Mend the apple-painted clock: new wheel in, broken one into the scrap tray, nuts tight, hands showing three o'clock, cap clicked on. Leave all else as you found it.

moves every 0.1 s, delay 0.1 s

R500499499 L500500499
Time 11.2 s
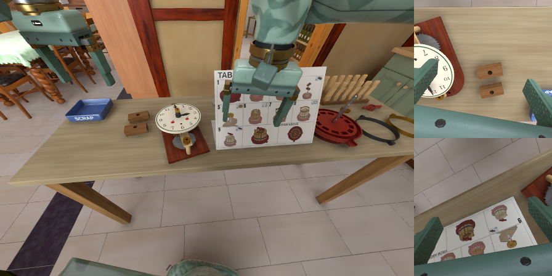C546 R527549315500600500401500514110e591494280 L428534334500600500401500514110e385499280

R500500499
hold
R500500500e500498500 L500500500e500498500
R500500500e500496500 Le499496500
Re500495500 Le499494499
R500501499e500495499 Le499494499
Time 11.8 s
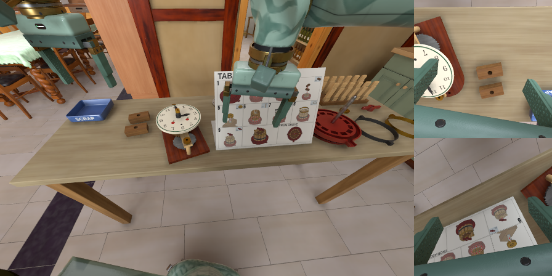C546 R527551316500600500401500514110e591495281 L428536335500600500401500515110e384500281

Re500494499 L500501500e499494499
Re499492499 Le498492499
Re499491499 Le498490498
Re499492499 Le498490498
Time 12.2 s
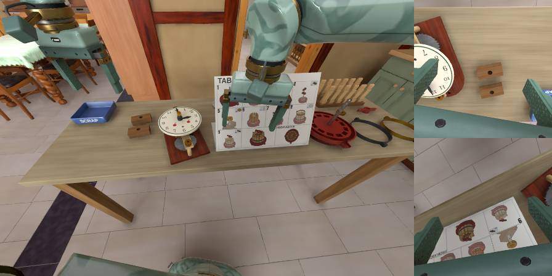C546 R528558319500600500401500514110e591498283 L429543338500600500401500515110e384503283

Re499492499 Le498490498
Re499490499 Le498489498
Re498489499 Le499487498
Re498490499 Le499487498
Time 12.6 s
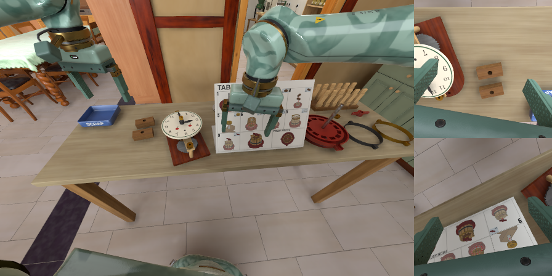C546 R528565322500600500401500514110e591503286 L429550341500600500401500515110e384507286

Re498490499 Le499488498
Re498491499 Le499488498
Re498491499 Le500488499
R501500499e498491499 Le500488499
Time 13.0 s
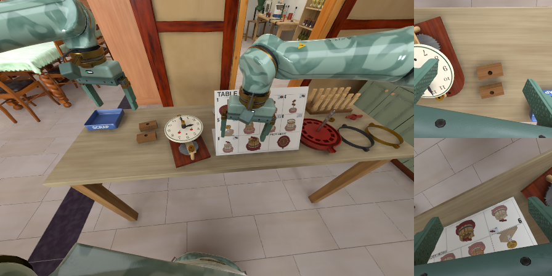C546 R529575325500600500401500514110e590508289 L430559344500600500401500515110e385511288

Re498491499 Le500488499
Re498491499 Le500488499
R500499500e497491499 Le500488499
Re497492499 Le500488499
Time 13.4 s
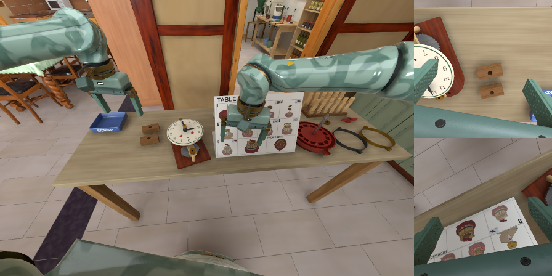C546 R529583328500600500401500514110e590512292 L430568347499600500401499515110e385514291

R500499499e497492499 Le500488499
Re497491499 Le501487500
Re498493499 Le501489500
L500498500
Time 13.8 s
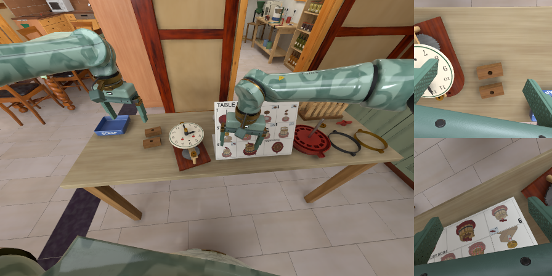C546 R529592330500600500401500514110e589518294 L430577349499600500401500515110e386518293

R500499500e499496500 Le500495500
hold
hold
hold
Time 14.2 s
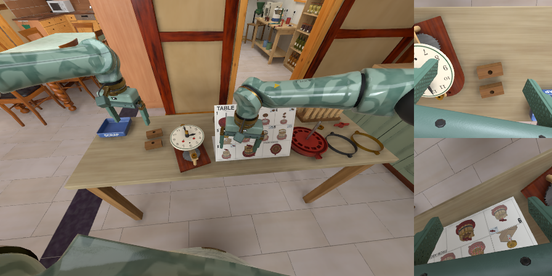C546 R529596332500600500401500514110e589520295 L431581350500600500401500515110e386520294

hold
hold
L500499499
hold
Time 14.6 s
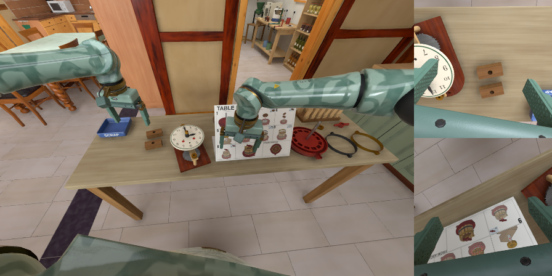C546 R530596331500600500401500514110e589520295 L431581350500600500401500515110e386520294

hold
R500500498499501500500
R497503493497504502500
R493507485493508505500
R489510476489513509500e507513499
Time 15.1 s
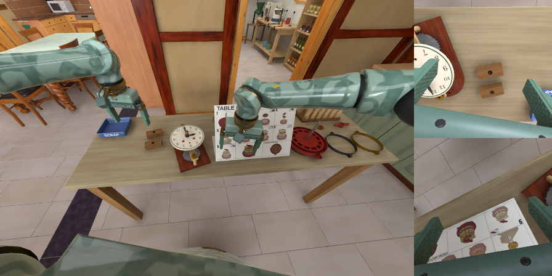C546 R529597330498600497402498518110e590522295 L431581350500600500401500515110e386520294

R485511468484519511500e511517497
R480511460478524513500e511523497
R476508455472528513500e513530495
R473503452466533513500e517535491
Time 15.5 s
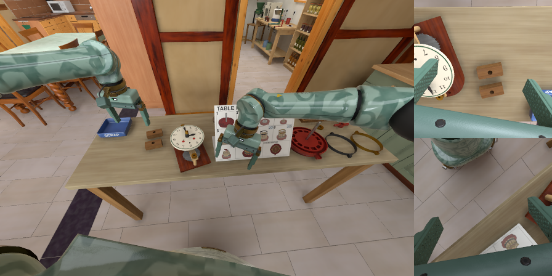C546 R523602318481596478410492542110e593529294 L431581350500600500401500515110e386520294

R472496451461536512500e518539488
R473487452454538511500e520539484
R474478457447539509500
R478470467440538506500
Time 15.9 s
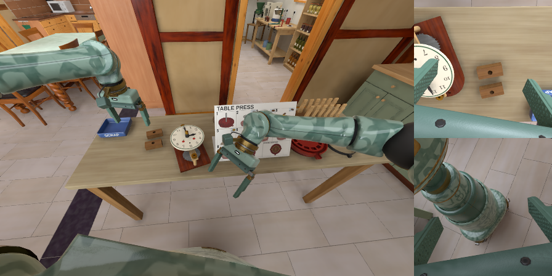C546 R511600298447568449443515581110e600544289 L431581350500600500401500515110e386520294

R484465477433536505500
R492463489428533504500
R502465502424528504500
R512470514421523505500e520535456
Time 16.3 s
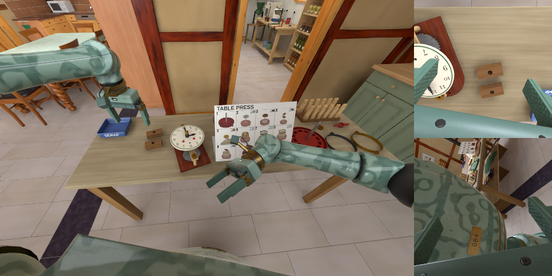C546 R504587288415511449479583552110e609561277 L431581350500600500401500515110e386520294

R521478523419518507500e519531452
R530488528419514511500e518525451
R537499531420511515500e517518451
R544511531422508519500e515513451
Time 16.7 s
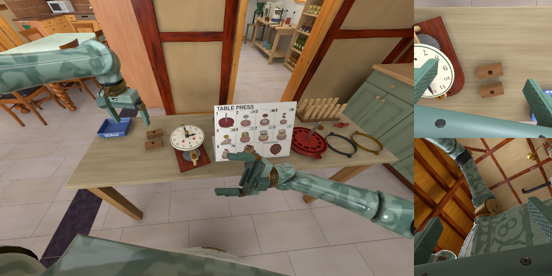C546 R514577298408461499470573439110e619575253 L431581350500600500401500515110e386520294

R547521526427506522500e514507453
R548529521431505525500e513503456
R547534515437505527500e511499460
R546537509442506528500e510495464
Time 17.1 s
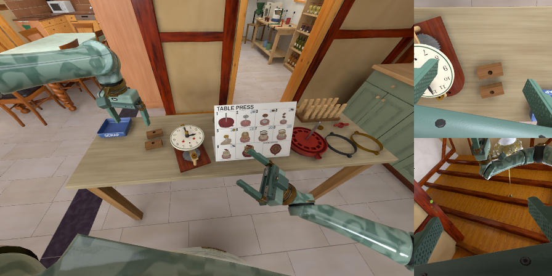C546 R531585308421459546456486411110e623576239 L431581350500600500401500515110e386520294

R543538503448506528500e509493468
R537536497455507526500e508492473
R532533494462507524500e507491477
R527529493468507521500e505491482
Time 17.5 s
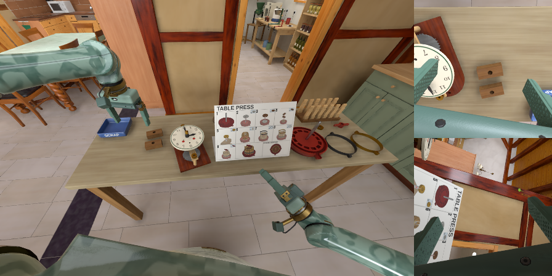C546 R549601310439479577472415455110e627573226 L431581350500600500401500515110e386520294

R522524492475506517500e504492486
R516518492481505513500e503494489
R511512494487504509500e502496492
R506506497493502505500
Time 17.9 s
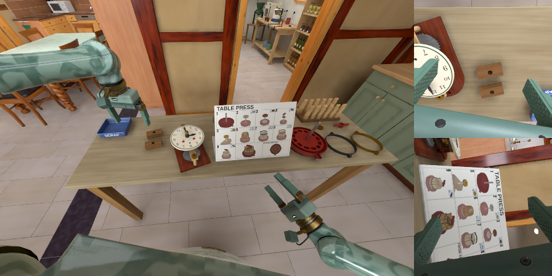C546 R559611307449497586495400494110e629570219 L431581350500600500401500515110e386520294

R502502499498501502500
hold
hold
hold
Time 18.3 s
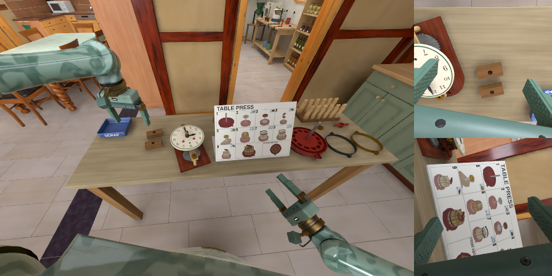C546 R560613306451500587500400500110e630570218 L431581350500600500401500515110e386520294

B501501500
B505503500
B510506501
B514508501
B518511501
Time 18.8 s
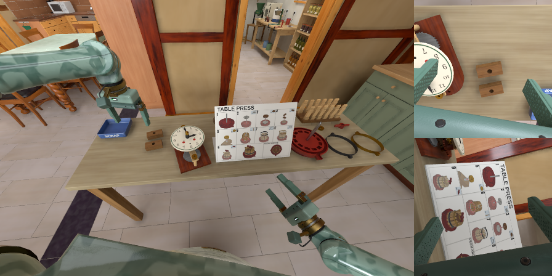C546 R560613306451500587500400500110e629570219 L430581351499600500401499515110e386520295

B523514501
B526516502
B528517502
B530518502
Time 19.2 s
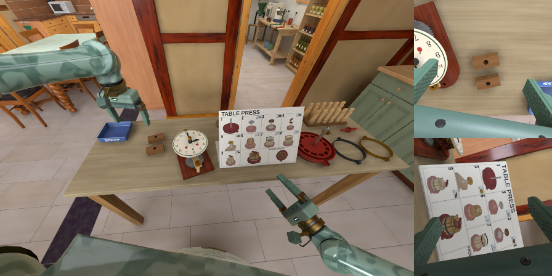C546 R560613306451500587500400500110e630570218 L431581350500600500401500515110e386520295

B531519502
B531519502
B531518502
B530518502
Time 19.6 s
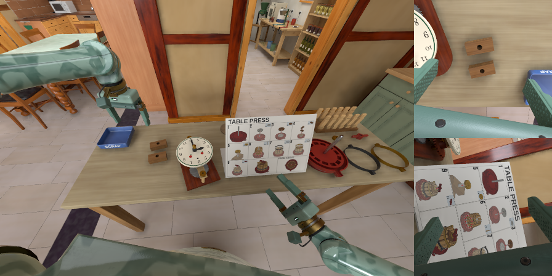C546 R560613306451500587500400500110e629570220 L431581350500600500401500515110e385520296

B527517502
B524515502
B521512501
B517510501
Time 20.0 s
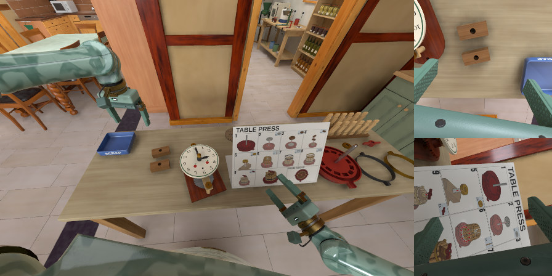C546 R561613306451500587500400500110e630569218 L431582350500600500401500515110e386520294

B512507501
B507505501
hold
hold
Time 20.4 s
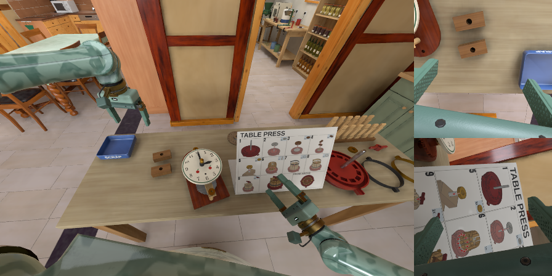C546 R560613306451500587500400500110e630570218 L431582350500600500401500515110e386520294

hold
hold
hold
hold
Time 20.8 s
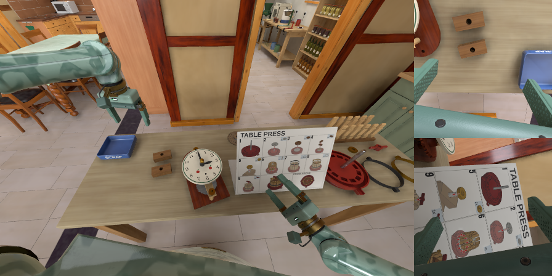C546 R560613306451500587500400500110e629570218 L431581350500600500401500515110e386520294

hold
hold
hold
R494500501500500500460 L505501497500499500460
R487499502500500500460 L512503493500498500460
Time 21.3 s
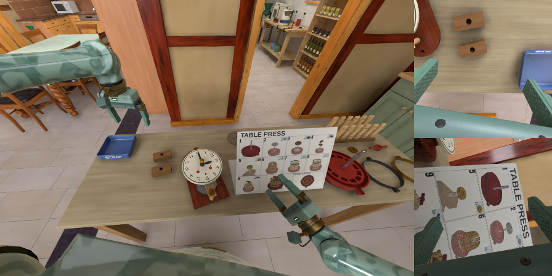C546 R560613306451500587500400500110e629570218 L431581350500600500401500515110e386520294

R475499504500500500460 L524507488500495500460
R465499506500500500465 L535510483500493500500
R457500507 L542512479500492500500
R452499508 L545513477500492500460
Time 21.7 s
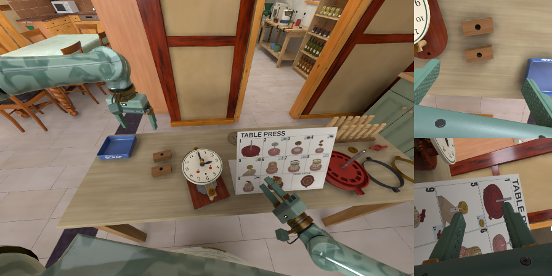C546 R551613308451500587500400500036e625577219 L440584346499600500400499508090e389520297

R449498508 L547514475500491500468
R449499508 L548514475499491499500
R454499507 L547513476499491499500
R460499506 L547513476500491499500
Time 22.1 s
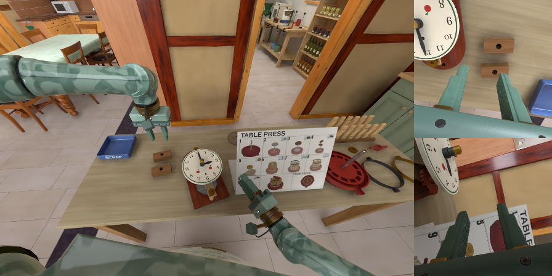C546 R530613311451500587500400500036e611592221 L459590336499600500400499495038e398518304

R471499504 L547513476500491499500
R482499503 L547513476500491500500
R492500501 L547513476500491500500
L547513477500491499500
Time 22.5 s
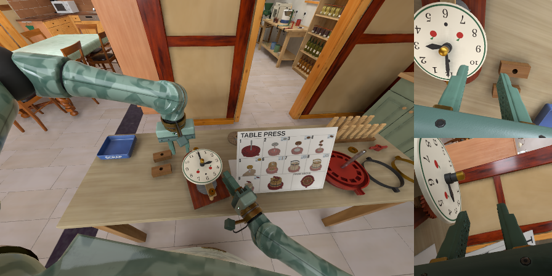C546 R517612314451500587500400500036e601599223 L480596326499600500402499482038e413518312

L544513478500492499500
L539511481500493499500
L528507486500494499500
L518504491
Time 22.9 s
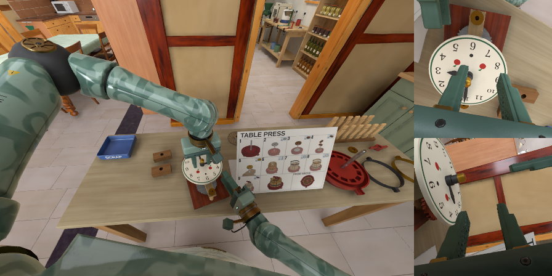C546 R516612314451500587500400500036e600600223 L498601317499600500405499470038e432519317

L508502496500498499500
hold
L500500500500500500500
hold
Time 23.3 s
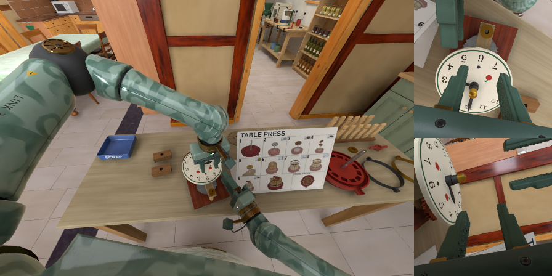C546 R516612314451500587500400500036e600600223 L503603314500600500406500466038e437519318

hold
R500504500 L498502505
R500510500 L495507512
R500520499e499501504 L491514523
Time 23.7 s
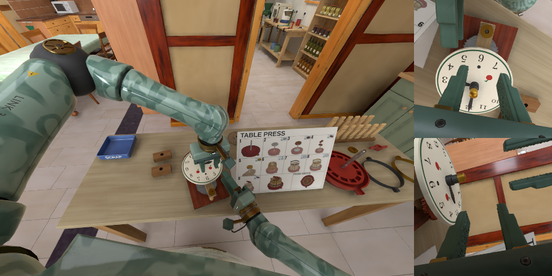C546 R516614314451500587500400500036e600600223 L502604316499600500406499467038e436520318

R500528499 L488519532
R501532500 L487522537
R501531500500499501500 L487521536
R501523499 L490515527
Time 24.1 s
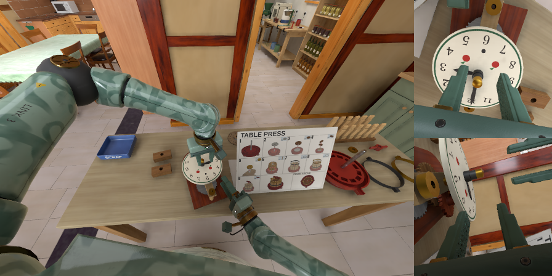C546 R517624314451500587500400500036e599600225 L498611327499600499406499467038e433526318

R500514499 L494509516501500499500
R500507499 L497504507
L499501502
hold
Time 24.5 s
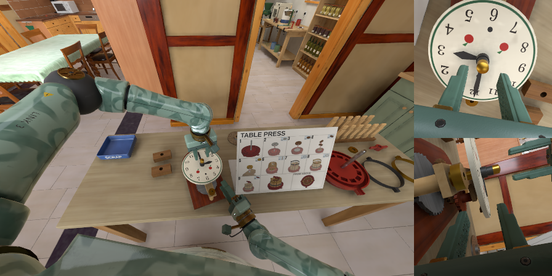C546 R517631313451499587501400500036e598601228 L495615335500600500406500467038e432531318

hold
hold
hold
L500499499
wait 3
R497500505 L500504500
R493500511 L500509500500500501500
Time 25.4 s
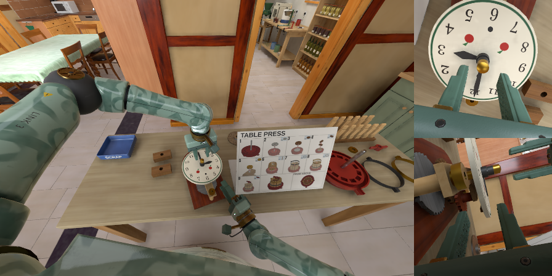C546 R517631313451499587501400500036e598601228 L495615335500600500406500467038e432531318

R489499519 L500515499
R486499525 L500517500
R485500526 L500515500
R486500525 L500511499
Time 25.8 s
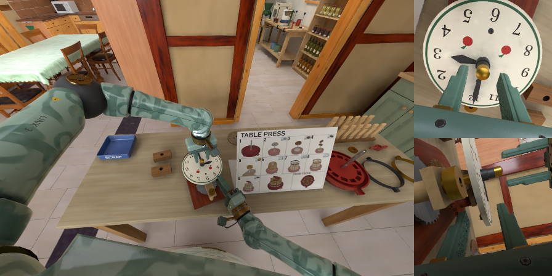C546 R512631322451499587501400500036e591603235 L495622335499600500406499467038e433535318

R488499520 L500505500
R492499514
R496500507
hold
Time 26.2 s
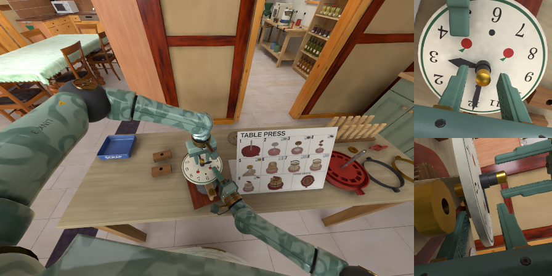C546 R507631330451499587501400500036e587604239 L495624335499600500406499467038e434536318

hold
hold
hold
R500499500500500500464 L500500499500500500462
hold
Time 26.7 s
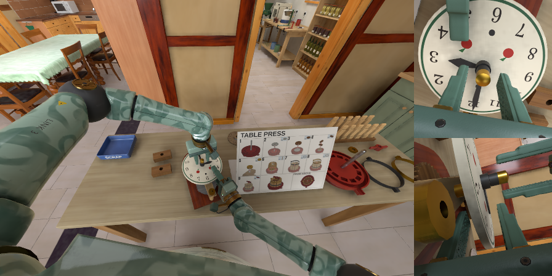C546 R507631330451499587501400500036e586604240 L495624335499600500406499467038e434536318

hold
L500499500
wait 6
R500502499499500498500
R500505499498500497500
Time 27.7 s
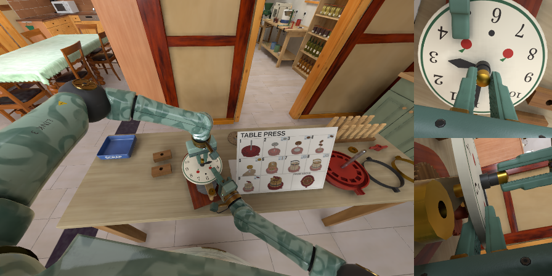C546 R507631330451500587501400500007e586604240 L495624335499600500406499467017e434536318

R500508499496500496500 L500497501
R499510499495500496500 L500496501
L500494501
R500510499 L500492501
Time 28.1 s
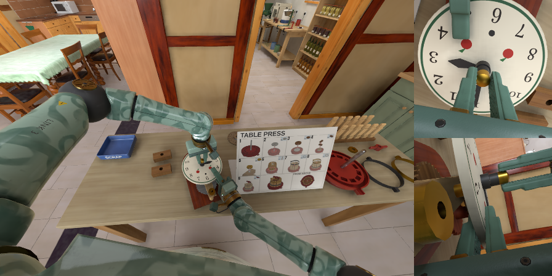C546 R507631331451501587500400501008e585605239 L495624336499600500406499467017e433536318

R500510499 L500491500
L500490500
R500510499496499496500 L500497500
hold
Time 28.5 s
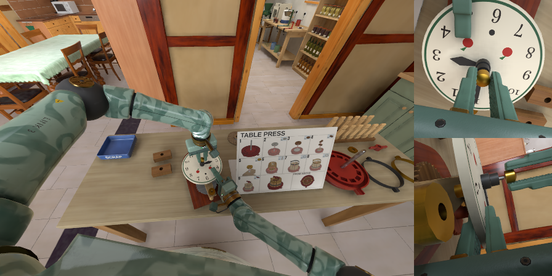C546 R507631331451501587500400501008e585605239 L495622336499600500406499467017e433535319

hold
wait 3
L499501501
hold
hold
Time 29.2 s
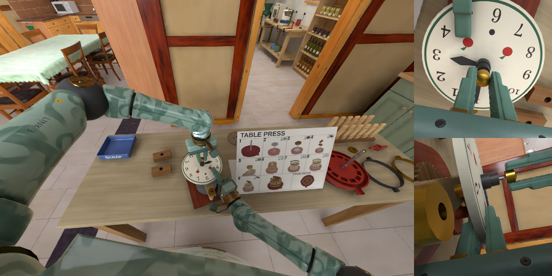C546 R507631331451501587500400501008e585605239 L495622336499600500406499467017e433535318

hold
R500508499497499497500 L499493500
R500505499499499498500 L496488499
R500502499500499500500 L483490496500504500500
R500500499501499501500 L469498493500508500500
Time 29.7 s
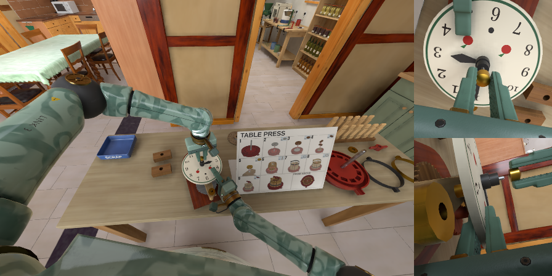C546 R507631331451500587500400500008e585604239 L494619336499600500406499467017e432533318

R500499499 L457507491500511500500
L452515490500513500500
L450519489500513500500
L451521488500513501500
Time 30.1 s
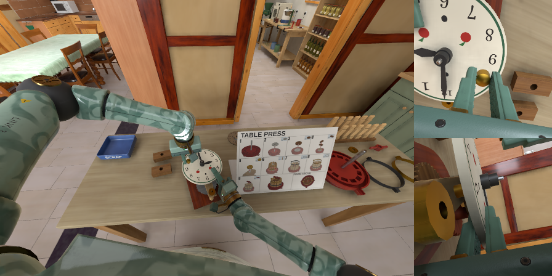C546 R507631330451500587501400500007e586604239 L478621332500600500402500482018e416534314

L452525489500512501500
L455529490499512501500
L457531490500511501500
L458533490500511500500
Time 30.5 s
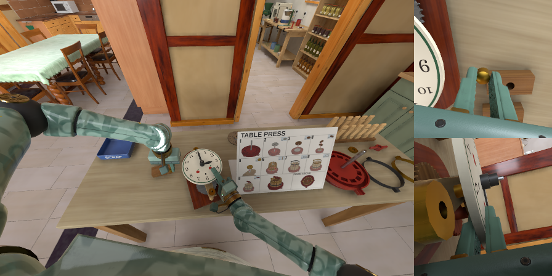C546 R507631330451500587500400500007e586604239 L458632328499600500400499500017e400540306

L459533491500511500500
L463533492500510500500
L476532494501506500500e495511493
L489529497e504512500
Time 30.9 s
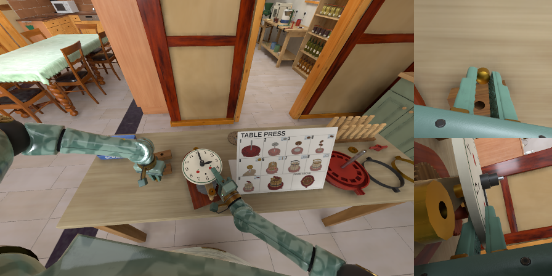C546 R507631330451500587500400500007e586604239 L441646324499600500401499516017e391546298

L498521499
L500513500
L500506500500500500500
L500506499
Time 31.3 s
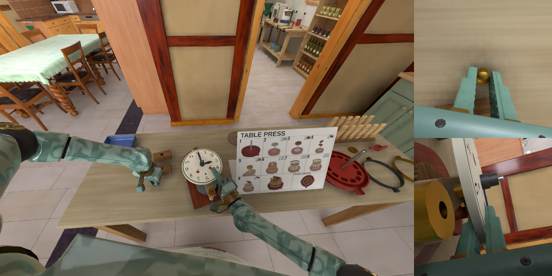C546 R507631331451500587500400500007e586604240 L438655323499600500402499518017e392550299

hold
hold
L500503499500500500516
L500500499
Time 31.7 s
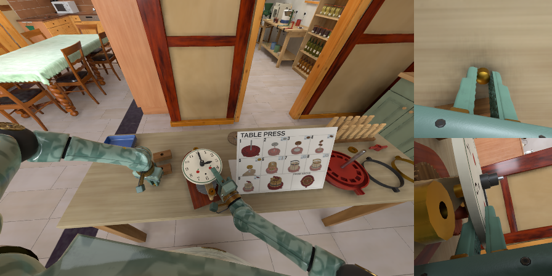C546 R507631331451499587500400500007e586604240 L438655324499600500402499518017e392550299

L500498500
hold
hold
hold
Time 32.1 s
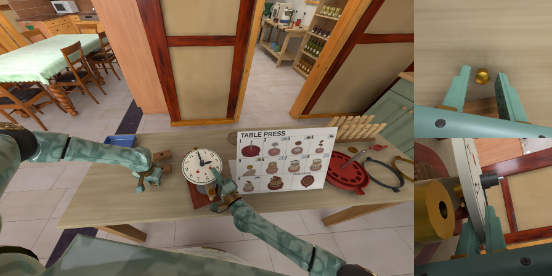C546 R507631330451499587501400500007e586604239 L438655323499600500402499518033e392550298

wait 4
L501499500
hold
hold
hold
L500494499
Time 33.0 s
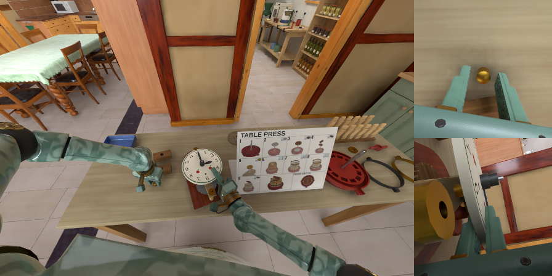C546 R507631330451499587501400500007e586604239 L438655323499600500402499518033e392550298

L501488499500500500505
L504479500
L510472501500498500500
L521468504499495500500
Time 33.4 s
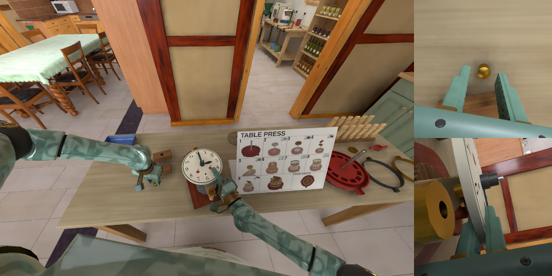C546 R507631330451499587501400500007e586604239 L439650323499600501402499518033e391548298

L530468506499492500500
L537467507500490500500
L539467507500490500500
L540469507500490500500
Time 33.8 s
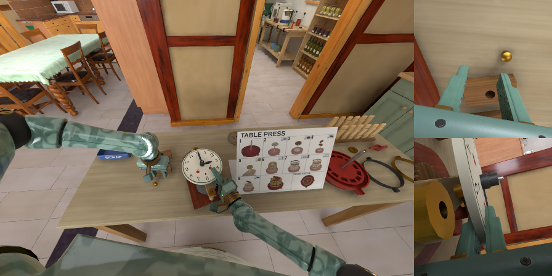C546 R507631330451499587501400500007e586604239 L450636326499600500400499507038e395542302

L541472508500489500500
L543476508499489500500e535486520
L546480509499488499500e538486519
L546482509500488499500
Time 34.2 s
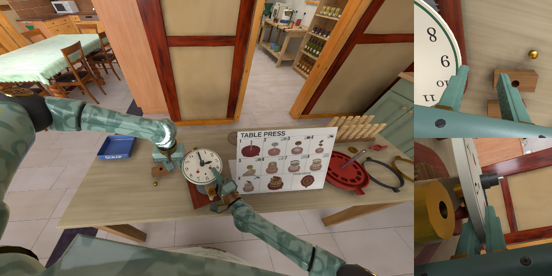C546 R507631330451499587501400500007e586604239 L468625329499600500400499491038e407536311

L546485508500488500500
L543492508500489500500
L539498507500490499500
L528501505500493499500
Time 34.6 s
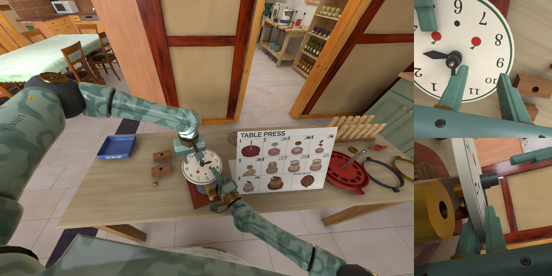C546 R507631330451499587501400500007e586604239 L487619333499600499403499474038e424532317

L517501503501496500500
L507500501
hold
L500499500500500499500
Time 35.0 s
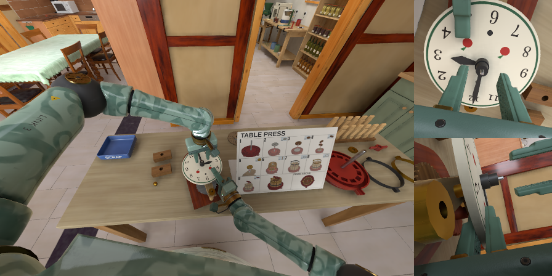C546 R507631330451499587501400500007e586604239 L495619335499600500406499467038e433533318

hold
L500501499
L499504500
L499507502
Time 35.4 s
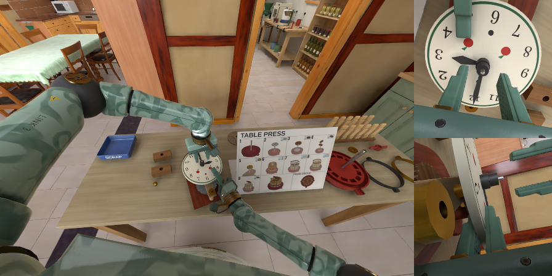C546 R507631330451499587501400500007e586604239 L496619335500600500406500467038e433533318

L499511502
L500514501
L500513500
L500509499
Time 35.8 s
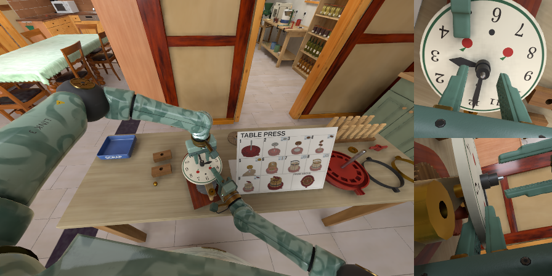C546 R507631330451499587501400500007e586604239 L495625336500600499406500467038e433538318

L500504499
L500501500
L500500500
L500500499500500500462
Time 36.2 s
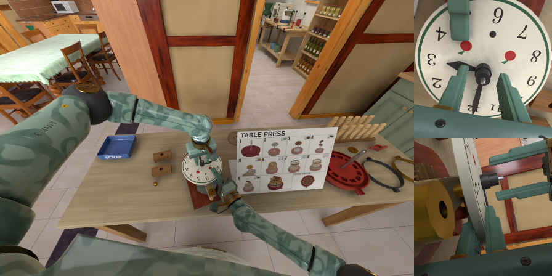C546 R507631330451499587501400500007e586604239 L495627336500600500406500467038e434538318

hold
hold
L500499500
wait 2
L500493500
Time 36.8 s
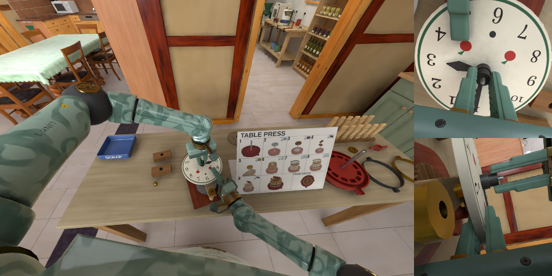C546 R507631330451499587501400500007e586604239 L495627335500600499406500467017e434538318

L499485499
L496475498
L490472495
L476486488
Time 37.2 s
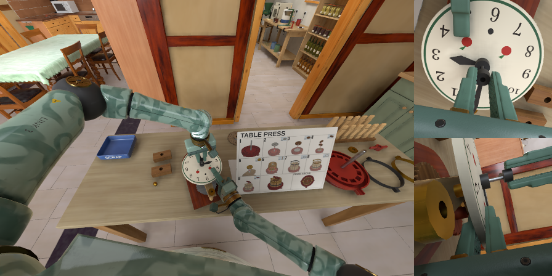C546 R507631330450499587501400500007e586604239 L494620335500600500406500467017e432535318

L463505482
L456517479
L455520478500499501500
L455523478
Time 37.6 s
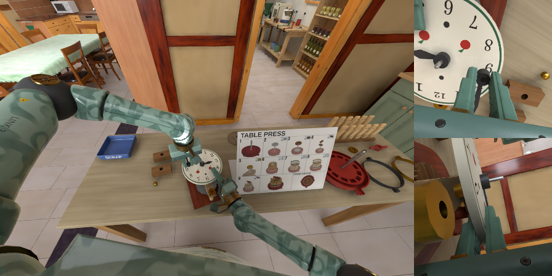C546 R507631330451499587501400500007e586604239 L479622328500600500406500467017e418533315

L458526479
L462533481
L466539483
L469541485
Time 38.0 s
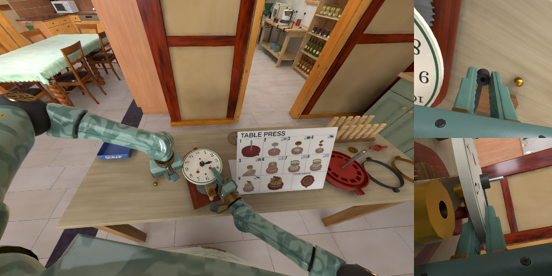C546 R507631330451499587501400500007e586604239 L460637318500600500406499466017e402541307

L473540487
L482537491
L492530496
L499521498
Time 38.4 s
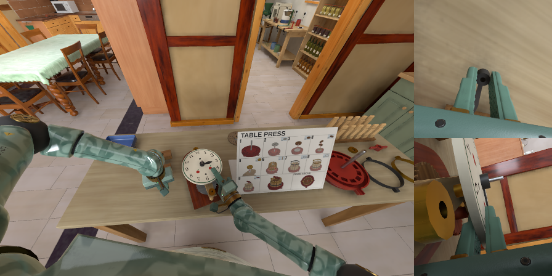C546 R507631330451499587501400500007e586604239 L452651315499600499406499466017e398549303

L500513499
hold
L501501500
hold
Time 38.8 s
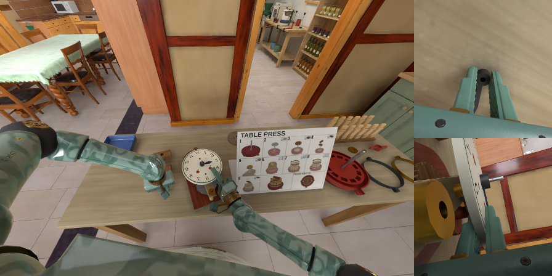C546 R507631330451499587501400500007e586604240 L452656314499600500406499467017e400553303

hold
L500500500
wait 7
L500500500500500500516
hold
hold
hold
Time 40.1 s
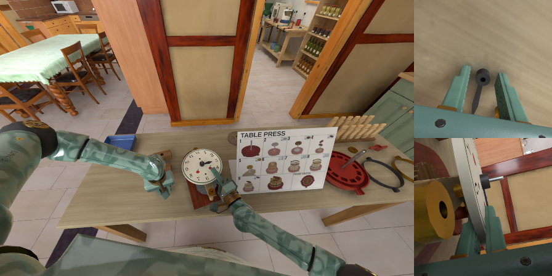C546 R507631330451499587501400500007e586604239 L452656315499600500406499466033e400553303

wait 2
L500493500
L501486500500500500509
L503476501
L507468502
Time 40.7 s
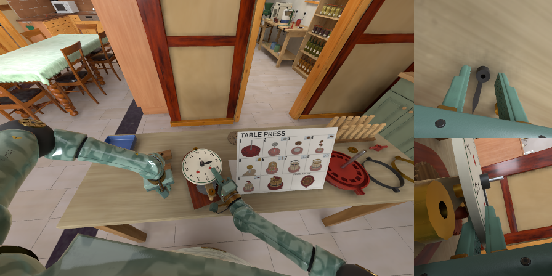C546 R507631330451499587501400500007e586604239 L452652315500600500406499467042e398550303

L515461507
L522458510
L528457512
L531459514
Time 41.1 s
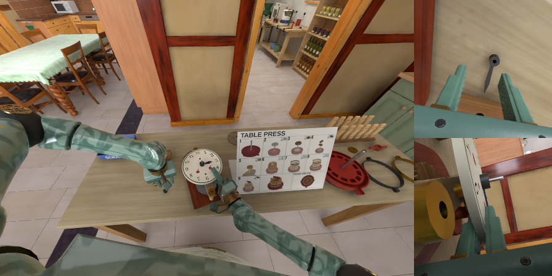C546 R507631330451499587501400500007e586604240 L458638317500600500406500466042e399543305

L537466517
L542474519
L545478520500500499500e539487517
L545482520
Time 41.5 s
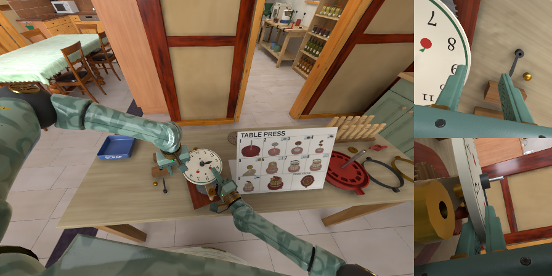C546 R507631330451499587501400500007e586604240 L473623324499600500406499466042e410535312

L543491519
L539500517500501500500
L529503513
L518503508
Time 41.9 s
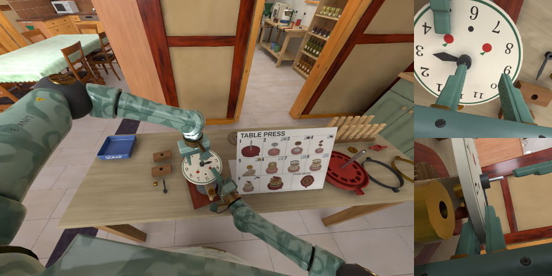C546 R507631330451499587501400500007e586604240 L492620334499600499406499467042e430534318

L508502504
hold
hold
hold
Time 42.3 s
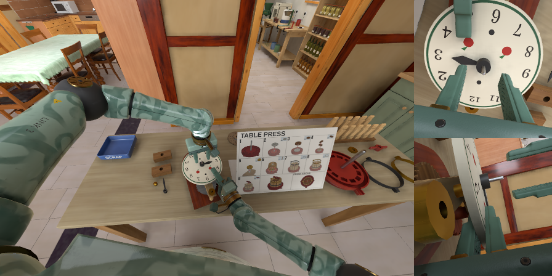C546 R507631330451499587501400500007e586604240 L496621335500600500406500467042e433535318

L499504500
L499510500
L499517500
L499520500
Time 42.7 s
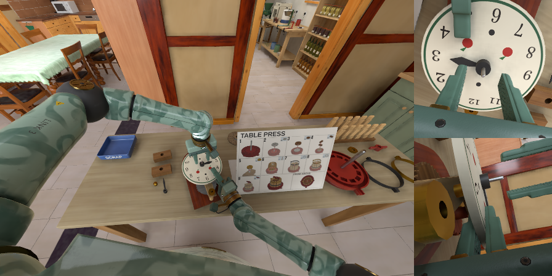C546 R507631330451499587501400500007e586604240 L495625335500600500406500467042e433538318

L499517500
L500511500
L500505500
hold
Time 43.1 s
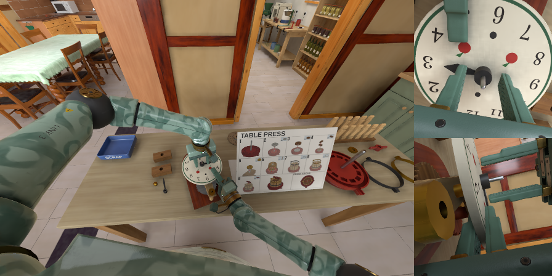C546 R507631330451499587501400500007e586604240 L495630336500600500406500467042e434541318

L500500499
L500500499500499500460
L500500499500499500460
L500499500500500500466
hold
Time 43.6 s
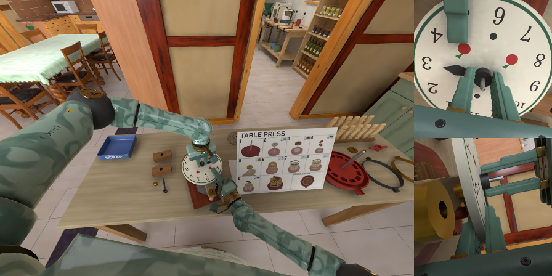C546 R507631330451499587501400500007e586604240 L495630335500600500406500466021e434542318

hold
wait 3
L500494500
L500487500
L500476500
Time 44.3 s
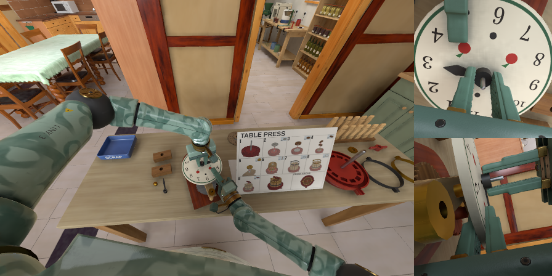C546 R507631330451499587501400500007e586604240 L495629335500600499406500467021e434541318

L499469498
L493471491500504500500
L485479483500508500500
L476494475500512500500
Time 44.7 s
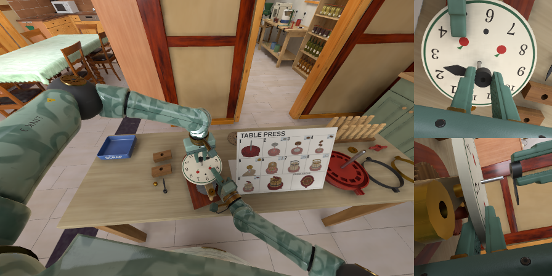C546 R507631330451499587501400500007e586604240 L493618333500600500405500470021e430534318

R500499499 L471510469499514501500
R500498499 L469518465499516501500
R500496499 L469520465499516500500
R500495499501500501500 L470523466500516500500
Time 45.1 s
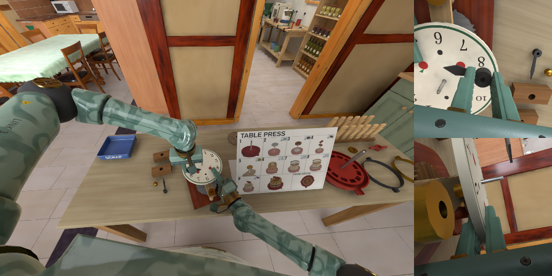C546 R507631330451500587500400500007e586604239 L481622320500600500400500491021e418534315

R500493499 L472528469500515500500
R500492499 L477535474500512500500
R500491499 L482541480500509501500
R500491499503500503500 L486545483500507501500
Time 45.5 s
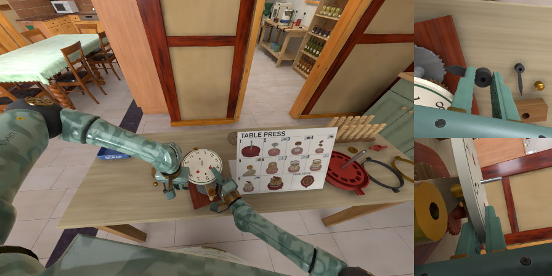C546 R507630330450501587499400501007e586604238 L470635308500600499401500511021e408542310

R500491499 L489543487500506500500
L493536492
L497528497e505516498
L500519499
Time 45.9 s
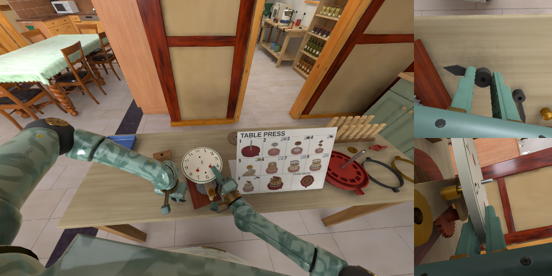C546 R507628330450498587502400498007e587604239 L466652304500600499402500518021e408554307

L501511500
L500504500
hold
L500501499
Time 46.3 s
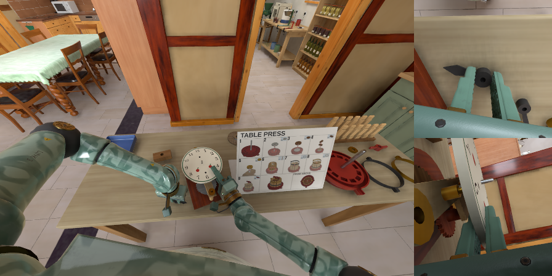C546 R507627330451498587502400498007e587604239 L466656304500600500402500518021e409557307

hold
L500500500
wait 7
L500500500500500500516
hold
L500500499
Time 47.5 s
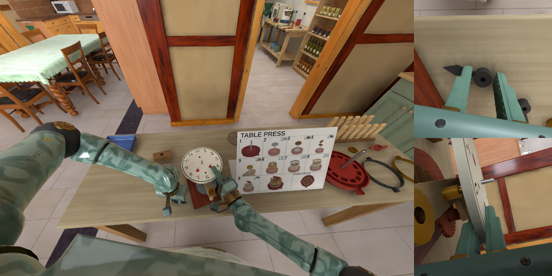C546 R507628330450498587502400499007e586604239 L466656304500600499402500518037e409557307

hold
hold
hold
R500493500
R500485500
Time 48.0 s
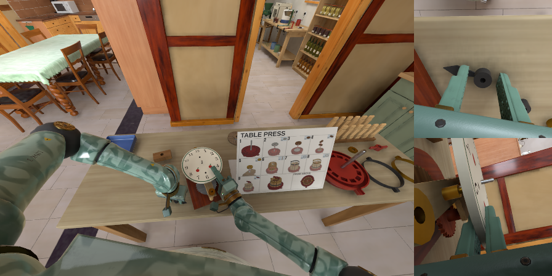C546 R507628330450498587502400499007e587604239 L466656304500600499402500518037e409557307

R499476499500500499500
R500469499
R501464501500502500500e501501491
R503460502500503500500
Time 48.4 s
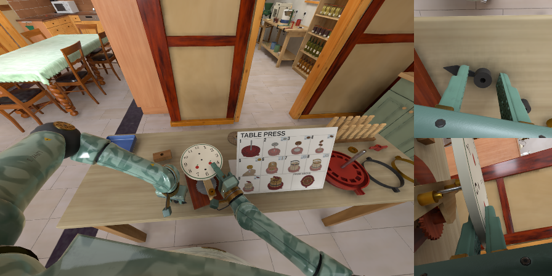C546 R507619330450499587500400499007e586605234 L466656304500600499402500518037e409557307

R506454504500504500500
R508449505500505500500 L500499500
R508446506501506500500 L500493500
R508446505501506500500 L500486501500502500511
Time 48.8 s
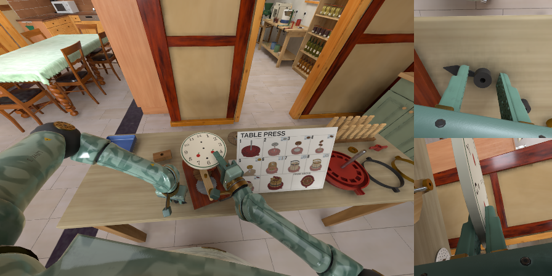C546 R509600332456500590500400500007e592602239 L466656304500600499402500518037e409557307

R508445505500506500500 L501478504500508500500
R510446506500506501500 L503470508500516500500
R517450509501506501500 L506462515500530500500
R527455513501508500500 L508456521500543500500
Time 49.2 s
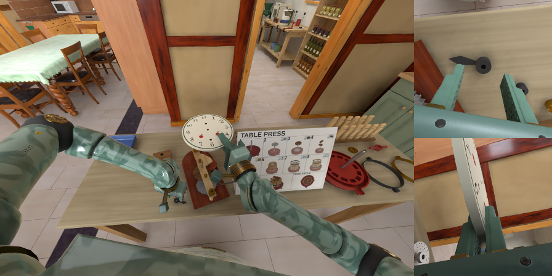C546 R513577334464500593500400500007e595597250 L467647306500600499404500529048e408551308

R538467517501510500500 L509453524500548500500
R547478521501513501500 L510454525500550500500
R552487522501513501500 L510465526500552500500
R553493522500512500500 L510479527500552500500
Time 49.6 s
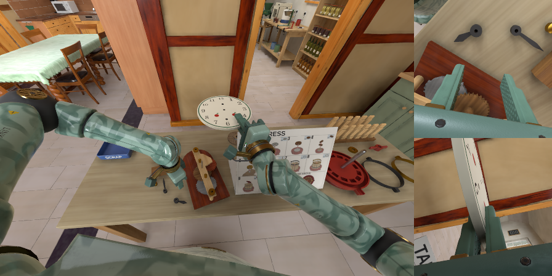C546 R528563341477500597501400500007e600590256 L470628315500600500443500582048e408537311

R553495523500512500500 L510490527500553500500
R553495523501512500500 L510497525500554500500
R553495522501512500500e512492496 L509500525500554500500
R552495521500512500500 L510499526501554500500
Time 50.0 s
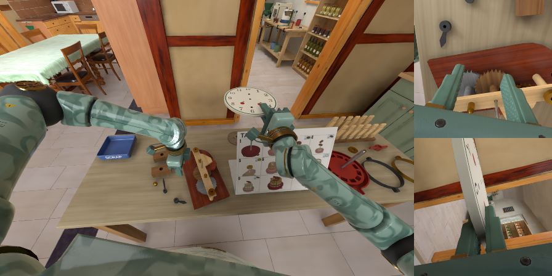C546 R550561351494500600501400500007e608585255 L475623327500600499517501599048e412535313

R549496519500512500500 L510499526501554499500e512507504
R544496517501510500500 L510499526500554499500e513507504
R532497512501507500500 L509499526500553499500e512508503
R519497507500504500500 L509499526501554500500
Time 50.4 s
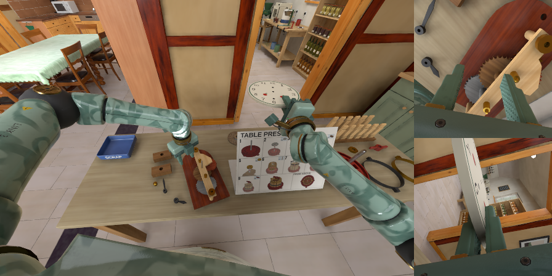C546 R571559359511499599500400499007e613581254 L479622338500600499582501558048e417538314

R509498503 L510499526501554499500
R502499500500501500500 L510499526501553499500
L509499525501554499500
L509500524501552500500
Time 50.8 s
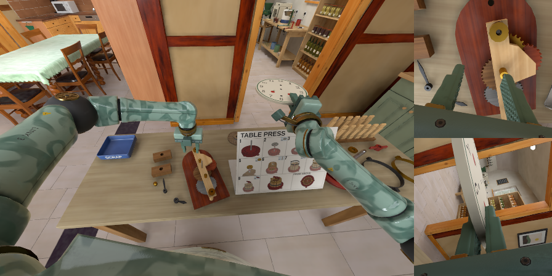C546 R576559361515500599500400500007e613580255 L483622351500600499596500474048e426545316

L508505521501545500500
L506510516501535499500e517510501
L503513510501520499500
L501513504
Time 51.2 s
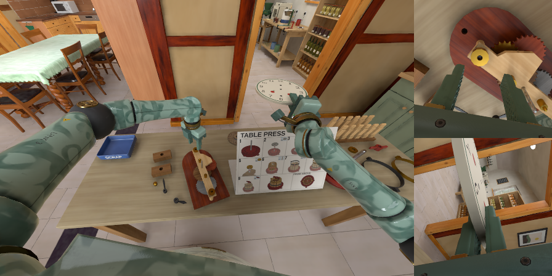C546 R576559361515500599500400500007e613580254 L486624358500600499568499427048e432549316

L500509501501501500500
hold
hold
L500499499
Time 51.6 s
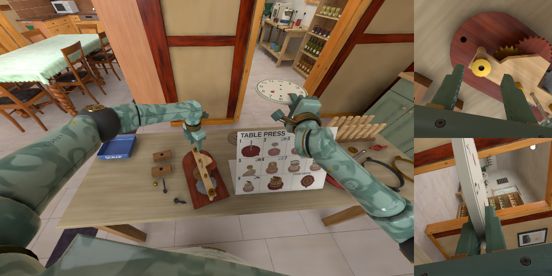C546 R576559361515500599500400500007e613580254 L486628359500600499563500423048e434551316

hold
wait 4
L499503500
L499508501
L499514501
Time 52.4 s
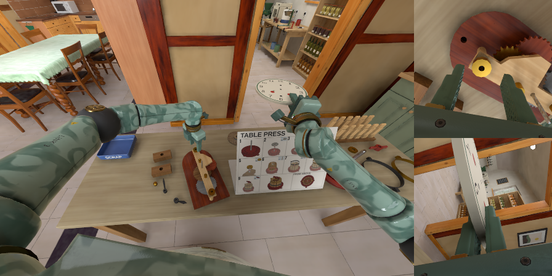C546 R576559361515500599500400500007e613580255 L486629360500600500564500423048e434551316

L499516501501500500500
L500515500
L500510500
L500505499
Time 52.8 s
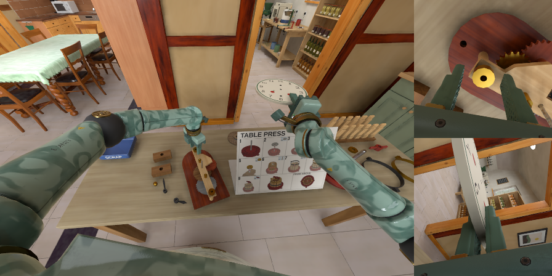C546 R576559361515500599500400500007e613580254 L486635360500600500563500423048e435555315

hold
hold
L500499500500500500460
R500499499 L500499500500500500460
L500499500500500500463
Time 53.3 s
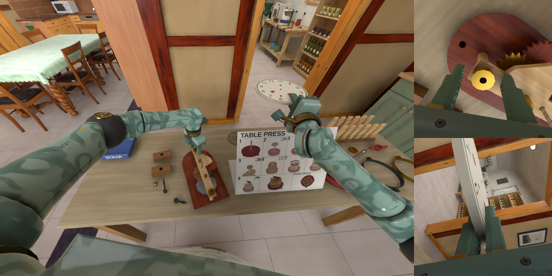C546 R576559361515500599500400500007e613580254 L486636360500600500563500423036e436556315

hold
hold
hold
L500499500500477500500
L500499500500454500500
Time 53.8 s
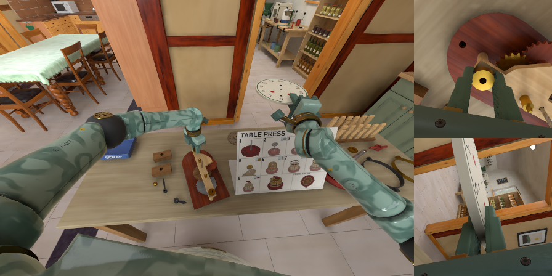C546 R576559361515500599500400500007e613580254 L486636360500600500566500425025e436556315

L500499500500444500500e502494502
L500499500500444500500
L500499500500444500500
L500499500500444500500
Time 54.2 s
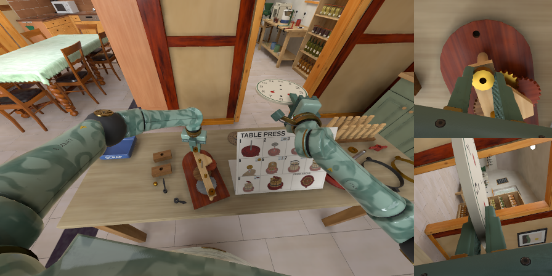C546 R576559361515500599500400500007e613580254 L486636360500600500600500495025e436554315

L500499500500444500500e503493503
L500499500500443500500
L500499500500444500500
L500499500500443500500
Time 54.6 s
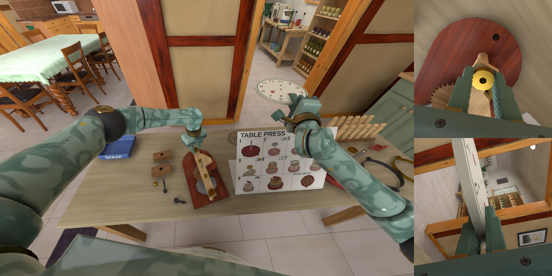C546 R576559361515500599500400500007e613580255 L486636360499600500571500570025e437552316

L501499500500443500500e504492502
L501499500500443500500
L501499500500444500500
R500499500 L501499500500444500500
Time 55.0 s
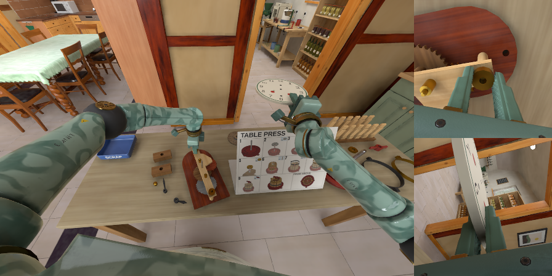C546 R576559361515500599500400500007e614580255 L486636360499600500487500599025e438549317

L501499500500443499500e504491502
L501499500500443499500
L501499500500444500500
L501499500500444500500
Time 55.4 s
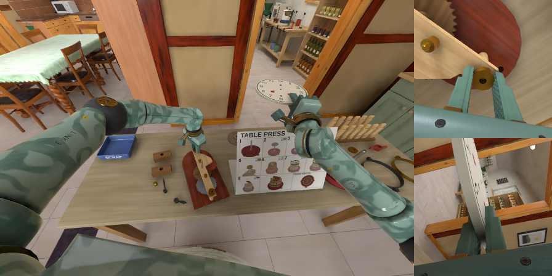C546 R576559361515500599500400500007e613580255 L486636360499600500424499565025e439546317

L501499500500444500500e505491501
L501499500500444500500
L501499500500443500500
L501499501501443500500e501497500
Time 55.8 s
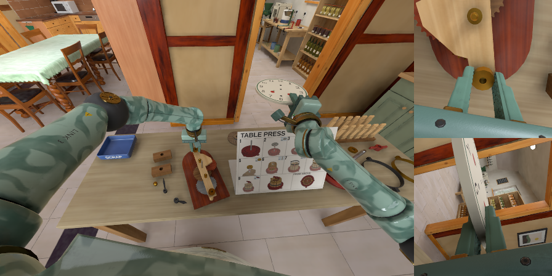C546 R576559361515500599500400500007e613580255 L486636360499600500401499489025e441543318

L500499500501443500500
L500499500500443500500e499500500
L500499500500444500500
L500499500500448500500
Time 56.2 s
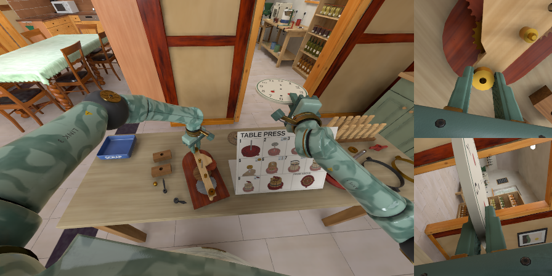C546 R576558361515500599500400500007e613580255 L486636360499600500441499419025e442542318

L500499500500467500500
L500499500501487500500
hold
hold
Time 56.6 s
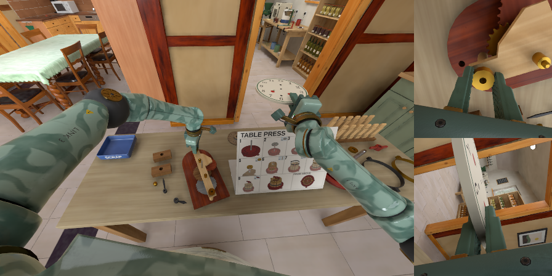C546 R576558361515500599500400500007e614580255 L486636360499600500477500403025e443541318

L500499500500523500512
L500499500500546500500
L500499500500555500500e495505498
L500500499500555500500
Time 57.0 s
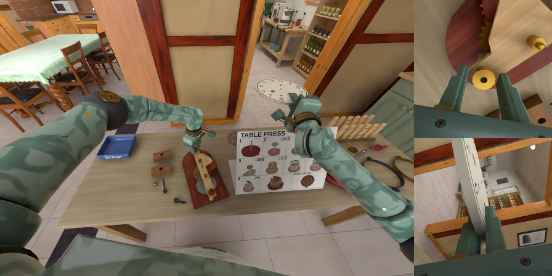C546 R576558361515500599500400500007e614580255 L486636360499600500439499421037e442543318

L500500499500555500500
L499500499500556500500
L499500500500556500500
L500500499500555500500e497505499
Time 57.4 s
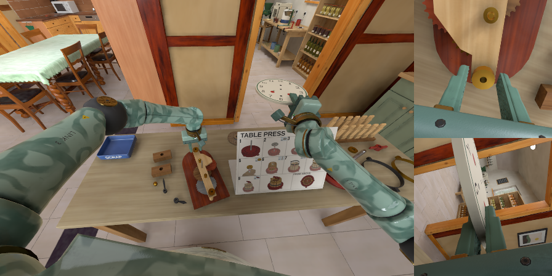C546 R576559361515500599500400500007e613580254 L486636360499600500401499490037e439546317

L500500499500555500500
L500499499500556500500
L499500500500555500500
L499500500500555500500e498504498
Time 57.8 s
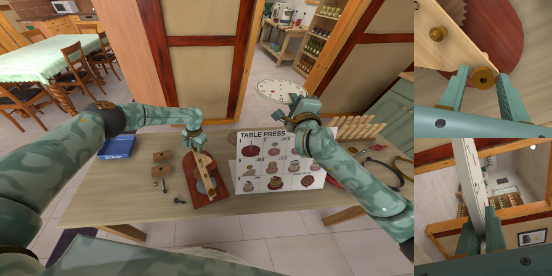C546 R576559361515500599500400500007e613580255 L486636360499600500424500565037e438549317

L500500499500556500500
L501499499500556500500
L500500499500556500500
L499500500501555500500
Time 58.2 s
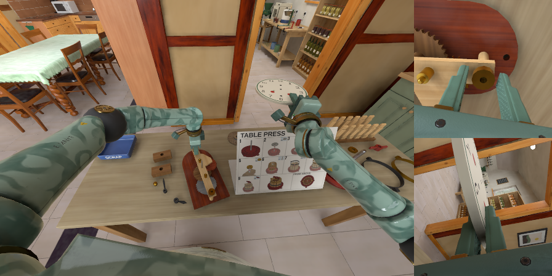C546 R576559361515500599500400500007e613580254 L486636360499600500506500600037e437552316

L499499500501555500500e497502499
L500499499500556500500
L500499499500556500500
L500500499500555500500
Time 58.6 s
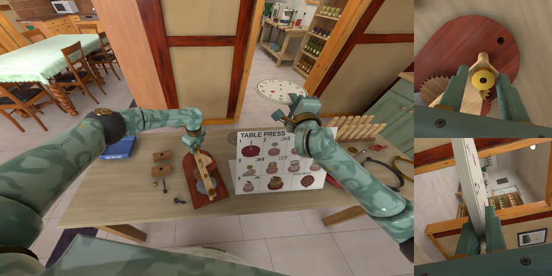C546 R576559361515500599500400500007e613580255 L486636360500600500569500572037e436553315

L499500500500555500500e499503499
L500500500500555500500
L500499500500556500500
L500499499500555500500
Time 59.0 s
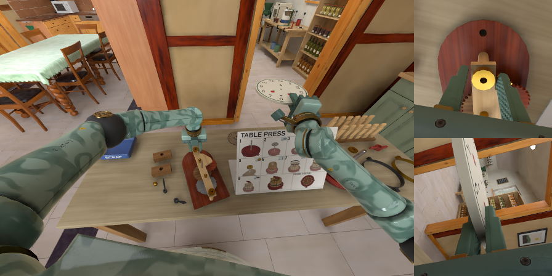C546 R576559361515500599500400500007e613580255 L486636360499600500600501499037e436555315

L499500499501555500500e498503499
L499500499500552499500
L500500500500534500500
L500500500500509500480
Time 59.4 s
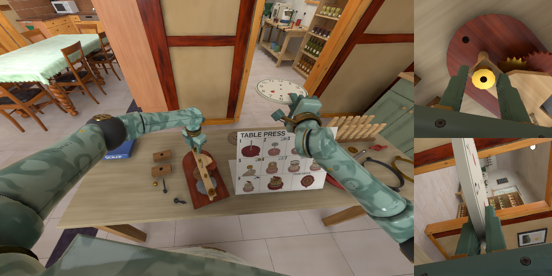C546 R576559361515500599500400500007e614580255 L486636360500600500572500431037e435557314

L500499500500478500500
L500499500500456500500
L500499500500445500500e501494502
L500499500500443500500
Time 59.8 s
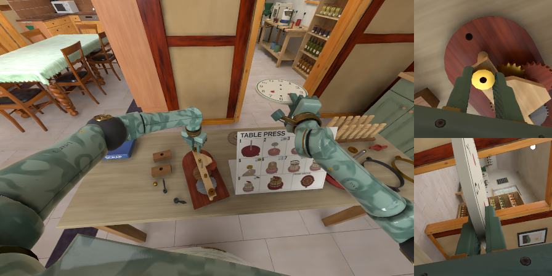C546 R576559361515500599500400500007e613580255 L486636360499600500592500462027e436557314

L500499500500442500500
L499499500500443500500
L499499500500443500500e501493502
L499499500500443500500
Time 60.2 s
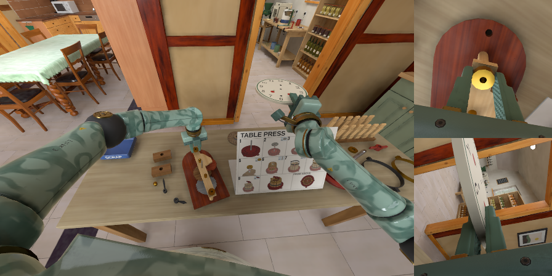C546 R576559361515500599500400500007e613580255 L486636360500600500590500543027e436555315

L499499500500443500500
L499499500500443500500
L499499500500443500500
L499499499500443500500e502492503
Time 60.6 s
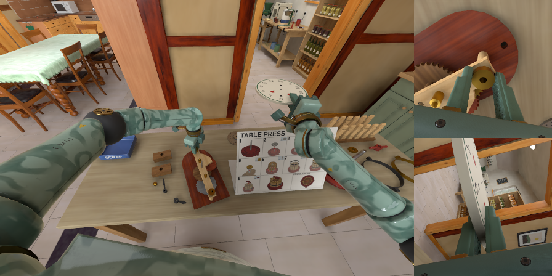C546 R576559361515500599500400500007e613580254 L486636360500600500528500596027e436553315

L499499499500444500500
L499499499500443500500
L499499499500443500500
L499499499500444500500e503492502
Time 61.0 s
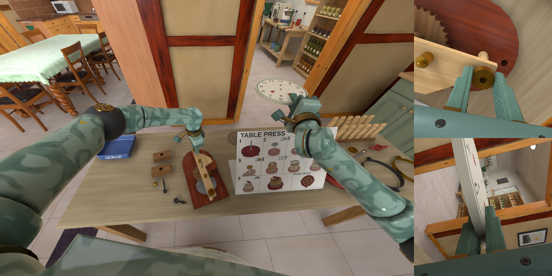C546 R576559361515500599500400500007e613580254 L486636360500600500448499586027e437551316

L499499499500443500500
L499499499500443500500
L499499499500443500500
L500499499500443500500e505491502
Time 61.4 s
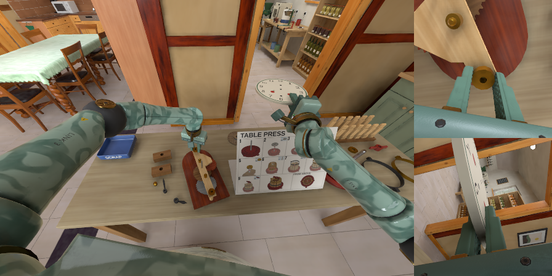C546 R576559361515500599500400500007e613580254 L486636360499600501402499519027e438548317

L500499499500443500500
L500499499500443500500
L500499499500443499500
L500499499500443499500e505490502
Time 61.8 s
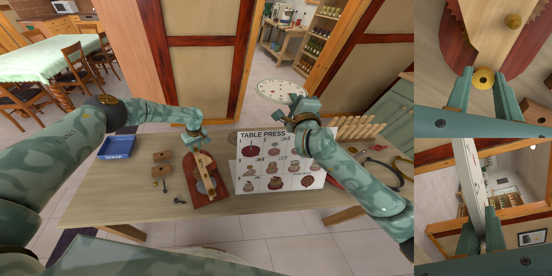C546 R576559361515500599500400500007e613580254 L486636360499600500420499440027e440545317

L500499499500443500500
L501499499500448500500
L501499499500467500500
hold
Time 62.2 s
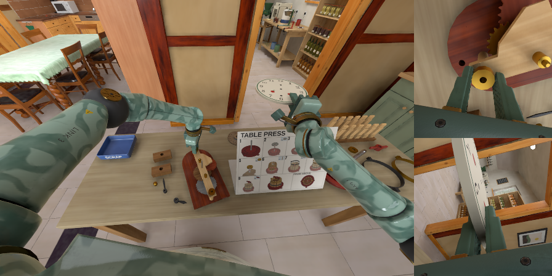C546 R576558361515500599500400500007e614580255 L486636360499600500484500401027e442541318

L501499499500498500500
hold
hold
L501499499500524500510
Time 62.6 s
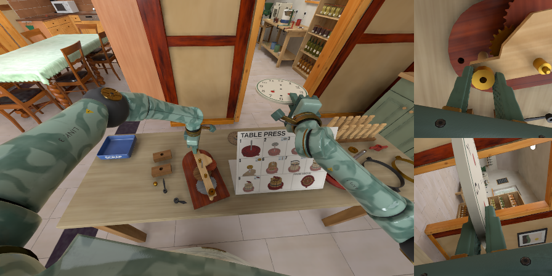C546 R576558361515500599500400500007e614580254 L486636360499600500490500401027e443541318

L501499499500547500500
L499499500500557500500e494507499
L499500500500557500500
L499499500500557500500
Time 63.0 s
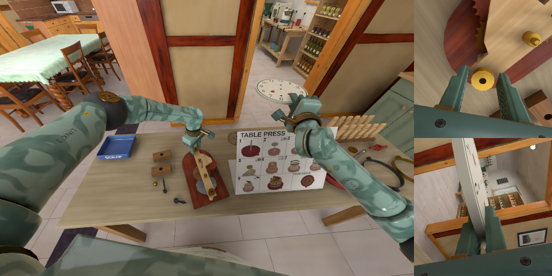C546 R576558361515500599500400500007e613580255 L486635360499600500432500427037e441543318

L500499499500556500500
L500500499500556500500e498506499
L500500500500556500500
L500499500500557500500
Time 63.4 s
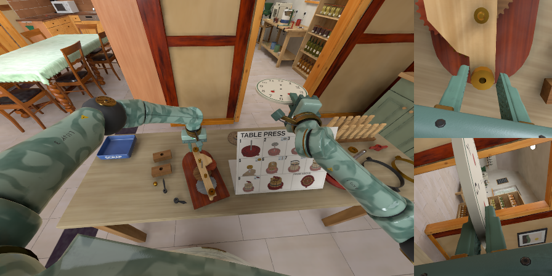C546 R576558361515500599500400500007e614580255 L486636360499600500400499500037e439546317

L499500500500557500500
L499500499500556500500
L500500499500557500500e498504499
L500499499500557500500
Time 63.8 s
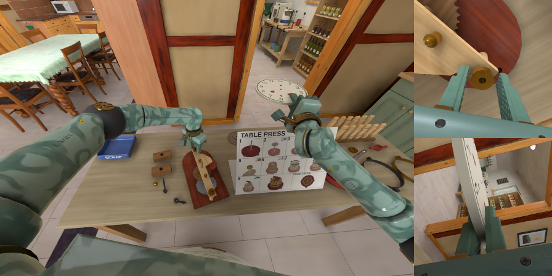C546 R576559361515500599500400500007e614580254 L486636360500600500433500574037e437550316

L501499500500557500500
L500500500500556500500
L499500500501557500500e498504498
L499500499501556500500
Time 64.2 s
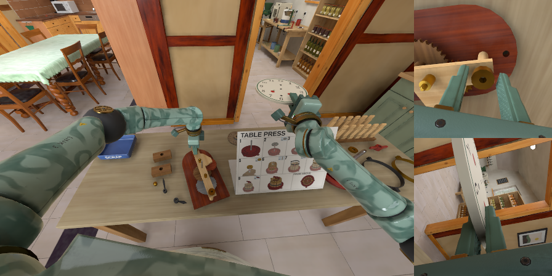C546 R576559361515500599500400500007e613580254 L486636360499600500520500598037e437552316

L500499499500557500500
L500500499500557500500
L500500500500557500500
L500499500500556500500e500502500
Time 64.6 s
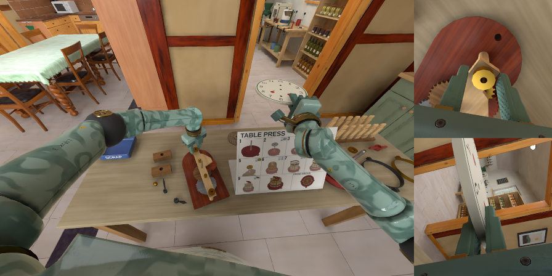C546 R576559361515500599500400500007e613580254 L486636360499600500580500559037e436555315

L500499499500557500500
L500499500500557500500
L499500500500557500500
L500500499500556499500e498503499
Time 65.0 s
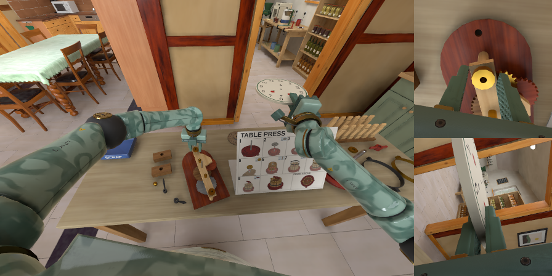C546 R576559361515500599500400500007e613580255 L486636360499600500598501481037e436556315

L500500499500553499500
L500499500500533500500
L500499500500509500480
L500500499501479500500
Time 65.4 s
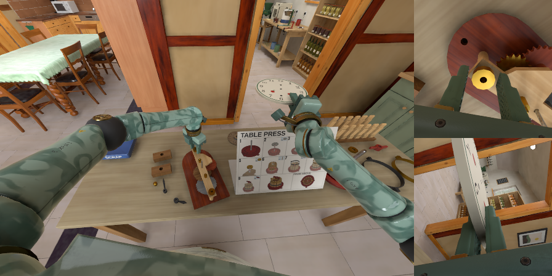C546 R576558361515500599500400500007e614580255 L486635360499600500570500428037e435557314

L500500499501456500500
L499500499500445500500
L500500499500443500500e502493502
L500500499500443500500
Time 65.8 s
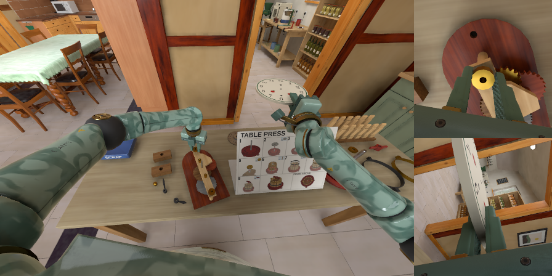C546 R576558361515500599500400500007e613580255 L486635360500600500599500483027e435557314

L500500499500443500500
L500500499499443500500
L499500499500443500500
L499500499500443500500e501493502
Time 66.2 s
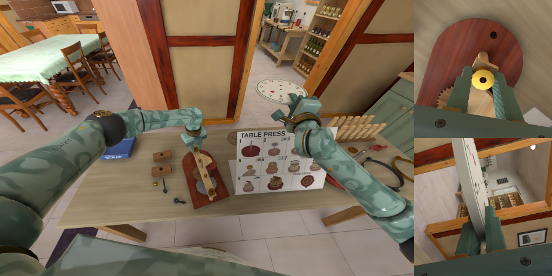C546 R576559361515500599500400500007e613580254 L486636360499600500579500562027e436555315

L499500499500444500500
L500500499500444500500
L500500499500443500500
L500500499500443500500e502493502
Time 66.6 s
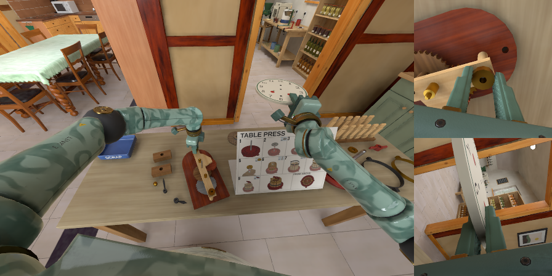C546 R576559361515500599500400500007e613580254 L486636360499600500508500600027e437552316

L500500499500443500500
L500500499500443500500
L500500499500443499500
L500500499500443499500e503492502
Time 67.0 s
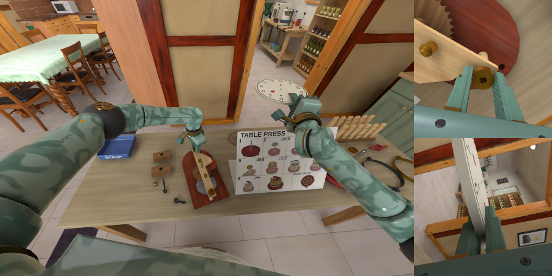C546 R576558361515500599500400500007e613580255 L486635360499600500431499573027e437550316

L500500499500443500500
L500500499500443500500
L500500499500444500500
L500500499500443500500
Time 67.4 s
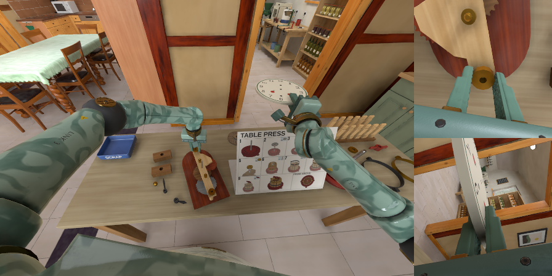C546 R576559361515500599500400500007e613580254 L486635360499600500400499499027e439547317

L500500499500443500500e504492501
L500500499500443500500
L500500499500443500500
L500500499500444500500e506491501
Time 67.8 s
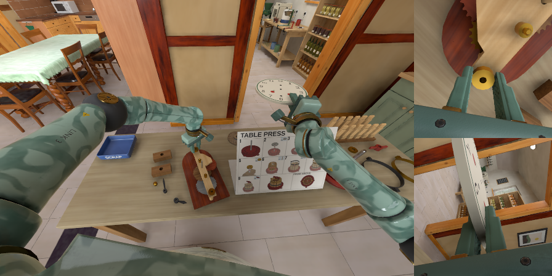C546 R576559361515500599500400500007e613580255 L486635360499600500434500425027e440544318

L500500499500447499500
L500500499500466500500
L500500500500487500500
hold
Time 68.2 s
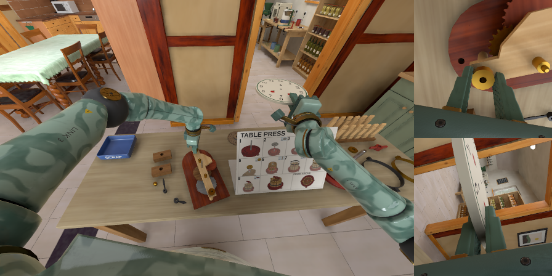C546 R576559361515500599500400500007e613580254 L486635360499600500489500401027e442541318

hold
L500500499500524500510
L500500499500547500500
L500499500500556500500e496506499
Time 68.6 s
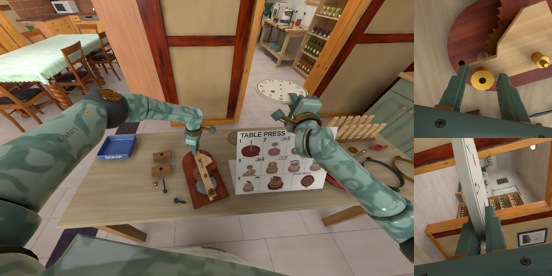C546 R576559361515500599500400500007e613580254 L486635360499600500458500409037e441542318

L500499500500557500500
L500499500500557500500
L499500500500557500500
L499500500500557500500
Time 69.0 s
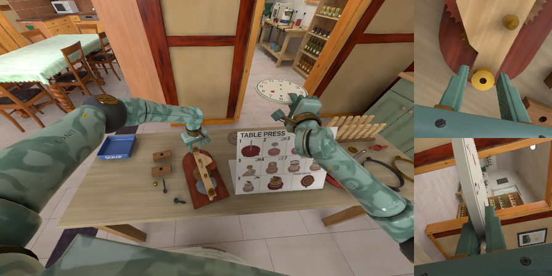C546 R576559361515500599500400500007e613580255 L486635360499600500408499460037e440545318

L500499499500556500500e497505499
L500499499500556500500
L500499500500556500500
L499500500500557500500
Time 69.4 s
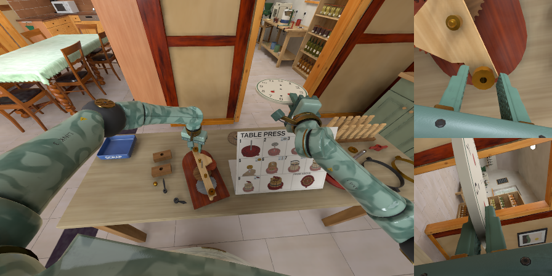C546 R576559361515500599500400500007e613580255 L486635360499600500409499541037e438548317

L500500500500557500500e498505498
L500500499500557500500
L500500499500556500500
L500500499500557500500
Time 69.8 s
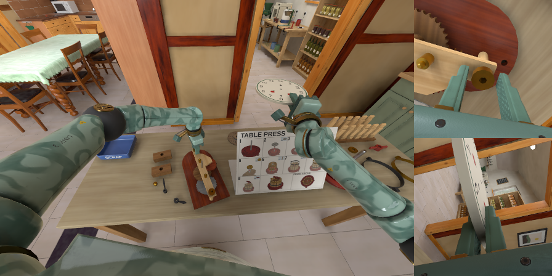C546 R576559361515500599500400500007e613580255 L486635360499600500469500595037e437551316

L500500500500556500500e498503498
L499499500500557500500
L500499500500557500500
L500500499500556500500
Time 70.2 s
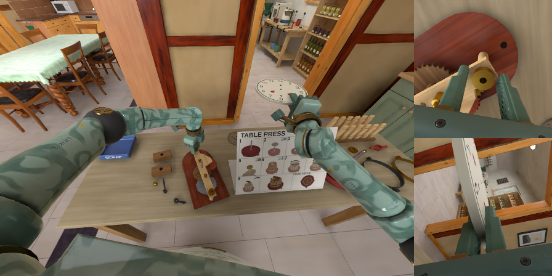C546 R576559361515500599500400500007e613580254 L486635360499600500550501587037e436553316

L500500499500556500500e498502498
L500499500501557499500
L500499500500557500500
L499500499500557500500
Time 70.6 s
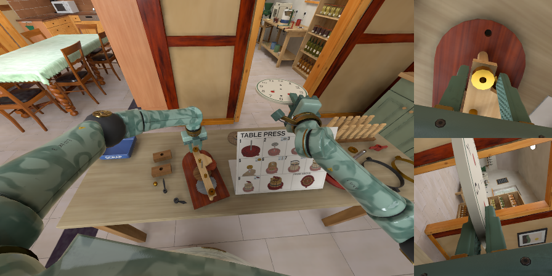C546 R576559361515500599500400500007e613580255 L486635360500600500597500522037e436555315

L500500499500557500500
L500499500500557500500e499502499
L500500499500554500500
L500500500500534500500
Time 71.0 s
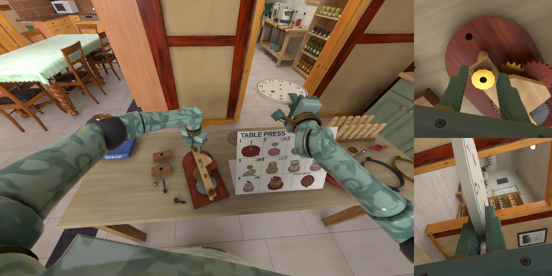C546 R576559361515500599500400500007e614580255 L486635360499600500582501443037e436557314

L500500500500509499480
L500499499500478499500
L499499499500455500500
L500499499500445500500e501493502
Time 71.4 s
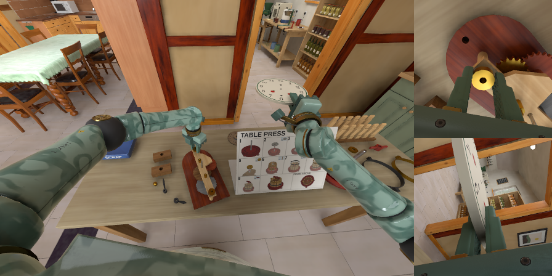C546 R576558361515500599500400500007e613580254 L486635360500600500583500444026e435557314

L500499499500443500500
L500499499500443500500
L500499499500443500500
L499499499500443500500
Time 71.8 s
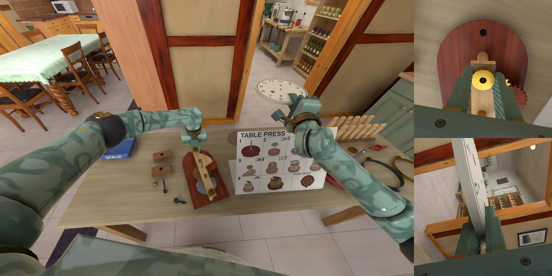C546 R576559361515500599500400500007e613580254 L486636360500600500597500524026e435556315

L499499499500443500500e502494503
L499499499499443500500
L500499499499443500500
L500499499500444500500
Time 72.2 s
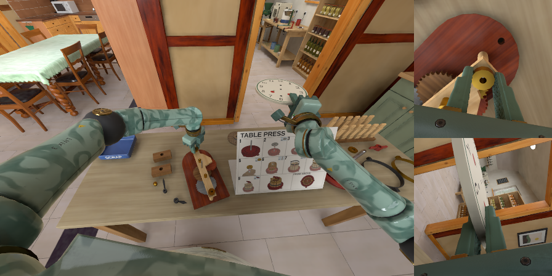C546 R576559361515500599500400500007e613580254 L486635360500600500548500588026e436553315

L500499499500443500500e502492502
L499499499500443500500
L499499499500443500500
L499499499499444500500
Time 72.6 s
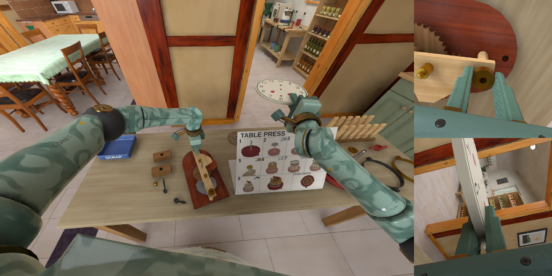C546 R576559361515500599500400500007e613580254 L486636360500600501467499595026e436551316

L500499499500443500500e503492502
L500499499500443500500
L500499499500443500500
L500499499500444500500
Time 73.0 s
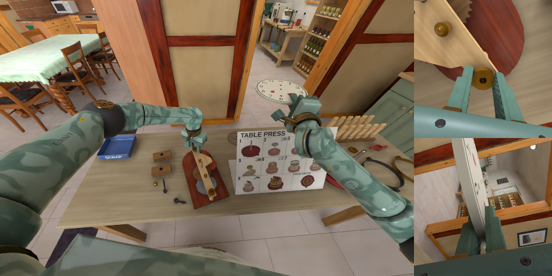C546 R576559361515500599500400500007e613580254 L486635360499600500404499530026e438548317

L500499499500443500500e505491502
L500499499500443500500
L500499499500443500500
L500499499500443500500
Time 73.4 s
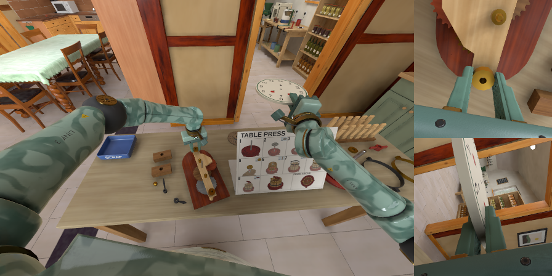C546 R576559361515500599500400500007e613580255 L486635360499600500409499458026e439545317

L500499500500443499500e504490501
L500499500500443499500
L500499500500447500500
L500499500500467500500
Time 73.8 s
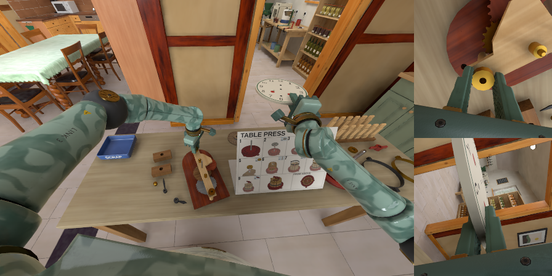C546 R576559361515500599500400500007e613580255 L486635360500600500469500405026e441542318

L500499500500488500500
hold
hold
L500499499500522500512
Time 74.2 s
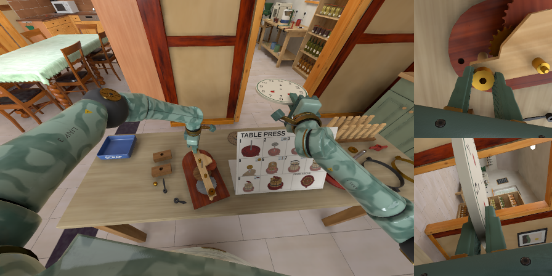C546 R576559361515500599500400500007e613580255 L486635360500600500488500401025e442541318

L499499499500544500500
L499499499500553500500
L499500500500554500500e497505499
L500500500500553500500
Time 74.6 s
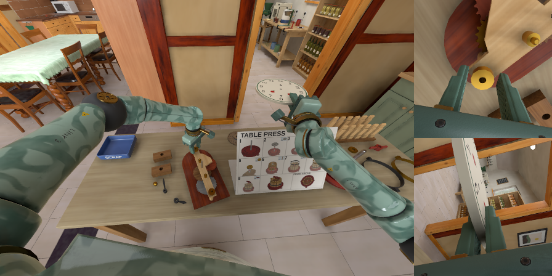C546 R576559361515500599500400500007e614580255 L486635360500600500434500425037e440544318

L501500499500553500500
L500499499500554500500
L499499500501555500500
L499500499500554500500
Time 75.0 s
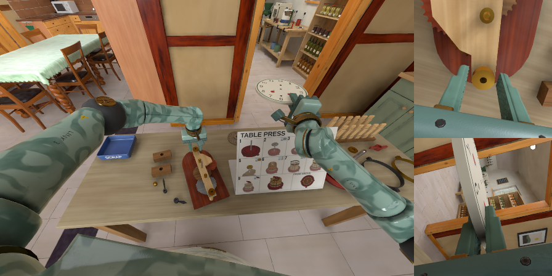C546 R576559361515500599500400500007e613580254 L486635360499600500400499494037e439546317

L500500499500554500500e498504499
L500500499500553500500
L501499500500554500500
L500499500500554500500
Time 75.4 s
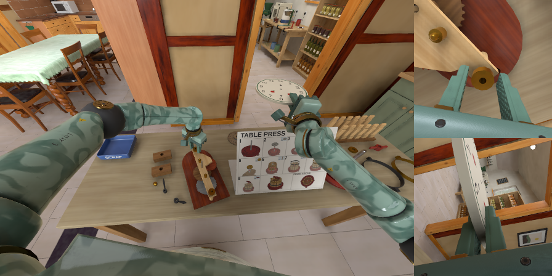C546 R576559361515500599500400500007e613580255 L486635360500600500425500566037e437549317

L500500500500554500500
L500500499500554500500e498504498
L500500499500554500500
L499499500500554500500
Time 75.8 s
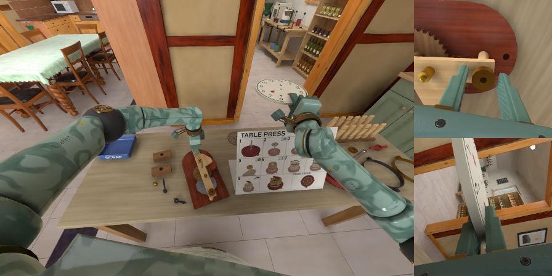C546 R576559361515500599500400500007e613580255 L486635360499600500495500600037e437552316

L499500500501553500500
L499500500501554500500e498502499
L500500499500554500500
L501499500500554500500
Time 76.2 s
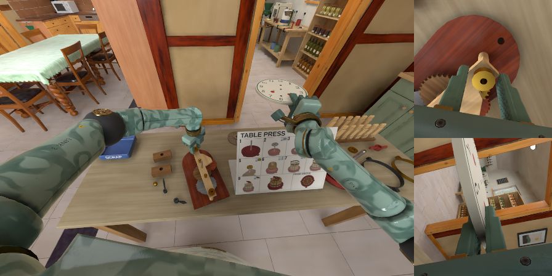C546 R576559361515500599500400500007e614580254 L486635360499600500567500574037e436554315

L500500499500554500500
L499499499500554500500
L499499499500554500500e498502499
L500499500500554500500
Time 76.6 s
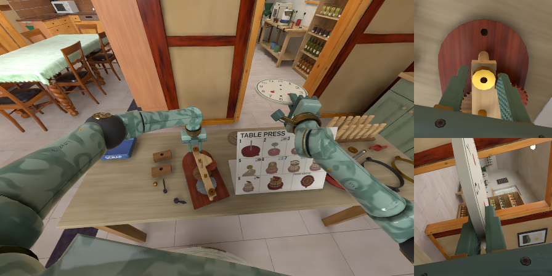C546 R576559361515500599500400500007e613580254 L486635360499600500600501494037e435556315

L501500500500551500500
L501500499500532499500
L500499499500508499480
L499499500500480500500
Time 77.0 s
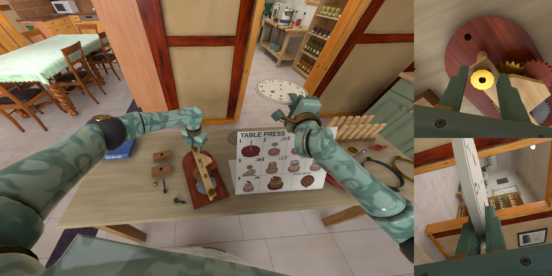C546 R576559361515500599500400500007e613580254 L486635360500600500586500449037e435557314

L500499500500458500500
L500499500500447500500e501493503
L500499500500446501500
L499499500500446501500
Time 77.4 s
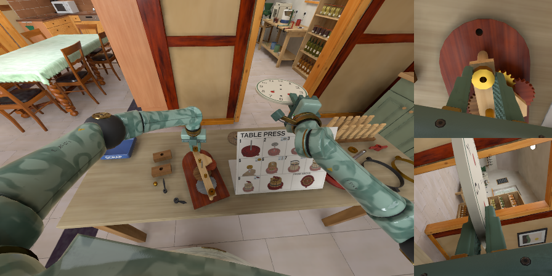C546 R576559361515500599500400500007e613580255 L486635360500600500600500506027e435556315

L499499500500446500500
L499499500500446500500
L499499500500446500500e502493503
L499499500500446500500
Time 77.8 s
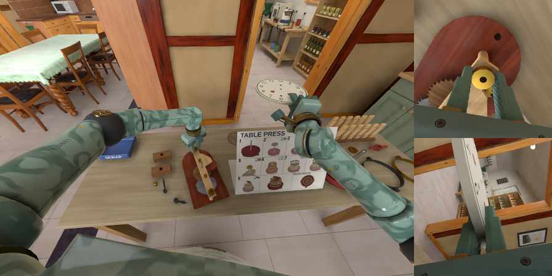C546 R576559361515500599500400500007e613580255 L486635360500600500566500575027e435554315

L499499500500446501500
L499499500500446500500
L499499499500446500500
L499499499500446500500e502493502
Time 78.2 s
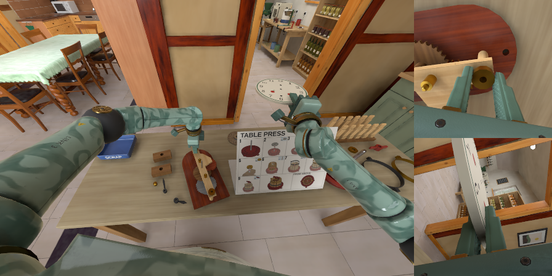C546 R576559361515500599500400500007e613580254 L486635360500600500493500600027e436552316

L499499499500446500500
L499499499500446500500
L499499499500446500500
L499499499499446500500e504492502
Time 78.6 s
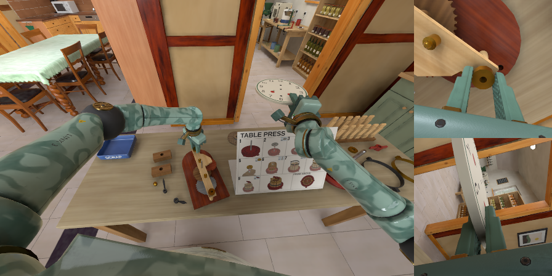C546 R576559361515500599500400500007e613580254 L486635360500600501418499558027e437549316

L500499499499446500500
L500499499500446500500
L500499499500446500500
L500499499500446500500
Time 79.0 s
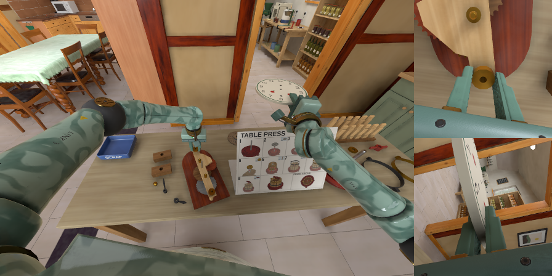C546 R576559361515500599500400500007e613580254 L486635360499600500400499492027e438547317

L500499499500446500500e505491502
L500499499500446500500
L500499499500446500500
L500499499500446500500
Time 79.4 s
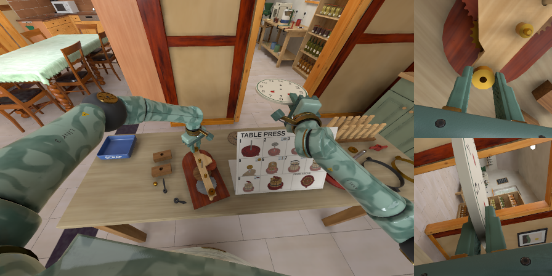C546 R576559361515500599500400500007e613580254 L486635360499600500436499423027e440544318

L501499499500450499500
L501499500500468500500
L501499499500487500500e505495501
hold
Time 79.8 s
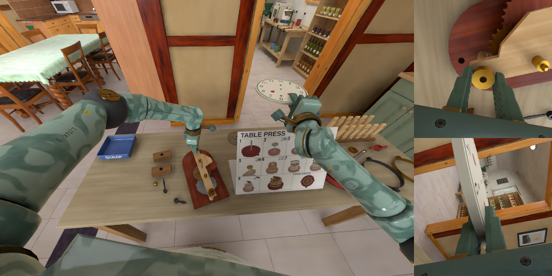C546 R576559361515500599500400500007e614580255 L486635360499600500489500401027e442541318

hold
L501496500
L501494500
L501495499
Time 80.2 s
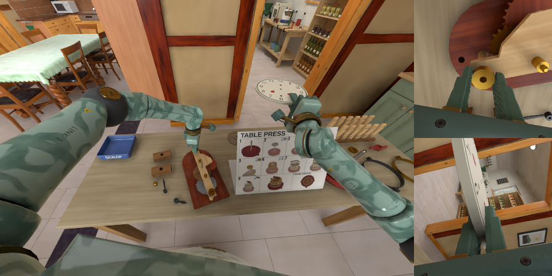C546 R576559361515500599500400500007e614580254 L486634360499600500489500401027e442540318

L499498499
hold
hold
L498494500
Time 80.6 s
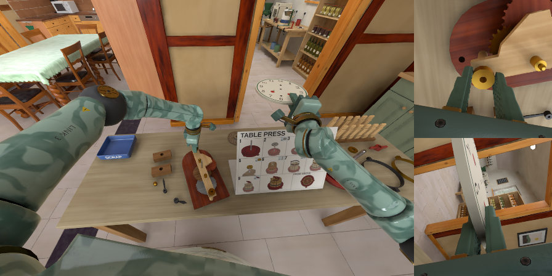C546 R576559361515500599500400500007e614580254 L486633360500600500489500401027e442539318

L496489500500503500500
L494489500500517500500
L491494500500533500500
L487499500500545500500
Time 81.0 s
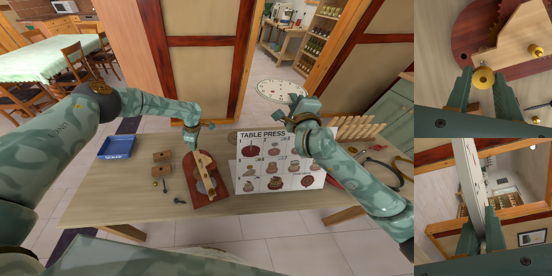C546 R576559361515500599500400500007e613580255 L484630360499600500473500404027e439538318

L485501501500550500500
L484502501500551500500
L483504501500552500500e485507497
L482505501500552500500e486507497
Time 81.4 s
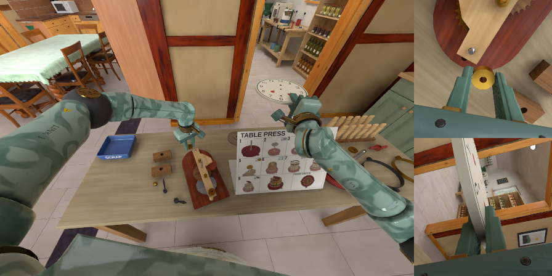C546 R576559361515500599500400500007e614580254 L478631361500600500416500446027e432541318

L483507501500552500500e486510496
L483510501500552500500e488513496
L483513501500552500500e489514495
L483516501500552500500e491515495
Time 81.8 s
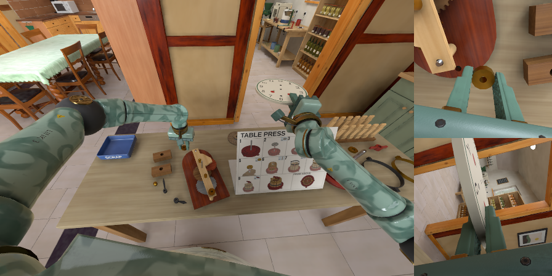C546 R576559361515500599500400500007e614580254 L471634361500600500402500520027e426545316

L483518501501552500500e491516494
L483519501501553500500e493516494
L483519501500552500500e495516494
L485518501500550500500e497515495
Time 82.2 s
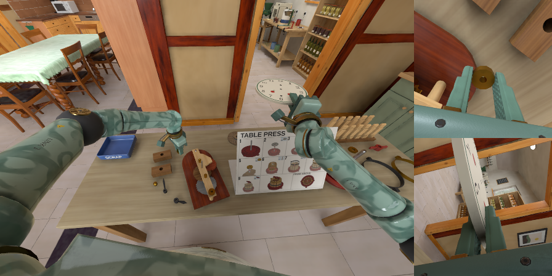C546 R576559361515500599500400500007e614580255 L463642362500600500443500582027e423552314

L487519501501546500500
L491522500501528500500
L496524500
L499519500
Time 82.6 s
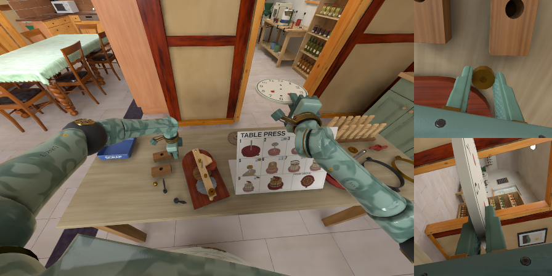C546 R576558361515500599500400500007e614580255 L459651362500600500491500600027e423559311

L500513500
L500506499
hold
L500500500500501500500
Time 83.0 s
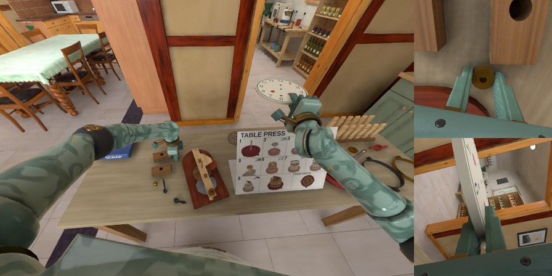C546 R576558361515500599500400500007e613580255 L459656362500600500491500600027e426563311

hold
hold
L499500500500500500516
hold
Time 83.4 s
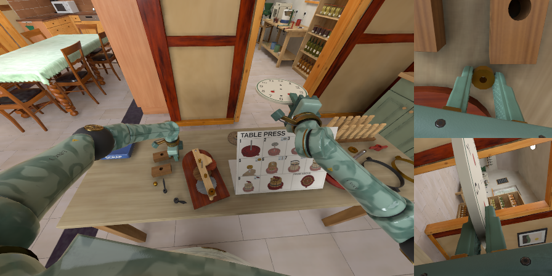C546 R576559361515500599500400500007e614580255 L459656362500600500492500600043e426563311

hold
hold
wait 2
L500493499
L500486499500500500505
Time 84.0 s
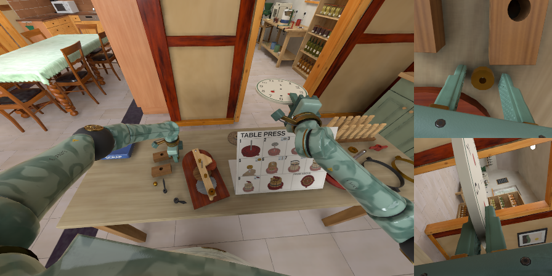C546 R576559361515500599500400500007e613580255 L458656362500600500492500600043e426563310

L502479496500503500500
L505475490500509500500
L508477482500525500500e482482501
L512484474500540500500
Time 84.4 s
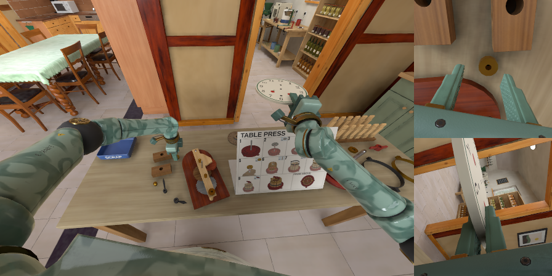C546 R576559361515500599500400500007e613580254 L460647360499600500502500600048e421558311

L515488468499548500500
L517488465499551500500
L518487465500551500500
L519488467500551500500e496493500
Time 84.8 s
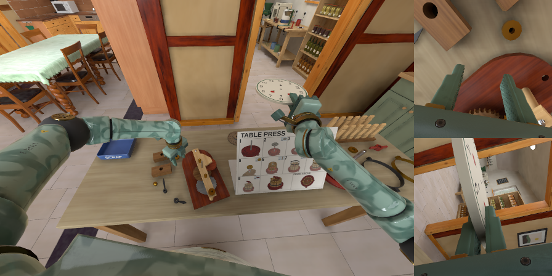C546 R576559361515500599500400500007e613580254 L466642346499600500567500574048e414554310

L521488468499551500500
L522488468499551500500
L523488469500551500500
L523488471500550500500
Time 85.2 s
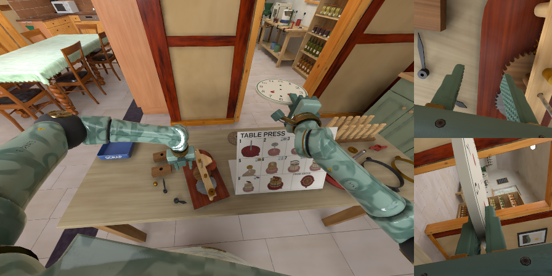C546 R576559361515500599500400500007e613580254 L477636331500600501600500499048e414552311

L525488471499550501500
L526488472499551501500
L526488473499551500500
L526488474499550499500
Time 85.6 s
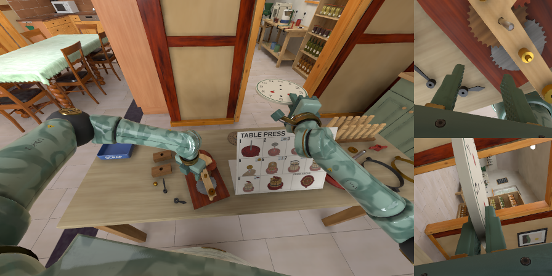C546 R576559361515500599500400500007e613580254 L486632321499600500578501438048e419551313

L528489475500550499500
L530490475500550500500
L529495478500546500500
L526500481499541500500
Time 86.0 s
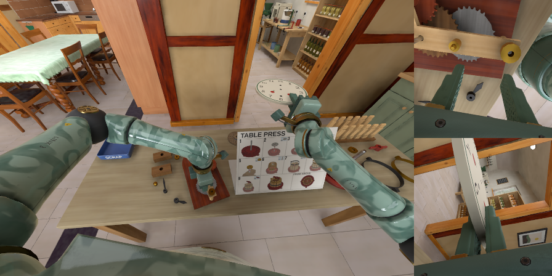C546 R576559361515500599500400500007e613580255 L498627311499600501517501401048e428551315

L519503487499529500500
L512502492500518500500
L505501496500509500500
L501500498
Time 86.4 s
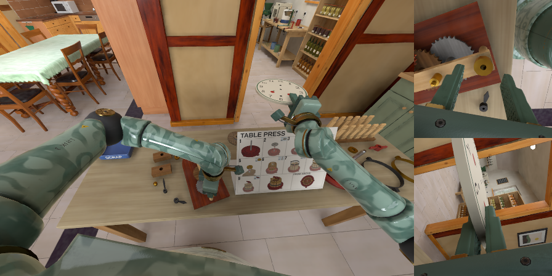C546 R576559361515500599500400500007e613580254 L505628306499600500479500402048e437554315

hold
hold
L500504500500499499500
L500508500
L500513500
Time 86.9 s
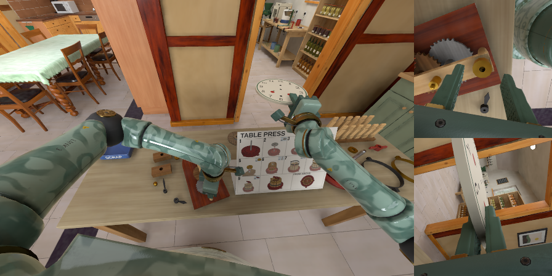C546 R576559361515500599500400500007e613580254 L506630306500600500478500402048e437554315

L500516500
L500514500
L500509500
L500505500
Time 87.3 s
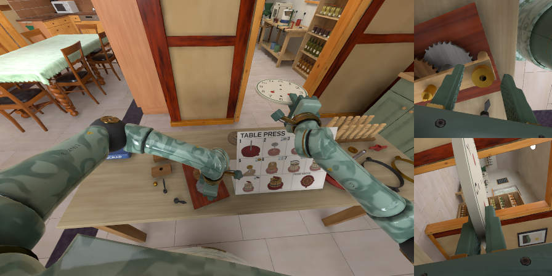C546 R576559361515500599500400500007e613580254 L506635306500600500478500402048e437558314

hold
hold
L500499499500500500460
L500499499500500500460
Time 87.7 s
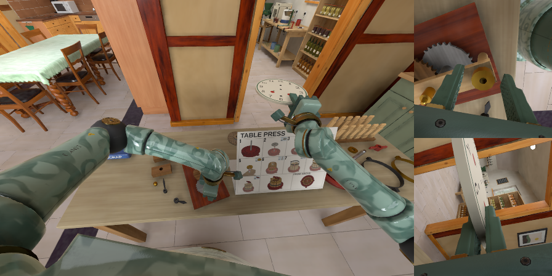C546 R576559361515500599500400500007e613580254 L506636306500600500478500402048e437559314

L500499500500500500460
L500499500500500500490
L500499500500500500490
L500499500500500500490
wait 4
L500499500500477500500
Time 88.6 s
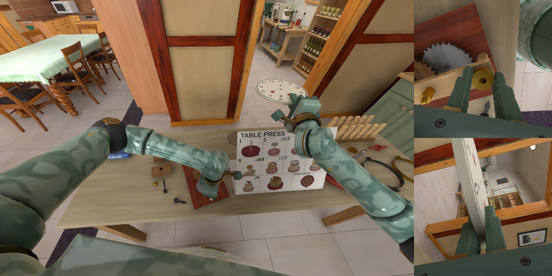C546 R576559361515500599500400500007e613580255 L506636306500600500478500402026e438559314

L500499500500454500500
L500499500500444500500
L500499500500444500500
L500499500500443500500
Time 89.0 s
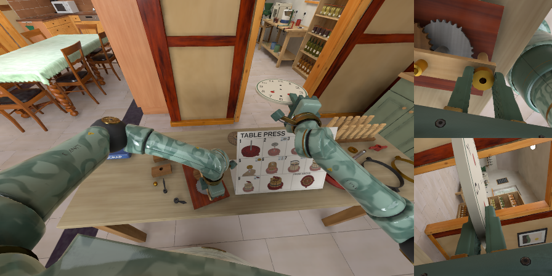C546 R576559361515500599500400500007e613580255 L506636306500600500540500409025e438559314

L500499500500444500500
L500499499500443500500
L500499499500444500500
L500499499500443500500
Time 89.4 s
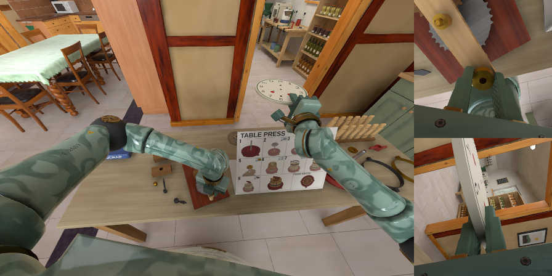C546 R576559361515500599500400500007e613580254 L506636306500600500595500468025e438558314

L500499499500443500500
L500499499500443500500
L500499499500443500500
L501499499500444500500
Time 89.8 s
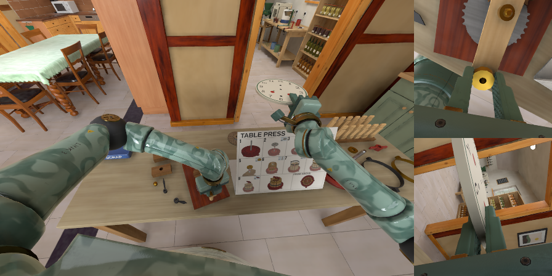C546 R576559361515500599500400500007e613580254 L506636306500600500582500557025e438557314

L501499499500444500500
L501499499500444500500
L500499499500443500500
L500499500500443500500
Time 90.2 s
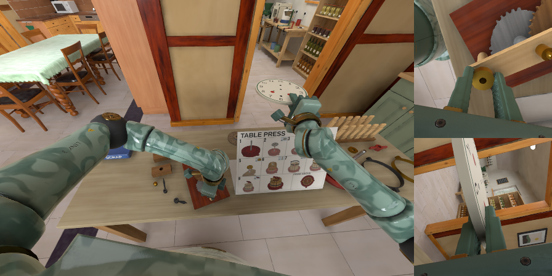C546 R576559361515500599500400500007e613580254 L506636306500600501514499599025e439556315

L500499500500443500500
L500499500500443500500
L500499500500443499500
L500499500500443499500
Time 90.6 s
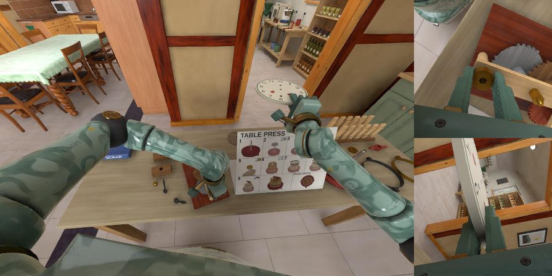C546 R576559361515500599500400500007e613580255 L506636306500600500444499583025e439555315

L500499500500443500500
L500499500500444500500
L500499500500444499500
L500499500500443499500
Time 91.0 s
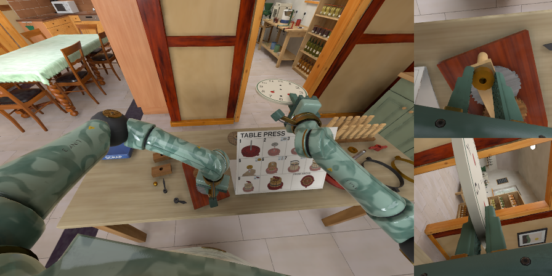C546 R576559361515500599500400500007e613580255 L506636306500600500401500515025e440554315

L500499500500446499500
L500499500500466499500
hold
hold
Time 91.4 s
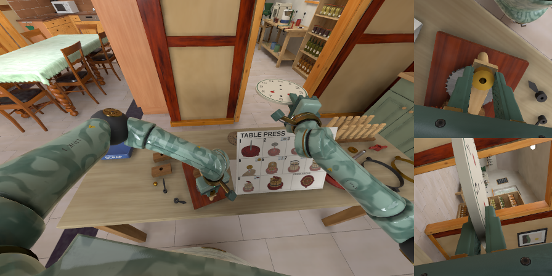C546 R576559361515500599500400500007e613580255 L506636306500600500411500455025e440554316

hold
L500499500500523500512
L500499500500546500500
L500499500500557499500
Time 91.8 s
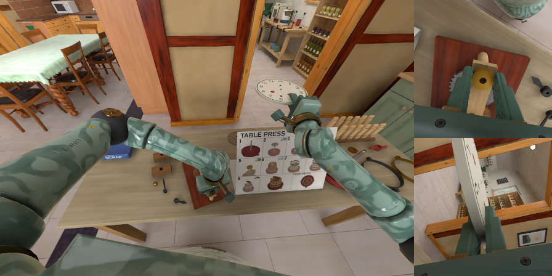C546 R576559361515500599500400500007e613580255 L506636306499600500403500476037e440554316

L499500499500557500500
L499500499500556500500
L500500499500556500500
L500500500500557500500
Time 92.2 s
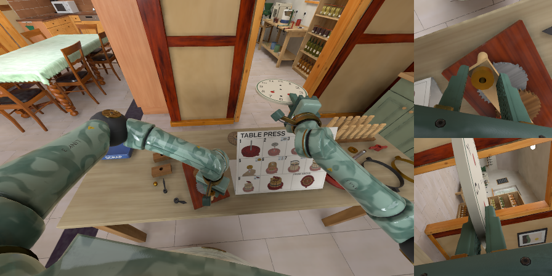C546 R576559361515500599500400500007e613580254 L506636306500600500417500555037e439554315

L500500500500557500500
L500500500500557500500
L500500499500556500500
L500499499500557500500
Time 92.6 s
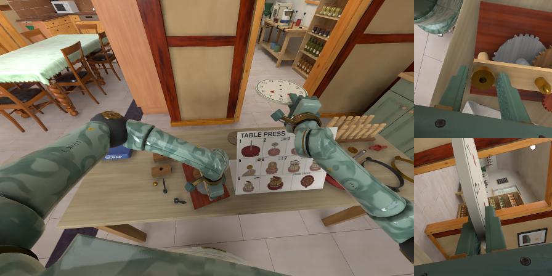C546 R576559361515500599500400500007e613580254 L506636306500600500495500600037e439555315

L500499500501557500500
L499499500501557500500
L499500500500556500500
L500500500500556500500
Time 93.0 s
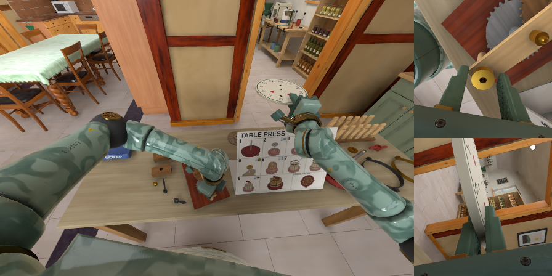C546 R576559361515500599500400500007e613580254 L506636306500600500563500578037e439556315

L500500500500557500500
L500499499500557500500
L500499499500557500500
L500500499500557500500
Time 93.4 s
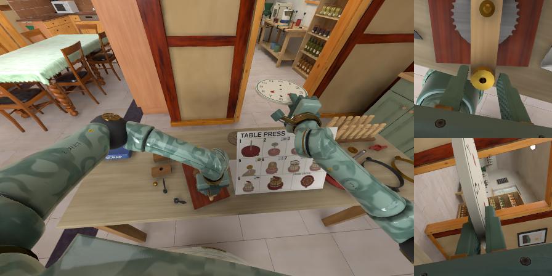C546 R576559361515500599500400500007e613580254 L506636306500600500600500506037e438557315

L499500499500557500500
L500500500500557500500
L500499500500557499500
L500499500500557499500
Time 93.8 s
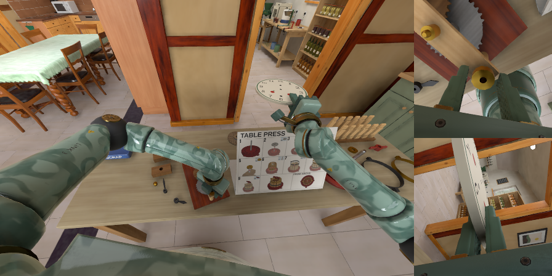C546 R576559361515500599500400500007e613580254 L506636306500600500564500423037e438558314

L500499500501557500500
L500500499501556500500
L500500499500553500500
L499500500500534500500
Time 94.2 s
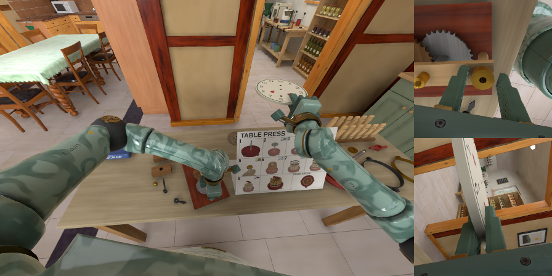C546 R576559361515500599500400500007e613580254 L506636306500600501497501400037e438558314

L499500500500509500480
L500500499500479500500
L500499499500456500500
L500499499500445500500
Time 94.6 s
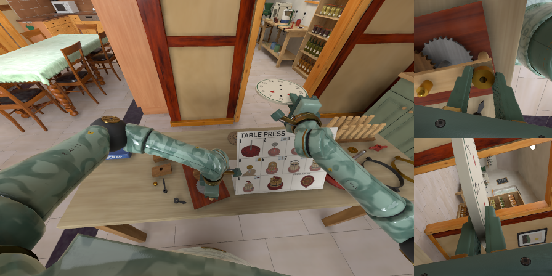C546 R576559361515500599500400500007e613580255 L506636306500600500499500400026e438558314

L500499499500443500500
L500499500500443500500
L500499500500444500500
L500499500500443499500
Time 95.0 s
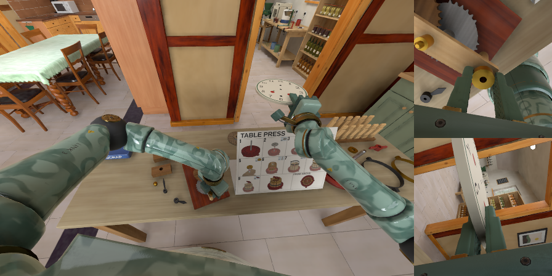C546 R576559361515500599500400500007e613580255 L506636306500600500573501432026e438557314

L500499500500443499500
L500499500500443500500
L500499500500443500500
L500499500500444500500
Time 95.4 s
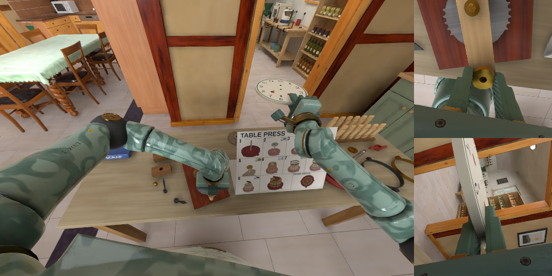C546 R576559361515500599500400500007e613580255 L506636306500600500600500508026e438557315

L499499500500443500500
L499499500500443500500
L499499500500443500500
L499499500500444500500
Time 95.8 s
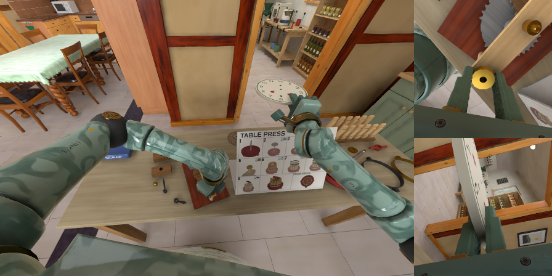C546 R576559361515500599500400500007e613580254 L506636306500600500561500579026e439556315

L499499500500444500500
L499499500500443500500e499501500
L499499500500443500500
L499499499500442500500
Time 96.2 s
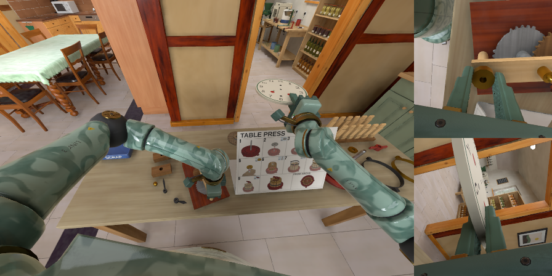C546 R576559361515500599500400500007e613580254 L506636306500600500483500598026e439555315

L500499499500443500500
L500499499500444500500
L500499499500443500500
L500499499500443500500
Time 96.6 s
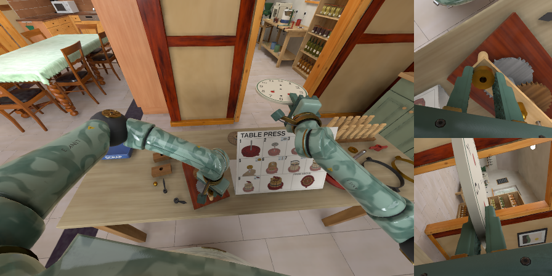C546 R576559361515500599500400500007e614580254 L506636306500600500415500553026e439554315

L500499499500444500500
L500499499500444500500
L500499499500447500500
L500499499500466500500
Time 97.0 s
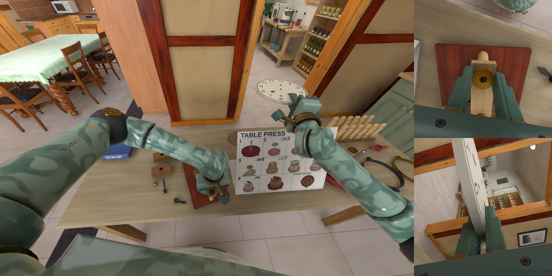C546 R576559361515500599500400500007e614580254 L506636306500600500403500474026e440553316

L501499499500487500500
hold
hold
L500499499500523500511
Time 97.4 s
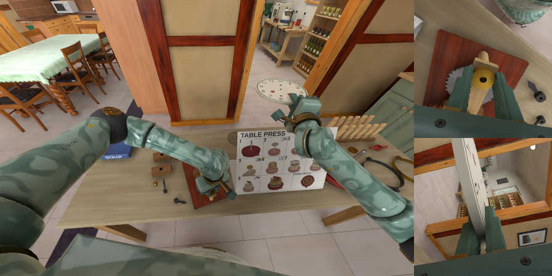C546 R576559361515500599500400500007e614580254 L506636306500600500411500455026e440553316

L500499499500547500500
L500499499500557500500
L500500499500557500500
L500500500500556500500
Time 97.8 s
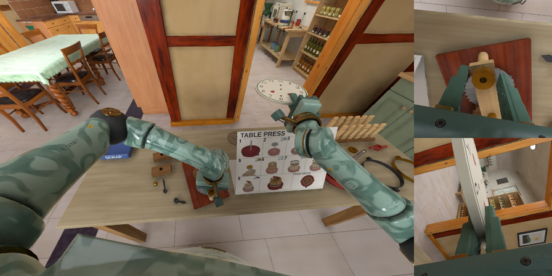C546 R576559361515500599500400500007e613580255 L506635306500600500401500517037e439553316

L500500500500557500500
L500500500500557500500
L499500500500556500500
L499499500501557500500
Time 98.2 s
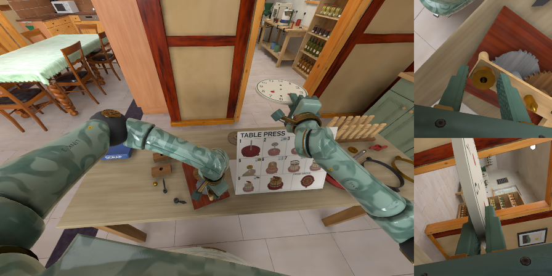C546 R576559361515500599500400500007e613580255 L506636306500600500446500584037e439554315

L500499499501557500500
L500500499500557500500
L500500499500557500500
L500500500500557500500
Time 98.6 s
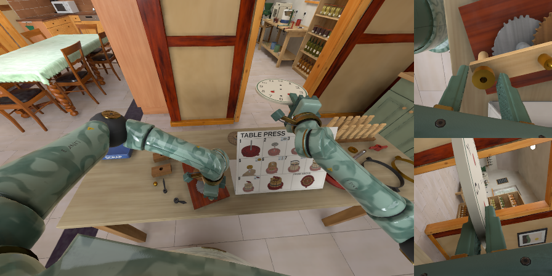C546 R576559361515500599500400500007e613580255 L506636306500600500526500597037e439555315

L500499500500557500500
L500499500501556500500
L499500500501556500500
L499500500500557500500
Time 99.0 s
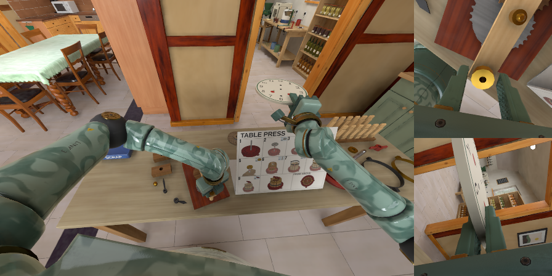C546 R576559361515500599500400500007e613580255 L506635306500600500589500546037e438556315

L500499500500557500500
L500499499500557500500
L500500499500556500500
L500500499500557500500
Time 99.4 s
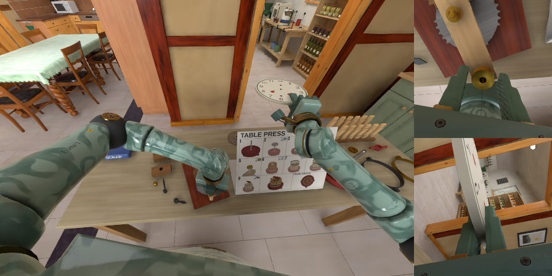C546 R576559361515500599500400500007e613580255 L506635306500600500594500465037e438556315

L500500500500556500500
L500500500500557500500
L500499500500557499500
L500499500500557499500
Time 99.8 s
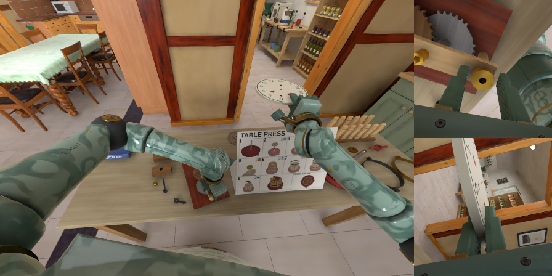C546 R576559361515500599500400500007e613580255 L506636306500600500537500407037e438557314

L499500499500553500500
L500500499500534500500
L500499499500509500480
L500499500500479500500
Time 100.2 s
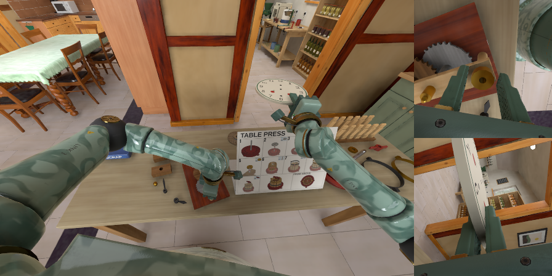C546 R576559361515500599500400500007e613580254 L506635306500600500478500402027e438558314

L500500500500456500500
L500500500500445500500
L500500500500443500500
L500500499500443500500
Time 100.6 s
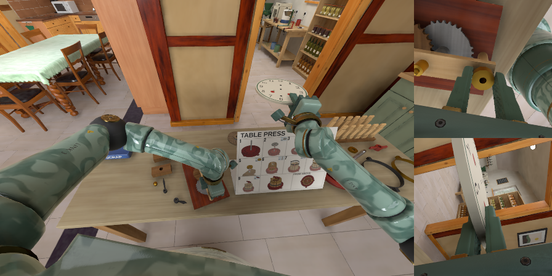C546 R576559361515500599500400500007e613580255 L506635306500600500539500408027e438557314

L500500499500443500500
L500500499500443500500
L500500499500443500500
L500500499500443500500
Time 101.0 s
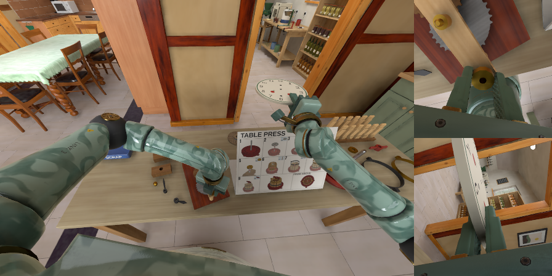C546 R576559361515500599500400500007e614580254 L506635306500600500594500467027e438556315

L500500499500443500500
L500500499500443500500
L500500499500443500500e500503499
L500500499500444500500
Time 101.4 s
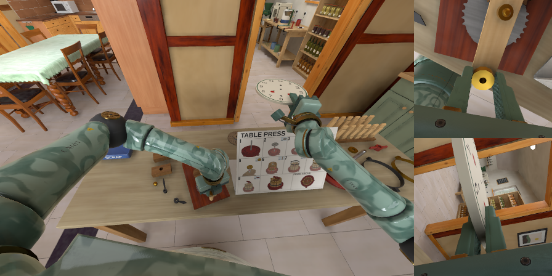C546 R576559361515500599500400500007e614580254 L506635306500600501588500547027e439555315

L501500499500443500500
L501500499500443500500
L501500499500443499500
L501500499500443499500
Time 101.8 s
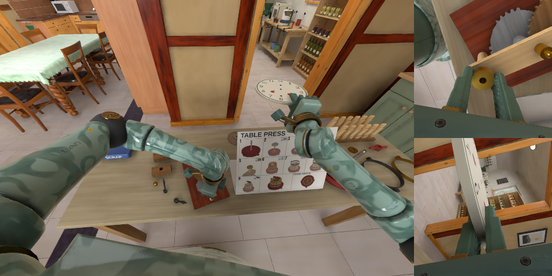C546 R576559361515500599500400500007e614580255 L506635306500600501524500597027e439556315

L501500500500443499500
L501500500500443499500
L501500500500443500500
L501500500500443500500
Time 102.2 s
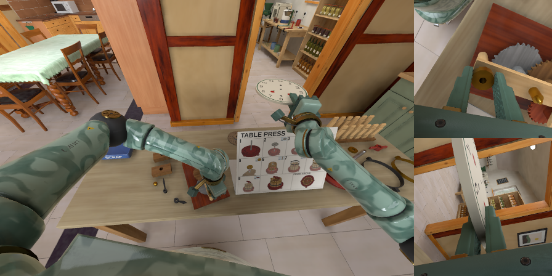C546 R576559361515500599500400500007e614580255 L506635306500600500445500583027e439555315

L501500500500443499500
L501500500500443499500
L500500500500443500500
L500500500500443500500
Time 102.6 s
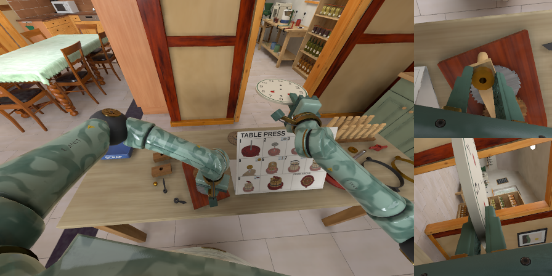C546 R576559361515500599500400500007e614580255 L506635306500600500401500515027e439554316

L500500500500447499500
L500500500500466500500
L500500500500487500500
hold
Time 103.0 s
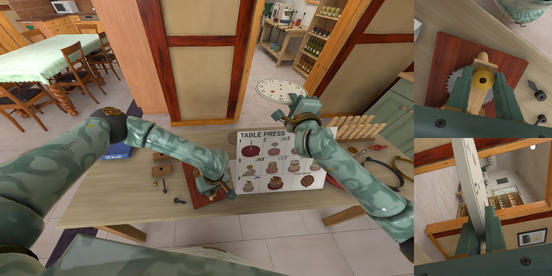C546 R576559361515500599500400500007e613580255 L506635306500600500410500456027e440553316

hold
L500500500500523500510
L500500500500546500500
L500500500500556500500
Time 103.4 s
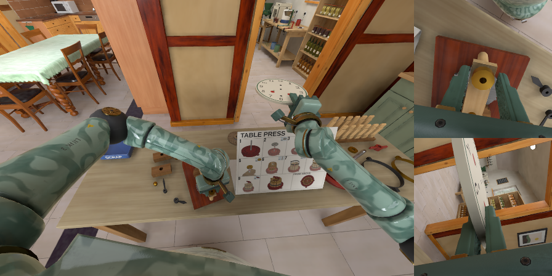C546 R576559361515500599500400500007e613580255 L506635306500600500403500476037e440553316

L500499500500557500500
L500499500500557500500
L500499499500557500500
L500500499500556499500
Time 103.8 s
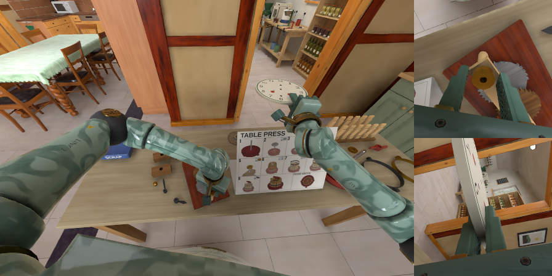C546 R576559361515500599500400500007e613580255 L506635306500600500417500555037e439554316

L500500500500557499500
L499500500500557500500
L499500500501557500500
L500500499501556500500
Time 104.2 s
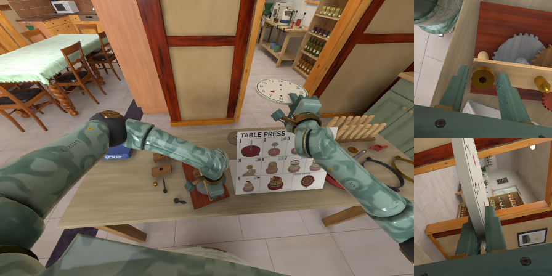C546 R576559361515500599500400500007e614580255 L506635306500600500485500599037e439555315

L500499499500557500500
L500499500500556500500
L500500500501557500500
L500500500501557500500
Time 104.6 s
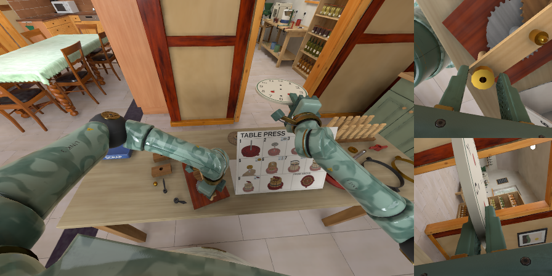C546 R576559361515500599500400500007e613580255 L506635306500600500563500578037e438556315

L500499499500556500500
L500499500500556500500
L499500500500557500500
L499500500500557500500
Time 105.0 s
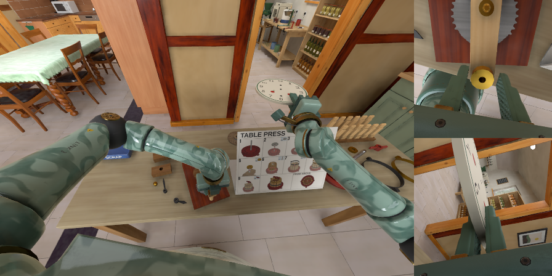C546 R576559361515500599500400500007e613580255 L506635306500600500600500506037e438556315

L500500499500556500500
L500500499500557500500
L500499499500557500500
L500499500500557500500
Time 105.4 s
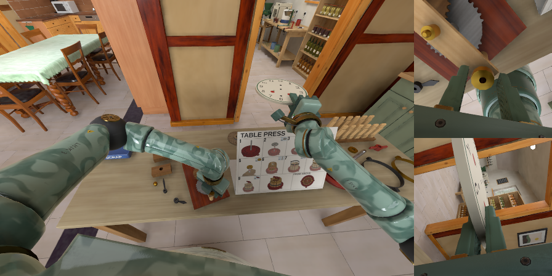C546 R576559361515500599500400500007e613580255 L506635306500600500571500430037e438557314

L500500500500556499500
L500500500500556499500
L500499499500553500500
L500499499501534500500
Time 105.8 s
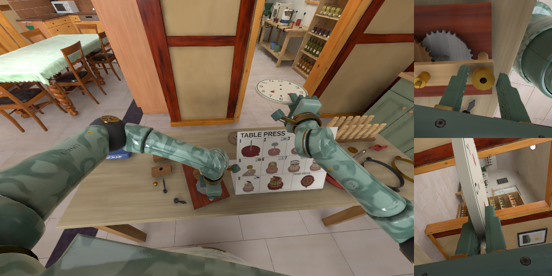C546 R576559361515500599500400500007e613580255 L506635306500600500497500400037e437558314

L500500500500509500480
L499500500500479500500
L500500499500456500500
L500500500500445500500
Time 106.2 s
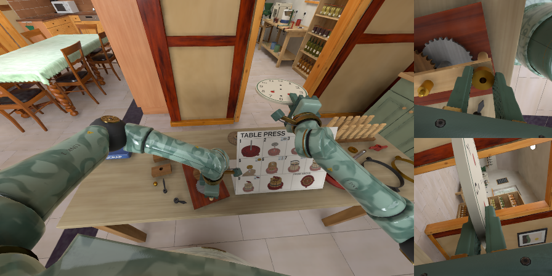C546 R576559361515500599500400500007e613580255 L506635306500600500499500400026e438558314

L500500499500443500500
L500500499500443500500
L500500499500444500500
L500500499500443500500
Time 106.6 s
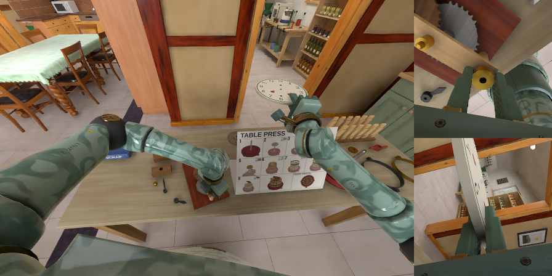C546 R576559361515500599500400500007e613580254 L506635306500600500573500431026e438557314

L500500499500443500500
L500500499500443500500
L500500499500443500500
L500500499500443500500
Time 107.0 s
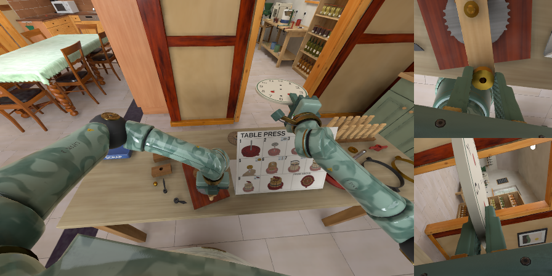C546 R576559361515500599500400500007e613580254 L506635306500600500600500508026e438556315

L500500499500443500500
L500500499500443500500
L500499500500444500500
L500499500500444500500
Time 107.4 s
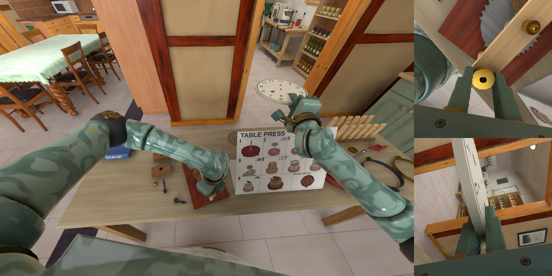C546 R576559361515500599500400500007e613580255 L506635306500600500562500579025e439555315

L500499500500443500500e499501500
L500499500500442500500
L500499500500443499500
L500499499500444499500
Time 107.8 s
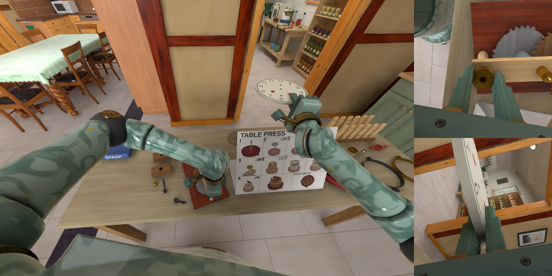C546 R576558361515500599500400500007e613580255 L506635306500600500482500598025e439555315

L500499499500444500500
L500499499500443500500
L500499499500443500500
L500499499500443500500
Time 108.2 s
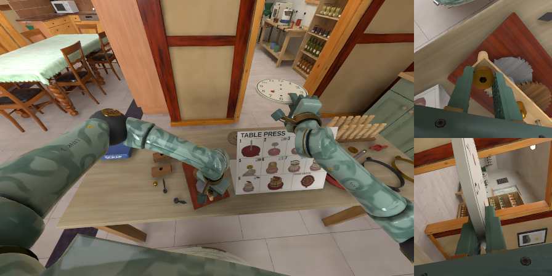C546 R576558361515500599500400500007e614580254 L506635306500600500415500553025e439554315

L500499499500443500500
L500499499500443500500
L500499499500448500500
L500499499500467500500
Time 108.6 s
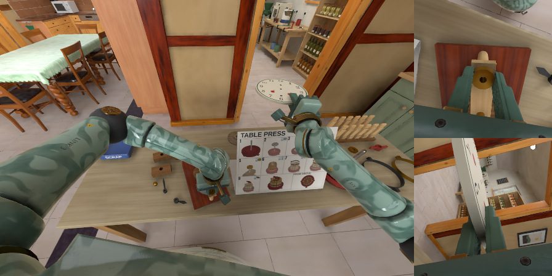C546 R576558361515500599500400500007e614580255 L506635306500600500403500474025e440552316

L500499499500487500500
hold
hold
L500499499500522500512
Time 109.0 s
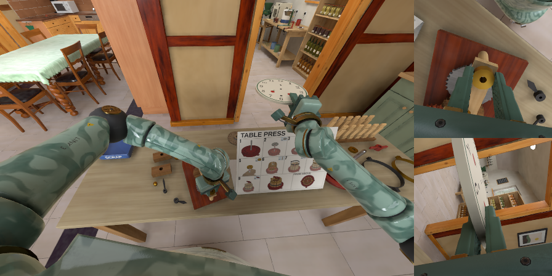C546 R576559361515500599500400500007e614580254 L506635306500600500411500455025e440552316

L500499499500544500500
L500499499500553500500
L500499499500553500500
L500499499500554500500
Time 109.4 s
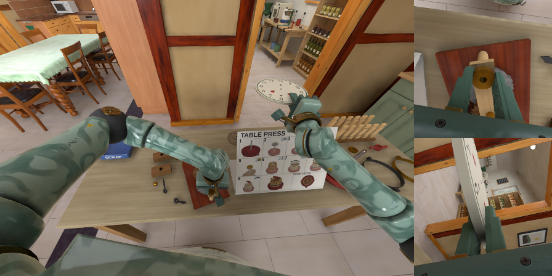C546 R576559361515500599500400500007e613580254 L506635306500600500401500514033e440552316

L500500500500554500500
L500500500500553500500
L500500500500553500500
L499500500500553500500
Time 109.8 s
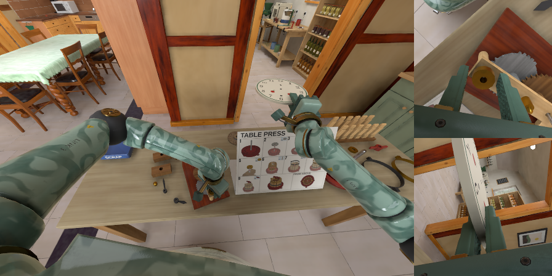C546 R576559361515500599500400500007e613580255 L506635306500600500440500580037e439553315

L499500500500553500500
L500499499500553500500
L500499499501554500500
L500500499501554500500
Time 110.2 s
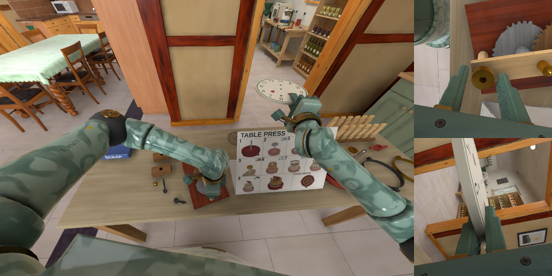C546 R576558361515500599500400500007e614580255 L506635306500600500514500599037e439554315

L500500500500553500500
L500500500500553500500
L499499500500553500500
L499499500500553500500
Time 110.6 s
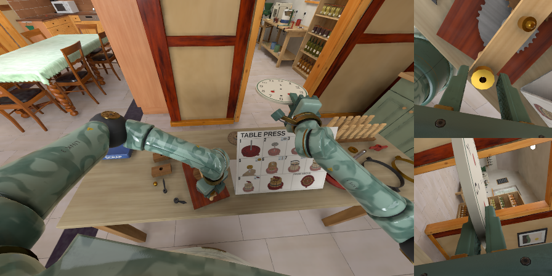C546 R576558361515500599500400500007e613580255 L506635306500600500580500560037e439555315

L500499500500553500500
L500500499500553500500
L500500499500554500500
L500500500500554500500
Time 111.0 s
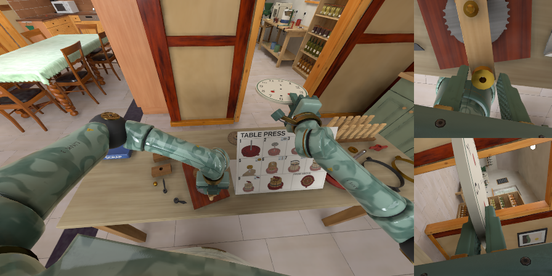C546 R576558361515500599500400500007e613580255 L506635306500600500599500486037e438556315

L500500500500554500500
L500500499500554499500
L500499499500554499500
L500499500500553500500
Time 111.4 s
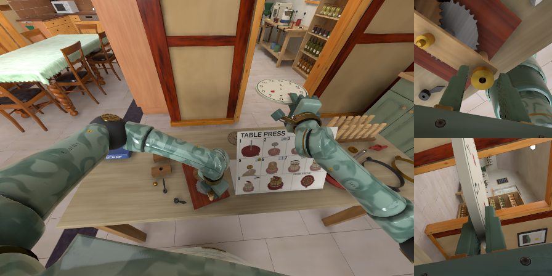C546 R576558361515500599500400500007e613580255 L506635306500600500560500420037e438557314

L500499500501549500500
L500500500500532500500
L499500500500509500480
L500500499500480500500
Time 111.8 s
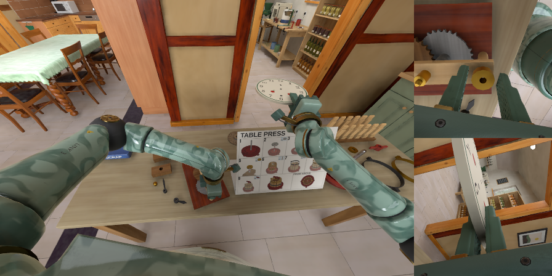C546 R576558361515500599500400500007e613580255 L506635306500600500508500400037e438558314

L500499499500458500500
L500499499500449500500
L500499499500447500500
L500499499500446500500
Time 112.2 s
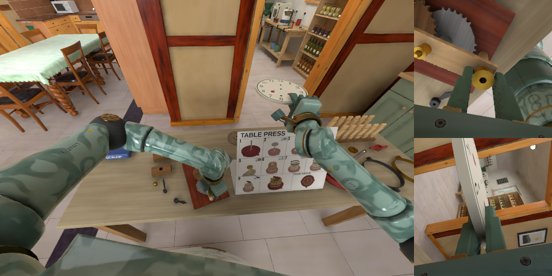C546 R576559361515500599500400500007e613580254 L506635306500600500561500421026e438557314

L500499499500446500500
L500499499500447500500
L500499499500446500500
L500499499500446500500
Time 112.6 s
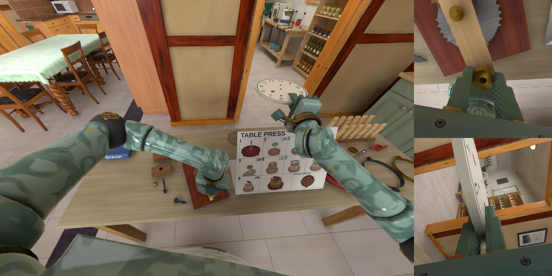C546 R576558361515500599500400500007e614580254 L506635306500600500599500488026e438556315

L500499499500447500500
L500499499500446500500e499501499
L500499499500446500500
L500499499500446500500
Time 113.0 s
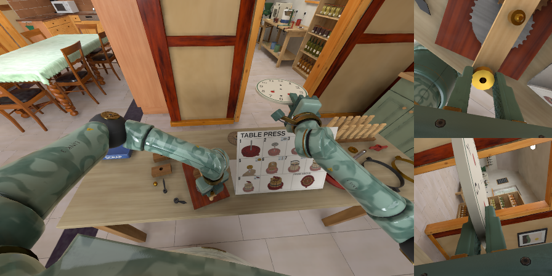C546 R576559361515500599500400500007e613580254 L506635306500600500572500570026e438556315

L500499499500447500500
L500499499500447500500
L500499499500446500500
L500499499500446500500
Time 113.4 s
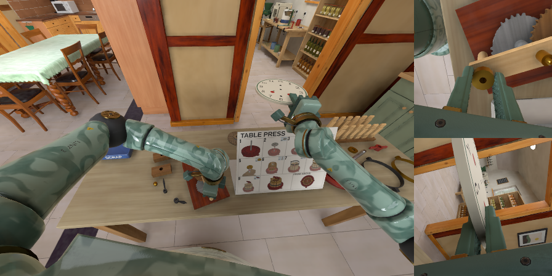C546 R576559361515500599500400500007e613580254 L506635306500600500512500599026e439555315

L500499499500447500500
L500499500500447500500
L500499500500447500500
L500499500500446500500
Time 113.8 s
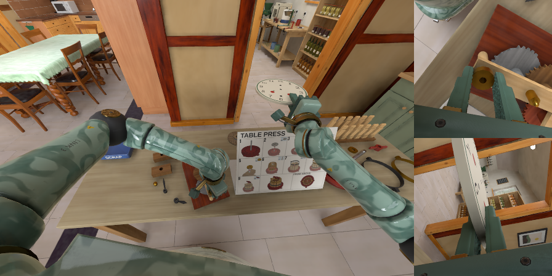C546 R576559361515500599500400500007e613580254 L506635306500600500438500579026e439554315

L500499500500446500500
L500499500500446500500
L500499500500447500500
L500499500500447500500
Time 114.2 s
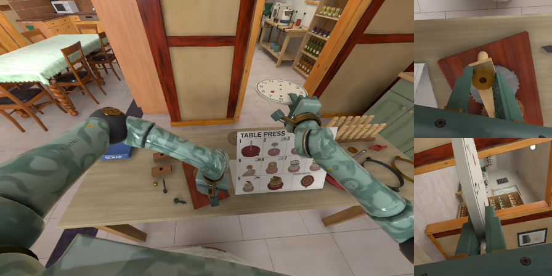C546 R576559361515500599500400500007e613580255 L506635306500600500401500512026e440553316

L500499500500450500500
L500500500500468500500
L500500499500487500500
hold
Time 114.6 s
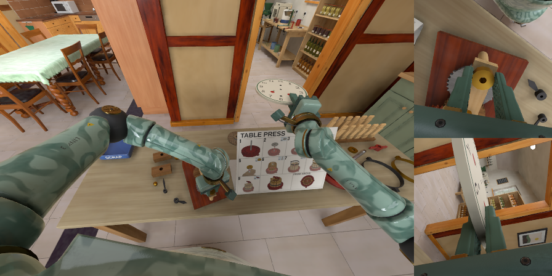C546 R576559361515500599500400500007e613580255 L506635306500600500410500456026e440552316

hold
L500497500
L500494500
hold
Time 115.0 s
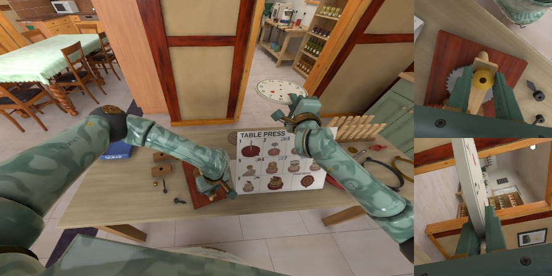C546 R576559361515500599500400500007e613580254 L506634306500600500411500455026e440552316

hold
hold
L498494499
L494489498501503500500
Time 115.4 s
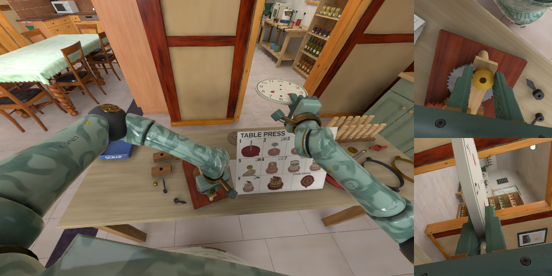C546 R576559361515500599500400500007e613580254 L506633306500600500411500455026e440551316

L481491497500515500500e480497500
L468499496500528500500
L459508496500536500500
L454515496500538500500
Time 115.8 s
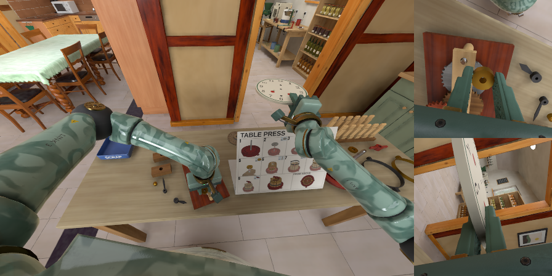C546 R576558361514500599500400500007e613580254 L496631305500600500402501482026e432549316

L452519495500540501500
L452520494500541501500
L452521494500541501500
L453521495500540500500
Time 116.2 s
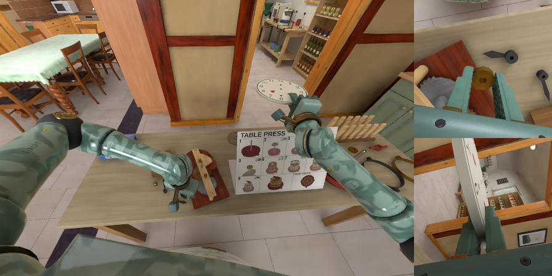C546 R576558361514500599500400500007e614580255 L476639303500600500408500539026e414552310

L455521495500539500500
L460522496500535501500
L474524497500522501500
L489524499500509500500
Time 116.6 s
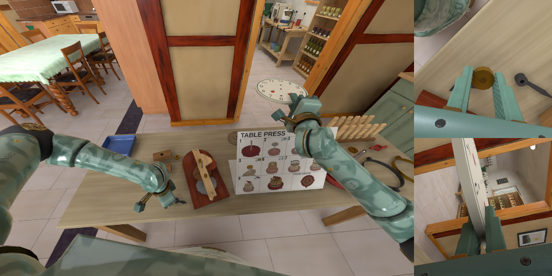C546 R576558361515500599500400500007e614580255 L458648301500600500440500580026e399554302

L498519499e505508500
L500512499
L500505500
hold
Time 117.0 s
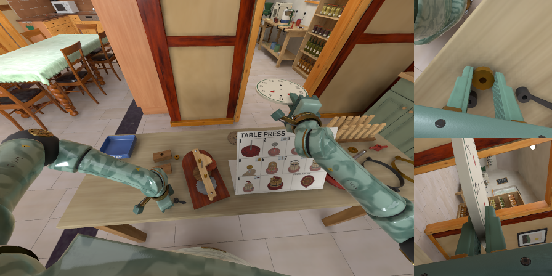C546 R576559361515500599500400500007e613580255 L457656300500600500443500582026e399557301

L500501500
hold
L500500500
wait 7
L500499500500500500516
L500500500
hold
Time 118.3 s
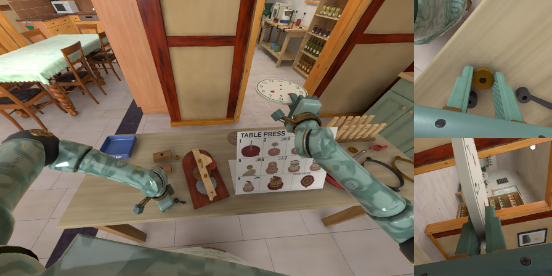C546 R576559361515500599500400500007e613580255 L457656301500600500443500582027e399557301

hold
hold
hold
L500494499
L501488500501499500510
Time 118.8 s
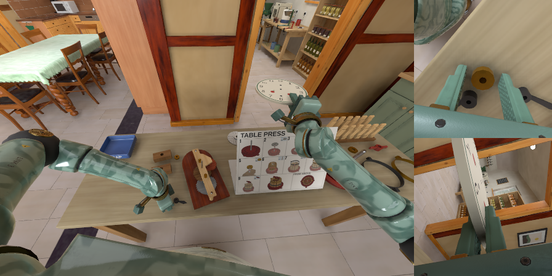C546 R576559361515500599500400500007e613580255 L457656301500600500443500582042e399558301

L506481504501495500500
L512477509500489500500
L521474516499480500500
L529473522499472500500
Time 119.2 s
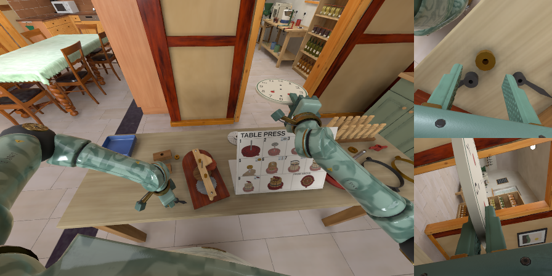C546 R576559361515500599500400500007e614580255 L461647303500600500434500575052e399554302

L534472525500468500500
L535472525500468500500
L534472525500468500500
L533473525500468500500
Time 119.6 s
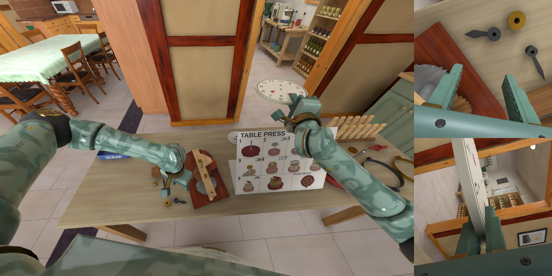C546 R576559361515500599500400500007e613580255 L474636314500600500408500538052e409549309

L534473525500467500500
L534475525500468499500
L532478524500470499500
L528481521500474500500
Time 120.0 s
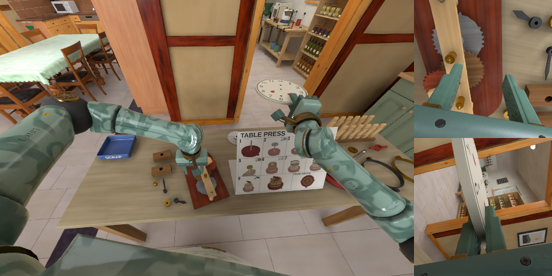C546 R576559361515500599500400500007e613580255 L489625325500600500400500492052e421543315

L520487515500481500500
L512492509501488500500
L506496504
hold
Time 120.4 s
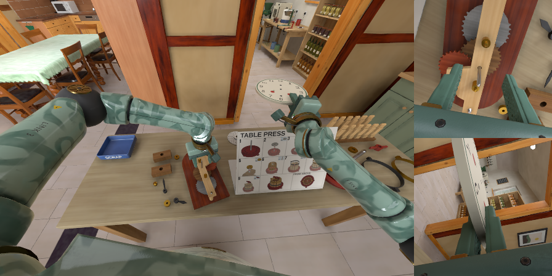C546 R576559361515500599500400500007e613580254 L496620331500600500406500467052e430539317

L500499499500500499500
hold
L499500499500500500500
L499501500
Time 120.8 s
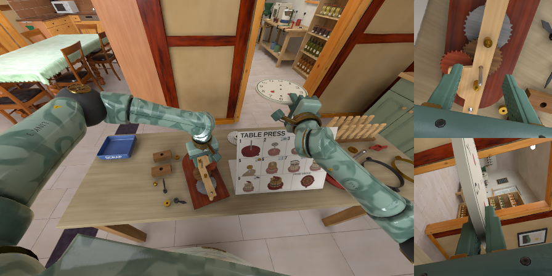C546 R576559361515500599500400500007e613580254 L497620331500600500406500466052e430539317

L499505501
L499512501
L499524501
L500533500
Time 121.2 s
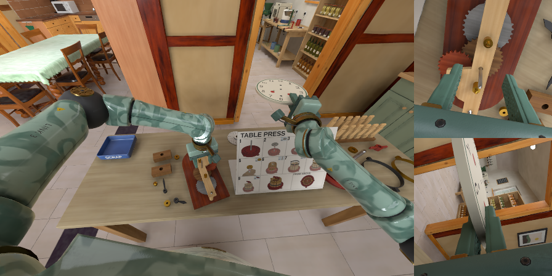C546 R576559361515500599500400500007e613580255 L496624331500600500406500467052e431541317

L500533500
L500528500
L500520499
L500513499
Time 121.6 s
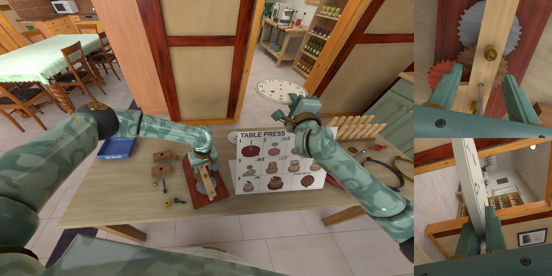C546 R576559361515500599500400500007e613580254 L496637331500600500406500467052e433550316

L499506500
hold
hold
L500499499500499500460
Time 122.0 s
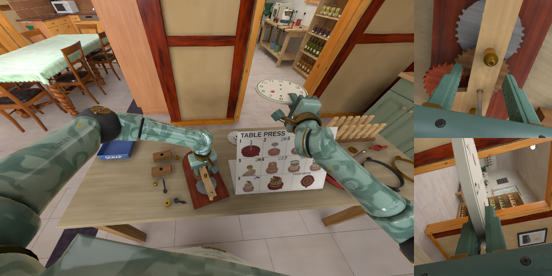C546 R576559361515500599500400500007e613580255 L496640331500600500406500467052e434552316

L500499499500499500460
L500499500500500500460
L500500500500500500490
L500500500500500500490
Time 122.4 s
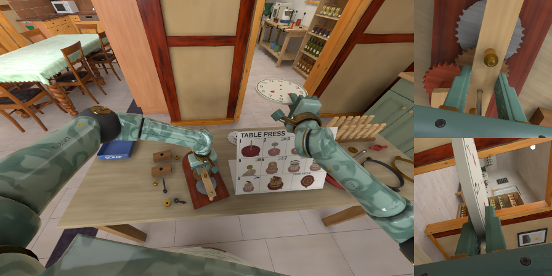C546 R576559361515500599500400500007e613580254 L496639331500600500406500466031e434552316

L500500499500500500490
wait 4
L500493499
L500486499
L500475500e497480504
L500466500
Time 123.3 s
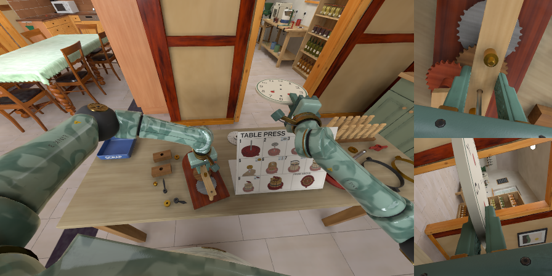C546 R576559361515500599500400500007e613580254 L496636331500600500406500466031e433550316

L500462500
L497464499500501501500
L486472498500504501500
L472483497500507500500
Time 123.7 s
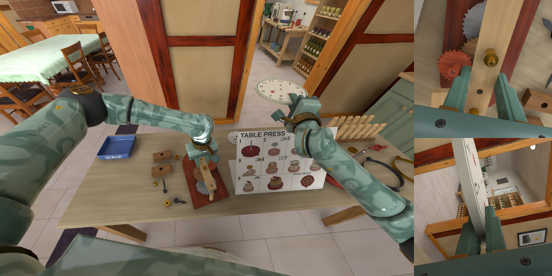C546 R576559361515500599500400500007e613580254 L495621331500600500406500467031e431540317

L460498496500510500500
L454509496500511500500
L451515495500512500500
L451517495500512500500
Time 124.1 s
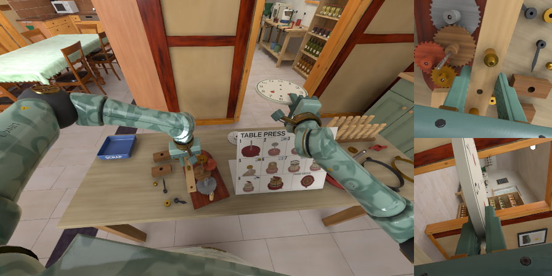C546 R576559361514500599500400500007e614580254 L478621330500600501402500481031e416538314

L450517495500512501500
L448517494499513501500
L449517495500513500500
L450518495500512500500
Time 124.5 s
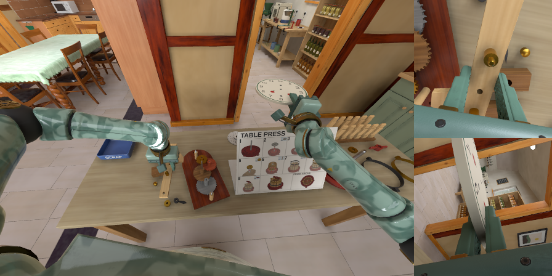C546 R576559361514500599500400500007e614580254 L454629327500600500400500503031e395542302

L450517495500512501500
L450516495500512501500
L449517495500513500500
L449517495500513500500
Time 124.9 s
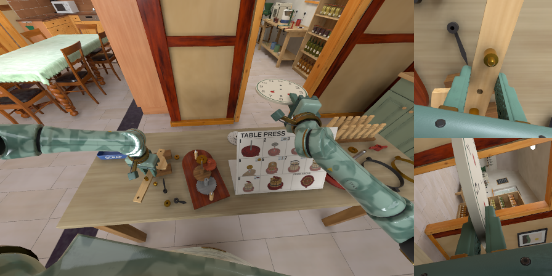C546 R576559361514500599500400500007e613580254 L436636325500600500402500518031e385544293

L449517495500513501500
L450518495500512501500
L456521495500511500500
L463524496501510500500
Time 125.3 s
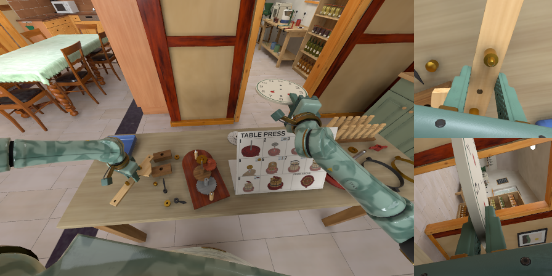C546 R576559361515500599500400500007e614580254 L414644323500600499407500536031e377544283

L478526498e502506501
L492526499
L500520500
L501513500
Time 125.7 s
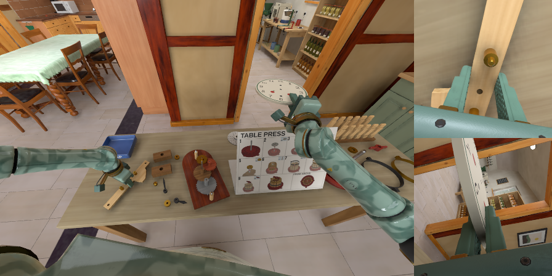C546 R576559361515500599500400500007e614580254 L407655322500600500409500542031e377547282

hold
hold
hold
L500501500500501500516
hold
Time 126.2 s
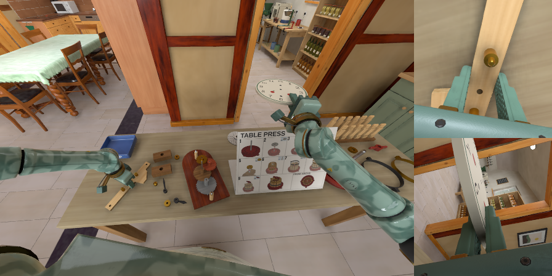C546 R576559361515500599500400500007e613580255 L407657323499600500409500542031e378549283

L500500500
hold
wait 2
L501494500
L502487500500499500494
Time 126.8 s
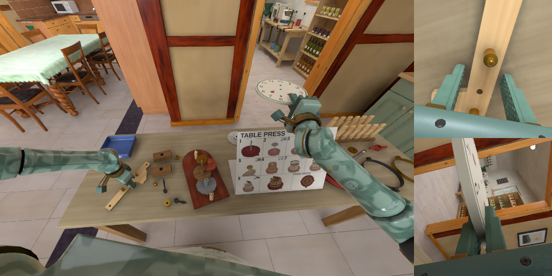C546 R576559361515500599500400500007e613580255 L407657323500600500410500543047e378549283

L506478501500498500500
L513473503500497500500
L528475509500494500500
L540482513500491500500
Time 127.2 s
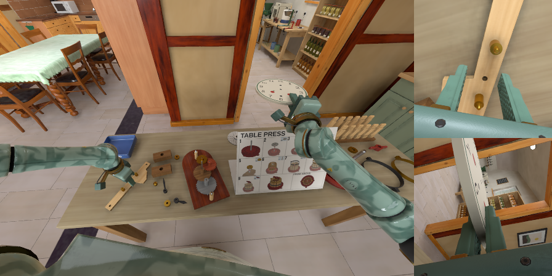C546 R576559361515500599500400500007e614580255 L410649324500600500409500541041e376546281

L547488515500488500500
L549491515500486500500
L550493514499486500500e528502531
L550493515500487499500e531501531
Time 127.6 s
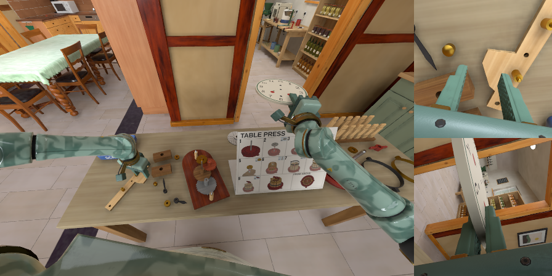C546 R576559361515500599500400500007e613580254 L428643329499600500403499525041e383547291

L550493516500487499500
L550492516500487500500
L550492515500488500500
L551492515500487500500
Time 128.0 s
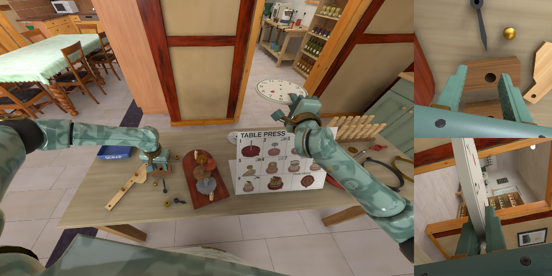C546 R576559361515500599500400500007e613580254 L449640336499600499400500506041e398547303

L550493515500487500500
L550493515501487500500
L549493515501488499500
L547493514500488499500
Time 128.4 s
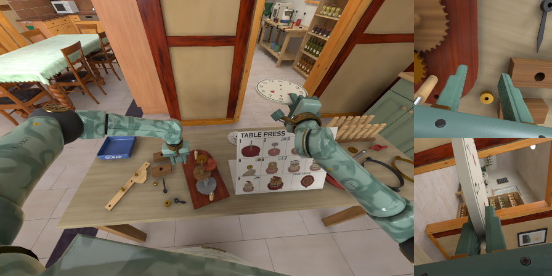C546 R576559361515500599500400500007e613580254 L470637343499600500401499487041e415548312

L544494513500488500500
L541495512500490500500
L530496509501493499500
L518497505501496499500
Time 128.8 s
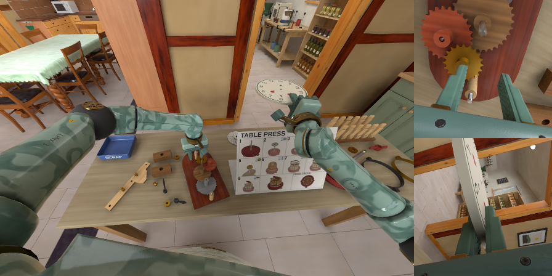C546 R576559361515500599500400500007e613580254 L489635349499600499405499470041e433549316

L507499502
L502500500500499500500
hold
hold
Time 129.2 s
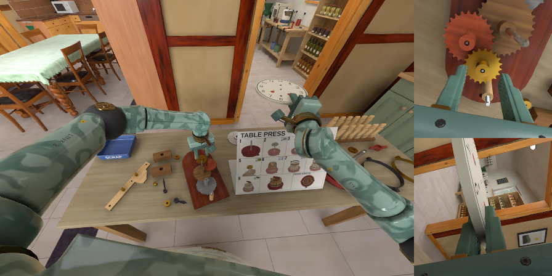C546 R576559361515500599500400500007e614580254 L494635351500600499406500466041e438550316

L499503501
L498508502501501500500
L498514502
L499516501
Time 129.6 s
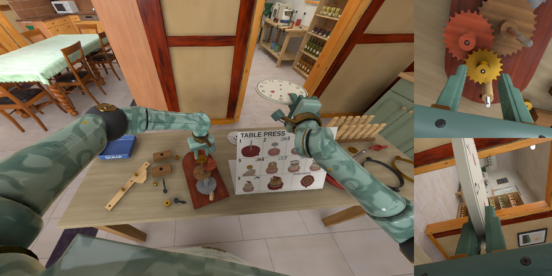C546 R576559361515500599500400500007e613580255 L494636351500600500406500466041e439551316

L500514500
L500510500e505503499
L500505499
hold
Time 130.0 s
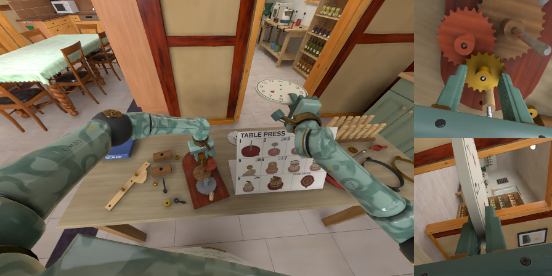C546 R576559361515500599500400500007e613580254 L494642351500600500406500467041e441554315

hold
L500499500500499500460
hold
hold
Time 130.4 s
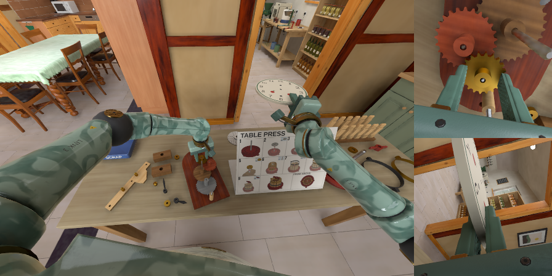C546 R576559361515500599500400500007e613580254 L494643351500600500406500466033e441554315

hold
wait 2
L500494499
L500486499
L499475500
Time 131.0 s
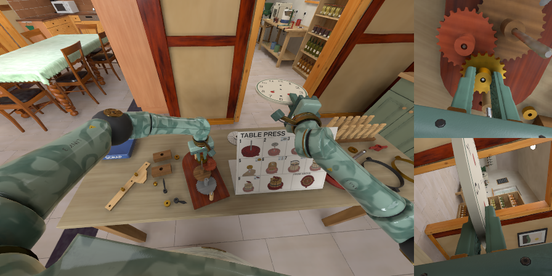C546 R576559361515500599500400500007e613580254 L494641351500600500406500466020e441554315

L497468498500503500500
L488477488500513500500
L477492478500524500500
L468506471500532501500
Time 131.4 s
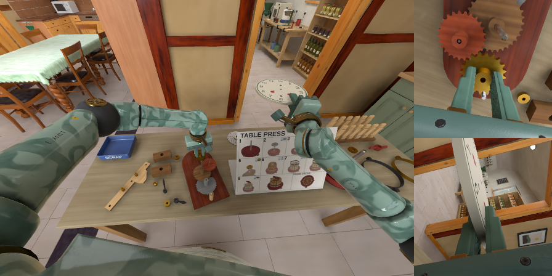C546 R576559361514500599500400500007e613580254 L490632348500600501402500478020e434547317

L464514468499536501500
L462519466499538500500
L463519467499538500500
L464520467500537500500
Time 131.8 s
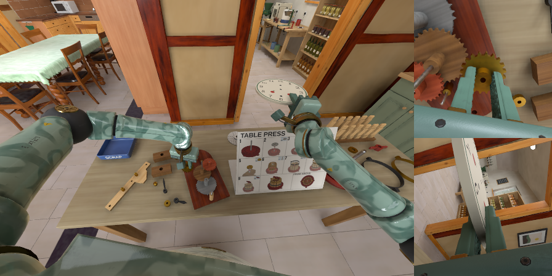C546 R576559361514500599500400500007e613580254 L475638335500600500405500531020e418549313

L468521470500534500500e473507486
L479523481500521501500
L491524492499508501500
L498519498
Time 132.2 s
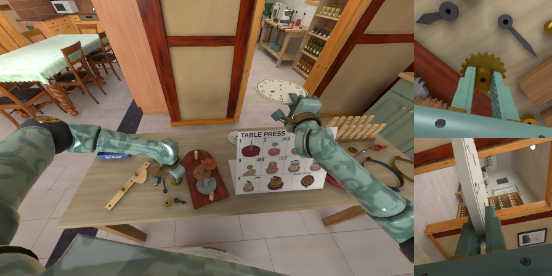C546 R576559361515500599500400500007e614580255 L465647325500600500424500565020e406553307

L500512499
L500505499
hold
L500500500
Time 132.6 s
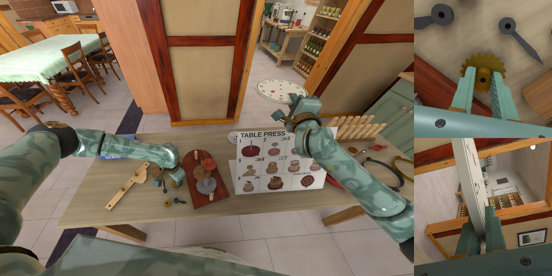C546 R576559361515500599500400500007e614580255 L464652325500600500424500565020e408556307

hold
L500499500
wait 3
L500500499500500500516
hold
L500499500
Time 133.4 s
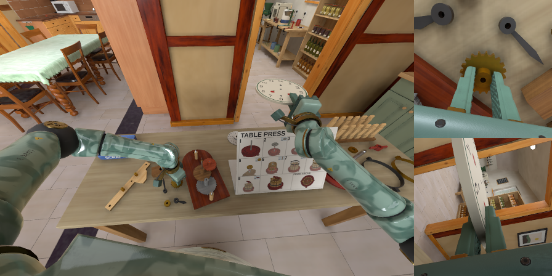C546 R576559361515500599500400500007e613580255 L464652325500600499424500565034e408556306

L500499500501500500500
hold
hold
hold
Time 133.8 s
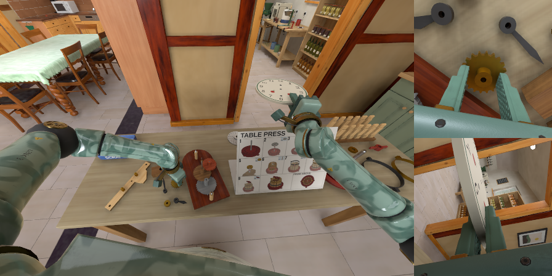C546 R576559361515500599500400500007e613580255 L464652325500600500424499565036e408556306

L500495501
L502489503500499500505
L508482510500492500500
L516478517500484500500
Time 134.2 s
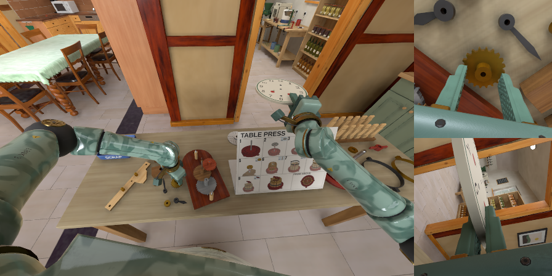C546 R576559361515500599500400500007e614580255 L465649326500600500423499564041e407555307

L523475524500478500500
L528475527499475500500
L533478527500472500500
L537483524500470500500
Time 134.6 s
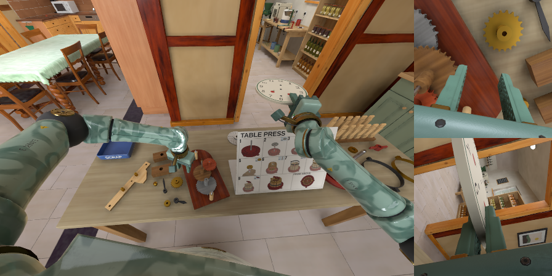C546 R576559361515500599500400500007e613580255 L475639336500600500406500535041e415551311

L542490519500468500500
L546494515500468499500
L544497509501471499500
L537498505501476500500
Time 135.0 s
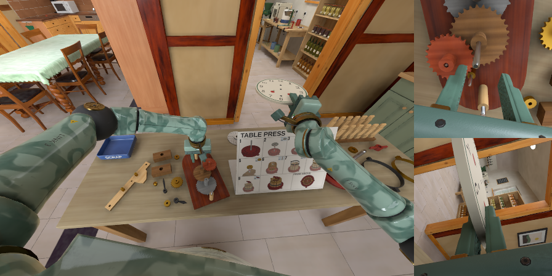C546 R576559361515500599500400500007e613580254 L493635344500600499401500489041e432550316

L526498502501483500500
L516499500500489500500
L508499500
hold
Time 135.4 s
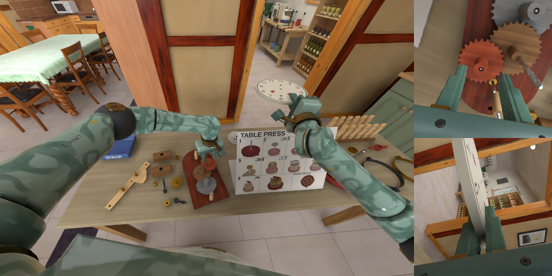C546 R576559361515500599500400500007e613580255 L503635345499600500406499466041e444550316

hold
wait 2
L499504500
L499509501
L499514501501500500500
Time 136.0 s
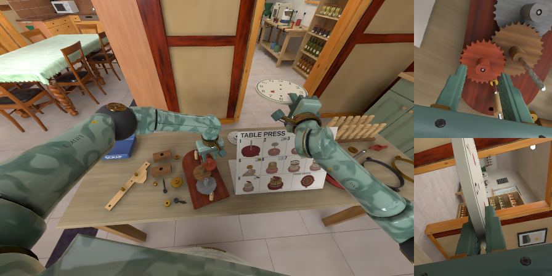C546 R576559361515500599500400500007e613580255 L504635345500600500406500467041e445550316

L500516500
L500515500
L500510500
hold
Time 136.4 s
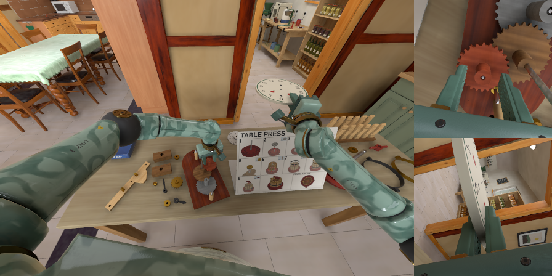C546 R576559361515500599500400500007e613580255 L504641346500600500406500467041e446555315

L500501499
hold
L500500499500500500460
L500499500
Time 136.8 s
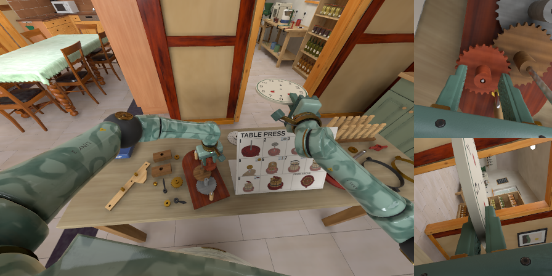C546 R576559361515500599500400500007e613580255 L503643346500600500406500467041e447556315

hold
hold
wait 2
L500493499
L500484499e496487504
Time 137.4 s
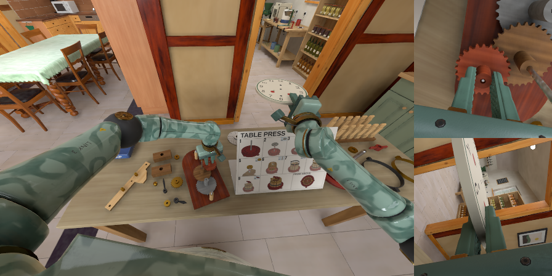C546 R576559361515500599500400500007e613580255 L504643346500600500406500467020e447556315

L499473500e494479506
L497466501
L486468504
L473476509
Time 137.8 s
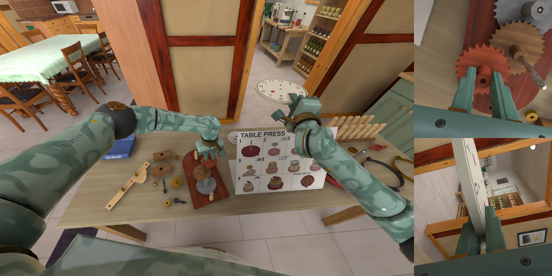C546 R576559361515500599500400500007e613580255 L503633346500600501406500467020e444548317

L459487513
L450495515
L446499515
L445501514
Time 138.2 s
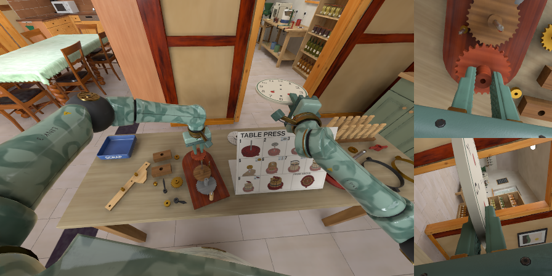C546 R576559361514500599500400500007e613580254 L488626351500600501406500467020e430544317

L445506512
L446509510
L445511509
L445511508
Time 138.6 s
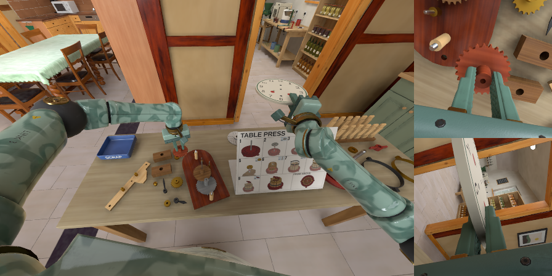C546 R576559361514500599500400500007e614580254 L465629356500600500406500467020e415545313

L445511505e473502487
L446511504e475501486
L445511503
L446511503
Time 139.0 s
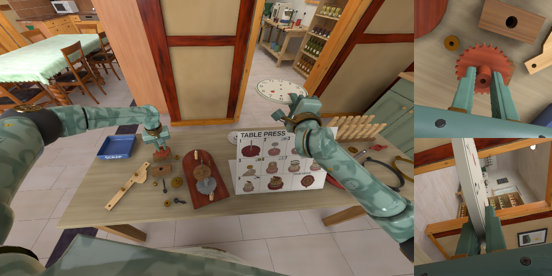C546 R576558361515500599500400500007e614580255 L441633359500600500406500467020e403546307

L444511501
L445511499
L445511497
L448513496
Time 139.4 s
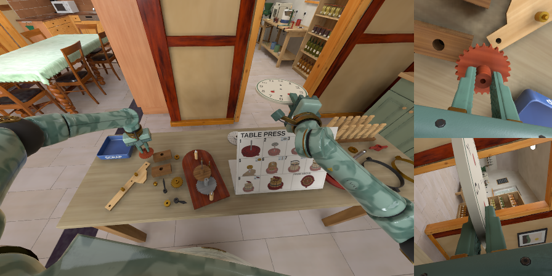C546 R576559361515500599500400500007e614580254 L418638360500600500406500467020e395549301

L465519497501500500500
L483524498
L495521499
L500514500
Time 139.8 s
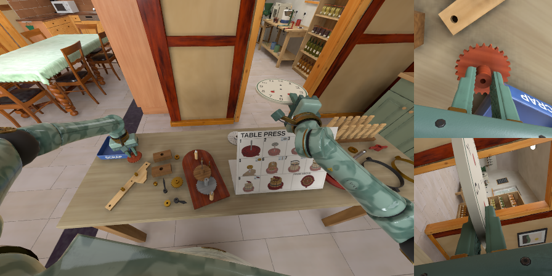C546 R576559361515500599500400500007e614580255 L402646358500600500406500467020e393553297

hold
L501501499
hold
hold
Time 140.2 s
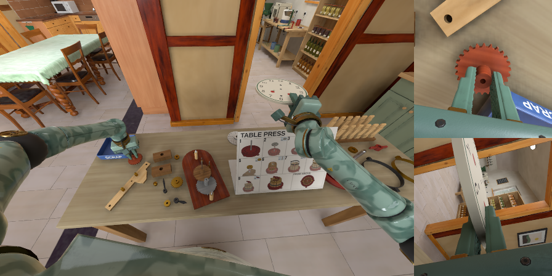C546 R576559361515500599500400500007e614580255 L402650358500600501406500467020e394556298

L500501499500500500516
hold
hold
hold
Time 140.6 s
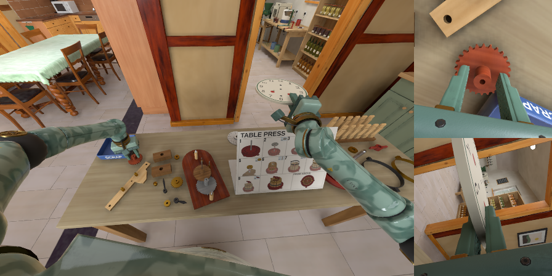C546 R576559361515500599500400500007e613580255 L402650358499600501406500467036e394556298

hold
hold
L500493500
L501485500500500500505e495488501
L506476498
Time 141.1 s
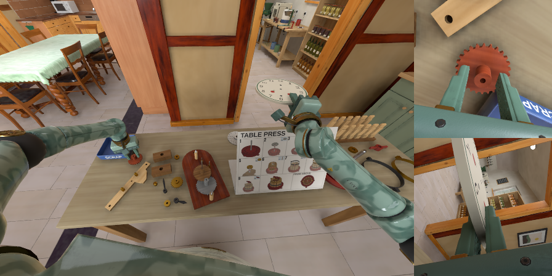C546 R576559361515500599500400500007e614580254 L402648358499600501406500467036e393554297

L514471496
L529475492
L542482489499500500500
L550486487
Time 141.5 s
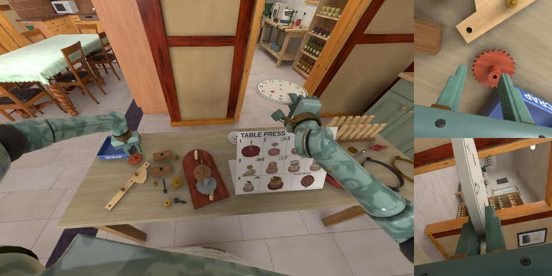C546 R576559361515500599500400500007e614580255 L411638356499600501406500467041e390548297

L552486487
L552485486
L552486486
L552486486e517492515
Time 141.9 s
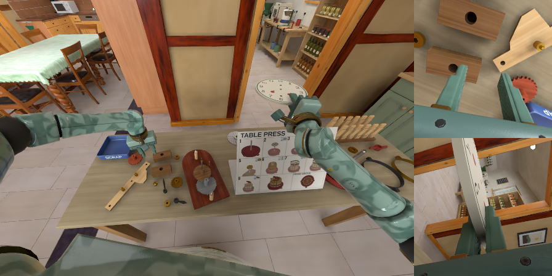C546 R576559361515500599500400500007e613580255 L433632351499600501406500467041e392545300

L552486486e521491517
L552485487
L552486486
L553486486499500500500
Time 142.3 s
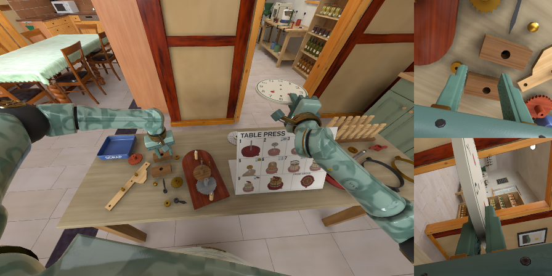C546 R576559361515500599500400500007e613580255 L455627345499600501406500467041e400542306

L552486486
L552486486
L552486486
L549491487
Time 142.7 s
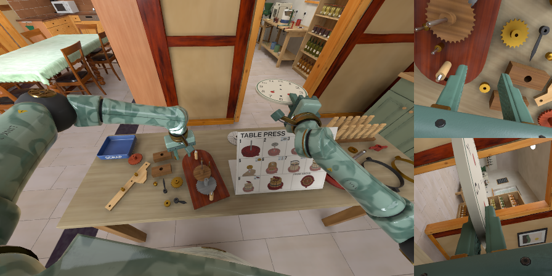C546 R576559361515500599500400500007e613580254 L477621339499600500406499467041e414540313

L544497488
L532502491
L520503495
L509501498
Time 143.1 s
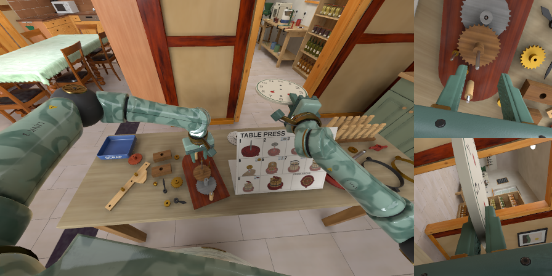C546 R576559361515500599500400500007e613580254 L493620335499600500406499467041e428539317

L502500499
hold
hold
L500506500
L500515501500499499500
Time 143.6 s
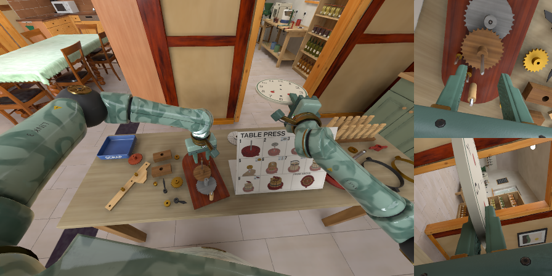C546 R576559361515500599500400500007e613580254 L495621335499600500406499467041e430540317

L500528501
L500538501
L500539499
L500533499
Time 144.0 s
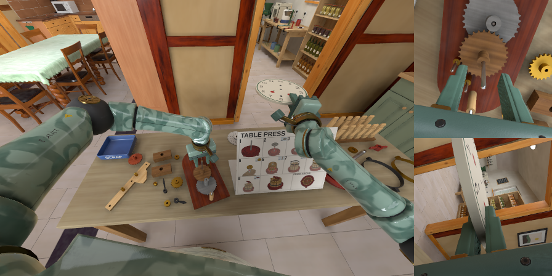C546 R576559361515500599500400500007e613580254 L495631336500600500406500466041e432547317

L500523500
L499515500
L499507500
L500502499
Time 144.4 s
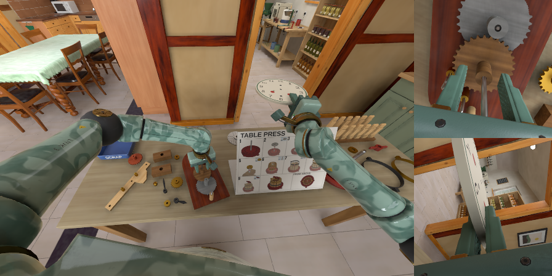C546 R576559361515500599500400500007e613580254 L495642336500600500406500466041e434554315

hold
L500499499500500500460
hold
hold
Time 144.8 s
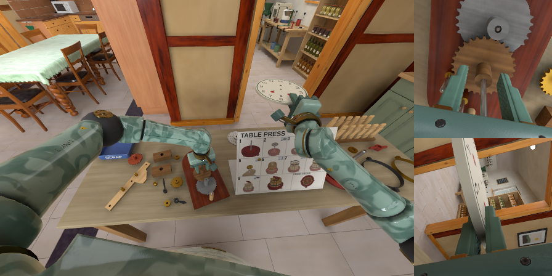C546 R576559361515500599500400500007e613580254 L495643335500600500406500466023e434554315

hold
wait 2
L500493500
L500485500
L500474499
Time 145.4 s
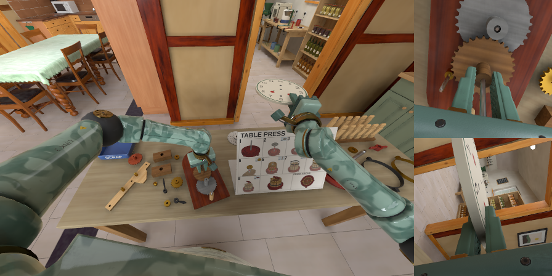C546 R576559361515500599500400500007e613580254 L495642335500600500406500466020e434554315

L499466499
L499461499
L500461500
L500460500
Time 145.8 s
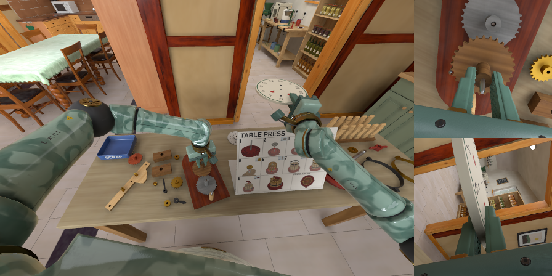C546 R576559361515500599500400500007e613580254 L495629335500600500406500466020e431546317

L499460499
L496462497
L490468494
L475486486
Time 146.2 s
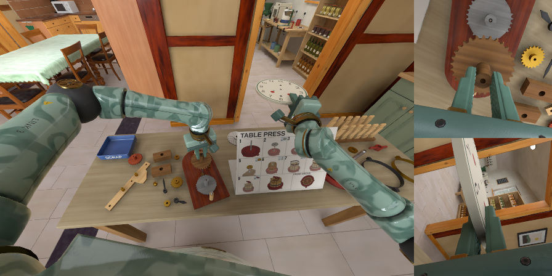C546 R576559361515500599500400500007e613580254 L494612335500600500406500466020e428535317

L462505480
L455519476
L455524476
L457525476
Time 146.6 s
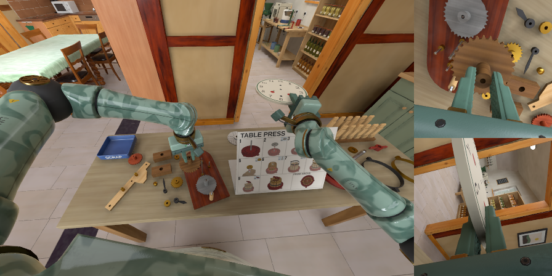C546 R576559361514500599500400500007e614580254 L481612328500600500406500466020e414534313

L458526476500501501500
L458526477
L457526477
L457526477
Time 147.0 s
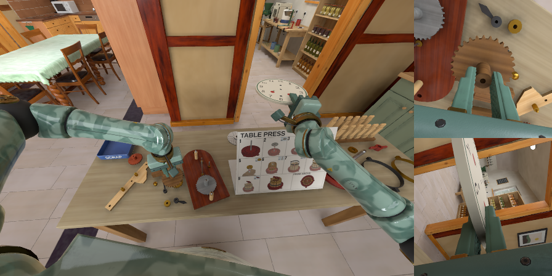C546 R576559361514500599500400500007e613580254 L462623318500600500406500467020e397540305

L456527476
L457527477
L461527479e476505472
L475527486e489507485
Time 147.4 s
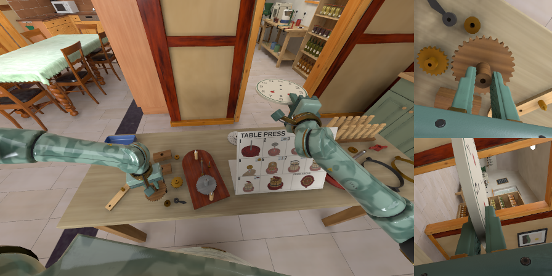C546 R576559361514500599500400500007e614580254 L444635308500600500406500467020e384544291

L489527493e500510497
L497522498e503509502
L500513500e503505503
L500506500
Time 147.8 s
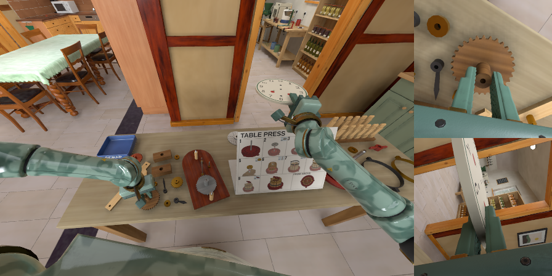C546 R576559361515500599500400500007e613580254 L437646304500600500406500467020e381548288

hold
hold
hold
L500500500
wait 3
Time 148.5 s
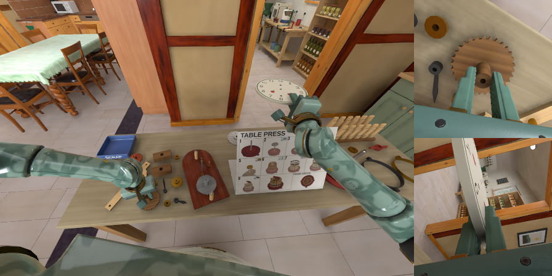C546 R576559361515500599500400500007e614580255 L437647304500600500406500467020e382548289

hold
hold
hold
hold
L500500500500500500516
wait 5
L500493499
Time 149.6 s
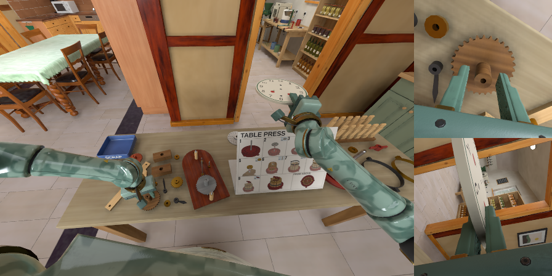C546 R576559361515500599500400500007e614580255 L437647304500600500406500467036e382548289

L501486499500500500505
L508479502
L518476504
L534482509
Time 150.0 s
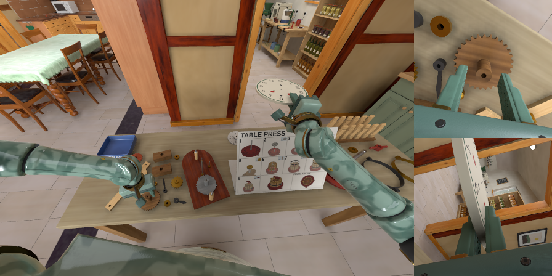C546 R576558361515500599500400500007e614580255 L440641305500600500406500467041e382546290

L546491512
L553496513
L555496514
L554496513500500499500e548503531
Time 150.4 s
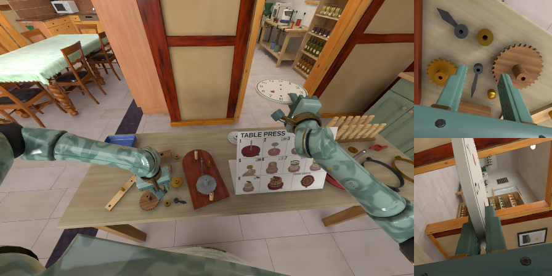C546 R576559361515500599500400500007e613580254 L456637309500600500406499467041e394547300

L554496513
L554496513
L553496513
L550496512
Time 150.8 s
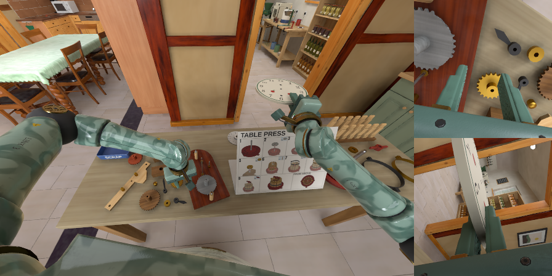C546 R576558361515500599500400500007e613580255 L479635315500600499406500467041e415548312

L545496511
L534497508
L521498505
L509499502
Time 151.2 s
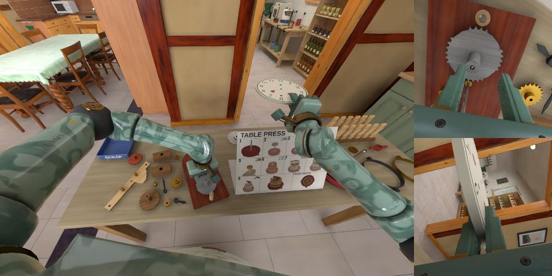C546 R576558361515500599500400500007e613580255 L498634320500600499406500467041e432549316

hold
hold
L499500500500499500500
hold
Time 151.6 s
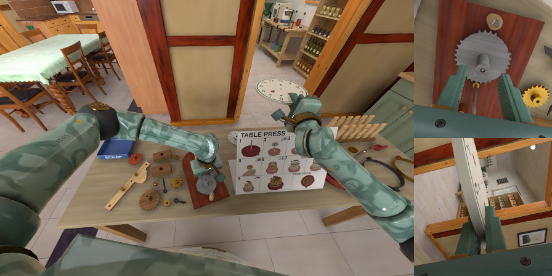C546 R576558361515500599500400500007e614580255 L500634321500600500406500467041e434550316

hold
L499503500
L499508501
L499514501
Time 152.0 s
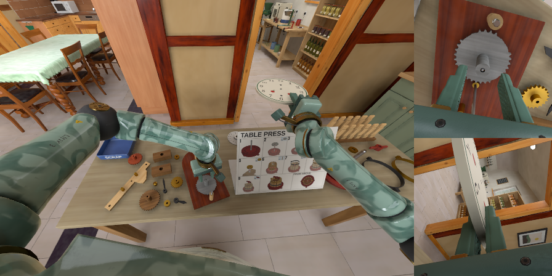C546 R576558361515500599500400500007e614580255 L500635321500600500406500466041e434550316

L500517501
L500515500
L500510499
L500505499
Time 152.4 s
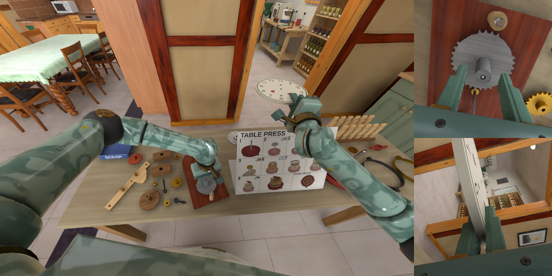C546 R576558361515500599500400500007e614580255 L500641321500600499406500466041e435554315

hold
hold
L499499500500500500460
hold
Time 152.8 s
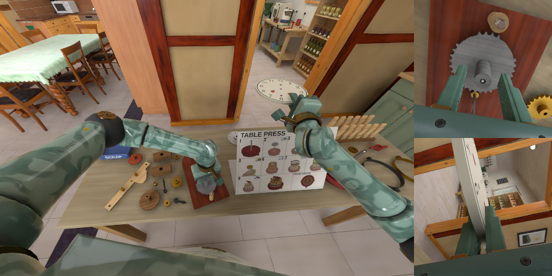C546 R576558361515500599500400500007e613580255 L500643321500600500406500466041e436555315

hold
hold
hold
hold
L500494500
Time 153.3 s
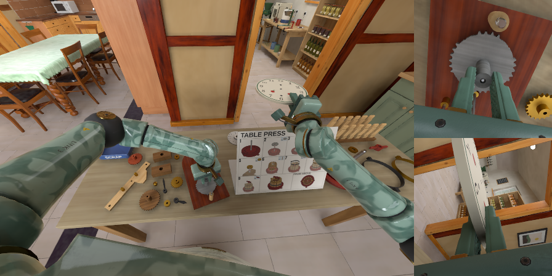C546 R576558361515500599500400500007e613580255 L500642321500600499406500466020e435555315

L500487500
L500477500
L500470499
L498465499
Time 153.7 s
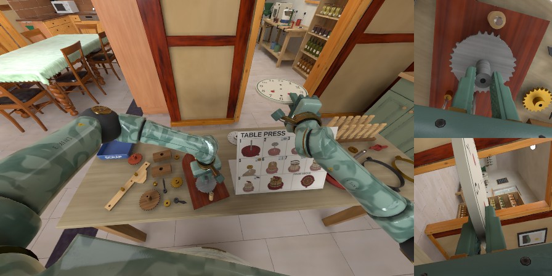C546 R576558361515500599500400500007e614580255 L500636321500600500406500466020e434552316

L494467498
L480480494
L465493490
L455503489
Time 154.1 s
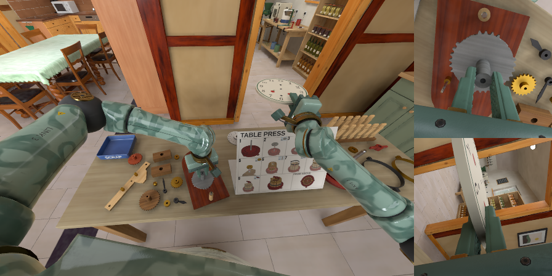C546 R576558361514500599500400500007e613580255 L494625320500600500406500466020e429543317

L451507492
L450510496
L450511501
L451511506
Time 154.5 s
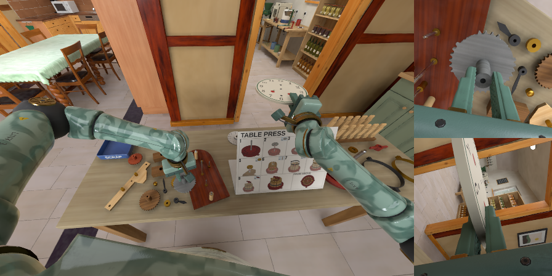C546 R576558361514500599500400500007e614580255 L474628317501600499406500466020e410543311

L452510511
L457509513
L463508514
L474506510
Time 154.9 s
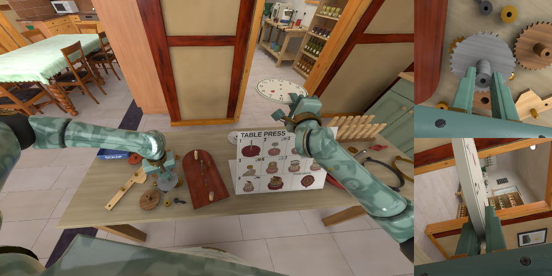C546 R576558361514500599500400500007e614580255 L455632322500600499406500466020e395544302

L484503507501500500500
L493501503
hold
L500499500
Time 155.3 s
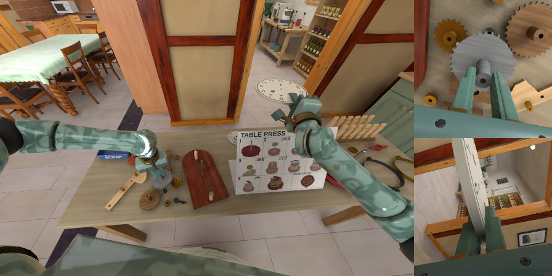C546 R576558361515500599500400500007e614580255 L449634324500600500406500466020e391544298

hold
B500501499
B501505490
B503513474
B506522456
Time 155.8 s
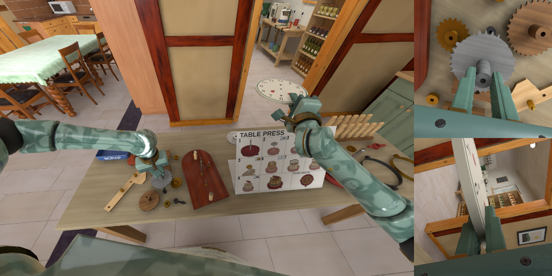C546 R576558361515500599501400500007e613580256 L448634324500600500406500466020e390544297

B508529444
B510533437
B510533436
B508530441
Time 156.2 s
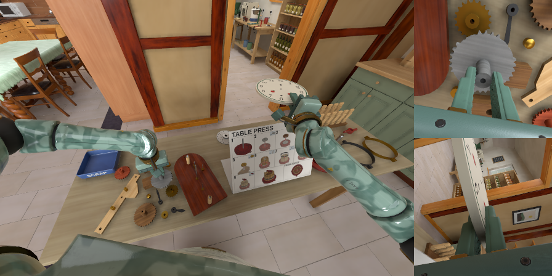C546 R576558361515500599500400500007e614580255 L449634324500600500406500466020e391544298

B506524454
B504515471
hold
hold
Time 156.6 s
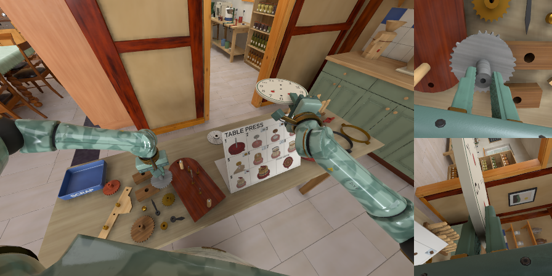C546 R576558361515500599500400500007e614580255 L449634324500600500406500466020e391544298

hold
hold
hold
hold
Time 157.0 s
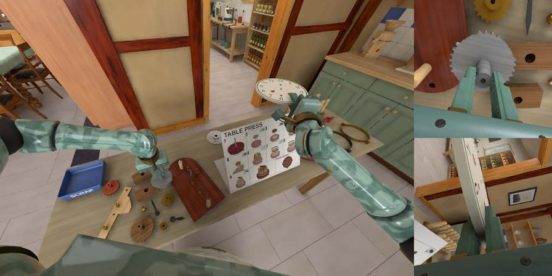C546 R576558361515500599500400500007e614580255 L449634324500600500406500466020e391544299

hold
L498494499
L492491500
L479493501500503500500
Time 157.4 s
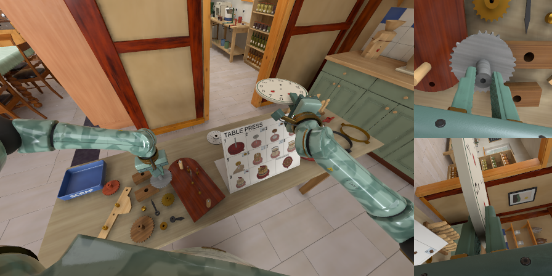C546 R576558361515500599500400500007e613580255 L448632324500600500406500466020e390544298

L465497501500506500500
L455499501500507500500
L449499501500507500500
L447499502500507500500
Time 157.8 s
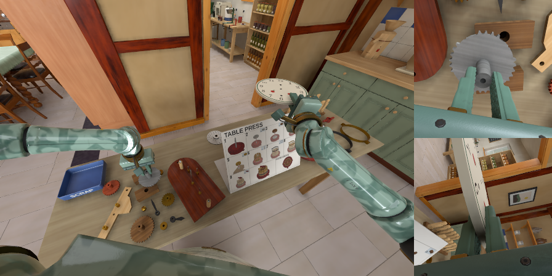C546 R576558361514500599500400500007e614580255 L433631325501600500403501474020e382542290

L447499502500507501500
L447499502500508501500
L448499502500508501500
L448499502500507500500
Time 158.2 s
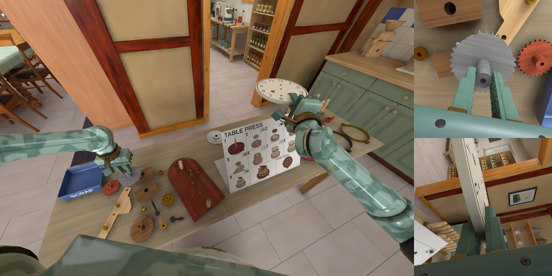C546 R576558361514500599500400500007e614580255 L408631326500600500401500486020e372539275

L447500502500507500500
L448499502501508501500
L448499502501508501500
L447499502500508501500
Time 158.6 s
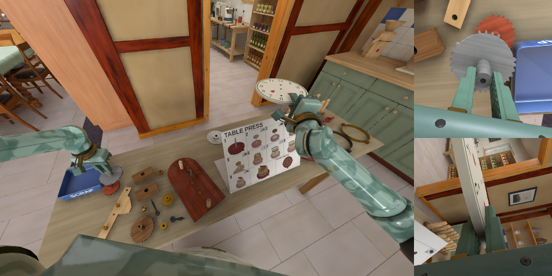C546 R576558361515500599500400500007e614580255 L388631327500600500400500496020e369538269

L447499502500508500500
L448499502500507500500
L448499502500507501500
L453499502501507501500
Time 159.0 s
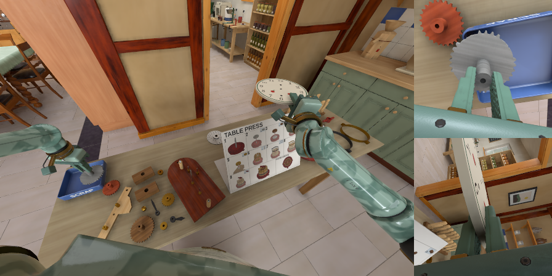C546 R576558361515500599500400500007e614580255 L366631328501600499400501506020e368538266

L458499502501507501500
L469499501500505501500e503501509
L481499501500503501500
L492499501
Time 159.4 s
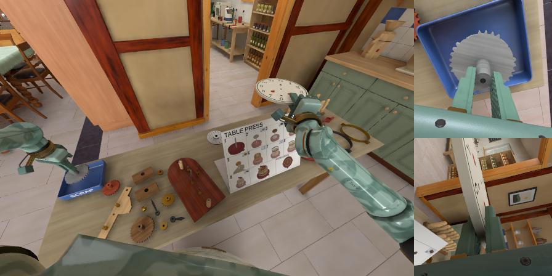C546 R576558361515500599500400500007e614580255 L350630328500600500401500514020e369539269

hold
hold
L503504499
L506510498
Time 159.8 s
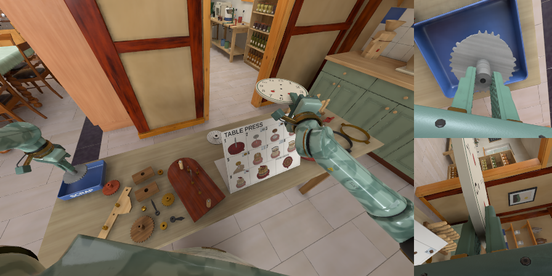C546 R576558361515500599500400500007e614580255 L349631328499600500401499515020e369539270

L509519497
L510526497
L507526498
L503522500
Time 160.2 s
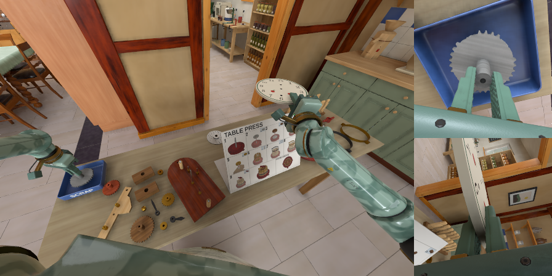C546 R576558361515500599500400500007e614580255 L352640328499600500401500515020e370541272

L500515500
L500510499
L500504499
hold
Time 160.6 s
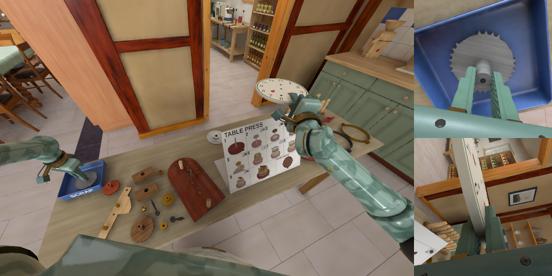C546 R576558361515500599500400500007e614580255 L353646327499600500401499515020e373545275

hold
L500500500500500500516
hold
hold
hold
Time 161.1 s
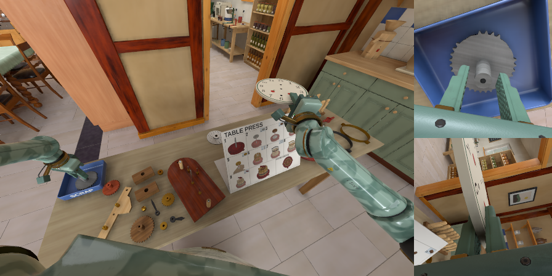C546 R576558361515500599500400500007e614580255 L352646328499600500401499515036e373545275

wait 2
L500494499
L501487500
L505479502
L514476504
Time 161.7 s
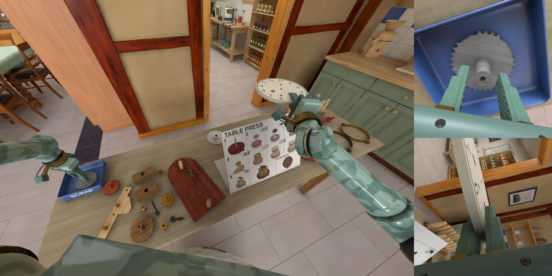C546 R576558361515500599500400500007e614580255 L353643327499600500401499515036e372544274

L527484509
L540494514
L547500516
L549501516e508499517
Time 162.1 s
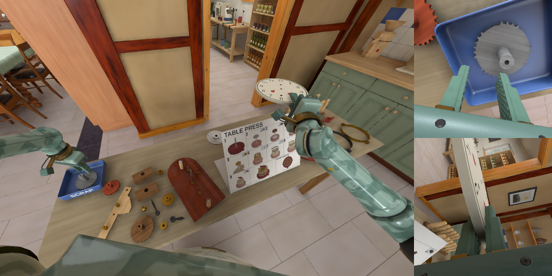C546 R576558361515500599500400500007e614580255 L363637331499600500401499515036e371541273

L549501516
L549501516
L549502516
L549502516
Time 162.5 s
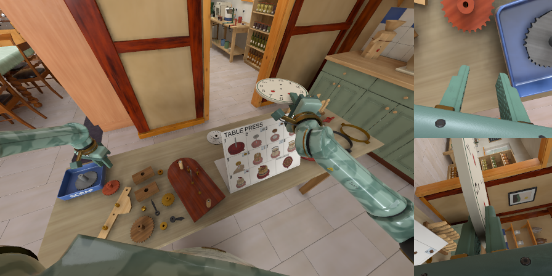C546 R576558361515500599500400500007e614580255 L384638338499600500401499515036e375541280

L545501515
L539501513
L528500509
L517500505
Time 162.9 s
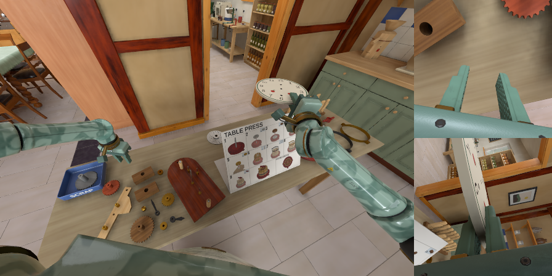C546 R576558361515500599500400500007e614580255 L404639345499600500401499515036e382543290

L508500502
hold
hold
L500499500
hold
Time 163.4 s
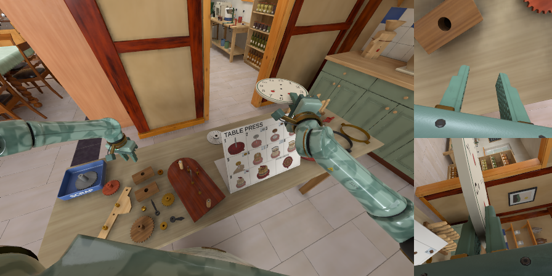C546 R576558361515500599500400500007e614580255 L407639346499600500401499515036e383543291

B503497498
B508492495
B513485491
B517480487
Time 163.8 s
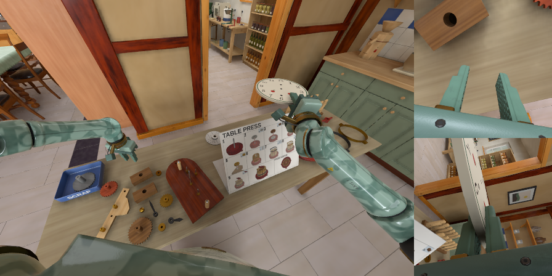C546 R576558361515500599500400500007e613580255 L408639347500600500401500515036e383543291

B521476484
B524473482
B526471482
B526471482
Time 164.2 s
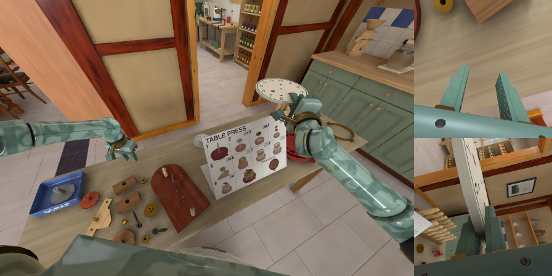C546 R576558361515500599500400500007e612580254 L408639347500600500401499515036e381543290

B525472482
B523474483
B520478486
B516483489
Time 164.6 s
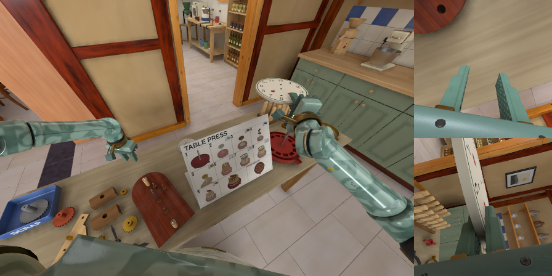C546 R576558361515500599500400500007e612580254 L407638346499600500401499515036e381543290

B510489492
B505495496
B503497498
B506495496
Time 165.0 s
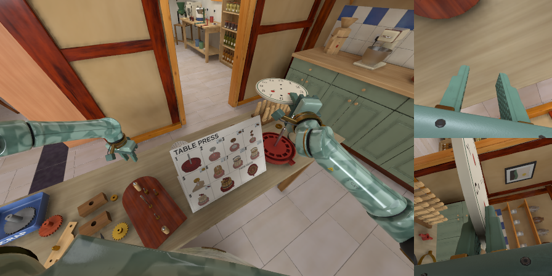C546 R576558361515500599500400500007e614580255 L407638347499600500401499515036e384543292

B511491493
B516486490
B520482487
B523480485
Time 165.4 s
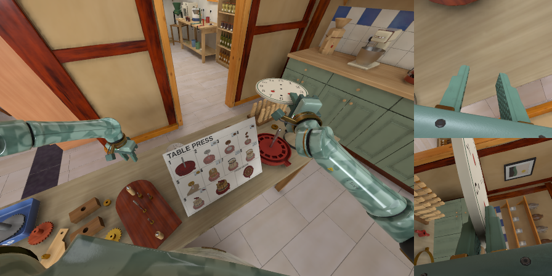C546 R576558361515500599500400500007e612580254 L408639347500600500401500515036e382543290

B526478484
B527477483
B527476482
B525478483
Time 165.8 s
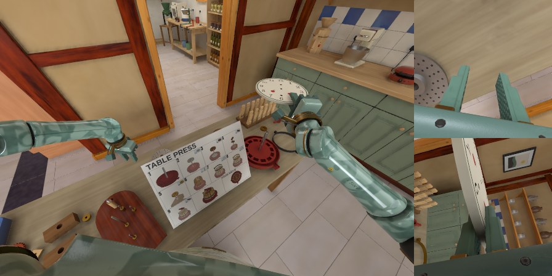C546 R576558361515500599500400500007e612580254 L407639346499600500401499515036e382543289

B523480485
B521482487
B517485489
B512489492
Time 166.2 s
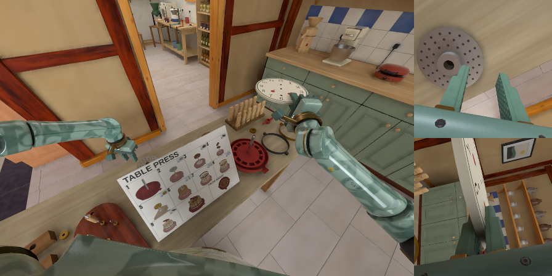C546 R576558361515500599500400500007e613580254 L407639347499600500401499515036e382543290

B507494495
hold
hold
hold
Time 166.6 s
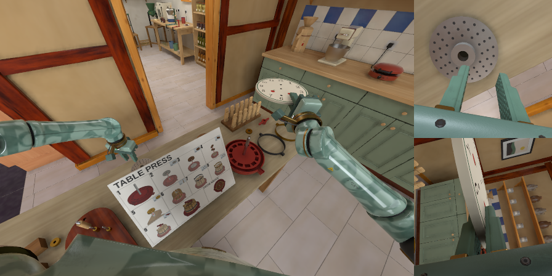C546 R576558361514500599500400500007e614580255 L407639347499600500401499515036e383543292

hold
hold
L506499501500500500505
L512500504
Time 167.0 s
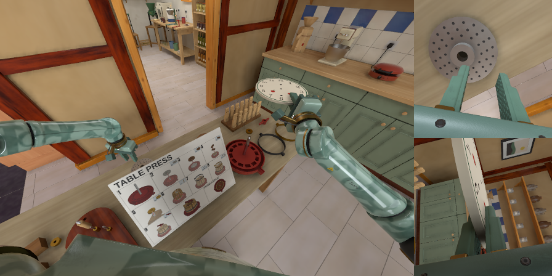C546 R576558361515500599500400500007e614580255 L408639347499600500401499515041e384543292

L525500508
L536499511
L544499514
L548499516
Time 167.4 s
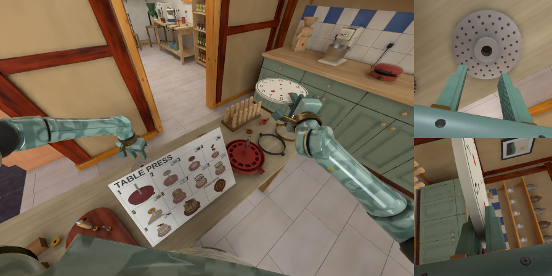C546 R576558361515500599500400500007e614580255 L420638351499600500401499515041e388544296

L549500516
L550500516
L550499516e539503522
L549499515
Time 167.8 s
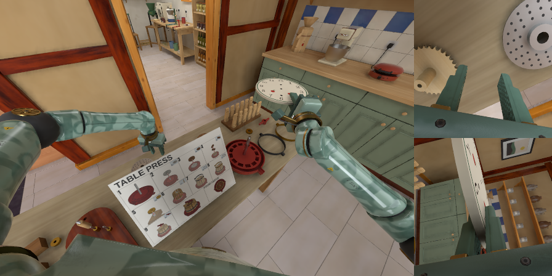C546 R576558361515500599500400500007e614580255 L441639358499600500401499515041e402547306

L546499515
L541500513
L529499509500500500500
L518499505
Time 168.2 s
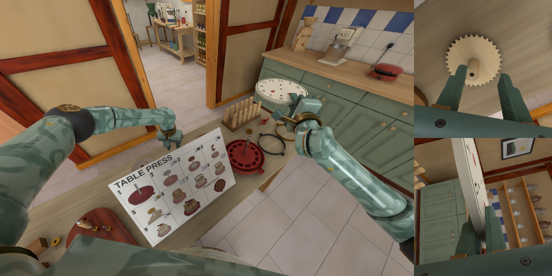C546 R576558361515500599500400500007e613580255 L459639364499600500401499515041e419549313

L508499502
hold
hold
hold
hold
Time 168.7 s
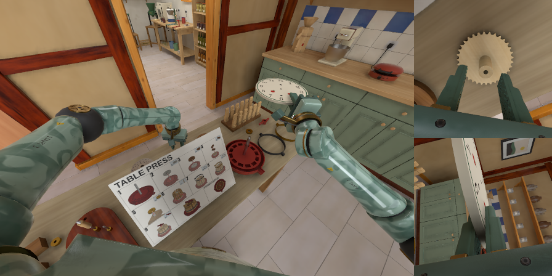C546 R576558361515500599500400500007e614580255 L462639365499600500401499515041e423550314

L499499500
hold
L499500500
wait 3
L499503501
L498507503
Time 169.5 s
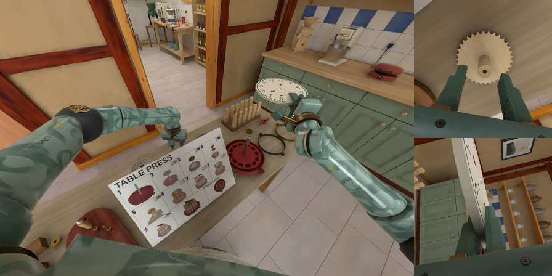C546 R576558361515500599500400500007e614580255 L462639365499600500401499515041e423550314

L498513502
L498517501
L499515500
L500510500
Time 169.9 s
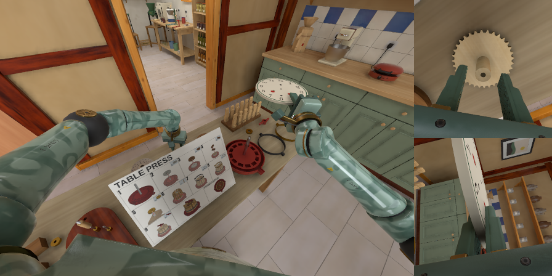C546 R576558361515500599500400500007e614580255 L461644366499600500401499515041e426554314

L500505500
hold
hold
L500499499500501500460
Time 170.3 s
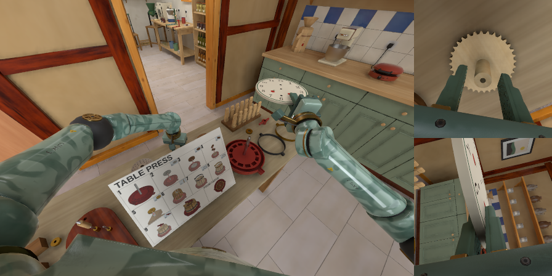C546 R576558361515500599500400500007e614580255 L461647366499600500401499515041e427556313

hold
hold
hold
hold
hold
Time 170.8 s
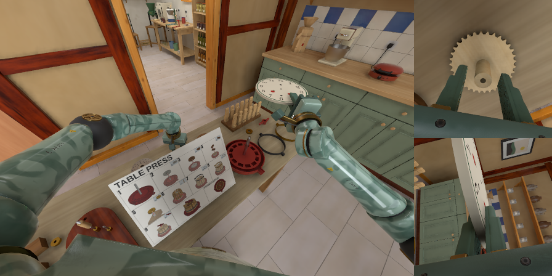C546 R576558361515500599500400500007e614580255 L461647366499600500401499516041e427556313

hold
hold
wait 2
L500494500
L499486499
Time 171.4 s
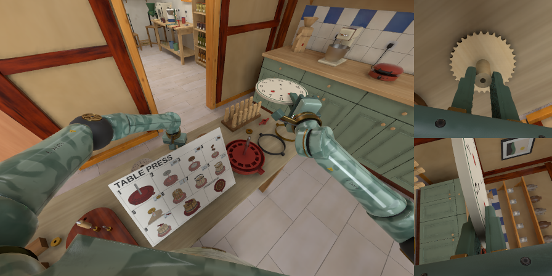C546 R576558361515500599500400500007e614580255 L461647366499600500401499516020e427556313

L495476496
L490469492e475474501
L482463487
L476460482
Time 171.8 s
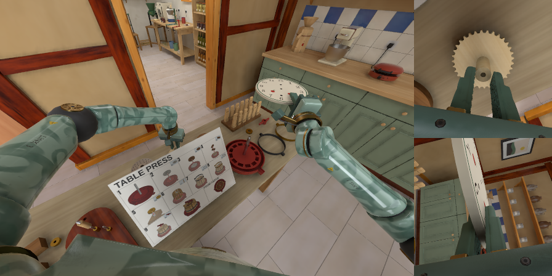C546 R576558361515500599500400500007e614580255 L457634363499600501401499516013e416545313

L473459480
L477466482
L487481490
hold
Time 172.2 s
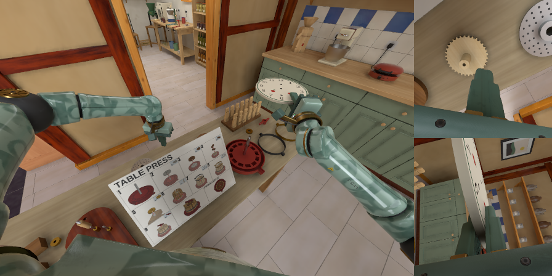C546 R576558361515500599500400500007e614580255 L449621357499600501401499516000e404537309

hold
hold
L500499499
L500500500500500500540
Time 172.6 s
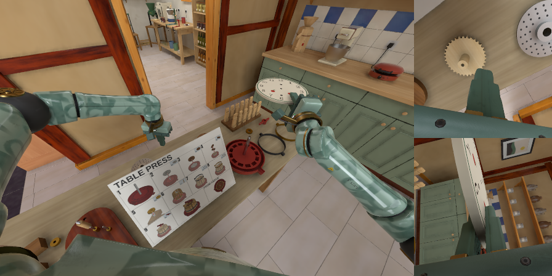C546 R576558361515500599500400500007e614580255 L448621357499600500401499516000e403537308

L503504502500500500540
L506511504500500500540
L511520507500500500540
L515527510500500500540
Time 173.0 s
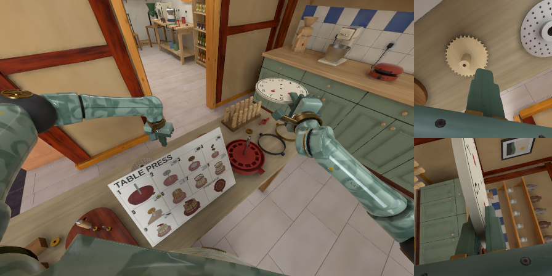C546 R576558361515500599500400500007e614580255 L450624358499600500401499516000e405538309

L517531512501500500540
L516529512501499499529
L512521509
L507513505
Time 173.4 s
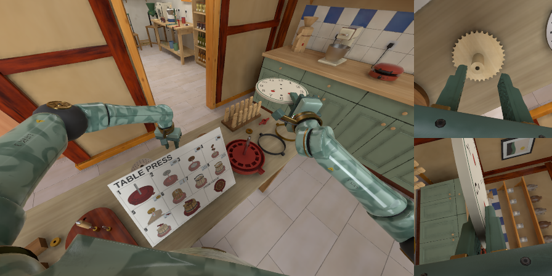C546 R576558361515500599500400500007e614580255 L457636363500600499401500515041e416547313

L504506502
hold
L500499500
hold
L499500500
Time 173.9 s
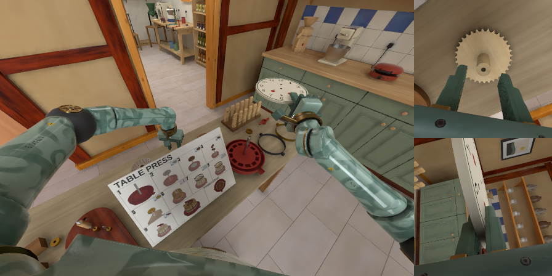C546 R576558361515500599500400500007e614580255 L458639364500600500401500515041e419550313

L499503500
L500508500
L500513500
L500516500
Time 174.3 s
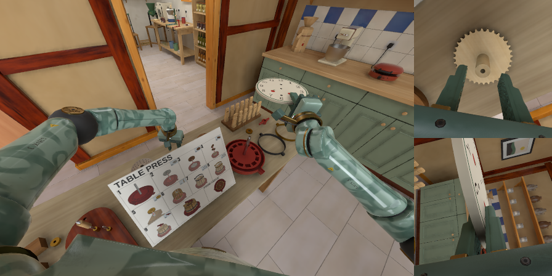C546 R576558361515500599500400500007e614580255 L458641364500600500401500515041e420551313

L500514500
L500509499
L500504499
hold
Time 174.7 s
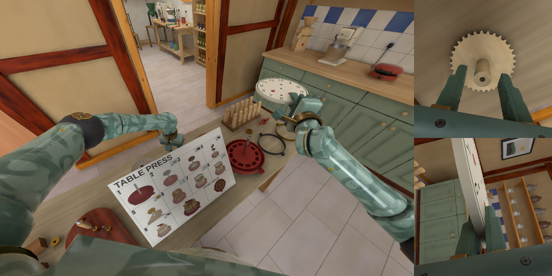C546 R576558361515500599500400500007e614580255 L458646364500600500401500515041e422555313

hold
L500500500500501501460
hold
L500499499500500500500
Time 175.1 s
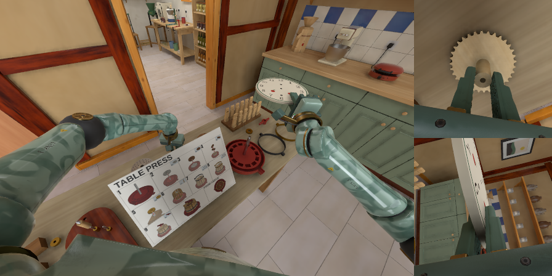C546 R576558361515500599500400500007e614580255 L458646364499600500401499516020e423555313

hold
hold
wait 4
L501499500
hold
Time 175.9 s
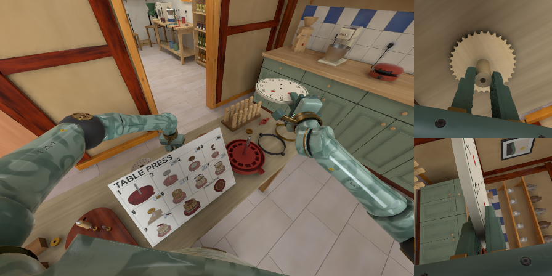C546 R576558361515500599500400500007e614580255 L458646364499600500401499515020e423555313

hold
hold
L499494499
L499487499
L496477497
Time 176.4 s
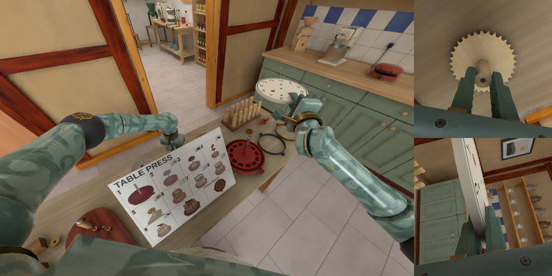C546 R576558361515500599500400500007e614580255 L458646364499600500401499515020e422554313

L492470493e480476500
L486464488
L480460484
L476458482
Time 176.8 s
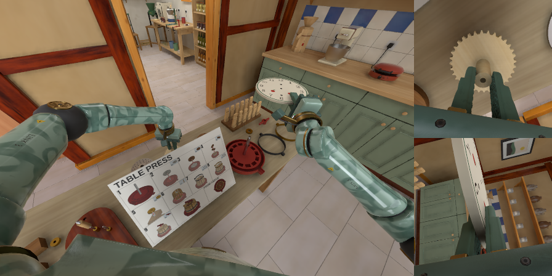C546 R576558361515500599500400500007e614580255 L455634361499600501401499515020e414545312

L476458482
L478461483
L481465485
L486476489
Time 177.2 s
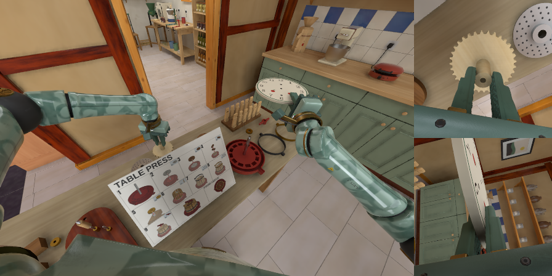C546 R576558361515500599500400500007e614580255 L446617354500600501401500515020e399535306

L491485492
L495493496
hold
hold
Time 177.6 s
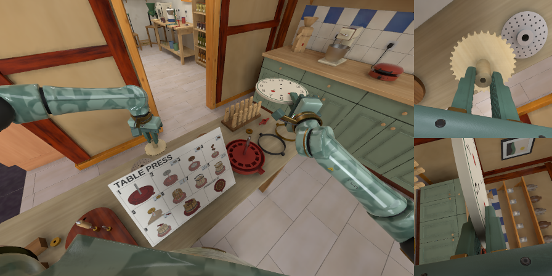C546 R576558361515500599500400500007e614580255 L441609351500600500401500515020e394531302

hold
B499500501
B494503510
B483509526
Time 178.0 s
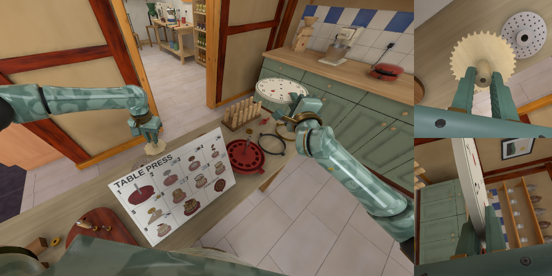C546 R576558361515500599500400500007e614580254 L441610351499600500401499515020e394531303

B471514543
B462518556
L497498496 B459519562
B459519561
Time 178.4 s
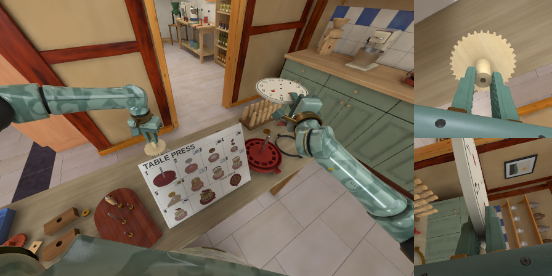C546 R576558361515500599500400500007e616580254 L441610351500600500401500515020e398531307

B464516554
B473513542
B485507524
B493504511
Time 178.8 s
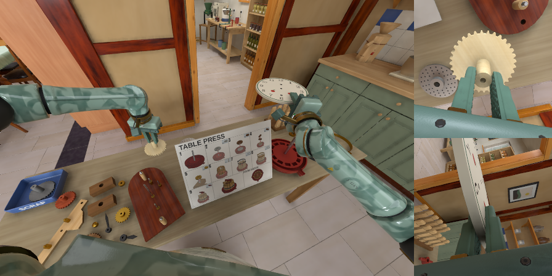C546 R576557361515500599500400499007e615580255 L442609351500600500401500515020e396531305

B492507514
B485515528
B477522543
B471526553
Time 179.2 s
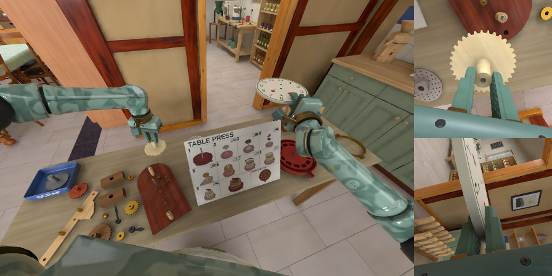C546 R576559361514500599501400500007e614580253 L441609351499600500401499515020e395531304

B468528557
B469527555
B473524548
B479519538
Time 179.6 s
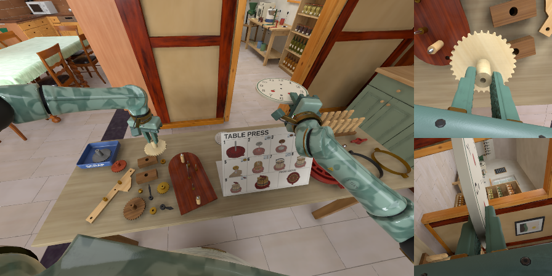C546 R576558361515500599500400500007e616580254 L442609351500600500401500515020e397531305

B487512525
hold
hold
hold
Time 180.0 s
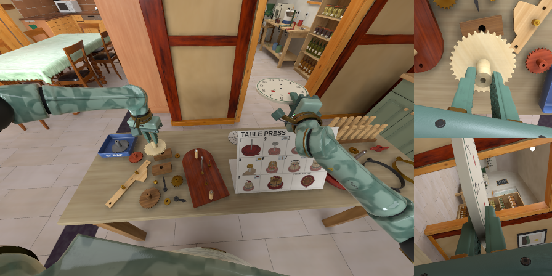C546 R576558361515500599500400500007e614580255 L442609351500600500401500515020e394531302

hold
hold
hold
hold
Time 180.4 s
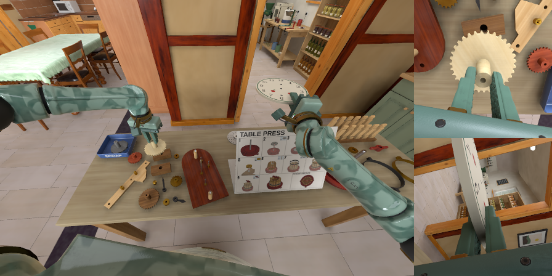C546 R576558361515500599500400500007e614580255 L442609351500600500401500515020e394531303

L503493499
L506488496500499500500
L518490489500496500500
L532495483500492500500
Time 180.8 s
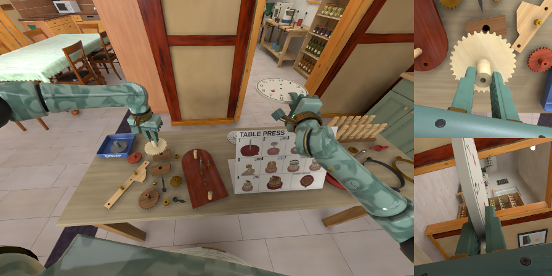C546 R576558361515500599500400500007e614580255 L443607350500600500401500514020e394530302

L544498478500489500500
L549500476500488500500
L551500474500488500500
L550500474500488500500
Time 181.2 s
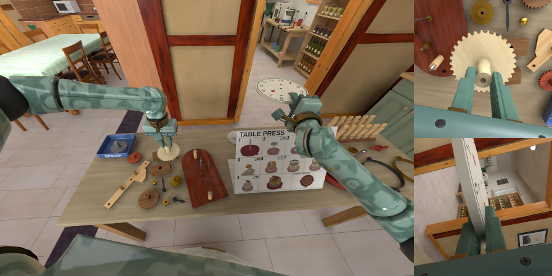C546 R576558361515500599500400500007e614580255 L462606341499600500400499498020e401527307

L550500474499487499500
L551501474499487499500
L550501474500488500500
L549503474500488500500
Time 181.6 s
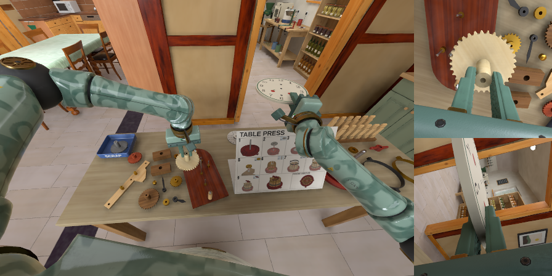C546 R576558361515500599500400500007e614580255 L483607330499600500402499480020e416525314

L541513479500490499500
L529527485500493499500
L515539492500496499500
L505543497
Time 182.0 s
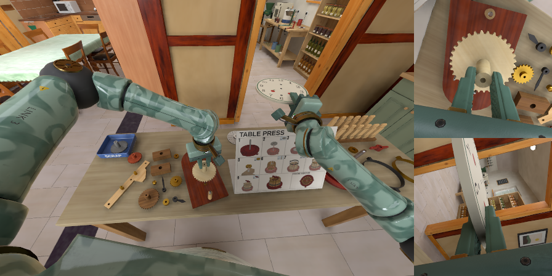C546 R576558361515500599500400500007e613580255 L499615322499600500405499468020e433527318

L500534499
L498522500
L499510501
L499503500
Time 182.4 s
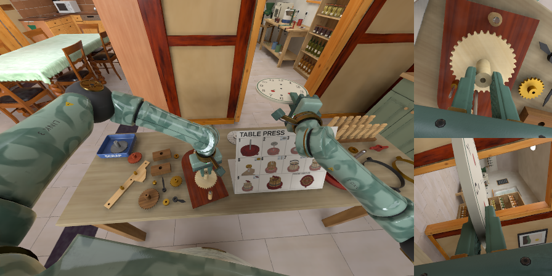C546 R576558361515500599500400500007e614580255 L499627322500600500406500467020e436537318

hold
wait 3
L499501500
L499503500
L498505500
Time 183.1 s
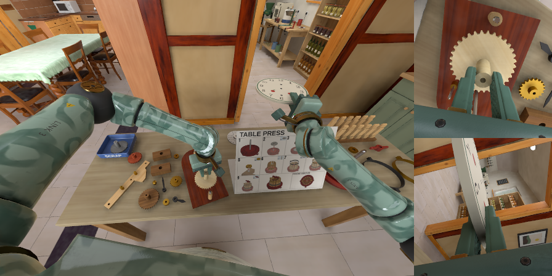C546 R576558361515500599500400500007e614580255 L499628322500600500406500467020e436538318

L499505499
L499505499
L500505499
hold
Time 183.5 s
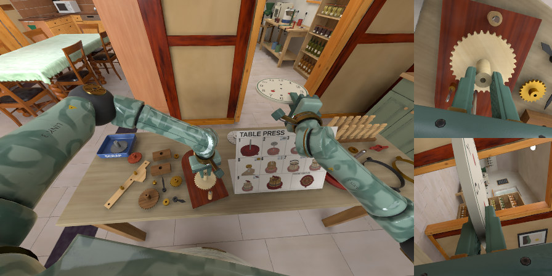C546 R576558361515500599500400500007e614580255 L499630322500600500406500467020e436539318

L500501500
hold
hold
L500506500
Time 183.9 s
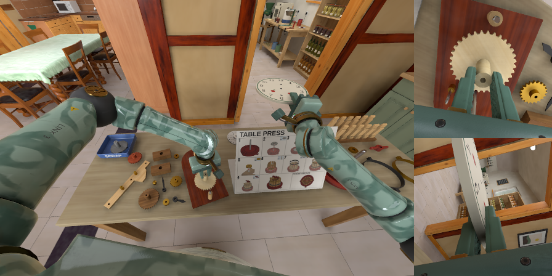C546 R576558361515500599500400500007e614580255 L499631322500600500406500467020e437540318

L500513500
L500520500
L500522499
L500518500
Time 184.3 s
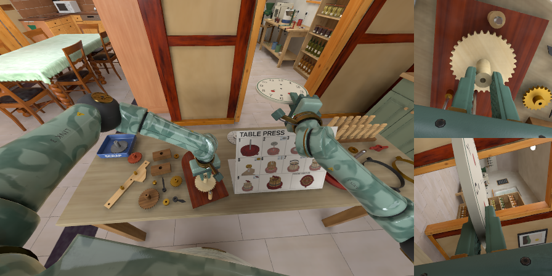C546 R576558361515500599500400500007e614580255 L499637322500600500406500467020e437544318

L500512500
L500506500
hold
hold
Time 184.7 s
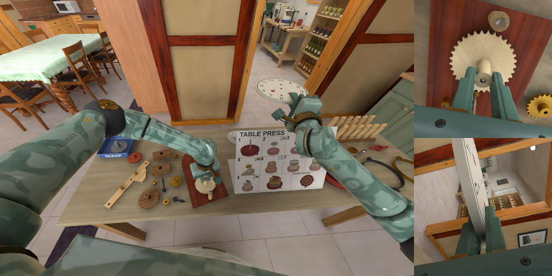C546 R576558361515500599500400500007e614580255 L499642322500600500406500467020e439548317

L500500500500500500516
L500499500
hold
hold
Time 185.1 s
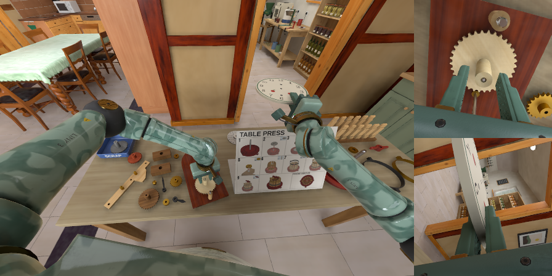C546 R576558361515500599500400500007e614580255 L499642322500600500406500467036e439548317

hold
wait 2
L500493499
L498486499500500500505
L490480497
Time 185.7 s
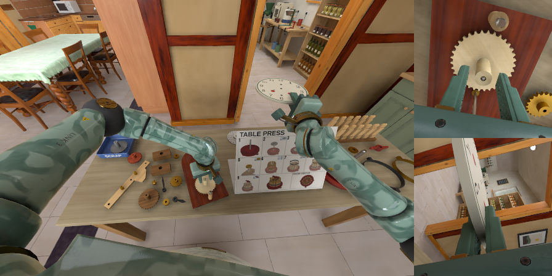C546 R576558361515500599500400500007e614580255 L499640322500600500406500467036e438547317

L480480494
L465488491
L453499488
L447505486
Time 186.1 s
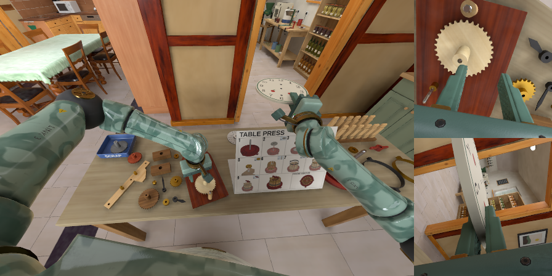C546 R576558361514500599500400500007e614580255 L485634319500600500406500467041e424541316

L446505486e454496486
L446505486e452498481
L447504486e449505474
L446505486500500501500e448507468
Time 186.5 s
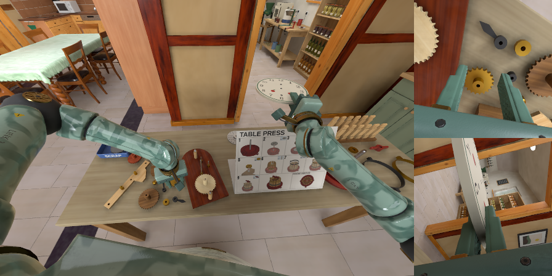C546 R576558361514500599500400500007e614580255 L465636313500600500406500467041e408540311

L446505486e450507463
L449505487e455505461
L454504488
L467503491
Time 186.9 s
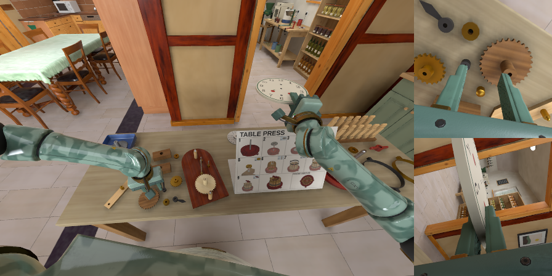C546 R576558361514500599500400500007e614580255 L443638308500600500406500467041e387543296

L480502494
L490501497
hold
hold
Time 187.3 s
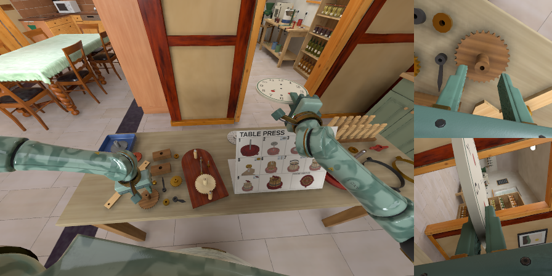C546 R576558361515500599500400500007e614580255 L436639306500600500406500467041e380542287

hold
L501503500
L502508499
L502513499
L501515499
L500513500
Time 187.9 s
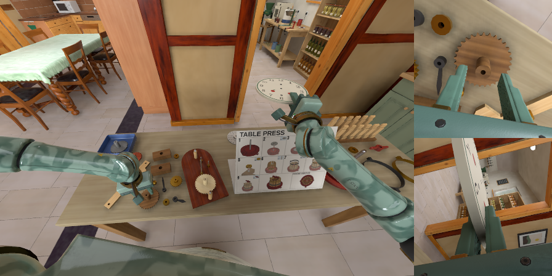C546 R576558361515500599500400500007e614580255 L436642306499600500406499467041e381544289

L500510499
hold
L500501499
hold
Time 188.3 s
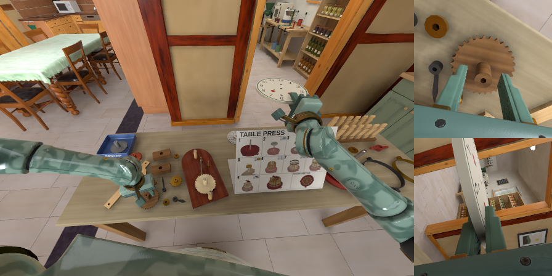C546 R576558361515500599500400500007e614580255 L436646305499600500406499467041e382546290

L500500500500500499460
hold
hold
hold
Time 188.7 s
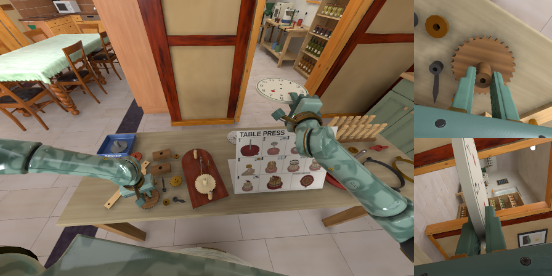C546 R576558361515500599500400500007e614580255 L436646306500600500406500467020e382546289

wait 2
L500493500
L501486500
L508479503
L517474508
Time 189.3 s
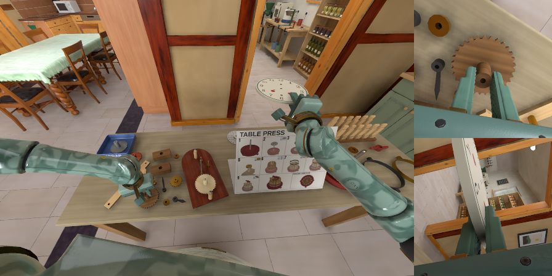C546 R576558361515500599500400500007e614580255 L437644306500600500406500467020e381545289

L528472514
L536472519e525488528
L541473521
L542472521
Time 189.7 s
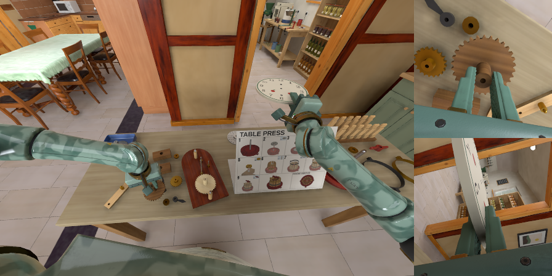C546 R576558361515500599500400500007e614580255 L447633311500600500406500467020e387541296

L541473520
L540473520
L540473520
L541473520
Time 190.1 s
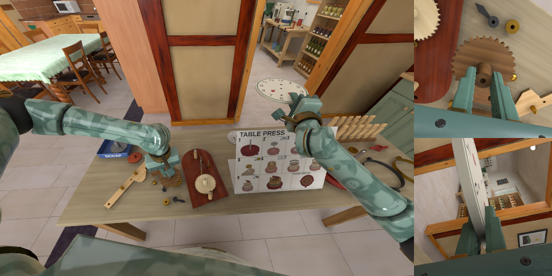C546 R576558361515500599500400500007e614580255 L464621320500600500406500467020e401535307

L542474521
L541477521
L540485520
L537494518
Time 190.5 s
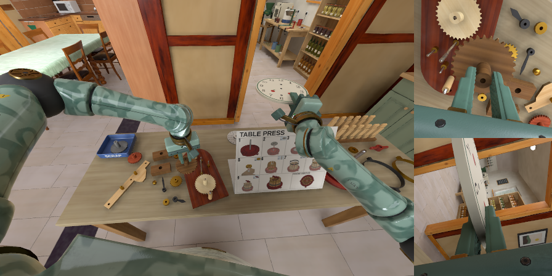C546 R576558361515500599500400500007e614580255 L482611329500600499406500467020e416529314

L527500513
L516503508
L506502503
hold
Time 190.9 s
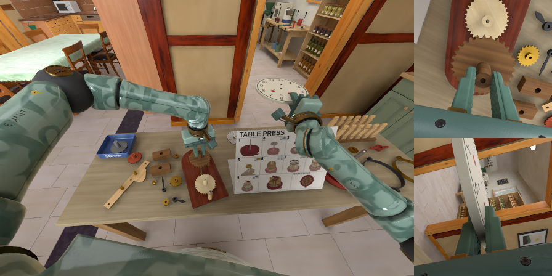C546 R576558361515500599500400500007e613580255 L494610335500600500406499467020e428530317

L500499500
hold
L500500500
L499502500
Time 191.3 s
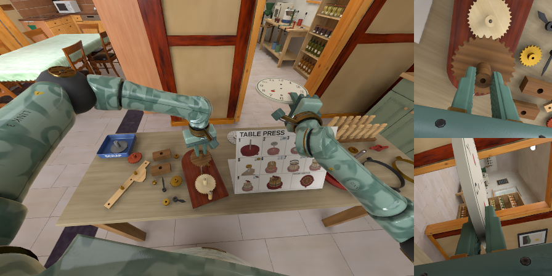C546 R576558361515500599500400500007e614580255 L494610336500600500406500467020e429530318

L498504501
L498505501501500500500
L499505501
L500505500
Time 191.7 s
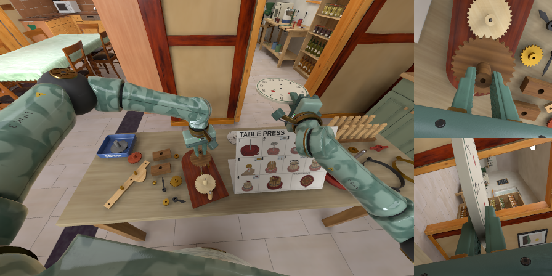C546 R576558361515500599500400500007e614580255 L494611336500600500406500467020e429531318

L500505499
L499503499
L499501500
hold
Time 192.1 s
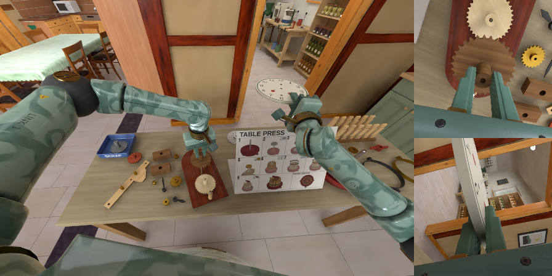C546 R576558361515500599500400500007e614580255 L494614336500600501406500467020e429532318

hold
L500505500
L500511500
L500520500
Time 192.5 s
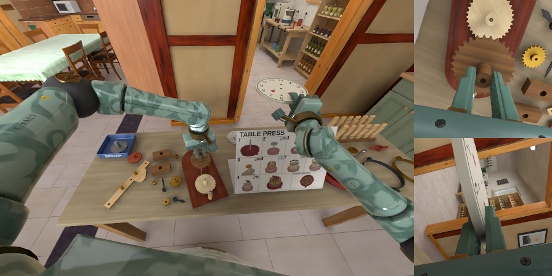C546 R576558361515500599500400500007e614580255 L494615336500600501406500467020e429533318

L500527500
L500530500
L500530500
L500530500
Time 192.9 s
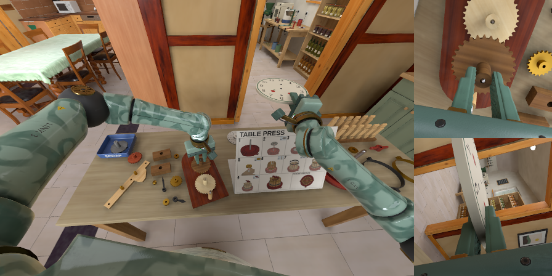C546 R576558361515500599500400500007e614580255 L494627336500600501406500467020e431540318

L500530500
L500526499
L500520499
L500514499
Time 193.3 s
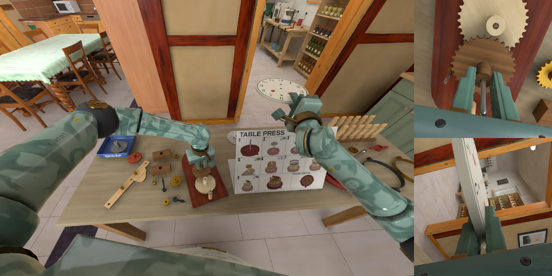C546 R576558361515500599500400500007e614580255 L494639336500600500405500467020e434548316

L500509500
L500505499
hold
hold
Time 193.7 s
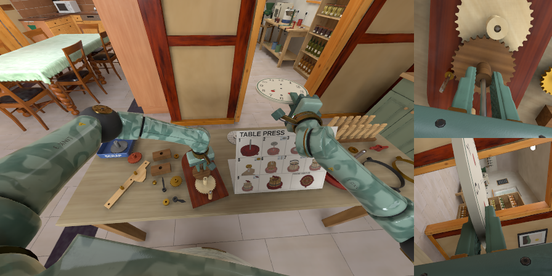C546 R576558361515500599500400500007e614580255 L494642336500600501406500467020e435551316

L500500500500500500516
L500499500
hold
hold
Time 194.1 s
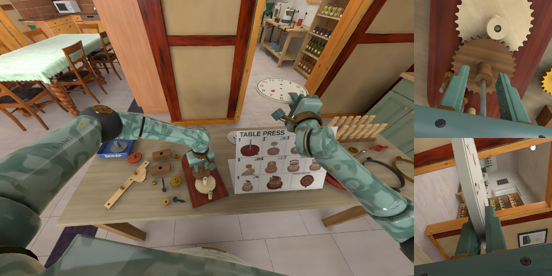C546 R576558361515500599500400500007e614580255 L494642336500600501405500467036e435551316

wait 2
L499493499
L498486500500500500505
L493480505
L484479511
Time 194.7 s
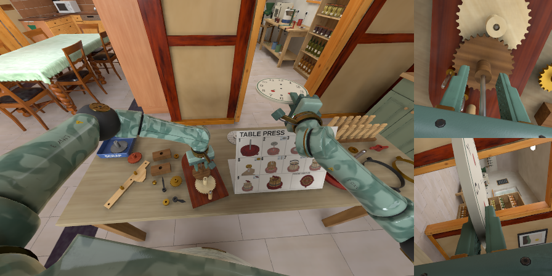C546 R576558361515500599500400500007e614580255 L494639336500600501405500467039e434549316

L472486520
L461497527
L455504530
L453505529
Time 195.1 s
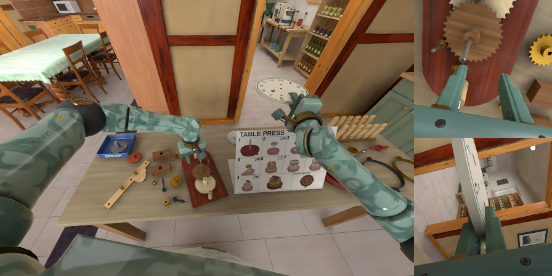C546 R576558361515500599500400500007e614580255 L483634344500600501405500467041e425546316

L452504526e478500493
L450504523
L449504520
L447504517
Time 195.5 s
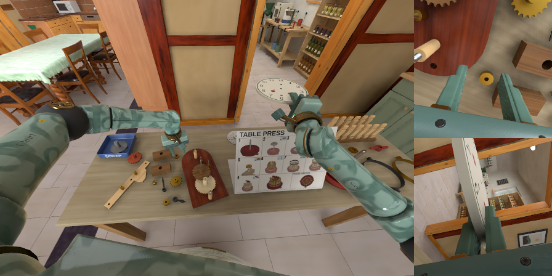C546 R576558361515500599500400500007e614580255 L462636356500600500405500467041e415547313

L446504513
L446504509
L446504506
L445504504
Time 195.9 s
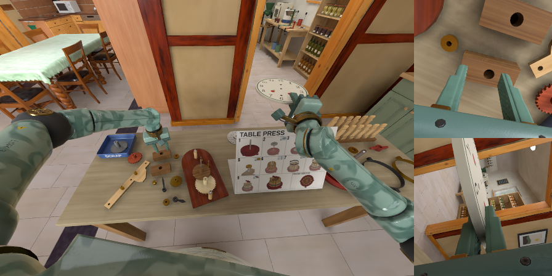C546 R576558361514500599500400500007e614580255 L440638362500600500405500467041e406549308

L445504500e480500488
L446504497e480499487
L449503495e482500487
L454503494
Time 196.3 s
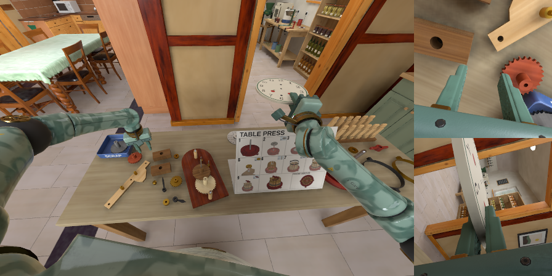C546 R576558361515500599500400500007e614580255 L417640362500600500405500467041e397549302

L467502496
L480502497
L490500499
hold
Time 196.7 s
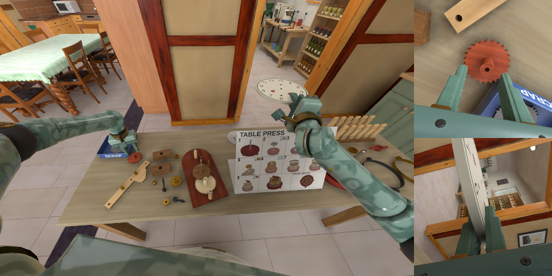C546 R576558361515500599500400500007e614580255 L402641360500600500406500467041e392550298

hold
hold
L501504499
L501509498
L500514498499500500500
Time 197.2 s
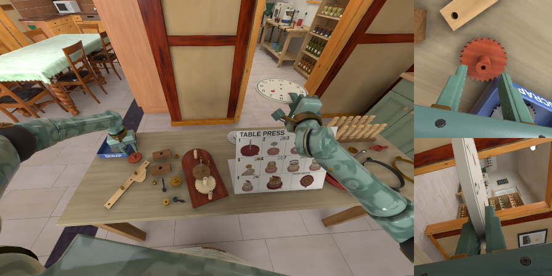C546 R576558361515500599500400500007e614580255 L401642360500600500405500467041e392550298

L500516499
L500513500
L501509499
L500504499
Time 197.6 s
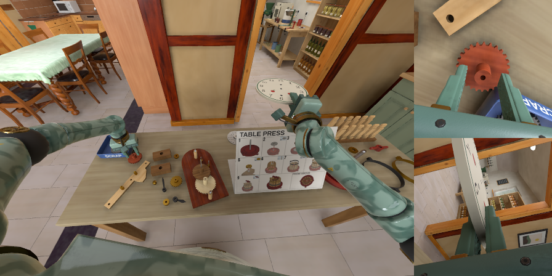C546 R576558361515500599500400500007e614580255 L401648360500600499405500467041e395555299

L500502499
hold
L500500500500500500460
hold
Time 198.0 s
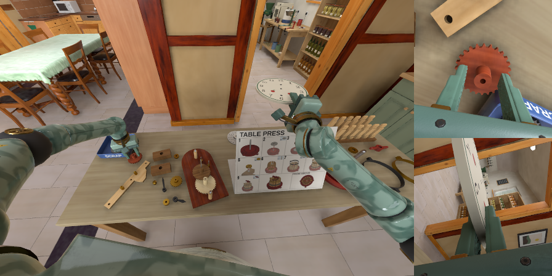C546 R576558361515500599500400500007e614580255 L401649360500600499405499467041e396555299

L500499499
hold
hold
hold
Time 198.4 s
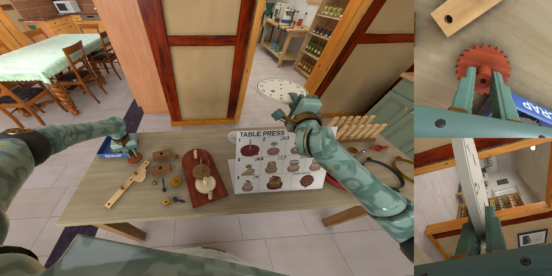C546 R576558361515500599500400500007e614580255 L401649360500600499405499467020e396555299

L500493500
L500485500
L501474499
L504467499
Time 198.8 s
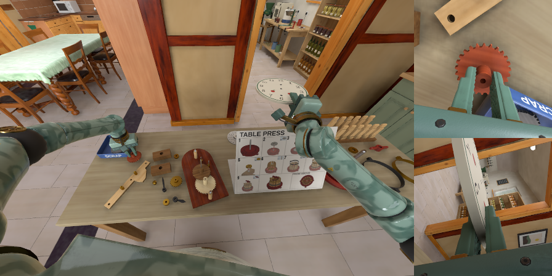C546 R576558361515500599500400500007e614580255 L401645360500600499405499467020e394554299

L518470500
L534478501e502486506
L547486502e511489512
L552490502
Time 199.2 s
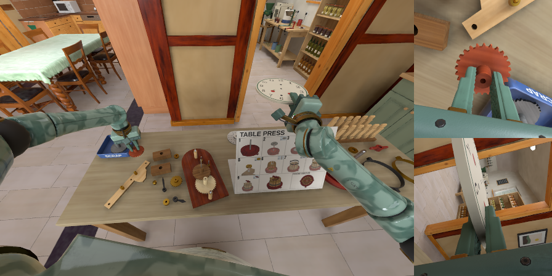C546 R576558361515500599500400500007e614580255 L411634360499600500406499467020e391546299

L555491500
L556491498
L555491497
L554492496
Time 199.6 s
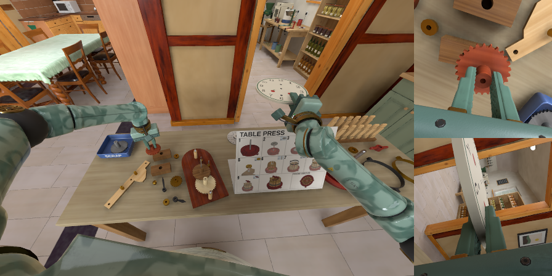C546 R576558361515500599500400500007e614580255 L434630360499600500406499467020e399544305

L555492495
L556491493
L555491491e531493515
L553491489
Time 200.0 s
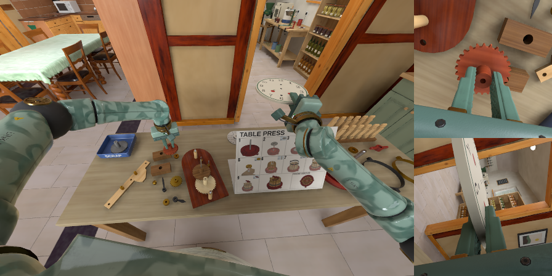C546 R576558361515500599500400500007e614580255 L458627358499600500406499467020e410543311

L554491488
L554493487
L554498486
L551504485
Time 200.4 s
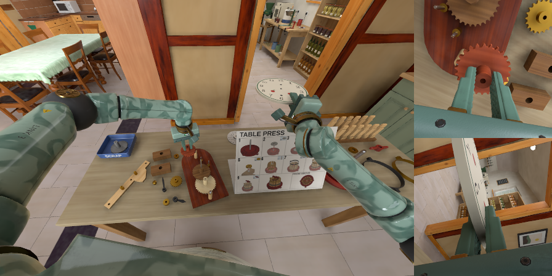C546 R576558361515500599500400500007e614580255 L481624353500600500406499467020e424541316

L547511484
L541514485
L530512489
L518507493
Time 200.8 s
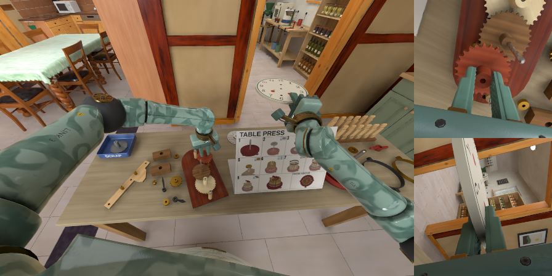C546 R576558361515500599500400500007e613580255 L499629347499600500406499467020e439545318

L508503496
hold
hold
hold
hold
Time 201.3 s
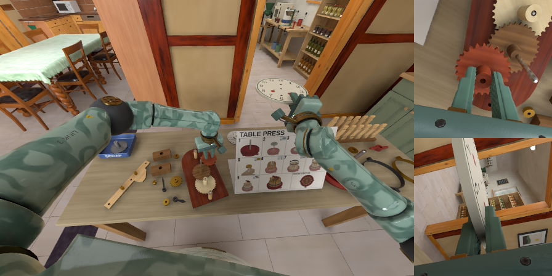C546 R576558361515500599500400500007e614580255 L503630346500600500406500467020e443546317

hold
L499500500
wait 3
L499500500
L499502501
L500505501
L500505501
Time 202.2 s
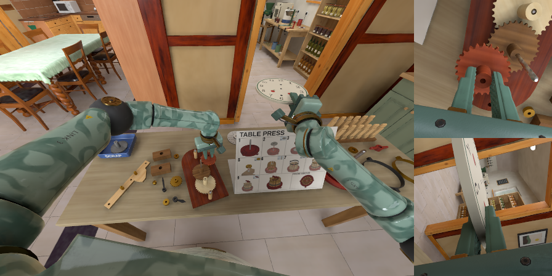C546 R576558361515500599500400500007e614580255 L502631346500600500406500467020e443547317

L500505500
L500505499
L500504499
hold
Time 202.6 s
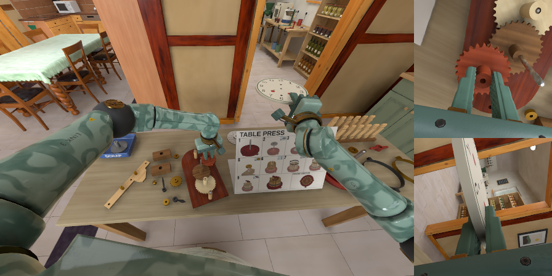C546 R576558361515500599500400500007e614580255 L503633347500600500406500467020e444548317

hold
hold
L499505500
L499510500
L500515499
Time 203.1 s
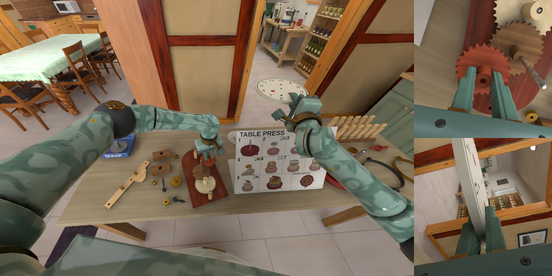C546 R576558361515500599500400500007e614580255 L502635347500600500406500467020e444549317

L500517499
L500515499
L500510500
L500504500
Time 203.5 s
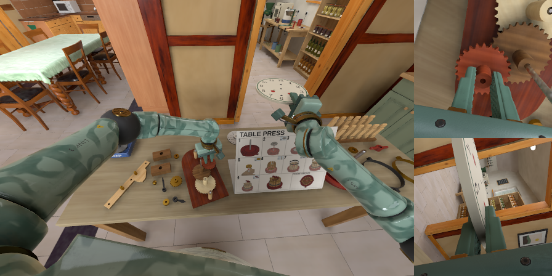C546 R576558361515500599500400500007e614580255 L502642347500600500405500467020e447554315

hold
hold
L499500499500499500516
L499499499
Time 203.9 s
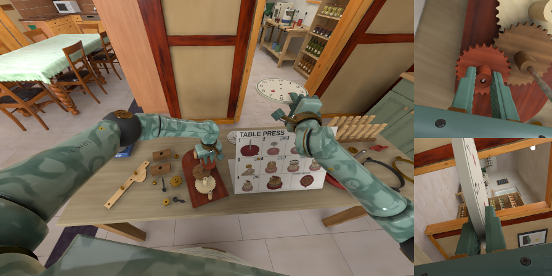C546 R576558361515500599500400500007e614580255 L503642347500600500406500467020e447554315

hold
L500499500
hold
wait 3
L500494499
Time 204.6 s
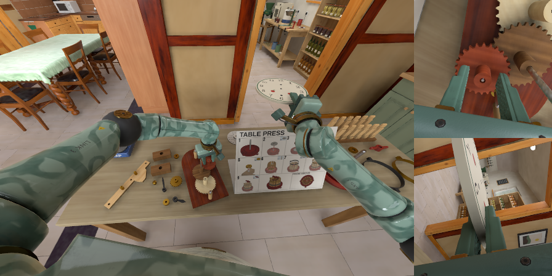C546 R576558361515500599500400500007e614580255 L502642347500600500406500466036e446554315

L499487499500501500505
L493480499500504500500e489483505
L484477499500510500500
L470485496500520500500
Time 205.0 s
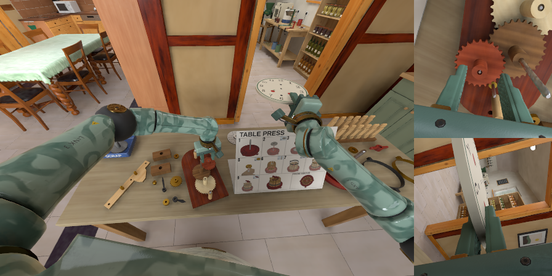C546 R576558361515500599500400500007e613580255 L500636346500600500404500471041e444551316

L457497493500528500500
L451504488500532500500
L452506483500534501500
L457511476500534501500
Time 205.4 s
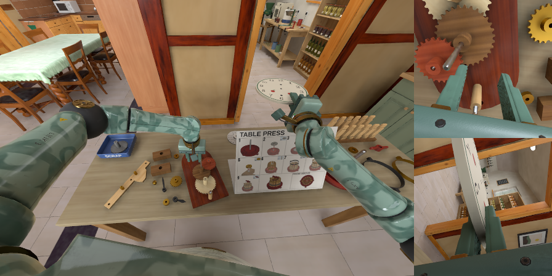C546 R576558361514500599500400500007e614580255 L483635343500600501401500511041e427548316

L461516472499532501500
L467517470499529500500
L472515471500526500500
L481511478500518500500
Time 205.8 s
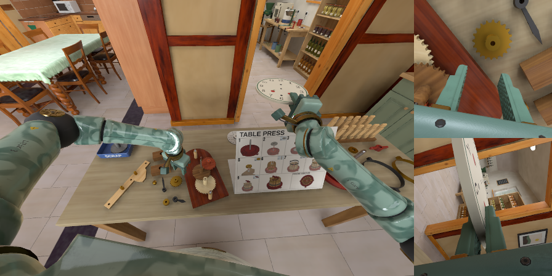C546 R576558361514500599500400500007e614580255 L467641331500600500416500554041e410550310

L489506486500510501500
L496503493500505501500
hold
hold
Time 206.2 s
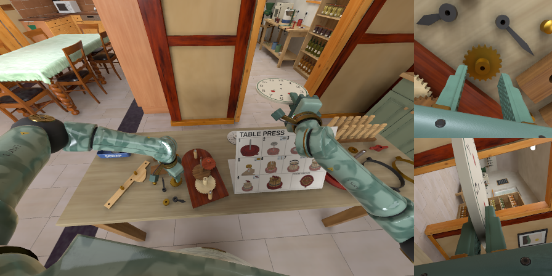C546 R576558361515500599500400500007e614580255 L463644326499600501425499566041e405552307

L500499500
L500500500
L500503499
L500508499499500499500
L500513499
L500515499
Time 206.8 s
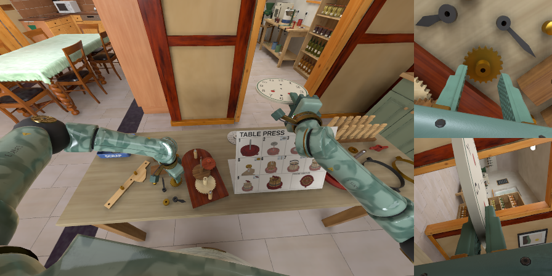C546 R576558361515500599500400500007e614580255 L463646326500600500425500566041e405553306

L500513499
L500509500
L500505500
hold
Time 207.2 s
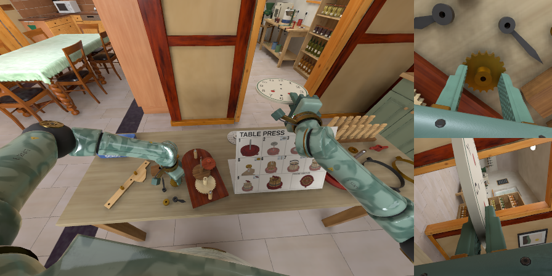C546 R576558361515500599500400500007e614580255 L463651326500600499425500566041e407556306

hold
L500499499500500500460
hold
hold
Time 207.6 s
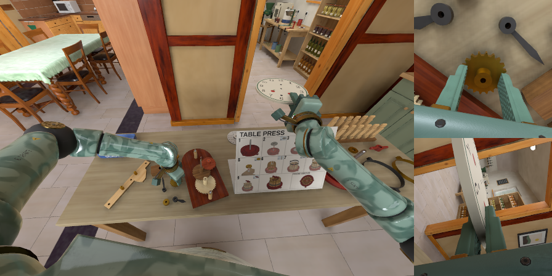C546 R576558361515500599500400500007e614580255 L463651326500600499425500566033e407556306

hold
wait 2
L500493500
L501485501500499500500e498489503
L507477506500493500500e502485506
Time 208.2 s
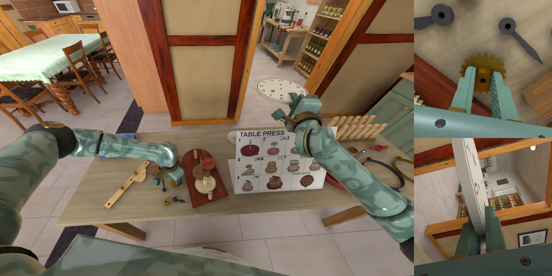C546 R576558361515500599500400500007e614580255 L463651326500600499425500566020e406556306

L514473512500485500500e509485509
L526474522500474500500
L534476530500465500500
L539477533500461500500
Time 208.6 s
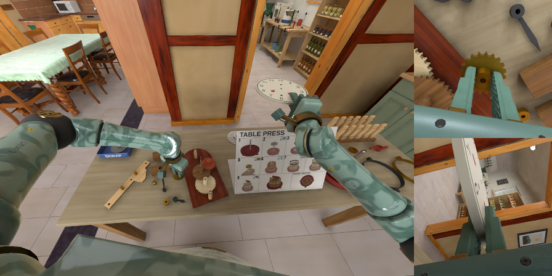C546 R576558361515500599500400500007e614580255 L469641331500600500412500548020e410550310

L539479533500460500500
L537484531500463500500
L533490529501467500500
L525496522501476499500
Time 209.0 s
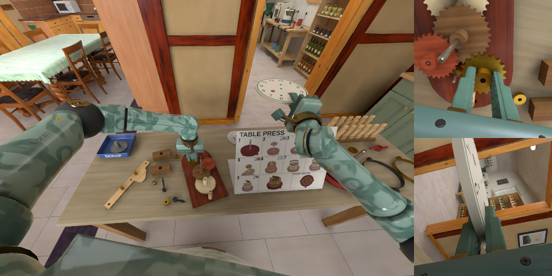C546 R576558361515500599500400500007e614580255 L485633345500600499400500493020e427547316

L516500513501485499500
L507502506501492500500
hold
L499499499500500500500
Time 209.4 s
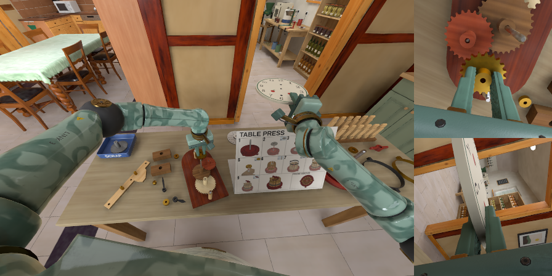C546 R576558361515500599500400500007e614580255 L493633352500600500406500467020e438548317

hold
hold
L500502500
L499504500
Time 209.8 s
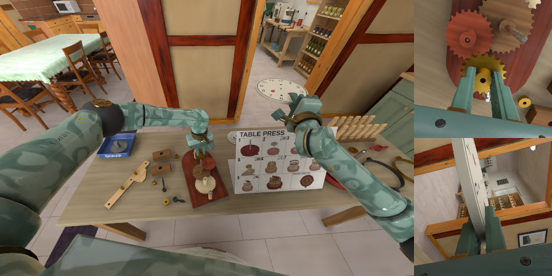C546 R576558361515500599500400500007e614580255 L493632352500600500406500467020e437548317

L499505500
L499505500
L500505500
L500504500
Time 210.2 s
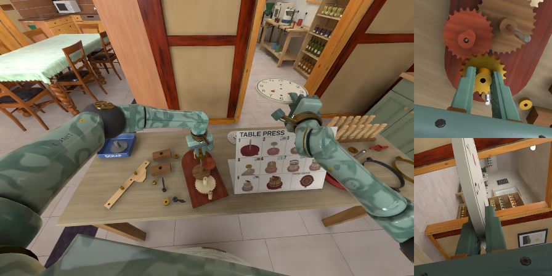C546 R576558361515500599500400500007e614580255 L493635352500600500406500467020e438549316

hold
hold
hold
L500502499
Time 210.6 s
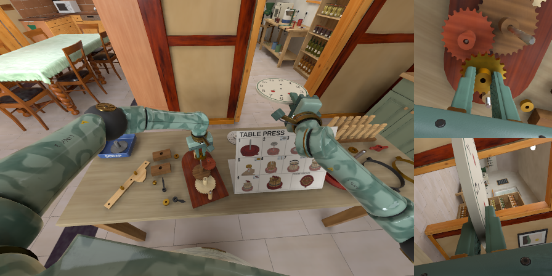C546 R576558361515500599500400500007e614580255 L493636352500600500406500467020e438550316

L500506499
L500510499
L499511499
L500509499
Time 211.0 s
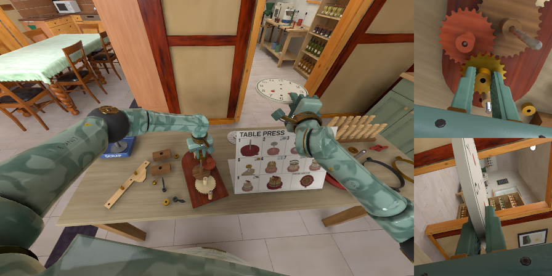C546 R576558361515500599500400500007e614580255 L493639352500600500405500467020e439552316

L500507499
hold
hold
hold
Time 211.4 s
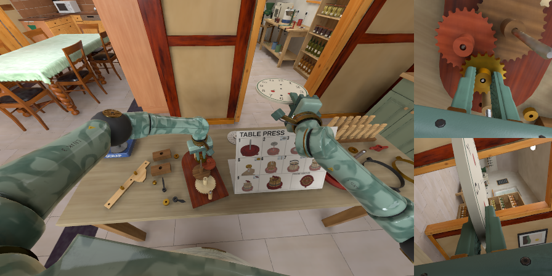C546 R576558361515500599500400500007e614580255 L493642352500600500406500467020e440554315

L500500500500500500516
hold
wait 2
L499499499
hold
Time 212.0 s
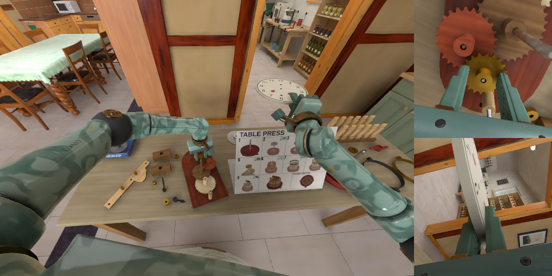C546 R576558361515500599500400500007e614580255 L493642352500600500406500467036e440554315

hold
hold
L500494500
L499487499500500500516
L494480498
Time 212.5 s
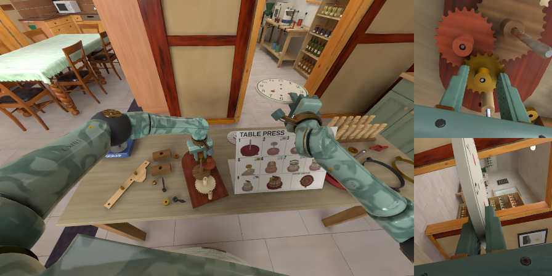C546 R576558361515500599500400500007e614580255 L493641352500600500406500467036e440554315

L487478495500502500500e481481504
L473486491500507500500
L462497488500511500500
L454504486499512500500
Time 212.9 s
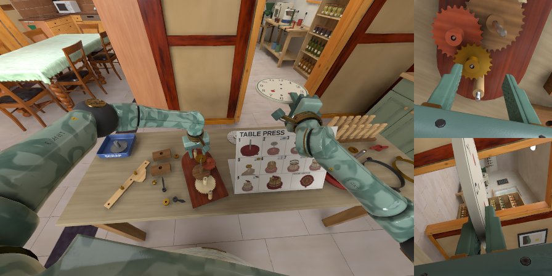C546 R576558361515500599500400500007e613580255 L484634350500600500404500474052e426547316

L451505485499513500500
L449505484500513501500
L450505484500513501500
L450506483500513500500
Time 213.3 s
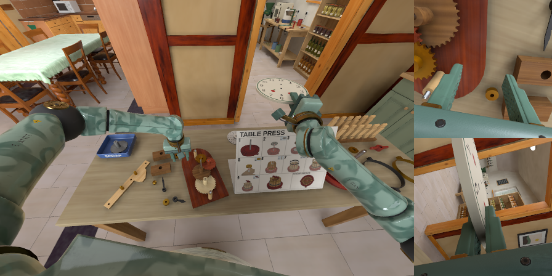C546 R576558361514500599500400500007e614580255 L467635344500600500401500490052e412546311

L450506484500513500500
L450505484500513501500
L450505484499512501500
L450505484499512500500e469494474
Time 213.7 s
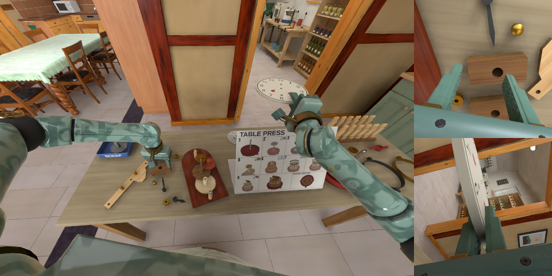C546 R576558361514500599500400500007e614580255 L443638336500600500401500512052e391546299

L450505484500513500500
L451505485500513500500
L450505484500513501500
L454505485500511501500
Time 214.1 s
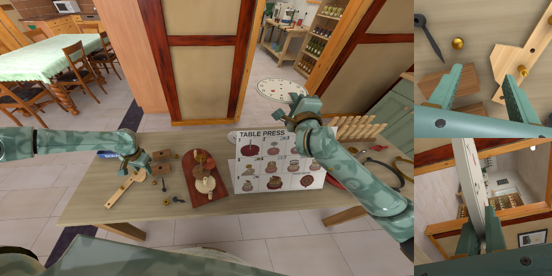C546 R576558361514500599500400500007e614580255 L424640331500600500404500528052e382544289

L459504487500510501500
L471502491500508500500
L482501494500505500500
L491501497
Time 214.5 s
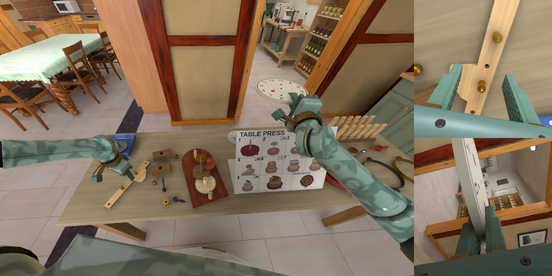C546 R576558361515500599500400500007e614580255 L408642325500600500409500542052e375543279

hold
hold
hold
L501506499
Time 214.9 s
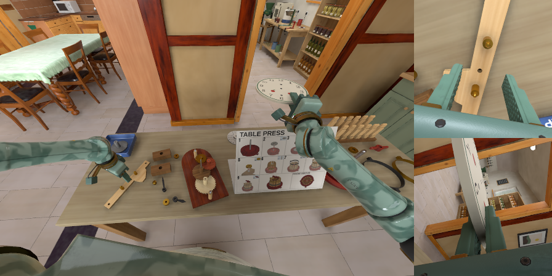C546 R576558361515500599500400500007e614580255 L405642325500600500410500543052e374543278

L501514498
L501524498
L501529499
L500524500
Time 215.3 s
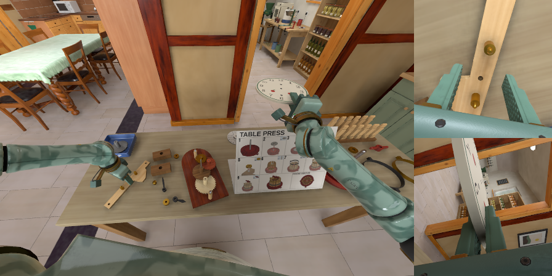C546 R576558361515500599500400500007e614580255 L406650324500600500410500543052e375545280

L500515499
L500507499
hold
hold
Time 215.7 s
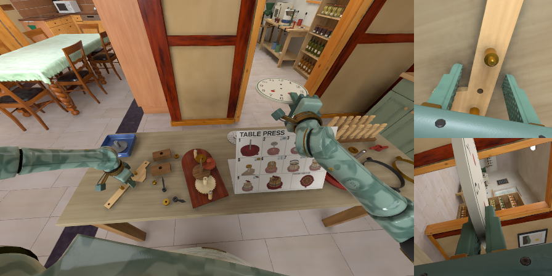C546 R576558361515500599500400500007e614580255 L406656324500600500410500543052e378549282

L500499500500500500460
L500499500500500500460
L500500500500500500460
L500500499500500500490
L500500499500500500490
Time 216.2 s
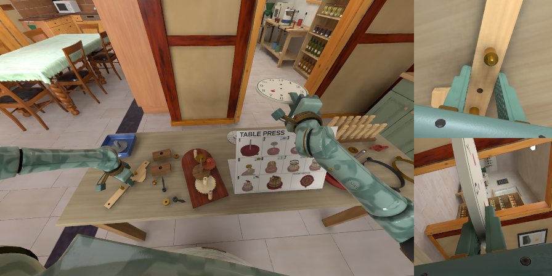C546 R576558361515500599500400500007e614580255 L406656324500600500410500543031e378549283

L500500499500500500490
hold
hold
L500500500
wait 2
L500493500
L501485500
L503474500
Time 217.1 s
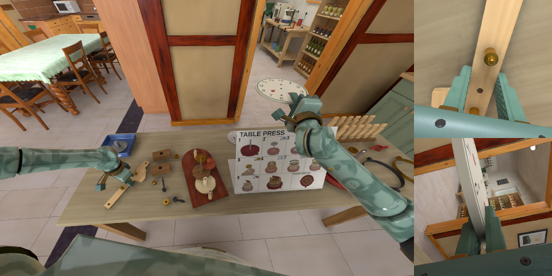C546 R576558361515500599500400500007e614580255 L406655324499600500410500543031e378549282

L507467500e493484494
L519469501500496500500
L533476502499491500500
L545481504499488500500
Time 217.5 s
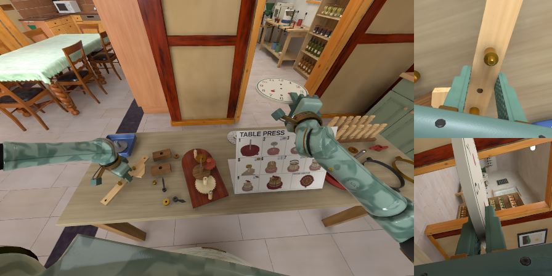C546 R576558361515500599500400500007e614580255 L410643325500600500409500541031e375543280

L551482504500487500500
L554482504500486500500
L554482504500486499500
L554482504500487499500e527496530
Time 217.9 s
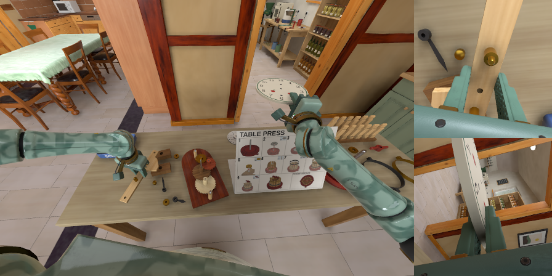C546 R576558361515500599500400500007e614580255 L430635326499600500403499523031e381543289

L553482503500487500500e530493531
L553481504500487500500
L553481503500486500500
L554481503500486499500
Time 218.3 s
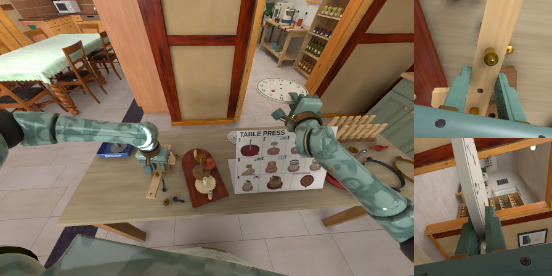C546 R576558361515500599500400500007e614580255 L452628328499600500400499504031e394541302

L554482504500487499500
L553482504500487500500
L552483504500487500500
L550490503500487500500
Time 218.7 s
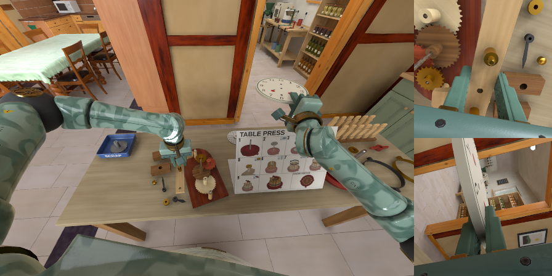C546 R576558361515500599500400500007e614580255 L478619330499600499402499482031e416537314

L545498503500489499500
L532503502500492499500
L519504501500495499500
L508503500
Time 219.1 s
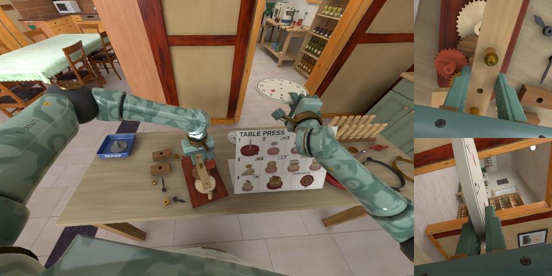C546 R576558361515500599500400500007e613580255 L493618331499600499405499469031e428537317

hold
L500499500501500500500
hold
hold
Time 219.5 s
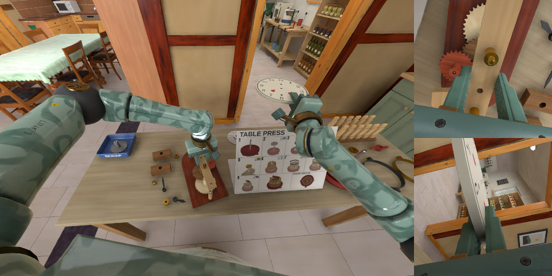C546 R576558361515500599500400500007e614580255 L496619332500600499406500466031e430537318

L499500499
L499502500
L499504501
L499505502
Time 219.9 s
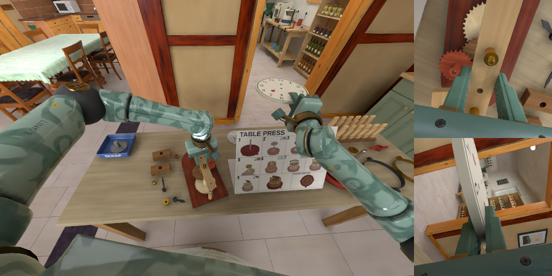C546 R576558361515500599500400500007e614580255 L496620332500600499406499467031e430538318

L499505501
L499505500
L500504499
L500502500
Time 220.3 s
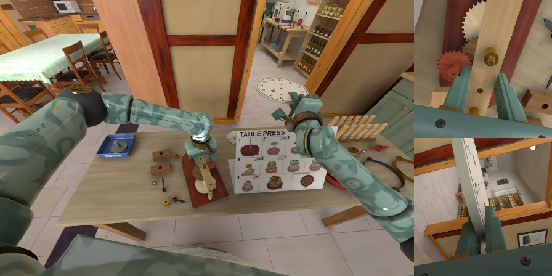C546 R576558361515500599500400500007e614580255 L495623332499600499406499467031e431540317

hold
hold
hold
L500504499
L500510499
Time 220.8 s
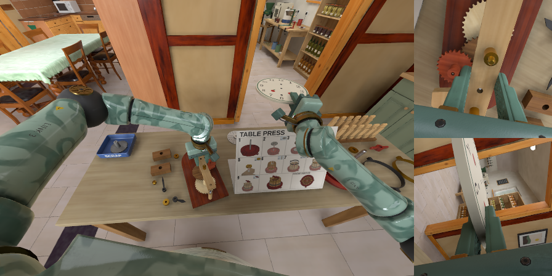C546 R576558361515500599500400500007e614580255 L495623333500600500406499467031e431540317

L500517499
L500521500
L500518500
L500513500
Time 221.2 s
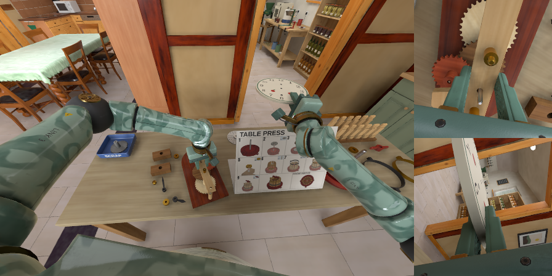C546 R576558361515500599500400500007e614580255 L495631332499600499406499467031e432544317

hold
L500501499
hold
hold
L499500500
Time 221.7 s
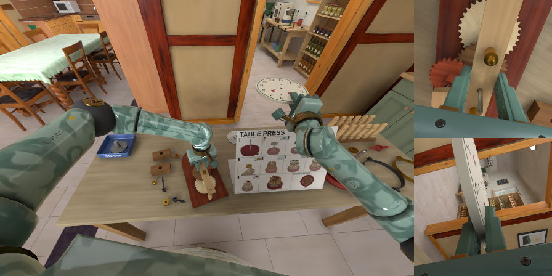C546 R576558361515500599500400500007e614580255 L495633332500600500406499467031e433547317

L499502500
L500504499
L500505499
L500505499
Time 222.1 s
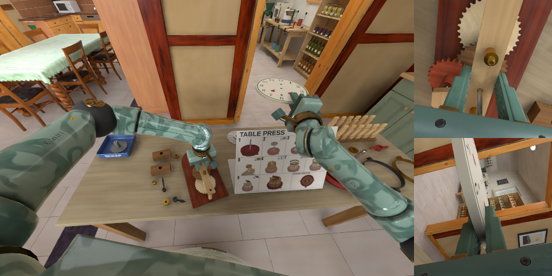C546 R576558361515500599500400500007e614580255 L495634332500600499406499467031e433547316

L500505500
L500505500
L500505500
L500505499
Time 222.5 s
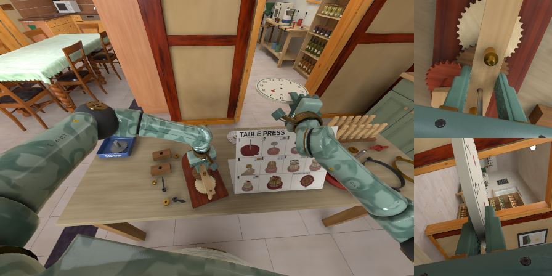C546 R576558361515500599500400500007e614580255 L495637332500600499406499467031e433549316

L500504499
hold
hold
L500500500500499500516
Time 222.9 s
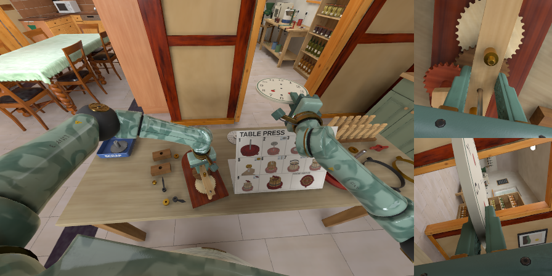C546 R576558361515500599500400500007e614580255 L495638332499600500406499467031e434550316

hold
hold
L499499499
hold
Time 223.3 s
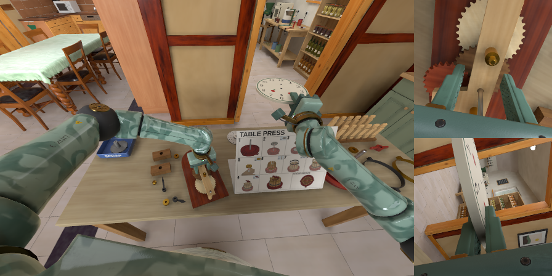C546 R576558361515500599500400500007e614580255 L495638332499600500406499466047e434550316

hold
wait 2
L500494500
L500487499500501500500
L497478497500504500500
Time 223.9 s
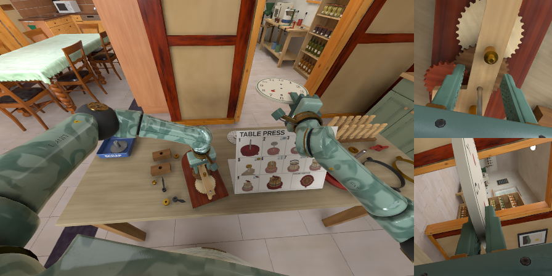C546 R576558361515500599500400500007e614580255 L495637332499600500406499466047e433550316

L491473493500508500500
L479477484500519500500
L468487476500529500500
L464502472499534500500
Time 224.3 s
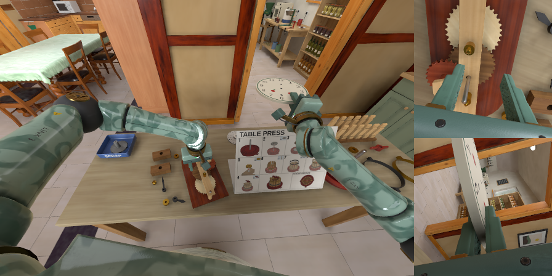C546 R576558361514500599500400500007e613580255 L489627328500600500401500486047e426543316

L465516472499534500500
L465524472500534500500
L465525473500534500500
L465525473500533501500
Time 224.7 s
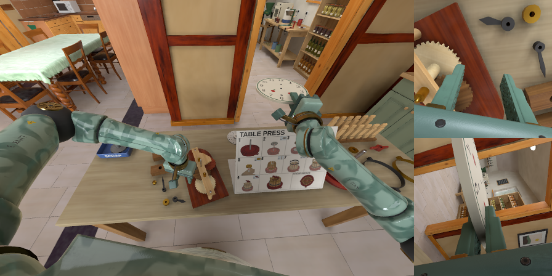C546 R576558361514500599500400500007e614580255 L474634316500600500406500535047e411546311

L465525473500533501500e475508484
L468522475500530500500e476507483
L472519479500526500500e480506485
L480514484500519500500e486505489
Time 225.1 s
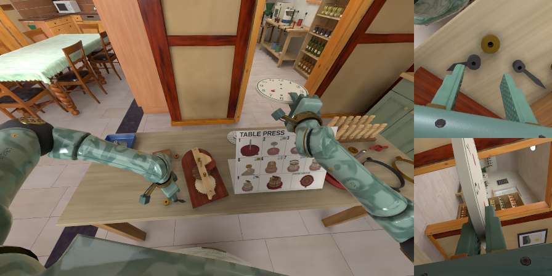C546 R576558361515500599500400500007e614580255 L460644306500600500432500573047e400551304

L488509490500512500500
L494504495500506501500
hold
hold
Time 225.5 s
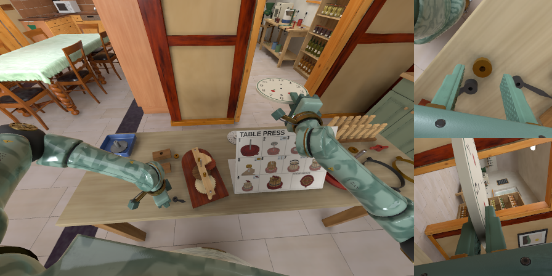C546 R576558361515500599500400500007e614580255 L456647302500600500445500583047e396552300

L500504500
L500508500
L501513499
L501515499500500499500
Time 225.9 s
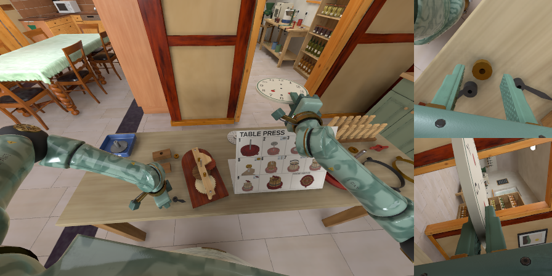C546 R576558361515500599500400500007e614580255 L456650302499600500444500583047e396553301

L500514500
L500509500
hold
L500501500
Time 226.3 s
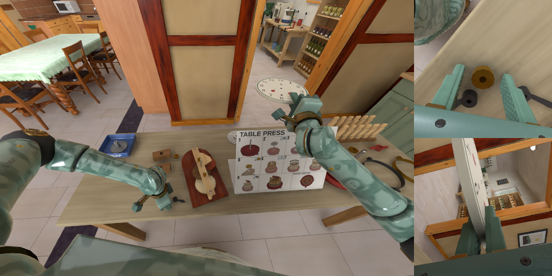C546 R576558361515500599500400500007e614580255 L456655302500600500444500583047e398557300

hold
L500500499500499500460
L500499499500499500460
L500499500500500500464
hold
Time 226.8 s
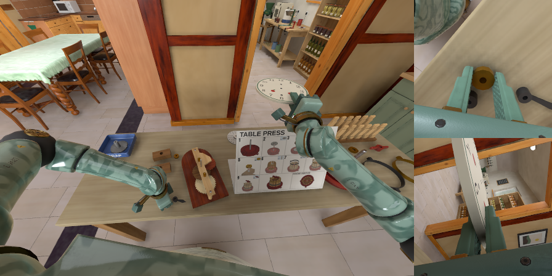C546 R576558361515500599500400500007e614580255 L456655302500600500444500583026e398557300

hold
hold
L500493499
L502486500500499500500
L509480501500492500500
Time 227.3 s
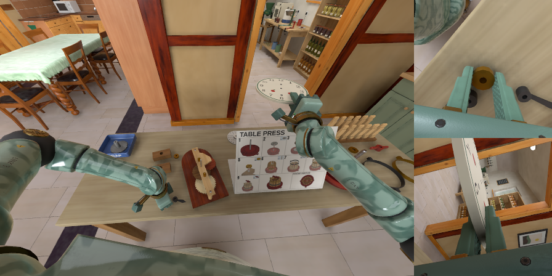C546 R576558361515500599500400500007e614580255 L456654302500600500444500583026e398556300

L519476501499483500500
L533474502500472500500
L544475504500463500500
L550476504500458500500
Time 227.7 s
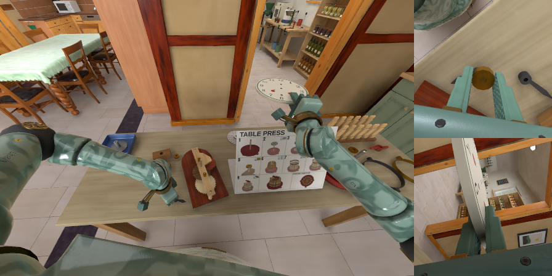C546 R576558361515500599500400500007e614580255 L464645303500600500426500567025e401554304

L550476504499457500500
L550475504500456500500e545490520
L549477504500457500500
L547484504500460500500
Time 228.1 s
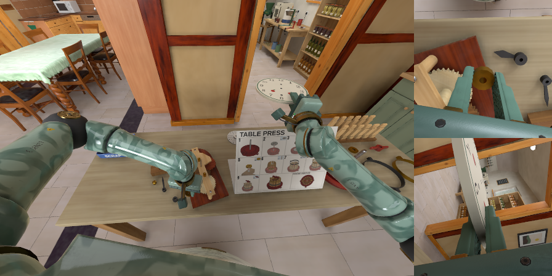C546 R576558361515500599500400500007e614580255 L488633305500600500400500503025e424551314

L542492503500464500500
L532498503500472499500
L520501502500482499500
L508502500500491499500
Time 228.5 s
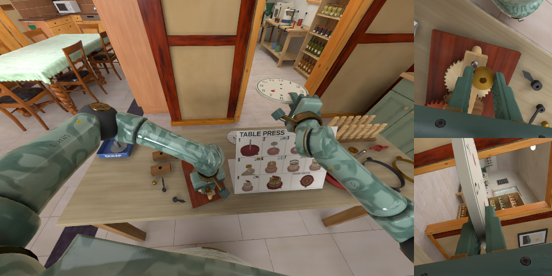C546 R576558361515500599500400500007e613580255 L502630306499600499408499461025e436550316

L502500499
hold
hold
L499500500
L499502500
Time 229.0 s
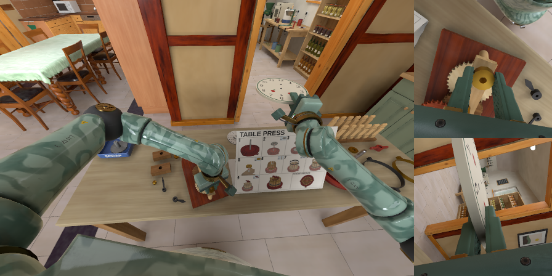C546 R576558361515500599500400500007e614580255 L505631307500600499412500453025e438550316

L499505500501500500500
L499506500
L500505500
L500505500
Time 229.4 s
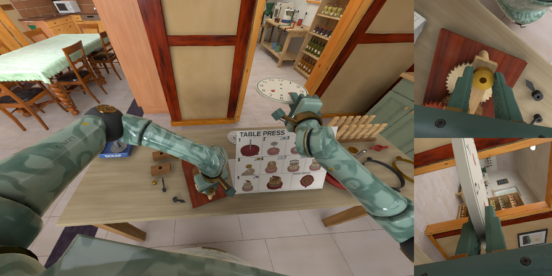C546 R576558361515500599500400500007e614580255 L504633307500600500412500453025e438551316

L500503499
L499501499500500501500
hold
hold
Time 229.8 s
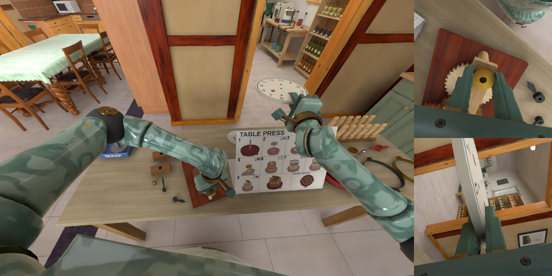C546 R576558361515500599500400500007e614580255 L504634307500600500412500453025e438552316

L500500499500523501500
L500500499500547500500
L499500499500556500500
L499500499500556501500
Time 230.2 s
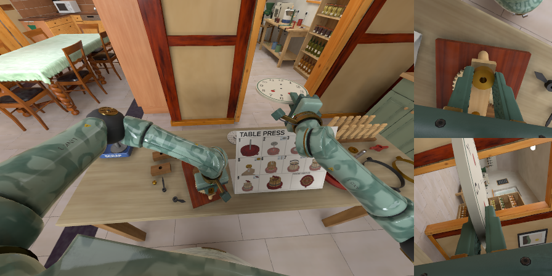C546 R576558361515500599500400500007e614580255 L505634307500600500401500485025e438553316

L499500499500557501500
L499500499500557500500
L499500499500557501500
L499500500500557501500
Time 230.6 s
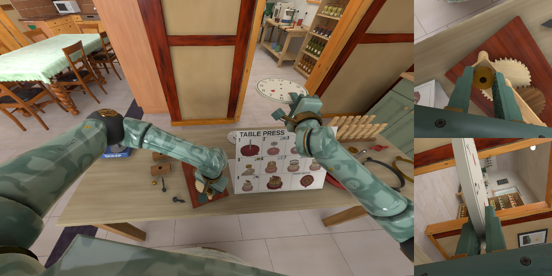C546 R576558361515500599500400500007e614580255 L504634307500600500422500563025e437554315

L499500500500557500500
L499500500500557500500
L499500500500557501500
L499500500500557500500
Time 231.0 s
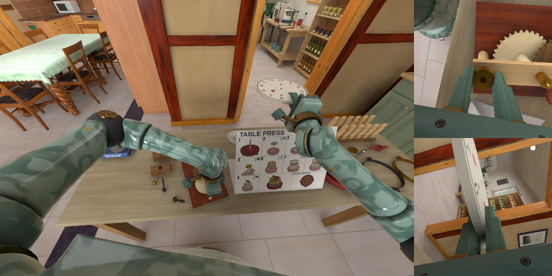C546 R576558361515500599500400500007e613580255 L504634307500600500494500600025e437555315

L499500500500557500500
L499500500500557500500
L499500501500557500500
L499500501500557500500
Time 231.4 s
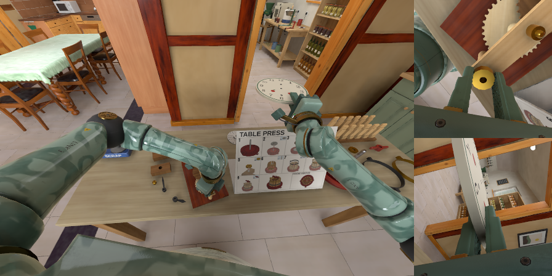C546 R576558361515500599500400500007e614580255 L504634307500600500570500571025e437556315

L500500501500556500500
L500500501500557500500
L500500501500557500500
L500500501500557500500
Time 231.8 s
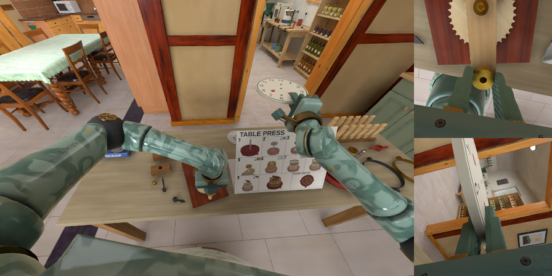C546 R576558361515500599500400500007e614580255 L504634307500600500599500486025e437557314

L500500501500557500500
L500500501500557500500
L500500501500557500500
L500500501500557500500
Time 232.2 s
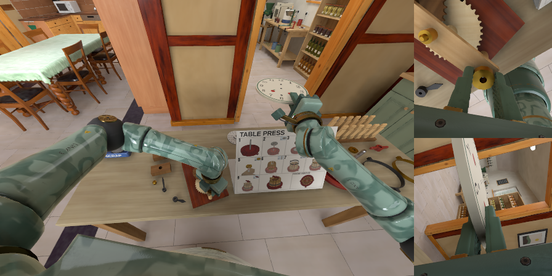C546 R576558361515500599500400500007e614580255 L504634307499600500564500423025e436558314

L501500501500557500500
L501500500500553500500
L501500500500534500500
hold
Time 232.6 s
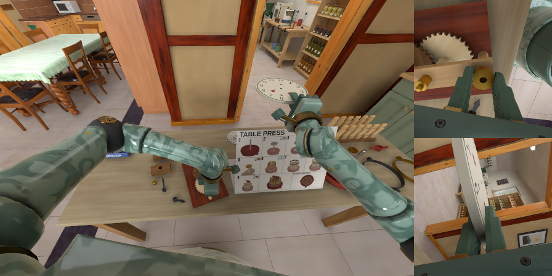C546 R576558361515500599500400500007e614580255 L504634307499600500489500401025e436559314

hold
hold
L500500500500477500512
L500500500500454500500
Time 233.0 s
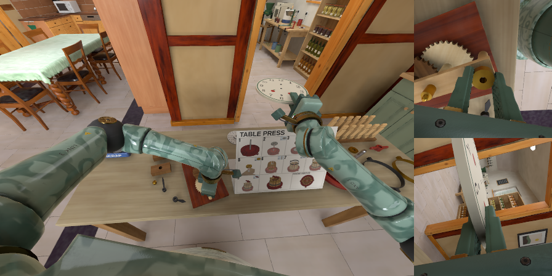C546 R576558361515500599500400500007e614580255 L504634307499600500481500402025e436559314

L500500500500444500500
L501500500500443500500
L500499499500443500500
L500499499501443500500
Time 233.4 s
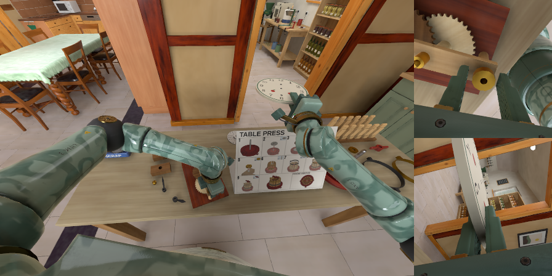C546 R576558361515500599500400500007e614580255 L504635307499600500549500413037e436558314

L500500500501444500500
L500500500500444500500
L500499500500444500500
L500499499500443500500
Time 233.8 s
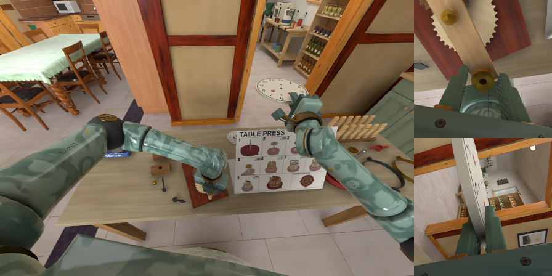C546 R576558361515500599500400500007e614580255 L504635307500600500597500477037e436557314

L500500499500443500500
L500500499500443500500
L500499500500443500500
L500499500500444500500
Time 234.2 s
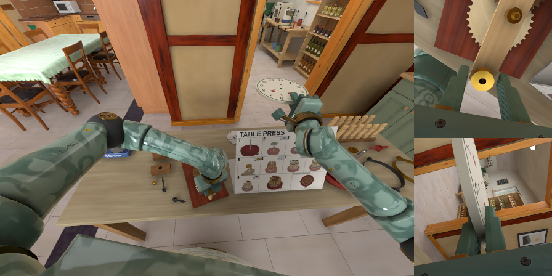C546 R576558361515500599500400500007e614580255 L504635307500600500576500565037e437555315

L500500500500443500500e500500500
L500500499500443500500
L499500499500444500500
L500499499500444500500
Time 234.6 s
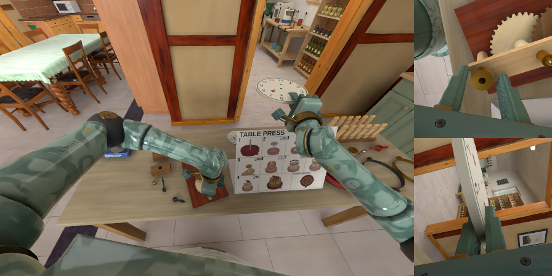C546 R576558361515500599500400500007e614580255 L504635307500600500503500600037e437555315

L500499500500444500500
L500499500500443500500
L500500499500443500500
L500500499500444500500
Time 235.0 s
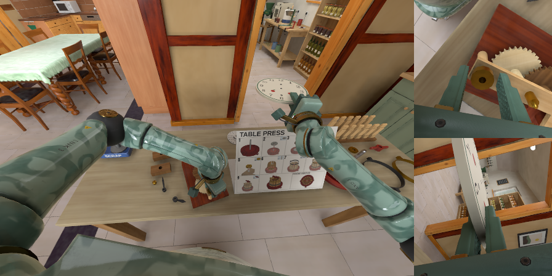C546 R576558361515500599500400500007e614580255 L504634307500600500436500577037e438554315

L499500500500444500500
L499499500500443500500
L500499500500443500500
L500499499500447500500e499500500
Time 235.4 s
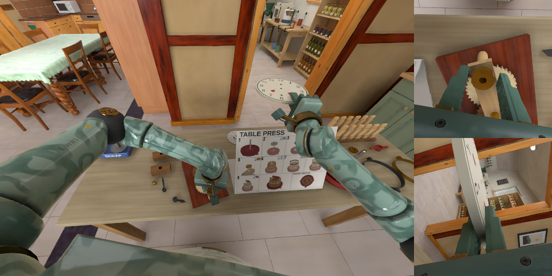C546 R576558361515500599500400500007e614580255 L504635307499600500400499505037e438553316

L500500499500467500500
L500500499500491500480
L500500500500521499500
L500500500500544499500
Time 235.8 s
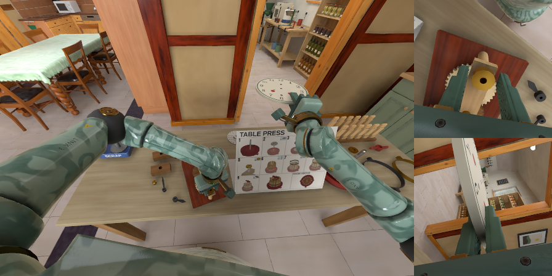C546 R576558361515500599500400500007e614580255 L504635307499600500410499457032e438553316

L500500500500555500500
L500500500500557500500
L500500500500557500500
L500500500500557500500
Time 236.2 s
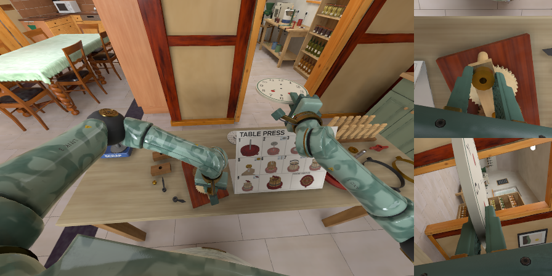C546 R576558361515500599500400500007e614580255 L504635307500600500404500527026e438554315

L499500500500556500500
L499500500500556500500
L499500500500557500500
L499500500500557500500
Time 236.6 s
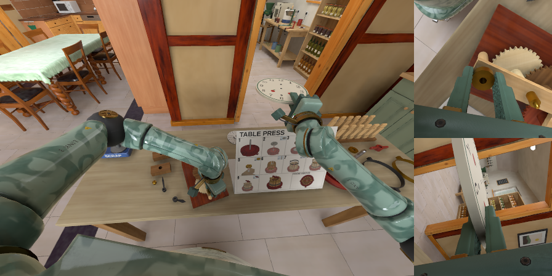C546 R576558361515500599500400500007e613580255 L504635307500600500455500589026e437555315

L499500500500557500500
L499500500500557500500
L499500500500556500500
L499500500500557500500
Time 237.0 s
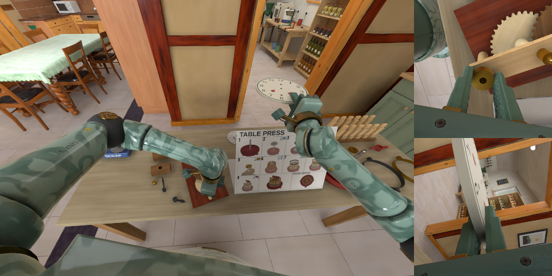C546 R576558361515500599500400500007e614580255 L504635307500600500536500593026e437556315

L499500500500557500500
L499500500500557500500
L499500500500557500500
L499500500500557500500
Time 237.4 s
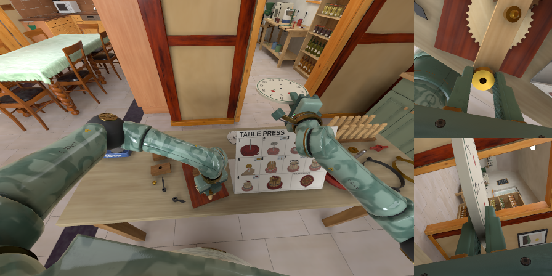C546 R576558361515500599500400500007e614580255 L504635307500600500593500536026e437557314

L500500500500557500500
L500500500500557500500
L500500500500557500500
L500500500500557500500
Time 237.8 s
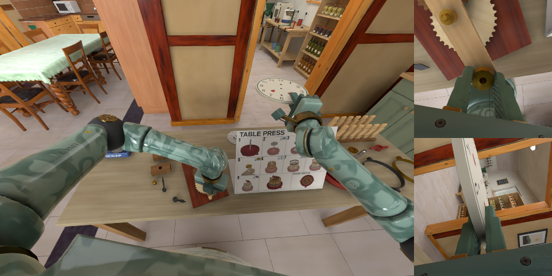C546 R576558361515500599500400500007e614580255 L505635307500600500590500456026e437558314

L500500500500557500500
L500500500500557500500
L500500500500556500500
L500500500500552500500
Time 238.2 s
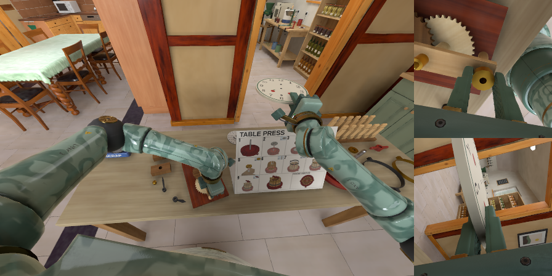C546 R576558361515500599500400500007e614580255 L504635307499600500527500404026e436558314

L500500500500534500500
hold
hold
L500500500500500500500
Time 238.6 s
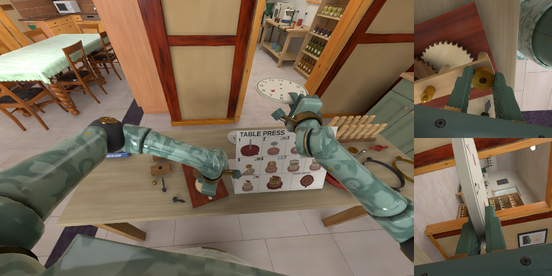C546 R576558361515500599500400500007e614580255 L504635307500600500477500403026e436559314

hold
L500500500500496500511
L500500500500477500500
L500500500500456500500
L500499499500446500500
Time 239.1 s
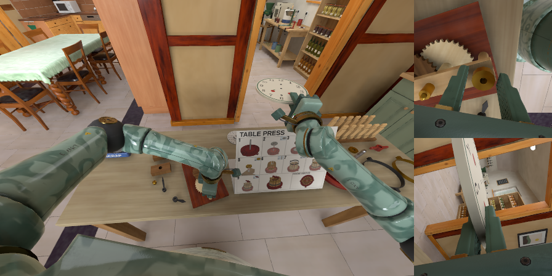C546 R576558361515500599500400500007e614580255 L504635307499600500490500400037e436559314

L500499499500444500500
L500499499500443500500
L500500500500443500500
L500500500500443500500
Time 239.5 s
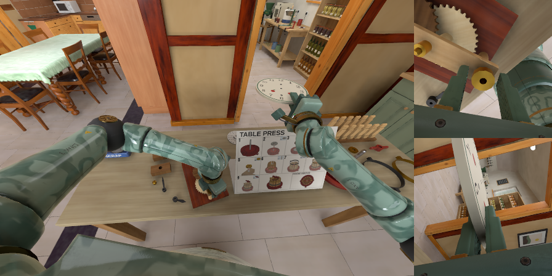C546 R576558361515500599500400500007e614580255 L504635307500600500565500424037e436558314

L499499500500443500500
L499499499500444500500
L500500499500443500500
L500500499500443500500
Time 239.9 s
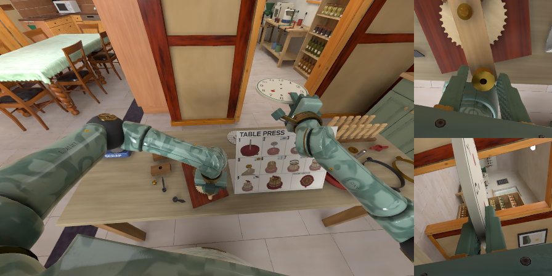C546 R576558361515500599500400500007e614580255 L504635307500600500600500498037e436557314

L500499500500443501500
L500499500500443501500
L500500500500444500500e500501499
L500500499500443500500
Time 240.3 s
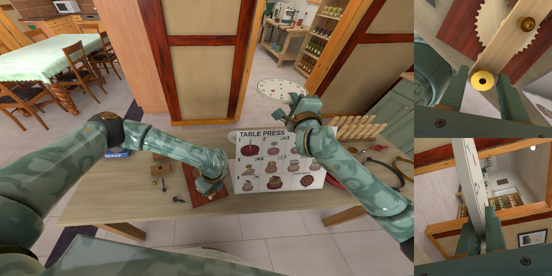C546 R576558361515500599500400500007e614580255 L504635307500600500569500572037e437555315

L500500499500443500500
L500500499500443500500
L500499500500443500500
L500499500500443500500
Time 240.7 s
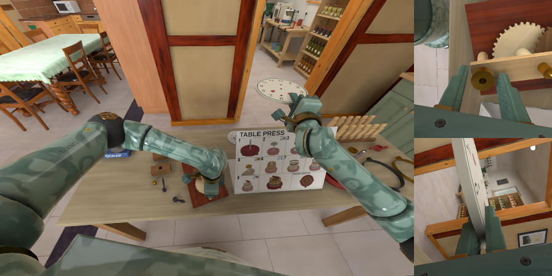C546 R576558361515500599500400500007e614580255 L504635307500600500493500600037e437556315

L500499500500443500500
L500500499500443500500
L500500499500443500500
L499500499500444500500
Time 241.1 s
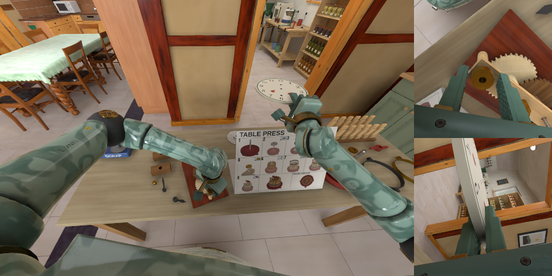C546 R576558361515500599500400500007e614580255 L505635307500600500421500562037e438555315

L499499500500444500500
L500499500500443500500
L500499500500446500500
L500500500500466500500
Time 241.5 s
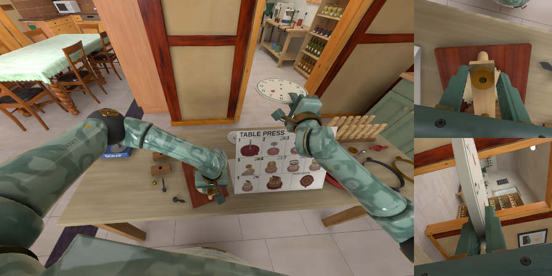C546 R576558361515500599500400500007e614580255 L504635307500600500401500484037e438553316

L500500499500491500480
L500500499500521500500
L500499499500544500500
L499499499500555500500
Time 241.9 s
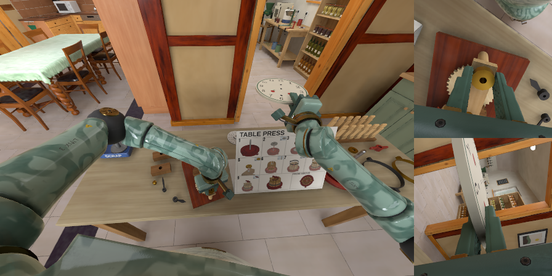C546 R576558361515500599500400500007e614580255 L505635307500600500405500467027e438553316

L499499499500557500500
L499499499500557500500
L500499500500556500500
L500499500500557500500
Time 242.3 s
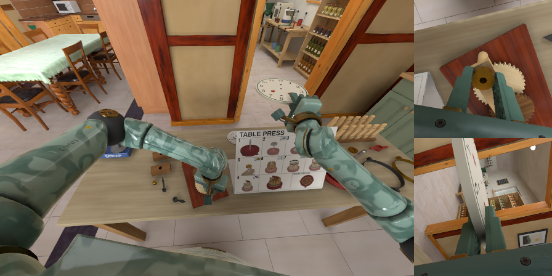C546 R576558361515500599500400500007e613580255 L504635307500600500412500547026e438554315

L500499500500557500500
L500499500500557500500
L499499500500557500500
L499499500500556500500
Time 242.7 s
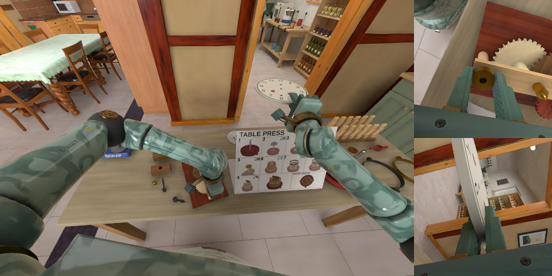C546 R576558361515500599500400500007e614580255 L504635307500600500475500597026e437555315

L500499500500557500500
L500499501500557500500
L500499501500556500500
L500499501500557500500
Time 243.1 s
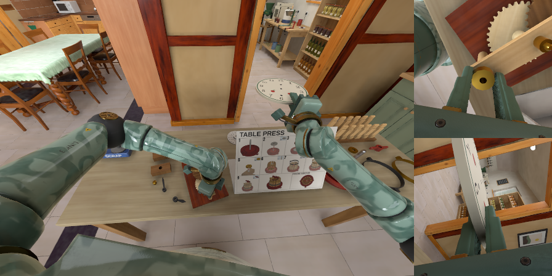C546 R576558361515500599500400500007e614580255 L505635307500600500554500584026e437556315

L499499501500557500500
L499499501500557500500
L500499501500557500500
L500499501501557500500
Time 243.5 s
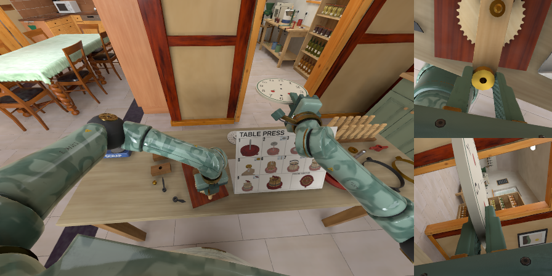C546 R576558361515500599500400500007e614580255 L504635307500600500599500516026e437557314

L500499501501557500500
L500499500500557500500
L500499500500556500500
L500499500500557500500
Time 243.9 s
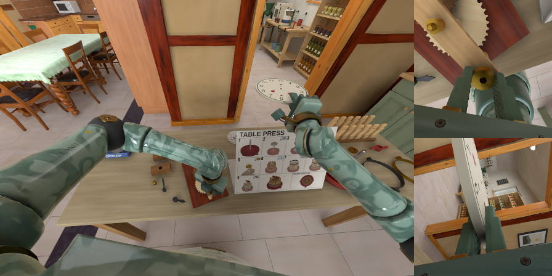C546 R576558361515500599500400500007e614580255 L504635307500600500578500438026e437558314

L500499500500557500500
L500499500500557500500
L500499500500553500500
L500499500500534500500
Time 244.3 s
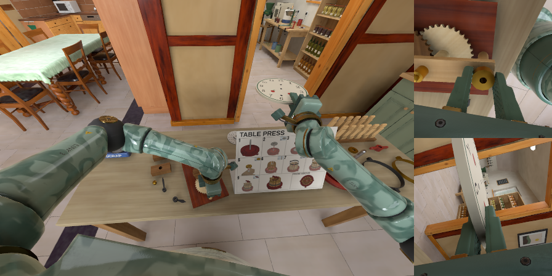C546 R576558361515500599500400500007e614580255 L504635307499600500507500400026e436558314

hold
hold
hold
L500499499500477500510
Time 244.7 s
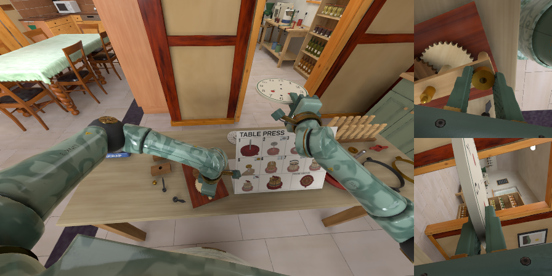C546 R576558361515500599500400500007e614580255 L504635307499600500477500403026e436559314

L500499499500454500500
L500500499500444500500
L500500500500443500500
L500500500500443500500
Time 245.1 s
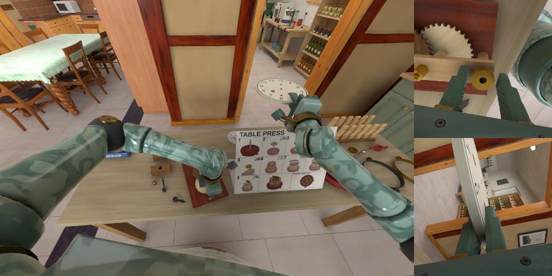C546 R576558361515500599500400500007e614580255 L504635307500600500529500404036e436558314

L500500500500443500500e499501500
L500499499500443500500
L499499499500442500500
L500499500500442500500
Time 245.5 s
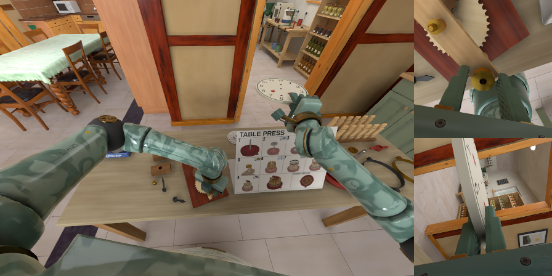C546 R576558361515500599500400500007e614580255 L504635307500600500590500457036e436558314

L500500500500443500500
L500500499500444501500
L500500499500443501500
L500499500500443500500
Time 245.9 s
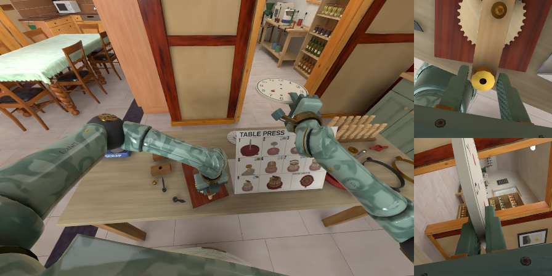C546 R576558361515500599500400500007e614580255 L504635307500600500592500538036e437557314

L500499500500443500500
L499500499500443500500
L500500499500443500500
L500499499500443500500
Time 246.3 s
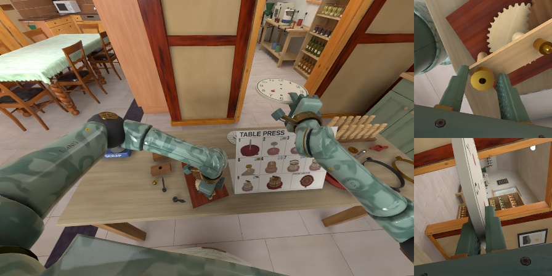C546 R576558361515500599500400500007e614580255 L504635307500600500533500594036e437556315

L500499500500443500500e500501500
L500500500500443500500
L500500500500443500500
L500499499500443500500
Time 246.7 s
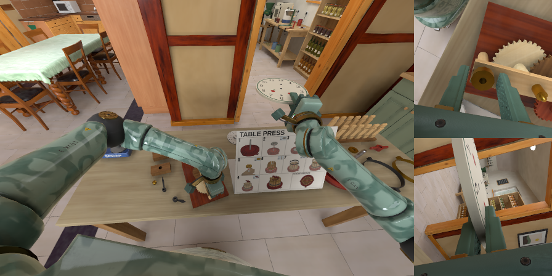C546 R576558361515500599500400500007e614580255 L504635307500600500453500588036e437555315

L500499499500443500500
L500500499500443500500
L500500500500443500500
L499500500500443500500
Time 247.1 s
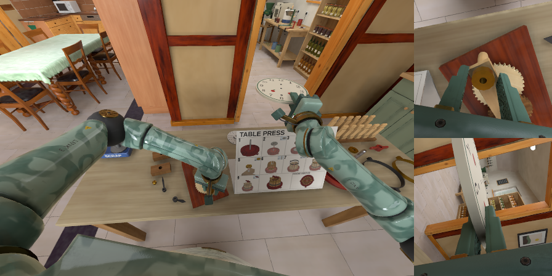C546 R576558361515500599500400500007e614580255 L505635307500600500403500525036e438554315

L499499499500447500500
L500499499500466500500
L500499500500491500480
L500500500500521500500
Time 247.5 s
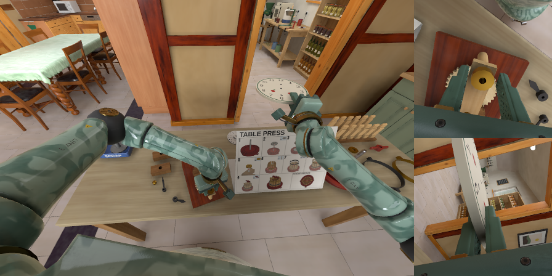C546 R576558361515500599500400500007e614580255 L504635307500600500410500456036e438553316

L500500500500544500500
L500500500500555500500
L500500500500557500500
L500500499500557500500
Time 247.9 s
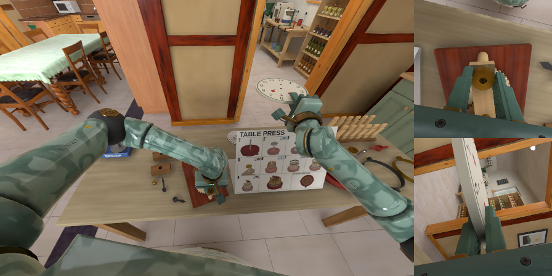C546 R576558361515500599500400500007e614580255 L504635307500600500400500505027e438554315

L500500499500557500500
L500500499500557500500
L500500500500557500500
L500500500500557500500
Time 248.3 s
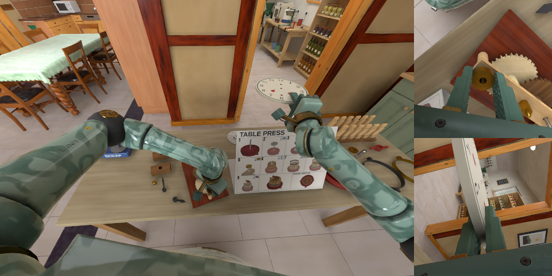C546 R576558361515500599500400500007e614580255 L504635307500600500437500578027e438555315

L499500500500556500500
L499500500500556500500
L499500500500557500500
L500500500500557500500
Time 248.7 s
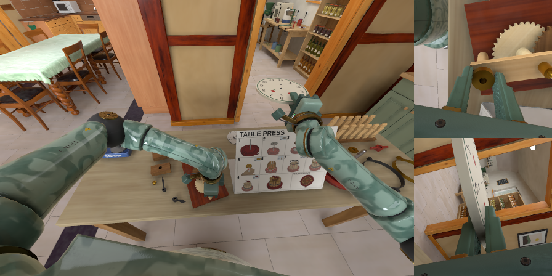C546 R576558361515500599500400500007e613580255 L504635307500600500514500599027e437556315

L500500500500557500500
L500500500500557500500
L499500500500557500500
L499500500500557500500
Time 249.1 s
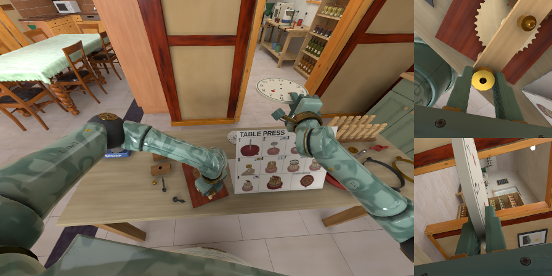C546 R576558361515500599500400500007e614580255 L505635307500600500583500556027e437556315

L500500500500557500500
L500500500500557500500
L500500500500557500500
L500500500500557500500
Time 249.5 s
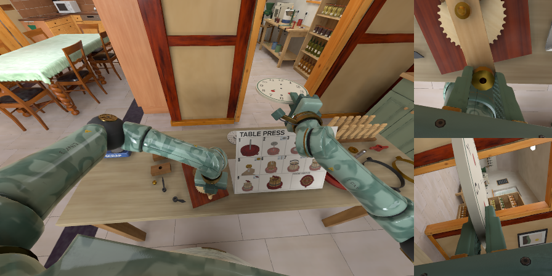C546 R576558361515500599500400500007e614580255 L505635307500600500597500476027e437557314

L500500500500557500500
L500500500500557500500
L500500500500557500500
L500500500500557500500
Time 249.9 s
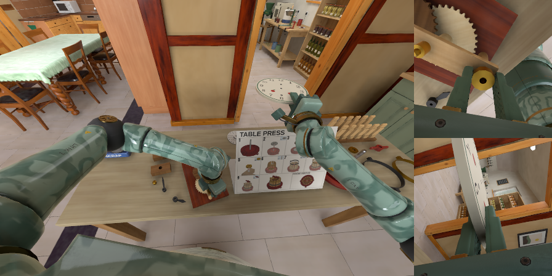C546 R576558361515500599500400500007e614580255 L504635307500600500547500412027e436558314

L500500500500553500500
L500500500500533500500
L500500500500513500500
hold
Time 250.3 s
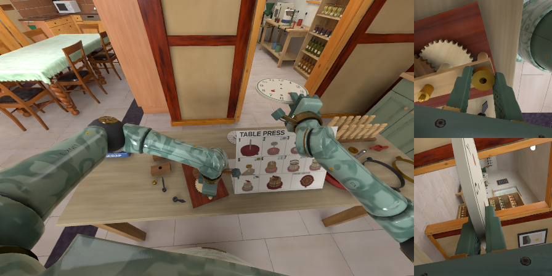C546 R576558361515500599500400500007e614580255 L504635307500600500480500402027e436559314

hold
L500500500500477500510
L500500500501455500500
L500500499500445500500
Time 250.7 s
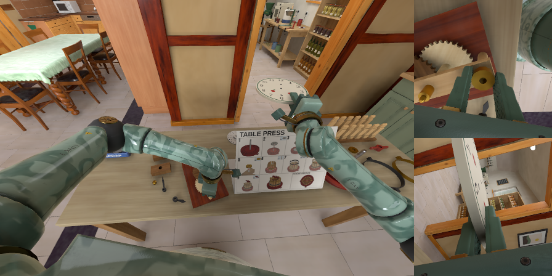C546 R576558361515500599500400500007e614580255 L504635307500600500499500400037e436558314

L500499499500445500500
L499499499500444500500
L500500499500445500500
L500500500500445500500
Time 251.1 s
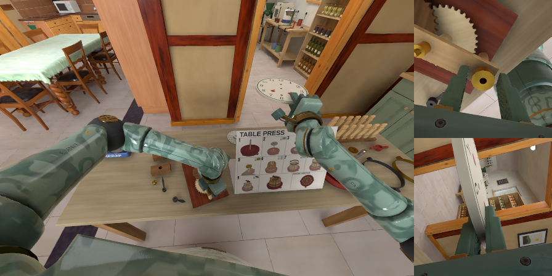C546 R576558361515500599500400500007e614580255 L504635307500600500565500424037e436558314

L500499500500445500500
L500499500500444500500
L500500499500445500500e500501499
L500500499500444501500
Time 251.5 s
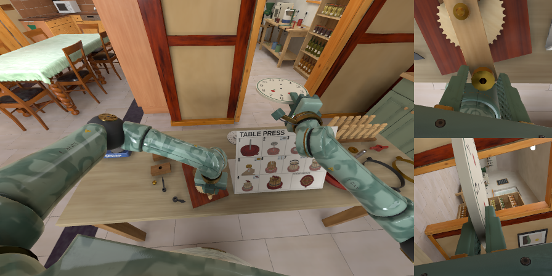C546 R576558361515500599500400500007e614580255 L504635307500600500600500494037e437557314

L499500500500444501500
L500499500500444500500
L500499500500445500500
L500500499500445500500
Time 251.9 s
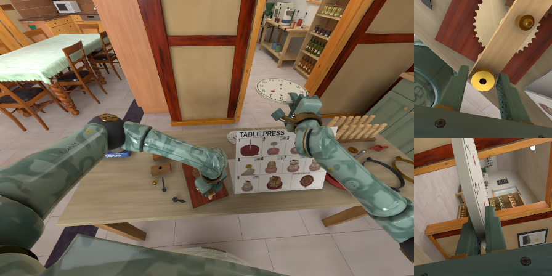C546 R576558361515500599500400500007e613580255 L504636307500600500573500569037e437557314

L500500499500445500500
L500499499500444500500
L500499500500444500500
L500500500500444500500
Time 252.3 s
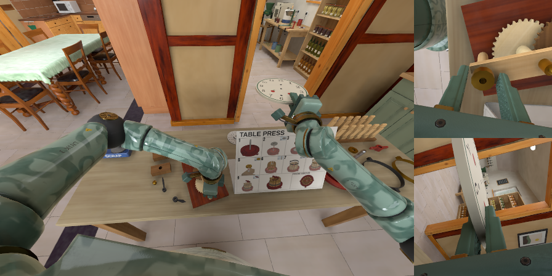C546 R576558361515500599500400500007e614580255 L504636307500600500500500600037e437556315

L500500500500444500500
L500499499500445500500
L499499499500445500500
L499500499500444500500
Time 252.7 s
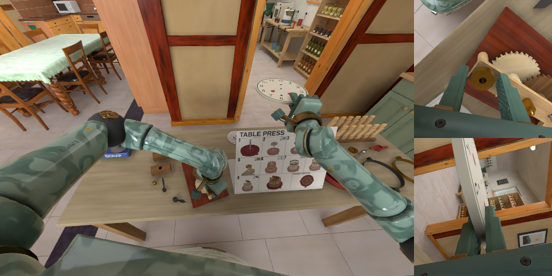C546 R576558361515500599500400500007e614580255 L505636307500600500427500569037e438555315

L500500500500445500500
L500500500500445500500e500501500
L500499500500449500500
L499499499500466500500
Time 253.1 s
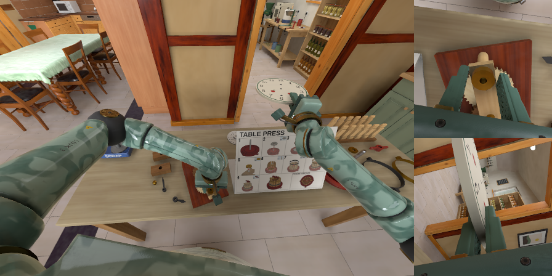C546 R576558361515500599500400500007e614580255 L504636307500600500400500495037e438554315

hold
L500500499
hold
hold
L500500500500500500500
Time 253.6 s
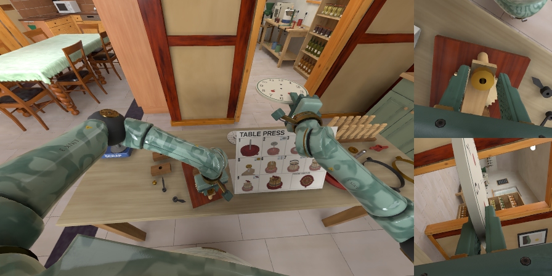C546 R576558361515500599500400500007e614580255 L504635307500600500406500466037e438554315

L500500500500512500480
L500499500500533500500
L499499499500549500500
L500499500500555500500
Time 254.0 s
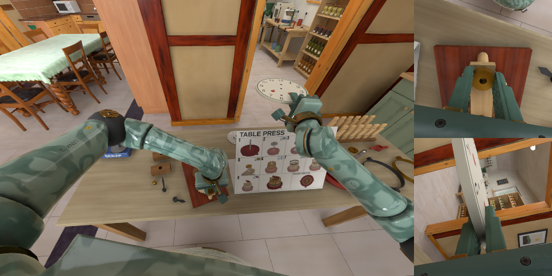C546 R576558361515500599500400500007e614580255 L504636307500600500400500496025e438554315

L500499500500555500500
L500499500500556500500
L500499500500556500500
L500499500500555500500
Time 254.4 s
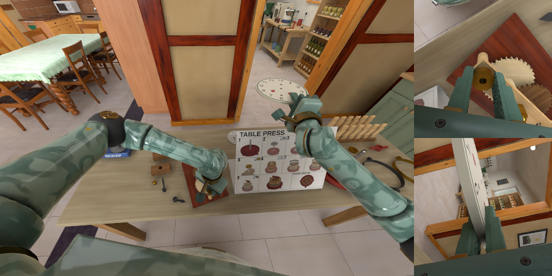C546 R576558361515500599500400500007e614580255 L504636307500600500428500570025e438555315

L500499500500556500500
L500499500500556500500
L500499500500556500500
L500499500500555500500
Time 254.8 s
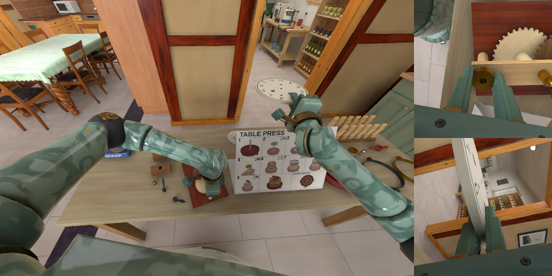C546 R576558361515500599500400500007e614580255 L504636307500600500502500600025e437556315

L500499500500555500500
L500499500500556500500
L500499500500555500500
L500499500500555500500
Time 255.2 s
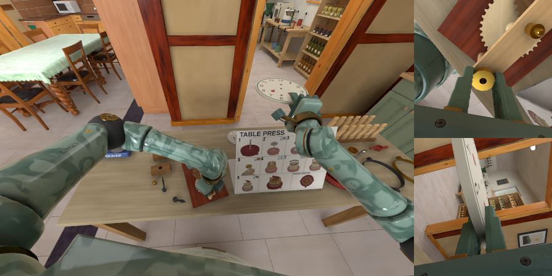C546 R576558361515500599500400500007e614580255 L504636307500600500574500568025e437557314

L500499500500549500500
L500499500500539500500
L500499500500531500500
L500499500500528500500
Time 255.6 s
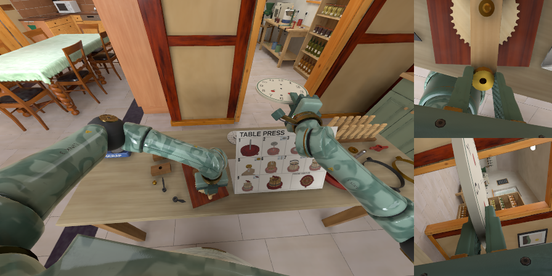C546 R576558361515500599500400500007e614580255 L504636307500600500600500509025e437557314

L500499500500527500500
L500499500500528500500
L500499500500528500500
L500499500500527500500
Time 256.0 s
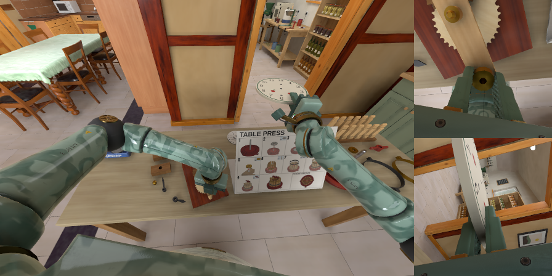C546 R576558361515500599500400500007e614580255 L504636307500600500595500468025e436558314

L500499500500527500500
L500499500500528500500
L500499499500525500500
L500500500500495500500
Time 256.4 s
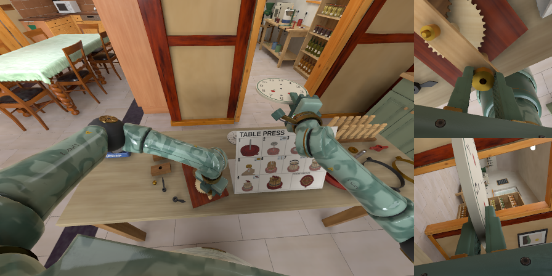C546 R576558361515500599500400500007e614580255 L504636307500600500576500435025e436558314

hold
hold
L499500499500499500500
hold
L500500499500499500517
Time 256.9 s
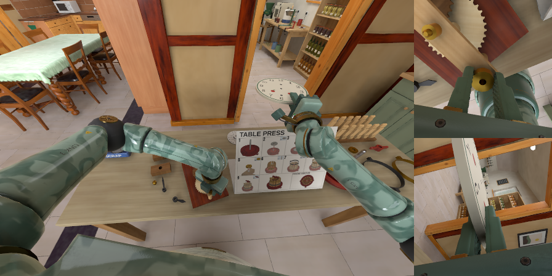C546 R576558361515500599500400500007e613580255 L504636307500600500581500441025e436558314

hold
hold
hold
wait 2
L499493499
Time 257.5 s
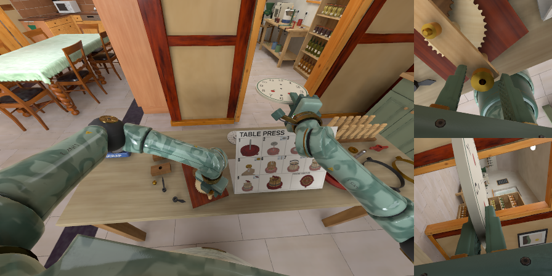C546 R576558361515500599500400500007e614580255 L505636307500600500581500442042e437558314

L499487500500500500505
L496480503500497500500
L490476506500492500500
L478482515500478500500
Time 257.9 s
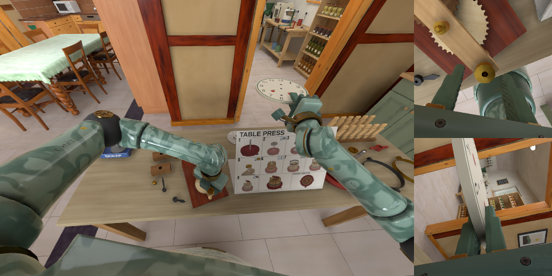C546 R576558361515500599500400500007e613580255 L503630308500600500583500445047e435555315

L467492524500464500500
L461498529500457500500
L461500531500456500500
L464506532500457500500
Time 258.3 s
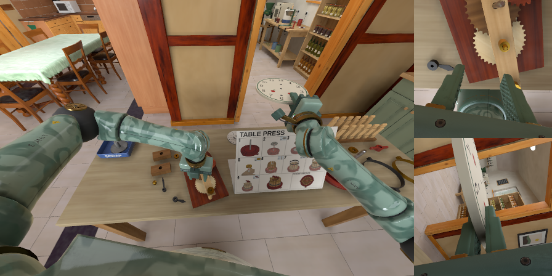C546 R576558361514500599500400500007e614580255 L488626320500600500600500501047e420548314

L466513533500458501500
L468518535500458501500
L471519537500458500500
L472520538500458500500
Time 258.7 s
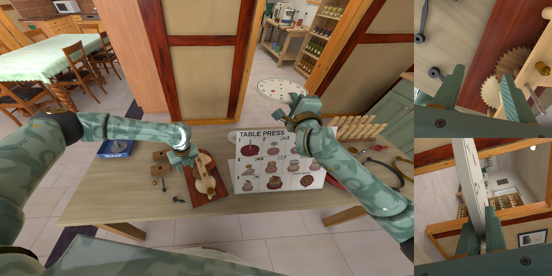C546 R576558361515500599500400500007e614580255 L476632333500600500585500553047e413549311

L473520539501458500500
L475520540501458500500
L478519540500460500500
L481518538500463500500
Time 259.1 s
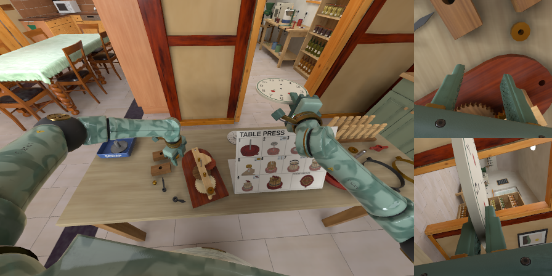C546 R576558361515500599500400500007e614580255 L464641349500600500538500593047e413553310

L484516534501467500500
L490511524501477500500
L494506515501486500500
L498503507501493500500
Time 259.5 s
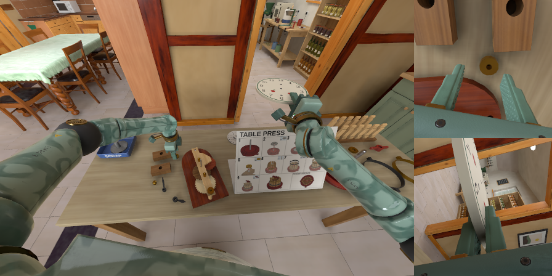C546 R576558361515500599500400500007e614580255 L458647362500600499496501600047e419558311

hold
hold
hold
hold
hold
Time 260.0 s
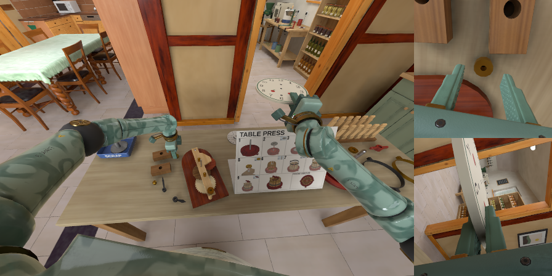C546 R576558361515500599500400500007e614580255 L458648363500600500492500600047e421559311

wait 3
L500504499
L500508499
L500513499
L499515500500500501500
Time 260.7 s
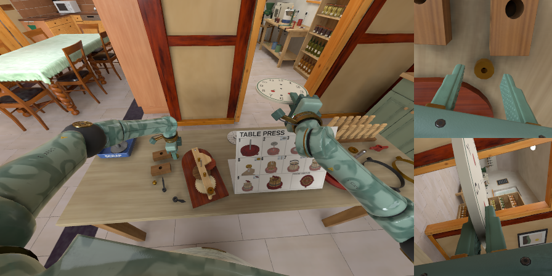C546 R576558361515500599500400500007e614580255 L458650363500600500493500600047e422560311

L499514499
L500510500
hold
hold
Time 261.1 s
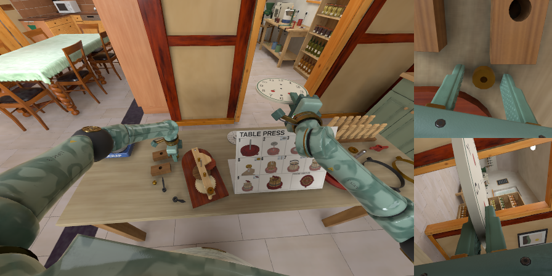C546 R576558361515500599500400500007e614580255 L458655363499600500493500600047e426564310

hold
L499500499500500500460
L500500499500500500460
L500500500500500500460
L500499500500500500490
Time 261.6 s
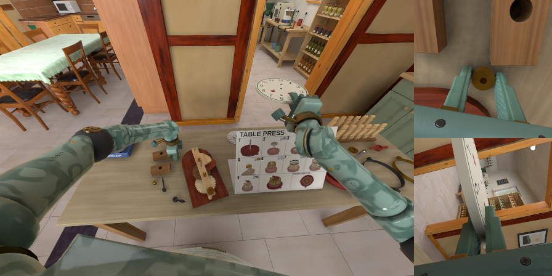C546 R576558361515500599500400500007e614580255 L458656363499600500493500600027e425564310

L500499499500500500490
L500499499500500500490
hold
hold
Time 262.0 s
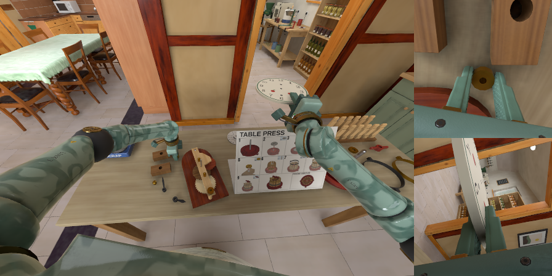C546 R576558361515500599500400500007e614580255 L458655363499600500493500600027e425564310

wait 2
L500493500
L501487500500499500500e494489503
L503480500500493500500e493484505
L507476499500483500500
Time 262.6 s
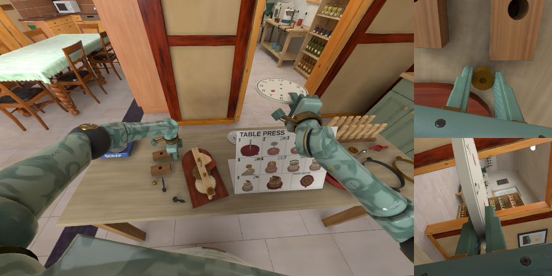C546 R576558361515500599500400500007e614580255 L458652363499600500491500600027e424562310

L511475498500468500500
L513477498499456500500
L515478498499449500500
L517477498500447500500
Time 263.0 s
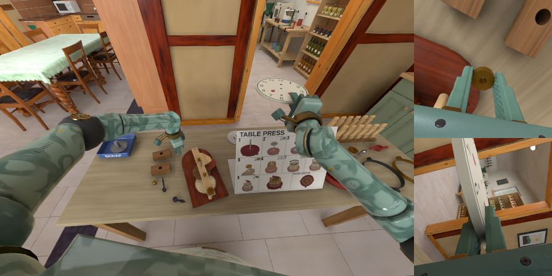C546 R576558361515500599500400500007e614580255 L463642363499600500444500583027e422555313

L518477498500447500500e507480507
L518478497500448500500
L518482498500448500500
L517488498500448499500
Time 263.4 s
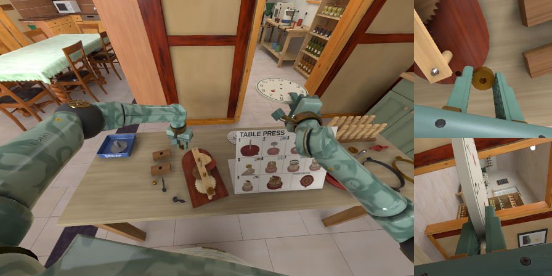C546 R576558361515500599500400500007e614580255 L470633362499600500402499520027e425548315

L517492498500448499500
L517495498500448500500e515491504
L518498498500447500500e518491504
L518500498500447500500e518493503
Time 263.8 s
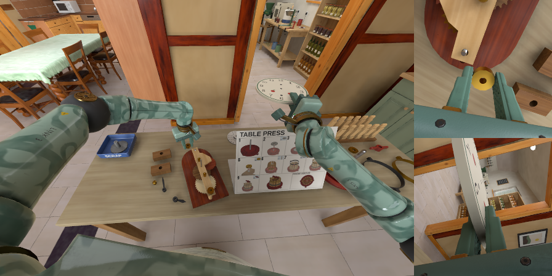C546 R576558361515500599500400500007e614580255 L479630361499600500421499438027e432543317

L516501498500451500500e517495502
L514502499500457500500e515498501
L510502499500469499500e511498501
L506502498500482499500e506499501
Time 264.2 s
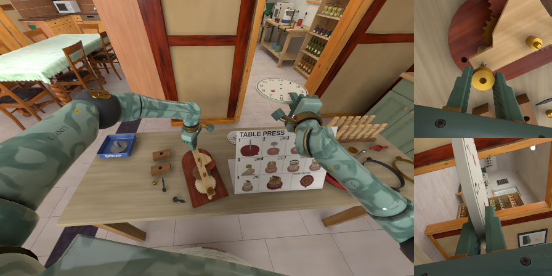C546 R576558361515500599500400500007e614580255 L484631361499600499468499405027e437541318

L502500499501491500500
hold
L500499500500500500500
hold
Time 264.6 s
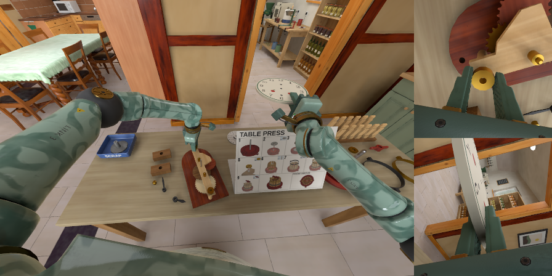C546 R576558361515500599500400500007e614580255 L485632361500600500479500402027e439541318

hold
hold
L500502500
L500504500
L500505500
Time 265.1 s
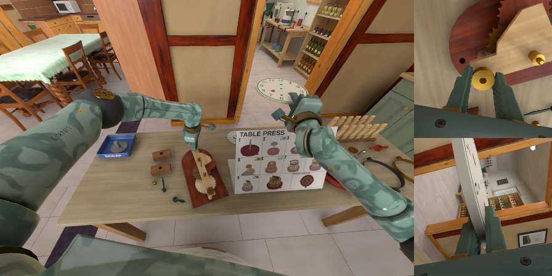C546 R576558361515500599500400500007e614580255 L485633361500600500479500402027e440542318

L500505499
L500504499
hold
hold
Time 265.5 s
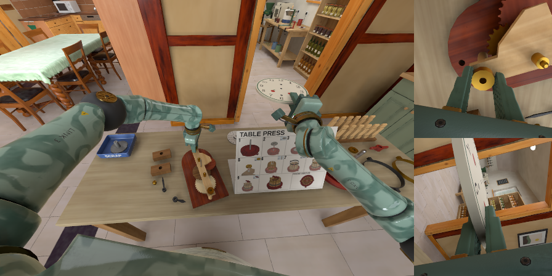C546 R576558361515500599500400500007e614580255 L485634361500600500479500402027e440543318

L500499500500522500500
L500499500500545500500
L500499500500555499500
L500499500501555499500
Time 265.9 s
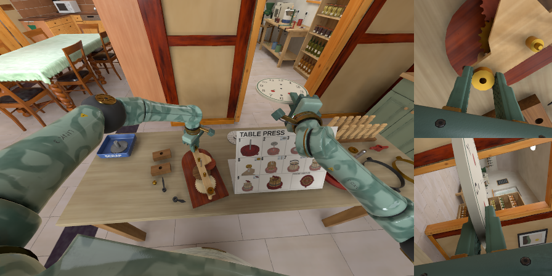C546 R576558361515500599500400500007e614580255 L485634361500600499433499426027e439546317

L500499500501555499500e496505499
L500499500501556499500
L500499500501556499500
L500499500501556499500
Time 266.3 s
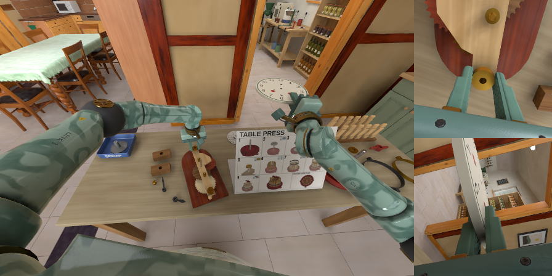C546 R576558361515500599500400500007e614580255 L485634361500600500401500488027e438548317

L500499500501556499500
L500499500501556499500e499504500
L500500499500556500500
L500500499500555500500
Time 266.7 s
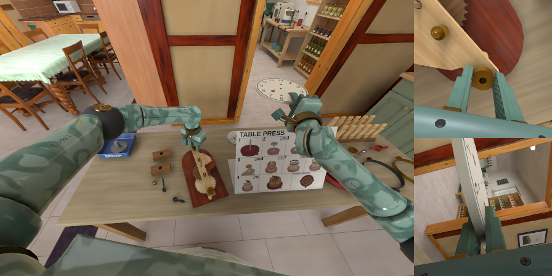C546 R576558361515500599500400500007e614580255 L485635361500600500423500564027e436551316

L500500499500556499500
L500500499501556499500
L500500499501556500500e499504499
L500500499501556500500
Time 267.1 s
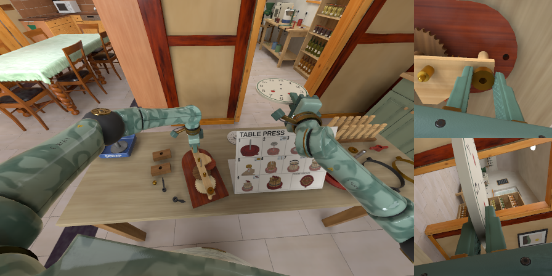C546 R576558361515500599500400500007e614580255 L485635361500600500494500600027e435553315

L500500499501556500500
L500500499501557500500
L500500499501556500500
L500500499501556499500e500502501
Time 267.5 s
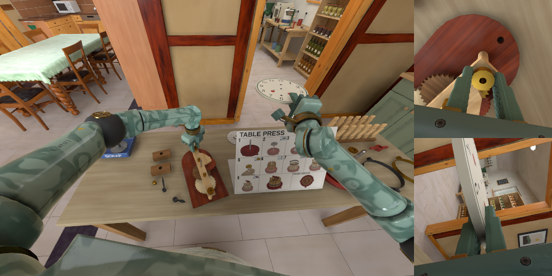C546 R576558361515500599500400500007e614580255 L485635361500600500569500573027e435555315

L500500499501556499500
L500500499501556499500
L500500499501557499500
L500500499500557499500
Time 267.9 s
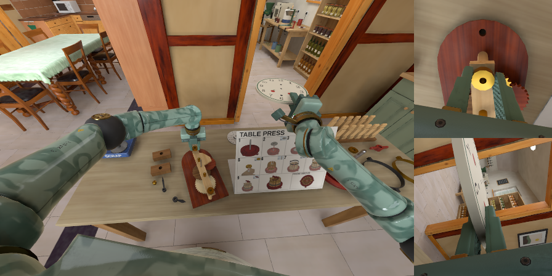C546 R576558361515500599500400500007e614580255 L485635361500600500600500499027e435557314

L500500499500556499500
L500500499500552499500e499502499
L500500499500534499500
hold
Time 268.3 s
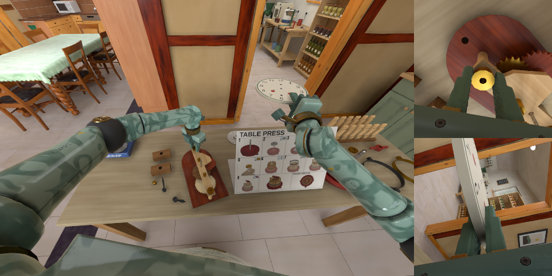C546 R576558361515500599500400500007e614580255 L485635361500600500569500428027e435558314

hold
hold
L500500499500477500510
L500500499500455500500
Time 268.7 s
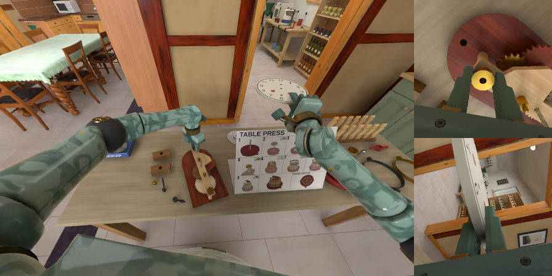C546 R576558361515500599500400500007e614580255 L485635361500600500571500429027e435558314

L500500499499445500500
L500499500499445500500
L500499500500445500500e501493503
L500499500500444500500
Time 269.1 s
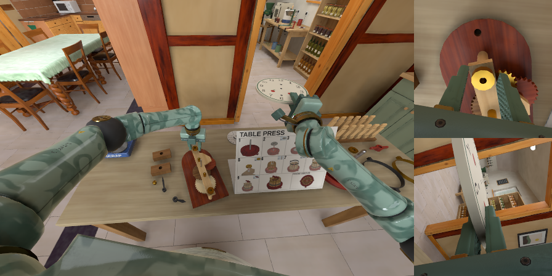C546 R576558361515500599500400500007e614580255 L485635361500600499600500500037e435558314

L500499500500444500500
L500499499499444500500
L500499499499445500500
L500499500500444501500e502494502
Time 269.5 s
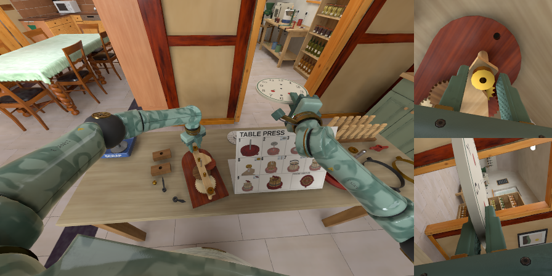C546 R576558361515500599500400500007e614580255 L485635361501600500568500573037e435556315

L500499500500444501500
L500499499499444500500
L499499499499445500500
L499500500500445500500e502493502
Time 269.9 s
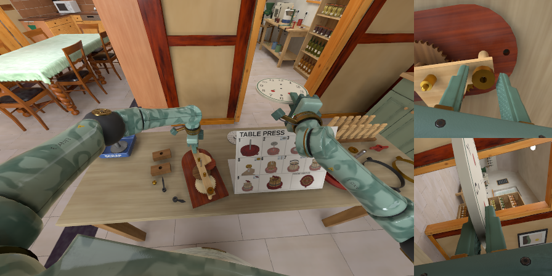C546 R576558361515500599500400500007e614580255 L485634361500600500494500600037e436554315

L500500500500444500500
L500499500500444500500
L500499499499444500500
L500500499499445500500
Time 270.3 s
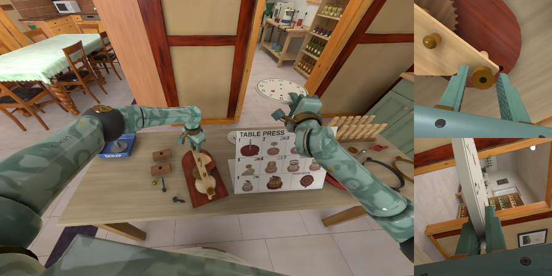C546 R576558361515500599500400500007e614580255 L485635361500600500423500564037e436551316

L500500500500445500500e503492502
L500499499500444500500
L500498499499444500500
L500499499499445500500
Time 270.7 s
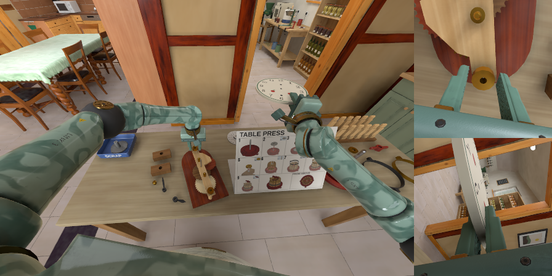C546 R576558361515500599500400500007e614580255 L485635361500600500401500487037e437549317

L500499500500445500500
L500500499500445500500e504491502
L500499500500444500500
L500499500500448500500
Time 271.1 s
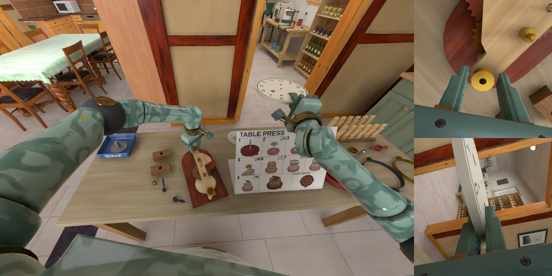C546 R576558361515500599500400500007e614580255 L485635361500600500450500414037e439545317

L500500499499468500500
L500499500500492500480
L500499500500521500500
L500500500500544500500
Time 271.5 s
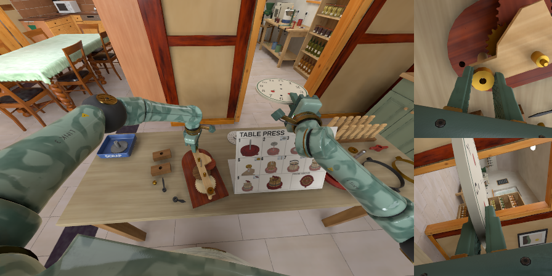C546 R576558361515500599500400500007e614580255 L485635361500600500471500404025e440545318

L500500500501555500500e497505499
L500500500501557499500
L500500500500557500500
L500500500501557500500
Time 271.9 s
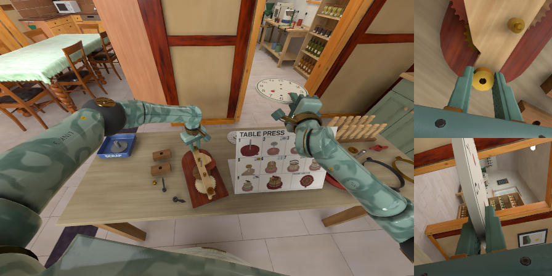C546 R576558361515500599500400500007e614580255 L485635361500600500412500453025e438547317

L500500500501557499500
L500500500500557499500e498505499
L500500500500556499500
L500500500500557499500
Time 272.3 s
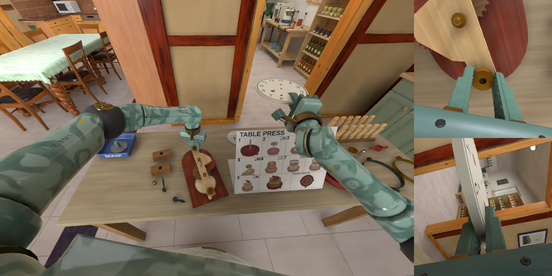C546 R576558361515500599500400500007e614580255 L485635361500600500410500543025e437550316

L501500500501557499500
L501500500501557499500
L501500500500557499500e498504498
L501500499500557499500
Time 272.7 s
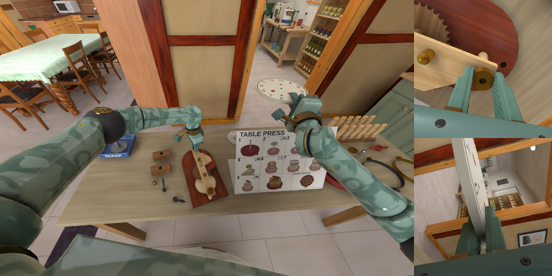C546 R576558361515500599500400500007e614580255 L485635361499600500462500592025e436553316

L501500499500557499500
L501500499500557499500
L501500499500557499500e499503499
L501500499500556499500
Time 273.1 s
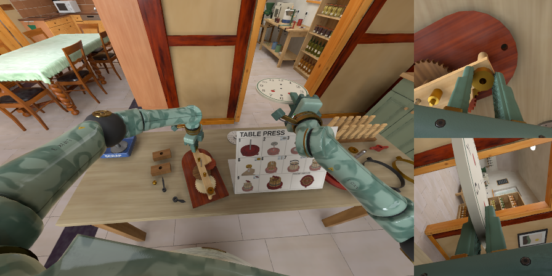C546 R576558361515500599500400500007e614580255 L485635361499600500542500591025e436555315

L501500499500557499500
L501500498500557499500
L500500498500557499500
L500500498500557499500e499503499
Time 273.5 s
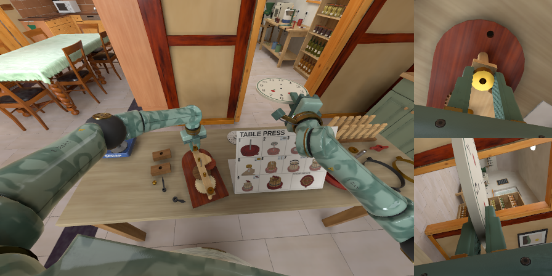C546 R576558361515500599500400500007e614580255 L485635361499600500596501529025e436556314

L500500498500557499500
L500500498500557499500
L500500498500557499500
L500500498500552499500
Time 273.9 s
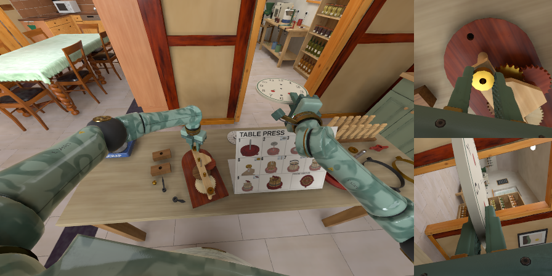C546 R576558361515500599500400500007e614580254 L485635361499600500586501449025e436558314

L500500498500533499500
L500500498499513499500
hold
hold
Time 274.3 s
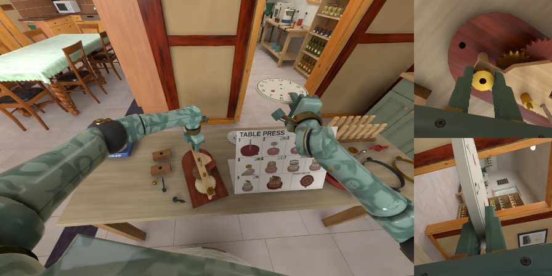C546 R576558361515500599500400500007e614580255 L485635361500600500559500419025e435560313

L499500498499477499512e499496502
L499500498499453499500
L499500498499443500500
L500499500499443500500
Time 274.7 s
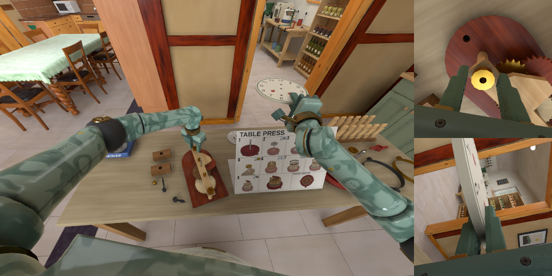C546 R576558361515500599500400500007e614580255 L485635361500600500587500451037e435558314

L501499500499443500500
L500499500500443500500e501494503
L500499499500443501500
L500499499499443500500
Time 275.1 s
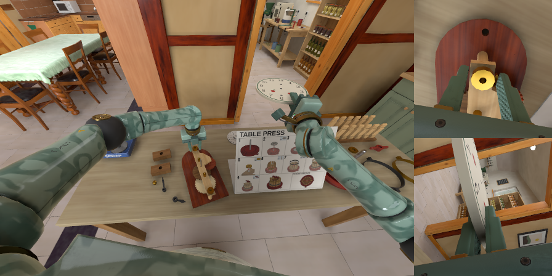C546 R576558361515500599500400500007e614580255 L485635361500600500595500532037e435557314

L500499499499444500500
L499499500500443501500
L500500500500444501500e502493502
L500500500500444500500
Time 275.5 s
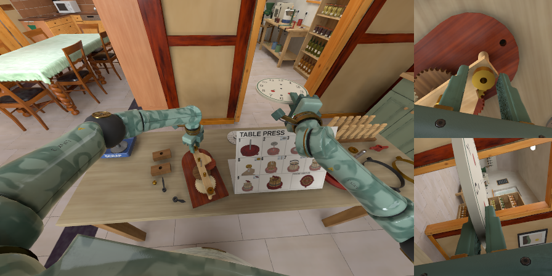C546 R576558361515500599500400500007e614580255 L485635361500600500540500591037e436555315

L500499500499443500500
L500499499499443500500
L500500499500444500500
L499500499500444500500e501492502
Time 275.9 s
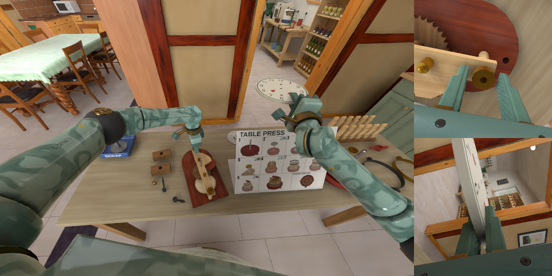C546 R576558361515500599500400500007e614580255 L486635361500600500460500592037e436553315

L499499500499443500500
L500498500499443500500
L500499499500443500500
L500499499500444500500
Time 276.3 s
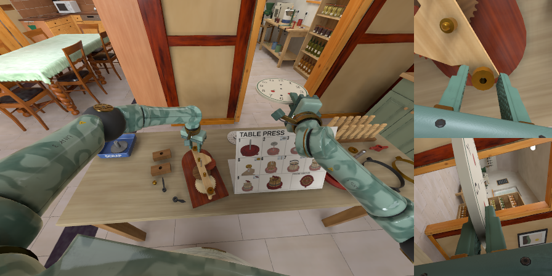C546 R576558361515500599500400500007e614580255 L485635361500600500405500532037e437551316

L500500500499443500500e504492502
L500500500499443500500
L500499500500443500500
L500499499500444500500
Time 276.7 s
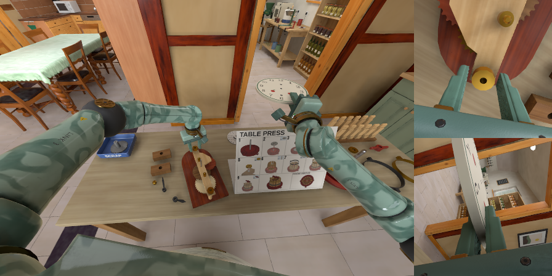C546 R576558361515500599500400500007e614580255 L485635361500600500413500451037e438548317

L500499499500444500500
L500499499499448500500
L500500500499466500500
L500500500500491500480e503496501
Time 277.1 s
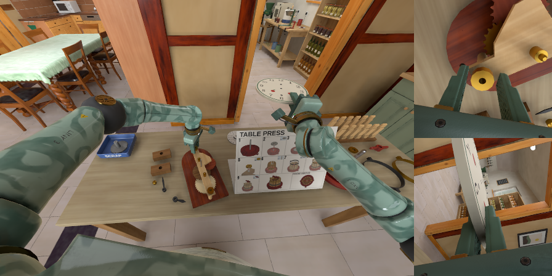C546 R576558361515500599500400500007e614580255 L485635361500600499471500404037e439545317

L500499499501521500500
L500499499501545500500
L500499499500555500500
L500499499500556500500
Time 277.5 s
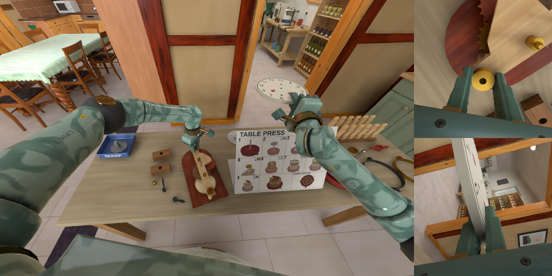C546 R576558361515500599500400500007e614580255 L485635361500600500438500422026e439545317

L500499499500557500500
L500499500501557499500e497504499
L500499500501557499500
L500499500500556500500
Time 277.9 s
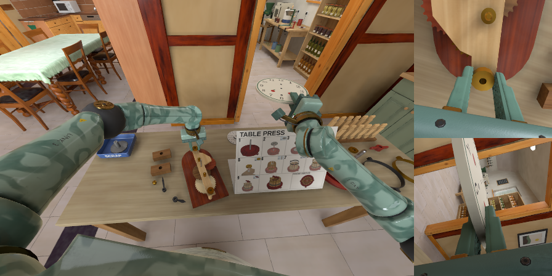C546 R576558361515500599500400500007e614580255 L485635361500600500400500493026e438549317

L500499499500557500500
L500499499501558499500
L500499499501557499500e497504499
L500499499500557500500
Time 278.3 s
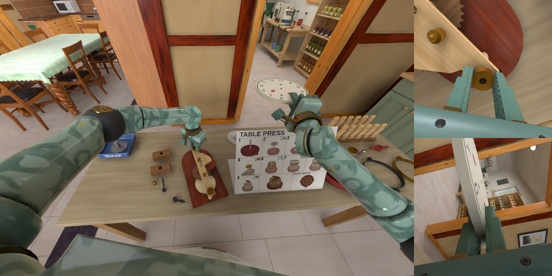C546 R576558361515500599500400500007e614580255 L485635361500600500428500569026e436552316

L500499499500557500500
L500499499500556500500
L500499499501557500500
L500499499501557499500e498502500
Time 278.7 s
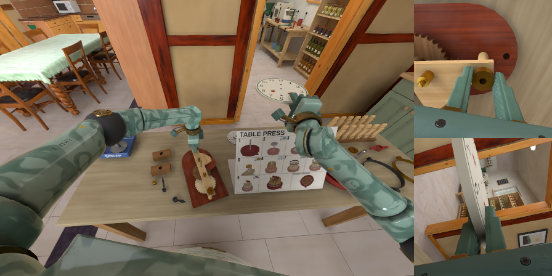C546 R576558361515500599500400500007e614580254 L485635361500600500502500600026e436554315

L500499499500557499500
L500499499500557500500
L500499499501557500500
L500499499501556499500
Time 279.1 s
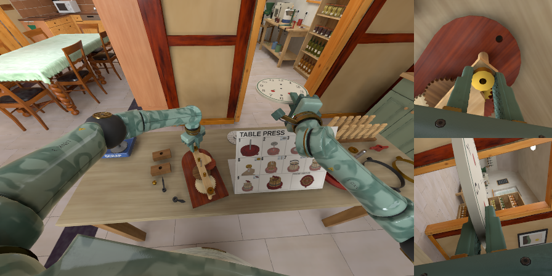C546 R576558361515500599500400500007e614580255 L485635361500600499576501565026e436556314

L500499499501557499500e498502499
L500499498500557499500
L500499498500557499500
L500499498500557499500
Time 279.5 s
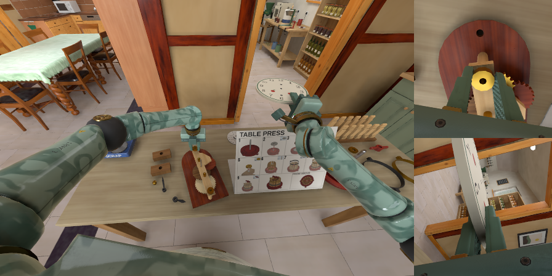C546 R576558361515500599500400500007e614580254 L485635361500600500599500488026e436557314

L500499498500557499500
L500499498500553499500e499501499
L500499499500534499500
L500499499500513500500
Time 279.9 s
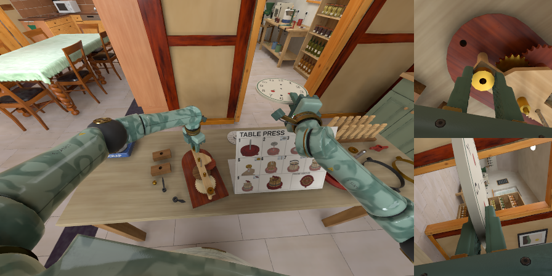C546 R576558361515500599500400500007e614580254 L485635361500600500563500422026e435559313

hold
hold
L500499499500477500511
L500499499500454500500
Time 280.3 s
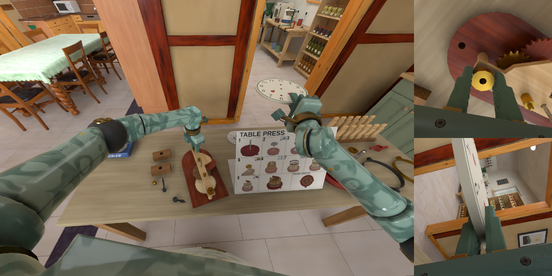C546 R576558361515500599500400500007e614580254 L486635361500600500561500421031e436559313

L499499499499443500500
L499500499499443500500
L500500500500443500500e500494503
L500500499500443501500
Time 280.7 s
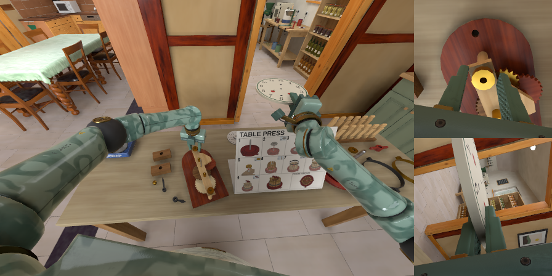C546 R576558361515500599500400500007e614580255 L485635361500600500600500491037e435559314

L500499499499444501500
L500499499499443500500
L500499500500443500500
L500499500500443500500e501494502
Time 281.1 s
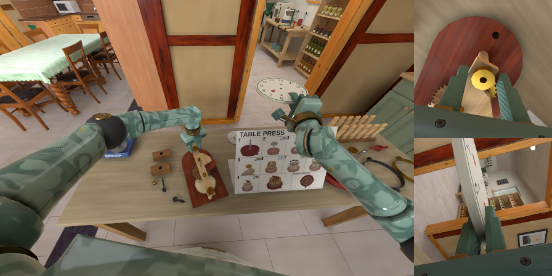C546 R576558361515500599500400500007e614580255 L485635361500600500574500567037e436556314

L500499500500443500500
L500499500499443500500
L500500499499443500500
L500499499500443500500e501493503
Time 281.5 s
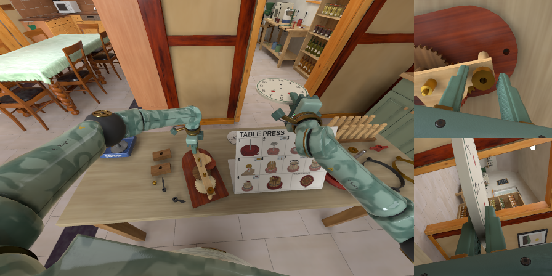C546 R576558361515500599500400500007e614580255 L485635361500600500490500599037e436554315

L500499499500443500500
L499499500499443500500
L499499500499443500500
L500499500499443500500
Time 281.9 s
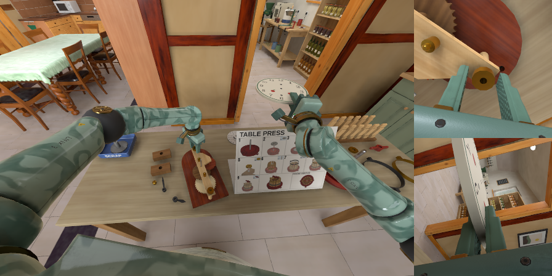C546 R576558361515500599500400500007e614580255 L485635361500600500426500567037e436552316

L500500499499443500500e504492502
L500500499500443500500
L500499500500443501500
L500500499499444500500
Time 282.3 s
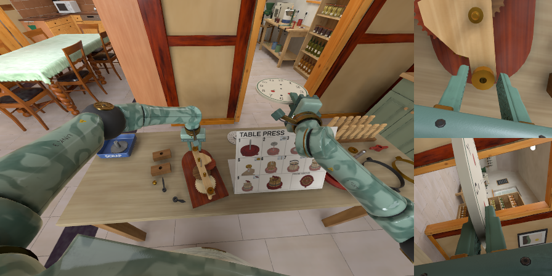C546 R576558361515500599500400500007e614580255 L485635361500600500400500490037e437550316

L500499499499443500500
L500499500500443500500e503491502
L500499500500443500500
L500499499500447500500
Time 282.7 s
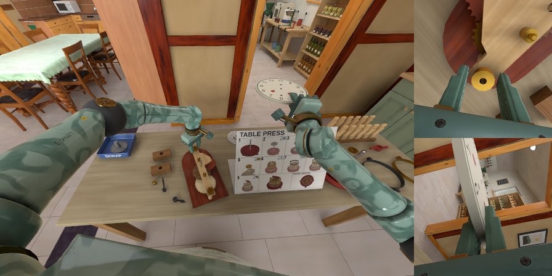C546 R576558361515500599500400500007e614580255 L485635361500600500449500414037e439546317

L500499499500466500500
L500500499500491500480
L500499500500521500500
L500499500500544500500
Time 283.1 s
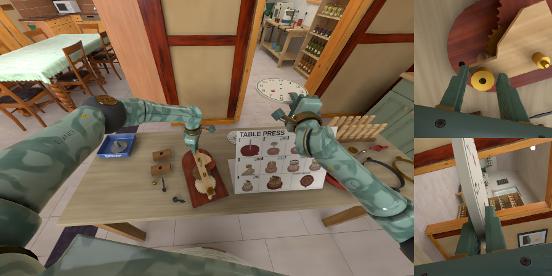C546 R576558361515500599500400500007e614580255 L485635361500600500472500404027e439545317

L500499500500555500500e498505499
L500499500500557500500
L500499500501557500500
L500499500501557499500
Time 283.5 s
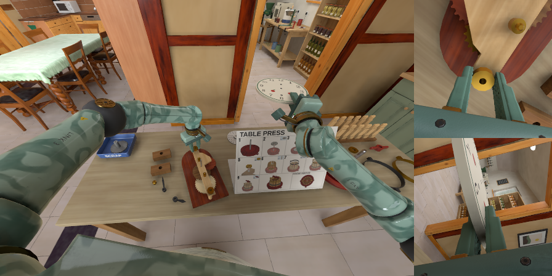C546 R576558361515500599500400500007e614580255 L485635361500600500412500452027e438547317

L500499500500557499500
L500499500500557499500e499504499
L500499500501557499500
L500499500501556499500
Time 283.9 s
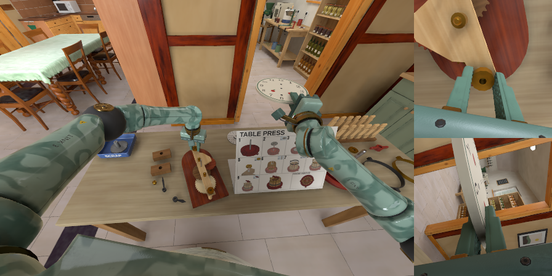C546 R576558361515500599500400500007e614580255 L485635361500600499406500533027e437550316

L500500500501557499500
L501500500500557499500
L501500499500557500500e500504498
L501500499501557500500
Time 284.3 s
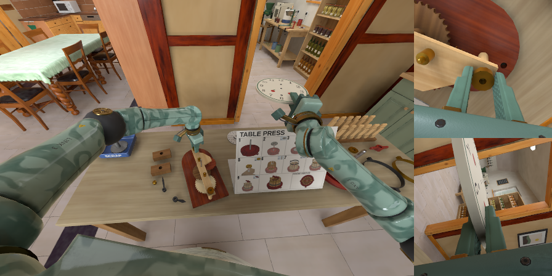C546 R576558361515500599500400500007e614580255 L485635361500600500460500592027e436553315

L501500499501557499500
L500500499500557499500
L500500499500557500500e500503499
L501500499501556500500
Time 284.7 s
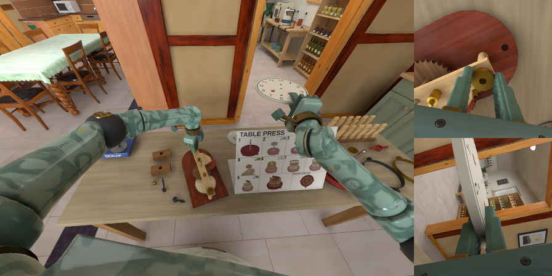C546 R576558361515500599500400500007e614580255 L485635361500600499542500591027e436556315

L501500499501556499500
L500500498501558499500
L500500498500557499500
L500500498500557499500e499502499
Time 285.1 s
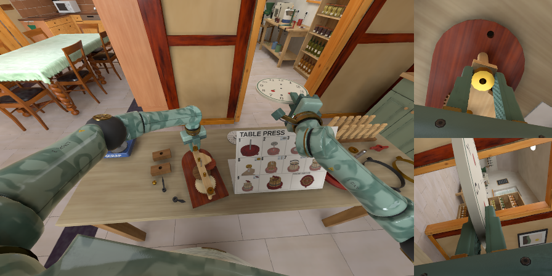C546 R576558361515500599500400500007e614580255 L485635361500600500595500531027e436557314

L500500498500557499500
L500500498500557499500
L500500498500557499500
L500500498500553499500
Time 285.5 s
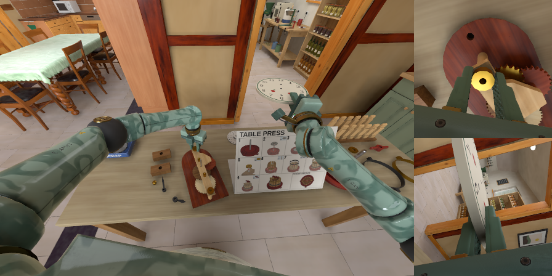C546 R576558361515500599500400500007e614580255 L485635361500600500587500450027e436559313

L499500498500534499500
L499500498500513500500
hold
hold
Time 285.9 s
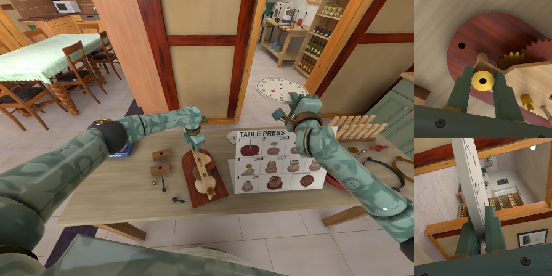C546 R576558361515500599500400500007e614580255 L485635361500600500560500420027e435560313

L499500498500476500510e500495502
L499500498499453500500
L499500498499444500500
L500499499499443501500
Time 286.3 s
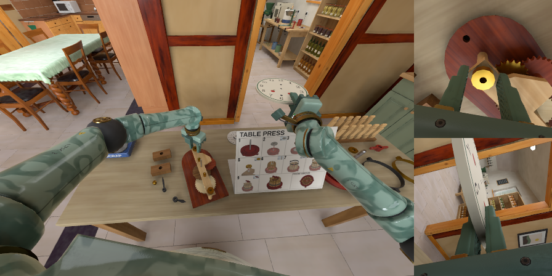C546 R576558361515500599500400500007e614580255 L485636361500600500587499452037e435559314

L500499500500443501500
L500499500500443500500
L500499500500443500500e500494502
L500499499499444500500
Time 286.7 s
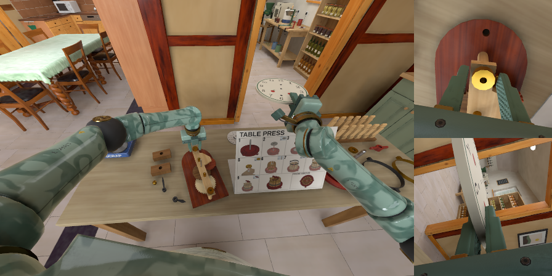C546 R576558361515500599500400500007e613580255 L485636361500600500595500533037e435558314

L500499500499443500500
L500500500499443500500
L500500500500443501500e502494502
L500499499500443501500
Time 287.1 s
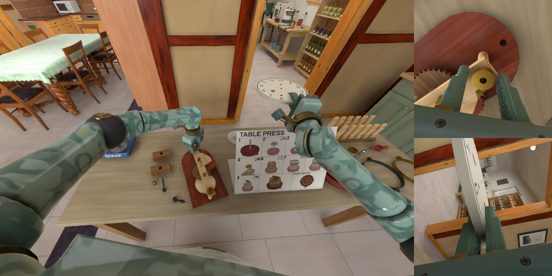C546 R576558361515500599500400500007e614580255 L485636361501600500540500592037e436556314

L500499499499443500500
L499499499499444500500
L499499500500443500500e501493502
L500499500500443500500
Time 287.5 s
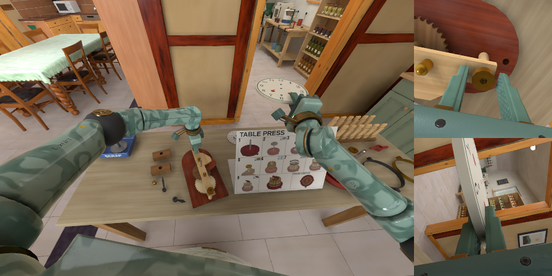C546 R576558361515500599500400500007e614580255 L485635361500600500459500591037e436554315

L500500499499444500500
L500500499499443500500
L500499500500443500500e503492503
L500499500500443500500
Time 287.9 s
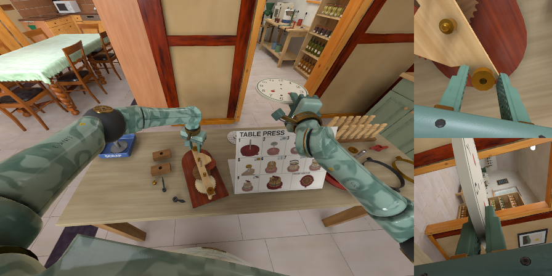C546 R576558361515500599500400500007e614580255 L485636361500600500405500531037e437552316

L500499499499443500500
L500500499499444500500
L500500500500444500500
L500499500500444500500e504491502
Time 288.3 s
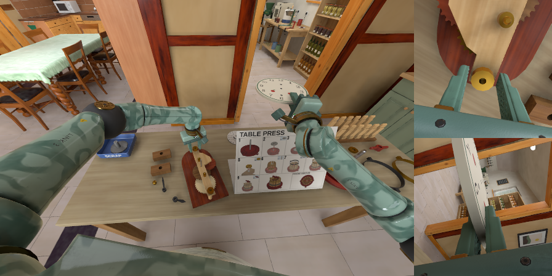C546 R576558361515500599500400500007e614580255 L485636361500600500413500451037e438549317

L500499499499443500500
L500499499499447500500
L500499500500466500500
L500499500
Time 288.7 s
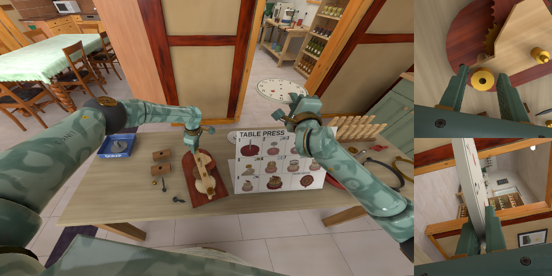C546 R576558361515500599500400500007e614580255 L485636361500600500472500404037e439546317

L500500499500498500500
hold
hold
L500499499500522500480
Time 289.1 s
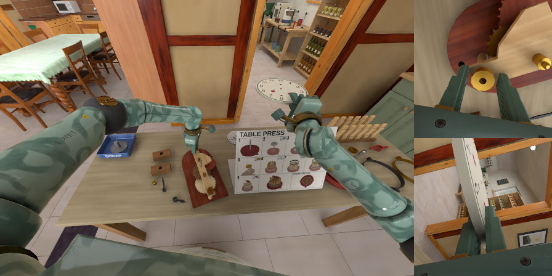C546 R576558361515500599500400500007e614580255 L485636361500600500477500403037e439546317

L500499499500543500500
L499500500501552500500
L499500500501552500500e498504499
L499500500501552500500
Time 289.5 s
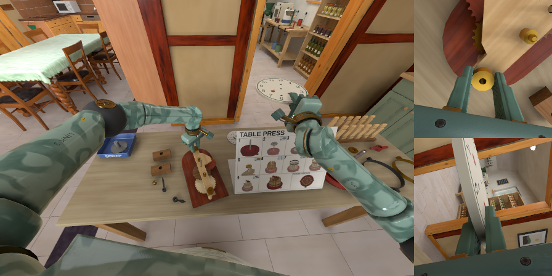C546 R576558361515500599500400500007e614580255 L486636361500600500427500432026e438548317

L500500500500553500500
L500500500500552500500
L500500500500553499500
L500500500501553499500e497504499
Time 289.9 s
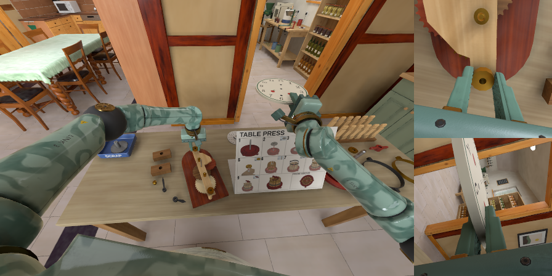C546 R576558361515500599500400500007e614580255 L485636361500600499400500502026e438550316

L500500500501553499500
L500500499501552500500
L500500499500553500500
L500500499500553500500
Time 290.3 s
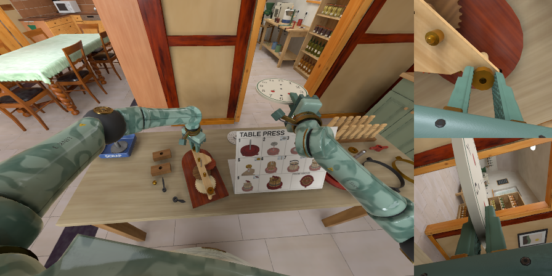C546 R576558361515500599500400500007e614580254 L485636361500600500430500571025e437552316

L500500499501553500500e498504499
L500500499501552500500
L500500499500552500500
L500500499500552500500
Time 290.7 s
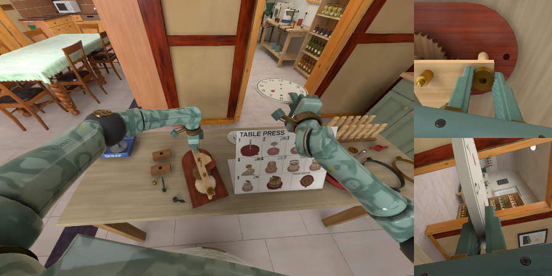C546 R576558361515500599500400500007e614580255 L485635361500600500499500600025e436554315

L500500499501551499500e499502500
L500500499501542499500
L500500499500532499500
L500500499500527500500
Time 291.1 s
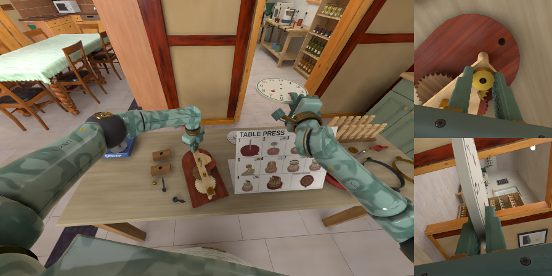C546 R576558361515500599500400500007e614580255 L485636361500600499561500579025e436556315

L500500499501527500500
L500500499501527499500
L500500499500526499500
L500500499500526499500
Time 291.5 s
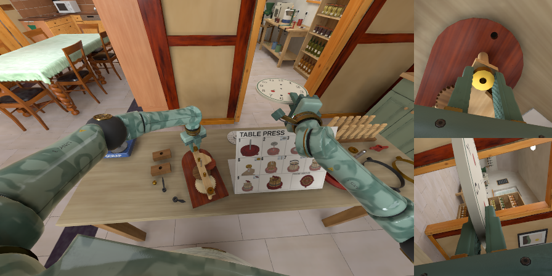C546 R576558361515500599500400500007e614580255 L485636361500600500587500549025e436557314

L500500499500526499500
L500500499500526499500
L500500499500527499500
L500500499500527499500
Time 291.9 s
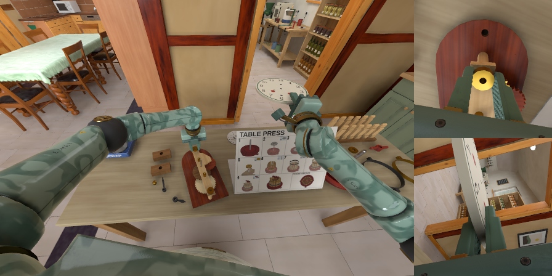C546 R576558361515500599500400500007e614580255 L485636361500600500600500508025e436558314

L500500499500526499500e498499500
L500500499501527499500
L500500499501526500500
L500500500500495500500
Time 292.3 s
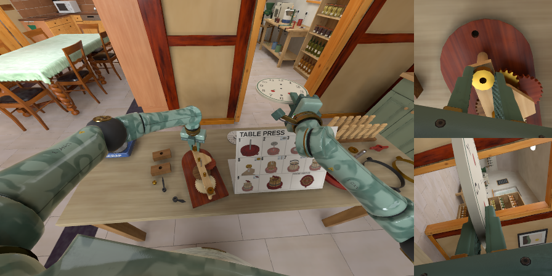C546 R576558361515500599500400500007e614580255 L485635361500600500596500472025e435558314

hold
hold
hold
hold
L500499499500499500517
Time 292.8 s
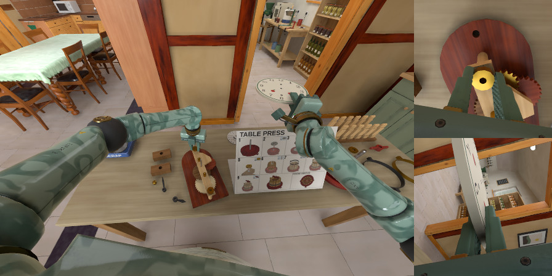C546 R576558361515500599500400500007e614580255 L485635361500600500599500483025e436558314

hold
hold
L500500500
hold
hold
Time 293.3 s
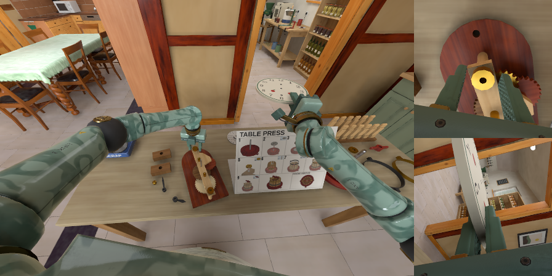C546 R576558361515500599500400500007e614580255 L485635361500600500599500484042e436558314

hold
L500493499
L499487499500499500500
L498481496500495500500
R499500499 L496479490500488500500
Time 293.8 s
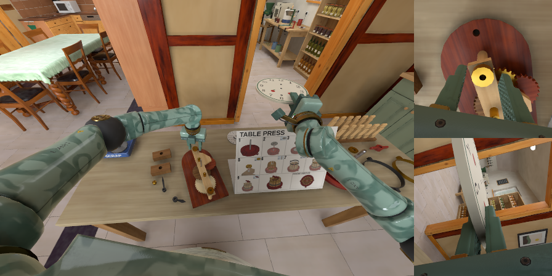C546 R576558361515500599500400500007e614580255 L485632361500600500599500486042e433556314

R494500497500499500500 L493486482500473500500
R486500494500497500500 L491497475500458500500e477490499
R474501489500495500500 L489505470499451500500
R464502485501492500500 L489507469499449500500
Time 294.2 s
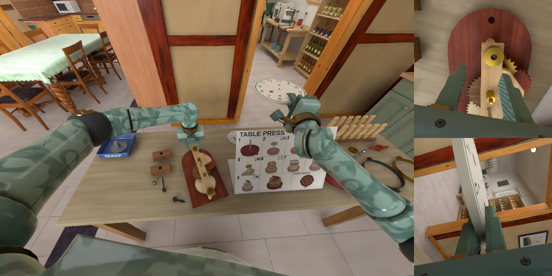C546 R573558360513500599500400500007e613580255 L483628354500600501598500522042e426553314

R455502482501490500500 L489510469499449500500
R450502480501489500500 L488511468499449500500
R448504479500489500500 L487514466499448500500
R448504479500489500500 L487515464499449500500
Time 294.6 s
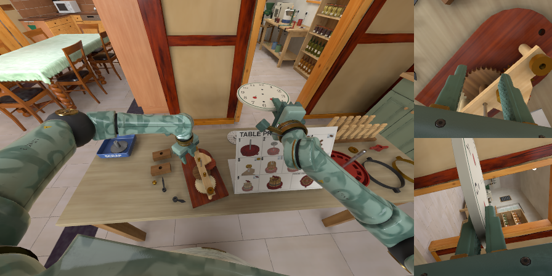C546 R556559353500499600500400499007e609584255 L478632341500600501557499582042e417552312

R448503480500489500500 L488514467499449501500
R448503479500488500500 L489513470500449501500
R449505479501488500500 L490513471500449500500
R451509479501488500500 L490514469500449500500
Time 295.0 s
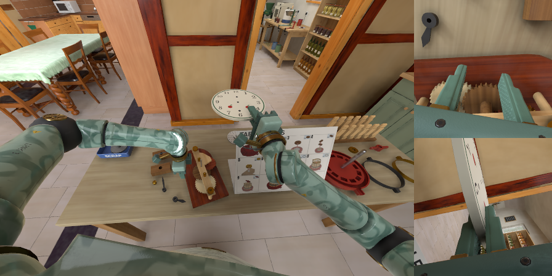C546 R534561344483500599500400500007e601589257 L473638327499600501486499599042e410553309

R456519481500489500500 L489514468499449500500
R463531483500489500500 L488514468499449500500
R473541487500491500500 L489513470500452500500
R483548490500493500500 L491511474500458500500
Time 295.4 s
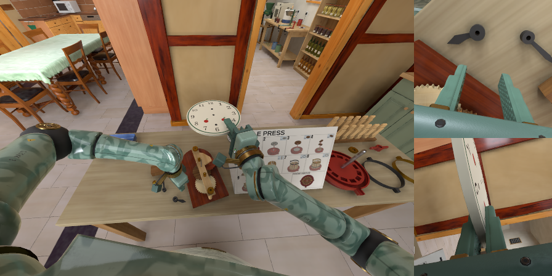C546 R515569336468499595500400499007e595594255 L469644314500600500423500563042e405557305

R490551493500494500500 L494508481500469500500
R492552494500494500500e494513473 L496505488500481500500
R493552495500495501500 L498502495500491500500
R493550495500495500500
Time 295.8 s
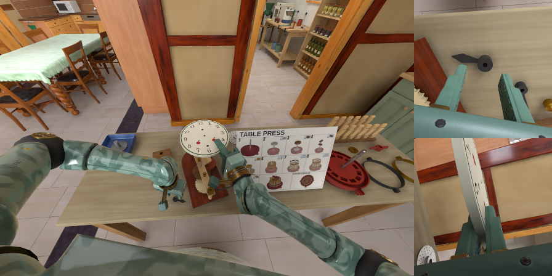C546 R509590333459499591500400499007e593600245 L466647306500600500402500521042e401561301

R493547494500495500500 L500500499
R494542495500496500500
R495531496499497500500
R497519497499498500500
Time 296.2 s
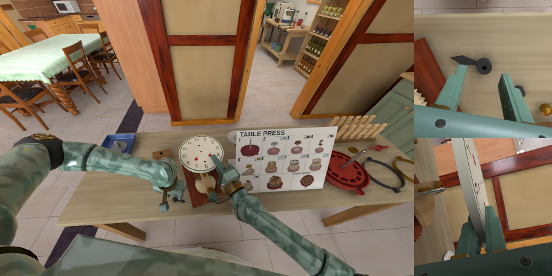C546 R506610331452499588500400499007e586605235 L466647305500600500402500519042e401561301

R499508499
hold
hold
hold
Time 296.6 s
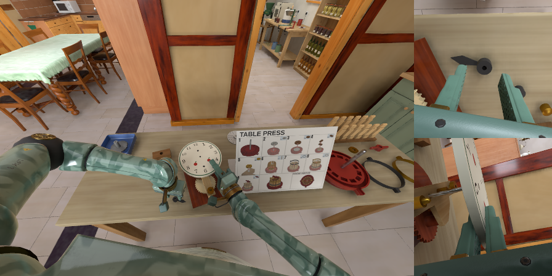C546 R505616331451500587500400500007e584606233 L466647305500600500402500519042e401561301

hold
L500503499
L499508499
L499512499
L499515500e504505500
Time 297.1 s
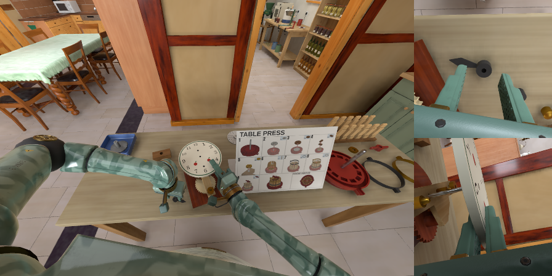C546 R505616331451500587500400500007e584606233 L465650305500600500402500519042e401562300

L500513499
L500509500
hold
L500501500
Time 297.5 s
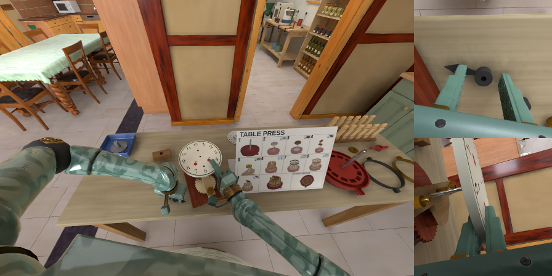C546 R505616331451500587500400500007e584606233 L465655305500600500402500519042e403564300

hold
L500500500500501500460
L500500500500501500460
L500500499500500500475
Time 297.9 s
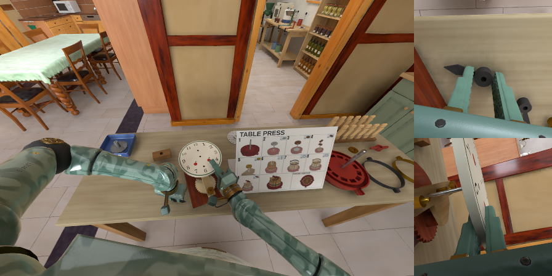C546 R505616331451500587500400500007e584606233 L465655305500600500402500520021e403564300

hold
hold
hold
L500493500
L500485500
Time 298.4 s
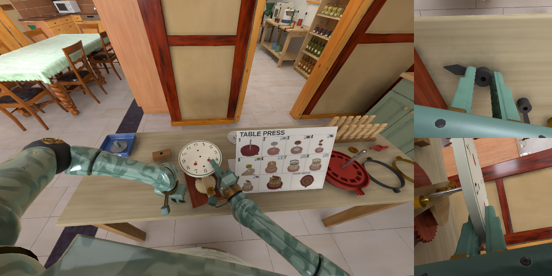C546 R505616331451500587500400500007e584606233 L465655305500600500402500519021e403564300

L503475498500498500500
L508466495500495500500
L514457492500492500500
L518452490499489500500
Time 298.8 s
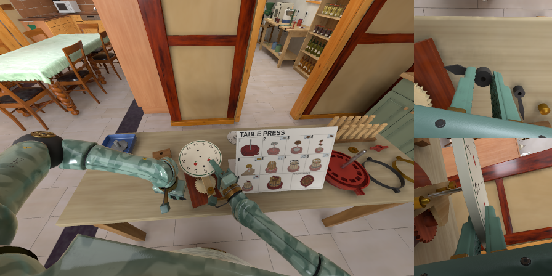C546 R505616331451500587500400500007e584606233 L468643304500600500401500514021e401560301

L520452490499487500500
L522453493499486500500
L525460500500484501500
L526468507500482501500
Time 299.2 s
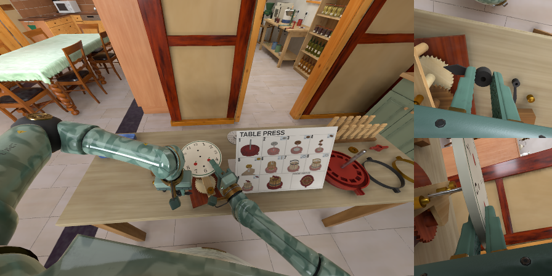C546 R505616331451500587500400500007e584606233 L476623301500600500400500495021e405551307

L525473513499482500500
L521475516499485499500
L515481514500489500500
L510488509500493500500
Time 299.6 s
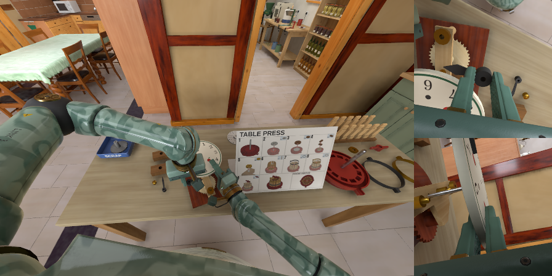C546 R505616331451500587500400500007e584606233 L486612306500600499404500471021e415542313

L505494504
hold
hold
hold
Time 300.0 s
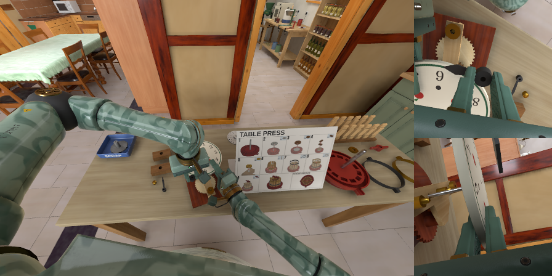C546 R505616331451500587500400500007e584606233 L488610308500600499405500467021e417540314

hold
hold
hold
L499500500
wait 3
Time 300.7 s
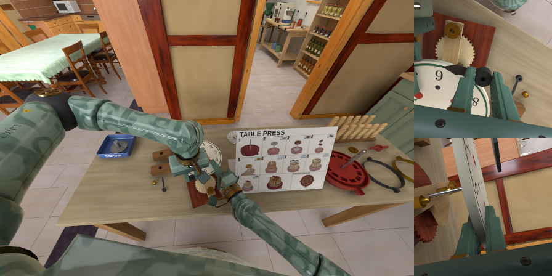C546 R505616331451500587500400500007e584606233 L487610308500600499405500467021e417540314

R500501500
R501503500
R501504500
R501504500e497501497
R501505501e496501497
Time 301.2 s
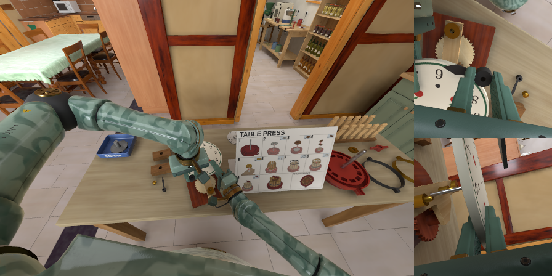C546 R506617331451500587500400500007e584606233 L487610308500600499405500467021e417540314

R500506500
R500505500
R500504500
R501505500
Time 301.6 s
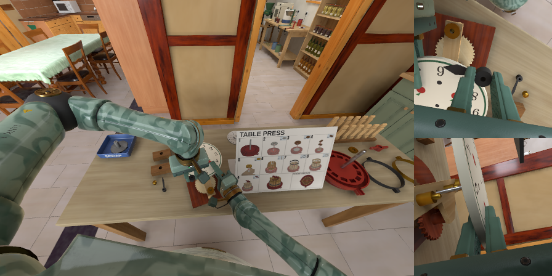C546 R506620331451499587500400500007e583606233 L487610308500600499405500468021e417540314

R500505499
hold
hold
R500500500
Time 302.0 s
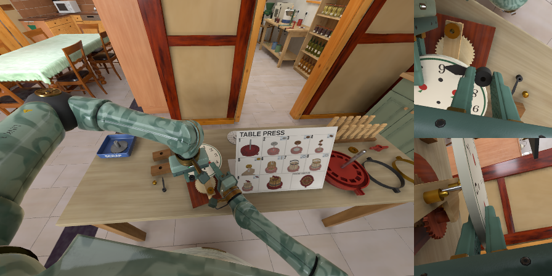C546 R506622331451500587500400500007e583606233 L487610308500600499405500468021e417540314

R500505500
R500510500
R500513500
R501514500
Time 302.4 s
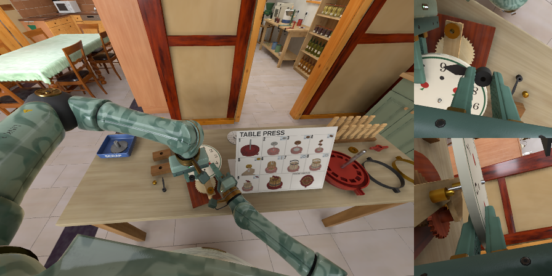C546 R506624331451500587500400500007e583606235 L487610308500600499405500468021e417540314

R500512499499500500500
R500508499498500499500
R500507499
R500509499498500498500
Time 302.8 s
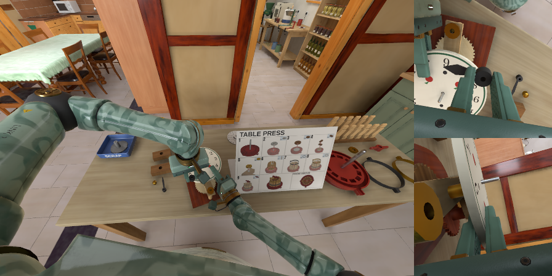C546 R506629331451500587500400501007e583605237 L487610308500600499405500468021e417540314

R500510500497500497500
R500511499
R501510499497499497500
hold
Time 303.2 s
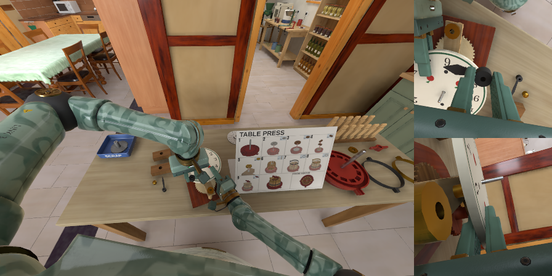C546 R506630332451500587500400500007e583605238 L487610308500600499405500468021e417540315

hold
R501506499498499498500
R500504499499499499500
R500501499500500499500
R500500499501500500528
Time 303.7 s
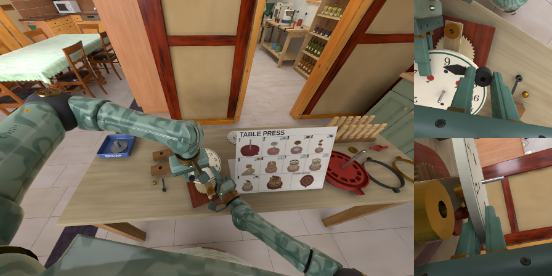C546 R506630332451500587501400500007e583605238 L487610308500600499405500468021e417540314

R500499499 L500500500
hold
hold
hold
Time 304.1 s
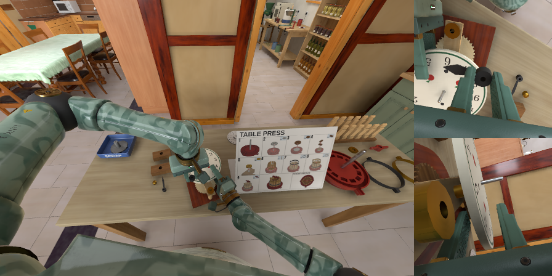C546 R506630331451499587501400499035e583605238 L487610308500600499405500468021e417540314

hold
R503500495 L500495501
R507500488 L501491504
R512500478 L504493515501499500500
R517499471 L507499528
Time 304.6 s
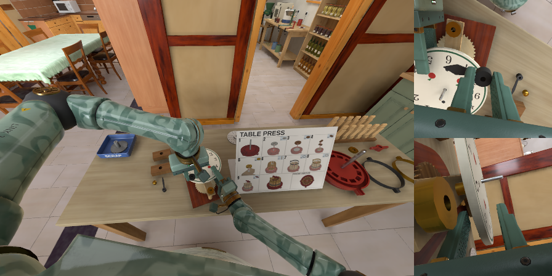C546 R507630329451499587501400500035e585605236 L488608309500600499405500468021e417539314

R520497468500499500500 L510504539
R523493468500498500500 L511508544
R528488467500496500500 L510509542
R531483466501494501500 L509507536
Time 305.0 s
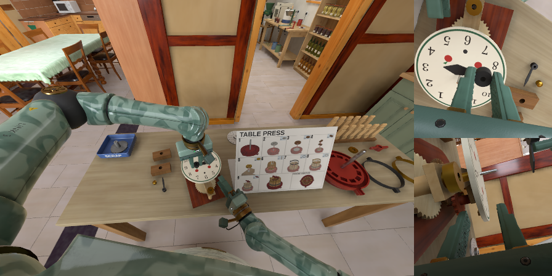C546 R515629316450500587500400500035e595602226 L491610324499600499406499467021e421540316

R532482466501493501500 L507505526
R529483469500494500500 L504503516
R521487478500496500500 L501502508
R512492486
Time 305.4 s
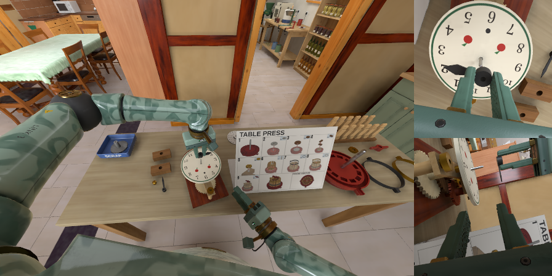C546 R528622302443500582500400500035e613590220 L494612336500600500406499467021e426542316

R505496494501499500500
R501498498501499500500 L500499499500499500500
hold
R500500500
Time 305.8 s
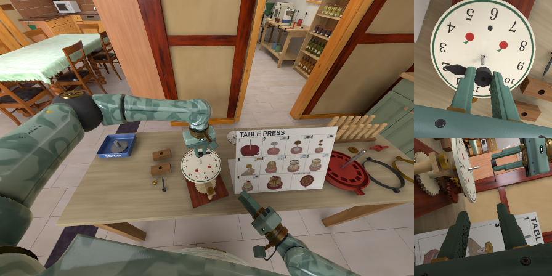C546 R532620299441500580500400500035e617586219 L494612336500600500406500466021e427542317

hold
R500500500
L500502500
L500505500
L500510500500501500500
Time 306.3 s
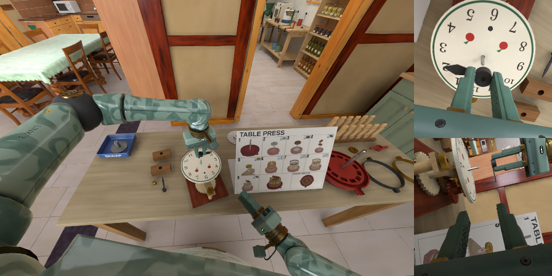C546 R532620299441499580500400500035e617586219 L494613337500600500406500466021e427542317

L500515500
L500516500
L499512501501500500500
L499507500
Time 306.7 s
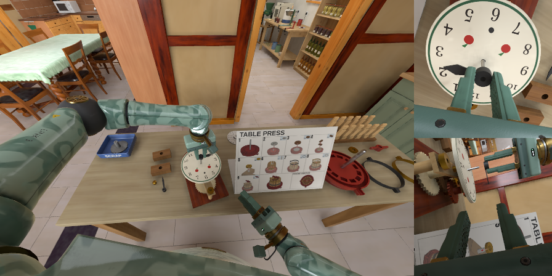C546 R532620299441499580500400500035e617586219 L494618337500600500406500467021e427546316

hold
hold
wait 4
L501499500
hold
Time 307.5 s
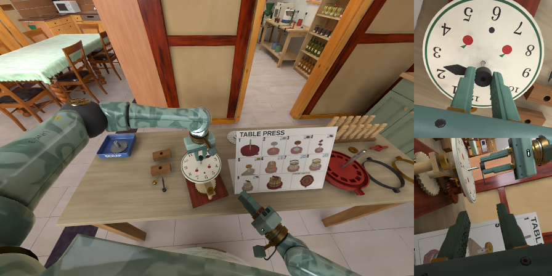C546 R532620299441499580500400500035e617586219 L494620337500600501406500467021e427547316

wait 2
L499501499
L499503499
L500505499
L500505499
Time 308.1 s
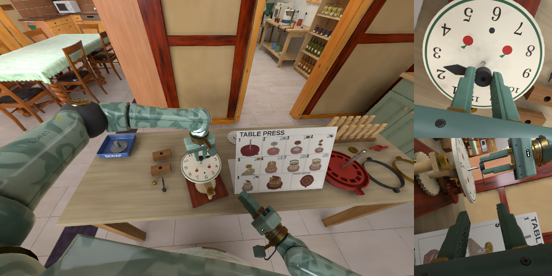C546 R532620299441499580500400500035e617586219 L494621337500600501406500467021e427547316

L500504500
hold
hold
hold
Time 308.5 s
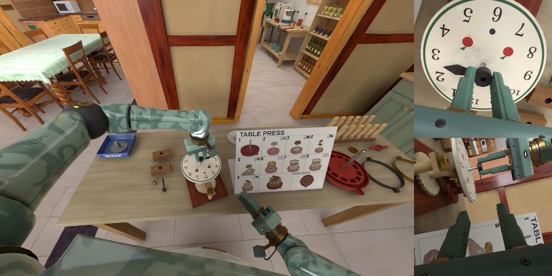C546 R532620299441499580500400500035e617586219 L494622337500600501406500467021e428548316

L500506499
L500511499
L500515500
L500517500
L500515500
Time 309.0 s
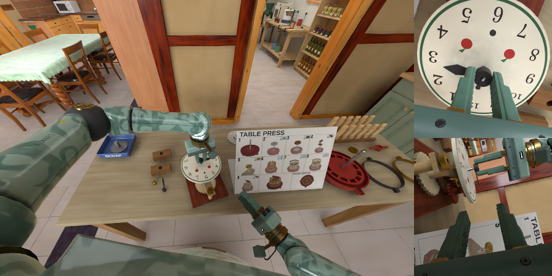C546 R532620299441499580500400500035e617586219 L494625337499600501406500467021e428550315

L500512500
hold
hold
L500501499500500500516
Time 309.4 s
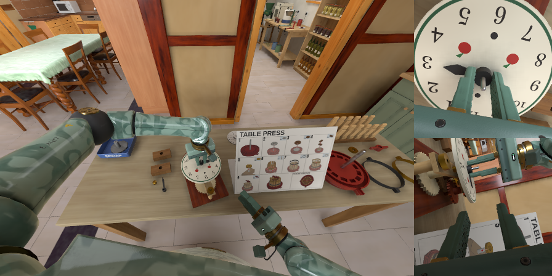C546 R532620299441499580500400500035e617586219 L494629337499600501406500467021e429552315

L500499499
L500498500
hold
hold
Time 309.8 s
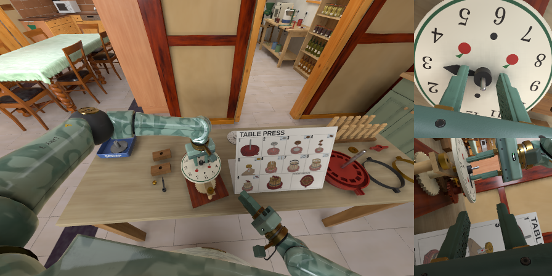C546 R532620299441499580500400500035e617586219 L494629337499600500406500467037e429552315

hold
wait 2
L500493500
L500485499
L498474499
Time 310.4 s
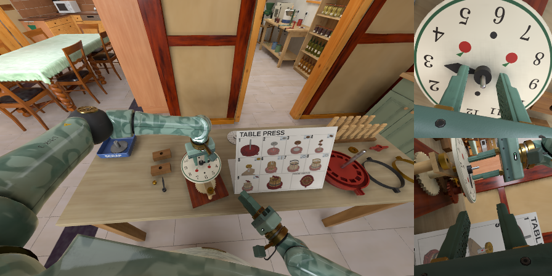C546 R532620299441499580500400500035e617586219 L494627337500600501406500467037e429552315

L494469497
L480479491
L464495483
L454509479
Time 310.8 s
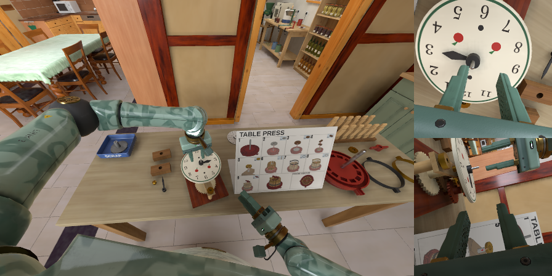C546 R532620299441499580500400500035e617586219 L486618333500600501406500467037e418545314

L452516478
L453521478
L455525478
L460532481
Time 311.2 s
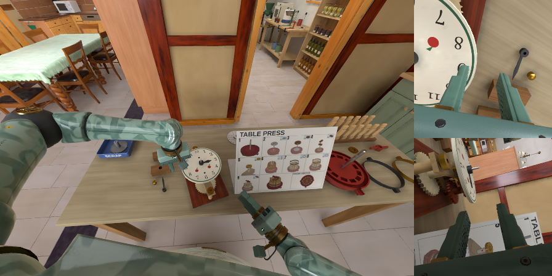C546 R532620299441499580500400500035e617586219 L469625325500600501406500467037e404547308

L465540484
L471542487
L476539489
L483528492
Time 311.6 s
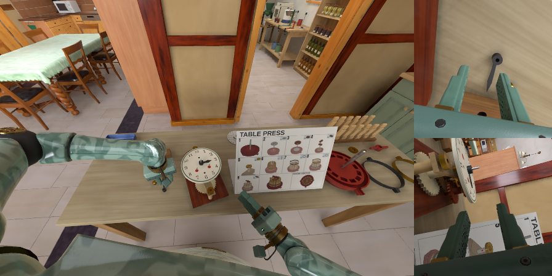C546 R532620299441500580500400500035e618586219 L455641318500600500406500467037e394554298

L489518495
L495508498
hold
hold
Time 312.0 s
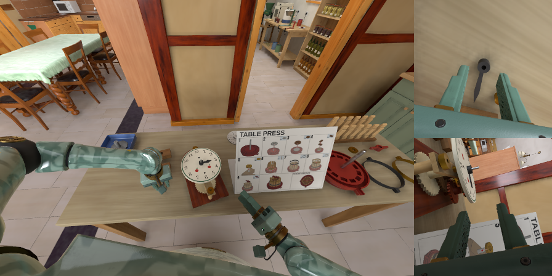C546 R532620299441500580500400500035e617586219 L451648317500600500406500467037e392558295

L500503499
L500507498
L500512498
L500514499
L500513499
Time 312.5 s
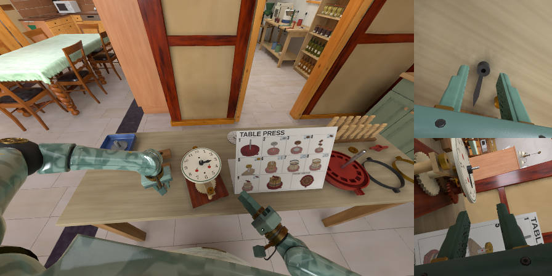C546 R532620299441500580500400500035e617586219 L451651316500600500406500467037e392559295

L500509500
L500504499
hold
hold
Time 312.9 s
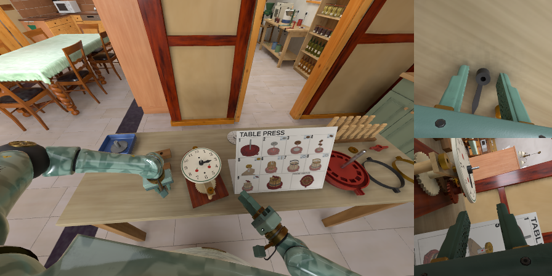C546 R532620299441500580500400500035e617586219 L451655316500600500406500467037e394561295

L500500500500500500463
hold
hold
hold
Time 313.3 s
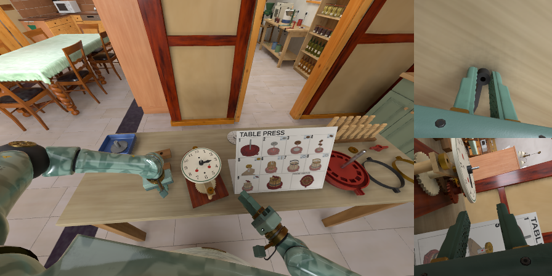C546 R532620299441499580500400500035e617586219 L451655316500600500406500467017e394561295

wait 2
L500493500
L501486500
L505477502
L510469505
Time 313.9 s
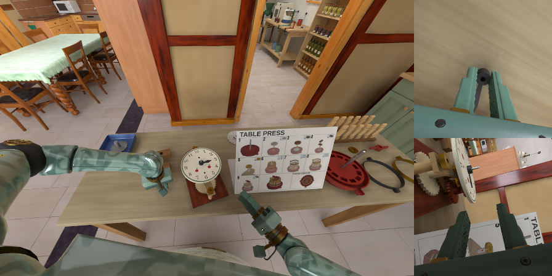C546 R532620299441499580500400500035e617586219 L451651316500600500406500467017e393560295

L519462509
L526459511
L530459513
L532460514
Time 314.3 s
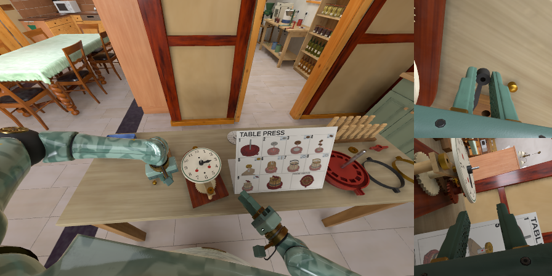C546 R532620299441499580500400500035e617586219 L460635320500600501406500467017e395554299

L536466516
L540471518
L543475520
L543477520500501500500
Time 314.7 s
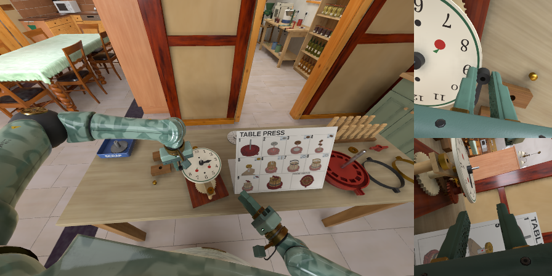C546 R532620299441499581500400500035e617586219 L475621327499600500406499467017e406548308

L541479518
L535482515
L526487511
L516492507
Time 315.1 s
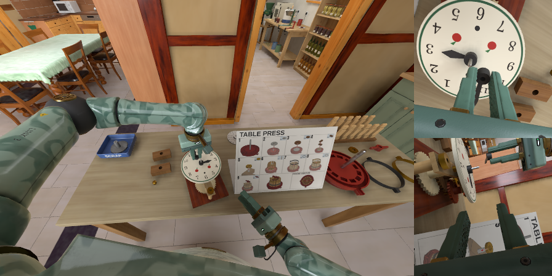C546 R532620299441499581500400500035e617586219 L491613335499600500405499468017e422544315

L507496503
hold
hold
hold
hold
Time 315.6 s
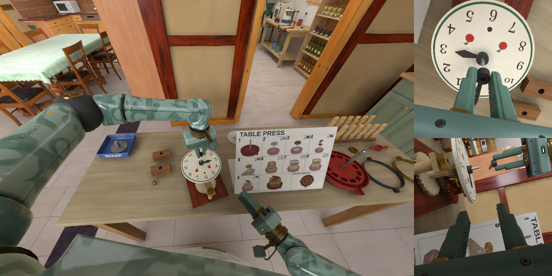C546 R532620299441499580500400500035e617586219 L494612336499600500405499468017e427543316

hold
L499501500
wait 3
L500503500500499500500
L500507501500498500500
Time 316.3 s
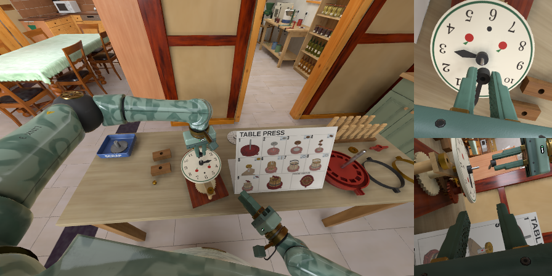C546 R532620299441499580500400500035e617586219 L494612336499600500405499467017e427543316

L500513501500497500500
L499516501500497500500
L499514501501498500500
L500510500
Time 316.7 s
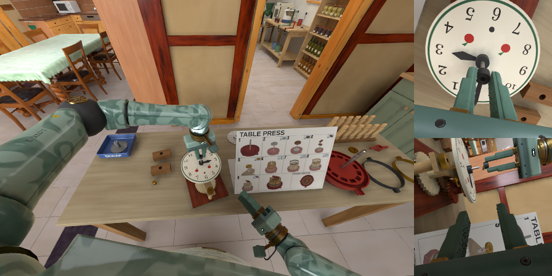C546 R532620299441500580500400500035e617586219 L494619337499600500407499463017e427547316

hold
L500501500
hold
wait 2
L500502499
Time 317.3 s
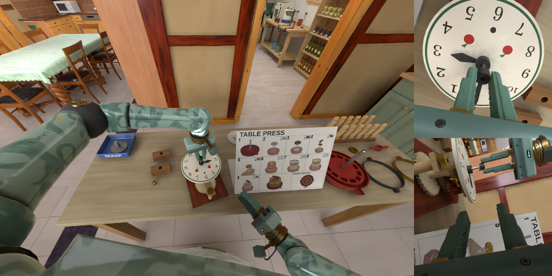C546 R532620299441499580500400500035e617586219 L494620337499600501407499463017e428547316

L500504499
L500505500
L500504500
hold
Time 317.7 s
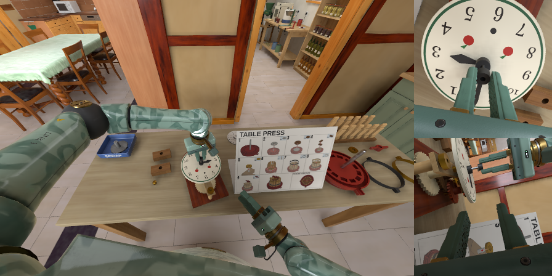C546 R532620299441499580500400500035e617586219 L494621337499600501407499464017e428548316

L500503500
hold
hold
L500506500
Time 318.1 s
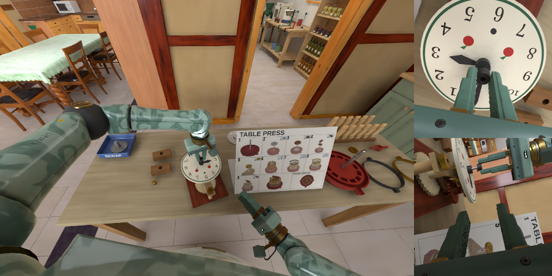C546 R532620299441499580500400500035e617586219 L494622337499600501407499464017e428549316

L500511500
L500514500
L500514500
L500510500
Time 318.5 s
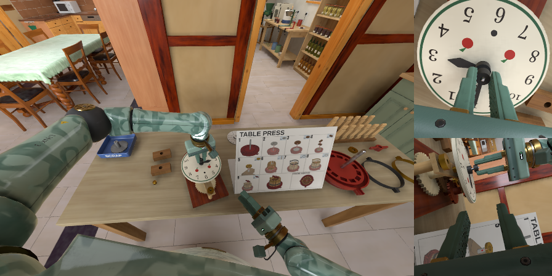C546 R532620299441499580500400500035e617586219 L494625337499600501407499463017e428550316

hold
hold
L500502500499499500516
L500500500
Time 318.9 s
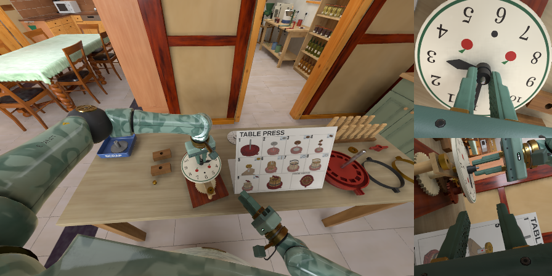C546 R532620299441499580500400500035e617586219 L494626337499600501407499463017e429551315

L500499500500500499500
hold
hold
L500499500
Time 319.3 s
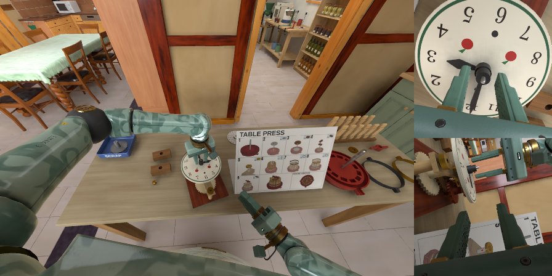C546 R532620299441499580500400500035e617586219 L494626337500600501407500463033e428551315

hold
hold
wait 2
L500494500
L499488500500500500505
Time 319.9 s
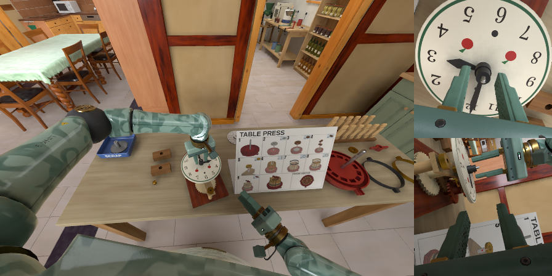C546 R532620299441499580500400500035e617586219 L494626337500600501407500463033e428551315

L496479499500501500500
L489476497500502500500
L475486495500506500500
L461500492500511501500
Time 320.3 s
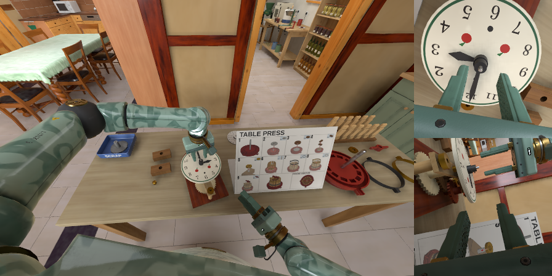C546 R532620299441499580500400500035e617586219 L492618336500600501407500464038e425546315

L454511491499514501500
L452515490499515500500
L452518490500514500500
L454519491500513500500
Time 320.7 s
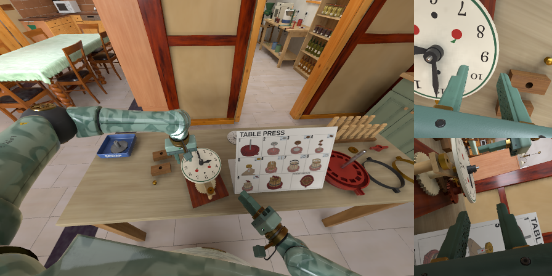C546 R532620299441499580500400500035e617586219 L474621333500600500402500482038e409548310

L456524491500512500500
L458528491500512500500
L460532492499511501500
L463532493500511501500
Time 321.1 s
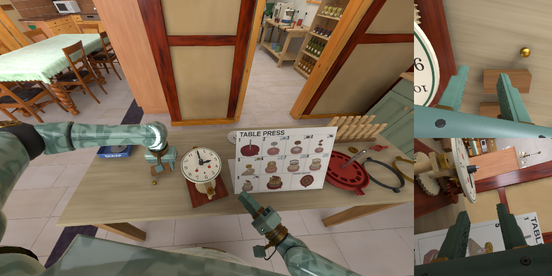C546 R532620299441499580500400500035e618586219 L453633329500600500400500503038e392552297

L466531493500510500500
L470527494500509500500
L478519496500506500500
L486511497500504500500
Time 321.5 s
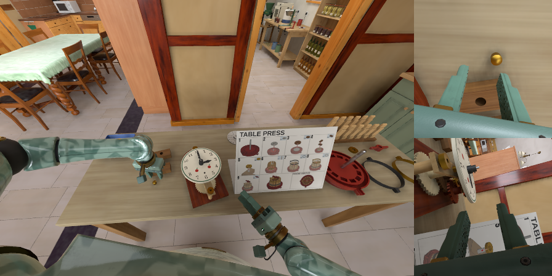C546 R532620299441500580500400500035e618586219 L439645326500600500401500517038e387556291

L494505498
hold
hold
hold
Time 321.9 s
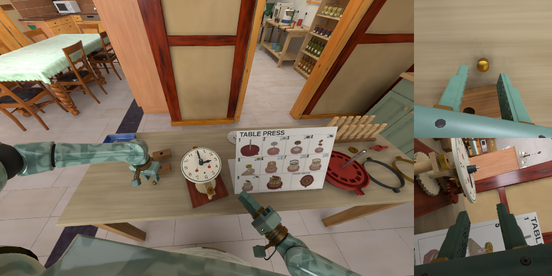C546 R532620299441499580500400500035e617586219 L437647325500600500402500519038e386556290

hold
hold
L501499500
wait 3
L500504499
L500509498
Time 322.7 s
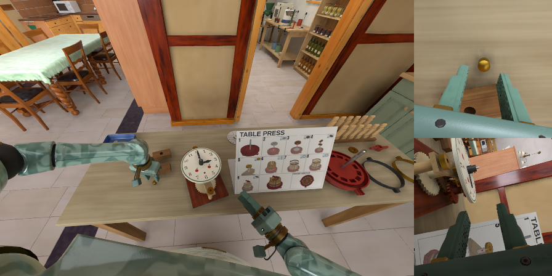C546 R532620299441499580500400500035e617586219 L437647325500600500402500519038e386556290

L500515498
L499517499
L499515500
L500511499
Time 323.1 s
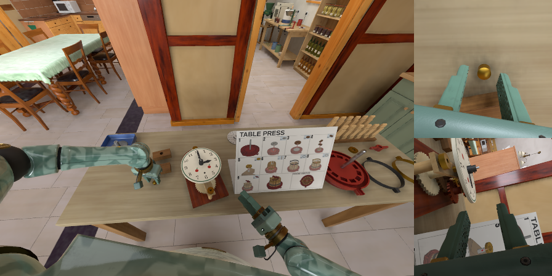C546 R532620299441500580500400500035e617586219 L437653325500600500402500519038e388559290

hold
L500501500
hold
L499500500500500500462
hold
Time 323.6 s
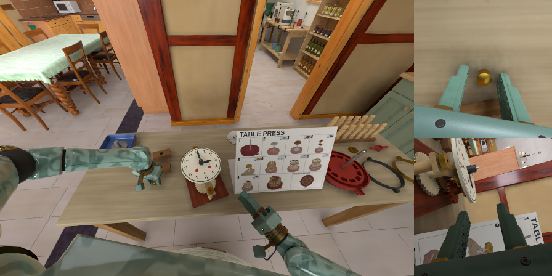C546 R532620299441499580500400500035e617586219 L437656325500600500402500519038e389560290

hold
hold
hold
hold
L500494500
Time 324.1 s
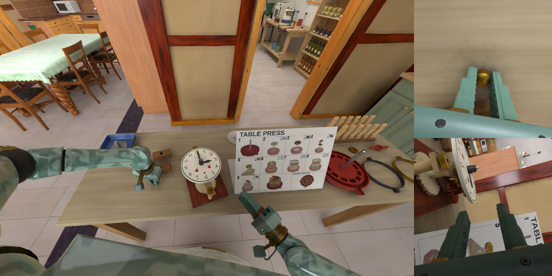C546 R532620299441499580500400500035e617586219 L437656325500600500402500519017e388560290

L502487500
L506479501500498500500
L513472502500496500500
L524469504500494500500e507488513
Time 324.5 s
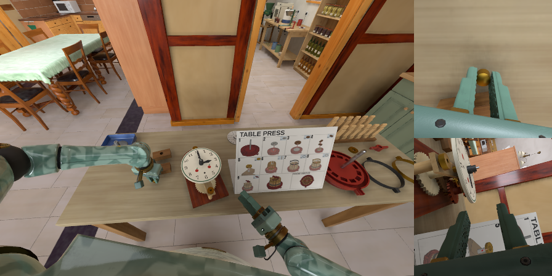C546 R532620299441499580500400500035e618586219 L439649325500600500402500517017e387558290

L533468506500492500500
L537467507500491500500
L538466507499490500500
L539467507499490500500
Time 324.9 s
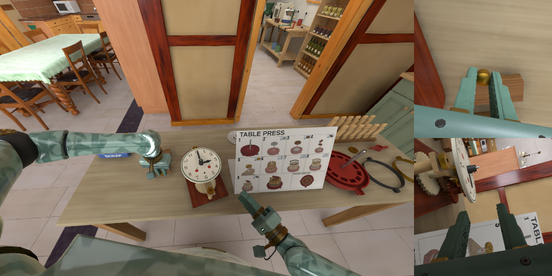C546 R532620299441499580500400500035e617586219 L452636328500600500400500505017e392554297

L540469508500490500500
L542473508500489500500
L545476509500488500500
L546479509500488500500
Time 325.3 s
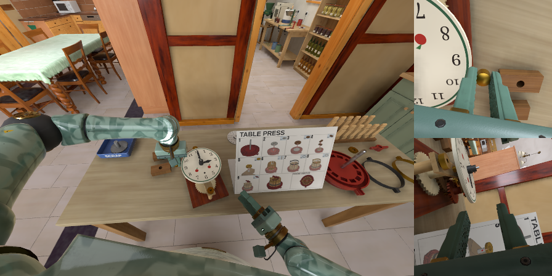C546 R532620299441499580500400500035e617586219 L470623331500600500401499489017e403549306

L545480509500488499500
L541482507500489499500
L536484506500490499500
L526488505500493500500
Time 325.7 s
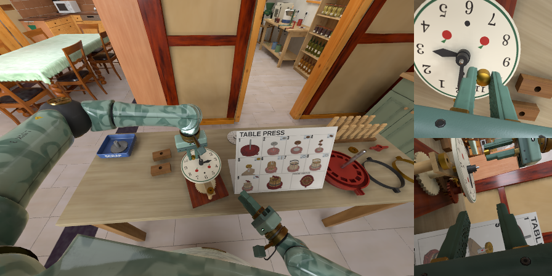C546 R532620299441499581500400500035e617586219 L488615335500600499404500473017e419545314

L516492503500496500500
L508497501
L502499500
hold
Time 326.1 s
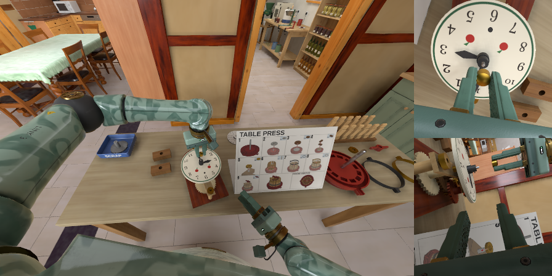C546 R532620299441499580500400500035e617586219 L494613336500600499405500467017e427543316

hold
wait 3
L499500499
hold
hold
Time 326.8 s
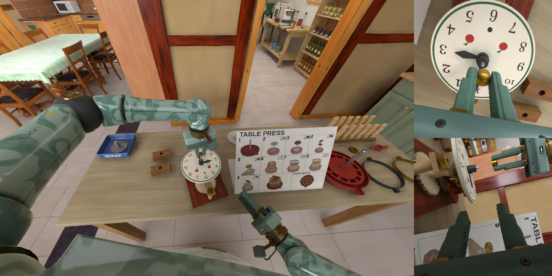C546 R532620299441499580500400500035e617586219 L494613336500600499405500467017e426543316

L500500500
hold
L500502500
L500505500
L499510501
L499515501
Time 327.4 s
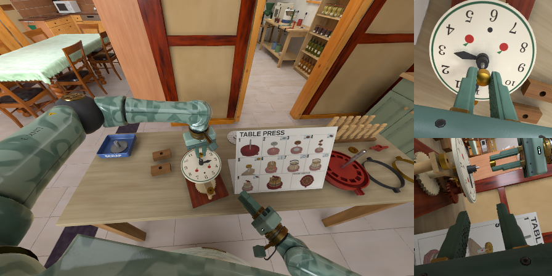C546 R532620299441499580500400500035e617586219 L494614336500600499405500467017e427544316

L500515501501499500500
L500512501
L500507500
hold
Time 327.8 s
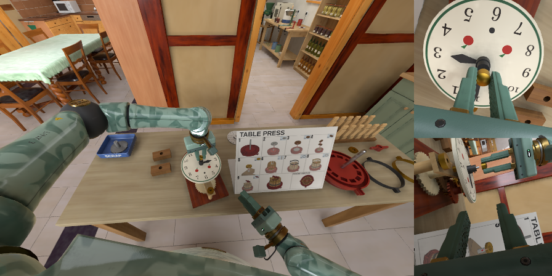C546 R532620299441499580500400500035e617586219 L494620337500600500406500467017e427547316

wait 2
L500501500
L500503500
L500505499
L500504499
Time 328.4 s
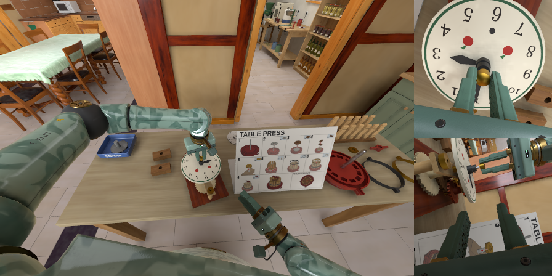C546 R532620299441499580500400500035e617586219 L494621337500600500406500467017e427548316

L500502500
hold
hold
hold
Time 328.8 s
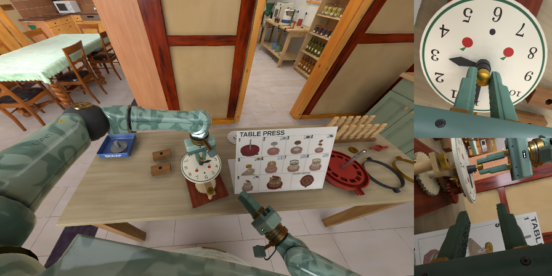C546 R532620299441499580500400500035e617586219 L494623337500600500406500467017e428549315

L500501500
L500503500
L500505500
L500505499
L500508499
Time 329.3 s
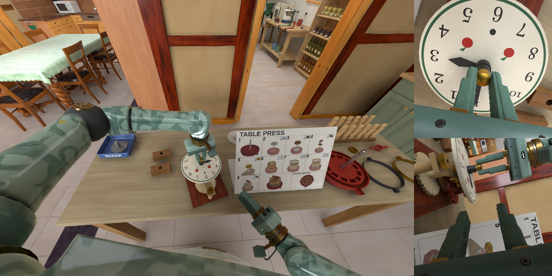C546 R532620299441499580500400500035e617586219 L494623337500600500406500467017e428550316

L500509499
L500510500499501500500
hold
hold
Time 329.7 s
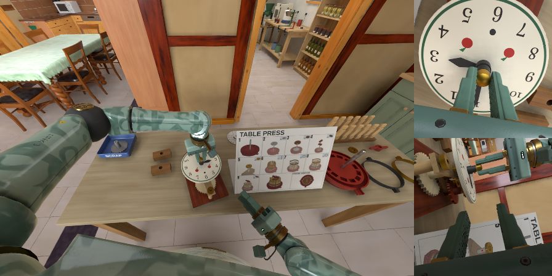C546 R532620299441499580500400499035e618586219 L494624337500600500405500467017e428550316

hold
L500505499500500500513
L500501499
L500492500
L500483500
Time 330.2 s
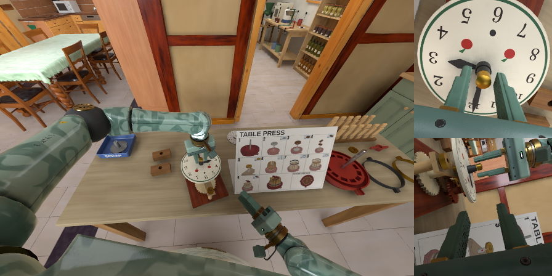C546 R532620299441500580500400500035e617586218 L494624337500600500405500468030e428550315

L500484499
L500489500
L499494500
hold
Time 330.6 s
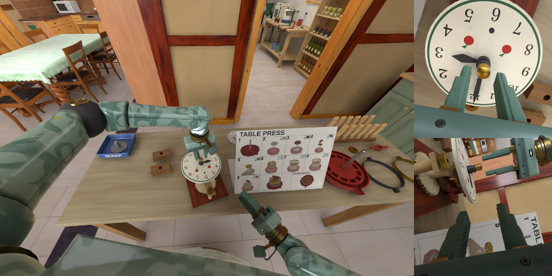C546 R532620299441499580500400500035e617586219 L494618337500600500405500468030e427547316

hold
L500500500500500500470
hold
hold
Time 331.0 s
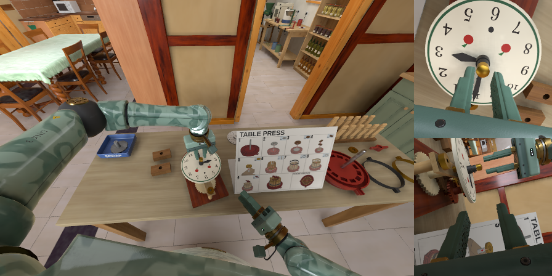C546 R532620299441499580500400500035e617586219 L494618337500600500405500468000e427546316

hold
L500500499
L500502499
L500504500
L500505500
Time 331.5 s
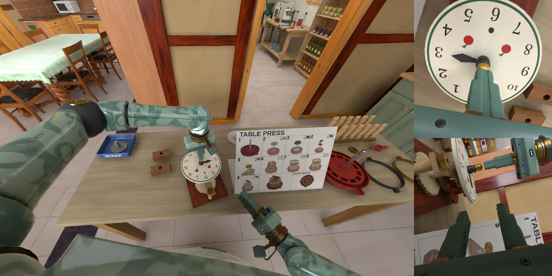C546 R532620299441499580500400500035e617586219 L494619337500600500405500468000e427547316

L500505500
L500505499
L500507499
L500509499
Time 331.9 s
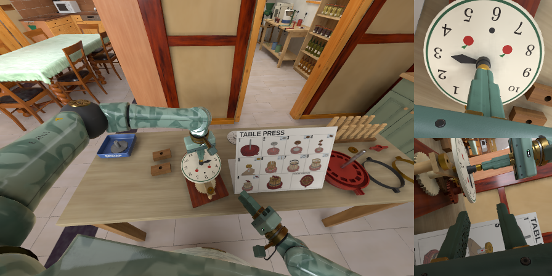C546 R532620299441499580500400500035e617586219 L494620337500600500405500468000e427548316

L500511499
L500513499
L500515500
hold
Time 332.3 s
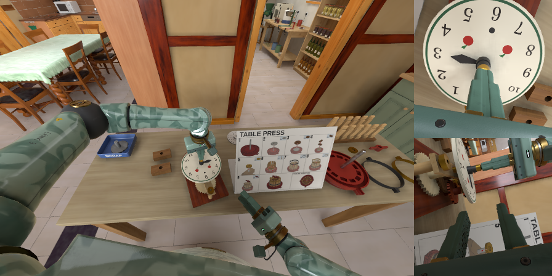C546 R532620299441499580500400499035e618586219 L494620338500600501405500468000e428548316

hold
hold
L500508499
L500499499499499500540
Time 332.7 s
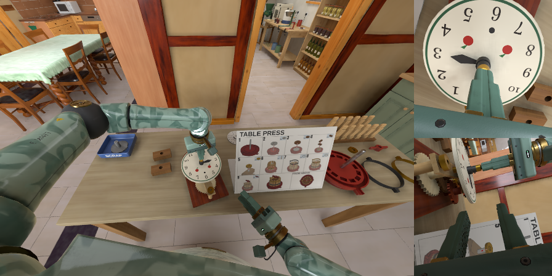C546 R532620299441499580500400499035e618586220 L494620338500600500405500468000e428548317

L500481495499499500540
L500463488500500500540
L500457478500500500540
L500462472500500500500
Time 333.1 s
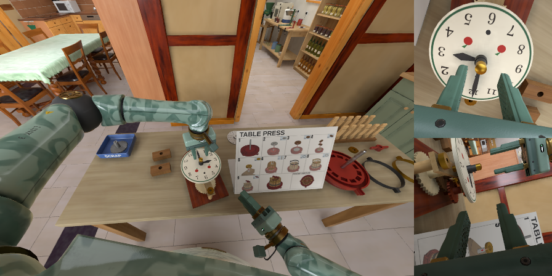C546 R532620299441499580500400500035e618586219 L494608332500600500406500467069e425540317

L500473476
L500484484
L500493491
hold
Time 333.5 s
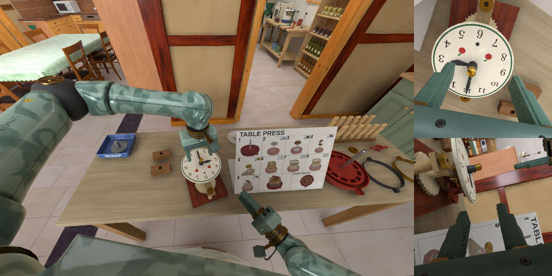C546 R532620299441499580500400500035e617586219 L494600325500600500406500467070e424534317

hold
hold
hold
hold
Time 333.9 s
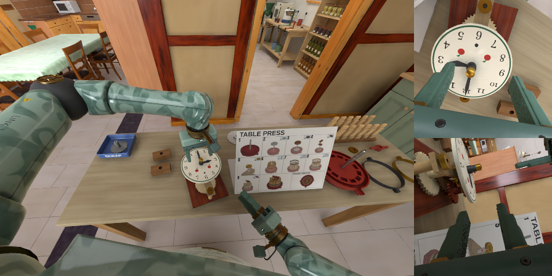C546 R532620299441499580500400500035e617586219 L494600325500600500406500467070e424534317

hold
hold
hold
hold
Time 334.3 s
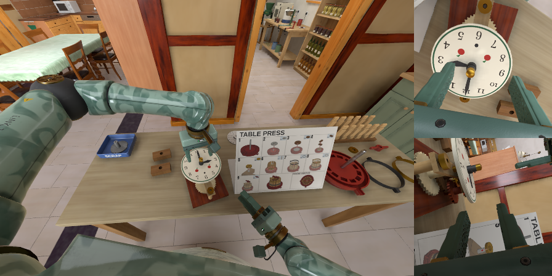C546 R532620299441499580500400500035e617586219 L494600325500600500406500467070e424534317

hold
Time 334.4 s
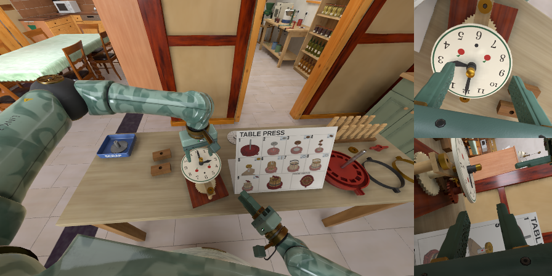C546 R532620299441499580500400500035e617586219 L494600325500600500406500467070e424534317

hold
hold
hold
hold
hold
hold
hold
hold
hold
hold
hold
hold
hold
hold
L500499500
done
